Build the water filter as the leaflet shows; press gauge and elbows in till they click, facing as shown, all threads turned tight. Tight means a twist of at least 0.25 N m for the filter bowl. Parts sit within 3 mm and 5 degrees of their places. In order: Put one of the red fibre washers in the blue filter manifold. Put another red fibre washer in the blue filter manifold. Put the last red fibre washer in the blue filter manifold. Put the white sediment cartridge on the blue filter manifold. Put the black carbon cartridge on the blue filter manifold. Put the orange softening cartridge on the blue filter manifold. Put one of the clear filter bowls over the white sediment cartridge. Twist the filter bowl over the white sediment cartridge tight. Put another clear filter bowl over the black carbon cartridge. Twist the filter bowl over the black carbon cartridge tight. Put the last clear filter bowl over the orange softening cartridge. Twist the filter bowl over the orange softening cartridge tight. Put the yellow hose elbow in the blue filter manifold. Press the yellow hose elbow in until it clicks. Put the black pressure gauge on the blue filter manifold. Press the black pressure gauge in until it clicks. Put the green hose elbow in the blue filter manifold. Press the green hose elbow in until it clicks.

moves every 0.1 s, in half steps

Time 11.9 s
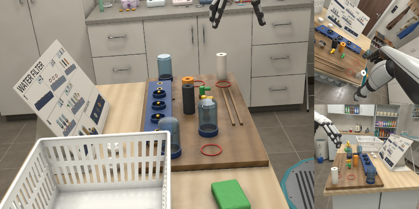C526 R569589593500600500401500516136t521485675i530648677m506649678r482650673l460647646e701499612

R502498501
Ri499500500m500498500
Ri497500500m500473498r500485502l500497502
Ri494500500m501437479r501441491l502469509
Ri493500499m502425446r502417458l509424494
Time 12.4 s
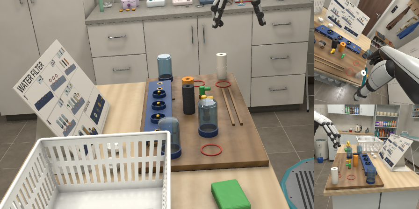C526 R569588593500600500401500516125t521485675i526648677m506613673r482623674l461636651e701499612

Rm503448440r503433425l510416454
Rm502480460r502472437l506450436
Rl501488453
Rm500499492r501500493l500502480
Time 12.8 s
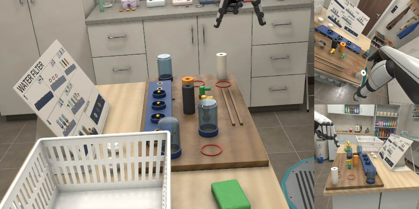C526 R569588593500600500401500516097t521484675i522643678m509562612r485557596l469554592e701499612

Rm500500494r500500497l501501494
Rl501500497 B501503501
Rl501500498 B505510502
B510520505
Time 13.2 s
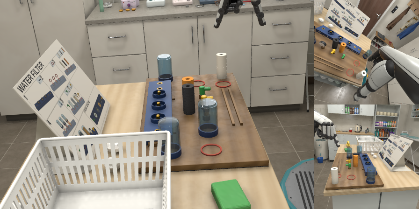C526 R568588592500600499401500515097t521484675i522643678m509562606r486557594l470555585e700499610

B515530507
B520538509
B523545511
B526552512
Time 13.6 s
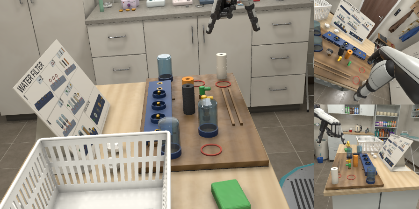C526 R558588573500600499401500513097t521484675i522643678m509562606r486557593l470555585e689499595

B527556513
R500500500 B529559514
B529559514
B529558514
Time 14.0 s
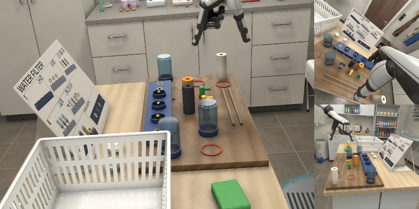C526 R543588544500600500400500508097t521484675i522643678m509562606r486557593l470555585e674499571

B527554513
B525550512
B522545511
B518537509
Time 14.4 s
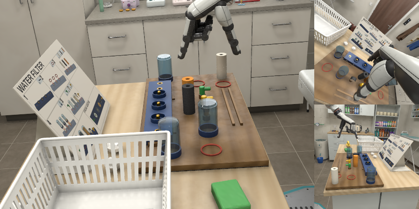C526 R532589517500600500400500505097t521484675i522643678m509562606r486557593l470555585e661499550

B514528507
B509518504
B504508502
hold
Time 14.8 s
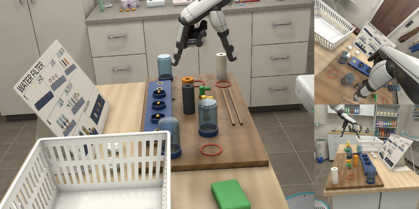C526 R527589506501600500400501503097t521484675i522643678m509562606r486557593l470555585e657499541

hold
hold
hold
R500502503
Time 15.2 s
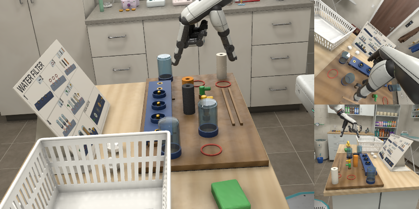C526 R528588507500600500400500503097t521484675i522643678m509562606r486557593l470555585e657499541

R500514503e500514500
R502530501e500532500
R502542501e500542500
R502542501e500542500
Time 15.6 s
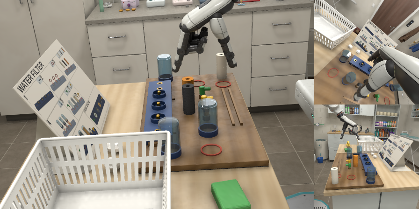C526 R528595507500600500400500503097t521484675i522643678m509562606r486557593l470555585e656504541

R502534501e502540501
R502520501e502528501
hold
R499498502
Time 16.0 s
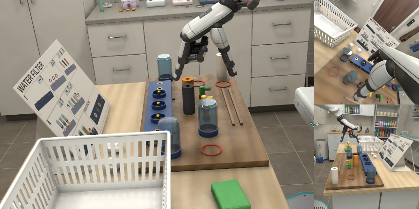C526 R528600507500600500400500503097t521484675i522643678m509562606r486557593l470555585e657510541

hold
hold
hold
R503500497500490500500t500505501i500496500
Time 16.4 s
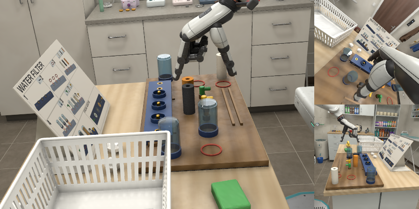C526 R527600507500600500400500503097t521484675i522643678m509562606r486557593l470555585e657510541

R502502491500478500500t500511501i500491500
R502504486500466500500t500514501i500492499
R501506480500458500500t500513500i500494498
R501504480497456500500t500512500i500493499
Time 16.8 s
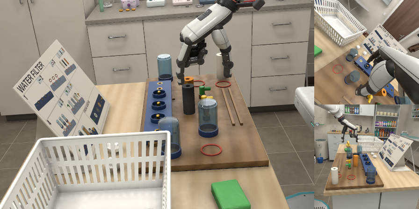C526 R528601504501600501402501479076t522500677i522632678m509562606r486557593l470555585e656510540

R500504482497454500500t500512500i500488500
R498504480497452500500t500512500i500487500
R500504479497452500500t500511500i500487498
R500504479497454500500t500509498i500487490
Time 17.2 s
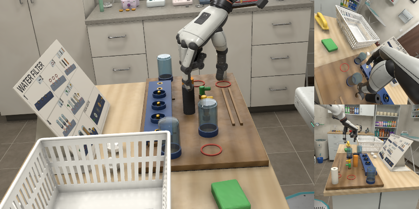C526 R528602499500600501416501446053t522515677i522616677m509562606r486557593l470555585e651509539

R501506477497452500500t500509493
R501506477497452500500t500509486i500496491
R501504477498452499500t501507498i500497501m500500499l500501499
R501506480498452499500t500496506i500496500l500501500
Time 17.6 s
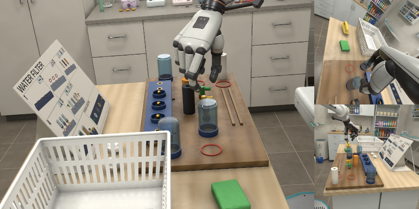C526 R528603494499600501441501419035t522527667i522606667m509562606r486557593l470555585e642509537

R501506480497452497500t502507497i502490490
R501506480497452497500t501507484i501497488
R500506479498452499500t499501491i499506499
R503508479498452499500
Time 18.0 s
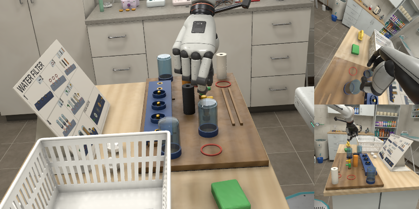C526 R528605489499600501475500403028t523532660i523601659m509562605r486557594l469556585e630510535

R503508479498450499500i499504505
R501506480500452497500
R503506479500452497500t498500500
R503508479500452497500t499500500
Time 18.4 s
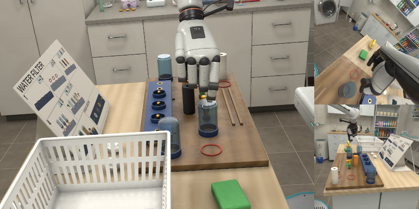C526 R528607484499600500512500401035t522527663i522606664m509562605r486557594l469556585e617513533

R501510480500452497500
R501510480501452498500t501500500
R501510480501452498500
R501510483500458497500
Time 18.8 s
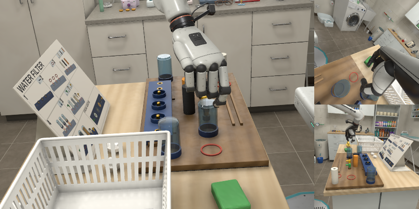C526 R528609479499600500548501412035t522528663i522606664m509562605r486557594l469556585e606518528

R503508487500464497500
R503510490500476500500
R502512491500488500500
R503508497
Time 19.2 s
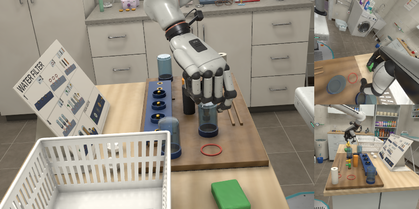C526 R528612476499600500564500423035t522528663i522606664m509562605r486557594l469556585e600522525

hold
R503498503500500500500
hold
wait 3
R503496505
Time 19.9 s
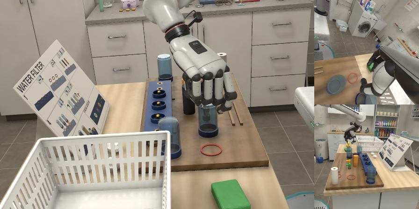C526 R528612476500600500564500423035t522528663i522606664m509562605r486557594l469556585e599522525

hold
hold
hold
R503516503
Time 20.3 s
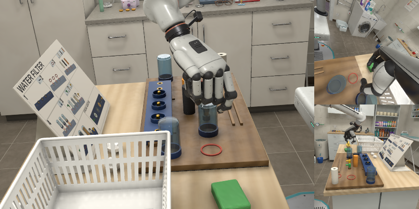C526 R528612477500600500564500423035t522528663i522606664m509562605r486557594l469556585e600522525

R505536504
R505558504
R503568505500500500500
R503568505
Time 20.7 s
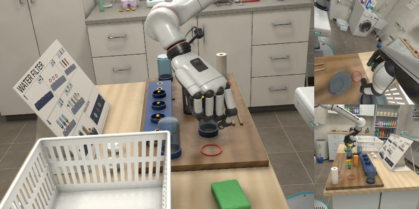C526 R529626477501600500564500423035t522528663i522605664m509562605r486557594l469556585e597524524

R502556504500502500500
R503538503
R503522503
R503508503
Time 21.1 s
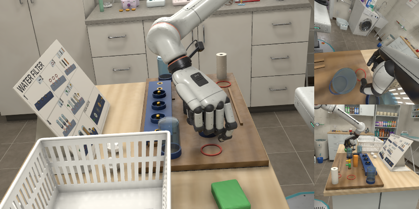C526 R529634478501600501563500423035t522528663i522606664m509562605r486557594l469556585e594526524

hold
hold
R502506501499500502500
R502514501
R502522501499500502500
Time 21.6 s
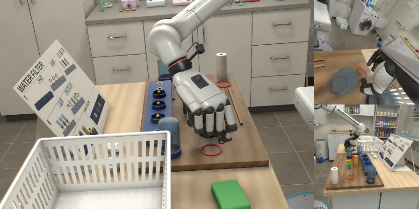C526 R529636477500600500563500423035t522528663i522606664m509562605r486557594l469556585e593526524

R502524501
R503526503
R502526501
R502522501
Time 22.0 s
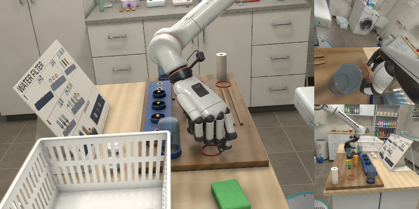C526 R528642477500600500563500423035t522528663i522606664m509562605r486557594l469556585e591528523

R503516503
R503508503
R502506501
R502504501
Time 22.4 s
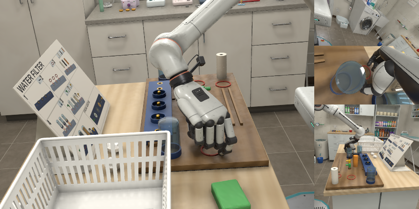C526 R528644477500600500563500423035t522528662i522606664m509562605r486557594l469556585e590528523

hold
hold
Rt501505492i501494492
Rt502511492i502489492
Rt500503500i500498500r500500499l501500499
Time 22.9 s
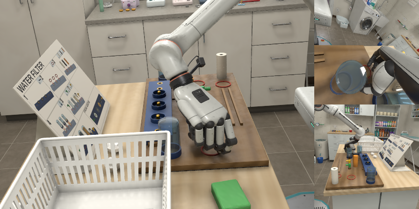C526 R528645477500600500563500423023t523535656i524597657m509562605r486557594l469556585e590529523

Rt500503499i500498498m500500496r500501496l501500496
Rt501504497i501497497m500500495r500500496
Rt501505495i501495496m500500495r500500496l501500496
R502494501t501507497i501494498m500500496r500500496l501501496
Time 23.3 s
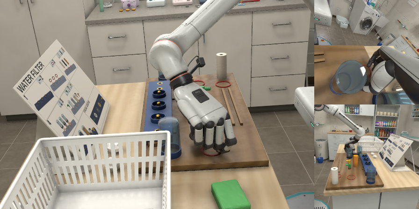C526 R528645477500600500563500423018t524539653i524594655m509562599r486557589l470556580e590529523

R502488501t501500501i500500501m500500505r500500505l500499504
R503480503t500499501i500500501m500500506r500500505l500499505
R503472503t500497501i499502501m500499505r500501505l500500504
R502464501i500501501m500500502l500500501
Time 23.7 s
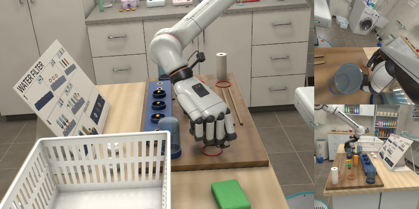C526 R529641477500600500563500423018t524539654i524594656m509561605r486557593l470556584e592527523

R502458501r500500501
R502462501
R503474503
R503486503l501500500
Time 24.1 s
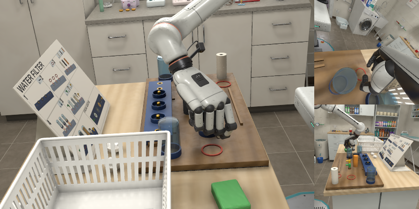C526 R529634477500600500563500423019t524538654i524595657m509561605r486557594l469555584e594525524

R502492501
hold
hold
R504494501t500498501i500503500
R504490501t498492504i498508503
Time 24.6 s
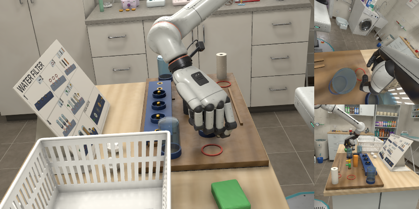C526 R529633477500600500563500423020t524538654i524596657m509561605r486557594l470555585e595525524

R504496501500498500500t497491507i497510507
R503506500t497493506
R503508500
R502504501
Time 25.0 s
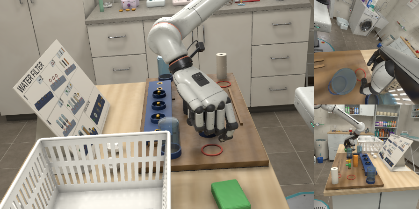C526 R529634477500600500564500423034t521528662i522606664m509561606r486557594l470555585e594526524

hold
hold
R503498503t501499500
hold
R503500503
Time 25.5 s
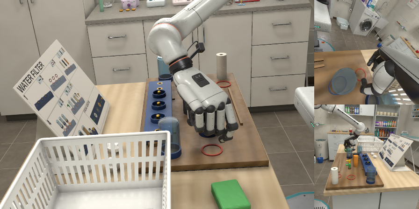C526 R529634477500600500564500423035t522528662i522606664m509561606r486557594l470555585e594526524

R503506503
R504514501
R503522500
R502526501
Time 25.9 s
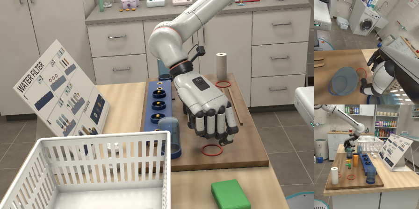C526 R529637477500600500564500423035t522527662i522606664m509561606r486557594l470555585e593526523

R503528503
R503528503
R503522503
R502516501
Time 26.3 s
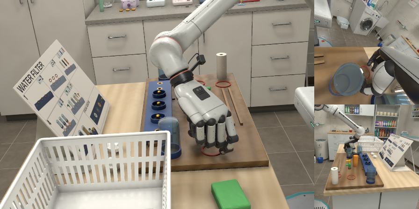C526 R529644477500600500564500423035t522527662i522606664m509561606r486557594l470555585e591528523

R502508501
R502506501
Rt500500501
hold
Ri500499501
hold
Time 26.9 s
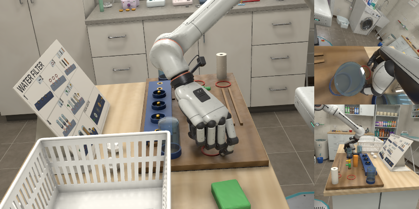C526 R529645477500600500564500423035t522527662i522606664m509561606r486557594l470555585e591528522

Rt500503496i501497495
Rt502509493i502492493
Rt500504499i500499500
Rt500503499i500498501m500500497r500500498l500500498
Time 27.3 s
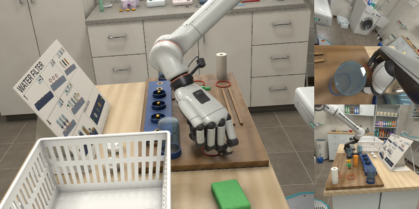C526 R529645477500600500564500423028t523532658i523602660m509561605r486557594l470555584e590529522

R503498503m500500495r500500496l500500496
Rt500502499r500500496
Rm500500496r500500496l501501497
R503494503t501503499i501498499m500501496r500501497l501501497
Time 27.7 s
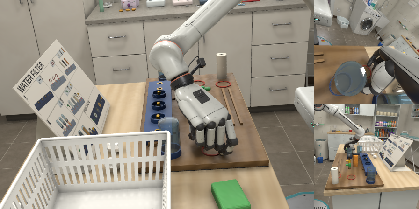C526 R529645477500600500564500423028t522532658i523601660m509562599r486557589l470556580e590529522

R502486501i500498499
R502474501r500502498
R502466501t500504499i500497499m500500498r499501498l500501499
R503460503i501496498m500500498r499501497l500501498
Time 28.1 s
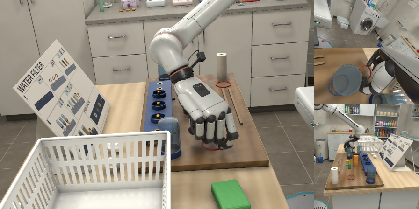C526 R529640477500600500564500423029t523532658i523602660m509563596r486558586l470557578e592527523

R503460503t500505498i501495498m500500497r500501497l500501498
R502466501t501506498i501494498m500500497r500501497l500501498
R502480501t501507498m500501497r500501497l500501498
R502490501i501493498m500501497r500501497l500501498
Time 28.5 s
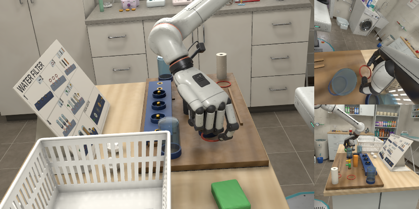C526 R529634477500600500564500423029t523532658i523601659m509563592r486559582l469559575e594525524

Rm500501497r500501497l500501498
hold
hold
R503478503498512499500
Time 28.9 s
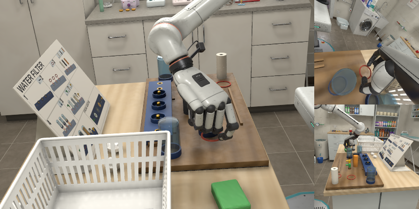C526 R529634477500600500563500422029t523532658i523601659m509564590r486560580l469560573e594525524

R503456503498524499500
R499434507500534500500m500500499r499501499l501500499
R492422512501544498500
R478424526498548499500
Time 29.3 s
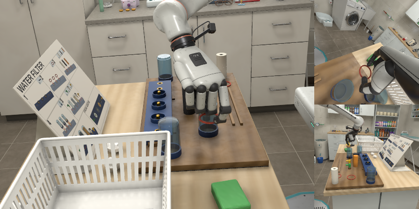C526 R528619479501600500538500407029t523532658i523601659m509564589r485561580l469560572e603520528

R465438541498548499500
R452466553500548500500
R444494560500548500500
R440516564500548500500
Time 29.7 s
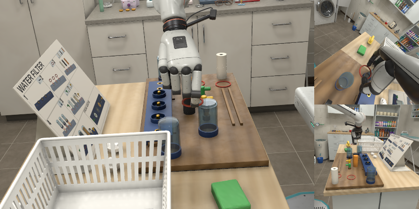C526 R516614490503600499501499400029t523532658i523601659m509564589r485561579l469560572e607517533

R444526563500548500500
R444530563499548502500
R444532563500548503500
R444534563500548503500
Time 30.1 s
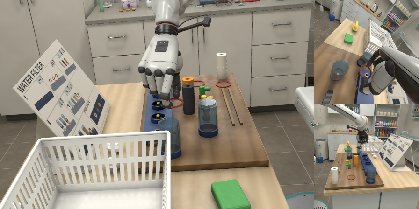C526 R503620503504600497465499406029t523532658i523601659m509564589r485561579l469560572e604518537

R448536558500548503500
R454538550500542503500
R463536540502532504500
R478532526502518504500
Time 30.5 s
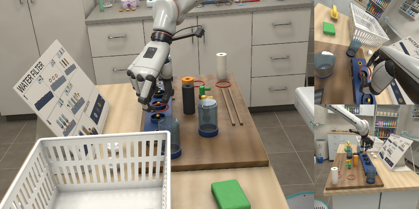C526 R494628513503600496440499420029t523532658i523601659m509564589r485561579l469560572e601520540

R491526513502506504500
R498516506
hold
hold
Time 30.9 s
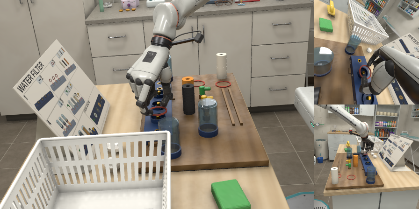C526 R493631514502600496439498421029t523532658i523601659m509564589r485561579l469560572e600521540

hold
hold
hold
R501498498
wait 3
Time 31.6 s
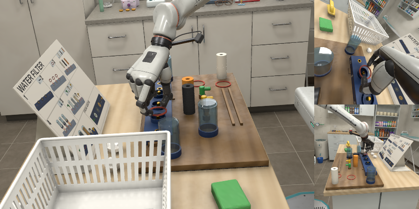C526 R493631514502600496439498421029t523532658i523601659m509564589r485561579l469560572e600521540

R502506501
R504512501497500500500
R504512501
R502510501
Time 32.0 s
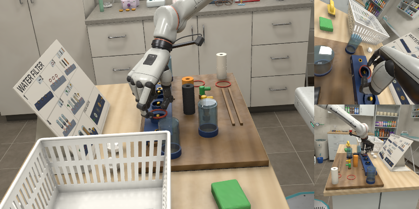C526 R493633514502600495439497421029t523532658i523601659m509564589r485561579l469560572e599521540

R502512501
R502514501
R502512501
R502512501
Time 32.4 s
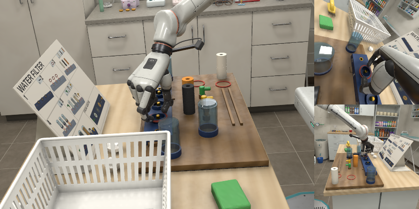C526 R493637514502600495439497421029t523532658i523601659m509564589r485561579l469560572e598522540

R503508500
R503506500
hold
R502500501
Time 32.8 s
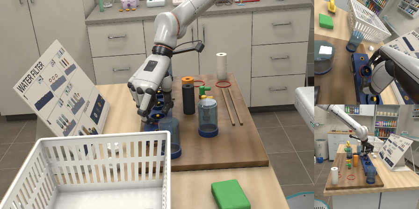C526 R493638514502600495439497421029t523532658i523601659m509564589r485561579l469560572e597522540

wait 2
R502498501t500504499i500497499
R502496501t499500500i500499500l500500501
R502492501t499499502i499501502l500500501
R502486501t497499502i499502504l501500500
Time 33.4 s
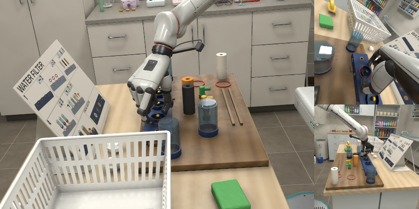C526 R493637514502600495439497421031t522531659i522602661m509564589r485561580l468560573e597522540

R504468501t498498505m500499502r500499501l501499501
R508448506t498498503i500502502m500499508r500499502l501497504
R520426523502500501500t499498502m500499508r500497509l502496505
R537418542503502500500t499498501m500500509r500499506l501498507
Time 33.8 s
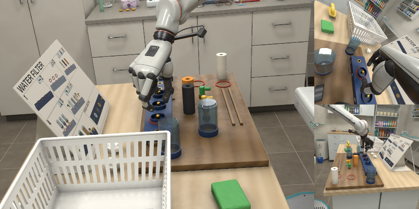C526 R495625517501600496439497421033t520529662i522605664m509563597r486558586l469556577e603519541

R553432564t502498500m500500508r500499504
R566458580501502498500t502499500m500499507r500500503l501500505
R572484588r500500503l501500502
R574496589501502498500r500500503l501500503
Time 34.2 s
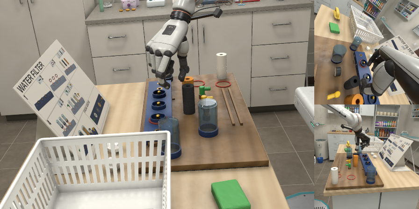C526 R509617535499600497438497422034t522528663i522605664m509561605r486558590l470556583e618513543

R574502589503502497500r500500503
R575502590
R574502589501502496500r500499502
R575502590503502497500
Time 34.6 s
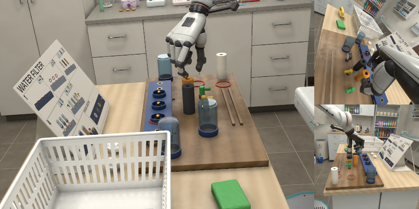C526 R525617554499600497436497423034t522528663i522605664m509561605r486557593l470556585e627511545

R575502590504502495500
R574504589
R572504588503502497500
R574510589
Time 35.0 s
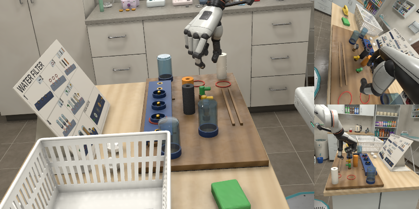C526 R541618574498600498435497424034t522528663i522605664m509561605r486557593l470556585e633510545

R574524586504502495500
R564540576
R549558557
R528566535
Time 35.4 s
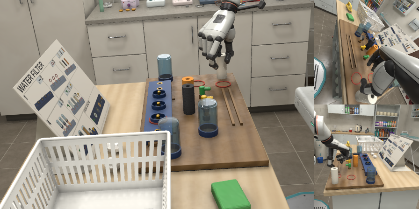C526 R553627588499600499434498425034t522528663i522605664m509561605r486557593l470556585e632511550

R511554515503500497500
R505536504
R503518500
hold
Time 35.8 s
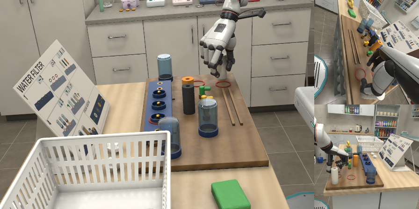C526 R554634589500600499434500425034t522528663i522605664m509561605r486557593l470556585e629512554

hold
R500506497
R500516497
R500524497500502500500
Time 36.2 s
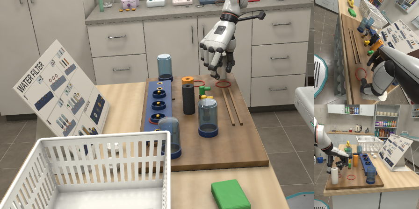C526 R554637589500600500434500425034t522528663i522605664m509561605r486557593l470556585e628512555

R500526500
R500528500
R501528498
R501522498
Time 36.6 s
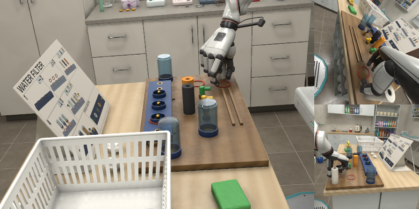C526 R554643589501600500433500425034t522528663i522605664m509561605r486557593l470556585e626513557

R503516500
R502512501
R500508500
Ri499501500
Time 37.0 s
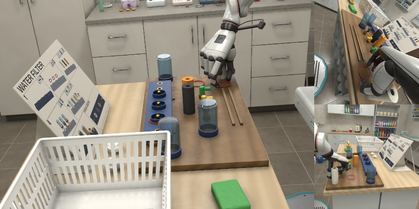C526 R554644589500600500433500426034t522528662i522605664m509561605r486557593l470556585e625514558

hold
hold
Rt502506493i502495493
Rt502511493i502490493
Rt500503499i500498500m500500499r500500499l500500499
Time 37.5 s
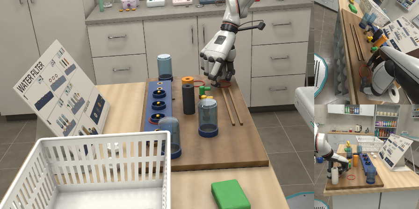C526 R554646589500600500433500425028t523532657i523601658m509561605r486557593l470556585e624514559

Rt499504500i500496501m500500496r500501496l500500496
Rt500506499i501494499m500500495r500500496l501500496
Rt500504499i500496499m500500495r500500496l501501496
Ri501496498m500500495r500500496l501501496
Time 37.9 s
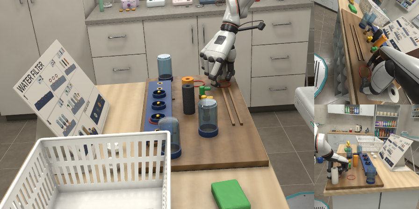C526 R554645589500600500433500425028t522532658i523601660m509562600r486557589l470556580e624514559

Rt501506498i501495498m500500496r500501496
R501496498m500500496r500501496l500501497
R501490498t501507497i501494497m500500496r500501496l500501497
R501482498i501493497m500500496r500501496l500501497
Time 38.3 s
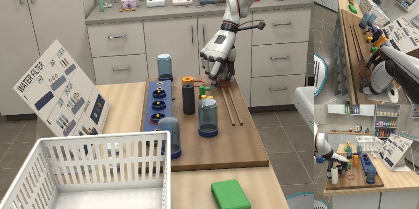C526 R554645589500600500433500425028t523532658i523601659m509562594r486558584l469558576e625514558

R500472500m500501496l500501497
R500466500r499502498l500501498
R501460498m500502498r499502498
R501462498
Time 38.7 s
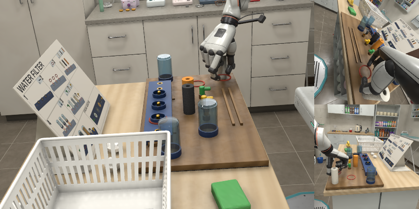C526 R554637589500600500433500425029t523531658i523601659m509563590r486560580l469559573e628512555

R500474500
R500486500
hold
hold
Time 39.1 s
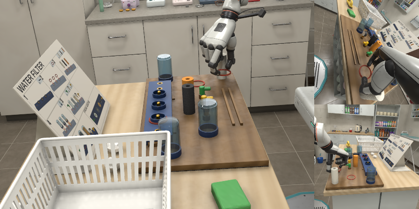C526 R554634589500600500433500425030t523531658i523601659m509564590r486560580l469559573e629512553

hold
hold
R497476497
R488450490500504500500
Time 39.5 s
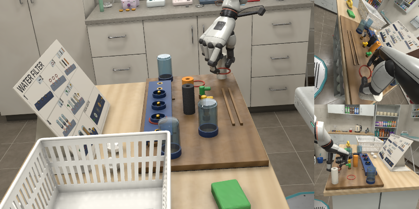C526 R553630589500600500433500426030t523531658i523601659m509564590r486560580l469559573e630512553

R463438466498506499500
R439444442498508499500
R421456430498508499500
R415474425498508499500
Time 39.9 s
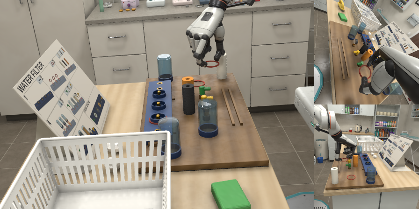C526 R539620576502600499429501430030t523531658i523601659m509564590r486560580l469559573e632510547

R410484423499508502500
R411486422499508502500
R413486423497508503500
R411486422497510503500
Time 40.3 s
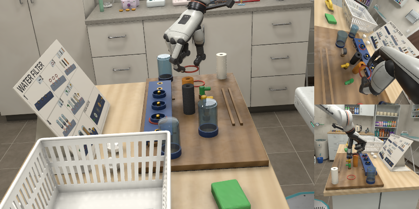C526 R519617559504600498425502434030t523531658i523601659m509564590r486560580l469559573e626511546

R413490423497510503500
R413494423496508505500
R413512423496508505500
R422532431497508503500
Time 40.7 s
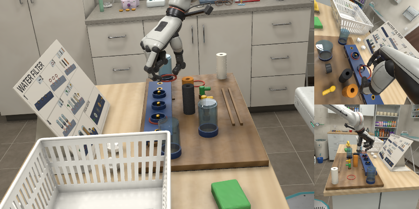C526 R500618542505600497421502439030t523531658i523601659m509564590r486560580l469559573e615514545

R443552449499508504500
R467564471499506504500
R488554490
R498536499499502504500
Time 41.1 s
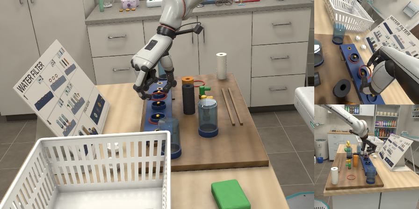C526 R493630537505600496419502442030t523531658i523601659m509564590r486560580l469559573e606518545

R503516503
hold
R502500501
hold
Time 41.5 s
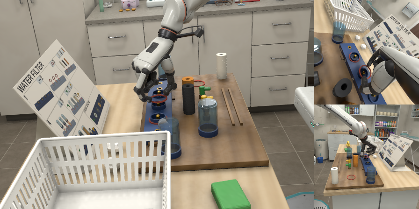C526 R493631537503600496418500442030t523531658i523601659m509564590r486560580l469559573e605518545

R502500501499500502500
R502504501497500503500
R503510503499500504500
R502512501
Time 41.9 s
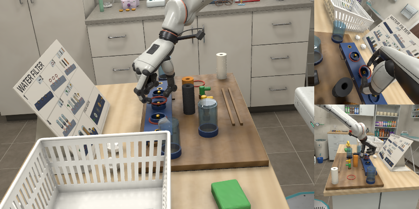C526 R493633537501600495418498442030t523531658i523601659m509564590r486560580l469559573e605518545

R503512500
R503512500
R503514500
R502514501
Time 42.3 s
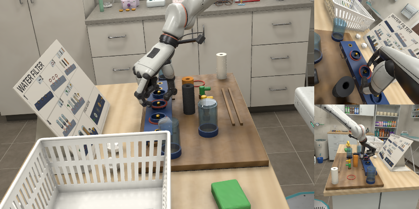C526 R493636537501600495418498442030t523531658i523601659m509564590r486560580l469559573e604519545

R502512501
R502508501
R503506500
hold
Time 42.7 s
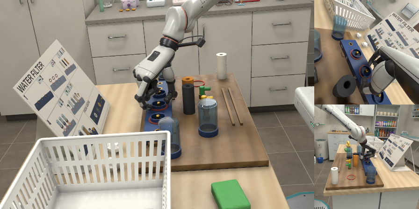C526 R493638537501600496418498442030t523531657i523601659m509564590r486560580l469559573e603520546

hold
R502498501t500505499i501494498r500501499
R502496501t500502500i500498500
R502492501t500499501i500501501r500499500
R503486500t497500501i499502503r500499500
R503470503t499498504i499503505
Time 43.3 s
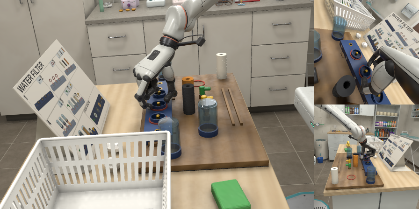C526 R493637537501600495418498442031t522531658i523602661m509564590r486560580l469559573e603519545

R506452505t498498503i499502503m500498507r500499506l500500504
R516430521500504500500i500501501m500499508r500499505l500498505
R527422542500508500500t499499501i500501500m500500509r500498510l501497508
R542440565500514500500t501498501m500500508
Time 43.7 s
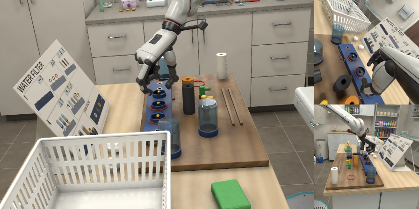C526 R496623542500600496417498445033t520529662i522604664m509563598r486558587l469557579e612515545

R553468579501518498500m500499507r500499506l500501504
R556490585501520498500r500500503l501500503
R558502589503522497500m500500502l501500502
R560510590504522498500r500500501
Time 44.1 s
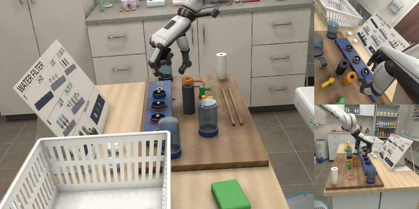C526 R508620560499600496409498458035t522527662i522605664m509562605r486557593l470556584e623512546

R560512590504522498500l500499501
R560512590504522498500
R557514588504520498500
R557520588505518497500
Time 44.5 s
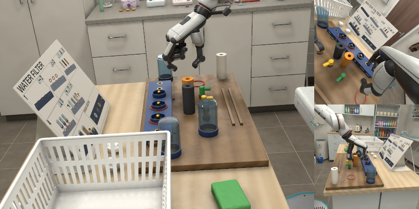C526 R520622579498600498404498474035t522527662i522605664m509562605r486557594l469555585e630511546

R554528585504518495500
R544540569
R534546550
R519542527
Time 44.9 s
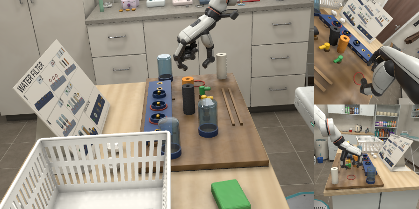C526 R530630594499600499402499481035t522527662i522605664m509562605r486557594l469555585e629511550

R508530509
R502516501
hold
R503500500
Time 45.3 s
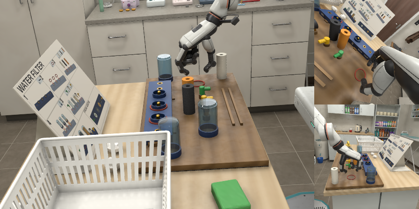C526 R530634596500600499402500481035t521527662i522605664m509562605r486557594l469555585e627512552

hold
hold
R501506498502502501500
R501514498
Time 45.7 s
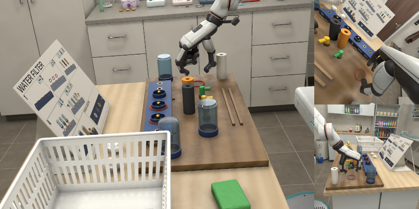C526 R531635596500600500402500482035t521527662i522605664m509562605r486557594l469555585e627512552

R501522498
R500528500
R501530498
R501528498
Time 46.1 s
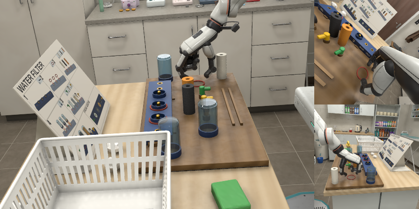C526 R531641596500600500402500482035t521527662i522605664m509562605r486557594l469555585e624513554

R500522500500500500500
R500514500
R503510500
R503508500
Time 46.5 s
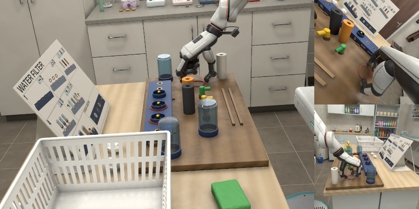C526 R531645596500600500402500482035t521528662i522605664m509562605r486557594l469555585e622514555

hold
hold
Rt502506493i502494493
Rt502511493i502490493
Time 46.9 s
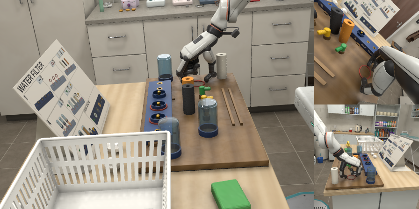C526 R531645596500600500402500482029t523531658i523601659m509562605r486557594l469555585e622514556

Rt500503500i500498500m500500499r500500499l501500499
Rt500504501i500496501m500500496r500500496l501501497
Rt500506499i501494499m500500495l501501496
Rt500504498i501496498m500500495r500500496l501501496
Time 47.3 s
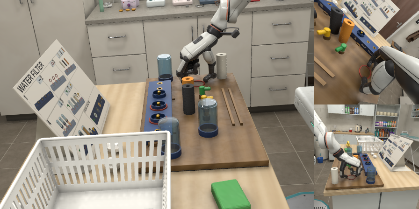C526 R531645596500600500402500482028t523532659i523601660m509562601r486557590l470556581e622514556

Rt500506498i501495498m500500496r500500496l501501496
Rt501507497m500500496r500500496
R501496498i501493497m500500496r500501496l500501497
R501490498m500500496r500501496l500501497
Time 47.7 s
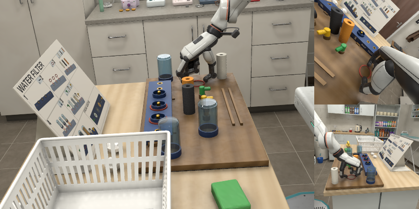C526 R531645596500600500402500482029t523532658i523601659m509562595r486557585l470557577e622514556

R500482500t500507498m500500496r500501496l500501497
R500472500m500500496r499501496l500501497
R501464498
R501458498m500501497r499502498l500501498
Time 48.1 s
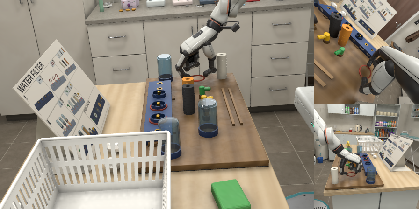C526 R531639596500600500402500482029t523532658i523601659m509562591r486558581l469559573e625513553

R501462498
R501474498
R502486501m500501500r500502499
hold
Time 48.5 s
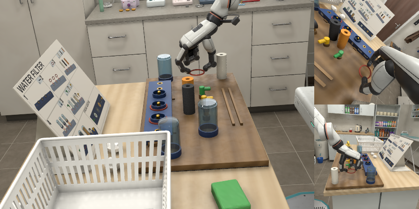C526 R531634596500600500402500482029t523532658i523601659m509564589r486561580l469559572e628512551

hold
R501500498
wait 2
R485494484
R465490465500502500500
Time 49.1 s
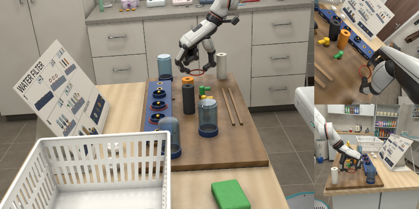C526 R529633594500600500402500482030t523532658i523601659m509564589r486561579l469559572e627512551

R446488443
R432484429499502502500
R426482424499504502500
R426482424
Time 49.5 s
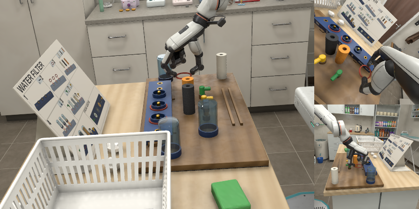C526 R515631581501600499401500484030t523532658i523601659m509564589r486561579l469559572e624512548

R426484421500502503500
R426486424499504504500
R435492431
R446500443499502504500
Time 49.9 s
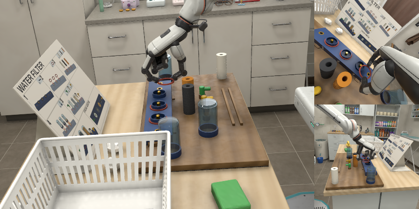C526 R499628564500600499401500487030t523532658i523601659m509564589r486561579l469559572e617514546

R467510464
R486514483
R497510495
R500502500
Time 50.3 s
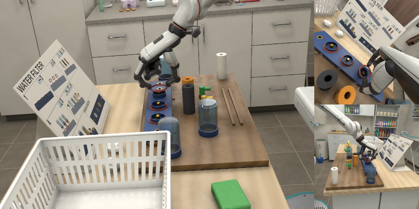C526 R494631559499600499401499487030t523532658i523601659m509564589r486561579l469559572e613515546

hold
hold
R502504501499500502500
R503510503
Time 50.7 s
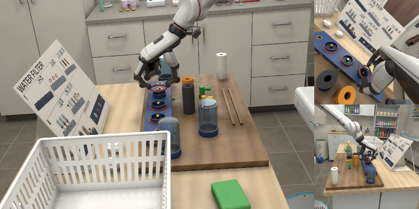C526 R494632559498600499401498487030t523532658i523601659m509564589r486561579l469559572e613515546

R503512503499500502500
R503510500
R503512500
R501514498
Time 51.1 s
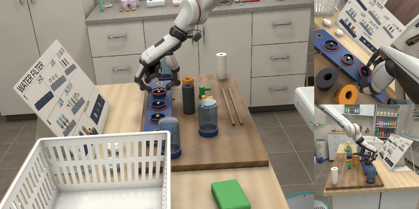C526 R494634559498600498401498487030t523532658i523601659m509564589r486561579l469559572e612515546

R503514500
R503512500
R502508501
R500504500
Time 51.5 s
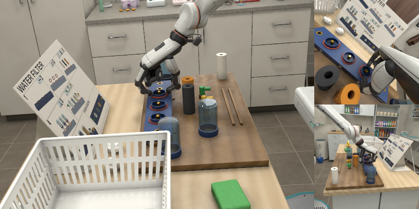C526 R494638559498600498401498487030t523532658i523601659m509564589r486561579l469559572e610516547

R502502501
R503500500
hold
hold
Rt500504499i500497499
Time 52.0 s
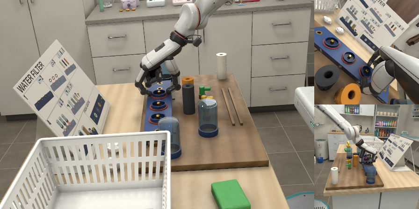C526 R494638559498600498401498487030t523532658i523601659m509564589r486561579l469559572e610516547

R502494501t501500500i500499500
R502492501t500499502i500501502
R503488503t497499502i499502504
R510474506t497498504i499503504m500499502r500499502l500499502
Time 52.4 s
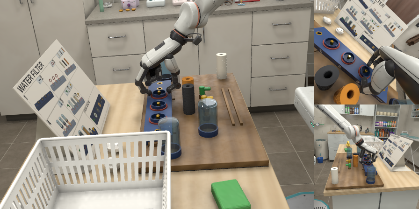C526 R494636560498600498401498487032t521530660i522603662m509564589r486561579l469559572e611516547

R521456513m500499508
R532434522t500498502i500501501m500497511r500497508l501497507
R539420531i500501500m500499510r500498506l501498504
R544410535t501499500m500500507r500496506l501498507
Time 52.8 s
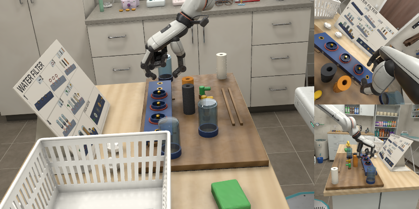C526 R501621565497600498401497487033t521528662i522605664m509561602r486558587l469556578e621512545

R544410532t501499500m500501504r500498505l501499506
R539420528m500500503
R532436524r500500503
R521454518r500501502l500500501
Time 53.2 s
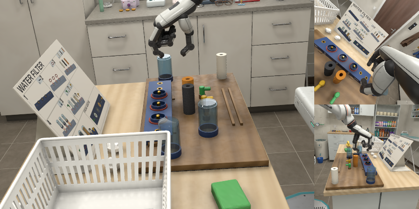C526 R509605571497600498401496487034t522528662i522605664m509562605r486556592l470555584e632510542

R514470512r500501502
R509486505
hold
hold
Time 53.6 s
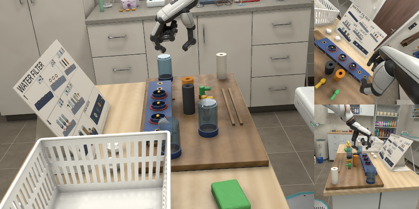C526 R510603572498600498401497487034t522528662i522605664m509562605r486557594l469555584e634510542

hold
Rt500499501i500502502m500500501
Rt501491507i501512509m499501516
Rt501476513i503528514m498513544
Rt499466511i508535510m499554564
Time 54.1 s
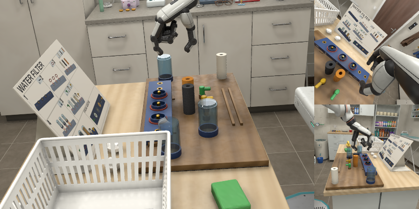C526 R510603572498600498401498487055t523516671i523621675m508563628r486557594l469555584e634510542

Rt495471505i509522504m501582550
Rt501484500i508508500m502558523
Rt501493499i504505499m502531502
Rm501513499
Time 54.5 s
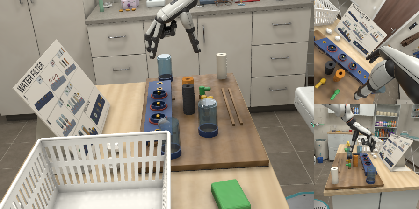C526 R510603572498600498401498487135t522486676i533645678m509640679r486557594l469555584e634510542

hold
Rm500504500
R505500504t500506501i500492501m500492500
R515500510500502500500t500512501i500488501m500488500
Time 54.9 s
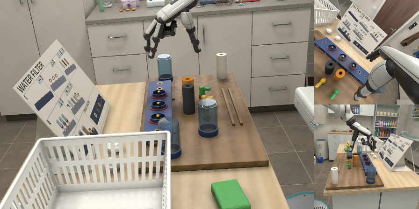C526 R510603572498600498401498487136t521487676i533646678m509647678r486557594l469555584e634510542

R526502519t500515501i500488500m500488500
R536504525500502500500t500512500i500489500m500488500
R541504529t500512500i500489500m500488500
R542504531500504497500t500512500i500488500m500488500
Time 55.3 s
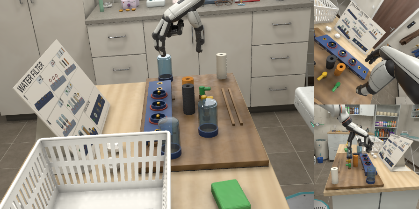C526 R517604577497600498401497488103t521504677i533629678m509629678r486557594l469555584e638509541

R542504531t500512500i500489500m500488500
R542506531501502498500t500511500i500489500m500488500
R541506532501504498500t500510500i500489500m500488500
R542506531t500510500i500488500m500488500
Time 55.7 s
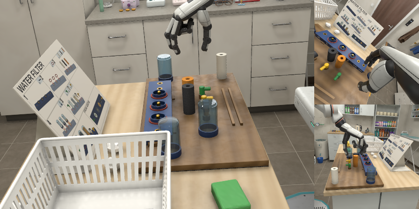C526 R526605584498600498400498491073t521519677i533613678m509613678r486557594l469555584e642509539

R542506531500502497500t500509500i500495500m500495500
R542504531500502497500t500502500i500496500m500496500
R539504531503504497500t500502500
R541506532503504497500i500497500m500498500
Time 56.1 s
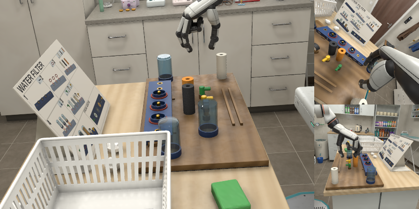C526 R535606591499600499400498494059t521526677i533606678m509606678r486557594l469555584e644509537

R542506531i500499500
R542506531500502497500t500503500i500498500m500498500
R541506532500504497500t500501500i501500500m500500501
R539508531m500501500
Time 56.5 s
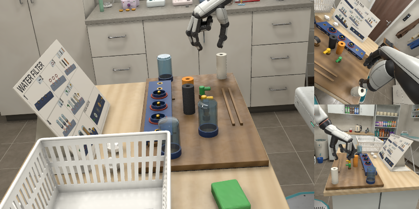C526 R544608598499600499400499496055t521528677i533604678m509604678r486557594l469555584e646509536

R541510529500502497500i500501500m500501500
R541510529503504497500
R536512528
R530514523
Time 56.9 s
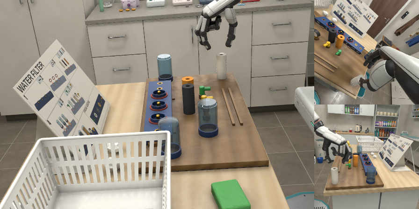C526 R553610605500600499400500498056t521528677i533605678m509605678r486557594l469555584e646509535

R521516515
R512514508
R505508504
hold
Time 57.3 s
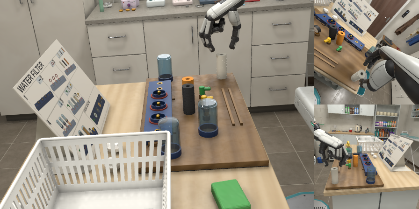C526 R556613607500600499400500498056t521528677i533605678m509605678r486557594l469555584e645509536

hold
hold
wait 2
R498500499
hold
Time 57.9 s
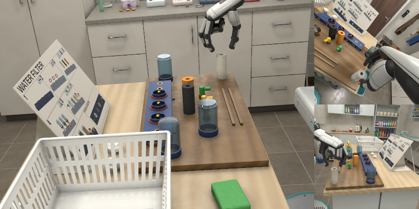C526 R556613607501600500400501498056t521528677i533605678m509605678r486557594l469555584e645509536

hold
hold
R501506498498502499500
R501516498
R501528498500500500500
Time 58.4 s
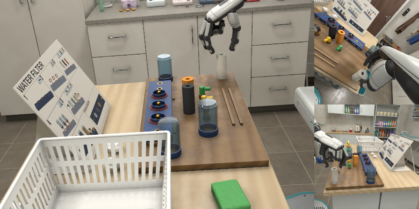C526 R556616607501600499400501499056t521528677i533605678m509605678r486557594l469555584e644509537

R502534501
R502538501
R500536500
R501526498
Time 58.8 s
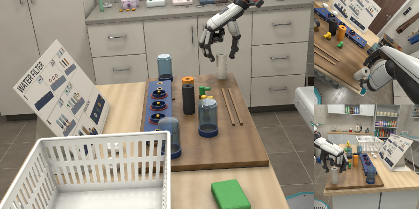C526 R556624607501600499400501499056t521528677i533605678m509605678r486557594l469555584e642509540

R501516498
hold
hold
hold
Rt500506500i500494500m500494500
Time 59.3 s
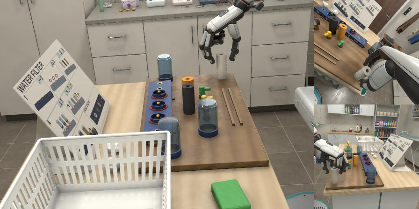C526 R556625607501600499400501499056t521528677i533605678m509605678r486557594l469555584e642509541

Rt500512500i500488500m500488500
Rt500512500i500487500m500488500
Rt500511500i500487500m500487500
Rt500510500i500491500m500487500
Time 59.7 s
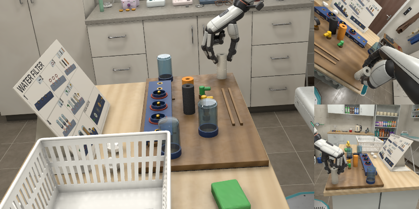C526 R556625607501600499400501499032t521539677i534592679m509592679r486557594l469555584e642509541

Rt500503499i500499499m500500499
Rt501508497i499499498m500500497r500501497l501501497
Rt501513496i499497498m499498497r500500496l501501496
R500496500t501509497m499497498r500500496
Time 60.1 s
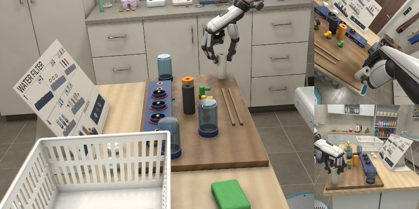C526 R556625607501600499400501499031t521540677i534592678m509592678r486557591l470556582e642509541

R500490500t501509498i499493499m500494499r500500496l501501496
R500480500t501509498r500500496
R501468498t501510498i499493498r500501496l501501497
R501460498m500495498r500501496l500501497
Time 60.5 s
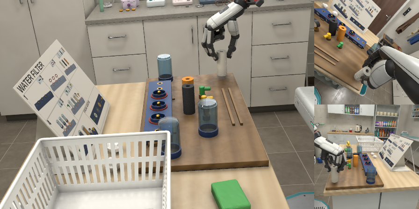C526 R556621607501600499400501499030t521540676i534591678m509591678r486557586l470557577e643509539

R501458498t501511498r499501496l500501497
R500464500r499501496l500501497
R500476500t502512497l500501497
R500488500r500502498l500501498
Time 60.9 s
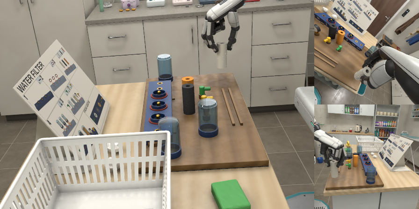C526 R556614607501600499400501499030t521540677i534591678m509591678r486558581l469559573e645509536

hold
R500498500
Rr499502499
hold
R500486497
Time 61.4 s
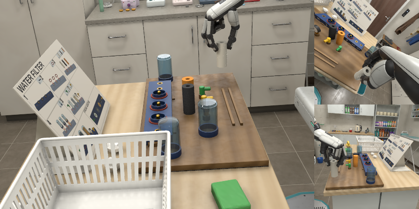C526 R556613607501600499400501499030t522540676i534591678m509591678r485561580l469560572e645509536

R497464492
R482448474
R464444446
R450450423500498500500
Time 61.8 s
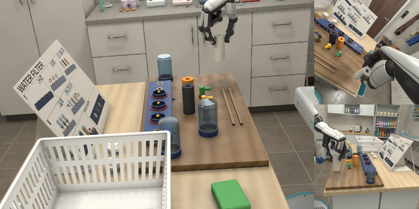C526 R552603601501600499400501499030t522540676i534591678m509591678r485561580l469560572e649509532

R442468411
R439484408498498499500
R437490407
R437492410
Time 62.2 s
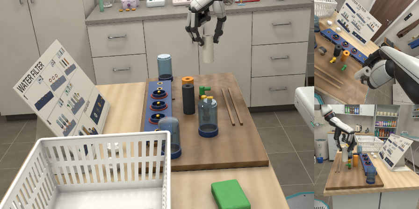C526 R539598581503600500400503498030t522540676i534591678m509591678r485561580l469560572e653510531

R437492407
R437492407
R437492404499498502500
R436492406
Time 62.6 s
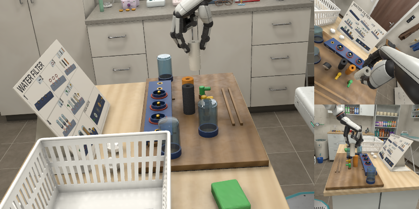C526 R525597561503600500400503497030t522540676i534591678m509591678r485561580l469560572e652509535

R437492410497498503500
R439492408
R437492407
R437494407499498502500
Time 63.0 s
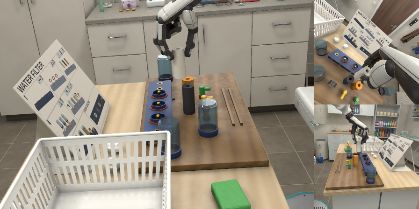C526 R511595540503600500400503496030t522540676i534591678m509591678r485561580l469560572e643509537

R437498407
R437510410
R444528415
R453546431496498502500
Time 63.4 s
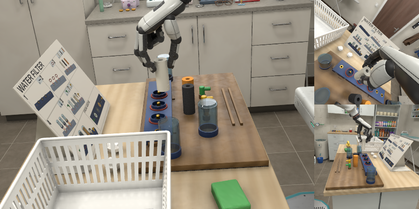C526 R497597520504600500400504496030t522540676i534591678m509591678r485561580l469560572e629510536

R470562458
R487560481
R497546495
R502526501
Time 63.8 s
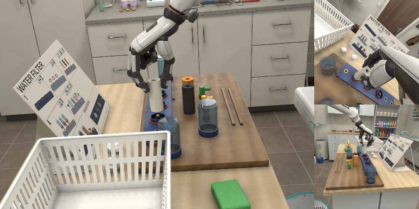C526 R492609513503600499400503494030t522540676i534591678m509591678r485561580l469560572e621512534

hold
hold
hold
hold
hold
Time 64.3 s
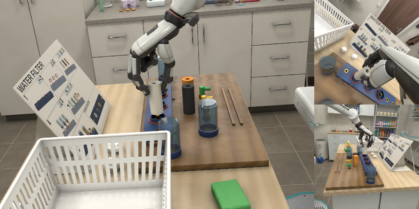C526 R492611514503600498400503495030t522540676i534591678m509591678r485561580l469560572e621512534

R503498503
R503498505
hold
hold
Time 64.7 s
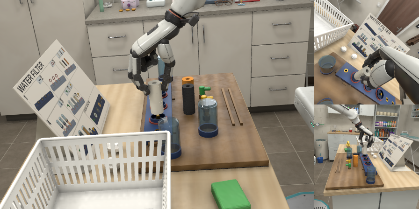C526 R493611514503600498400503495030t522540676i534591678m509591678r485561580l469560572e621512534

hold
R503504500501500498500
R503510500
R503510500
R502506501
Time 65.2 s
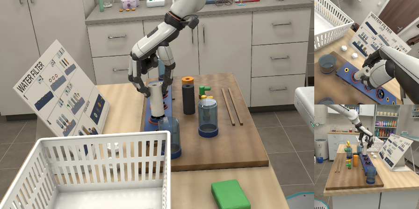C526 R493613514504600499400504495030t522540676i534591678m509591678r485561580l469560572e620512534

R502506501
R502508501
R502508501
R502508501
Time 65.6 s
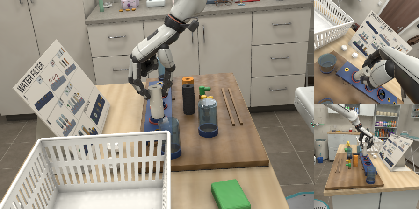C526 R492614514504600499400504495030t522540676i534591678m509591678r485561580l469560572e620513534

hold
hold
hold
R504504501
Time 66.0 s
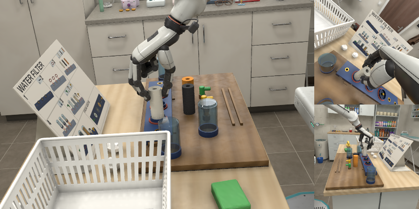C526 R493615514504600499400503495030t522540676i534591678m509591678r485561580l469560572e619513534

R503510503
R502510501
R502508501
R503506500
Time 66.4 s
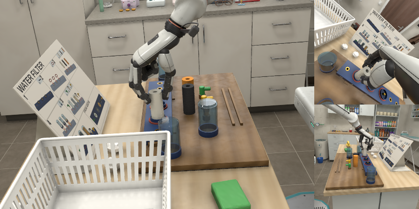C526 R493618514504600499400504495030t522540676i534591678m509591678r485561580l469560572e618513534

hold
R502502501
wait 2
R502500501t500509498i499495499
R502498501t500503500i500498500m500499500
R502496501t500499500i500501500m500501500
R503490503t500499500
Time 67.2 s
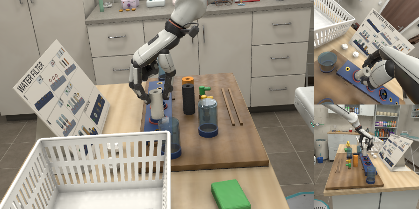C526 R493618514504600499400504495033t521538677i534592678m509592678r485561580l469560572e618513534

R503472503500502500500t500499500i500502500m500502500
R506450505500504500500t500498500i500503500m500503500
R518434516502506501500t500495500i500507500m500507500r500499502l500499502
R537428531502508501500t500490500i500511500m500511500r500500505l500500504
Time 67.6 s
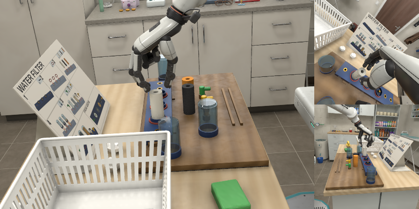C526 R495606516503600499400503499043t521534677i534598678m509598678r485560581l469559574e623512535

R555452550500508503500t500492500m500509500r500498505l500498505
R569490561502508501500r501495506l501497508
R574520568501510498500t500499500r500497506
R569532564501508498500r500498505l501498504
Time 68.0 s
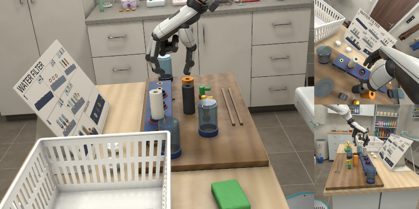C526 R509605529501600499400501505056t521528677i534605678m509605678r486556589l469556582e639509537

R561536555503506500500l501500502
R549534544503506500500r500500503l501500502
R531530529501504498500
R517524514501502498500r500501502
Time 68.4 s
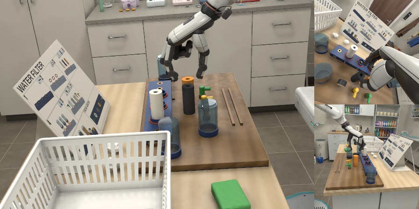C526 R518612537500600499400500509056t521528677i534605678m509605678r486556593l470556584e648509537

R506512505
hold
hold
hold
hold
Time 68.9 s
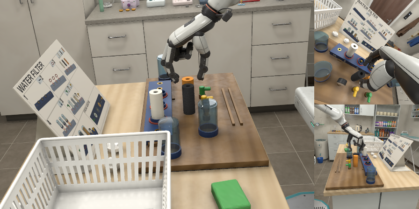C526 R519613538501600500400500509056t521528677i534605678m509605678r486557593l470556584e648509537

hold
R500500500
hold
hold
R502500501
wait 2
R502506501
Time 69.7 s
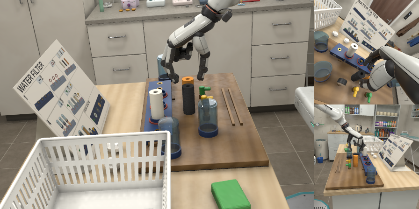C526 R519613537501600500400501509056t521528677i534605678m509605678r486557593l470556584e647509537

R503516503
R503528503497500500500
R502536501
R500538500500500500500
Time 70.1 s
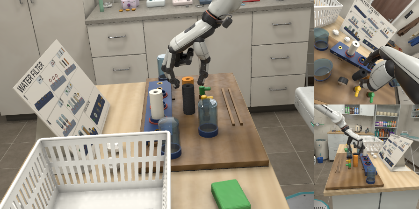C526 R519619538501600499400501509056t521528677i534605678m509605678r486557593l470556584e645509537

R500538500
R502526501
R502514501
hold
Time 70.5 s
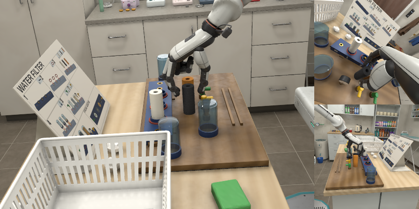C526 R519625538501600500400501509056t521528677i534605678m509605678r486557593l470556584e642509537

hold
hold
Rt500506500i499494500m500494500
R502500501t500512500i499488500m500488500
Rt500512500i500487500m500488500
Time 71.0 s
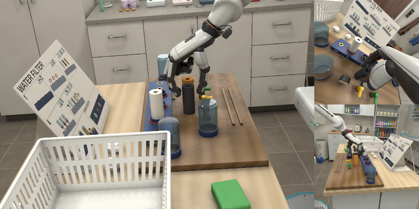C526 R519625538501600500400501509044t521534677i533598678m509598678r486557593l470556584e642509537

Rt500511500i500487500m500487500
Rt500503500i500494500m500488500
Rt500503499i499498499m500500499
Rt501510497i499498498m499501498r500501497l500500497
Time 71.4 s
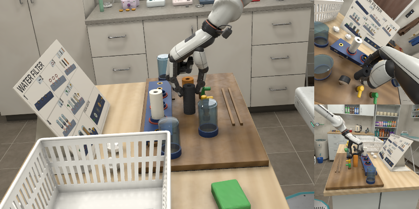C526 R519625538501600500400501509032t521536678i534591679m509589679r486557593l470556584e642509537

Rt502514496i499497498m499500497r500500496l501500496
R500496500t501507498i499496499r500500496l501501496
R500490500r500500496l501501496
R502478501r500500496
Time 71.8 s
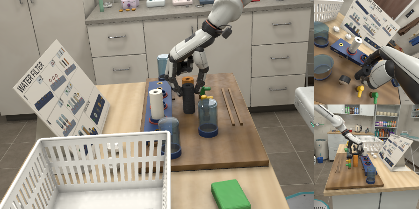C526 R519625538501600500400501509032t521540676i534593678m508592677r486557588l470557579e642509537

R502466501m500498500r500501496l500501497
R502458501r500501496l500501497
R500456500t501508498i499494498m500497499r500501496l500501497
R500462500t501509498r500501496l500501497
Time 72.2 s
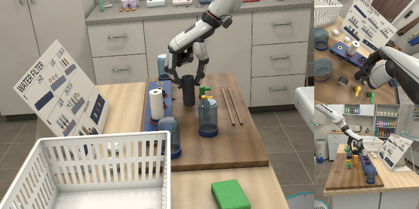C526 R519617538500600500400500509031t521540676i533593678m508592678r486558583l470558575e646509537

R502476501m500496499l500501497
R502486501m500497499r499502498l500501498
hold
Rr499502499
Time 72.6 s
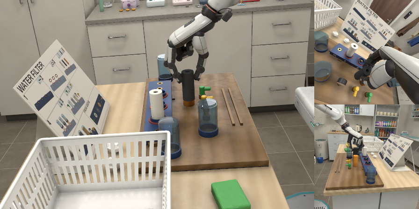C526 R519613538501600500400501509031t521540676i533593678m508591678r486560580l469559572e648509537

hold
hold
R480492499
R457486498
R430480498
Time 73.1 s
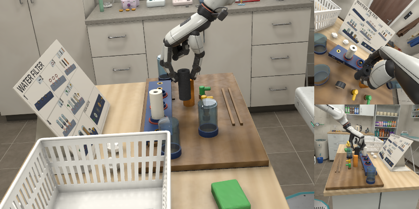C526 R514612537501600500400501509031t521540676i533593678m508591677r486560580l469559572e643509537

R415478498
R415482495499498502500
R432492497
R457502501
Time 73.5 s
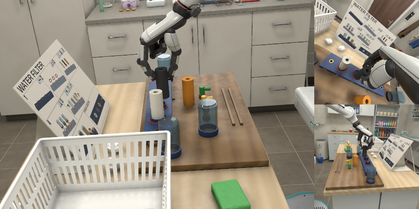C526 R496609536502600499400502508031t521540676i533593678m508591677r486560580l469559572e627511538

R480510502
R494508500
hold
hold
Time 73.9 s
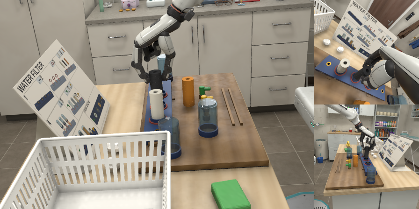C526 R493611536501600499400501508031t521540676i533593678m508591677r486560580l469559572e624511538

hold
hold
R504504501
R504510501
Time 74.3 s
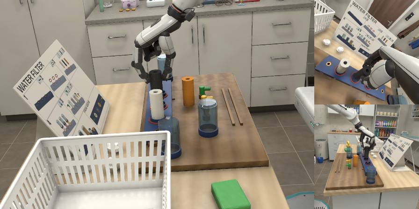C526 R494611536501600499400501508031t521540676i533593678m508591677r486560580l469559572e624511538

R504510501
R503506503
R502506501
R502508501
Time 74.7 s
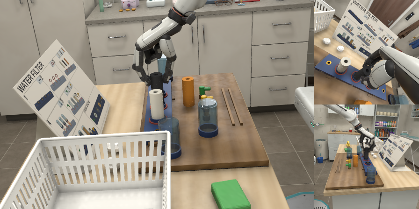C526 R494614537501600499400501508031t521540676i533593678m508591677r486560580l469559572e624511538

R503508500
R503506500
hold
R502500501
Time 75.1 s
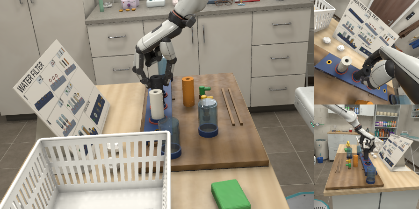C526 R494615536501600499400501508031t521540676i533593678m508591677r486560580l469559572e623512538

hold
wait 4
R504496501
hold
hold
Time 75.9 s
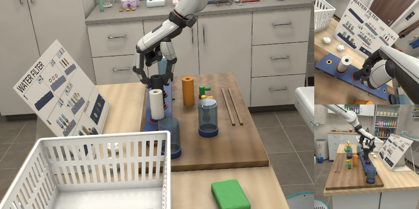C526 R494615537500600499400501508031t521540676i533593678m508591677r486560580l469559572e623511538

hold
R502504501
R502508501
R502510501
R502508501
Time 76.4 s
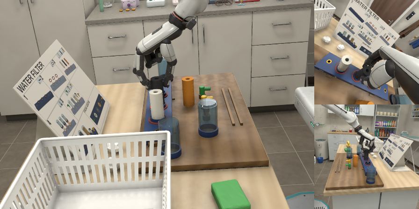C526 R494617537501600499400501508031t521540676i533593678m508591677r486560580l469559572e622512538

R502506501
R503504500
hold
Rt500509498i499493498
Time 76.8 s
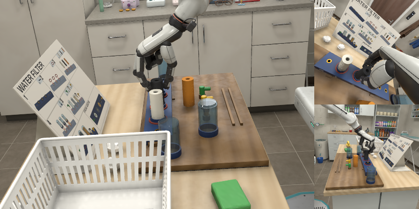C526 R494618537500600499400501508031t521540676i533593678m508591677r486560580l469559572e622512538

hold
hold
R502498501t500505499i500497499m500499499
R502496501t501500500i500501500m500499500
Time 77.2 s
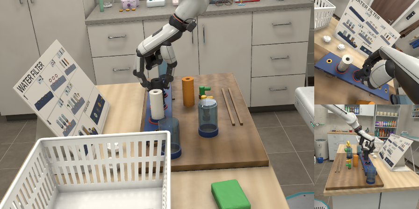C526 R494618536501600499400501508031t520540676i534592678m508591677r486560580l469559572e622512538

R502494501t500499500m500501500
R502486501t500498500i500501500m500502500
R503466503t500498500i500502500m500503500
R509446505500498500500t500497500i500503500m500503500
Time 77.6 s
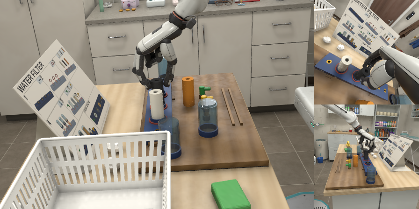C526 R494615537501600499400501508036t521537676i534595678m508594678r486560580l469559572e623511538

R530430517500496500500t500492500i500508500m500509500r500500504l501498503
R555430534501496498500t501492500i500509500m500510500r500498505l501496505
R579466549500494500500r501496506l501498507
R591514554500494500500r500498507l500499505
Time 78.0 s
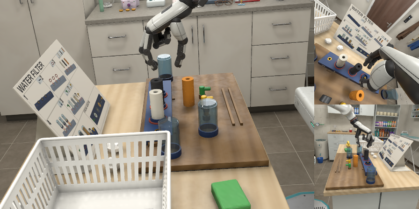C526 R505603543500600500400500505054t521529676i534604678m509604678r486558585l469556578e637509538

R581538550500496497500t500499500r500499506l501500503
R566540540500496497500r500501505l501500502
R543538526r500500503l501500502
R522528514r500500503l500500503
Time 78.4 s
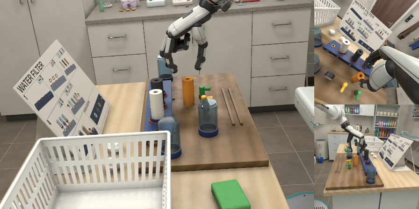C526 R519611552499600499400499502055t521528676i534605678m508605678r486557592l470556582e647509537

R508516506
Rl500500502
hold
hold
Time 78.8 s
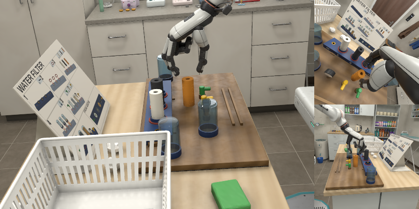C526 R520613553500600499400500502055t521528676i534605678m508605678r486557594l469556584e646509537

R501508498
R501516498501500498500
R500528500
R500536500
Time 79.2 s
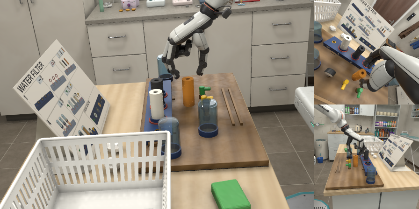C526 R520616552501600500400501502055t521528676i534605678m508605678r486557594l469556584e644509537

R502542501
R502538501
R502526501
R503516500
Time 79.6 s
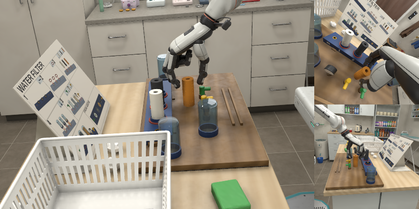C526 R520625553502600500400502502055t521528676i534605678m508605678r486557594l469556584e640509538

hold
hold
hold
hold
Rt500502500i500497500m500498500
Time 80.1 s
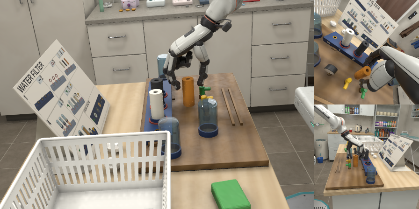C526 R520625552501600500400501502055t521528676i534605678m508605678r486557594l469556584e640509538

Rt500508500i500492500m500492500
Rt500511500i500488500m500489500
Rt500511500i500488500m500489500
Rt500510500i500488500m500488500
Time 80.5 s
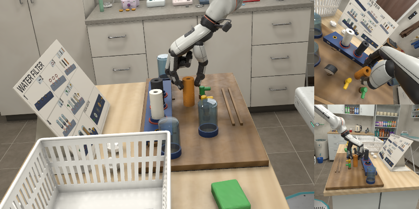C526 R520625552501600500400501502032t521539677i534592679m508592678r486557594l469556584e640509538

Rt500497500i500501500m500488500
Rt501502499i499498499m500501499r500500499
Rt501508497i499497498m500502498r500500497l501500497
Rt501513497i499495498m500502498r500500496l501501496
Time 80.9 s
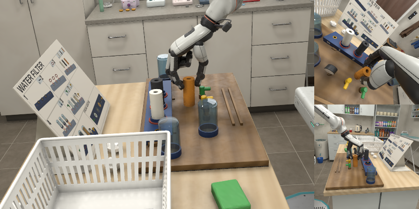C526 R520625552501600500400501502031t522539676i534592678m509592677r486557592l470556583e640509538

Rt500508498i499496499r500500496
Rt500506499i499495499m500497499r500500496l501501496
R500492500t501506499r500500496
R500484500i499494499r500501496l500501497
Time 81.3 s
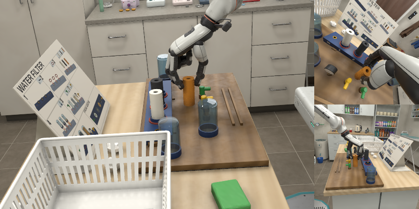C526 R520625552501600500400501502031t521539676i534592678m509591677r486557587l470557578e640509538

R502472501t501507499r500501496l500501497
R502462501
R502458501t501509499r499501496l500501497
R500458500t501510498i499494498l500501497
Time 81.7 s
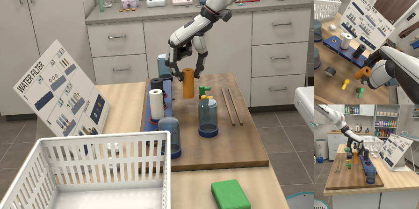C526 R520617553501600500400501502031t521539677i534592678m509591677r486558582l469559574e644509537

R500470500i499493498m500497499r499501497
R502480501r500502498
R502490501500500500500l500500499
Rr500502499
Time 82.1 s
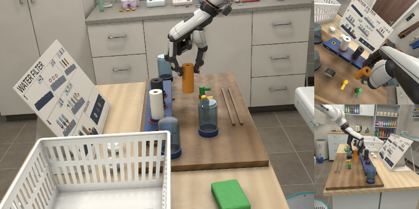C526 R520613553501600500400501502031t521540676i534592678m509591677r486561579l469559572e646509537

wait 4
R500500500
hold
hold
hold
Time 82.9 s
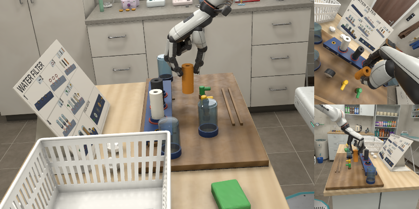C526 R520613552501600500400501502031t521540676i534592678m509591677r486561579l469559572e646509537

R480492504
R456484512498502499500
R429478518498502496500
R412476523497502497500
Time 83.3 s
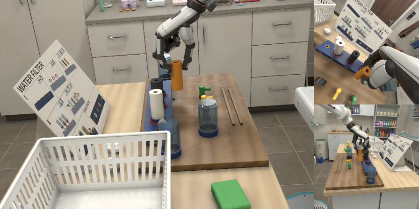C526 R508610555503600499400503503031t521540676i534592678m509591677r486561579l469559572e637509539

R415482522497502497500
R428492520
R456504512499502502500
R480510504
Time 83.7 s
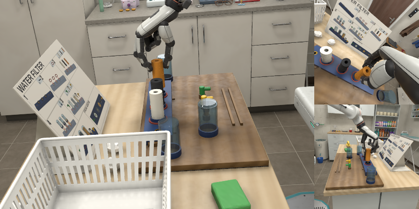C526 R494610559505600497400505504031t521540676i534592678m509591677r486561579l469559572e621512542

R496508502
R502500501t502510497
hold
hold
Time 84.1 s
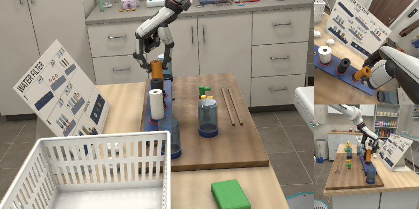C526 R494611559504600497400504504030t521540676i534592678m509591677r486561579l469559572e621512543

hold
hold
hold
R503496500
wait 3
R503504500
R503510500
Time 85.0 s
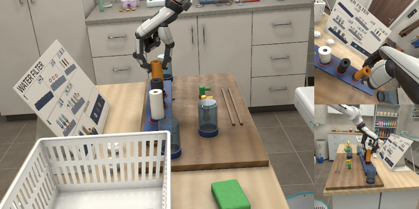C526 R494611559504600497400504504030t521540676i534592678m509591677r486561579l469559572e621512542

R503512500
R503510500
R503508500
R502508501
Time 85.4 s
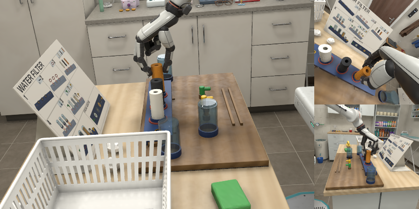C526 R494614559504600497400504504030t521540676i534592678m509591677r486561579l469559572e620513543

R502508501
R503506500
R503502500
hold
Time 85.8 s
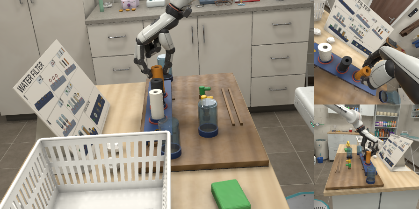C526 R494615559504600497400504504030t521540676i534592678m509591677r486561579l469559572e619513543

hold
R503504500
R503508500
R502510501
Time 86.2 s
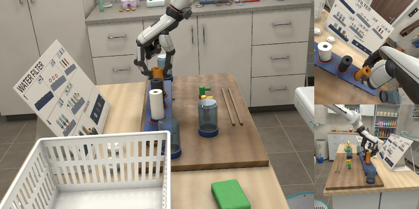C526 R494617559504600497400504504030t521540676i534592678m509591677r486561579l469559572e619513543

R502508501
R503506500
R503502500
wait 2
Rt501505499i500496499m500499500
R503498500t500501500i500500501m500500501
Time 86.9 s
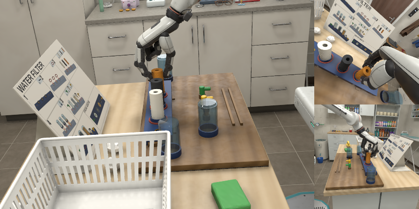C526 R494618559504600497400504504031t521539676i534592678m509591677r486561579l469559572e618513543

R503494500t500499500i500501500m500501500
R501490498t500499500i500502500m500502500
R501470498500496500500t500498499i500502499m500502499
R505446494500492500500t500497500i500503500m500503500
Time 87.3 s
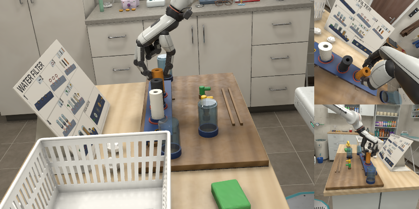C526 R494615559504600497400504503035t521537676i534594678m509593677r486561579l469559572e619513543

R518428476500488503500t500492500i500510500m500509500r500500504l501498504
R533422452500484503500t500486501i500514500m500514501r500498505
R548444428500482500500t500488501i500513500m500514501r500497510l501497508
R557474412500484500500
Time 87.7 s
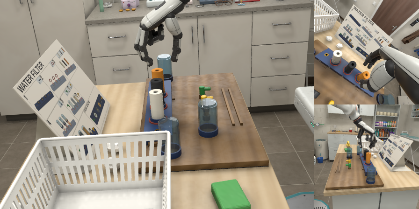C526 R500601549502600498400502492062t521524677i534608678m509607678r486558586l469556578e630510540

R561500407500484500500r500500505l500500504
R562508406500482500500t501499500r500500503l501500502
R562514403498482499500r500500503l501500503
R562516403498482499500
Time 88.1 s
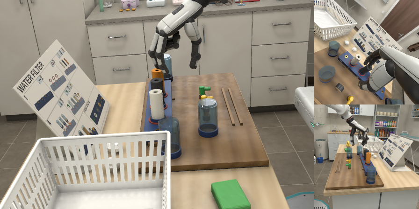C526 R513602528501600500402501480068t521522677i534611678m509611678r486558592l470556583e644509537

R562518406498482499500r500499502l500500502
R561520407498484499500
R553522419498486499500
R544524433498488499500
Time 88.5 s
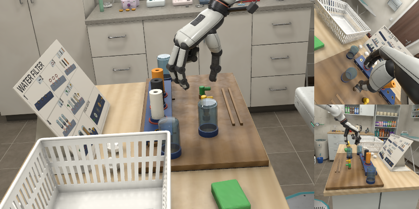C526 R526606508501600501405501468068t522522677i534611678m509611678r486557594l470555585e652509539

R528522458
R515520479
R506512492
hold
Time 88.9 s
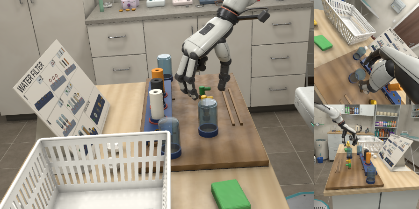C526 R530610502501600501406501466068t522522677i534611678m509611678r486557594l470556585e653510540

R500500500
hold
hold
R500506503499498502500
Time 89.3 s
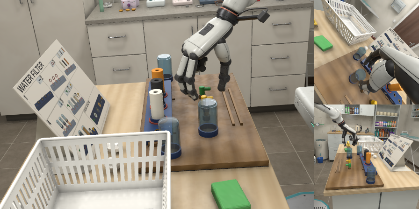C526 R530610501501600500406501466068t522522677i534611678m509611678r486557594l470556585e653510539

R500516503
R502528501
R500534500
R500536500
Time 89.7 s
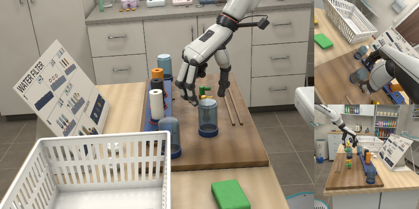C526 R530616502501600500406501465068t522522677i534611678m509611678r486557594l470556585e651509539

R502534501
R502526501
R502514501
hold
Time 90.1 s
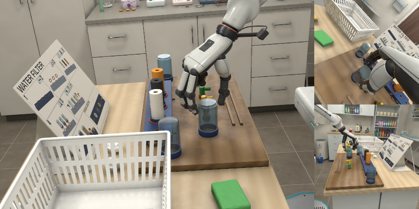C526 R530622502501600500406501465068t522522677i534611678m509611678r486557594l470556585e648509538

R502500501
hold
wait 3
R499500502
hold
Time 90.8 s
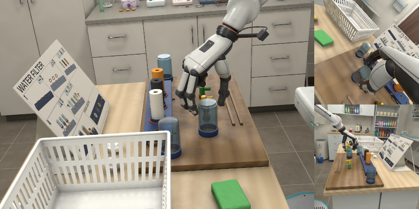C526 R529622502501600500406501465068t522522677i534611678m509611678r486557594l470556585e648509538

R500498503
hold
hold
Rt500503500i500496500m500497500
Rt500509500i500491500m500491500
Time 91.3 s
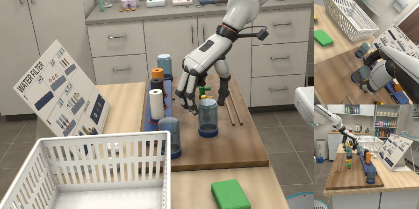C526 R529622502501600500406501465066t522522677i534610678m509610678r486557594l470556585e648509538

Rt500512500i500487500m500487500
Rt500511500i500487500m500487500
Rt500499499i500499499m500500499
Rt500505498i499498498m500500498r500500498l501500499
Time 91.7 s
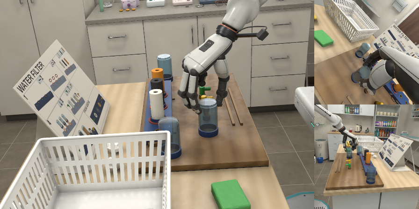C526 R529622502501600500406500465050t521528677i534600679m509599679r486557594l470556585e648509538

Rt501512497i499497498m500498498r500500496l501500496
Rt501514498i499494499m500495498r500500496
Rr500500496l501501496
R502492501i499492499m500494498r500500496l501501496
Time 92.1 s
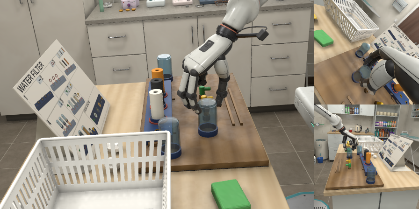C526 R529622502501600500406501465048t522531676i534601678m509600677r486557589l470556580e648509538

R502486501m500494499r500500496
R502472501r500501496l500501497
R502462501r500501496l500501497
R499458502
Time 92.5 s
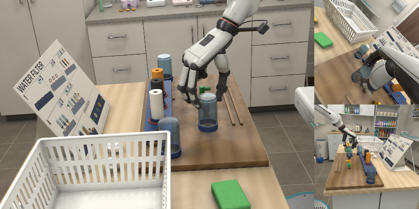C526 R530617502500600500406500465048t522531676i534600678m509599678r487557584l470557576e651509539

R499460502t501513498r499501497l500501497
R502470501
R502480501r499502498
Rr500502498l500501499
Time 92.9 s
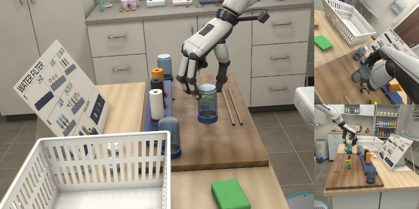C526 R529610502500600500406500465048t522531676i534601678m509600678r486558581l469559573e653510539

hold
Rr500502499
hold
R499496502
R495480503500490500500
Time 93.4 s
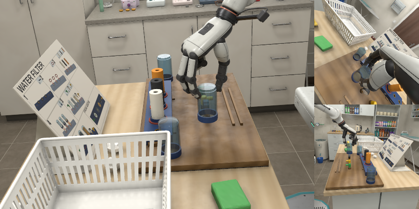C526 R529610502501600500406501465048t522531676i534601678m509600678r486561580l469559572e653510539

R488464505500480500500
R472450511497472500500
R457448516498464499500
R446446520498460499500
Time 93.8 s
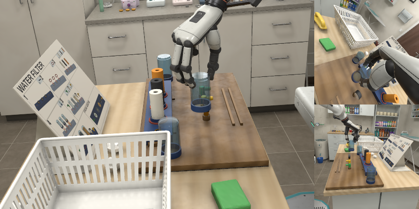C526 R523600504501600500416500446048t522531676i534601678m509600678r486561580l469559572e647509538

R438446521498458499500
R432444524498456499500
R431446525498456499500
R430452524498456499500
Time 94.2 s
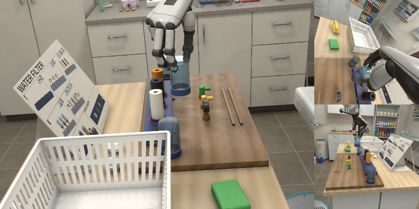C526 R509588508501600500439501421048t522531676i534601678m509600678r486561580l469559572e627511537

R430460524498458499500
R432476524498460499500
R445500521500464497500
R463518516500476497500
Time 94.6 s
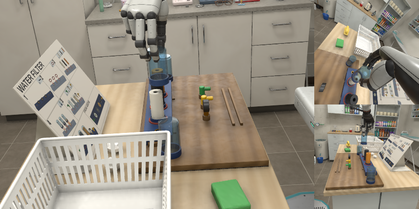C526 R494583513502600500466501406048t522531676i534601678m509600678r486561580l469559572e603519540

R484524507498490499500
R499518502
R503508500
R502500501
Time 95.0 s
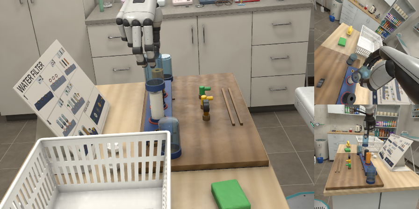C526 R492588514503600500471501404048t522531676i534601678m509600678r486561580l469559572e599522540

hold
hold
R503502500502500501500
R506510500
R506530500
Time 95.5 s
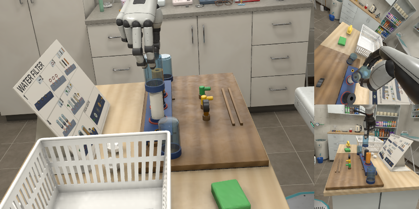C526 R492589514502600501470501404048t522531676i534601678m509600678r486561580l469559572e599521540

R502546501
R502554501
R502554501
R502552501
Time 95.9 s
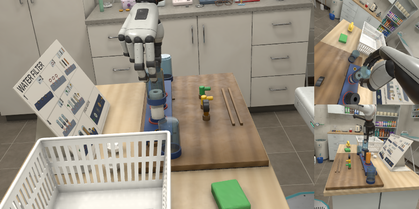C526 R492600514503600501471501404048t522531676i534601678m509600678r486561580l469559572e598522540

R502550501
R503538503
R504524501
R503514500
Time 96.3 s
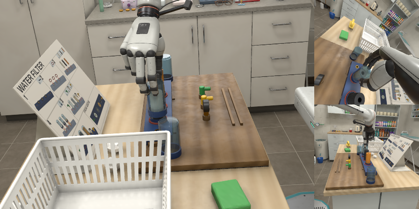C526 R492609514503600500470501404048t522531676i534601678m509600678r486561580l469559572e597523540

R502510501
R502508501
R502504501
R502500501
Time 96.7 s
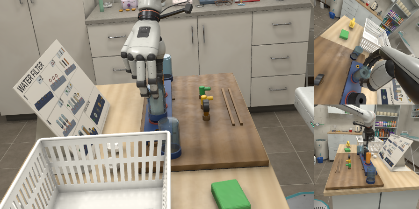C526 R492611514502600500471501404048t522531676i534601678m509599678r486561580l469559572e596523540

hold
hold
R502500501500516500500
R502498501502536501500t501514498m500493498
R503498503502556501500
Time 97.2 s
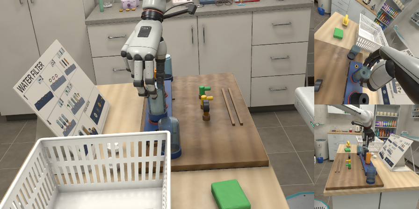C526 R492611514503600500454502411048t522530677i534600678m509599677r486561580l469559572e600521540

R502498504500568503500
R502498504500570503500
R503498503500560503500
R502498501502552501500
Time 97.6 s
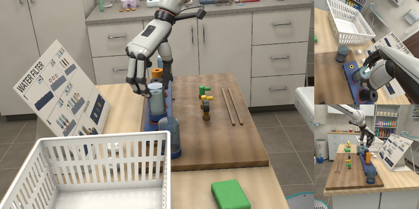C526 R492611514503600499417501444048t522531677i534600678m509599677r486561580l469559572e613515538

R502500501502548501500
R503500503503546503500
R503500503503544503500
R502500501502542501500
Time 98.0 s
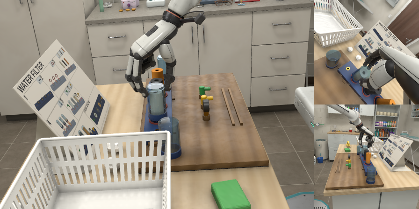C526 R493612514502600499403501476048t523530677i534600678m509599677r486561580l469559572e619513536

R502500501503540500500
R502500501503540500500
R502500501502542501500
R502500501500544500500
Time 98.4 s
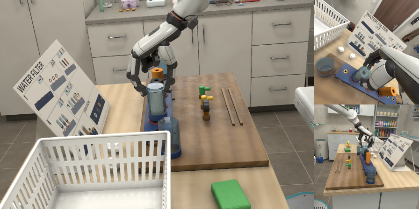C526 R493612514501600498400501507048t522530677i534600678m509599677r486561580l469559572e622512534

R502500501501546498500
R502500501503548500500
R502500501503550500500
R502500501503558500500
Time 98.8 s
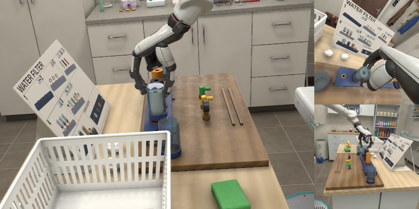C526 R493612514501600498410502543048t522530677i534600678m509599677r486561580l469559572e620513531

R500500503501574498500
R500500503501588498500
R502500501501592498500
R502500501503590497500
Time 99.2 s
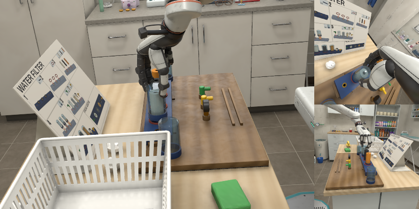C526 R493612514499600498455502589048t521530677i534599678m509598677r486561580l469559572e609517524

R502500501503590497500
R502500501503590497500
R502500501501586496500
R502500501500580497500
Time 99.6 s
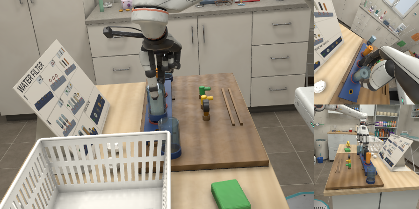C526 R493612514498600500520501598048t520530677i534599678m509599678r486561580l469559572e591529517

R502500501500574497500
R502500501498566496500
R502500501497558497500
R502500501498536499500
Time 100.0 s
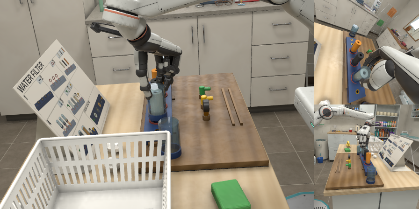C526 R493612514498600501562500579048t519530677i534599678m509599678r486561580l469559572e577543515

hold
Rt505515497m500494498
hold
Rt504513498i499494499m500495498
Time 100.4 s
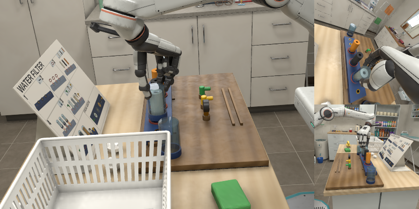C526 R493612514499600501563500577048t520530677i534600678m509599678r486561580l469559572e576545515

R500500503497496497500t501505499i500498499m500498499
R500500503498492496500t499500500i500501500m500501500
R500498503500480497500t499499500
R502496501498468499500t500498500i500502500m500502500
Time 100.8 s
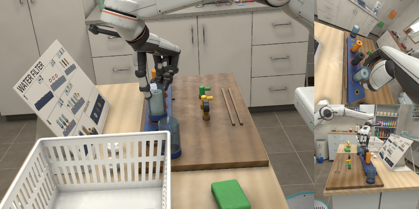C526 R493612514501600501554499584051t519528677i534601678m509601678r486561580l469559572e576544515

R503496500497452500500t500498500i500503500m500502500
R503496500499438502500t500497500i500504500m500504500
R504494498499428502500t500497500m500503500
R504494498499420502500m500501500
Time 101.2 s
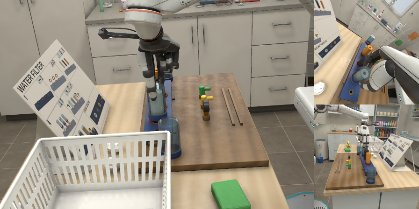C526 R492612514501600500508500600059t519525677i534605678m509605678r486561580l469559572e588532516

R506494500499414502500t501501500m500501500r500499502l501497504
R504494501499412502500r500497509l500498504
R504494501499410502500t501502500r500498506l501498508
R504496501499410502500t501501500l501499506
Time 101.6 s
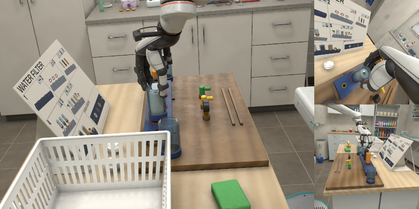C526 R492611514502600500443501582058t520526677i534605678m509606678r486558587l469556579e606519523

R506496502499408502500r500500503l500500504
R506496502497414503500l500500503
R505494504497430503500r500500503
R503496503497442503500r500500503
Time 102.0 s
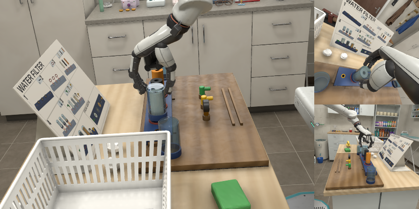C526 R493611513502600501407502535058t521527677i534605678m509606678r486558590l469556583e619513530

R503496503496446502500r500500503l501499501
R503496503496450502500l501499501
R502496504499456502500r500499502
R502496504499460502500
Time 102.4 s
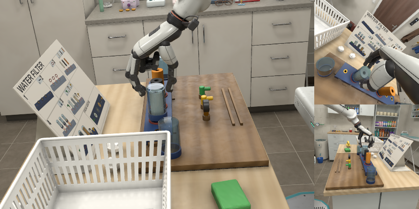C526 R493611513501600501400501499058t521527677i534605678m509606678r486557593l470555584e622512533

R502498504497460500500
R502498504497460500500
R502498504497460500500
R502498501497458500500
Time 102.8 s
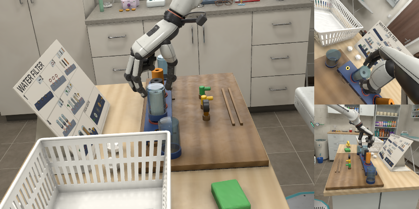C526 R493611514501600502405501469058t521527677i534605678m509606678r486557594l470555584e621512535

R502496501497458500500
R502498501496458499500
R502498501496456499500
R500496500497448500500
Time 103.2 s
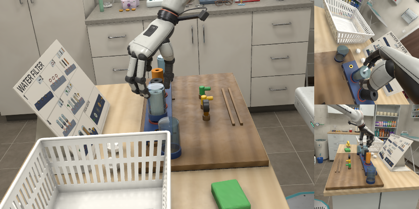C526 R493611514500600501421501439058t521527677i534605678m509606678r486557594l470555584e615514537

R502496501498438499500
R502498501497432497500
R499498502497422497500
R500498500497414497500
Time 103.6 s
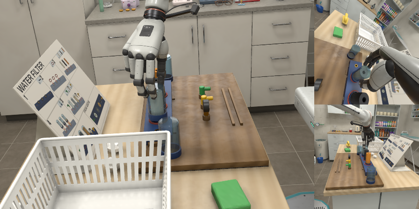C526 R493611514500600502465502406058t521527677i534605678m509606678r486557594l470555584e602519539

R502498501497412497500
R502498501497412497500
R500498500498420496500
R501498498500432494500
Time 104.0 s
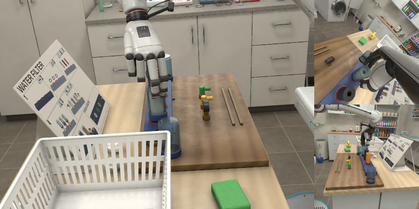C526 R493611514498600501528501404058t521527677i534606678m509606678r486557594l470555584e584532540

R501498498500450494500
R501498498498474496500
hold
R503498500
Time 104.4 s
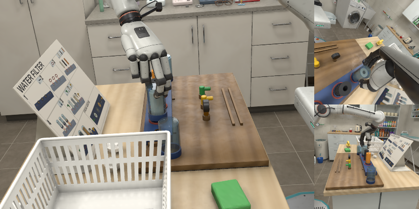C526 R492611514500600500544500410058t521527677i534605678m509606678r486557594l470555584e577540539

hold
hold
hold
R504498501
hold
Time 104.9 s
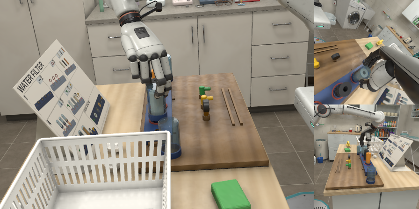C526 R493611514501600500543500410058t521527677i534605678m509606678r486557594l470555584e577540539

hold
R504496501500504500500t500501500i500499500m500499500
R504496501500510500500t500505500i500495500m500495500
R503496500500522500500
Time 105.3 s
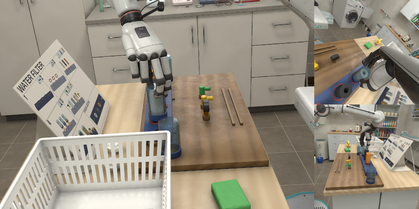C526 R493611514501600500538500408052t521529677i534602678m509603678r486557594l470555584e578538539

R502498501500534500500t500505500i500495500m500495500
R503498503500556503500t501503500i499499500m500499500
R503498503500576503500t502508498i499497499m500497498r500501497l500501498
R503498503500586503500t502514497i499494499m500494498r500500496l501500496
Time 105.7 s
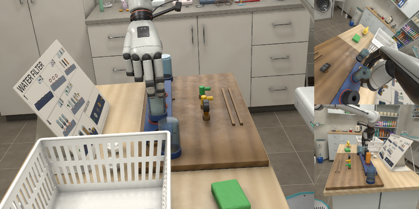C526 R493611514502600501492501400050t521531676i534601678m509602677r486558592l470556583e588529540

R503498503500592503500t502514497m500493498r500500496l501501496
R503496503499586504500t501514498i499493499m500492499r499500496l501501496
R503496503500578506500r499500496l501501496
R503498503502570504500m500492498r500501496l500501497
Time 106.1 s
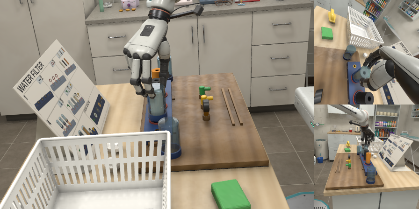C526 R493611514502600500435501424048t521532676i534601678m509602678r486557586l470557578e607517539

R503498503502564504500r500501496l500501497
R503498503502554504500r500501496l500501497
R503498503503548503500
R503498503503544503500r500501497l500501497
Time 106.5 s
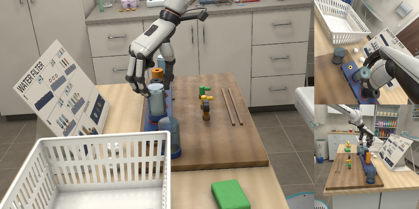C526 R493611514502600499410501457048t521532677i534601678m509602678r486558582l470558574e617513537

R503498503503544503500
R503498503503542500500r499502498
R503498503503540500500
R503498503502540501500
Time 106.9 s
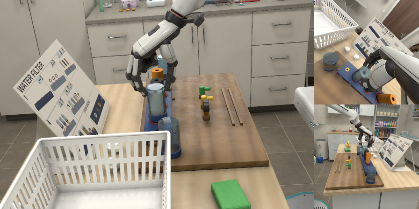C526 R493611514501600499401501487048t522532677i534601678m509602678r486560580l469559572e622512535

R503498503502540501500
R503498503503540500500i499492498r500502499
R503498503503544500500
R503498503503550500500
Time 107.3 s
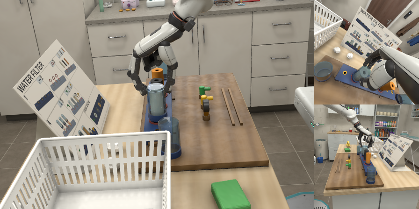C526 R493611513501600499402501520048t522532677i534601678m509602678r486561579l469559572e622512533

R503498503503552500500
R503498503503554500500
R503498503501566498500
R503498503501582498500
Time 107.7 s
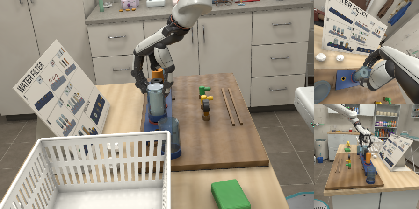C526 R493611513501600499423501563048t522532677i534601678m509602678r486561579l469559572e617514529

R502498501501592498500
R503498503501592498500
R503498503503590497500
R503498503503588497500
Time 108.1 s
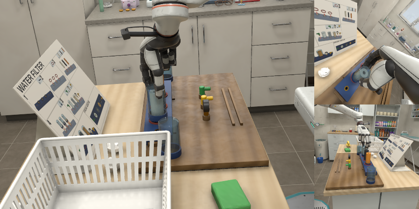C526 R493611514499600499482500598049t522531677i534600678m509601678r486561579l469559572e601522520

R502498501501586496500
R503498503500578497500
R503500503500572497500
R505498504500568497500
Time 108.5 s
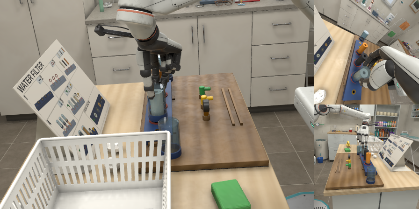C526 R493611514499600501541500591048t522531677i534600678m509601678r486561579l469559572e584536515

R503498503498558496500t499515497i499494499
R503500503497544497500
R503500503498522499500
hold
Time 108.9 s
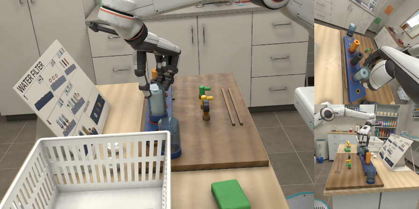C526 R493611514500600500564500577048t520531677i534600678m509601678r486561579l469559572e575546515

hold
R503498503498494499500t501512498i499495499m500494498
R503498503498488499500t500505499i500498499m500497499
R503498503500478500500t499500500i500501500m500501500
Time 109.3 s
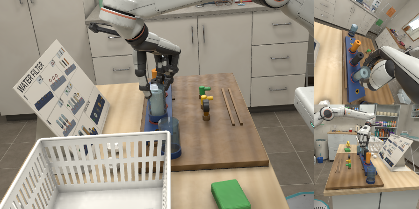C526 R493611514501600500559500581050t520531677i534601678m509602678r486561579l469559572e576545515

R503496503500466500500t499499500i500501500
R503496503500448500500t500499500i500502500m500502500
R503496503500434500500t500498500i500502500m500502500
R504494501499426502500t499498500i500503500m500503500
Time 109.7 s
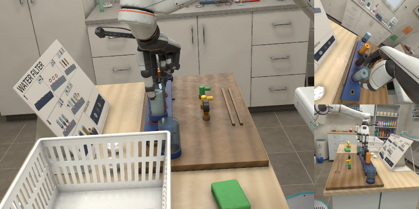C526 R493611514502600500520500598055t521528677i534603678m509604678r486561579l469559572e585535516

R504494501500418503500t499498500
R503494503500414503500r500500501l500500501
R502494501499410502500t500499500r500499502l500499502
R503496500499408502500t501500500r500497508l501497507
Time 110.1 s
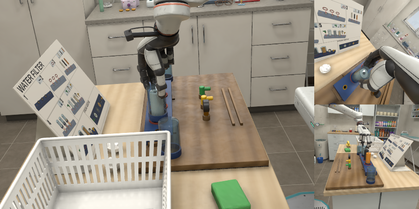C526 R493611514503600500456501590058t520526677i534605678m509606678r486560581l469558574e602521521

R504496501497406503500t501501500r500498505l501498505
R503496503497408503500r500496506l502497505
R503494503499418504500r500497505l501498504
R503494503496434505500
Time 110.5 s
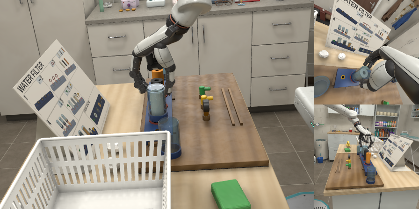C526 R493611513502600501410502544057t521527677i534605678m509606678r486556590l470554581e617513529

R503496503496444505500i499501500r500500503l500500502
R503496503497446503500r500501502l500501502
R503496503499452502500r500501502
R502496504497456503500r500501502l501501502
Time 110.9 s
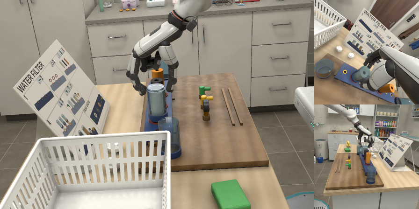C526 R493611513502600501400501506058t521527677i533606678m509606678r486557593l470555584e622512533

R502498504496460502500
R502498504497460500500l500500501
R500496503497460500500
R500498503497458500500
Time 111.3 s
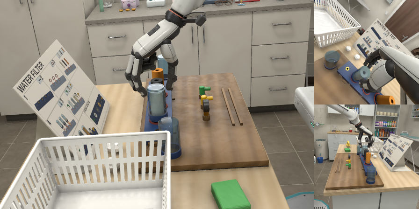C526 R493611514501600501403502475058t521527677i533606678m509606678r486557594l469555585e621512535

R500498503497458500500
R500498503497458500500
R500498503497456500500
R500498503497454500500
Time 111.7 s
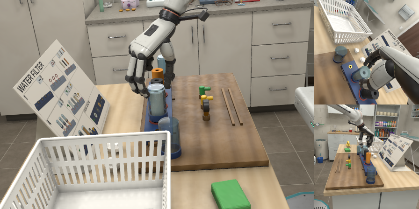C526 R493611514501600501417501444058t521527677i533606678m509606678r486557594l469555585e617513537

R502496501497446500500
R502498501497438500500
R500498503498432499500
R500498503498422499500
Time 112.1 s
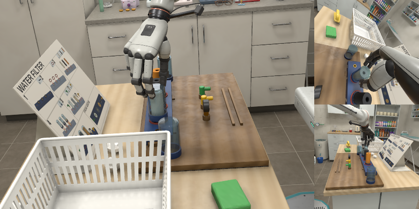C526 R493611514500600502453501412058t521527677i533606678m509606678r486557594l469555585e606517539

R500498503497412497500
R500500503498412496500
R500500503498412496500
R502500501498422496500
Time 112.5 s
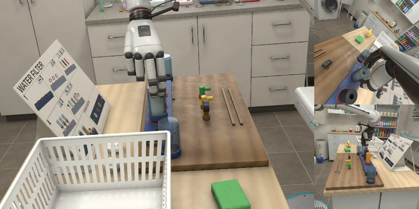C526 R493611514499600500518500402058t521527677i533606678m509606678r486557594l469555585e587529540

R502500501500436497500
R502500501501456496500
R501500498501478496500
hold
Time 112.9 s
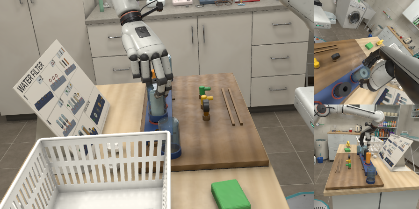C526 R493611514500600500544500410058t521527677i533606678m509606678r486557594l469555585e578539539

hold
hold
R503498503500506500500t501506500i500496501m500495500
R503498503500512500500
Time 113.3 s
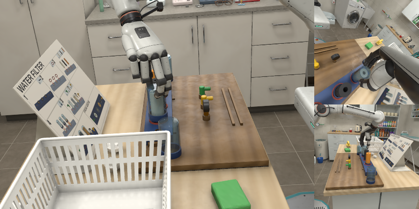C526 R493611514500600500541500409052t521530677i533604678m509603678r486557594l469555585e577539539

R503498503500522500500t500505500i500495500m500495500
R503498503500534500500i500498499m500498499
R503498503500554500500t501508498i500496499m500496499r500500498l501501498
R503498503499574502500t502514497i499493499m500494498r500500496l501501496
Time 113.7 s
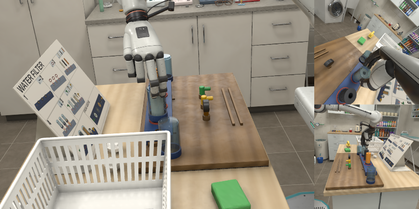C526 R493611514502600501509501400050t520531677i534602678m509602678r486557592l470556583e584532540

R503496503500588503500t503516497i499492499m500493498r500500496
R504496501500590503500m499492498r500500496l501501496
R504496501500588506500t502515497r500500496l501501497
R504496501500580506500r500500496l501501497
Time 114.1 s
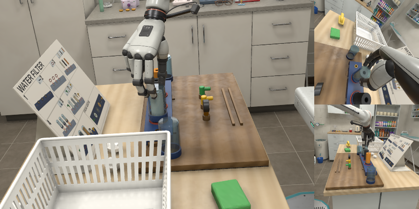C526 R493611514503600500445501416049t521532677i533602678m508602678r486557587l470557578e603519540

R504496501502570504500m500493498r500501496l500501497
R502496501502564504500
R502496501502554504500i499492498r499501496l500501497
R504496501503546503500
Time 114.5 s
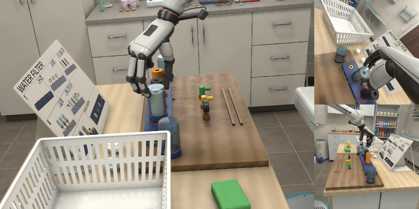C526 R493611514502600499414501449048t522532677i534602678m509602678r486558582l470559575e615514537

R503498500503544503500r499501497l500501497
R502498501503544503500
R503496503502542501500r500502498
R502496501502540501500
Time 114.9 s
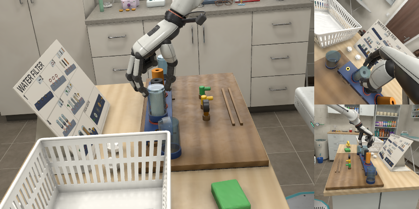C526 R493611514501600499402501480048t522532677i533602678m509601678r486559580l469559573e621512535

R502498501503540500500
R502498501503540500500
R502498501502542501500
R502498501502544501500
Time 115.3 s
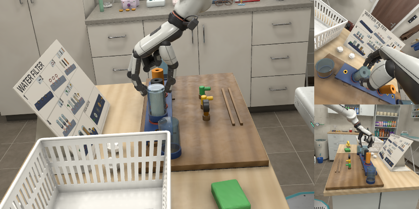C526 R493611514501600499401501511048t522532677i533602678m509601678r486560580l469559572e623512534

R502498501503548500500
R502498501503552500500
R502496501503554500500
R500496503501568498500
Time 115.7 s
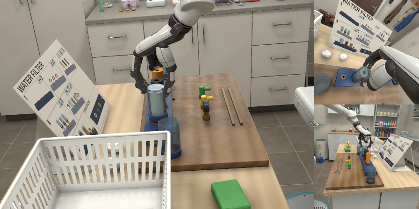C526 R493611514501600499414501550049t522532677i534602678m509601678r486560580l469559572e620513530

R500498503501584498500t499515497r499501499
R500498503501590498500
R502498501501594498500
R502498501503592497500
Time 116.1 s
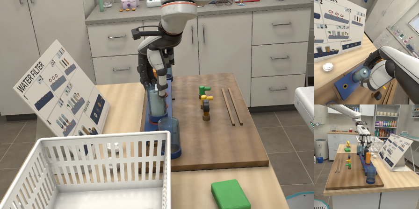C526 R493611513499600499465501594049t521531677i533601678m509601678r485560579l469559572e606519522

R502498504503590497500
R503498503501586496500
R503498503500580497500
R503498503500572497500t502517497r500501500
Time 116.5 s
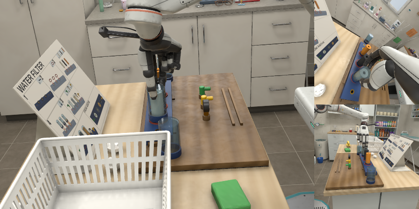C526 R493611514499600501528500596049t520531677i533601678m509601678r485560579l469559572e588532516

R503498503498568496500
R503498503498560496500
R503498503498546499500
R503498503498524499500
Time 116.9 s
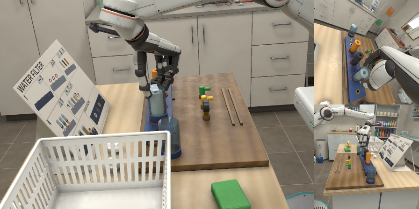C526 R493611514500600501563500578048t520531677i533601678m509601678r486561580l469559572e576545515

hold
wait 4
R505496504
hold
hold
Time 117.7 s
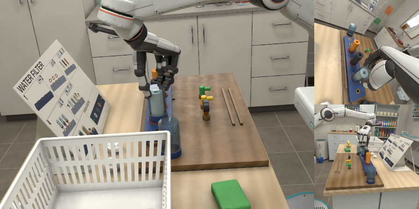C526 R493611514501600500563500577049t520531677i533601678m509601678r486561580l469559572e575546515

R505498504500496500500t502510498i500496499m500496499
R505496504500490500500t500502500i500499500m500499500l500500501
R505496504500478500500t500499500i500501500m500501500l500500501
R505496504500466500500t499499500i500502500m500502500l501500500
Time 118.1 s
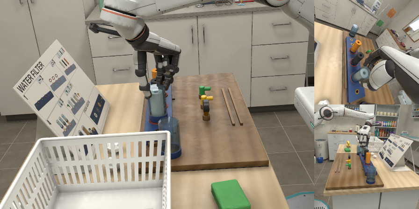C526 R493611514501600500557500583051t521529677i534602678m509601678r486561580l468559573e577544515

R504496501500448500500t499499500i500503500m500503500l501500499
R503496500500434500500t499499500i500503500m500503500
R504496498499426502500i500501500
R504496501499420502500t499500499
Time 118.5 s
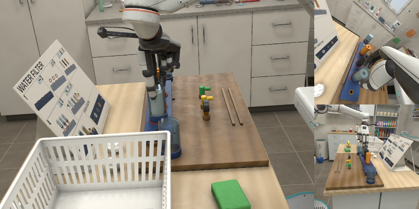C526 R493611514501600500514500599056t521527677i534605678m509605678r486561579l469559572e589531516

R504494501499412502500
R504494501499408502500t500499500r500499502l500499502
R504496501500408503500
R504498501499408504500t501500500r500500504l500499502
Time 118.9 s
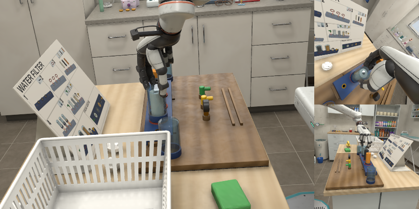C526 R493611514502600501448501585058t520526677i534605678m509605678r486560581l468559574e607518523

R506498500497408503500i500501500r500499505l500499502
R504496501497418503500r500499506l502497505
R503496503497434503500t500501500r500500505l501499504
R504498501496442502500r500500503
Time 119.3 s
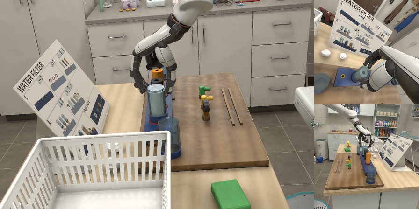C526 R493611514502600501408501539057t521527676i534605678m509605678r486559588l469556579e620513531

R504498501496446502500m500501500r500500503l500500502
R503496503497452503500r500500503l501500502
R500496503497456503500r500500502l501500502
R503498503497460500500r500499502l501500502
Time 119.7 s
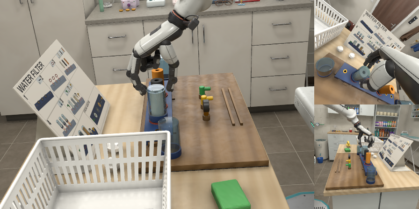C526 R494611514501600501400501502057t521527676i534606678m509606678r486559591l469556581e623512534

R502498504497460500500l500500502
R502498501497460500500l500500502
R502500501497460500500r500499501l500500502
R502500501497458500500r500499501
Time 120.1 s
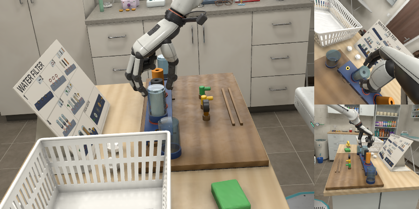C526 R494611514501600501404502471057t521527676i534606678m509606678r486558593l469556583e621512535

R502498501497458500500r500499501l501499501
R502498501497456500500
R502498501497456500500
R502498501497446500500
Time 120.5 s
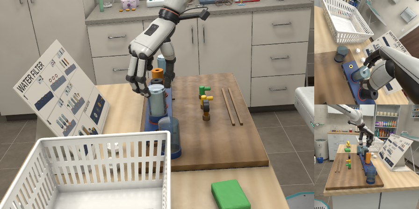C526 R494611514501600501419501441057t521527676i534606678m509606678r486557594l470555585e616514537

R502498501497436500500
R500500503497432497500
R500500500497422497500
R500500500497414497500
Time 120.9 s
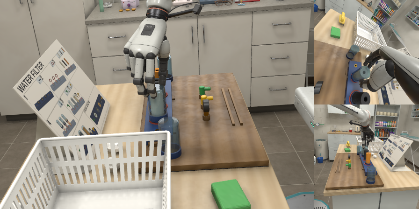C526 R493611514500600501460501408057t521527676i534606678m509606678r486557594l470555585e602519540

R502500501497410497500
R502500501498412496500
R500500500500422497500
R501500498501436496500
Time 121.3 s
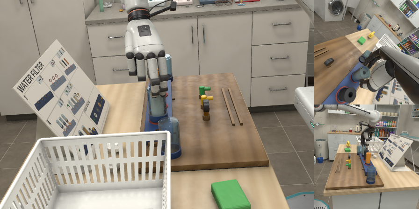C526 R493610514498600500524501403057t521527676i534606678m509606678r486557594l470555585e584532540

R503500500500456494500
R501502498500480494500
hold
hold
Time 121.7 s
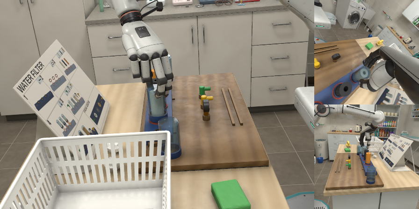C526 R493611514500600500544500410057t521527676i534606678m509606678r486557594l470555585e577539539

R503498500500500500500
hold
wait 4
R502500501
hold
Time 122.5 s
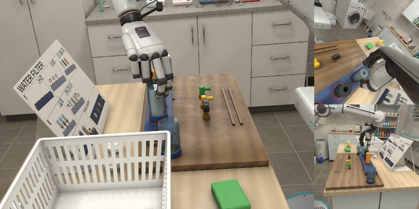C526 R493611514500600500544500410057t521527676i534606678m509606678r486557594l470555585e577539539

R502498501
hold
Rt500502500i500498500m500498500
R502498501500504500500t500505500i500496500m500495500
R502498501500510500500i500496500
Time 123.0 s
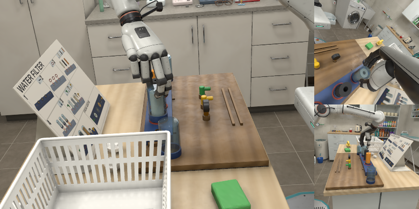C526 R493611514501600500543500410053t521530676i534604678m509604678r486557594l470555585e577539539

R503498500500520500500t500504500i500496500m501500500
R503498503500532500500t500502500i500499500m500498500
R503498503502554501500t501508499i499498500m500496499r500500497l500501497
R503498503500574503500t502513498i499495499m499492498r500500496l501500496
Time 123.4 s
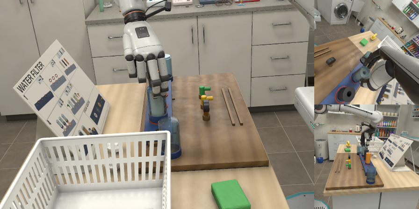C526 R493611514502600501517501402050t521531677i534602678m509603678r486557593l470556584e584532540

R503498503499584504500t502514497i499494499r500500496l501501496
R503498503499592504500t502515497i499492499m500491498r500500496l501501496
R503496500500590503500r500500496
R503496500500578503500r500501496l500501497
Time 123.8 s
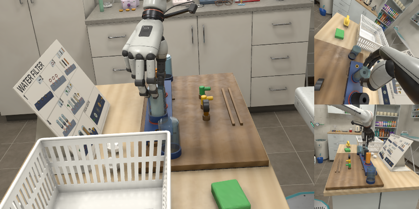C526 R493611514503600500453502412048t521532676i534602678m509602678r486557587l470557578e602519540

R502498501500570506500r500501496l500501497
R503496503502566504500
R503496503502554504500r500501496l500501497
R502498501503546503500
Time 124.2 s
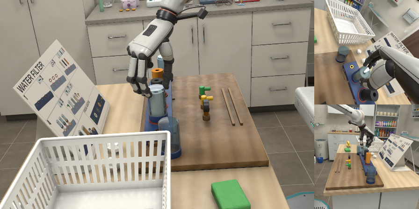C526 R493611514502600499417501445048t522532677i534601678m509602678r486558583l470558575e615514537

R502498501503544503500
R502498501503542503500r499502498l500501498
R502498501503540503500
R502498501503542500500
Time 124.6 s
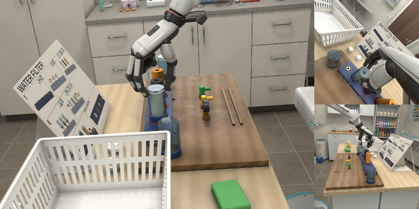C526 R493611514501600499403501475048t522532677i534601678m509602678r486560580l469559572e621512535

R502498501503540500500
R502498501502540501500
R502498501502540501500
R502498501501544498500
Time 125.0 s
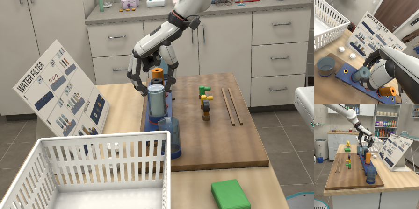C526 R493611514501600499400501506048t522532677i534601678m509602678r486560580l469560572e623512534

R502498501501550498500
R502498501503552500500
R502498501503552500500
R500498503503566500500
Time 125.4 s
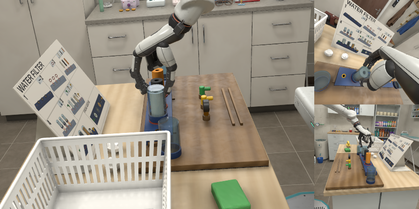C526 R493611513501600499410501543048t522532677i534601678m509601678r486560580l469560572e620513531

R500498503501582498500
R500498503501590498500
R500498503503594497500
R502498501503594497500
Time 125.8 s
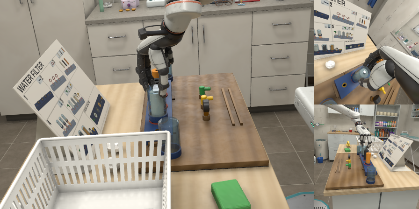C526 R493611514500600499455501589048t522531677i534600678m509601678r486560580l469560572e606519523

R502498501503592497500
R502498501500588497500
R503498503500580497500
R503498503498572496500
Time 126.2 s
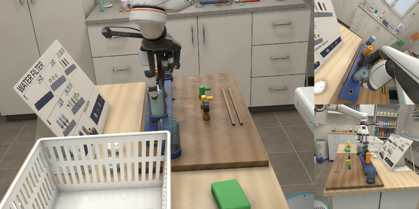C526 R493611514499600500520500598048t521531677i533600678m509601678r486560580l469560572e588532516

R502498504498568496500
R503498503498560496500
R503498503498548499500
R503500503498526499500
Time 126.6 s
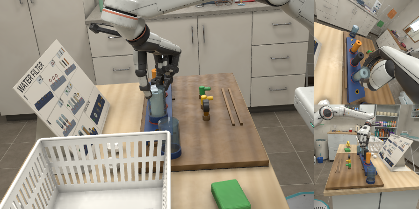C526 R493611514500600501561499579048t520531677i533600678m509601678r486560580l469560572e576545515

hold
hold
hold
hold
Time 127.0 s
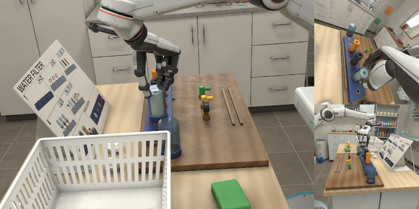C526 R493611514500600501564499577048t521531677i533600678m509601678r486560580l469560572e575547515

R503498503498496499500t501511498i500496499m500496498
R503498503500488500500t500502500i500499500m500499500
R504498501500478500500t500499500i500501500m500501500
R504496501500466500500t500499500i500502500m500501500
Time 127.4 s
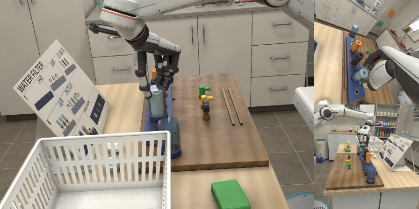C526 R493611514501600500556499583051t521530677i534601678m509602678r486560580l469560572e577544515

R503496503499448502500t500499500i500502500m500502500
R502496501499434502500t499498500i500503500m500503500
R503496500499426502500t499497500i500503500m500503500
R503496500499422502500
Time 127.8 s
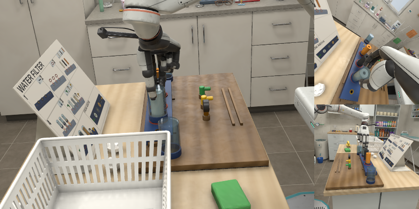C526 R493612514501600500513500599057t521527677i534605678m509605678r486560580l469560572e589531516

R504494501500418503500t500499500r500500504l501498504
R504494501500412503500t500501500r500498505l500498504
R504496501499408502500r501496506l500497508
R504496501499408502500t501501500r500498507l500499505
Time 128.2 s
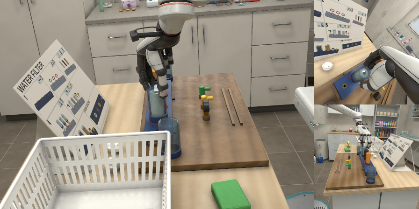C526 R493611514502600500448501586058t521527677i534606678m509606678r486558585l469557577e607518523

R504496501497410503500r500500506l501500504
R505494504497416503500r499501505l501500502
R505494504497432503500r500500503l501500502
R503496503497442503500r500500503l500500502
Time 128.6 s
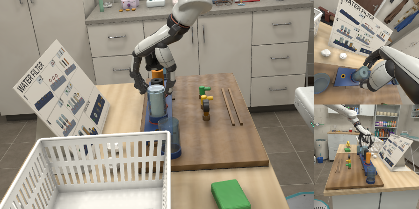C526 R493611514503600501408502539058t521527677i534606678m509606678r486557592l469556582e619513531

R503498503497446503500l500500502
R502496504497450503500
R502496504497456503500l501499501
R502498504497460500500l501499501
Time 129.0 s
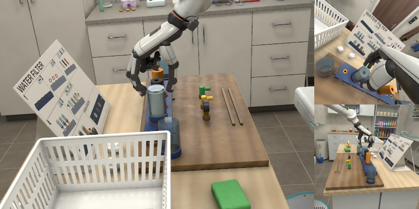C526 R493611514501600501400501502058t521527677i534606678m509606678r486557594l469556584e622512534

R502498504497460500500
R500496503497460500500
R502498501497460500500
R502498501497458500500
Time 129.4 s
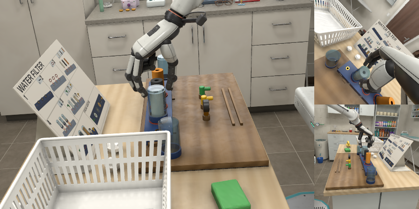C526 R493611514501600501404502471058t521527677i534605678m509606678r486557594l470555585e621512535

R500498503497456500500
R500498503497458500500
R502498501497456500500
R502496501497446500500
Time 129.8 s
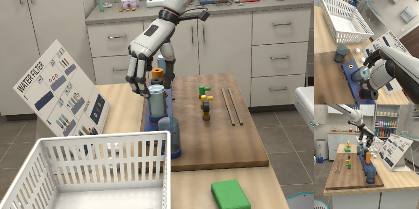C526 R493611514500600501419501441058t521527677i534605678m509606678r486557594l470555585e615514537

R502498501497438500500
R502500501497432497500
R502500501497424497500
R500498503498414499500
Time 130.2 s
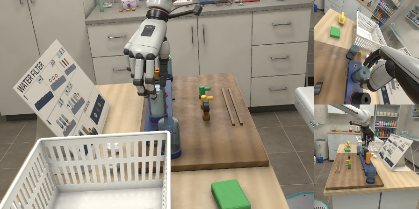C526 R493611514499600501460501409058t521527677i534606678m509606678r486557594l470555585e602519540

R500498503500412497500
R502500501498412496500
R500500500498418496500
R500500500500434494500
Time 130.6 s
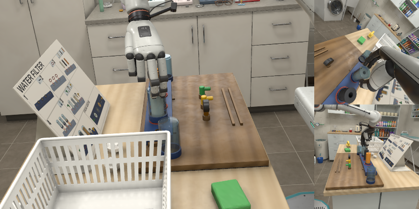C526 R493611514498600500524500403058t521527677i534606678m509606678r486557594l470555585e584532540

R503500500501452496500
R503500500501478496500
hold
hold
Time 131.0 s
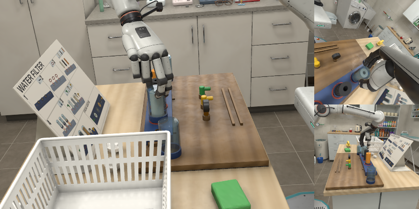C526 R493611514500600500545500410058t521527677i534606678m509606678r486557594l470555585e577539539

R503500500501506498500t500502500i500497500m500498500
R503500500501510498500t500506500i500494500m500494500
R502498501500520500500i500494500
R503498503499534502500t500505500i500499500m500495500
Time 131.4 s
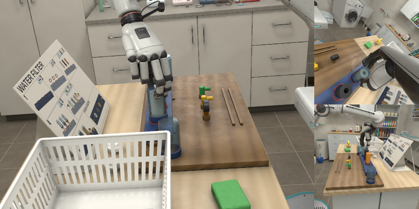C526 R493611514501600501537500407050t521530677i534602679m509602679r486557594l470555585e579538539

R503496503499558502500t500505499i499497499m500497499r500500499l500500499
R503498503499578502500t501510498i499494499m500495498r500500496l501501497
R503498503500586503500t502515497i499491498m500493497l501501496
R503496503500588503500r500500496l501501496
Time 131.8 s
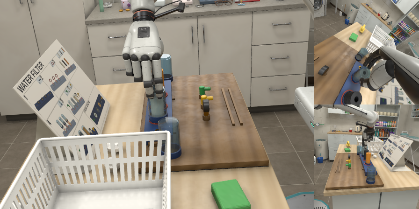C526 R493612514502600501484501401049t521531677i534601678m509601678r486557591l470556582e593525540

R503496503499586504500r500500496l501501496
R503496503500580506500r500500496
R503496503502572504500t501514497r500501496l500501497
R503496503502564504500r500501496l500501497
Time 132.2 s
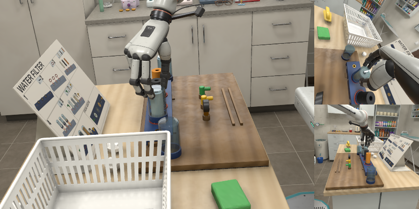C526 R493612514503600500430502428048t522532677i534601678m509601678r486557586l470558577e610516538

R503496503502554504500
R503496503503548503500r499501496l500501497
R503496503503544503500
R503496503503544503500
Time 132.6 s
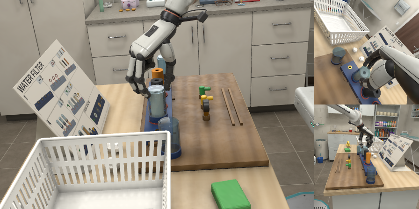C526 R493612514502600499408501460048t522532676i534601678m509601678r486558581l469559573e618513536

R503496503503542503500r500502498l500500499
R503496503502540501500
R503496503502538501500
R502496501503540500500
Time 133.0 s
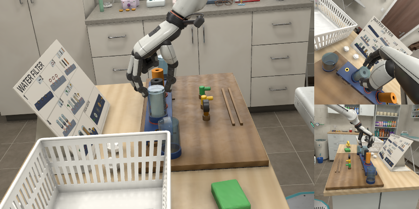C526 R493612514501600499400501490048t522532676i534601678m509601678r486560580l469559572e622512535

R502496501503542500500
R502498501503546500500
R503496503502546501500
R502496501502548501500
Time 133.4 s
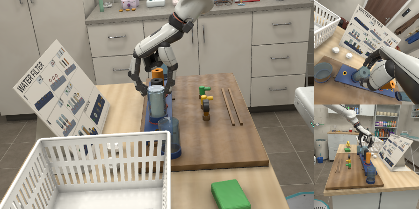C526 R493612514501600499403501524048t522532676i534601678m509601678r486560580l469559572e622512532

R502498501501554498500
R500496503501570498500
R500496503503580500500
R502498501503578500500
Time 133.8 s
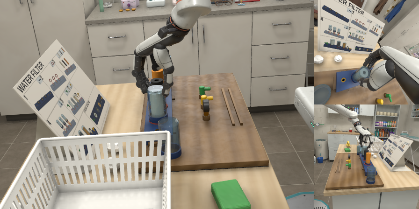C526 R493612514500600499427501569048t522531676i534600678m509601678r486560580l469559572e614515527

R502496501503566497500
R502496501501556496500
R503496503501546498500
R503496503501542498500
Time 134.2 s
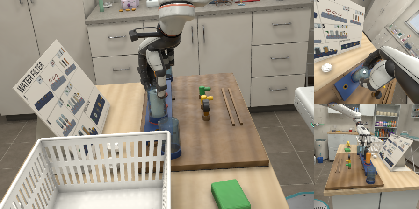C526 R493612514500600500464500593048t522531676i534600678m509601678r486560580l469559572e604520521

R503498503500540497500
R503498503500540497500
R503496503500542497500
R503498503500542497500
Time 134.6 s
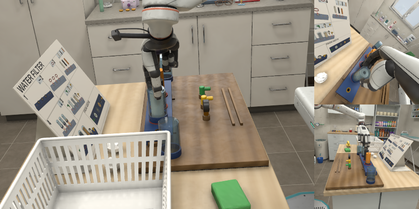C526 R493612514500600500494500600049t518531676i535600678m509601678r486560580l469559572e595526518

R503498503500540500500
R503498503500530500500t507515498i498494499r499501499
R503498503498520499500t509515498
R503498503498516499500
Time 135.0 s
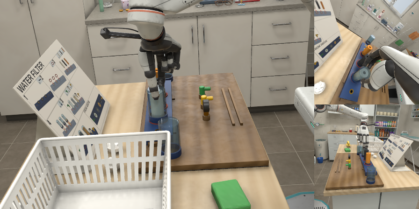C526 R493612514500600500517500599048t516532676i534600678m509601678r485561579l469559572e589531516

R502498501500496500500t511515497
hold
hold
R500498503
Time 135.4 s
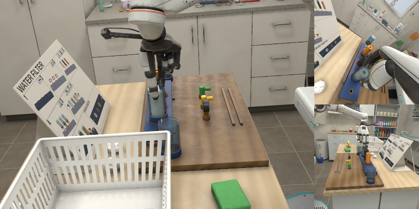C526 R493612513500600500514500599048t519532676i534601678m509601678r485561579l469559572e589531516

Ri498492498
Rt507510499i499494499m499495499
R500496503t502503500i500498500m500499500
R500494503t500499500i500501500m500501500
R503492503t500499500i500502500m501501500
R503488503500500500500t500499500i500502500m500502500
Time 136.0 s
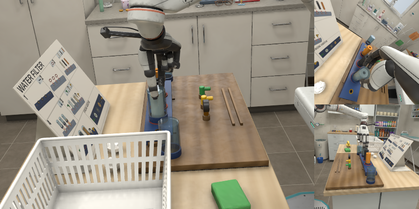C526 R493611514500600500515500599052t518530676i534603678m509603678r485561579l469559572e589531516

R504478495500490500500t500498500i500503500m500502500
R506470484500478500500t501494500i500506500m500506500r500499502l500499502
R511466462500466500500t502492500i500508500m500507500r500498506l501498505
R515470445499458502500i499505500r500498505l502496506
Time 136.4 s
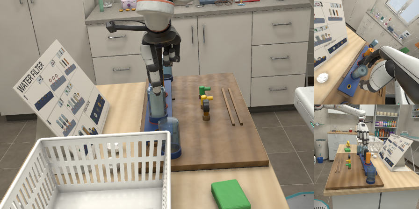C526 R494605508500600500495500600065t520523676i534610678m509610678r485559584l469557576e594527516

R519478435499456502500r500498509l501498507
R520484430500454500500t501499500m500501500
R517490431500454500500t501500500r500499506l500501504
R517492431499454502500l501500503
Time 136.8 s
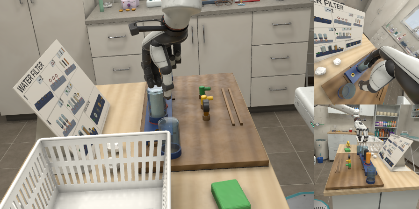C526 R498602492501600501461500592068t521522676i533611678m509611678r486557592l469556583e603522514

R520500430497454500500r500500502
R519510435497454500500
R513522451499460502500r500500501
R509530468499470502500
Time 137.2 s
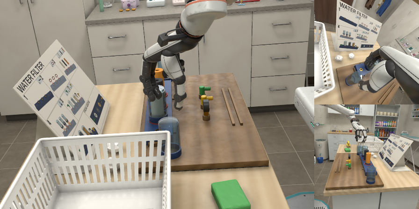C526 R501606479501600501433500574068t521522676i533611678m509611678r486557594l470556584e610519514

R506530484496482502500
R503522497496492502500
R503510503
R503502503
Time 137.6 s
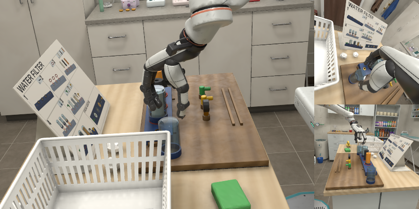C526 R501610477500600500429500570068t521522676i533611678m509611678r486557594l470556584e611519514

hold
hold
R500506503500500500500
R500514503
R500526503
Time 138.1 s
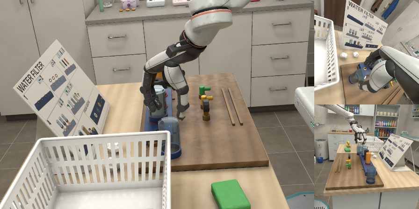C526 R501612477500600500429500570068t521522676i533611678m509611678r486557594l470556584e611519514

R502532501
R502536501500498500500
R503532503
R503522503500500500500
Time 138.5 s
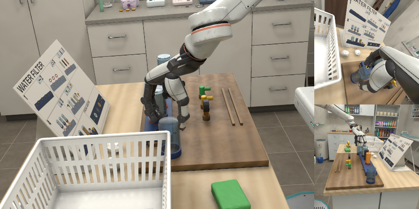C526 R501620477501600500428501570068t521522676i533611678m509611678r486557594l470556584e609520513

R503512503
R502504501
hold
hold
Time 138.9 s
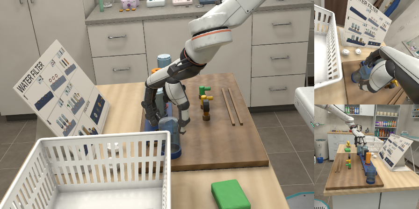C526 R501622477501600500428501570068t521522676i533611678m509611678r486557594l470556584e608520513

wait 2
Rt500503500i500497500m500497500
Rt500509500i500491500m500491500
Rt500512500i500488500m500488500
Rt500511500i500487500m500488500
Rt500498500i500497500
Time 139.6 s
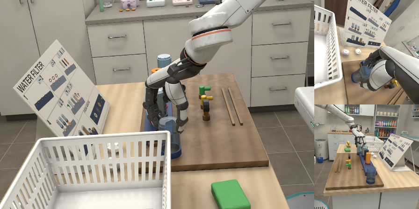C526 R501622477501600500428501570050t521529677i534600679m509600679r486557594l470556584e608520513

Rt501504499i500499499m500500499r500500499
Rt501511498i499498499m500499498r500500496l501501497
Rt501516497i499496499m500498498l501501496
Rt501513498i499494499m500495499r500500496
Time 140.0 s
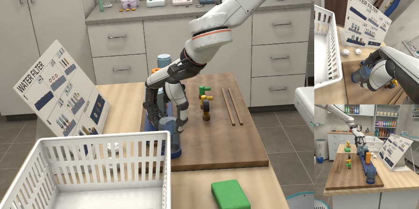C526 R501622477501600500428501570049t521530676i533601678m509601678r486557590l470556581e608520513

R502492501t501514498i499491498m500492498r500500496l501501497
R502484501r500501496l501501497
R502470501r500501496l500501497
R503462503m499494498r500501496l500501497
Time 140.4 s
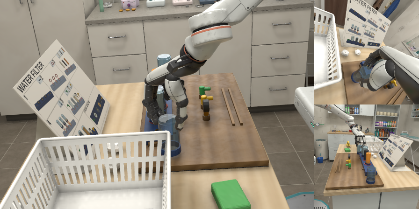C526 R501619477501600500428500570048t521530677i533600678m509600678r486557586l470558577e609520513

R503456503
R503458503i499493499r500501496l500501497
R502468501
R502482501r500501497l500501497
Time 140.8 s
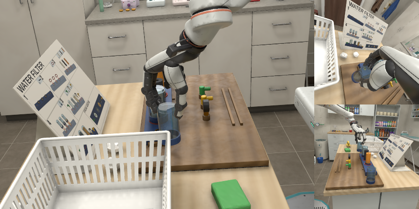C526 R501611477500600500428500570048t521530677i533600678m508600678r486558581l469559574e611519514

R502492501r499502498
hold
hold
hold
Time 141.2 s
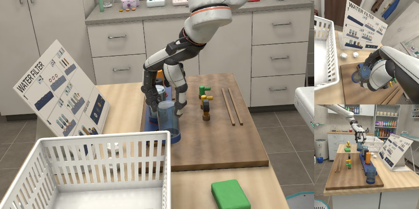C526 R501610477501600500429501570048t521530677i533600678m508600678r486560579l469560572e611519514

R502476504500490500500
R502452504500478500500
R502426510499464502500
R502414520497454500500
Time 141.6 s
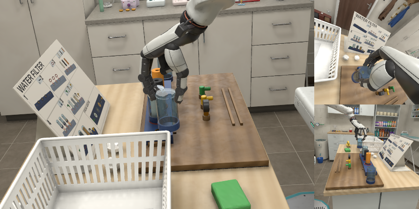C526 R501599478501600500416501554048t521530677i533600678m508600678r486560579l469560572e616516519

R499410538497450500500
R496420557499448502500
R493442576499450502500
R491462587497452500500
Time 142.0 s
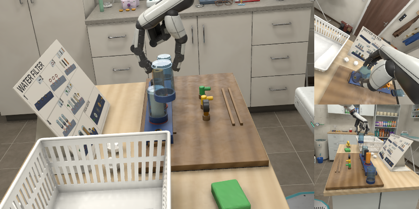C526 R499584491501600500401501517048t521530677i533600678m508600678r485560579l469560572e626511529

R491480587497454500500
R492490583497458500500
R492496580497462500500
R492498580499462502500
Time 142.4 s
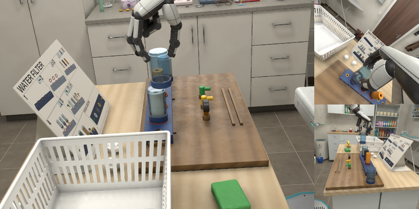C526 R497582509502600499401502485048t521530677i533600678m508600678r485560579l469560572e630510535

R492500577500462500500
R492500577500462500500
R491502579499460502500
R492504577497462500500
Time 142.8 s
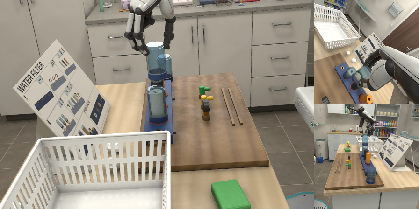C526 R495583526501600499410501456048t521530677i533600678m508600678r485560579l469560572e626511538

R494510571498466499500
R493516560501474498500
R497520537501488498500
R501518517
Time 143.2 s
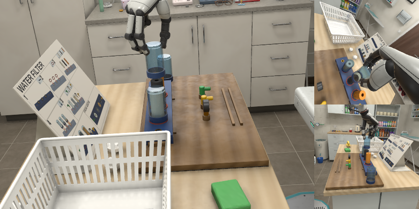C526 R493587536502600499418501443048t521530677i533600678m508600678r485560579l469560572e618513542

hold
hold
hold
R502498501
R502500501
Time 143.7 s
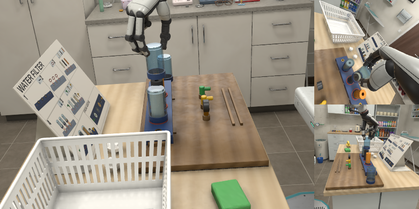C526 R493587537502600500418502443048t521530677i533600678m508600678r485560579l469560572e618513542

R500504500498498499500
R501516498
R502534501
R503548500
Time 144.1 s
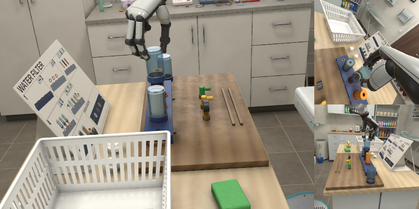C526 R493591536503600499419502442048t521530677i533600678m508600678r485560579l469560572e616514542

R503552500500496500500
R503550500499492502500
R503546503499490502500
R504538501500486500500
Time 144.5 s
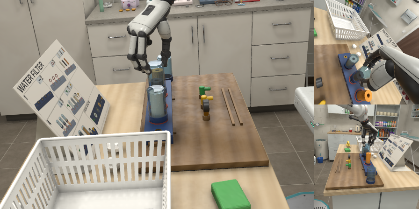C526 R493603536503600499422502438048t521530677i533600678m508600678r485560579l469560572e613515543

R503530500502484501500
R503524500499484502500
R503518500499484502500
R502512501500486500500
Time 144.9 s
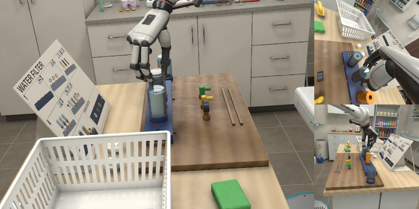C526 R493609536502600499430501429048t521530677i533600678m508600678r485560579l469560572e609516544

R503508500500490500500
R502508501
R502504501
R502502501
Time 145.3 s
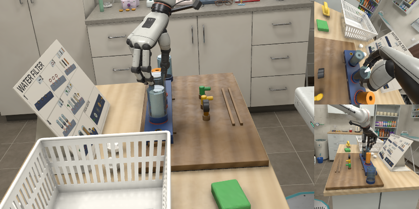C526 R493611536502600499433501425048t521530677i533600678m508600677r485560579l469560572e607517545

R502500501i499492498m501495499r500501500
hold
hold
R502498501500516500500
R502498501500534500500t500516497m500494499
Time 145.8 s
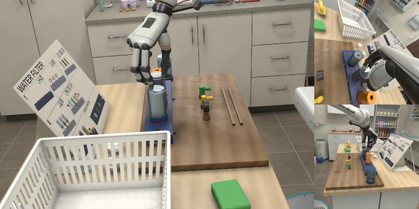C526 R493611536503600499427501432048t521530677i534600678m509600678r486561580l469560572e609517544

R502498501500544500500
R502498501500550500500
R502498501503554500500
R502498501503554500500
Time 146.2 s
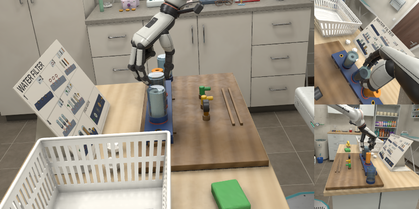C526 R493611536503600498407502465048t520530677i534600678m509600678r486561580l469560572e617513541

R502498501502548501500
R502498501502542501500
R502498501503540500500
R502498501503540500500t502515497
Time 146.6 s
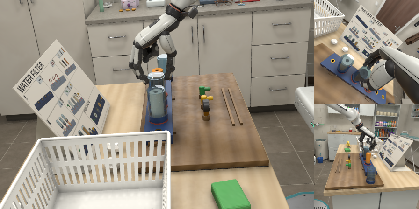C526 R493611536502600497400502497048t520530677i534600678m509600678r486561580l469560572e622512539

R502498501502540501500
R502498501502542501500
R502500501501544498500
R502500501501542498500
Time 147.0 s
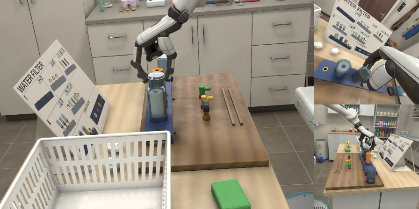C526 R493611536501600497404501529048t521530677i534599678m509599678r486561580l469560572e624511537

R502498501501542498500
R502498501501546498500t502517497
R502500501501560498500
R502498501501574498500
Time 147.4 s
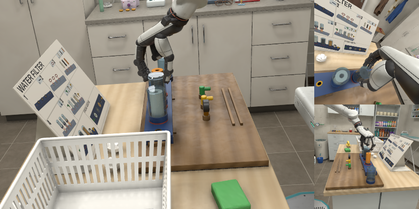C526 R494611536499600497424501565048t521530677i534599678m509599678r486561580l469560572e621512534

R502498501501582498500
R502500501501588498500
R502500501501592498500
R502498501500594497500
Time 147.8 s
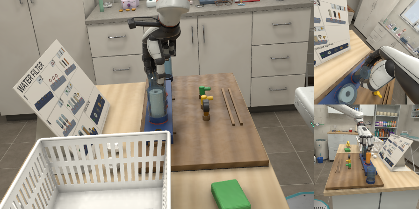C526 R494611536497600499480501598048t520530677i533599678m509599678r486561580l469560572e607517529

R502498501500594497500
R502500501498592496500t504516497
R502500501498586496500
R502500501498580496500
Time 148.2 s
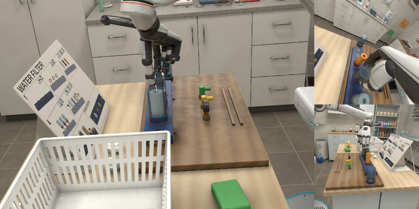C526 R494611537497600501546500589048t519530676i533599678m509600678r486561580l469560572e588530525

R502500501497568497500t505517497
R502500501498552499500
R502500501498528499500
hold
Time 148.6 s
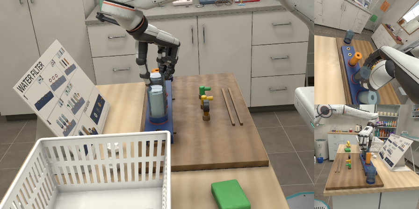C526 R494611536498600502572500570048t520530676i533599678m509600678r486561580l469560572e577540525

hold
Rt505515497i499493499
R502498501497496497500t503507499i500497499m500497499
R500498500497488495500t499500500i500500499m500501500
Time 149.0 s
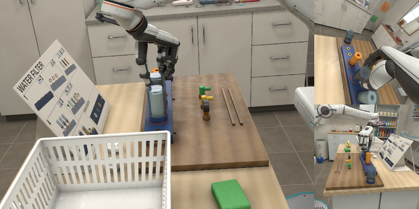C526 R494611536499600502570499571049t520530676i534600678m509600678r486561580l469560572e577541525

R500498500498478496500t499499500i500501500
R502496501498466499500t499498500i500501500m500501500
R503496500497446500500t501498500i500502500m500502500
R503496500497430500500t500497500i500503500m500503500
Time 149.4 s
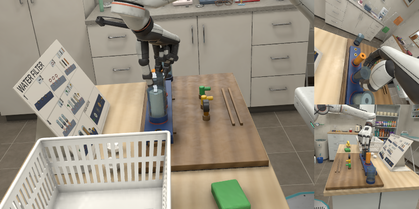C526 R493611537501600500542499591054t520527677i534602678m509603678r486561580l469560572e583535525

R504496498499422502500
R504496498499416502500t501500500i500502500m500503500r500497504l500499502
R504496498499410502500r500497509l501497508
R506496500500410503500i500501500r500497509l501498505
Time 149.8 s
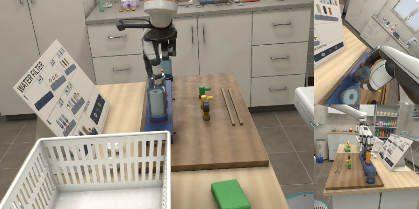C526 R493611536501600500478500598058t520526677i534605678m509606678r486557586l469557577e600521527

R506496502500410503500t501501500m500500499r500500503l501498508
R506496502499406502500r500500503l501499506
R504496501499408502500r500500503l501498504
R506496502497422503500l501500502
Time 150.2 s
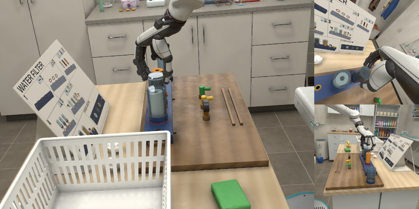C526 R493611536502600501420501560057t521527677i534605678m509606677r486557591l470555584e618513533

R506496502497440503500r500500503l500500501
R503498503497450503500
R503498503497452503500r500500502
R503498503497456500500
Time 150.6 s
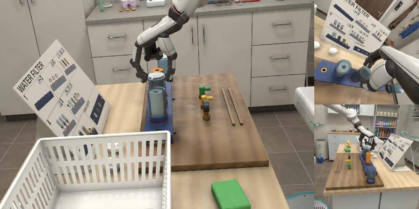C526 R494611536501600500403501525057t521527677i534605678m509606677r486557593l469555585e624511536

R502498504497460500500
R502500504497462500500
R503498503497462500500
R503498503497460500500
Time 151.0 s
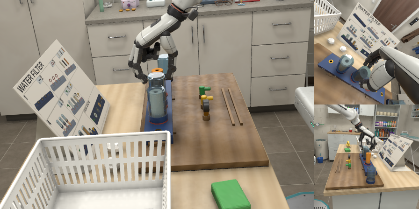C526 R494611536501600501400501495057t521527677i534605678m509606677r486557594l469555585e624511538

R502498501497460500500
R502500501497458500500
R502498501497456500500
R502498501497454500500
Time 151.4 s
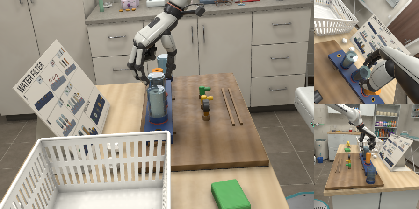C526 R494611537501600501407501464057t521527677i534605678m509606677r486557594l469555585e620512540

R500498500497452500500
R500498500496446499500
R502498501496436499500
R502498501496428499500
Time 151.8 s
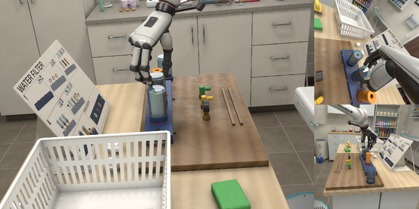C526 R494611537500600501432501427057t521527677i534605678m509606677r486557594l469555585e612515543

R502500501497420497500
R502500501497412497500
R500500500497410497500
R500498500498414496500
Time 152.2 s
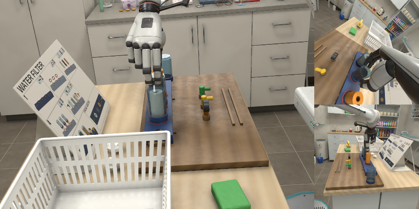C526 R493611537499600501491501400057t521527677i534606678m509606677r486557594l469555585e594525548

R501498498498422496500
R501500498498432496500
R501500498500452494500
R503500497500478494500
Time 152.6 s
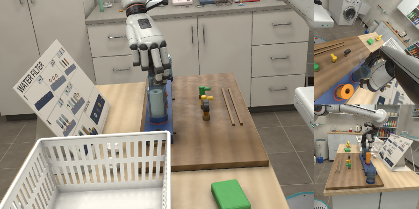C526 R493611537499600500534501406057t521527677i534606678m509606677r486557594l469555585e580537548

R503498497498494496500
hold
hold
hold
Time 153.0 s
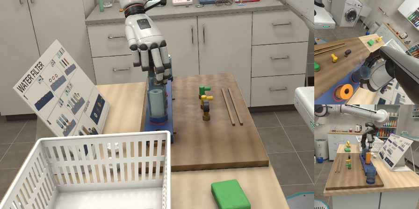C526 R494611537501600500535499406057t521527677i534605678m509606677r486557594l469555585e578539548

R502498501500504500500t500502500i500499500m500499500
R502498501500510500500t500505500i500496500m500496500
R504498501500522500500i500496500
R504498501500536500500t500504500i500496500m500496500
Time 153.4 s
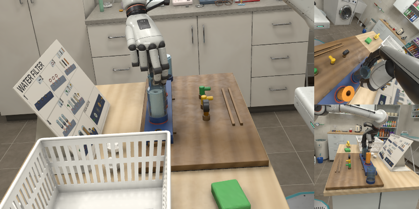C526 R494611537502600500523500403051t520530677i534603678m509603678r486557594l469555585e580537548

R504498501500556500500t501501500i500499500m500499500
R502498501500576503500t502507499i499497500m500497500r500501498l501500498
R502498501500586503500t503513498i499495499m500495499r500500496l501501496
R504498501500592503500t502515497i499493499m499494498r500500496
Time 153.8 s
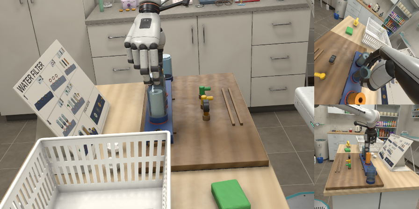C526 R494611537503600500466501406049t521532677i534602678m509602678r486557591l470556582e594525548

R504498501500590506500t501516497i499492498m499493498r500500496l501501496
R503496500500584506500t501515497r500500496l501501497
R503496500502576504500r500501496l501501497
R503496500502566504500r500501496l500501497
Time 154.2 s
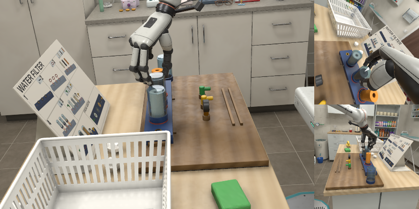C526 R494611536503600499418501443048t521532676i534602678m508601677r486558586l470557577e612515543

R503496500503554505500
R503498500503546503500r499501496l500501497
R503498500503544503500
R503498500502544501500r499501497l500501497
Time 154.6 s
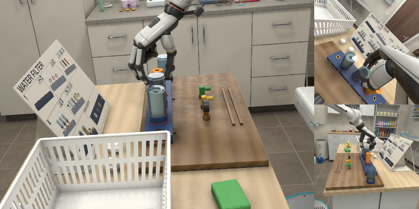C526 R494611536501600499403501477048t521532676i534602678m508602678r486559582l469559574e621512540

R501498498502542501500
R500498500502540501500t500515497i499492499r500502498
R502498501503538500500
R502498501503538500500
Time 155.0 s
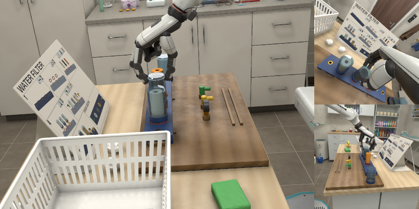C526 R494611536501600498400501507048t521532676i534602678m508602678r486560580l469559572e624511538

R500498500503540500500
R502498501503542500500
R502498501503546500500
R500498500503548500500
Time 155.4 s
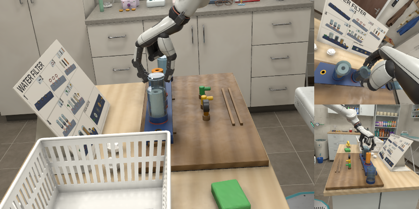C526 R494611536500600499408501539048t521532676i534602678m508602678r486560580l469559572e624511536

R500498500503548500500
R502498501501560498500
R502498501501578498500
R502498501501590498500
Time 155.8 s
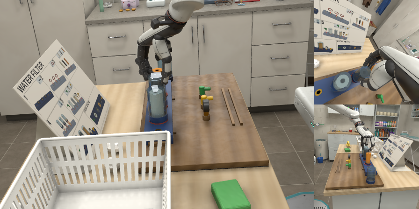C526 R494611536500600499440501580048t520532676i534602678m508602678r486560580l469559572e617513532

R502498501501596498500
R502498501503594497500
R502498501501590496500
R502498501500588497500
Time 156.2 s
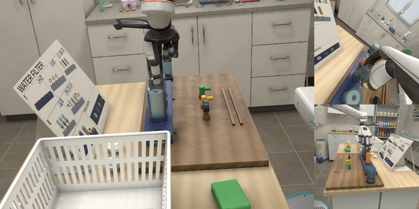C526 R494611536499600500506500600048t520532676i534602678m508601678r486560580l469559572e599522526

R502498501500586497500
R502498501498582496500
R503498503498576496500
R503498503497562497500
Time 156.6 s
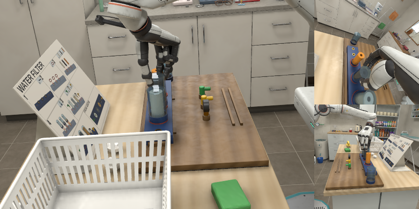C526 R493611536500600502561499579048t520532676i534602678m508602678r486560580l469559572e581537524

R504498501497546497500
R504498501498524499500
hold
hold
hold
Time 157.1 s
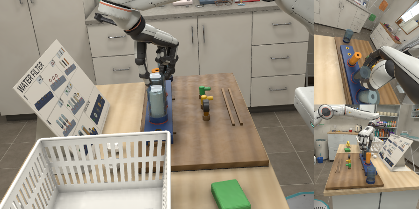C526 R493611536500600501573499568048t520532676i534602678m508602678r486560580l469559572e575543525

R503498500498496499500t501509498i499495499m500496499
R503498500498490499500t500502500i500499500m500499500
R504496501498478499500t500499500i500501500m500501500
R503496503500466500500t499498500i500501500m500502500
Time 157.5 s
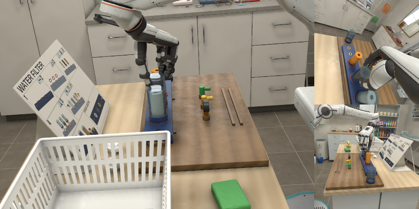C526 R494611536501600500567499574051t521530677i534603678m508602678r486560580l469559572e577541525

R503496500500446500500t499498500i500502500m500502500
R503496500499430502500t499498500i500503500m500503500
R503496500499422502500i500502500m500502500
R504496501499418502500t500498500r500498503l500499502
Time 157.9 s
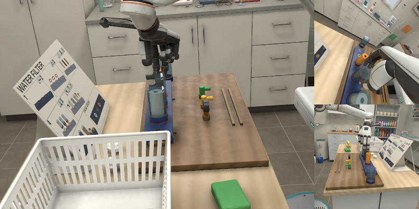C526 R493611536501600500524500597056t520528677i534605678m508605678r486560580l469559572e590529525

R503496500500412503500t501499500r500497509l501497508
R504494501500408503500r500498508l500499506
R504496501500408503500m501500500l500499503
R504496501499408502500r500500503l500500502
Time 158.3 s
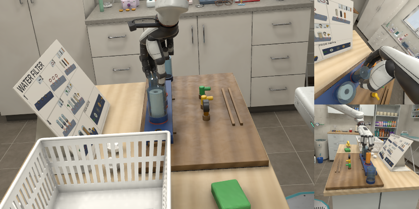C526 R493611536501600500457500590057t521527677i534606678m509606678r486557588l469557579e609517529

R504498501497408503500r500500503l501500502
R503496503497418503500r500500503l501500502
R503496503497434503500r500500503l500500502
R503496503497448503500r500500503l500500502
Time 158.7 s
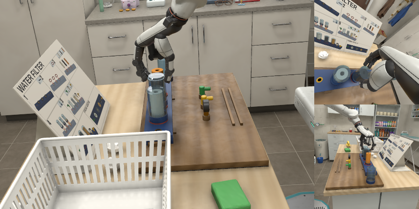C526 R494611536502600500413502549057t521527677i534606678m509606678r486557592l469557582e621512535

R503498503497450503500l500500502
R503498503497454503500
R500496503497458503500l501499501
R503498503499460502500
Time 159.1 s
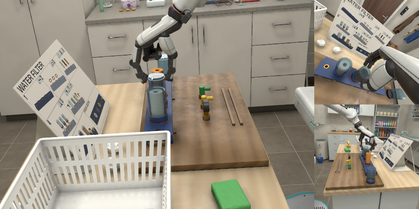C526 R494611536501600500401501515057t521527677i534606678m509606678r486557594l469556584e624511537

R503498503499460502500l501499501
R502498501497462500500
R500498503497460500500
R500500503497458500500
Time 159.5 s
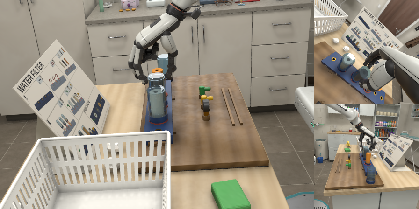C526 R494611536501600501401501485057t521527677i534606678m509606678r486557594l470555584e623512539

R500498503496456502500
R502498501497456500500
R502498501497454500500
R502498501497446500500
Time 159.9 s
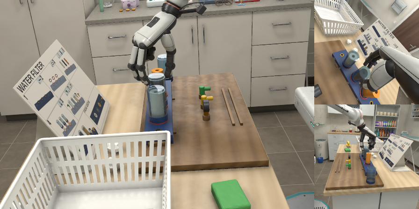C526 R494611536501600501412501452057t521527677i534606678m509606678r486557594l470555584e617513541

R500498503497438500500
R500500503498432499500
R500500503497420497500
R502500501497412497500
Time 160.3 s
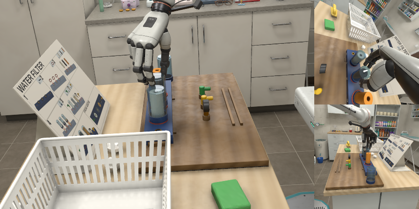C526 R494611536500600501448501414057t521527677i534606678m509606678r486557594l470555584e604519546

R502500501497410497500
R500500500498412496500
R500500500498418496500
R500500500498432496500
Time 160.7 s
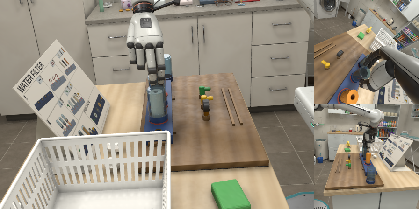C526 R494611537499600500512500401057t521527677i534606678m509606678r486557594l470555584e586532549

R501500498500450494500
R501502498501476496500
hold
hold
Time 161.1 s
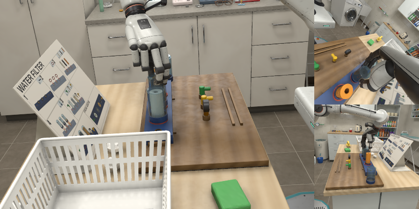C526 R493611537500600500535500406057t521527677i534606678m509606678r486557594l470555584e579538548

R503498500500504497500t501501500i500499500m500499500
R503498500500510497500t501505500i500495500m500495500
R502498501500522500500i500495500
R503498503502534501500t500505500i500495500m500495500
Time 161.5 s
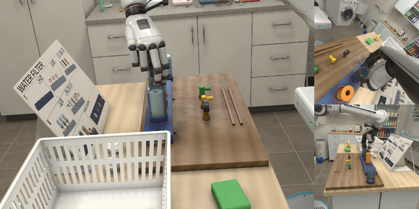C526 R493611536502600500526499404051t521530677i534602678m509603678r486557594l470555584e580537549

R503498503500556503500t500503499i500498499m500498499
R503498503500576503500t501508498i499496499m499495498r500500497l500500497
R503498503500586503500t502514497i499494498m499493497r500500496l501500496
R503496500500592503500t502514498i499493499r500500496l501501496
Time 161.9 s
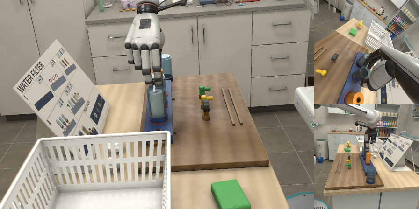C526 R494611536503600500474501403049t521532676i534601678m509602677r486557591l470556582e594525548

R503496500500590506500t501514498i499493499m500493498r500500496l501501496
R504496501500584506500r500500496
R504496501502576504500r500501496l500501497
R502496501502566504500i499493499r500501496l500501497
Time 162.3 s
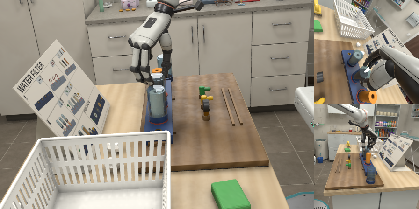C526 R494611536503600499422501438048t521532676i534601678m509602677r486557586l470557577e612515543

R503496500502554504500
R503498500503548503500r499501496l500501497
R502498501503546503500
R502498501503544503500
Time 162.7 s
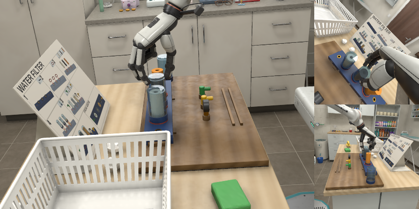C526 R494611536502600498404501473048t521532677i534601678m509602677r486558582l469558574e621512540

R503498500503540503500r500502498l500501498
R502498501502538501500
R502498501503540500500
R500498500503540500500
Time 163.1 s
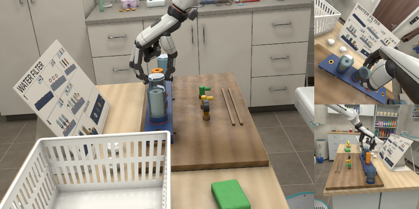C526 R494611536501600499400501504048t521532677i534601678m509602677r486560580l469559572e624511538

R501498498502540501500
R502498501502542501500
R502498501501546498500
R500498500501548498500
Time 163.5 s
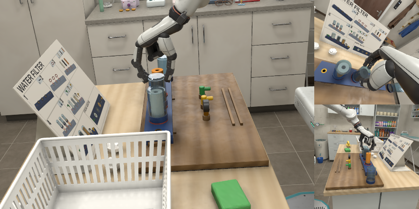C526 R494611536500600499406501535048t521532677i534601678m509601677r486560580l469559572e624511536

R502498501503548500500
R502498501503560500500
R502498501501578498500
R500498500501590498500
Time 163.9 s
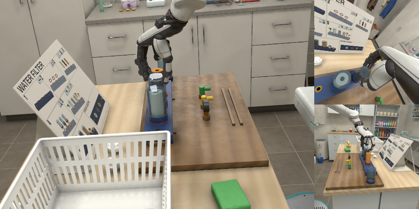C526 R494611536500600499433501574048t521532677i534601678m509601677r486560580l469559572e617513532

R500498500503594497500
R500498500503592497500
R502498501501590496500
R502498501500590497500t504515497r499501499
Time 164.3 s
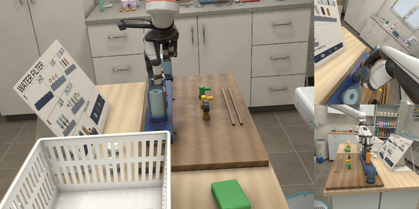C526 R493611536499600500497500600048t520531677i534600678m509601678r486560580l469559572e599522526

R502498501500588497500
R503498500500582497500
R502498501498576496500
R502498501497564497500
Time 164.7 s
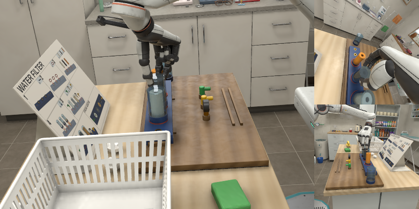C526 R493611536500600501557499582048t521532677i534601678m509601678r485561579l469559572e581537524

R502498501497546497500
R503498500498522499500
hold
hold
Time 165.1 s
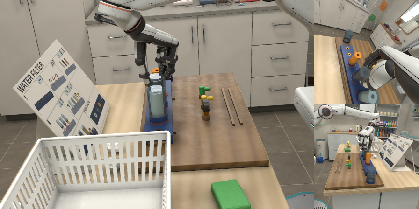C526 R493611536500600502573499569048t521532676i534601678m509602678r485561579l469559572e575543525

hold
R503498500498502499500
Rt502512498m500494499
R503498503498496499500t500505499i500497499m500498499
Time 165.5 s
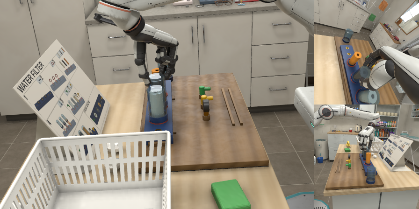C526 R493611536501600501573499568048t522532676i534601678m509602678r485561579l469559572e575543525

R503498503500488500500t500499500i500501500m500501500
R504498501500478500500
R504496501499468502500t500499500i500502500m500502500
R502496501499452502500t499498500i500502500m500502500
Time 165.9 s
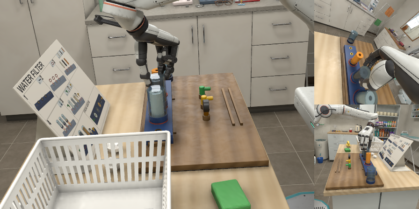C526 R494611536501600500561499579052t522530677i534603678m509603678r485561579l469559572e579539525

R503496500500434500500t499498500i500503500m500503500
R503496500500424500500t499498500m500501500
R504494501500418503500r500498505l501498505
R504494501500414503500r501498505l500498504
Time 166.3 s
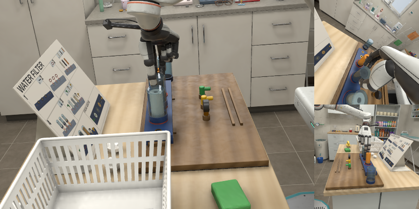C526 R493611536501600500511500599057t522528677i534606678m509605678r485560581l469559573e593526525

R504494501500410503500r501496506l500497508
R504496501499408502500r501499507l500499505
R504496501499406502500r500499506l501500504
R504496501497408503500r499501505l501500502
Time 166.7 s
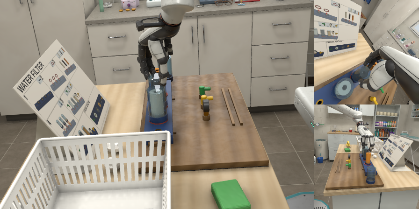C526 R494611536502600500443501582057t521527677i534606678m509605678r487557590l469556581e612515531

R503496503499416504500r499500503l501500502
R503496503499434504500r500500503l500500502
R503496503497448503500r500500502l500500502
R503496503497452503500
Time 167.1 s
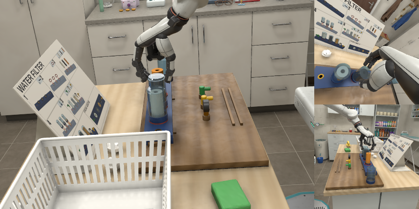C526 R494611536501600500409501542057t521527677i534606678m509605678r486557594l469556583e623512535

R503498503497452503500l501499501
R503498503497456503500l501499501
R502498504497460500500
R502498504497462500500
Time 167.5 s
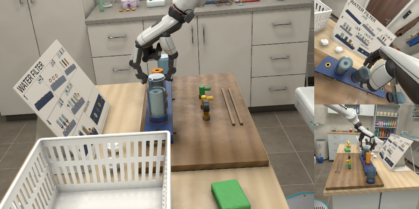C526 R494611536501600500400501509057t521527677i534606678m509605678r486557594l470555585e624511537

R500498503499462502500
R503498503499460502500
R502498501497458500500
R502498501497458500500
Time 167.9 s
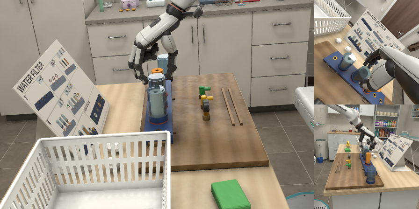C526 R494611536500600501402501478057t521527677i534606678m509605678r486557594l470555585e622512539

R502498501497456500500
R502498501497456500500
R500498503497452500500
R502500501498440499500
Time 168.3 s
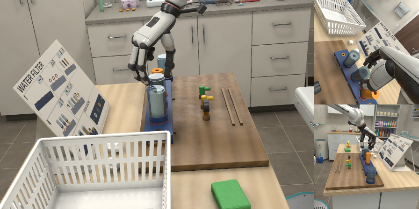C526 R494611536500600501416500446057t521527677i534606678m509605678r486557594l470555585e616514542

R502500501497432497500
R500500503497426497500
R500500503497414497500
R502500501497410497500
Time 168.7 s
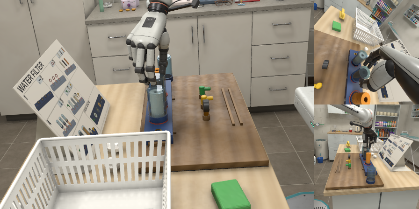C526 R494611537500600501459500409057t521527677i534606678m509605678r486557594l470555585e601521547

R502500501498412496500
R501500498498416496500
R501500498498426496500
R500500500500446494500
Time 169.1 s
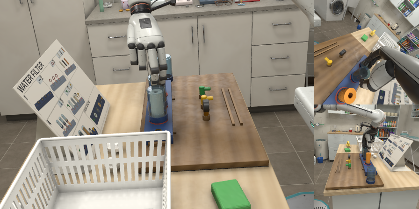C526 R493611537499600500521500402057t521527677i534606678m509605678r486557594l470555585e583534549

R503500500501468496500
hold
R503498500
hold
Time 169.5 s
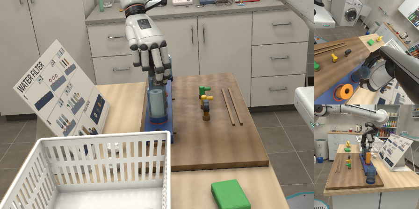C526 R494611537500600500535500406057t521527677i534606678m509605678r486557594l470555585e579538548

Rt500502500i500497500m500498500
R503500500498504499500t500505500i500495500m500495500
R503498500500508500500t500505500i500495500
R503498503500520500500t500505500i500495500m500495500
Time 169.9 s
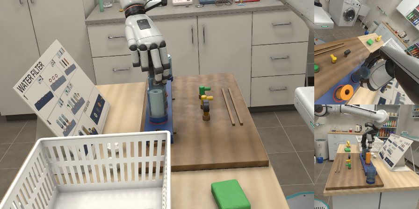C526 R494611536501600500532499405051t521530677i534602678m509602678r486557594l470555585e579538548

R503498503500534500500t500504499i500498499m500498499r500500499
R503498503500554500500t501509498i499496499m500496498r500500496l500501497
R503498503500574503500t502515497i499493498m500493497l501501496
R503496503500586503500m500493498r500500496
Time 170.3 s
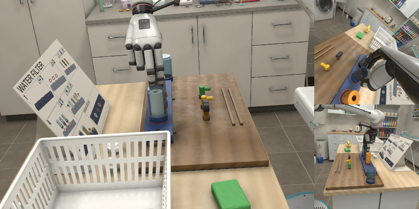C526 R494611536502600500493500400048t521532676i534601678m509601677r486557591l470556582e589529549

R504496501500592503500i499492499r500500496l501501496
R503496500502590504500r500500496
R503496500500582506500r500501496l500501497
R503496500502576504500r500501496l500501497
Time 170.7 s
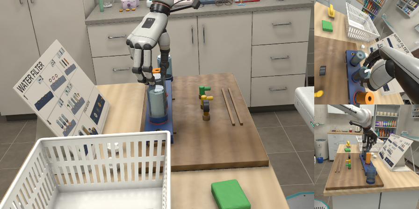C526 R494611536503600499432501426048t521532676i534601678m509601677r486557586l470557578e608517545

R503496500502568504500
R503496500502556504500r500501496l500501497
R503498500503548503500
R503498500504546501500t502515497r499501497l500501497
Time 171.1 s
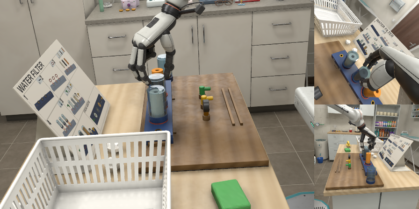C526 R494611536502600498407501463048t521532676i534601678m509601677r486559581l469559574e619513541

R503496500503544503500
R503498500503542503500r499502499
R503498500503540500500
R503498500503540500500
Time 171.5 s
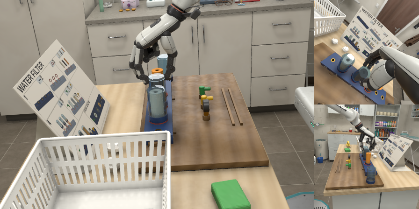C526 R494611536501600499400501495048t521532676i534601678m509601677r485560580l469559572e624511538

R503498500502540501500
R503498500503540500500
R501498498503542500500
R500498500503544500500
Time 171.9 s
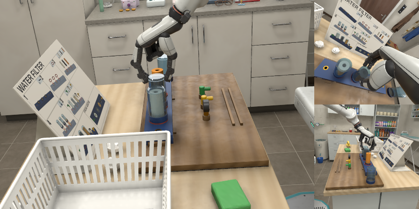C526 R494611536500600499404500527048t521532676i534601678m509601677r485560580l469559572e625511537

R500498500501546498500
R500498500501548498500
R500498500503558500500
R500498500504576498500
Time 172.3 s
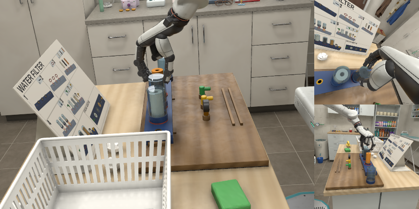C526 R494611536500600499421501561048t521532676i534601678m509601677r485560580l469559572e620512534

R500498500503588497500
R500498500501594498500
R500498500501594498500
R500498500503592497500
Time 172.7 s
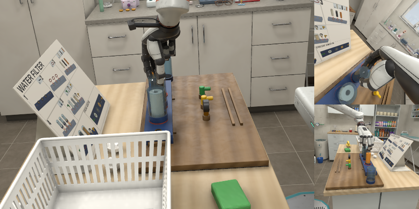C526 R494611536499600499479500598048t521532676i534601678m509601677r485560580l469559572e604519528

R500498500501590496500
R502498501500586497500
R502498501500582497500
R502498501500576497500
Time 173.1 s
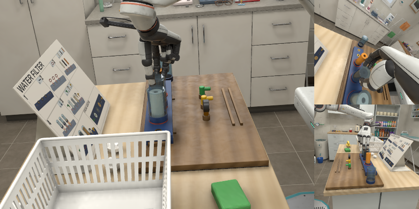C526 R494611536499600501543499590048t521532676i534601678m509601678r485560580l469559572e585533524

R502498501498566499500
R502498501498550499500
R502498501497524497500t503514497r500501499
R502498501498506499500
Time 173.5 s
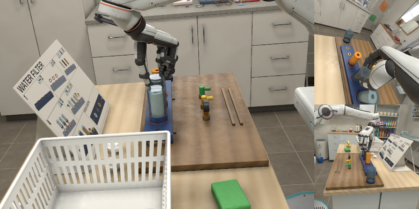C526 R494611536500600501573499569048t521532676i534601678m509601678r485561580l469559572e575543525

hold
hold
R502498501498496499500t501509499i499495499m500496499
R502498501498488499500t500502500i500499500m500499500
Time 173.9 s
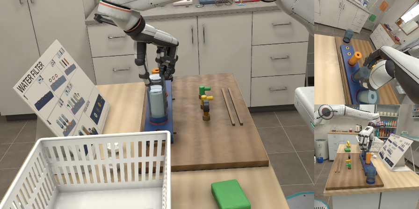C526 R494612536501600501572499569048t522532676i534602678m509601678r486561579l469559572e575543525

R503496503499478502500t500499500i500501500m500501500
R503496503499466502500t500499500i500501500m500501500
R503496503500446500500t500498500i500502500m500502500
R503496500502430501500t499498500i500503500m500503500
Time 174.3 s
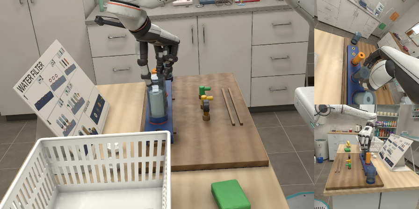C526 R493612536501600500550499587053t523529677i534603678m509603678r486561579l469559572e582536525

R504496498500420503500t499498500
R504496501499416502500i500502500r500499501l500499501
R504496501499412502500r500498506l501498505
R503496503500408503500r500498505l502496506
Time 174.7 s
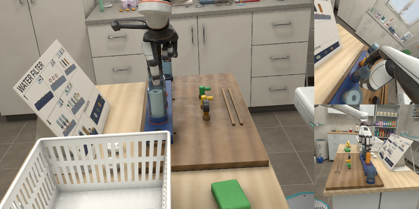C526 R493612536502600500489500599057t522528677i534606678m509605678r486559582l469558574e599522527

R504494501500406503500i500499500r500498509l501498507
R504494501499408504500
R503496503497408503500t499500500r500499506l500500503
R505496504497422503500l500500502
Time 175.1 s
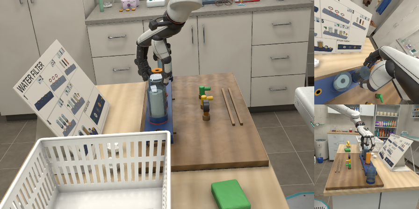C526 R494612536502600500426502568057t522528677i534605678m509605678r486557591l469556581e617513533

R505496504499438504500r500500503l501500502
R503496503499448504500l501500503
R503496503497452503500
R502498504499454502500
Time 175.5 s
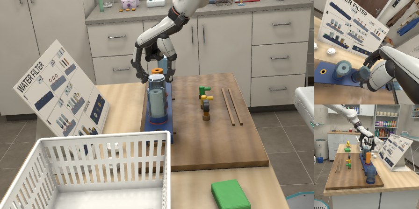C526 R494611536501600500405501530057t521528677i534605678m509605678r486557594l470556584e624511536

R502498504499458502500
R502498504497460500500
R502498504497462500500
R500498503497462500500
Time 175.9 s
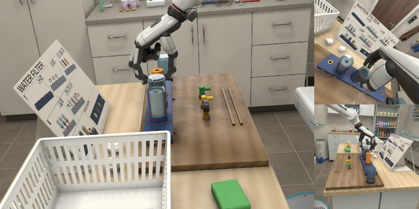C526 R494611536501600500400501499057t521528677i534605678m509605678r486557594l470556584e624511538

R502498501497460500500
R503498503497458500500
R502498501497456500500
R502500501497456500500
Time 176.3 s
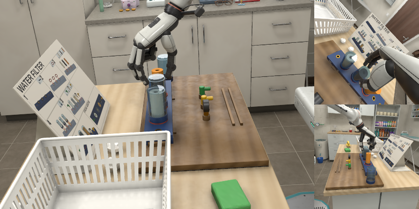C526 R494611536501600501405501468057t521528677i534605678m509605678r486557594l470556584e620512540

R502498501497454500500
R502498501497446500500
R502498501497436500500
R502500501498430499500
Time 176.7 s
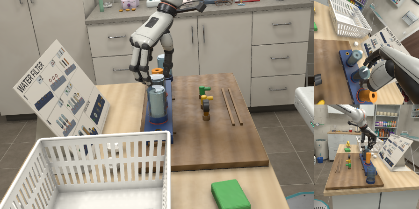C526 R494611536500600501427500432057t521528677i534605678m509605678r486557594l470556584e612515543

R502500501497420497500
R500500503497412497500
R500500503498410496500
R502500501498412496500
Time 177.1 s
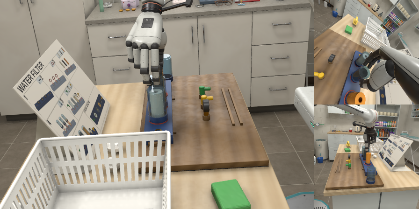C526 R494611537499600501482500402057t521528677i534605678m509605678r486557594l470556584e594525548

R503500500498418496500
R503500500500432494500
R501500498500454494500
R501500498501478496500
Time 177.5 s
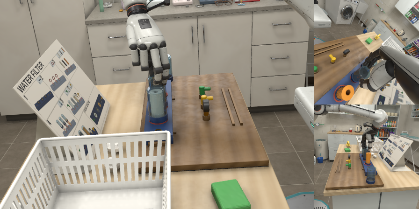C526 R493611537499600499532500405057t521528677i534605678m509605678r486557594l470556584e580537548

R503500500501494496500
hold
hold
R503498500500504500500t500505500i500494500m500496500
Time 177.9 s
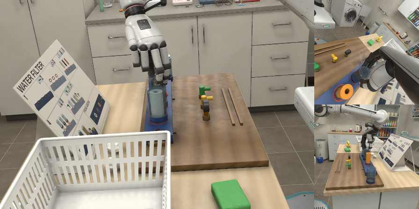C526 R494611537501600500535500406057t521528677i534605678m509605678r486557594l470556584e578539548

R502498501500510500500m500495500
R502498501500522500500t500505500i500494500m500495500
R503498503500534500500t501501500i499497500m500499500
R503498503500556500500t501507499i499495499m500498499r500500498l500500499
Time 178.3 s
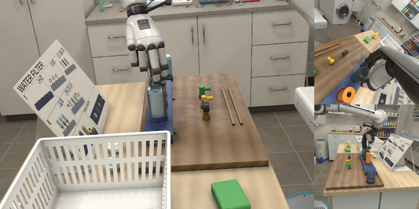C526 R494611536502600500519500402051t521530677i534602679m509602678r486557594l470556584e582535549

R503498503500576503500t502513498i499492498m500495498r500500496l500500496
R504498501500586503500t502516497i499491498m500493498r500500496l501501496
R504498501500592503500r500500496l501501496
R504498501500590506500r500500496l501501497
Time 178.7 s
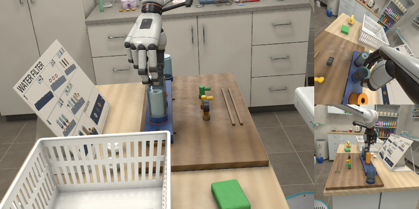C526 R494611536503600499457501410048t521531677i534601678m509601677r486557589l470557580e599522547

R504498501500580506500r500500496l501501497
R503498500502572504500r500501496l500501497
R503498500503568503500r500501496l500501497
R503498500503556503500
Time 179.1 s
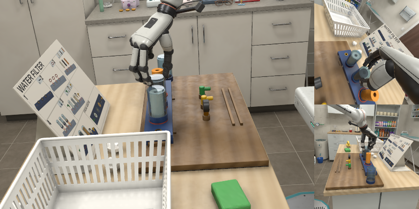C526 R494611536502600499415501448048t521531677i534601678m509601678r486558584l470558576e615514542

R503498500503546503500r499501496l500501497
R503498500503542503500
R503498500503542503500
R503498500502542501500r500502499
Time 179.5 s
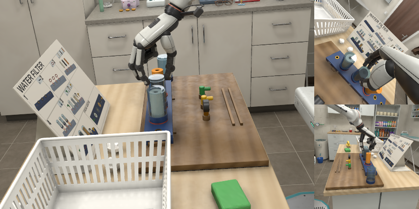C526 R494611536501600499402501480048t521531677i534601678m509601678r486558580l469559573e622512539

R503498500502540501500
R503498500503538500500
R503498500503538500500
R503498500503538500500
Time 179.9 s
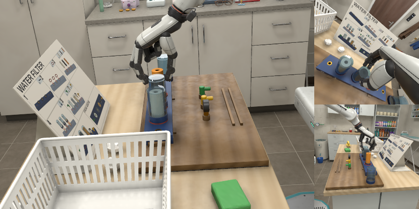C526 R494611536500600499400501510048t521531677i534601678m509601678r486560580l469559573e625511538

R503498500503538500500
R501498498503542500500
R503498500501550498500
R502498501501556498500
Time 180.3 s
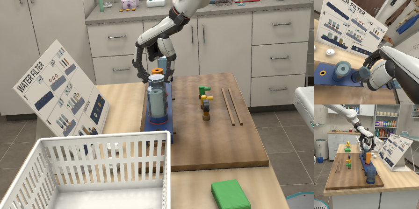C526 R494611536500600498409501542048t521532677i534601678m509601678r486560580l469559573e623511536

R500498500503558500500
R501498498504568498500
R500498500503582497500
R500498500501586498500
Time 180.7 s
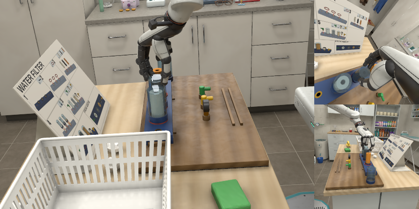C526 R494612536500600499443501582048t521531677i534601678m509601678r486560580l469559573e614514531

R501498498501576498500
R501498498503562497500
R502498501501550496500
R502498501500542497500
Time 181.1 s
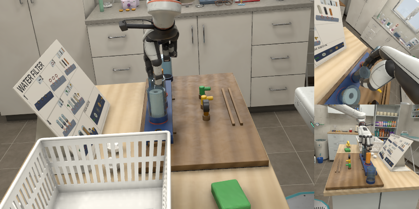C526 R494612536499600500489500599048t520531677i534601678m509601678r486560580l469559573e601521527

R502498501500540497500
R503498500500540497500
R503498500501542498500
R503498500500542500500
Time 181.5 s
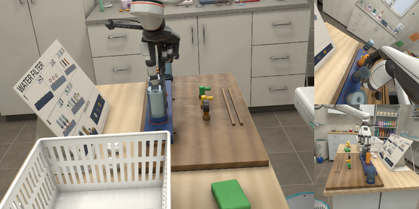C526 R493612536500600501520499598049t518532676i535601678m509602678r486560580l469559573e591527525

R504498501498542499500t506514497i498491498r499501499
R504498501498536499500
R502500501498524499500t509514498
R503500500498518499500
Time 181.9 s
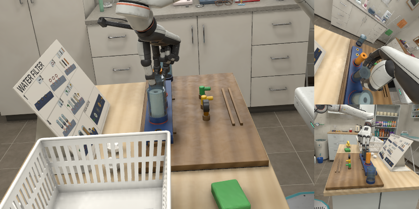C526 R493612536500600501543500590047t517532676i535600678m509602678r485561580l469559573e585533524

R504498501498516499500t510514498m499493498
R503498503500494500500
Rt511514498
hold
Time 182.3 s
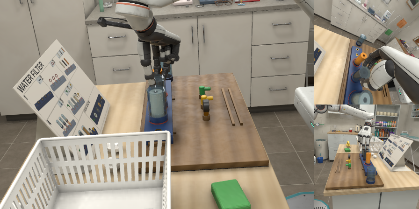C526 R494612536500600500542500591047t519532676i535600678m508601678r485561580l469559573e585533524

R502498501
hold
Rt505507499i499496499m500497499
R502496501t500499500i500499500m500499500
R502494501i500501500m500501500
R502492501t500499500i500502500m500501500
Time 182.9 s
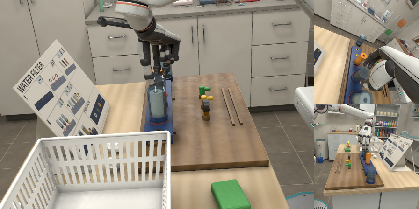C526 R493611536500600500543500590051t519530677i535602678m508603678r485561580l469559573e585533524

R503482505500496500500t500498500i500502500m500502500
R504472517500486500500t500497500i500502500m500503500
R507468538500474500500t501492500i499508500m500508500r500500504l500499502
R509472563500462500500t502493500i499508500r500499506l501497508
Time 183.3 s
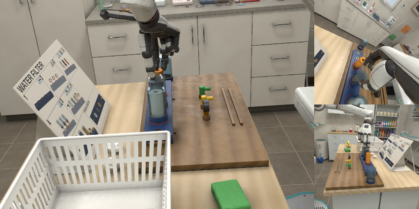C526 R494606542500600500529499596063t519525677i535608678m509609678r485560582l469558574e589529526

R509476582499456502500t502495500r501495507l500499506
R511482588499454502500r500498507l500499503
R513488590502452501500r500499507l501500502
R513492590502452501500r500501505l501500502
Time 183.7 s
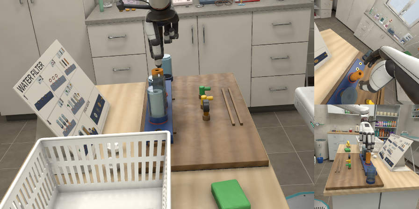C526 R496603561501600499493501600068t521522677i534611678m509611678r486557592l469557580e603519534

R511492588500452503500r500500503l501500502
R511492588500454503500l500500502
R511492588503454503500l500500502
R511494588502454504500l500500502
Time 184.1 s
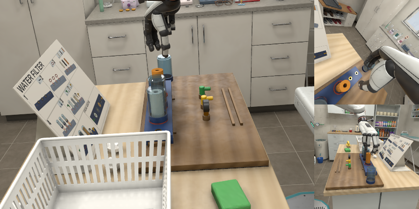C526 R498602580501600499458501591069t521522677i534611678m509611678r486557593l469557583e615514540

R511494588500454503500
R512494591500452503500l501499501
R511498583500456503500
R511504580500458503500l501499501
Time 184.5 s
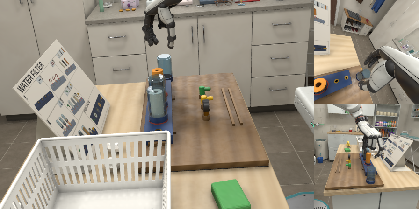C526 R500602598502600498429502570069t521522677i534611678m509611678r486557594l470556584e621512545

R509512573502462504500
R506524563502466504500
R507532548500474503500
R505532528500486503500
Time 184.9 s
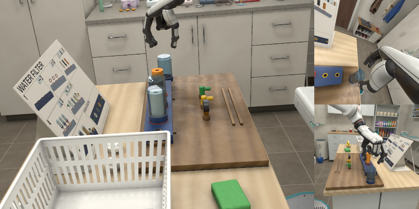C526 R501608611501600499414501552069t521522677i534611678m509611678r486557594l470555585e619514550

R504526511
R503514500
hold
hold
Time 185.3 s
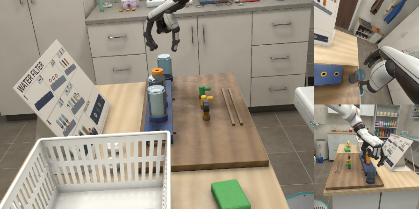C526 R501610611500600499414501551069t521522677i534611678m509611678r486557594l470555585e618514551

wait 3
R501498498
hold
R501498498
hold
hold
R501506498501498498500
R501514498501496498500
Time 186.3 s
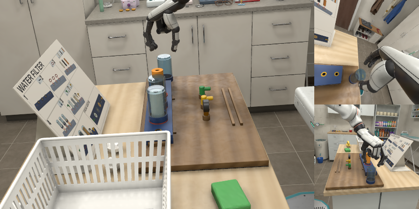C526 R501611611500600499414501551069t521522677i534611678m509611678r486557594l470555585e618514551

R500526500
R502532501
R503538500
R503534500
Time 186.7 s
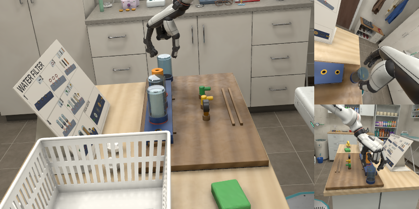C526 R501618611501600500413501550069t521522677i534611678m509611678r486557594l470555585e616515553

R503524500
R503514500
hold
hold
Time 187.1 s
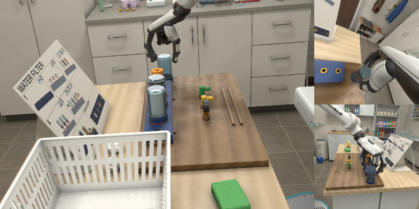C526 R501622611501600500413501550069t521522677i534611678m509611678r486557594l470555585e615516553

hold
Rt501503500i499496500m500497500
Rt501509500i499491500m500491500
Rt500512500i500487500m500488500
Rt500511500i500487500m500488500
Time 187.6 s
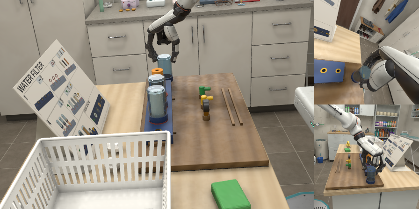C526 R501622611501600500413501550052t521529677i534602678m508603678r486557594l470555585e615516553

Rt500498500i500496500
Rt501504499i499498499m500500499r500500499l500500499
Rt502511498i499497498m500500498r500500496l501500496
Rt501516497i499496498m500498498
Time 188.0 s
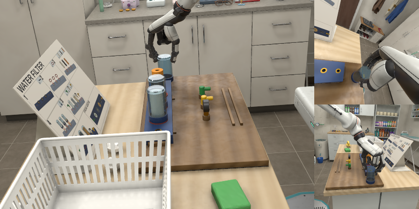C526 R501622611501600500413501550050t521529677i534600678m509600678r486557592l470555583e615516553

Rt501513498i499494499r500500496l501501496
R501492498t501513498i499491499m500493499r500500496l501501496
R501484498r500501496
R501472498r500501496l500501497
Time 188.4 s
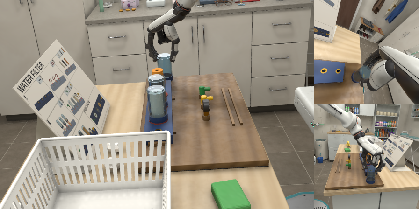C526 R501621611501600500413501550048t521531676i534600678m509600678r486557587l470556578e615515553

R503462500r500501496l500501497
R503456500
R503458500r499501496l500501497
R501468498
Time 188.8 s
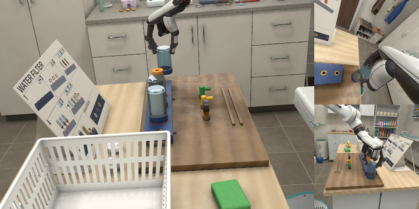C526 R501612611500600500413501550048t521531677i534600678m509600678r486558582l470558574e618514552

R501480498
Rr500502499l500501499
hold
R503498500
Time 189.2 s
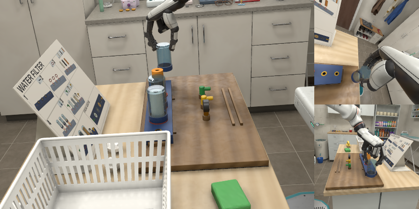C526 R501610611501600500413501550048t521531677i534600678m509600678r486560580l469559572e618514551

Rr499502499
R503494500500498500500
R501478496500488500500
R501460490500478500500
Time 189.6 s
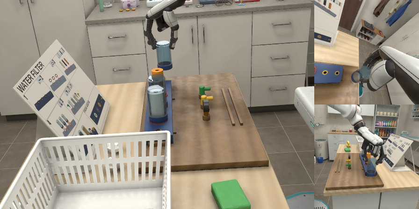C526 R500607610501600500410501544048t521531677i534600678m509600678r485561579l469559572e619514551

R499444473499466502500
R498438453499456502500
R494444437500452500500
R491454427497450500500
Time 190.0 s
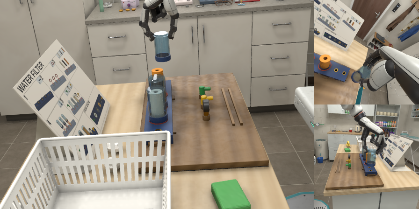C526 R499595599501600501401501513048t521531677i534600678m509600678r485561579l469559572e621513550

R492462420497450500500
R490468416497450500500
R490474413496452499500
R492476414496452499500
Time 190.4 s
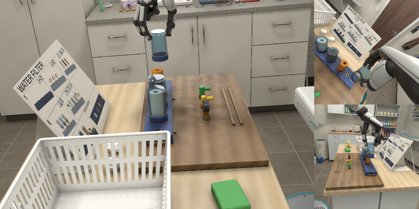C526 R497589581501600501403501475048t521531677i534600678m509600678r485561579l469559572e620513549

R492476414496450499500
R492480417496452499500
R493490425497458497500
R495496435496464499500
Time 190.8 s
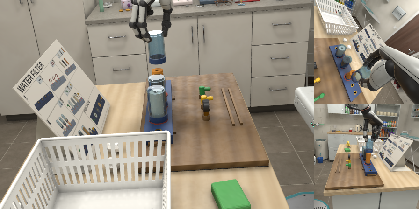C526 R495585564501600501417501444048t521531677i534600678m509600678r485561579l469559572e615514549

R497506458497480500500
R500512476
R501510490
R503504497
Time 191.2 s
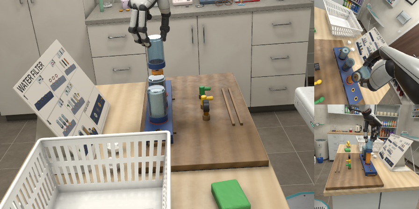C526 R494587559501600500421501439048t521531677i534600678m509600678r485561579l469559572e614515548

hold
hold
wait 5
R503502500t502514497
R503510500
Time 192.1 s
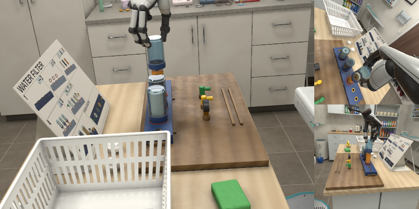C526 R494588559501600500421501439048t521531676i534600678m509600678r485561579l469559572e614515548

R501526498
R501542498
R503550500498498499500
R504552501500496500500
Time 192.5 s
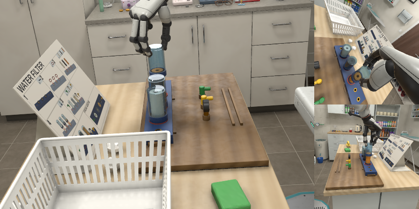C526 R494597559502600499421501438048t522531676i534600678m509600678r485561579l469559572e612516549

R502546501500492500500
R503540500500488500500
R503534500500486500500
R503526500499484502500
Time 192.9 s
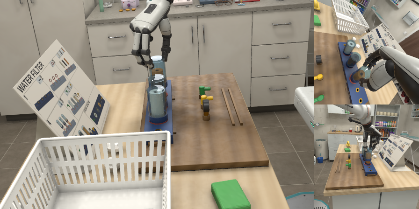C526 R494606559502600500427501432048t522531676i534600678m509600678r485561579l469559572e608517550

R503520500499484502500
R502514501500486500500
R503510500500490500500
R503508500500494500500
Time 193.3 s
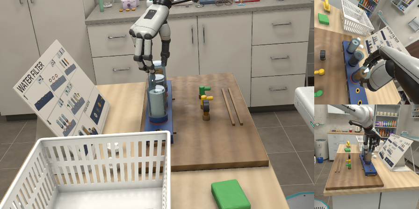C526 R494610559501600500434501425048t522531676i534600678m509600678r485561579l469559572e605519552

R503506500
R502504501
hold
hold
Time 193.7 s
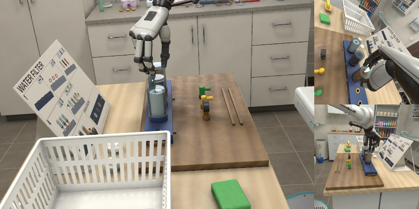C526 R494611559501600499435500424048t522531676i534600678m509600678r485561579l469559572e604520552

R503500500501516498500
R503498500501536498500
R503498500500552500500
R503498500502562501500
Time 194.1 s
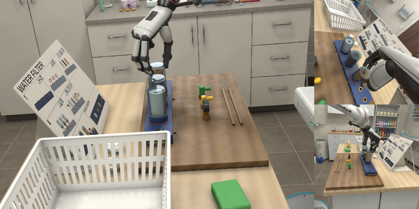C526 R494611559502600499415501447048t522531676i534600678m509600678r485561579l469559572e610517549

R503498500502564501500
R503498500502556501500
R504498498503548500500
R504498498503544500500
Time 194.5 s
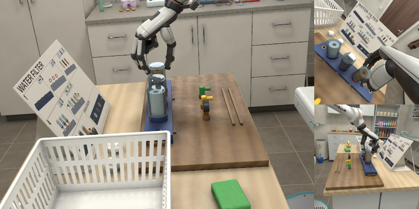C526 R494611559502600498401502485048t521531676i534600678m509600678r485561579l469559572e619513544

R503498500503542500500
R503498500503542500500
R504498498503542500500t502515498i499491498m500494498
R504498498503542500500
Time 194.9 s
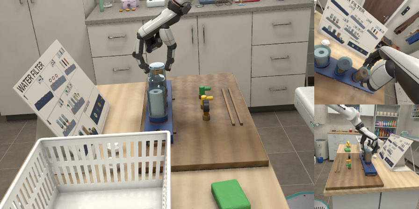C526 R494611559501600498401501517048t522531676i534600678m509600678r485561579l469559572e623512541

R503498500503540500500
R503498500501540498500
R503498500501544498500
R503500500503548500500
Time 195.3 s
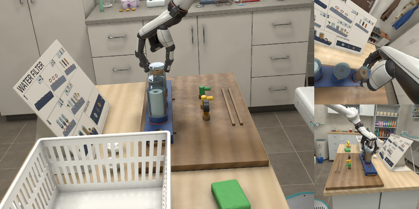C526 R494611559501600498412502548048t522531677i534600678m509600678r485561579l469559572e623512540

R501498498503550500500
R501498498501554498500
R503500500501566498500
R503498500501582498500
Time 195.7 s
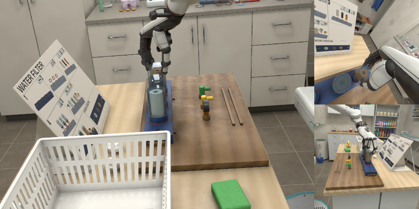C526 R495611559500600498443502582048t522531677i534600678m509600678r485561579l469559572e618513537

R503498500501592498500
R501498498503596497500
R501498498503594497500
R503500500501590498500
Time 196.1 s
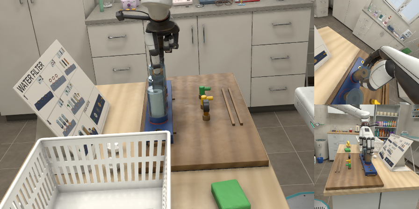C526 R495611559499600499511501599048t522531677i534600678m509600678r485561579l469559572e600521534

R503500500500588497500
R502498501500586497500
R502498501500580497500
R503500500500570497500
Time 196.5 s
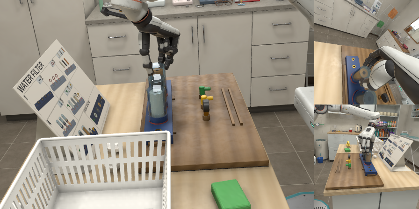C526 R495611559499600501567500574048t522530677i534600678m509599678r485561579l469559572e582534534

R502500501498560499500
R502498501498536499500
R504498501
hold
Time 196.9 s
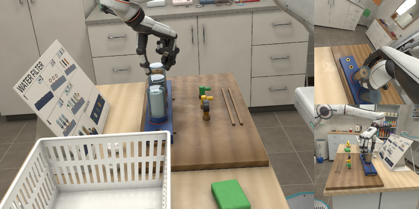C526 R495611559500600500582500558048t522530677i534600678m509599678r485561579l469559572e574542536

hold
R502498501500496500500t501513498i499493499m500495499
R500498500501488498500t500505499i499497499m500498499
R500498500501478498500t500499500i500501500m500501500
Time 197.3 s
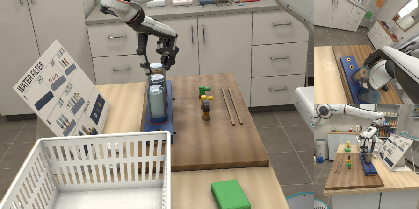C526 R494612559500600501578499563049t522530677i534601678m509600678r485561579l469559572e575542535

R502496501500466500500
R502496501500446500500t500498500i500501500m500501500
R502496501500430500500t500498500i500502500m500502500
R503494500502422501500t500496500i500504500m500504500
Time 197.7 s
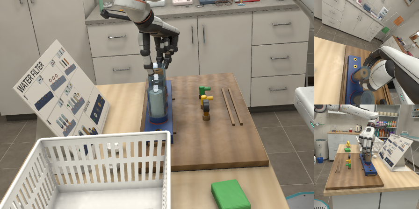C526 R494612559501600500543499590054t522528677i534603678m509602678r485561579l469559572e584532533

R503492500500414503500
R503492500500414503500t500499500r500499502l500499502
R503494500500412503500t500501500r500497509l501497507
R503496500500408503500r501498506l500498505
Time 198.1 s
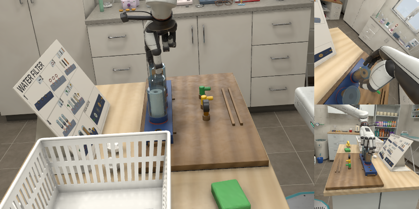C526 R494611558501600500477500597058t522526677i534606678m509605678r485559585l469557577e603519534

R504496501500408503500t500501500r501496506l501498507
R504496501497410503500r500498505l501499506
R503496503497422503500r500498504l502498504
R505496504499438504500r500500503l501500502
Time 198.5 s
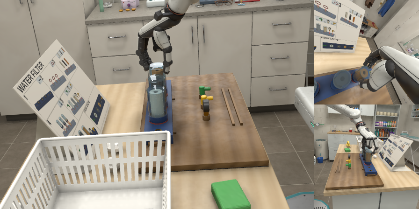C526 R494611558502600500424501565058t522526677i534606678m509605678r486556591l470555583e619513538

R503496503499448504500r500501502l500500501
R503496503497450503500r500501502
R503496503499454502500r500501502l500500501
R502496504499458502500
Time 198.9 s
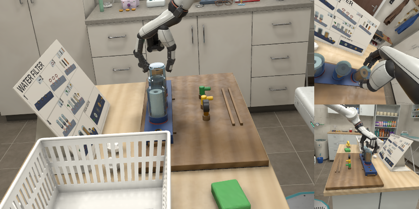C526 R495611558501600500405501532058t522527677i534606678m509605678r486557594l469555585e624511540

R502498504499460502500
R502498504496462502500
R502498501496462502500
R502498501499460502500
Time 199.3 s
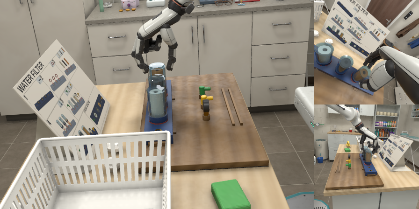C526 R495611559501600500400501503058t522527677i534606678m509605678r486557594l469555585e623512542

R502498501497458500500
R500498503497456500500
R500498503497456500500
R502496501497454500500
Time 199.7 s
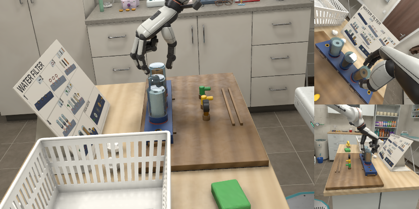C526 R495611559501600501405501470058t522527677i534606678m509605678r486557594l469555585e619513545

R502498501497444500500
R502498501497436500500
R500498500497428497500
R502498501497420497500
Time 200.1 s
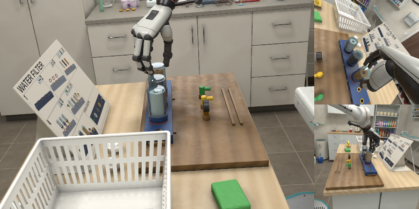C526 R494611559500600501432501427058t522527677i534606678m509605678r486557594l469555585e609517550

R502500501497412497500
R502500501497410497500
R500500500498412496500
R500500500498422496500
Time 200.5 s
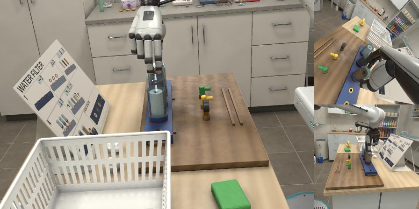C526 R494611559499600501492501400058t522527677i534606678m509605678r486557594l469555585e591529557

R500500500498436496500
R501500498498458496500
R501500498500482494500
hold
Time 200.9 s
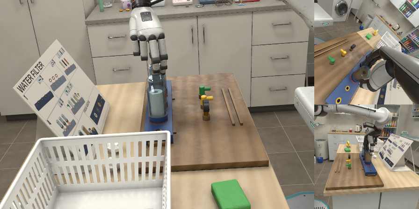C526 R494611559500600500518500402058t522527677i534606678m509605678r486557594l469555585e581538558

R503498500
hold
R503498500500502500500t499506500i500494500m500495500
R503498500500506500500
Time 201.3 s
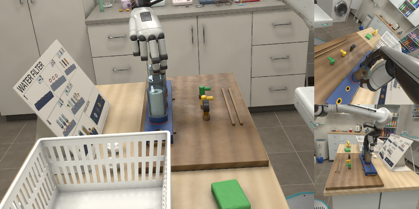C526 R494611559501600500517500401052t521530677i534603679m509603678r486557594l469555585e581539558

R503498500500516500500t500505500i500493500m500495500
R504498501500528500500i499497499m500498499
R503498503500544500500t501508498i499495498m500496498r500500497l501501497
R503498503499566502500t502514497i499493498m500493498r500500496l501501496
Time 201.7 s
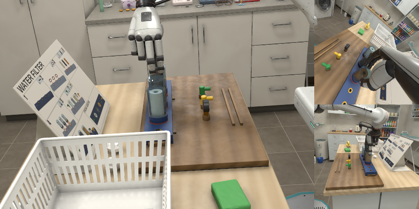C526 R494611559502600500490500401049t521531677i534601678m509602678r486557592l470556583e586534558

R503498503500582503500t502515497i499492499m500492498r500500496
R504496501502590504500r500500496l501501496
R503496500502592504500r500500496
R504498501502586504500r500500496l501501497
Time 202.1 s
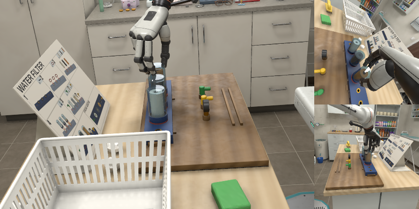C526 R494611559503600499430501429048t521532676i534601678m509602678r486557587l470557578e604520552

R504498501502574504500r499501496l500501497
R504496501502570504500
R503496500503560503500r500501496l500501497
R503498500503550503500
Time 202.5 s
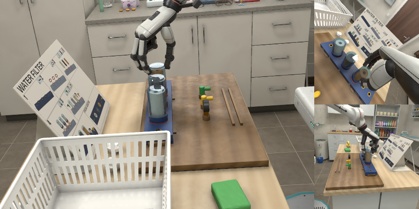C526 R494611559502600498404501471048t521532676i534601678m509601678r486558582l470559575e617514546

R504498501503546503500r500501497l500501497
R504498501504546501500
R503498500503542500500r499502499
R503498500503540500500
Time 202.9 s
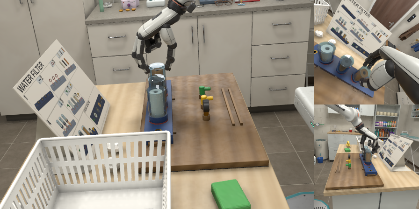C526 R494611559501600498400501504048t521532676i534601678m509602678r486559580l469559573e622512542

R503498500503540500500i499492498r499502499
R503498500503538500500
R503498500503540500500
R503498500501542498500
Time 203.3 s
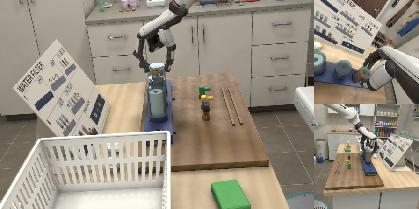C526 R494611558500600499406500534048t521532676i534601678m509602678r485560580l469560572e624511540

R503498500501544498500
R502498501503548500500
R502498501503548500500
R502498501501554498500
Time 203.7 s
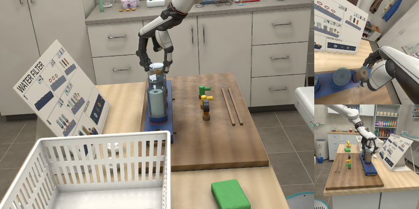C526 R494611558499600499424500565048t521532676i534600678m509601678r485560580l469560572e622512538

R502498501501572498500
R503498500503586497500
R503498500503592497500
R502498501501594496500
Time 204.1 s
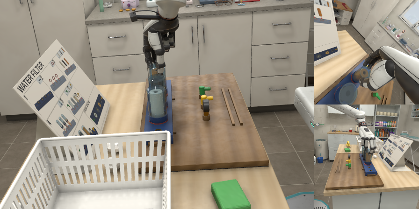C526 R494611558499600499479500598048t522532677i534600678m509601678r485560580l469560572e609516535

R502498501501590496500
R502498501500590497500
R503498500500586497500
R503498500500582497500
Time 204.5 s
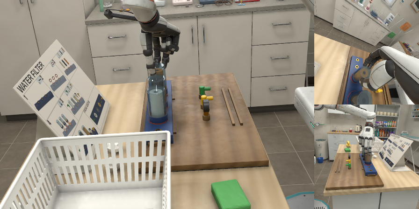C526 R494611559499600501545500589048t521531677i534600678m509601678r485560580l469560572e589528533

R503498500500578497500
R503498500497566497500
R503498500497556497500
R503498500498532499500
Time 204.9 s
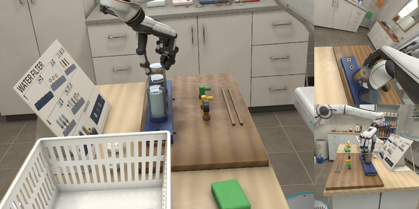C526 R494611559500600501581499559048t521532676i534600678m509601678r485560580l469560572e575542535

R503498500498510499500
hold
hold
R503498500500496500500t502512498i499494499m500495498
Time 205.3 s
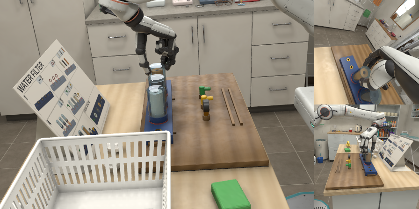C526 R494611559500600501581499558048t521532677i534600678m509601678r485560580l469560572e574544536

R503498500500490500500t501504499i500498499m500498499
R504496501500478500500t500499500i500501500m500501500
R504496501500466500500t499499500i500501500m500501500
R503494500500448500500t499499500i500502500m500502500
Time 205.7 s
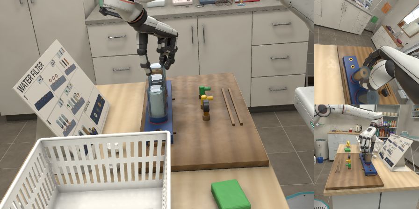C526 R494611559501600500567499574052t522529677i534602678m509603678r485560580l469560572e577539535

R503496500500432500500t499498500i500502500m500503500
R503496500500424503500t499497500i500503500m500503500
R503494500500418503500i500502500
R503494500500414503500t500499500r500497504l500500503
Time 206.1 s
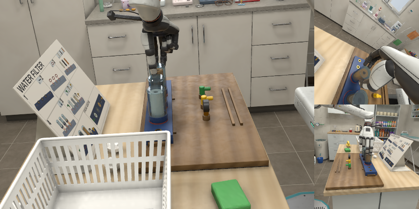C526 R494611559501600500514500599058t521527677i535605678m509606678r485560580l469560572e593525533

R504496501500410503500i499501500r501497509l500497507
R504496501500408503500t500501500r501497509l500498505
R504496501500408503500r500500503l501498506
R504496501500408503500r500500503l501499505
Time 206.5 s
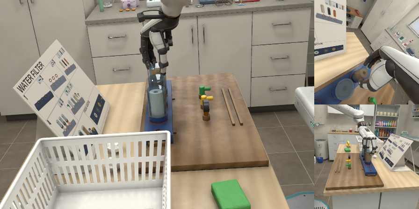C526 R494611558502600500446501584057t522527677i534606678m509606678r486557588l469556580e612515536

R503496503500420503500r500500503l501498504
R503496503497438503500l501500502
R504496501497446503500r500500503l501500502
R503496503497450503500
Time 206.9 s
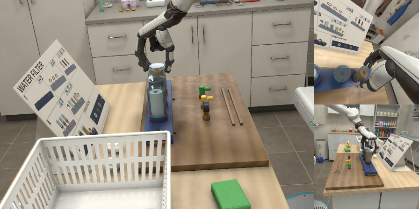C526 R495611558501600500413501549057t522527677i534606678m509606678r486557593l470556584e622512539

R503496503497454503500
R502498504499458502500
R502498504499460502500
R502498501499460502500
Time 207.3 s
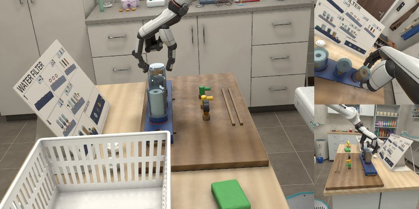C526 R495611559501600500402501519057t522527677i534606678m509606678r486557593l470556585e624511540

R502498501499460502500
R502498504499460502500
R502498504497458500500
R502498501497456500500
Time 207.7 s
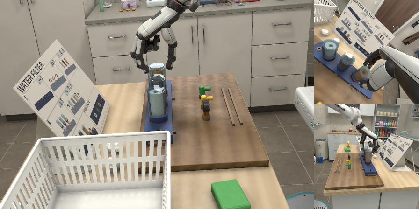C526 R495611559501600501401501487057t522527677i534606678m509606678r486557593l470556585e622512543

R502498501497456500500
R502498501496456502500
R502500501497446500500
R502500501498436499500
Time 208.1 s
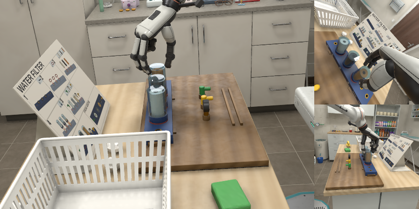C526 R495611559500600501413501450057t522527677i534606678m509606678r486557593l470556585e615514547

R500500503497430497500
R500500503496420499500
R502500501496410499500
R502500501497410497500
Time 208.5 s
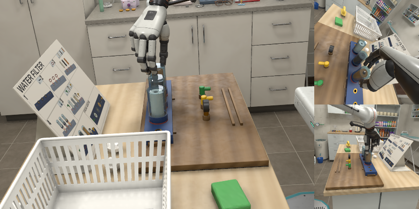C526 R495611559499600501460500409057t522527677i534606678m509606678r486557593l470556585e600522554

R502500501498414496500
R502500501498422496500
R500500500498436496500
R501500498500456494500
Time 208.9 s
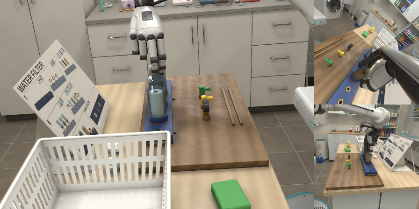C526 R494611559499600500512500401057t522527677i534606678m509606678r486557593l470556585e584535558

R501500498501478496500
hold
hold
hold
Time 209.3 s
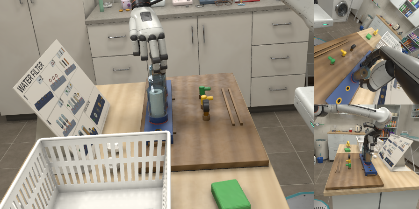C526 R494611559501600500518500402057t522527677i534606678m509606678r486557593l470556585e581539558

R503500500498506499500t500505500i500495500m500495500
R503498500500512500500
R504498501500522500500t500505500i500495500m500495500
R503498500500534500500t500502500i500499500m500499500
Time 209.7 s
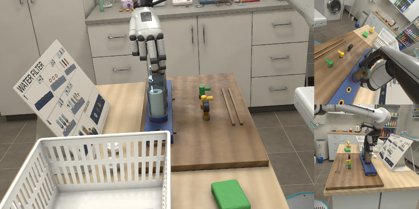C526 R494611559502600500505500400051t521530677i534602678m509602678r486557593l470556585e583536558

R502498501500556500500t501508498i500497499m500497498r500501498l500500498
R503498503500576503500t502514497i499494499m500494498r500500496l500500496
R504498501500584503500t502515497i499493499m500493498r500500496l501500496
R503496500502590504500i499492498m500492498r499500496l501501496
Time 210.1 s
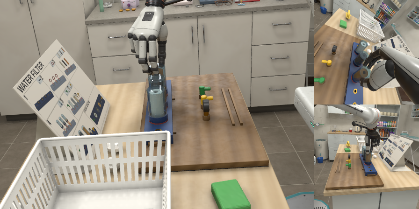C526 R494611559503600499450501413049t522532676i534602678m509602678r486557589l470556581e596525555

R503496500502590504500r499500496l501501496
R506496500502580504500r500501496
R503496500502572504500i499493499r500501496l500501497
R503496500502564504500r500501496l500501497
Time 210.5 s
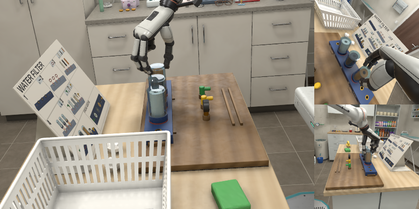C526 R494611559502600498410501457049t522532676i534602678m509602677r486558584l470557576e613515548

R503496500503554503500
R503496500503546503500r500501497l500501497
R503496500503544503500
R503496500504544501500r499502498l500501498
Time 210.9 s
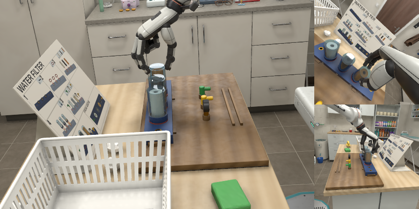C526 R495611559501600498400501492049t522532676i534602678m509602678r486559580l469559573e621512544

R503498500503542500500
R503496500502540501500
R503496500502540501500r500502499
R503496500503540500500
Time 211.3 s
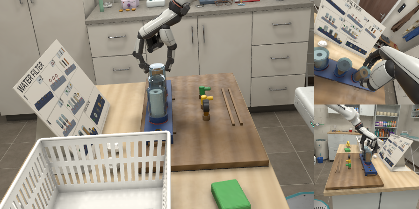C526 R495611559500600498403501523049t522532676i534602678m509602678r486561579l469559572e624511541

R503498500503540500500
R502498501503542500500
R502496501503546500500
R502496501504548498500
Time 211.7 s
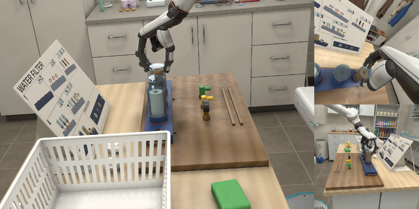C526 R494611558500600498416501554049t522532676i534602678m509602678r486561579l469559572e623511539

R502496501503550497500
R500496500501564498500
R502498501501582498500
R502498501503592497500
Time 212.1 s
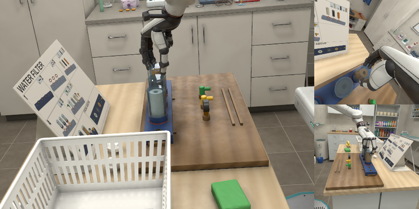C526 R494611558499600498456501590049t522532676i534602678m509601678r486561579l469559572e615514536

R502496501503592497500
R502496501503592497500
R502498501501590496500
R502498501500590497500
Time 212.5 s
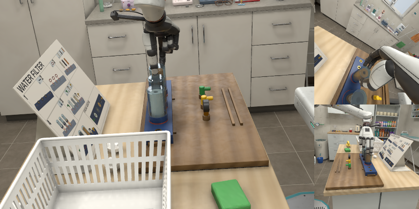C526 R494611558499600500524500597049t522531676i534601678m509601678r486561579l469559572e596523533

R502496501500582497500
R502498501500578497500
R503498503498572496500
R503496503497562497500
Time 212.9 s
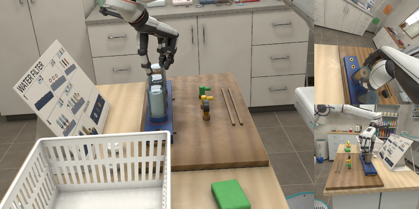C526 R494611559500600501573499568049t522531676i534601678m509601678r486561579l469559572e579538534

R503498503498542499500
R503498503498520499500
hold
hold
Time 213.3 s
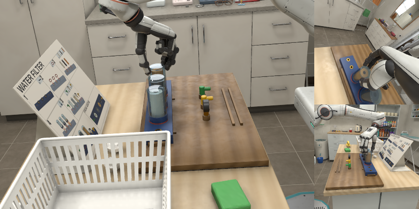C526 R494611559500600501582500557049t521531676i534601678m509601678r486561579l469559572e574544536

R503496500500496500500t501511498i499495499m500495499
R503496500500490500500t500504500i500498500m500498500
R504496501500478500500t500499500i500501500m500501500
R504496501500466500500t500499500i500501500
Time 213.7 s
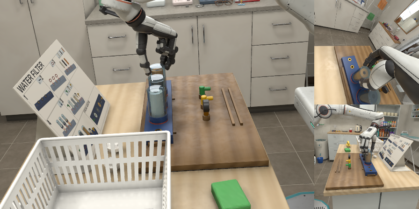C526 R494611559500600501574500567052t522529677i534602678m509602678r486561579l469559572e576541535

R503496500500448500500t500499500i500502500m500502500
R503496500500432500500t499498500i500503500m500503500
R504494498500422500500i500502500
R504494498500416500500
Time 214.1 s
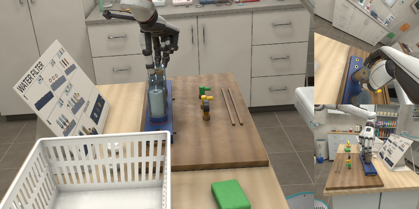C526 R494611559501600500531500595056t521527677i534605678m509605678r486561579l469559572e588529533

R503496500500414503500r500499502l500499502
R503496500500410503500r500498506l501498505
R504496501500408503500r500495507l500498504
R504496501497408503500r500498508l501498507
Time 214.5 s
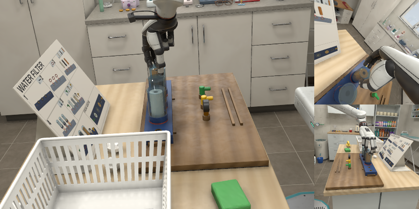C526 R494611559502600500462501593057t521527677i534605678m509605678r486557586l469557577e607517535

R504498501497408503500l501500505
R504496501499420504500r500501505l501500504
R504496501499436504500r500500503l500500502
R504496501499448504500r500500503l500500502
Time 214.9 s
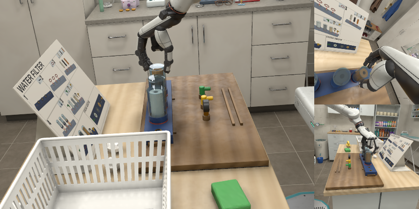C526 R494611558501600500418501558057t521527677i534605678m509605678r486558592l469556582e621512538

R503498503499450502500r500499502l500500502
R503498503499452502500l501499502
R503498503497458503500
R503496503497460503500
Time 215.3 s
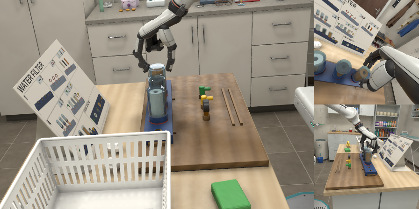C526 R495611558501600500404501526057t521527677i534605678m509605678r486557594l470555585e624511540

R503498503499460502500
R500498503497460500500
R502500501497460500500
R502498501497458500500
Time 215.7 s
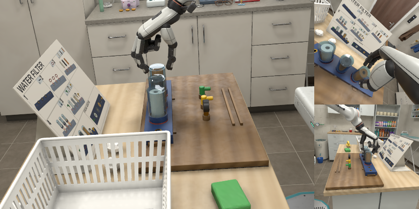C526 R495611559501600500400501495057t521527677i534605678m509605678r486557594l470555585e623512542

R502498501497458500500
R502498501497456500500
R500498500497454500500
R500500500497446500500
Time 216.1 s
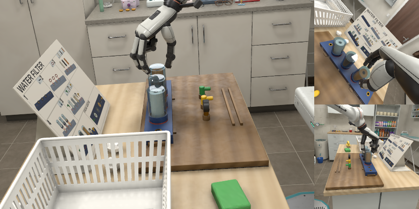C526 R494611559501600501408501462057t521527677i534605678m509605678r486557594l470555585e618513545

R502500501497436500500
R502500501497428500500
R502500501498420499500
R502500501497412497500
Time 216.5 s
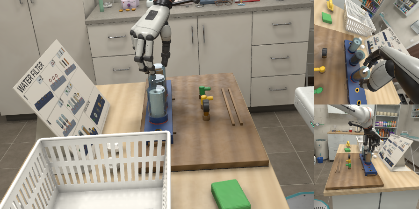C526 R494611559500600501444501417057t521527677i534605678m509605678r486557594l470555585e605519552

R502500501497412497500
R502500501498414496500
R501500498498422496500
R501500498498434496500
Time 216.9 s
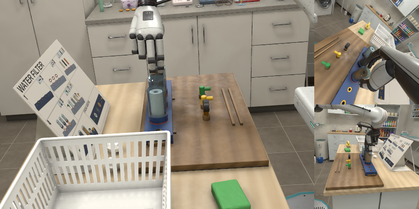C526 R494611559498600500503501400057t521527677i534605678m509605678r486557594l470555585e588532557

R501500498500456494500
R501500498500480494500
hold
hold
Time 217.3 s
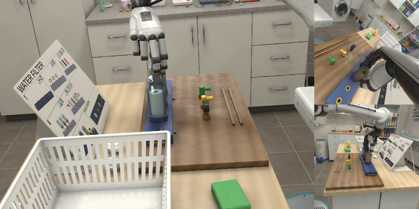C526 R494611559500600500518500402057t521527677i534605678m509606678r486557594l470555585e581538558

R503500500500504497500t500503500i500498500m500498500
R503500500500510500500t500506500i500495500m500495500
R503498500500522500500m500495500
R503496500500536500500t500505500i499500500m500500499
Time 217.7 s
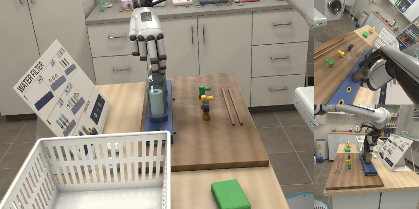C526 R494611559502600500505500400050t521531677i534602678m509603678r486557594l470555585e583537558

R502498501500556500500t501505499i499498500m500498499r500500499l500500499
R502496501500576503500t501511498i499495499m500495498r500500496l500500496
R503496500500586503500t502514497i499492498m500492498l501501496
R503496500502590504500r500500496l501501496
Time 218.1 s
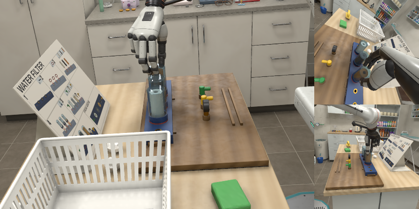C526 R494611559503600500450501413048t521533677i534602678m509602677r486557590l470556581e596525555

R503496500500588506500t501515497i499492499m499492499r500500496l501501496
R503496500500580506500r500500496
R503496500502574504500r500501496l500501497
R503496500503566503500m500493498r500501496l500501497
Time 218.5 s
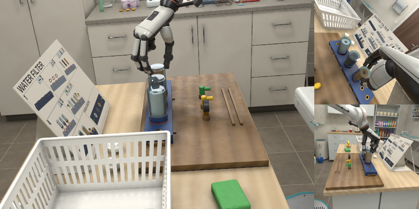C526 R495611559502600498410501457048t521533677i534601678m508602678r486557585l470557576e613515548

R503496500503554503500
R503496500503546503500r499501496l500501497
R502496501503544503500
R502496501504542501500
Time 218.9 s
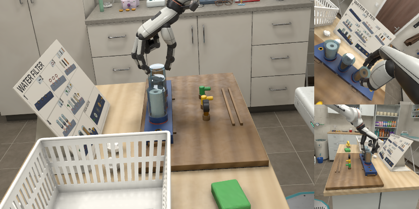C526 R495611559501600498400501492048t522533677i534601678m509602678r486558581l469559573e621512543

R502498501503542500500r500502499l500501499
R502498501503540500500
R502496501503538500500
R502496501502540501500t500515497r499502499
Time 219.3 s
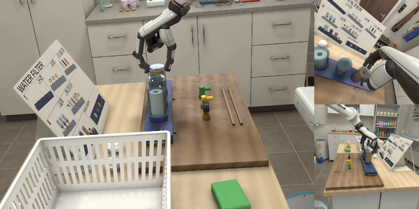C526 R494611559501600499403501523048t522532677i534601678m509602678r486560580l469560572e624511541

R502498501502542501500
R502498501501544498500
R502498501501546498500
R502498501503548500500
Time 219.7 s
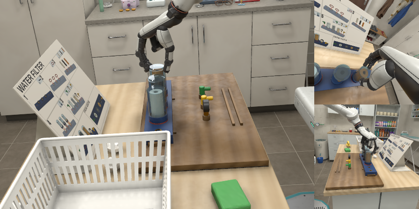C526 R494611558500600498416501554048t522532677i534601678m509602678r485561579l469560572e623512539

R502496501503550500500
R502498501501564498500
R502498501501582498500
R502498501501590498500
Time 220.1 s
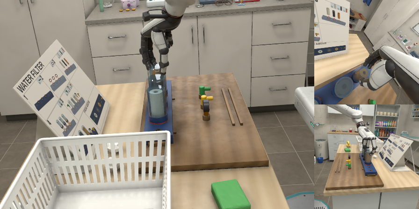C526 R494611558499600499456500590048t521532677i534601678m509602678r485561579l469560572e615514536

R502498501503594497500
R502498501501590496500
R502498501500590497500
R502498501500588497500
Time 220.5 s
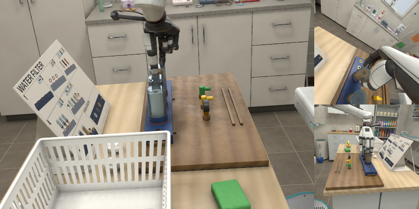C526 R494611558498600501524500597048t521532677i534601678m509601678r485561579l469560572e596523533

R502498501498584496500
R503498503498580496500
R503498503497572497500
R504498501498560499500
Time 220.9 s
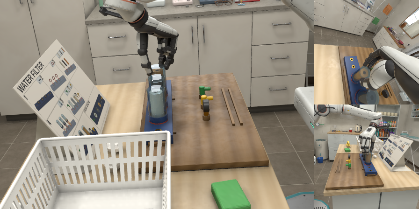C526 R494611559500600501573499568048t521532677i534601678m509601678r485561579l469560572e579538534

R504498501498542499500
R503498500497518497500
hold
hold
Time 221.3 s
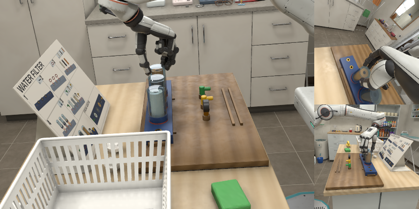C526 R494611559501600501582499557048t521532677i534601678m509601678r485561579l469560572e573544536

hold
R504496501500496500500t500508498i500496499m500497499
R503496500500490500500t499500500i500499500m500499500
R504496501500478500500t500499500i500501500m500501500
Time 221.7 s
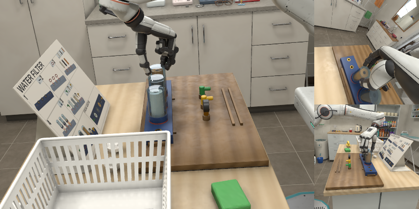C526 R494611559501600501579499562050t521531677i534601678m509602678r485561579l469560572e574543536

R504496501499464502500t500499500i500502500m500502500
R503496500499446502500t500499500i500503500m500503500
R503496500500432500500t499498500i500503500m500503500
R503496500500424500500t499497500i500503500
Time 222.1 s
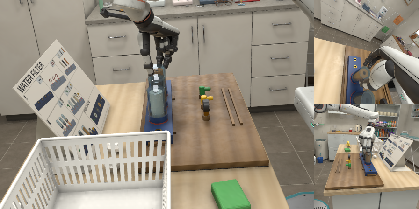C526 R494611559501600500545500589056t521528677i534605678m509605678r485561579l469560572e584533533

R503496500500416500500
R503496500500414503500t500499500r500499502l500499502
R503498500500410503500r501495505l501497507
R506498500500410503500r501497508l500498504
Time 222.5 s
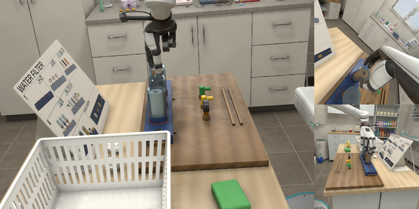C526 R494611559501600500479500598058t521526677i534606678m509606678r486557584l469557577e602519534

R504498501499408502500t501501500r500499505l501498507
R504496501497408503500i500499500r500500503l501499506
R504496501499420504500r500500503
R504496501499436504500r500500503
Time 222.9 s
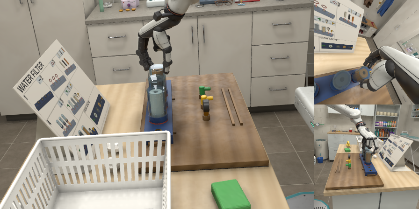C526 R494611558502600500425501566057t521527677i534605678m509606678r486557589l469556583e619513538

R503498500497446503500r500500503l501500502
R503498503497450503500r500500503
R503498503497452503500r500500503
R503498503499458502500
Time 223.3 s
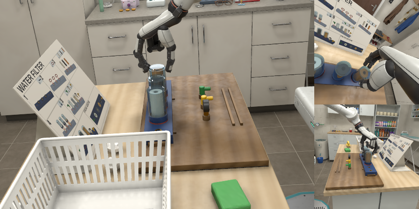C526 R494611558501600500406501533057t521527677i534605678m509606678r486557593l470556585e623511540

R502496504499460502500
R502498504499460502500
R503498503499462502500
R502498501497460500500
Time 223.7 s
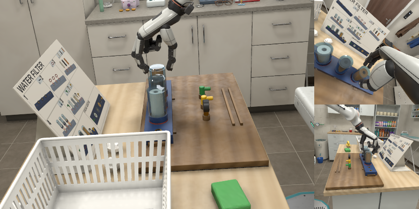C526 R495611559501600501400501504057t521527677i534605678m509606678r486557593l470556585e623512541

R502498501497458500500
R500500503496456502500
R502500501496456502500
R502498501497454500500
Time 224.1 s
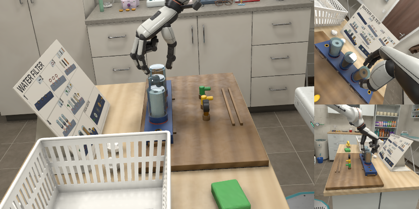C526 R495611559501600500404501471057t521527677i534605678m509606678r486557593l470556585e619513544

R502498501497446500500
R500498503497436500500
R500500503498430499500
R502500501498420499500
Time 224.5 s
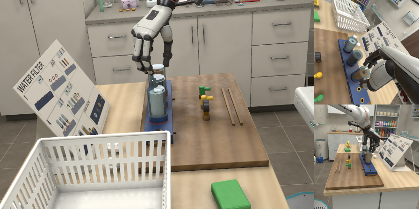C526 R494611559500600501430501428057t521527677i534605678m509606678r486557593l470556585e609517550

R501500498497412497500
R502500501497410497500
R500502503498412496500
R502500501498420496500
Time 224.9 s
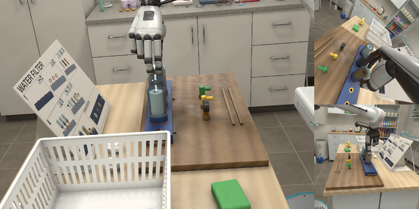C526 R494611559499600501490501400057t521527677i534605678m509606678r486557593l470556585e591529556

R501502498497436495500
R501500498498456496500
R501502498500480494500
R501500498
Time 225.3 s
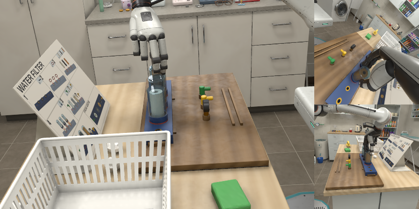C526 R494611559501600500518500402057t521527677i534605678m509606678r486557593l470556585e581538558

R501500498500500497500
hold
R503498500500502500500t500506500i500494500m500495500
R502500501500506500500
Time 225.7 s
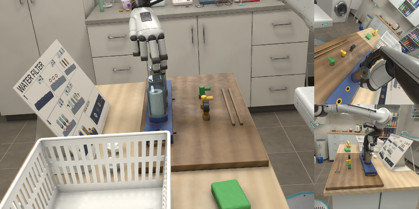C526 R494611559501600500516500401052t522530677i534602679m509603678r486557593l470556585e581539558

R502498501500514500500t500506500i500494500m500495500
R503498500500526500500t500503499i499497499m500498499
R503498503502544501500t501509498i499495498m500496498r500501498l500500497
R503500503500564503500t501515497i499492498m500494498r500500496
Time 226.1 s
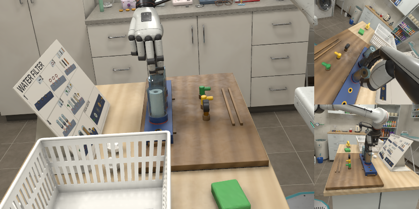C526 R494611559502600500491500400049t521532677i534602678m509602678r486557592l470556583e586534558

R503498503500578503500t501515497m500493498r500500496l501500496
R503496500500588503500r499500496l501501496
R503498500502590504500i498491498r499500496
R504496501502584504500r500501496l501501497
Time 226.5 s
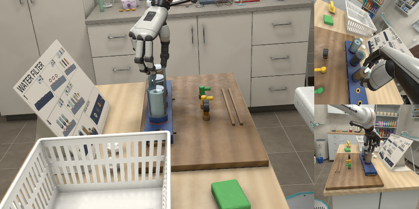C526 R494611559503600499432501427048t521532677i534601678m509602677r486557587l470557579e603521553

R503496500502578504500r500501496l500501497
R502498501502572504500
R503496500502562504500t502515497i499492499r500501496l500501497
R503496500503552503500
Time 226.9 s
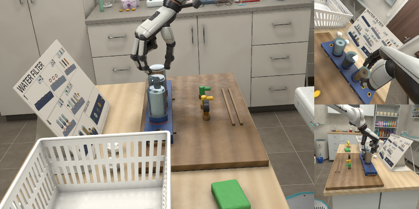C526 R494611559502600498404501470048t522532677i534601678m509601677r486558582l469558575e616514546

R502498501504544501500r500501497l500501497
R502498501504542501500t501515497r499502498
R503498500503542503500
R503498500502540501500
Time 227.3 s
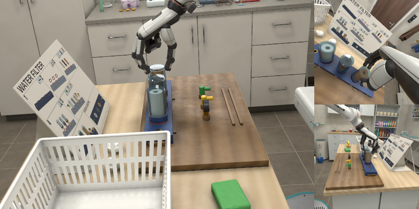C526 R495611559500600499400500503048t522532676i534601678m509601678r486560580l469559573e622512542

R502498501503540500500
R500498500503540500500
R502498501501540498500
R502498501501540498500
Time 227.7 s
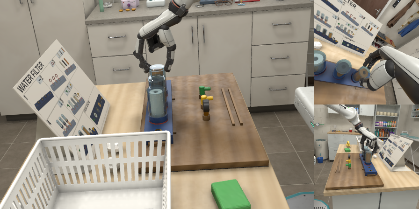C526 R494611559501600499406501533048t522532677i534601678m509601677r486560580l469559572e624511540

R500498500503544500500
R502498501503550500500
R502498501501552498500
R502498501501554498500
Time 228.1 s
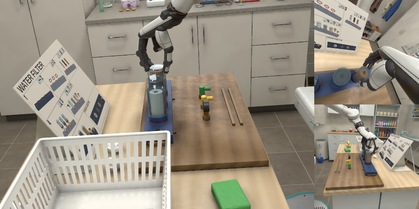C526 R494611558500600499424501565048t522532677i534601678m509601677r486560580l469559572e621512538

R502498501501566498500
R500498500501584498500
R500498500501586498500
R500498500501576498500
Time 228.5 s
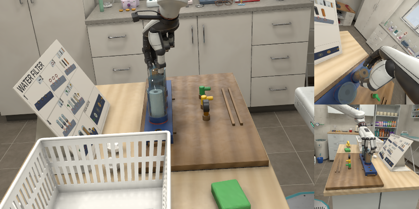C526 R494611558499600499474500597048t521531677i534601678m509601677r486560580l469559572e610516535

R502498501500562497500
R502498501500552497500
R502498501500544497500
R502498501500542497500
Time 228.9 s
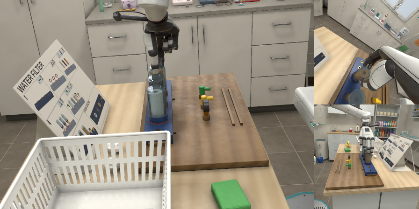C526 R494611559499600500512500599048t521531677i534600678m509601678r486560580l469559572e598522533

R502498501500542497500
R502498501500542497500
R502498501498542499500
R502498501498542499500
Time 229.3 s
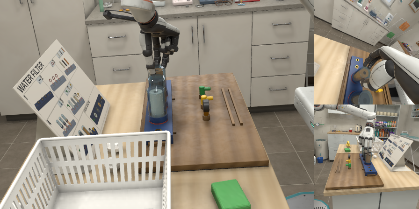C526 R494611559499600501543499590048t519532676i534600678m509602678r486560580l469559572e588529533

R503498503497542497500
R504498501497542497500t506515497r500501499
R504498501498544499500
R503498500497544500500t510516497
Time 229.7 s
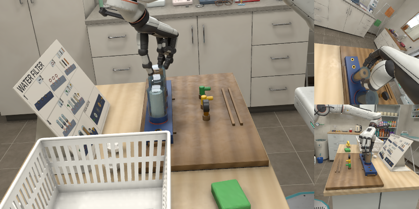C526 R494611559500600502569499572048t517532676i535600678m509602678r486561579l469559572e579537534

R503500500497538500500
R503500500498526499500
R504500498498518499500t511515498
R503498500500496500500
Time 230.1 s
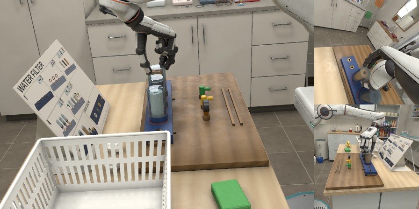C526 R494611559500600501579499561047t517532676i535600678m509602678r486561579l469559572e574543536

hold
Rt512514498m499492498
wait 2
Rt506509499i498495499m500495499
R503496503t501501500i500499500m500499500
R504492501t500499500i500501500m500501500
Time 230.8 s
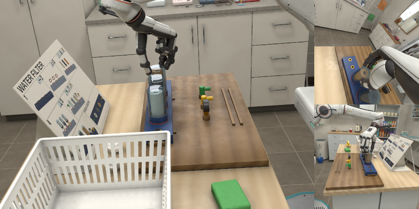C526 R494611559500600501576499565049t519532676i535600678m509603678r486561579l469559572e575541535

R503488500499502502500t500499500i500502500m500502500
R503478500499492502500t501499500i500502500m500502500
R508470499500480500500t500498500i500502500m500502500
R526464491500468500500t501496500i500504500m500502500r500498503l500499502
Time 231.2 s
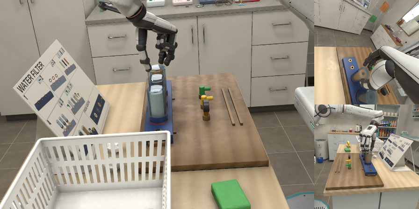C526 R494607559500600501571500570053t519530677i535603678m509605678r486561579l469559572e578538535

R544468482500458500500t502497500i499503500m500501500r500497509l501497508
R555482479500454500500r500499507l501498505
R560502475500454500500r500499504l502497505
R562516477500454500500r500500503l501498504
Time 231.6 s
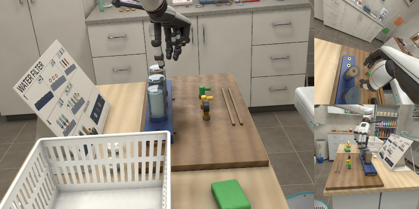C526 R505604554499600500544500590058t521527677i534606678m509606678r486558587l470556579e597523532

R560520475500454500500
R560524475500454500500r500500503
R558526478501456498500r500500503l500501502
R555528479501456498500r500500503
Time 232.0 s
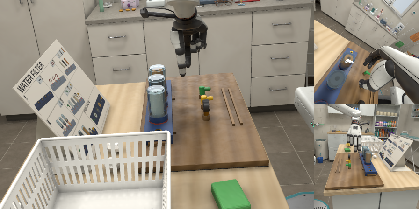C526 R517610549500600500509500600058t521527677i534606678m509606678r486558591l470555583e617513532

R554530477500454500500l500501502
R552538479500454500500r500499502
R548540483500456500500r500499501
R534540487498462499500
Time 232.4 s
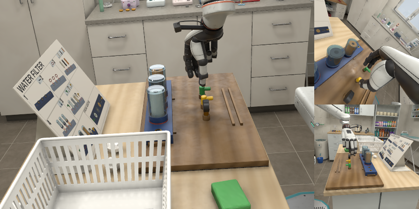C526 R528618544500600500474500597058t521527677i534606678m509606678r486557594l469556585e633510535

R524536494498468499500
R514532496498482499500
R507526498499494502500
R503514500
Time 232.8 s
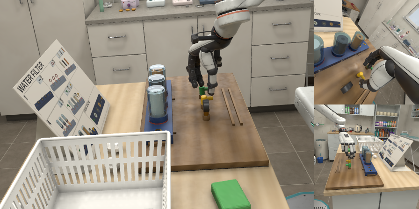C526 R532626542500600500459501591058t521527677i534606678m509606678r486557594l469556585e637509536

hold
hold
hold
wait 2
R499500502
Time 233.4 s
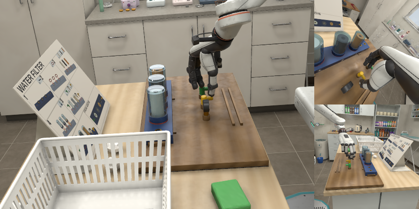C526 R532626542500600499459501591058t521527677i534606678m509606678r486557594l469556585e637509536

R497500503
hold
hold
hold
R503506500t501505500i500494500m500494500
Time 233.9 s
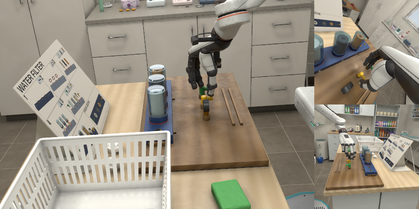C526 R531626543500600499459501591058t521527677i534606678m509606678r486557594l469556585e637509536

R503514500501500498500
R503522500t500505500i500493500m500494500
R500524500t500504500i500495500m500495500
R502524501t500504500
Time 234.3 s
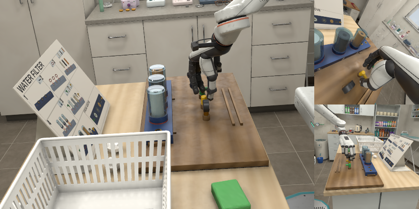C526 R532631542501600500459500591044t521533677i534598678m509598678r486557594l469556585e634510535

R502522501t500499500m500499500
R502518501t500504499i499498499m500498499r500500499l501500499
R502512501t500502500i499500500m500500499r499500500l501500500
Ri500501500r499500500
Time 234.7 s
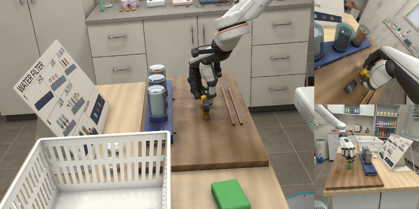C526 R532635542501600500459500591038t521536676i533595678m509596677r486557593l470556584e631510534

Rm500501500r500500501
hold
hold
Rt500505500i500495500m500496501
hold
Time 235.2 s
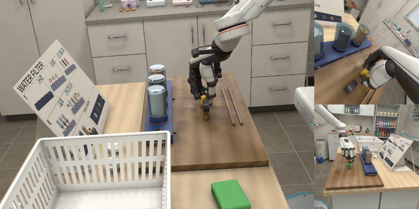C526 R532635542501600500459500591034t522539677i534594678m509595678r486557594l470556585e631510534

Rt500505500i500494500m500495500
Rt500504500i500494500m500494500
Rt500504500i500494500m500495500
Rt500504500i500494500m500495500
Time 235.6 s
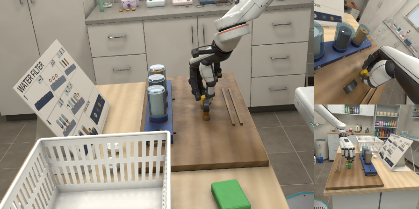C526 R532635542501600500459500591022t522544677i534586678m509588678r486557594l470556585e631510534

Rt500504500i500494500m500494500
Rt500504500i500494500m500495500
Rt499504500i500494500m500494500
Rt499504500i500499500m500494500
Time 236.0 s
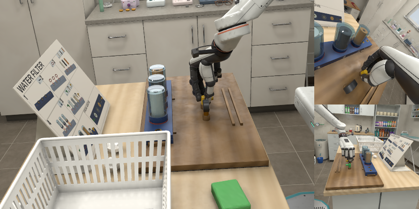C526 R532635542501600500459500591012t521548677i534581679m509581678r486557594l470556585e631510534

Rt500499500m500494500
Rt500504499i499495499m500499499r500500499
Rt501509497i499492498m500498497r500501497l500500497
Rt501513496i499492497m500497497r500500496l501500496
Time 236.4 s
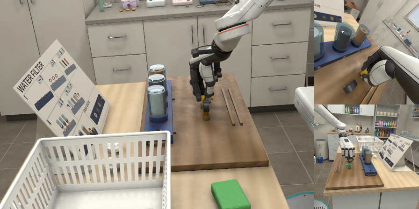C526 R532635542501600500459500591010t521549676i535579679m509580678r486557592l470556583e631510534

R500498500t501511497i498494498r500500496
R500492500i498494498r500500496l501501496
R502484501i498493498r500500496
R502474501m500496498r500501496l501501497
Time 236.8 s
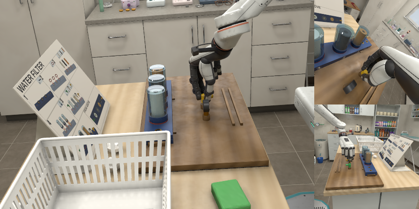C526 R532633542501600500459500591009t521549676i534580679m509580677r486557587l470557578e632510534

R502468501t502510497r500501496l500501497
R502466501
R502470501t502511497m500495498r499501496l500501497
R502478501
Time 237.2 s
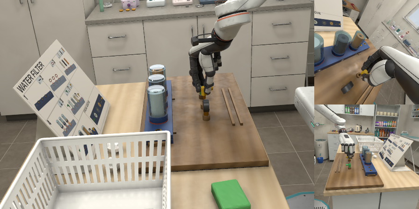C526 R532626542501600500459500591009t521549676i534580679m509580677r486558582l470558575e636509535

R502488501i498492497r500501497l500501497
Rt502512497m499495498r500502498l500501498
R500498500
Rr499502499
Rt503513496
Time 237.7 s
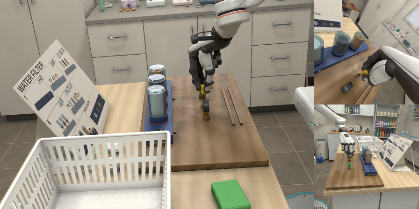C526 R532625542501600500459500591009t521549676i534579679m509579677r486560580l469559572e637509536

R500490503500494500500
R499474504500484500500i498491497m500495498
R493458515499472502500t503513496
R481448528497460500500
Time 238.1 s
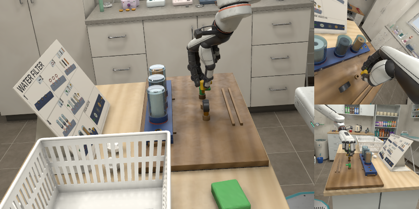C526 R531620543501600500448501586009t521550676i534580679m509580678r485561580l469559572e642509537

R469450542498452499500
R459460552500450500500
R455472556500452500500
R459484554499458502500
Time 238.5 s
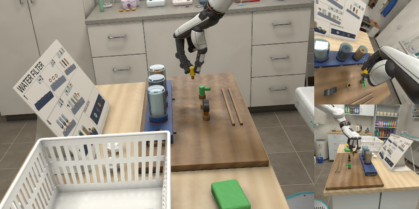C526 R522612553503600499421503561009t521550676i534580679m509580678r485561580l469559572e646509537

R462488551500460503500
R464490548500464503500
R467492545500466503500
R468494544500466503500
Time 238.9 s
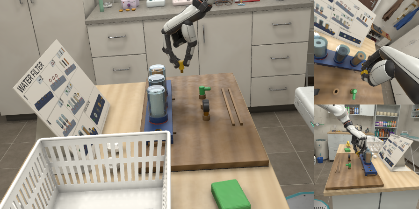C526 R514610564503600500407503536008t521550676i534580679m509580678r485561580l469559572e640509538

R468494541500468503500
R468494541499468502500
R466496542499468502500
R464502545499464502500
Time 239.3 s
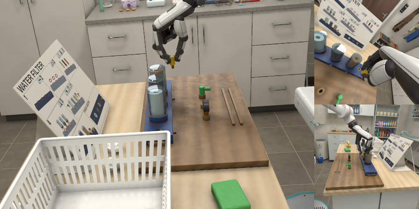C526 R507609573503600501401503511008t521550676i534580679m509580678r485561580l469559572e631510542

R463506547499462502500
R461516548499458502500
R461532548499454502500
R468546541499456502500
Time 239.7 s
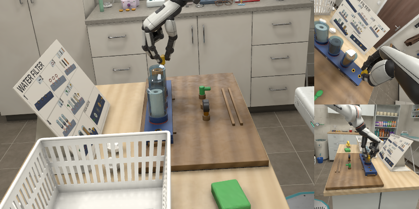C526 R498612584503600502402503479008t521550676i534580679m509580678r485561580l469559572e616515551

R482554524497462500500
R494548510499474502500
R499538504499488502500
R500522500
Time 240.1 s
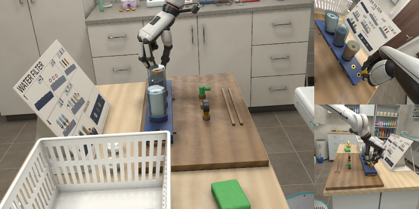C526 R495623588503600502409503459008t521550676i534580679m509580678r485561580l469559572e606520558

hold
hold
R504498498
hold
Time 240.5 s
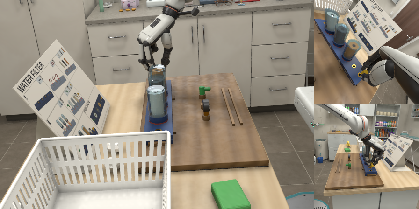C526 R495624587503600501409503459008t521550676i534580679m509580678r485561580l469559572e606520558

R503500500502502501500
R504502498500504503500
R504506495499504504500
R503508497
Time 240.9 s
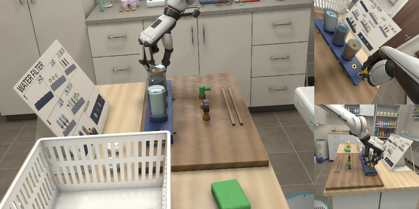C526 R495625587501600501408501461008t521550676i534580679m509580678r485561580l469559572e607520558

R503510500
R502510501
R503510500
R501508498
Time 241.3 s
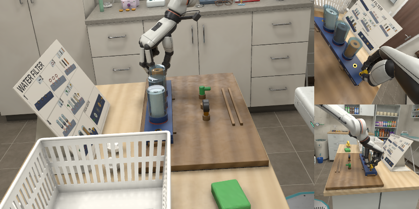C526 R495628587501600501408501461008t521550676i534580679m509580678r485561580l469559572e606520558

R501506498
R503508500
R503508500
R503508500
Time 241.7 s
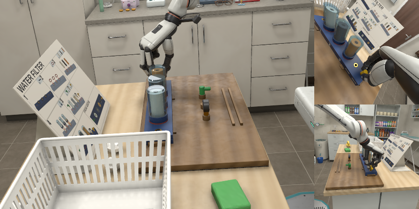C526 R495630587501600501408501461008t521550676i534580679m509580678r485561580l469559572e605521559

R501506498
hold
hold
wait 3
R504496498
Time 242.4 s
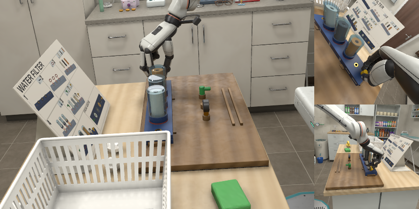C526 R495631587501600501408501461008t521550676i534580679m509580678r485561580l469559572e605521559

hold
hold
hold
Rt502507498i499495498m500497499
Rt500499500i500499500m500499500
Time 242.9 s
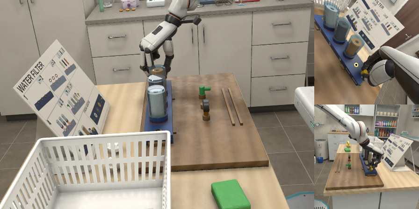C526 R495631587501600501408501461009t521549676i534580679m509580678r485561580l469559572e605521559

Ri500501500m500501500
Rt500499500i500502500m500502500
Rt500499500i500503500m500503500
Rt500498500i500503500m500503500
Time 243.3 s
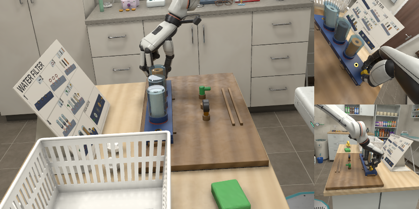C526 R495631587501600501408501461014t521547676i535583679m509582678r485561580l469559572e605521559

Rt500492500i499511499m500510500r500500504l501498504
Rr500499506l500498504
Rt500496500i499506499r501495507l501497508
Ri500501500r500497506l500499505
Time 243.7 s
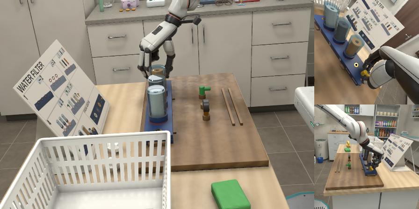C526 R495631587501600501408501461030t521540676i533592678m509592678r486557587l469556579e605521559

R503496500r500498505l500500504
Rl501500502
R503492500r500500503l501500502
R501486498r500500503l501500502
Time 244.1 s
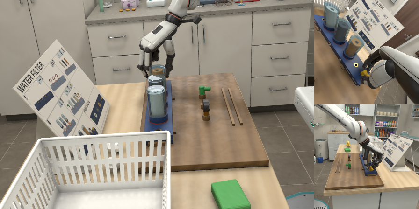C526 R495630587501600501408501461030t521541676i534592678m509592678r486556592l470556582e605521558

R501480498r500501502l500500502
R503478500r500501502
R504478501
R508478506l501499501
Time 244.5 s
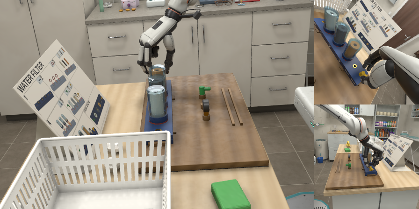C526 R496626587501600501408501461030t521541676i534592678m509592678r486557594l469556584e607520558

R512482513
R519492521
R520498523
R517500517
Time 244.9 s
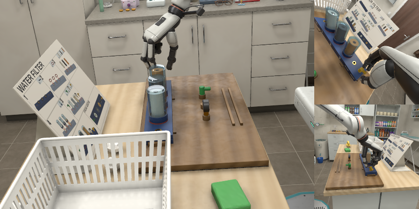C526 R499624591500600501408501461030t521541676i534592678m509592678r486557594l470555585e609519558

R511500509
hold
hold
hold
R480498496
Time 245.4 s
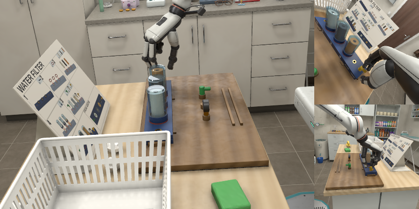C526 R500624592501600501408501461030t521541676i534592678m509592678r486557594l470555585e609519559

R456498494
R446498493
R447500494
R447504494
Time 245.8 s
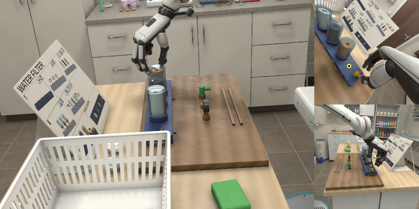C526 R489624591501600501408502461030t521541676i534592678m509592678r486557594l470555585e601523561

R453510494
R473520495
R493526499
R503524500
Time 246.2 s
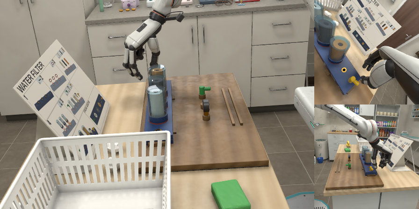C526 R482629590502600501408502461030t521541676i534592678m509592678r486557594l470555585e596528562

R508516499
R511506499
R513500500
R511498499
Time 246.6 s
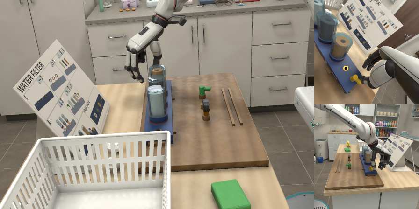C526 R484631590501600501408501461030t521541676i534592678m509592678r486557594l470555585e596527562

R508498499
hold
R503498500
hold
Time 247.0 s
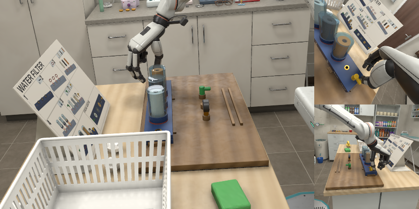C526 R484631590501600501408501461030t521541676i534592678m509592678r486557594l470555585e597527562

hold
R498494499
R493488499
R496478499
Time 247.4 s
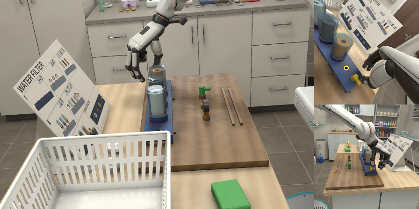C526 R483630590501600501408501461030t521541676i534592678m509592678r486557594l470555585e597527562

R503470500
R523468501
R543476505
R553486506
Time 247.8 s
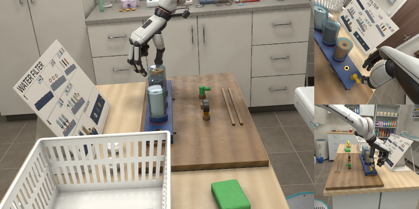C526 R488625591500600501408501461030t521541676i534592678m509592678r486557594l470555585e601524561

R551494504
R553500506
R550500506
R533498502
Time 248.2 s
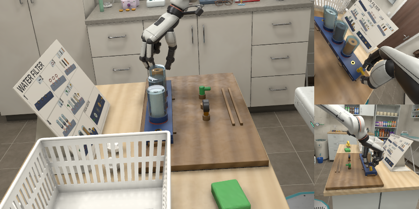C526 R499624592500600501408500462030t521541676i534592678m509592678r486557594l470555585e609519559

hold
R501500498
R500500500501500498500
hold
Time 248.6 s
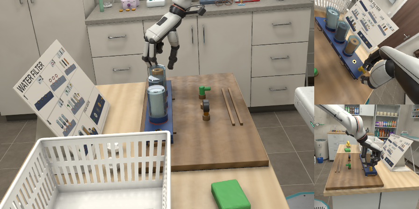C526 R500624592501600501408501461030t521541676i534592678m509592678r486557594l470555585e609519559

hold
R501500498
R501504498
R501508498
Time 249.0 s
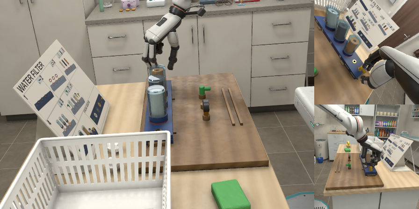C526 R500625592501600502408501461030t521541676i534592678m509592678r486557594l470555585e609519559

R501508498
R501508498
R503510500
R503514500
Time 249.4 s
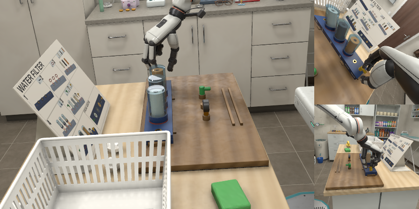C526 R499626592500600501408501462029t521541676i534591677m509592678r486557594l470555585e608519559

R504518501
R504522501i500502501
R504526501
R500500500500500500500i500504502
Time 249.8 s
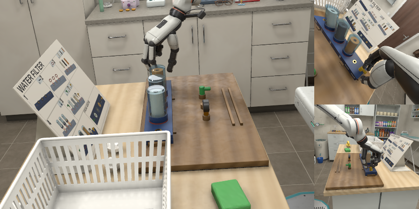C526 R499627592499600500408499462029t521541676i533590677m509592678r486557594l470555585e608520559

hold
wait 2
Ri501501500
hold
Rm500501500
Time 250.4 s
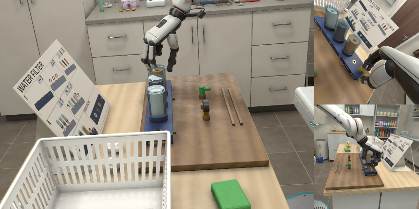C526 R499626592499600500408499462030t521541676i534592678m509592678r486557594l470555585e608520559

R503496500t500496500i500506500m500505500
R503490500i500507500
R501472498502502501500
R503454497504504501500i500500499
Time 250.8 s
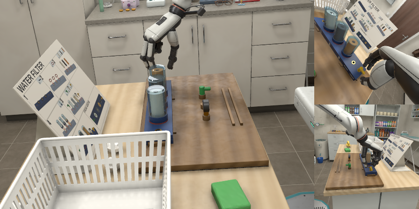C526 R499623592499600501407499463040t521537676i534599678m509597678r486557594l470555585e609519558

R508432491504508501500t501499500i500498500
R510410482506512502500
R520410462509514502500
R530426437510514501500
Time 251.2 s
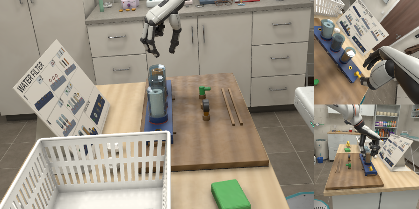C526 R502605586497600507404499472039t521536676i534597678m509597678r486557594l470555585e620513551

R540456416508514499500
R545484404507514501500
R546506400507514501500
R545516401507514501500
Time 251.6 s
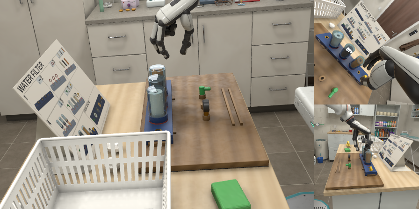C526 R511602566497599513402500483039t522536676i534597678m509597678r486557594l470555585e638509539

R544518406507514501500
R542516410506512500500
R540516413506512500500
R540518416507512498500
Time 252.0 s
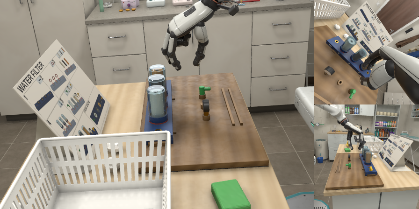C526 R520606546498598519400500492039t522536676i534597678m509597678r486557594l470555585e651509537

R539520415505512497500
R540524413504514498500
R537532416506514500500
R531542429506510500500
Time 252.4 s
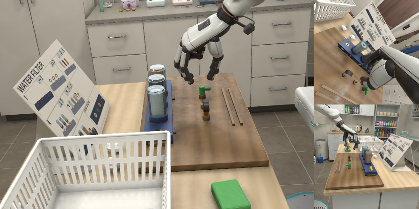C526 R529612528500597525400500502039t522536676i534597678m509597678r486557594l470555585e655510540

R523550449504508498500
R513544472
R505530491
R501516498
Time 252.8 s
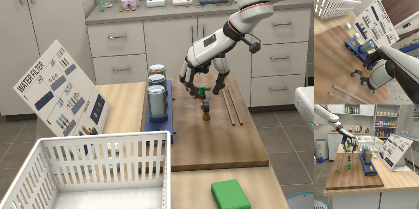C526 R531621522502596526400500505039t522536676i534597678m509597678r486557594l470555585e650509540

hold
hold
hold
hold
hold
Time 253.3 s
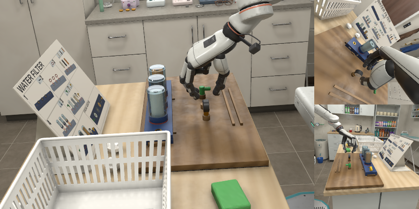C526 R531621522502597526400501505039t522536676i534597678m509597678r486557594l470555585e650509539

R499500504
hold
hold
hold
R502506501500496500500
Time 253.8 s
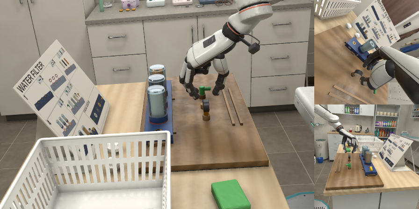C526 R531621522502597526400501504039t522536676i534597678m509597678r486557594l470555585e650509539

R503516500500492500500
R502526501
R500530503
R502532501
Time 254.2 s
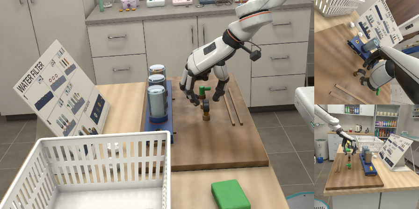C526 R531627522501597526400501501039t522536676i534597678m509597678r486557594l470555585e648509539

R502530501
R500522500
R500512500
R502504501
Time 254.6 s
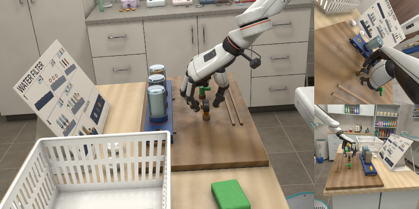C526 R531632522501597526400501501039t522536676i534597678m509597678r486557594l470555585e644509537

hold
hold
hold
Rt500505500i500494500m500495500
hold
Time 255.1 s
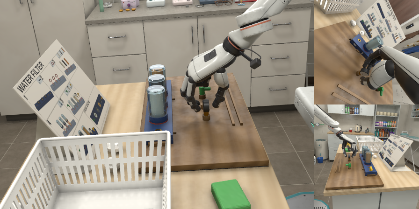C526 R531632522501597526400501501034t522539677i534593678m509594678r486557594l470555585e644509537

Ri500494500m500495500
Rt500504500i500494500m500495500
Ri500494500m500495500
Rt500504500i500494500m500495500
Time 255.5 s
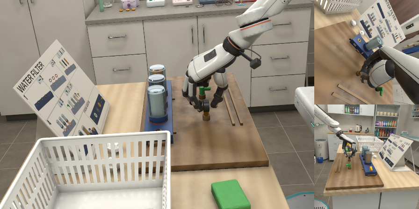C526 R531632522501597526400501501022t522543677i534586678m509588678r486557594l470555585e644509537

Rt499504500i500494500m500495500
Rt499504500i500493500m500495500
Rt500504500i500498499m500495500
Rt500501500i499497499m500499500
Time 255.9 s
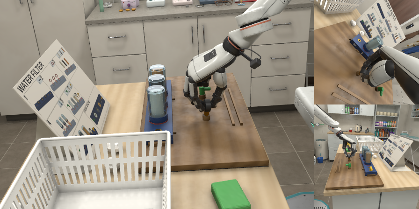C526 R531632522501597526400501501016t521545677i534582678m509583679r486557594l470555585e644509537

Rt501507498i499495498m500498498r500500498l500501498
Rt501513496i498492498m500495497r500500496l501500496
Rt502516495i498491497m500493497r500500496l501501496
Rr500500496l501501496
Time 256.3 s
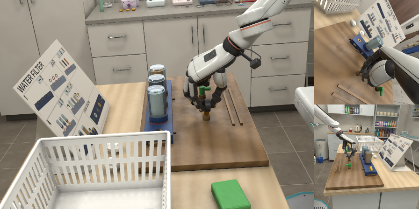C526 R531632522501597526400501501013t521547676i534581679m509583678r486557590l470556581e644509537

R502496501i498490497m499493497r500500496l501501496
R502492501r500500496
R502484501r500501496l500501497
R502476501r500501496l500501497
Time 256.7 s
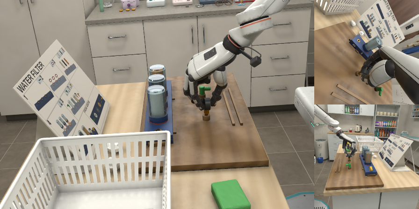C526 R531630522501597526400501501013t521547676i534581679m509583678r486558585l470558576e645509538

R502468501
R502464501r499501496l500501497
R500466500
R500476500
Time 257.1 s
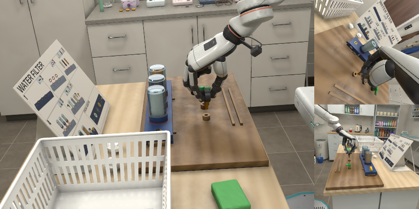C526 R531623522501597526400500501013t521547676i534581679m509583678r486558581l469559573e650509539

R502488501r500502499l500501499
hold
hold
R499498502r499502499
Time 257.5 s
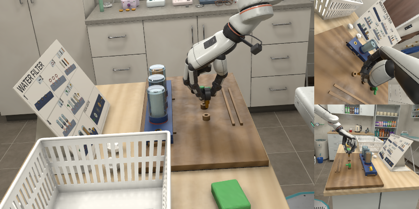C526 R531622522501597526400501501013t521547676i534581679m509583678r486560580l469560572e650509540

hold
R500486503
R498464506
R486440522499500502500
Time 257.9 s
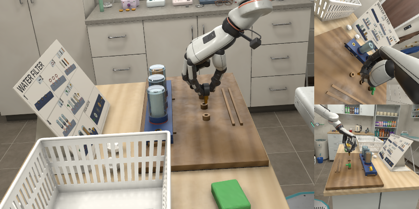C526 R530617523501597526400500501013t521547676i534581679m509583678r485561579l469560572e652509540

R468428549499502502500
R453430570
R444442581500502500500
R439452587
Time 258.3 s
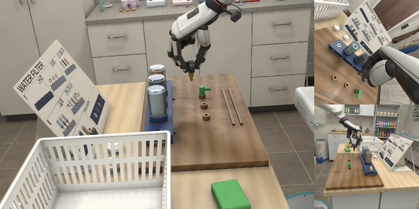C526 R519603539501597524400500503013t521547676i534581679m509583678r485561579l469560572e652509538

R439460590500502503500
R436462593502504504500
R438464591
R439478590
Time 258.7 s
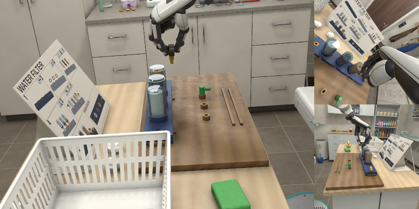C526 R505595559501597524400500504013t521547676i534581679m509583678r485561579l469560572e641509538

R440502588502502504500
R448538577
R465576554502502504500
R481596528502502504500
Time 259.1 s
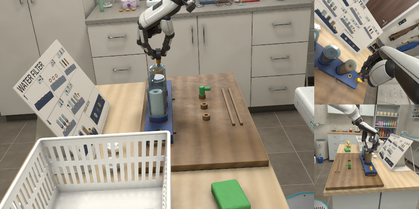C526 R495606573500597524400499506013t521547676i534581679m509583678r485561579l469560572e626511541

R495592509502502504500
R502574501
R504550498
R504526498
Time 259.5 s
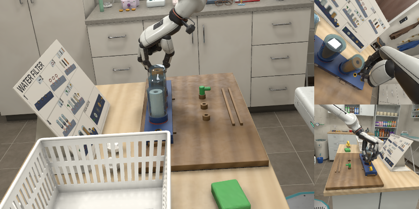C526 R494620574499597524400498507013t521547676i534581679m509583678r485561579l469560572e620512542

hold
hold
hold
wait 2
R503498497
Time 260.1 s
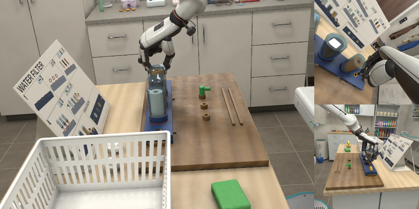C526 R494621574499597524400497506013t521547676i534581679m509583678r485561579l469560572e620512542

hold
R503498500
hold
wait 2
R503502500502500501500
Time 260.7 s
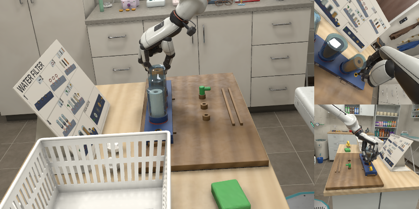C526 R495621574499597524400497506013t521547676i534581679m509583678r485561579l469560572e620512542

R503506500
R503506500
R502506501
R502506501
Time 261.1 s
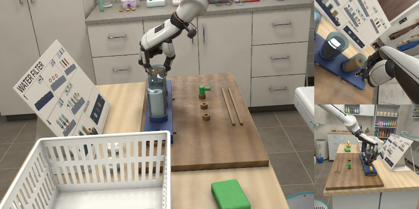C526 R495622574498597525400497506013t521547676i534581679m509583678r485561579l469560572e620513542

R503506500
R503504500
R503506500
R502506501
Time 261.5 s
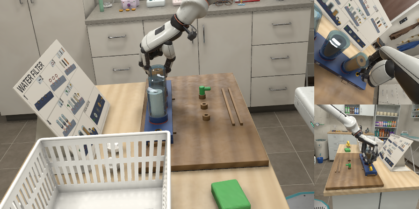C526 R495624574498597525400497506013t521547676i534581679m509583678r485561579l469560572e619513542

R502508501
R502508501
R503508500
R501508498
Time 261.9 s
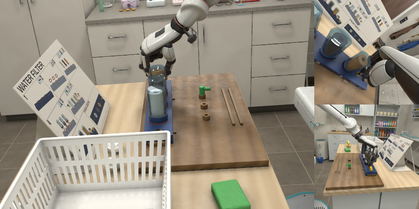C526 R495626574499597525400497506013t521547676i534581679m509583678r485561579l469560572e618513543

R501508498
hold
hold
hold
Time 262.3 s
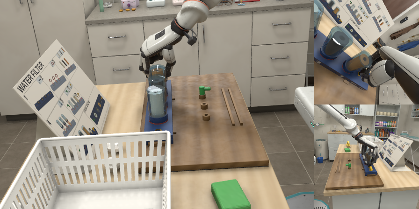C526 R495627574498597525400497506013t521547676i534581679m509583678r485561579l469560572e617513543

Rt500507498i499495498m500497499
Rt500501500i500499500m500499500
Rt500499500i500501500m500501500
Rt500499500i500502500m500502500
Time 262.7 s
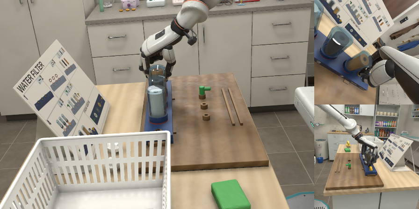C526 R495627574498597525400497506017t521545677i534582679m509584678r485561579l469560572e617513543

Rt500498500i500502500m500502500
Rt500498500i500503500m500503500
Rt501494500i500510500m500507500r500497504l501497503
Rt501496500i500509499r501496505l500498504
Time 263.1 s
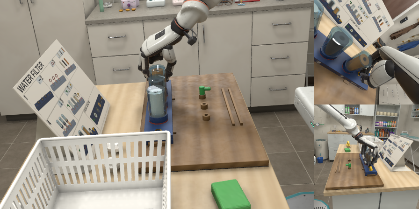C526 R495627574498597525400497506027t521541677i534589679m509590678r486559582l469558574e617513543

R502498501t501499500i500506499r500498509l501497508
Rr500500506l500499505
Rr500500504l501500503
R503496500i500499500r500500503l501500502
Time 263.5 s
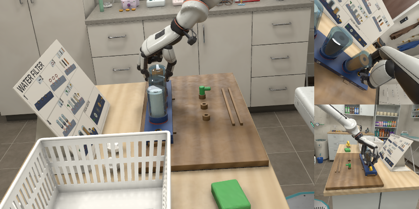C526 R495627574498597525400497506030t521541677i534593678m509592678r486558589l469556580e617513543

R503490500r500500503l501500502
R503480500r500500503l500500502
R503472500r500500503l500500502
R502464501r500499502
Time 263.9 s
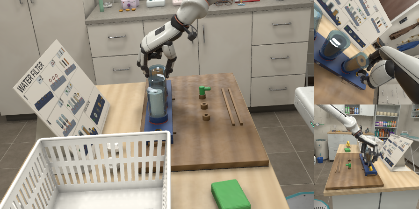C526 R495623574498597525400497506029t521541677i534592678m509592678r486558593l469556583e619513542

R504464501l501499502
R509470502
R518480507
R526492512
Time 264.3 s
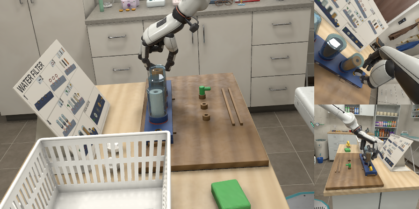C526 R497618575498597525400497506029t521541677i534592678m509592678r486557594l470555585e623512542

R529500512
R523500509
R513500506
R506500502
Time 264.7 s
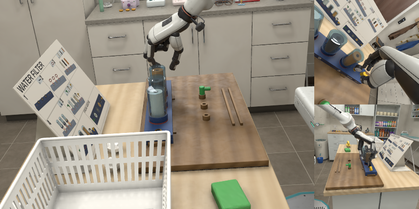C526 R501618577498597525400496506029t522541677i534592678m509592678r486557594l470555585e627511541

hold
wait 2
R503502500
R503508500
R502510501
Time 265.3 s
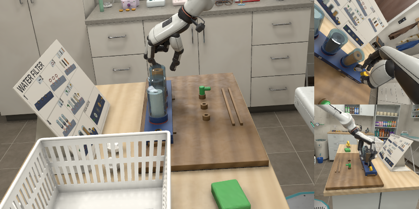C526 R501619577498597525400497506029t522541677i534592678m509592678r486557594l470555585e626511541

R502510501
R502510501
R503514500
R503518500i500502501
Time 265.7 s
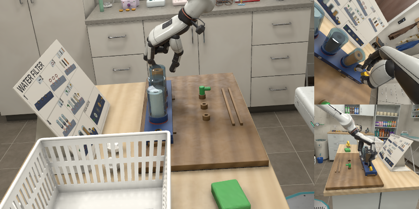C526 R501620576497597525400496506028t522541677i533590677m509592678r486557594l470555585e626511542

R504522501i500503501
R506526502i501505502
R506530502
R500500500500500500500i501506502
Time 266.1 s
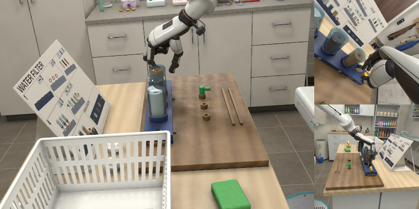C526 R500620576496597525400494506028t521541677i533588677m509592678r486557594l470555585e625511542

Ri502508503
Ri501507502
Ri500501500
hold
hold
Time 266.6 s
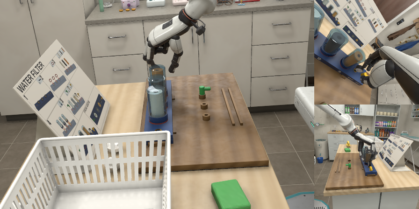C526 R500620576495597525400494506030t522541677i534593678m509592678r486557594l470555585e626511542

R503496503t500497500i500503500m500502500
R503488503t500495500i500505500m500505500
R502474501503490500500
R501464498507480498500i500501500
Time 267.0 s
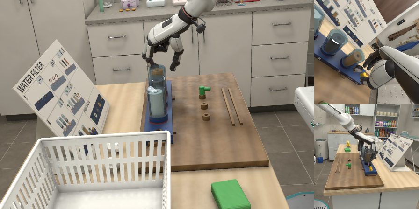C526 R500618576495597526400494503039t521537677i534598678m509596678r486557594l470555585e627511541

R505458497507474498500
R507454498507470498500
R508450497508466499500
R512446495510462501500
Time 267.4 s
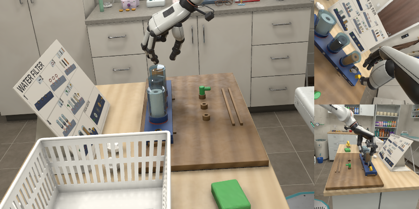C526 R501608576490595531402496480039t521536677i534597678m509597678r486557594l470555585e632510541

R518444494509460502500
R528442492509458502500
R536444489510456503500
R548454483510456503500
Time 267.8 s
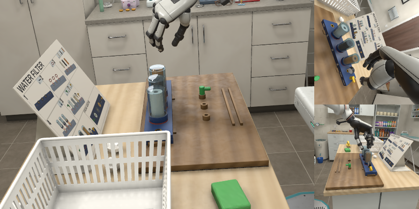C526 R506595574477591534414497450039t521536677i534597678m509597678r486557594l470555585e641509539

R558464481510454503500
R564476481509454505500
R567488481509454505500
R569496477509454505500
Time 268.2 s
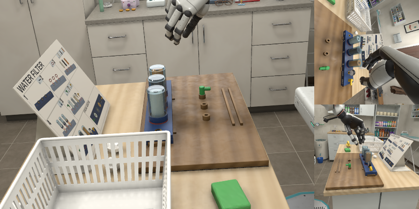C526 R518589570460586531437499423039t521536677i534597678m509597678r486557594l470555585e652509534

R568500479506456505500
R560504482505460504500
R551508486503466503500
R535514490503482500500
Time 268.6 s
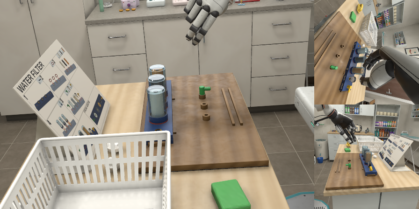C526 R530589565446582521463500407039t521536677i534597678m509597678r486557594l470555585e657510529

R521518494500494497500
R513514498
R506506500
hold
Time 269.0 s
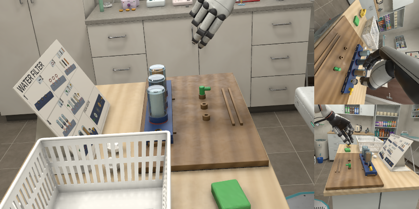C526 R533592564446582520466500406039t521536677i534597678m509597678r486557594l470555585e658511528

hold
hold
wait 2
R499500502
hold
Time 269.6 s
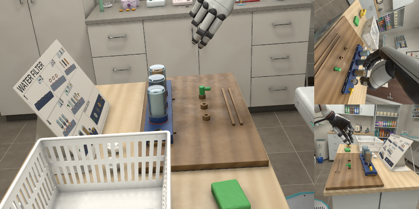C526 R533592564447582520466500406039t521536677i534597678m509597678r486557594l470555585e658511528

hold
hold
R502502501
R502512501e500510500
R500524500e500526500
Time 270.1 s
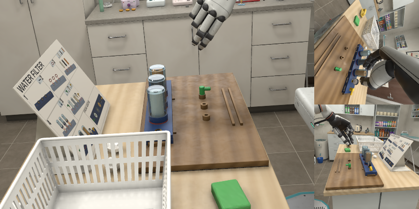C526 R533594564447582520466500406039t521536677i534597678m509597678r486557594l470555585e658511528

R500536500e500538500
R500546500e500542500
R502552501e499542502
R502546501e500542500
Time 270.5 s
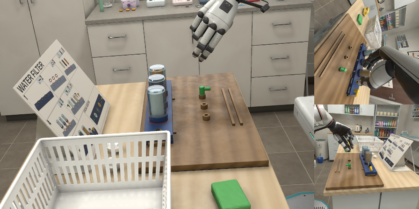C526 R533605564447583520466501406039t521536677i534597678m509597678r486557594l470555585e657520528

R500542500e500542500
R500540500e500542500
R500540500e500542500
R500540500e500542500
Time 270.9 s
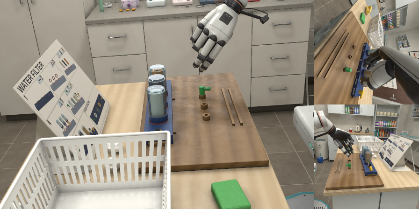C526 R533614564447582520466500406039t521536677i534597678m509597678r486557594l470555585e657529528

R501540498e501542498
R500538500e501542498
R502540501e500542500
R502542501e500542500
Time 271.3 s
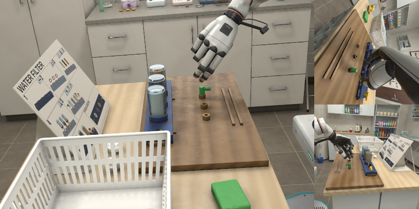C526 R533623564447582520466500406039t521536677i534597678m509597678r486557594l470555585e657539528

R500536500e501542498
R500522500e504538498
hold
hold
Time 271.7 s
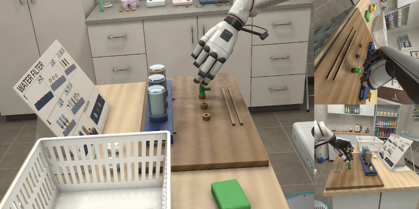C526 R533626564447582520466500406039t521536677i534597678m509597678r486557594l470555585e658546528

hold
R500504500
hold
hold
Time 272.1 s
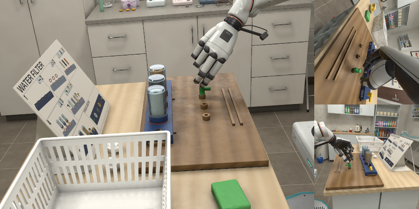C526 R533627564447582520466500406039t521536677i534597678m509597678r486557594l470555585e658546528

R501508498500498500500
R501516498
R501522498
R500522500
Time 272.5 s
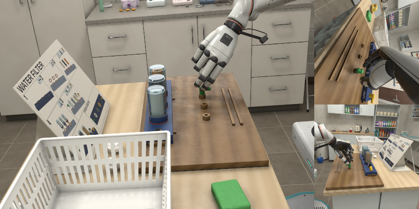C526 R533631564447583519467501406039t521536677i534597678m509597678r486557594l470555585e657545529

R500524500
R500524500
R500518500
R500512500
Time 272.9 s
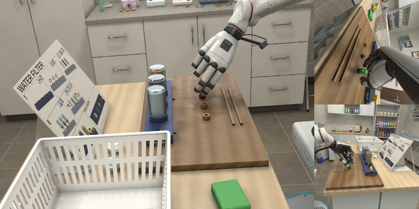C526 R533635563447582519467500406039t521536677i534597678m509597678r486557594l470555585e655545530

hold
R502502501
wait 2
Rt500503500i500496500m500496500
Rt500505500i500494500m500494500
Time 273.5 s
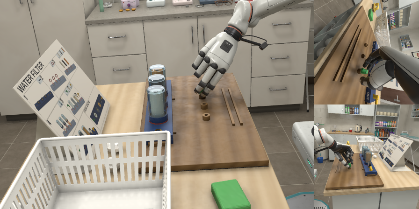C526 R533636564447582519467500406038t521537677i534596678m509596678r486557594l470555585e655545530

Rt500505500i500494500m500494500
Rt500504500i500494500m500494500
Rt500504500i500494500m500494500
Rt500504500i500493499m500494499
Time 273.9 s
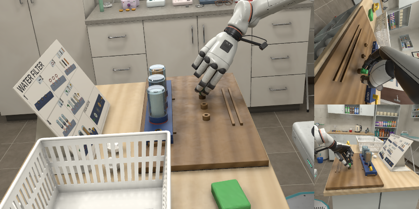C526 R533636564447582519467500406023t522543677i534588679m509588678r486557594l470555585e655545530

Rt500504500i500493499m500494499
Rt500504500i500499500m500494500
Rt500504500
Rt499504500m500499500
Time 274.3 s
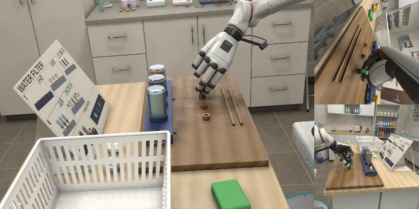C526 R533636563447582519467500406014t522548677i534585678m509581678r486557594l470555585e655545530

Rt500502499i499497499m500498499
Rt500507497i499494498m500495497r500501497l500501497
Rt501512496i499492497m499493496r500500496l501500496
Rr500500496l501501496
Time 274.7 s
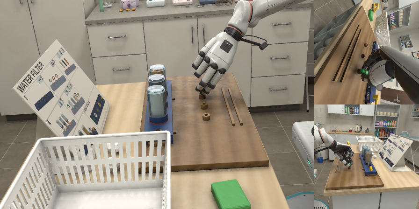C526 R533636563447582519467500406012t522549676i534583678m509580677r486557591l470556582e655545530

Rt501507498i499495499m500496499r500500496l501501496
R500494500r500500496
R500488500r500501496l500501497
R502480501t500507498r500501496l500501497
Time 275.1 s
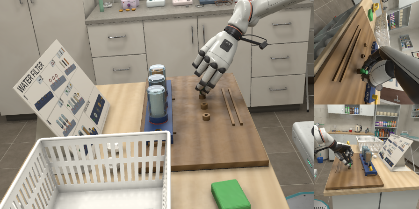C526 R533635563447582519467500406012t522549676i534583678m509580678r486557586l470557578e656545530

R502472501
R500466500r500501496l500501497
R500466500t500509498i499494498m499495498l500501497
R500474500t500510497m499494497r499501497
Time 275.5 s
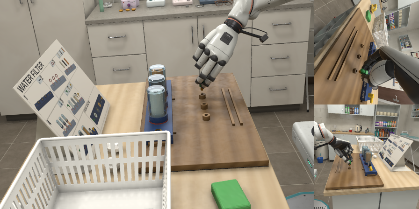C526 R533628563447582519467500406011t522549676i534583678m509580678r486558582l469559574e657545528

R500482500t500508498i499495498m500496498r499502498l500501498
hold
Rr500502499
hold
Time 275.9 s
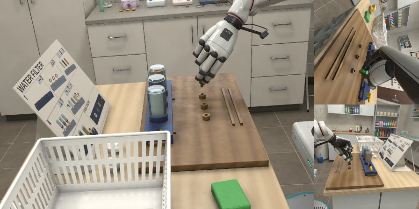C526 R533626563447582519467501406011t521549676i534583678m509580678r486560580l469560572e658546528

hold
R489488482500510500500
R477474462498520499500
R473468448500526500500t501509498m499495498
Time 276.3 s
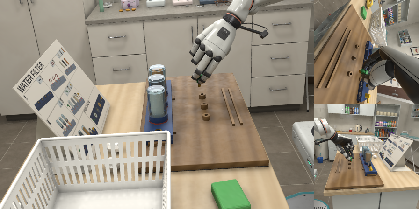C526 R530623558450583524457501410011t521549676i534583678m509580678r486561580l469560572e661546528

R470466446500528500500t501511497i499494498
R467462443500528500500t501512496m499494497
R469462447502528501500m500494497
R470464448500526503500t501512497i499493498
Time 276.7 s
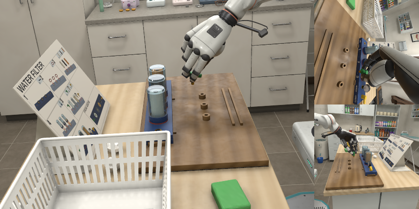C526 R523616547458584536438503421011t521549676i534583678m509580677r486561580l469560572e667547532

R472466450500524503500
R472468453499524502500
R471468451499524502500
R469468453500524503500
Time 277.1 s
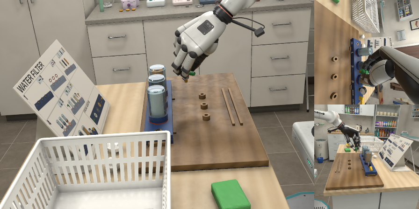C526 R517609537466584543424503435011t521549676i534583678m509580677r486561580l469560572e665547537

R469468453500524503500
R471466451499524502500
R463460442499530502500
R458456435500536500500
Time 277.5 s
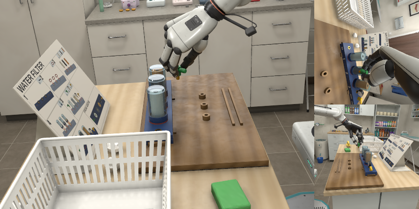C526 R510601526477584549412503453011t521549676i534583678m509580677r486561580l469560572e655545540

R450452426500540500500
R448450422500542500500
R448456422500540500500
R450470426501538498500
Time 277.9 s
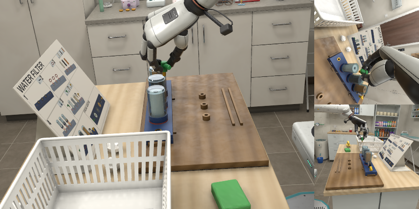C526 R499591509493585553402503483011t521549676i534583678m509580677r486561580l469560572e631545531

R455490433500538497500
R460532442498540499500
R468574454498544499500
R478602476500546497500
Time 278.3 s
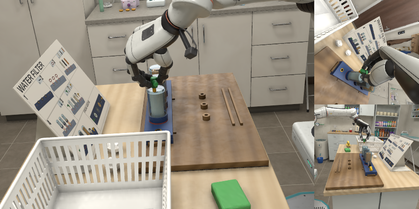C526 R492601496512585551401504515011t521549676i534583678m509580677r486561580l469560572e609554517

R490610494500544497500
R497598503500536497500
R500580503500526500500
R500554503500512500500
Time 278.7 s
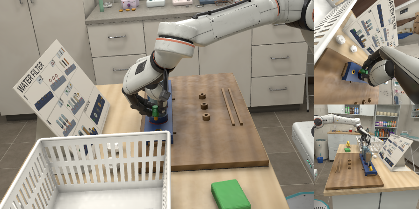C526 R492622496525585546408505539011t521549676i534583678m509580677r486561580l469560572e598561510

R503534503
R503514503
Rt502508498i499495499m500496499
hold
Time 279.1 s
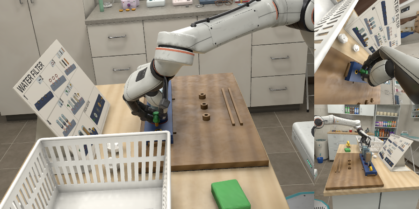C526 R492625496525585546408506539011t522549676i534583678m509580678r486561580l469560572e598562510

hold
Rm499495498
hold
hold
R502496504
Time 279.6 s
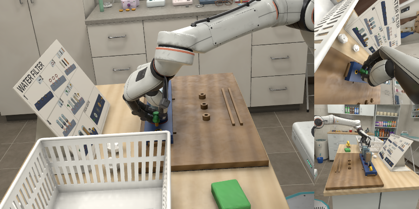C526 R492625496525585546408506539011t522549676i534583678m508580678r486561580l469560572e598562510

hold
hold
hold
R504500501498498499500
R504502501495494496500
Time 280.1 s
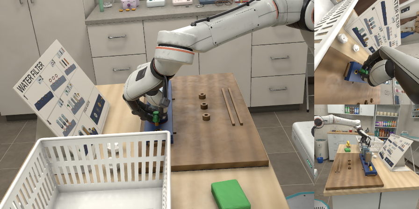C526 R492625496525585546408506538011t522549676i534583678m508580678r486561580l469560572e598562510

R504504501493494496500
R503508503
R503510503t500509497i499494497
R500510503t500508498i499494498m500496498
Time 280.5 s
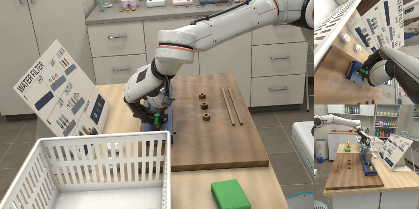C526 R492627496525586544407509536011t522549676i534583678m508580678r486561580l469560572e599561512

R502508501
R503508503
R503508503
R502508501
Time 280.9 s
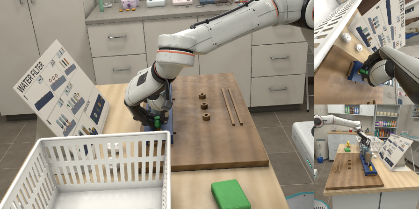C526 R492629496525586544407509536011t521549676i534582678m509580678r486561580l469560572e599561512

R502508501
R502512501t502509497
Rt502511497m500495498
R503500503t502509497m500496498
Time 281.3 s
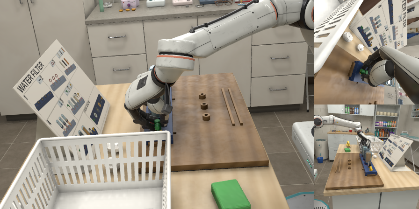C526 R492631496525586544407509536011t521549676i534582678m509580678r486561580l469560572e598561511

Rt501508498
hold
hold
Rt501504499i499498499m500498499
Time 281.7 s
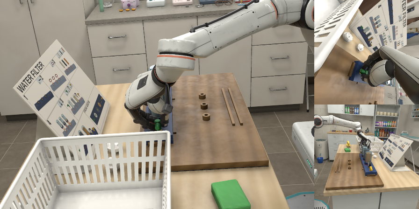C526 R492631496525586544407509536011t522549676i534582678m509580678r486561580l469560572e599561511

Rt500501500i500501500m500500501
Rt500499500m500501500
Rt500498500i500501500m500502500
Rt500498500i500502500m500502500
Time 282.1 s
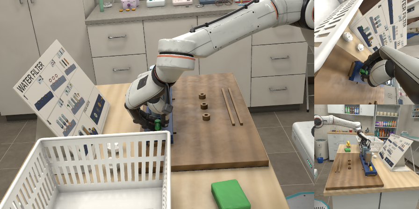C526 R492631496525586544407509536015t522547677i534584678m509581678r486561580l469560572e599561511

Rt500498500i500503500m500503500
Rt500493500i500508500m500510500r500500504l501498505
Rt500495500r500499506l500498504
Rr500495507l501497508
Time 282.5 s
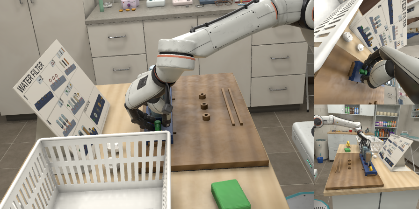C526 R492631496525586544407509536028t521541677i534591678m509590678r486560584l469558575e599561511

Rr500497506l500499505
R502496501r500498505l500500504
Rl500500502
R502492501r500500503l501500502
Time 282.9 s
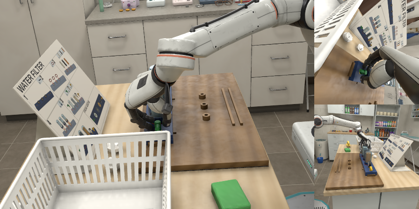C526 R492631496525586544407509536030t521541677i534592678m509592678r486556590l469557581e599561511

R503486503r500500503l501500502
R503476503l501500502
R502466501r500501502l500499502
R504464501l500499501
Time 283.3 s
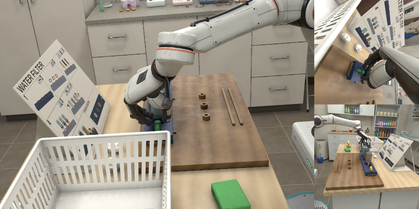C526 R492626496525586544407509536030t521541677i534592678m509592678r486557593l470556584e599561512

R510470503
R517482504
R526492504
R529498503
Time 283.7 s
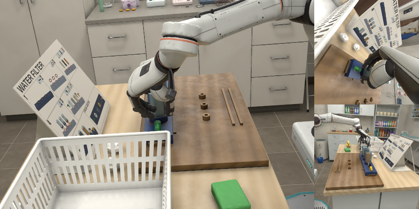C526 R495622497525586544407509536030t521541677i534592678m509592678r486557594l469556584e602558513

R523500504
R513500503
R506498502
hold
hold
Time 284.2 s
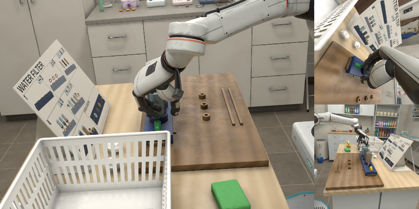C526 R499623497525586544407509536030t521541677i534592678m509592678r486557594l469556584e604557514

hold
R502502501
R502506501
R502508501
R500508503
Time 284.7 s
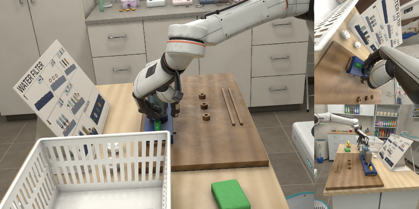C526 R498624497525586544407509536030t521541677i534592678m509592678r486557594l469556584e604557514

R502510501
R503514503i500501500
R504518501
R506520502i501504501
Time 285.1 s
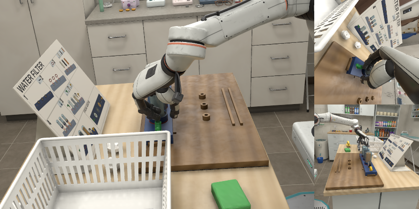C526 R498625497524587544407508536028t521541677i532588676m509592678r486557594l469556584e604557514

R506524502
R506526502i502507503
R502498501500500500500i503508503
Ri503509503
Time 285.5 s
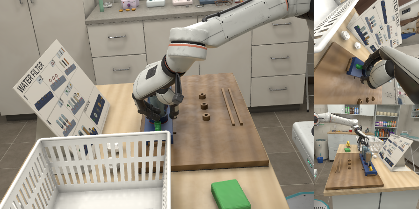C526 R498625497523587544407506536029t521540677i533589677m509592678r486557594l469556584e605557514

Ri503508502
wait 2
Ri501506501
R502502504t500497500i501509501m500503500
R502496504t500492500i500516501m500509500
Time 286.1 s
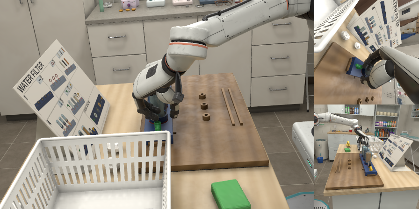C526 R498624497523587544407507535034t521539677i534595678m509594678r486557594l469556584e605557514

R502486504t500487500i501523500m500514500
R503466503t500489500i499514499m500511500
R503442503t500493500i499501499
R504416501i499494500
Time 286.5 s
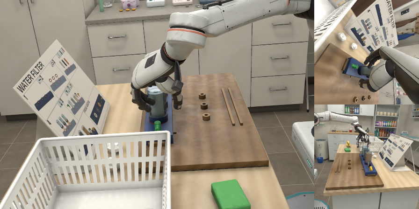C526 R498615497523587544407507536061t521526677i534611678m509607678r486557594l469556584e605556514

R510398501
R523390501
R544398501
R572424501
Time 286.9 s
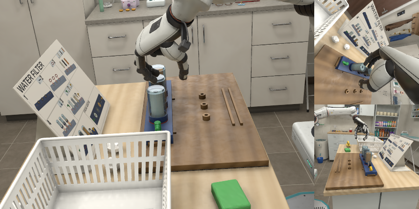C526 R504593497522587544407506535060t521526677i534607678m509607678r486557594l469556584e607555514

R594450501
R608476500
R608498500
R597514501
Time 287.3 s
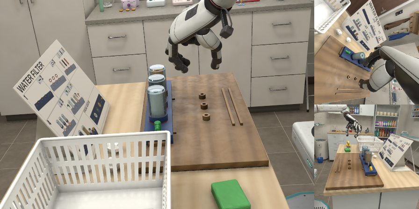C526 R527589496522587544407506535060t521526677i534607678m509607678r486557594l469556584e624548522

R575522501
R547528501
R520526501
hold
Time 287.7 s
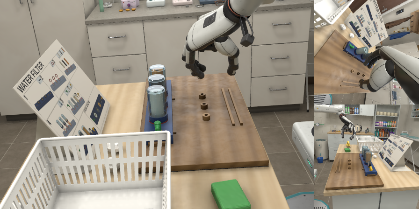C526 R535595496523587544407506535060t521526677i534607678m509607678r486557594l469556584e632545527

R502504501
hold
hold
hold
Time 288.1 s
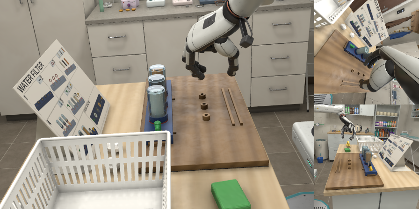C526 R535595496523587544407507536060t521526677i534607678m509607678r486557594l469556584e631546527

hold
hold
hold
hold
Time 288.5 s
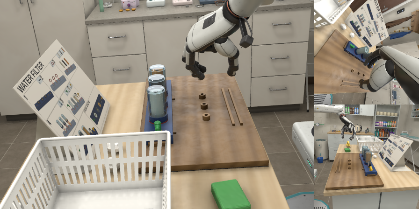C526 R535595496523587544407507536060t521526677i534607678m509607678r486557594l469556584e631546527

done
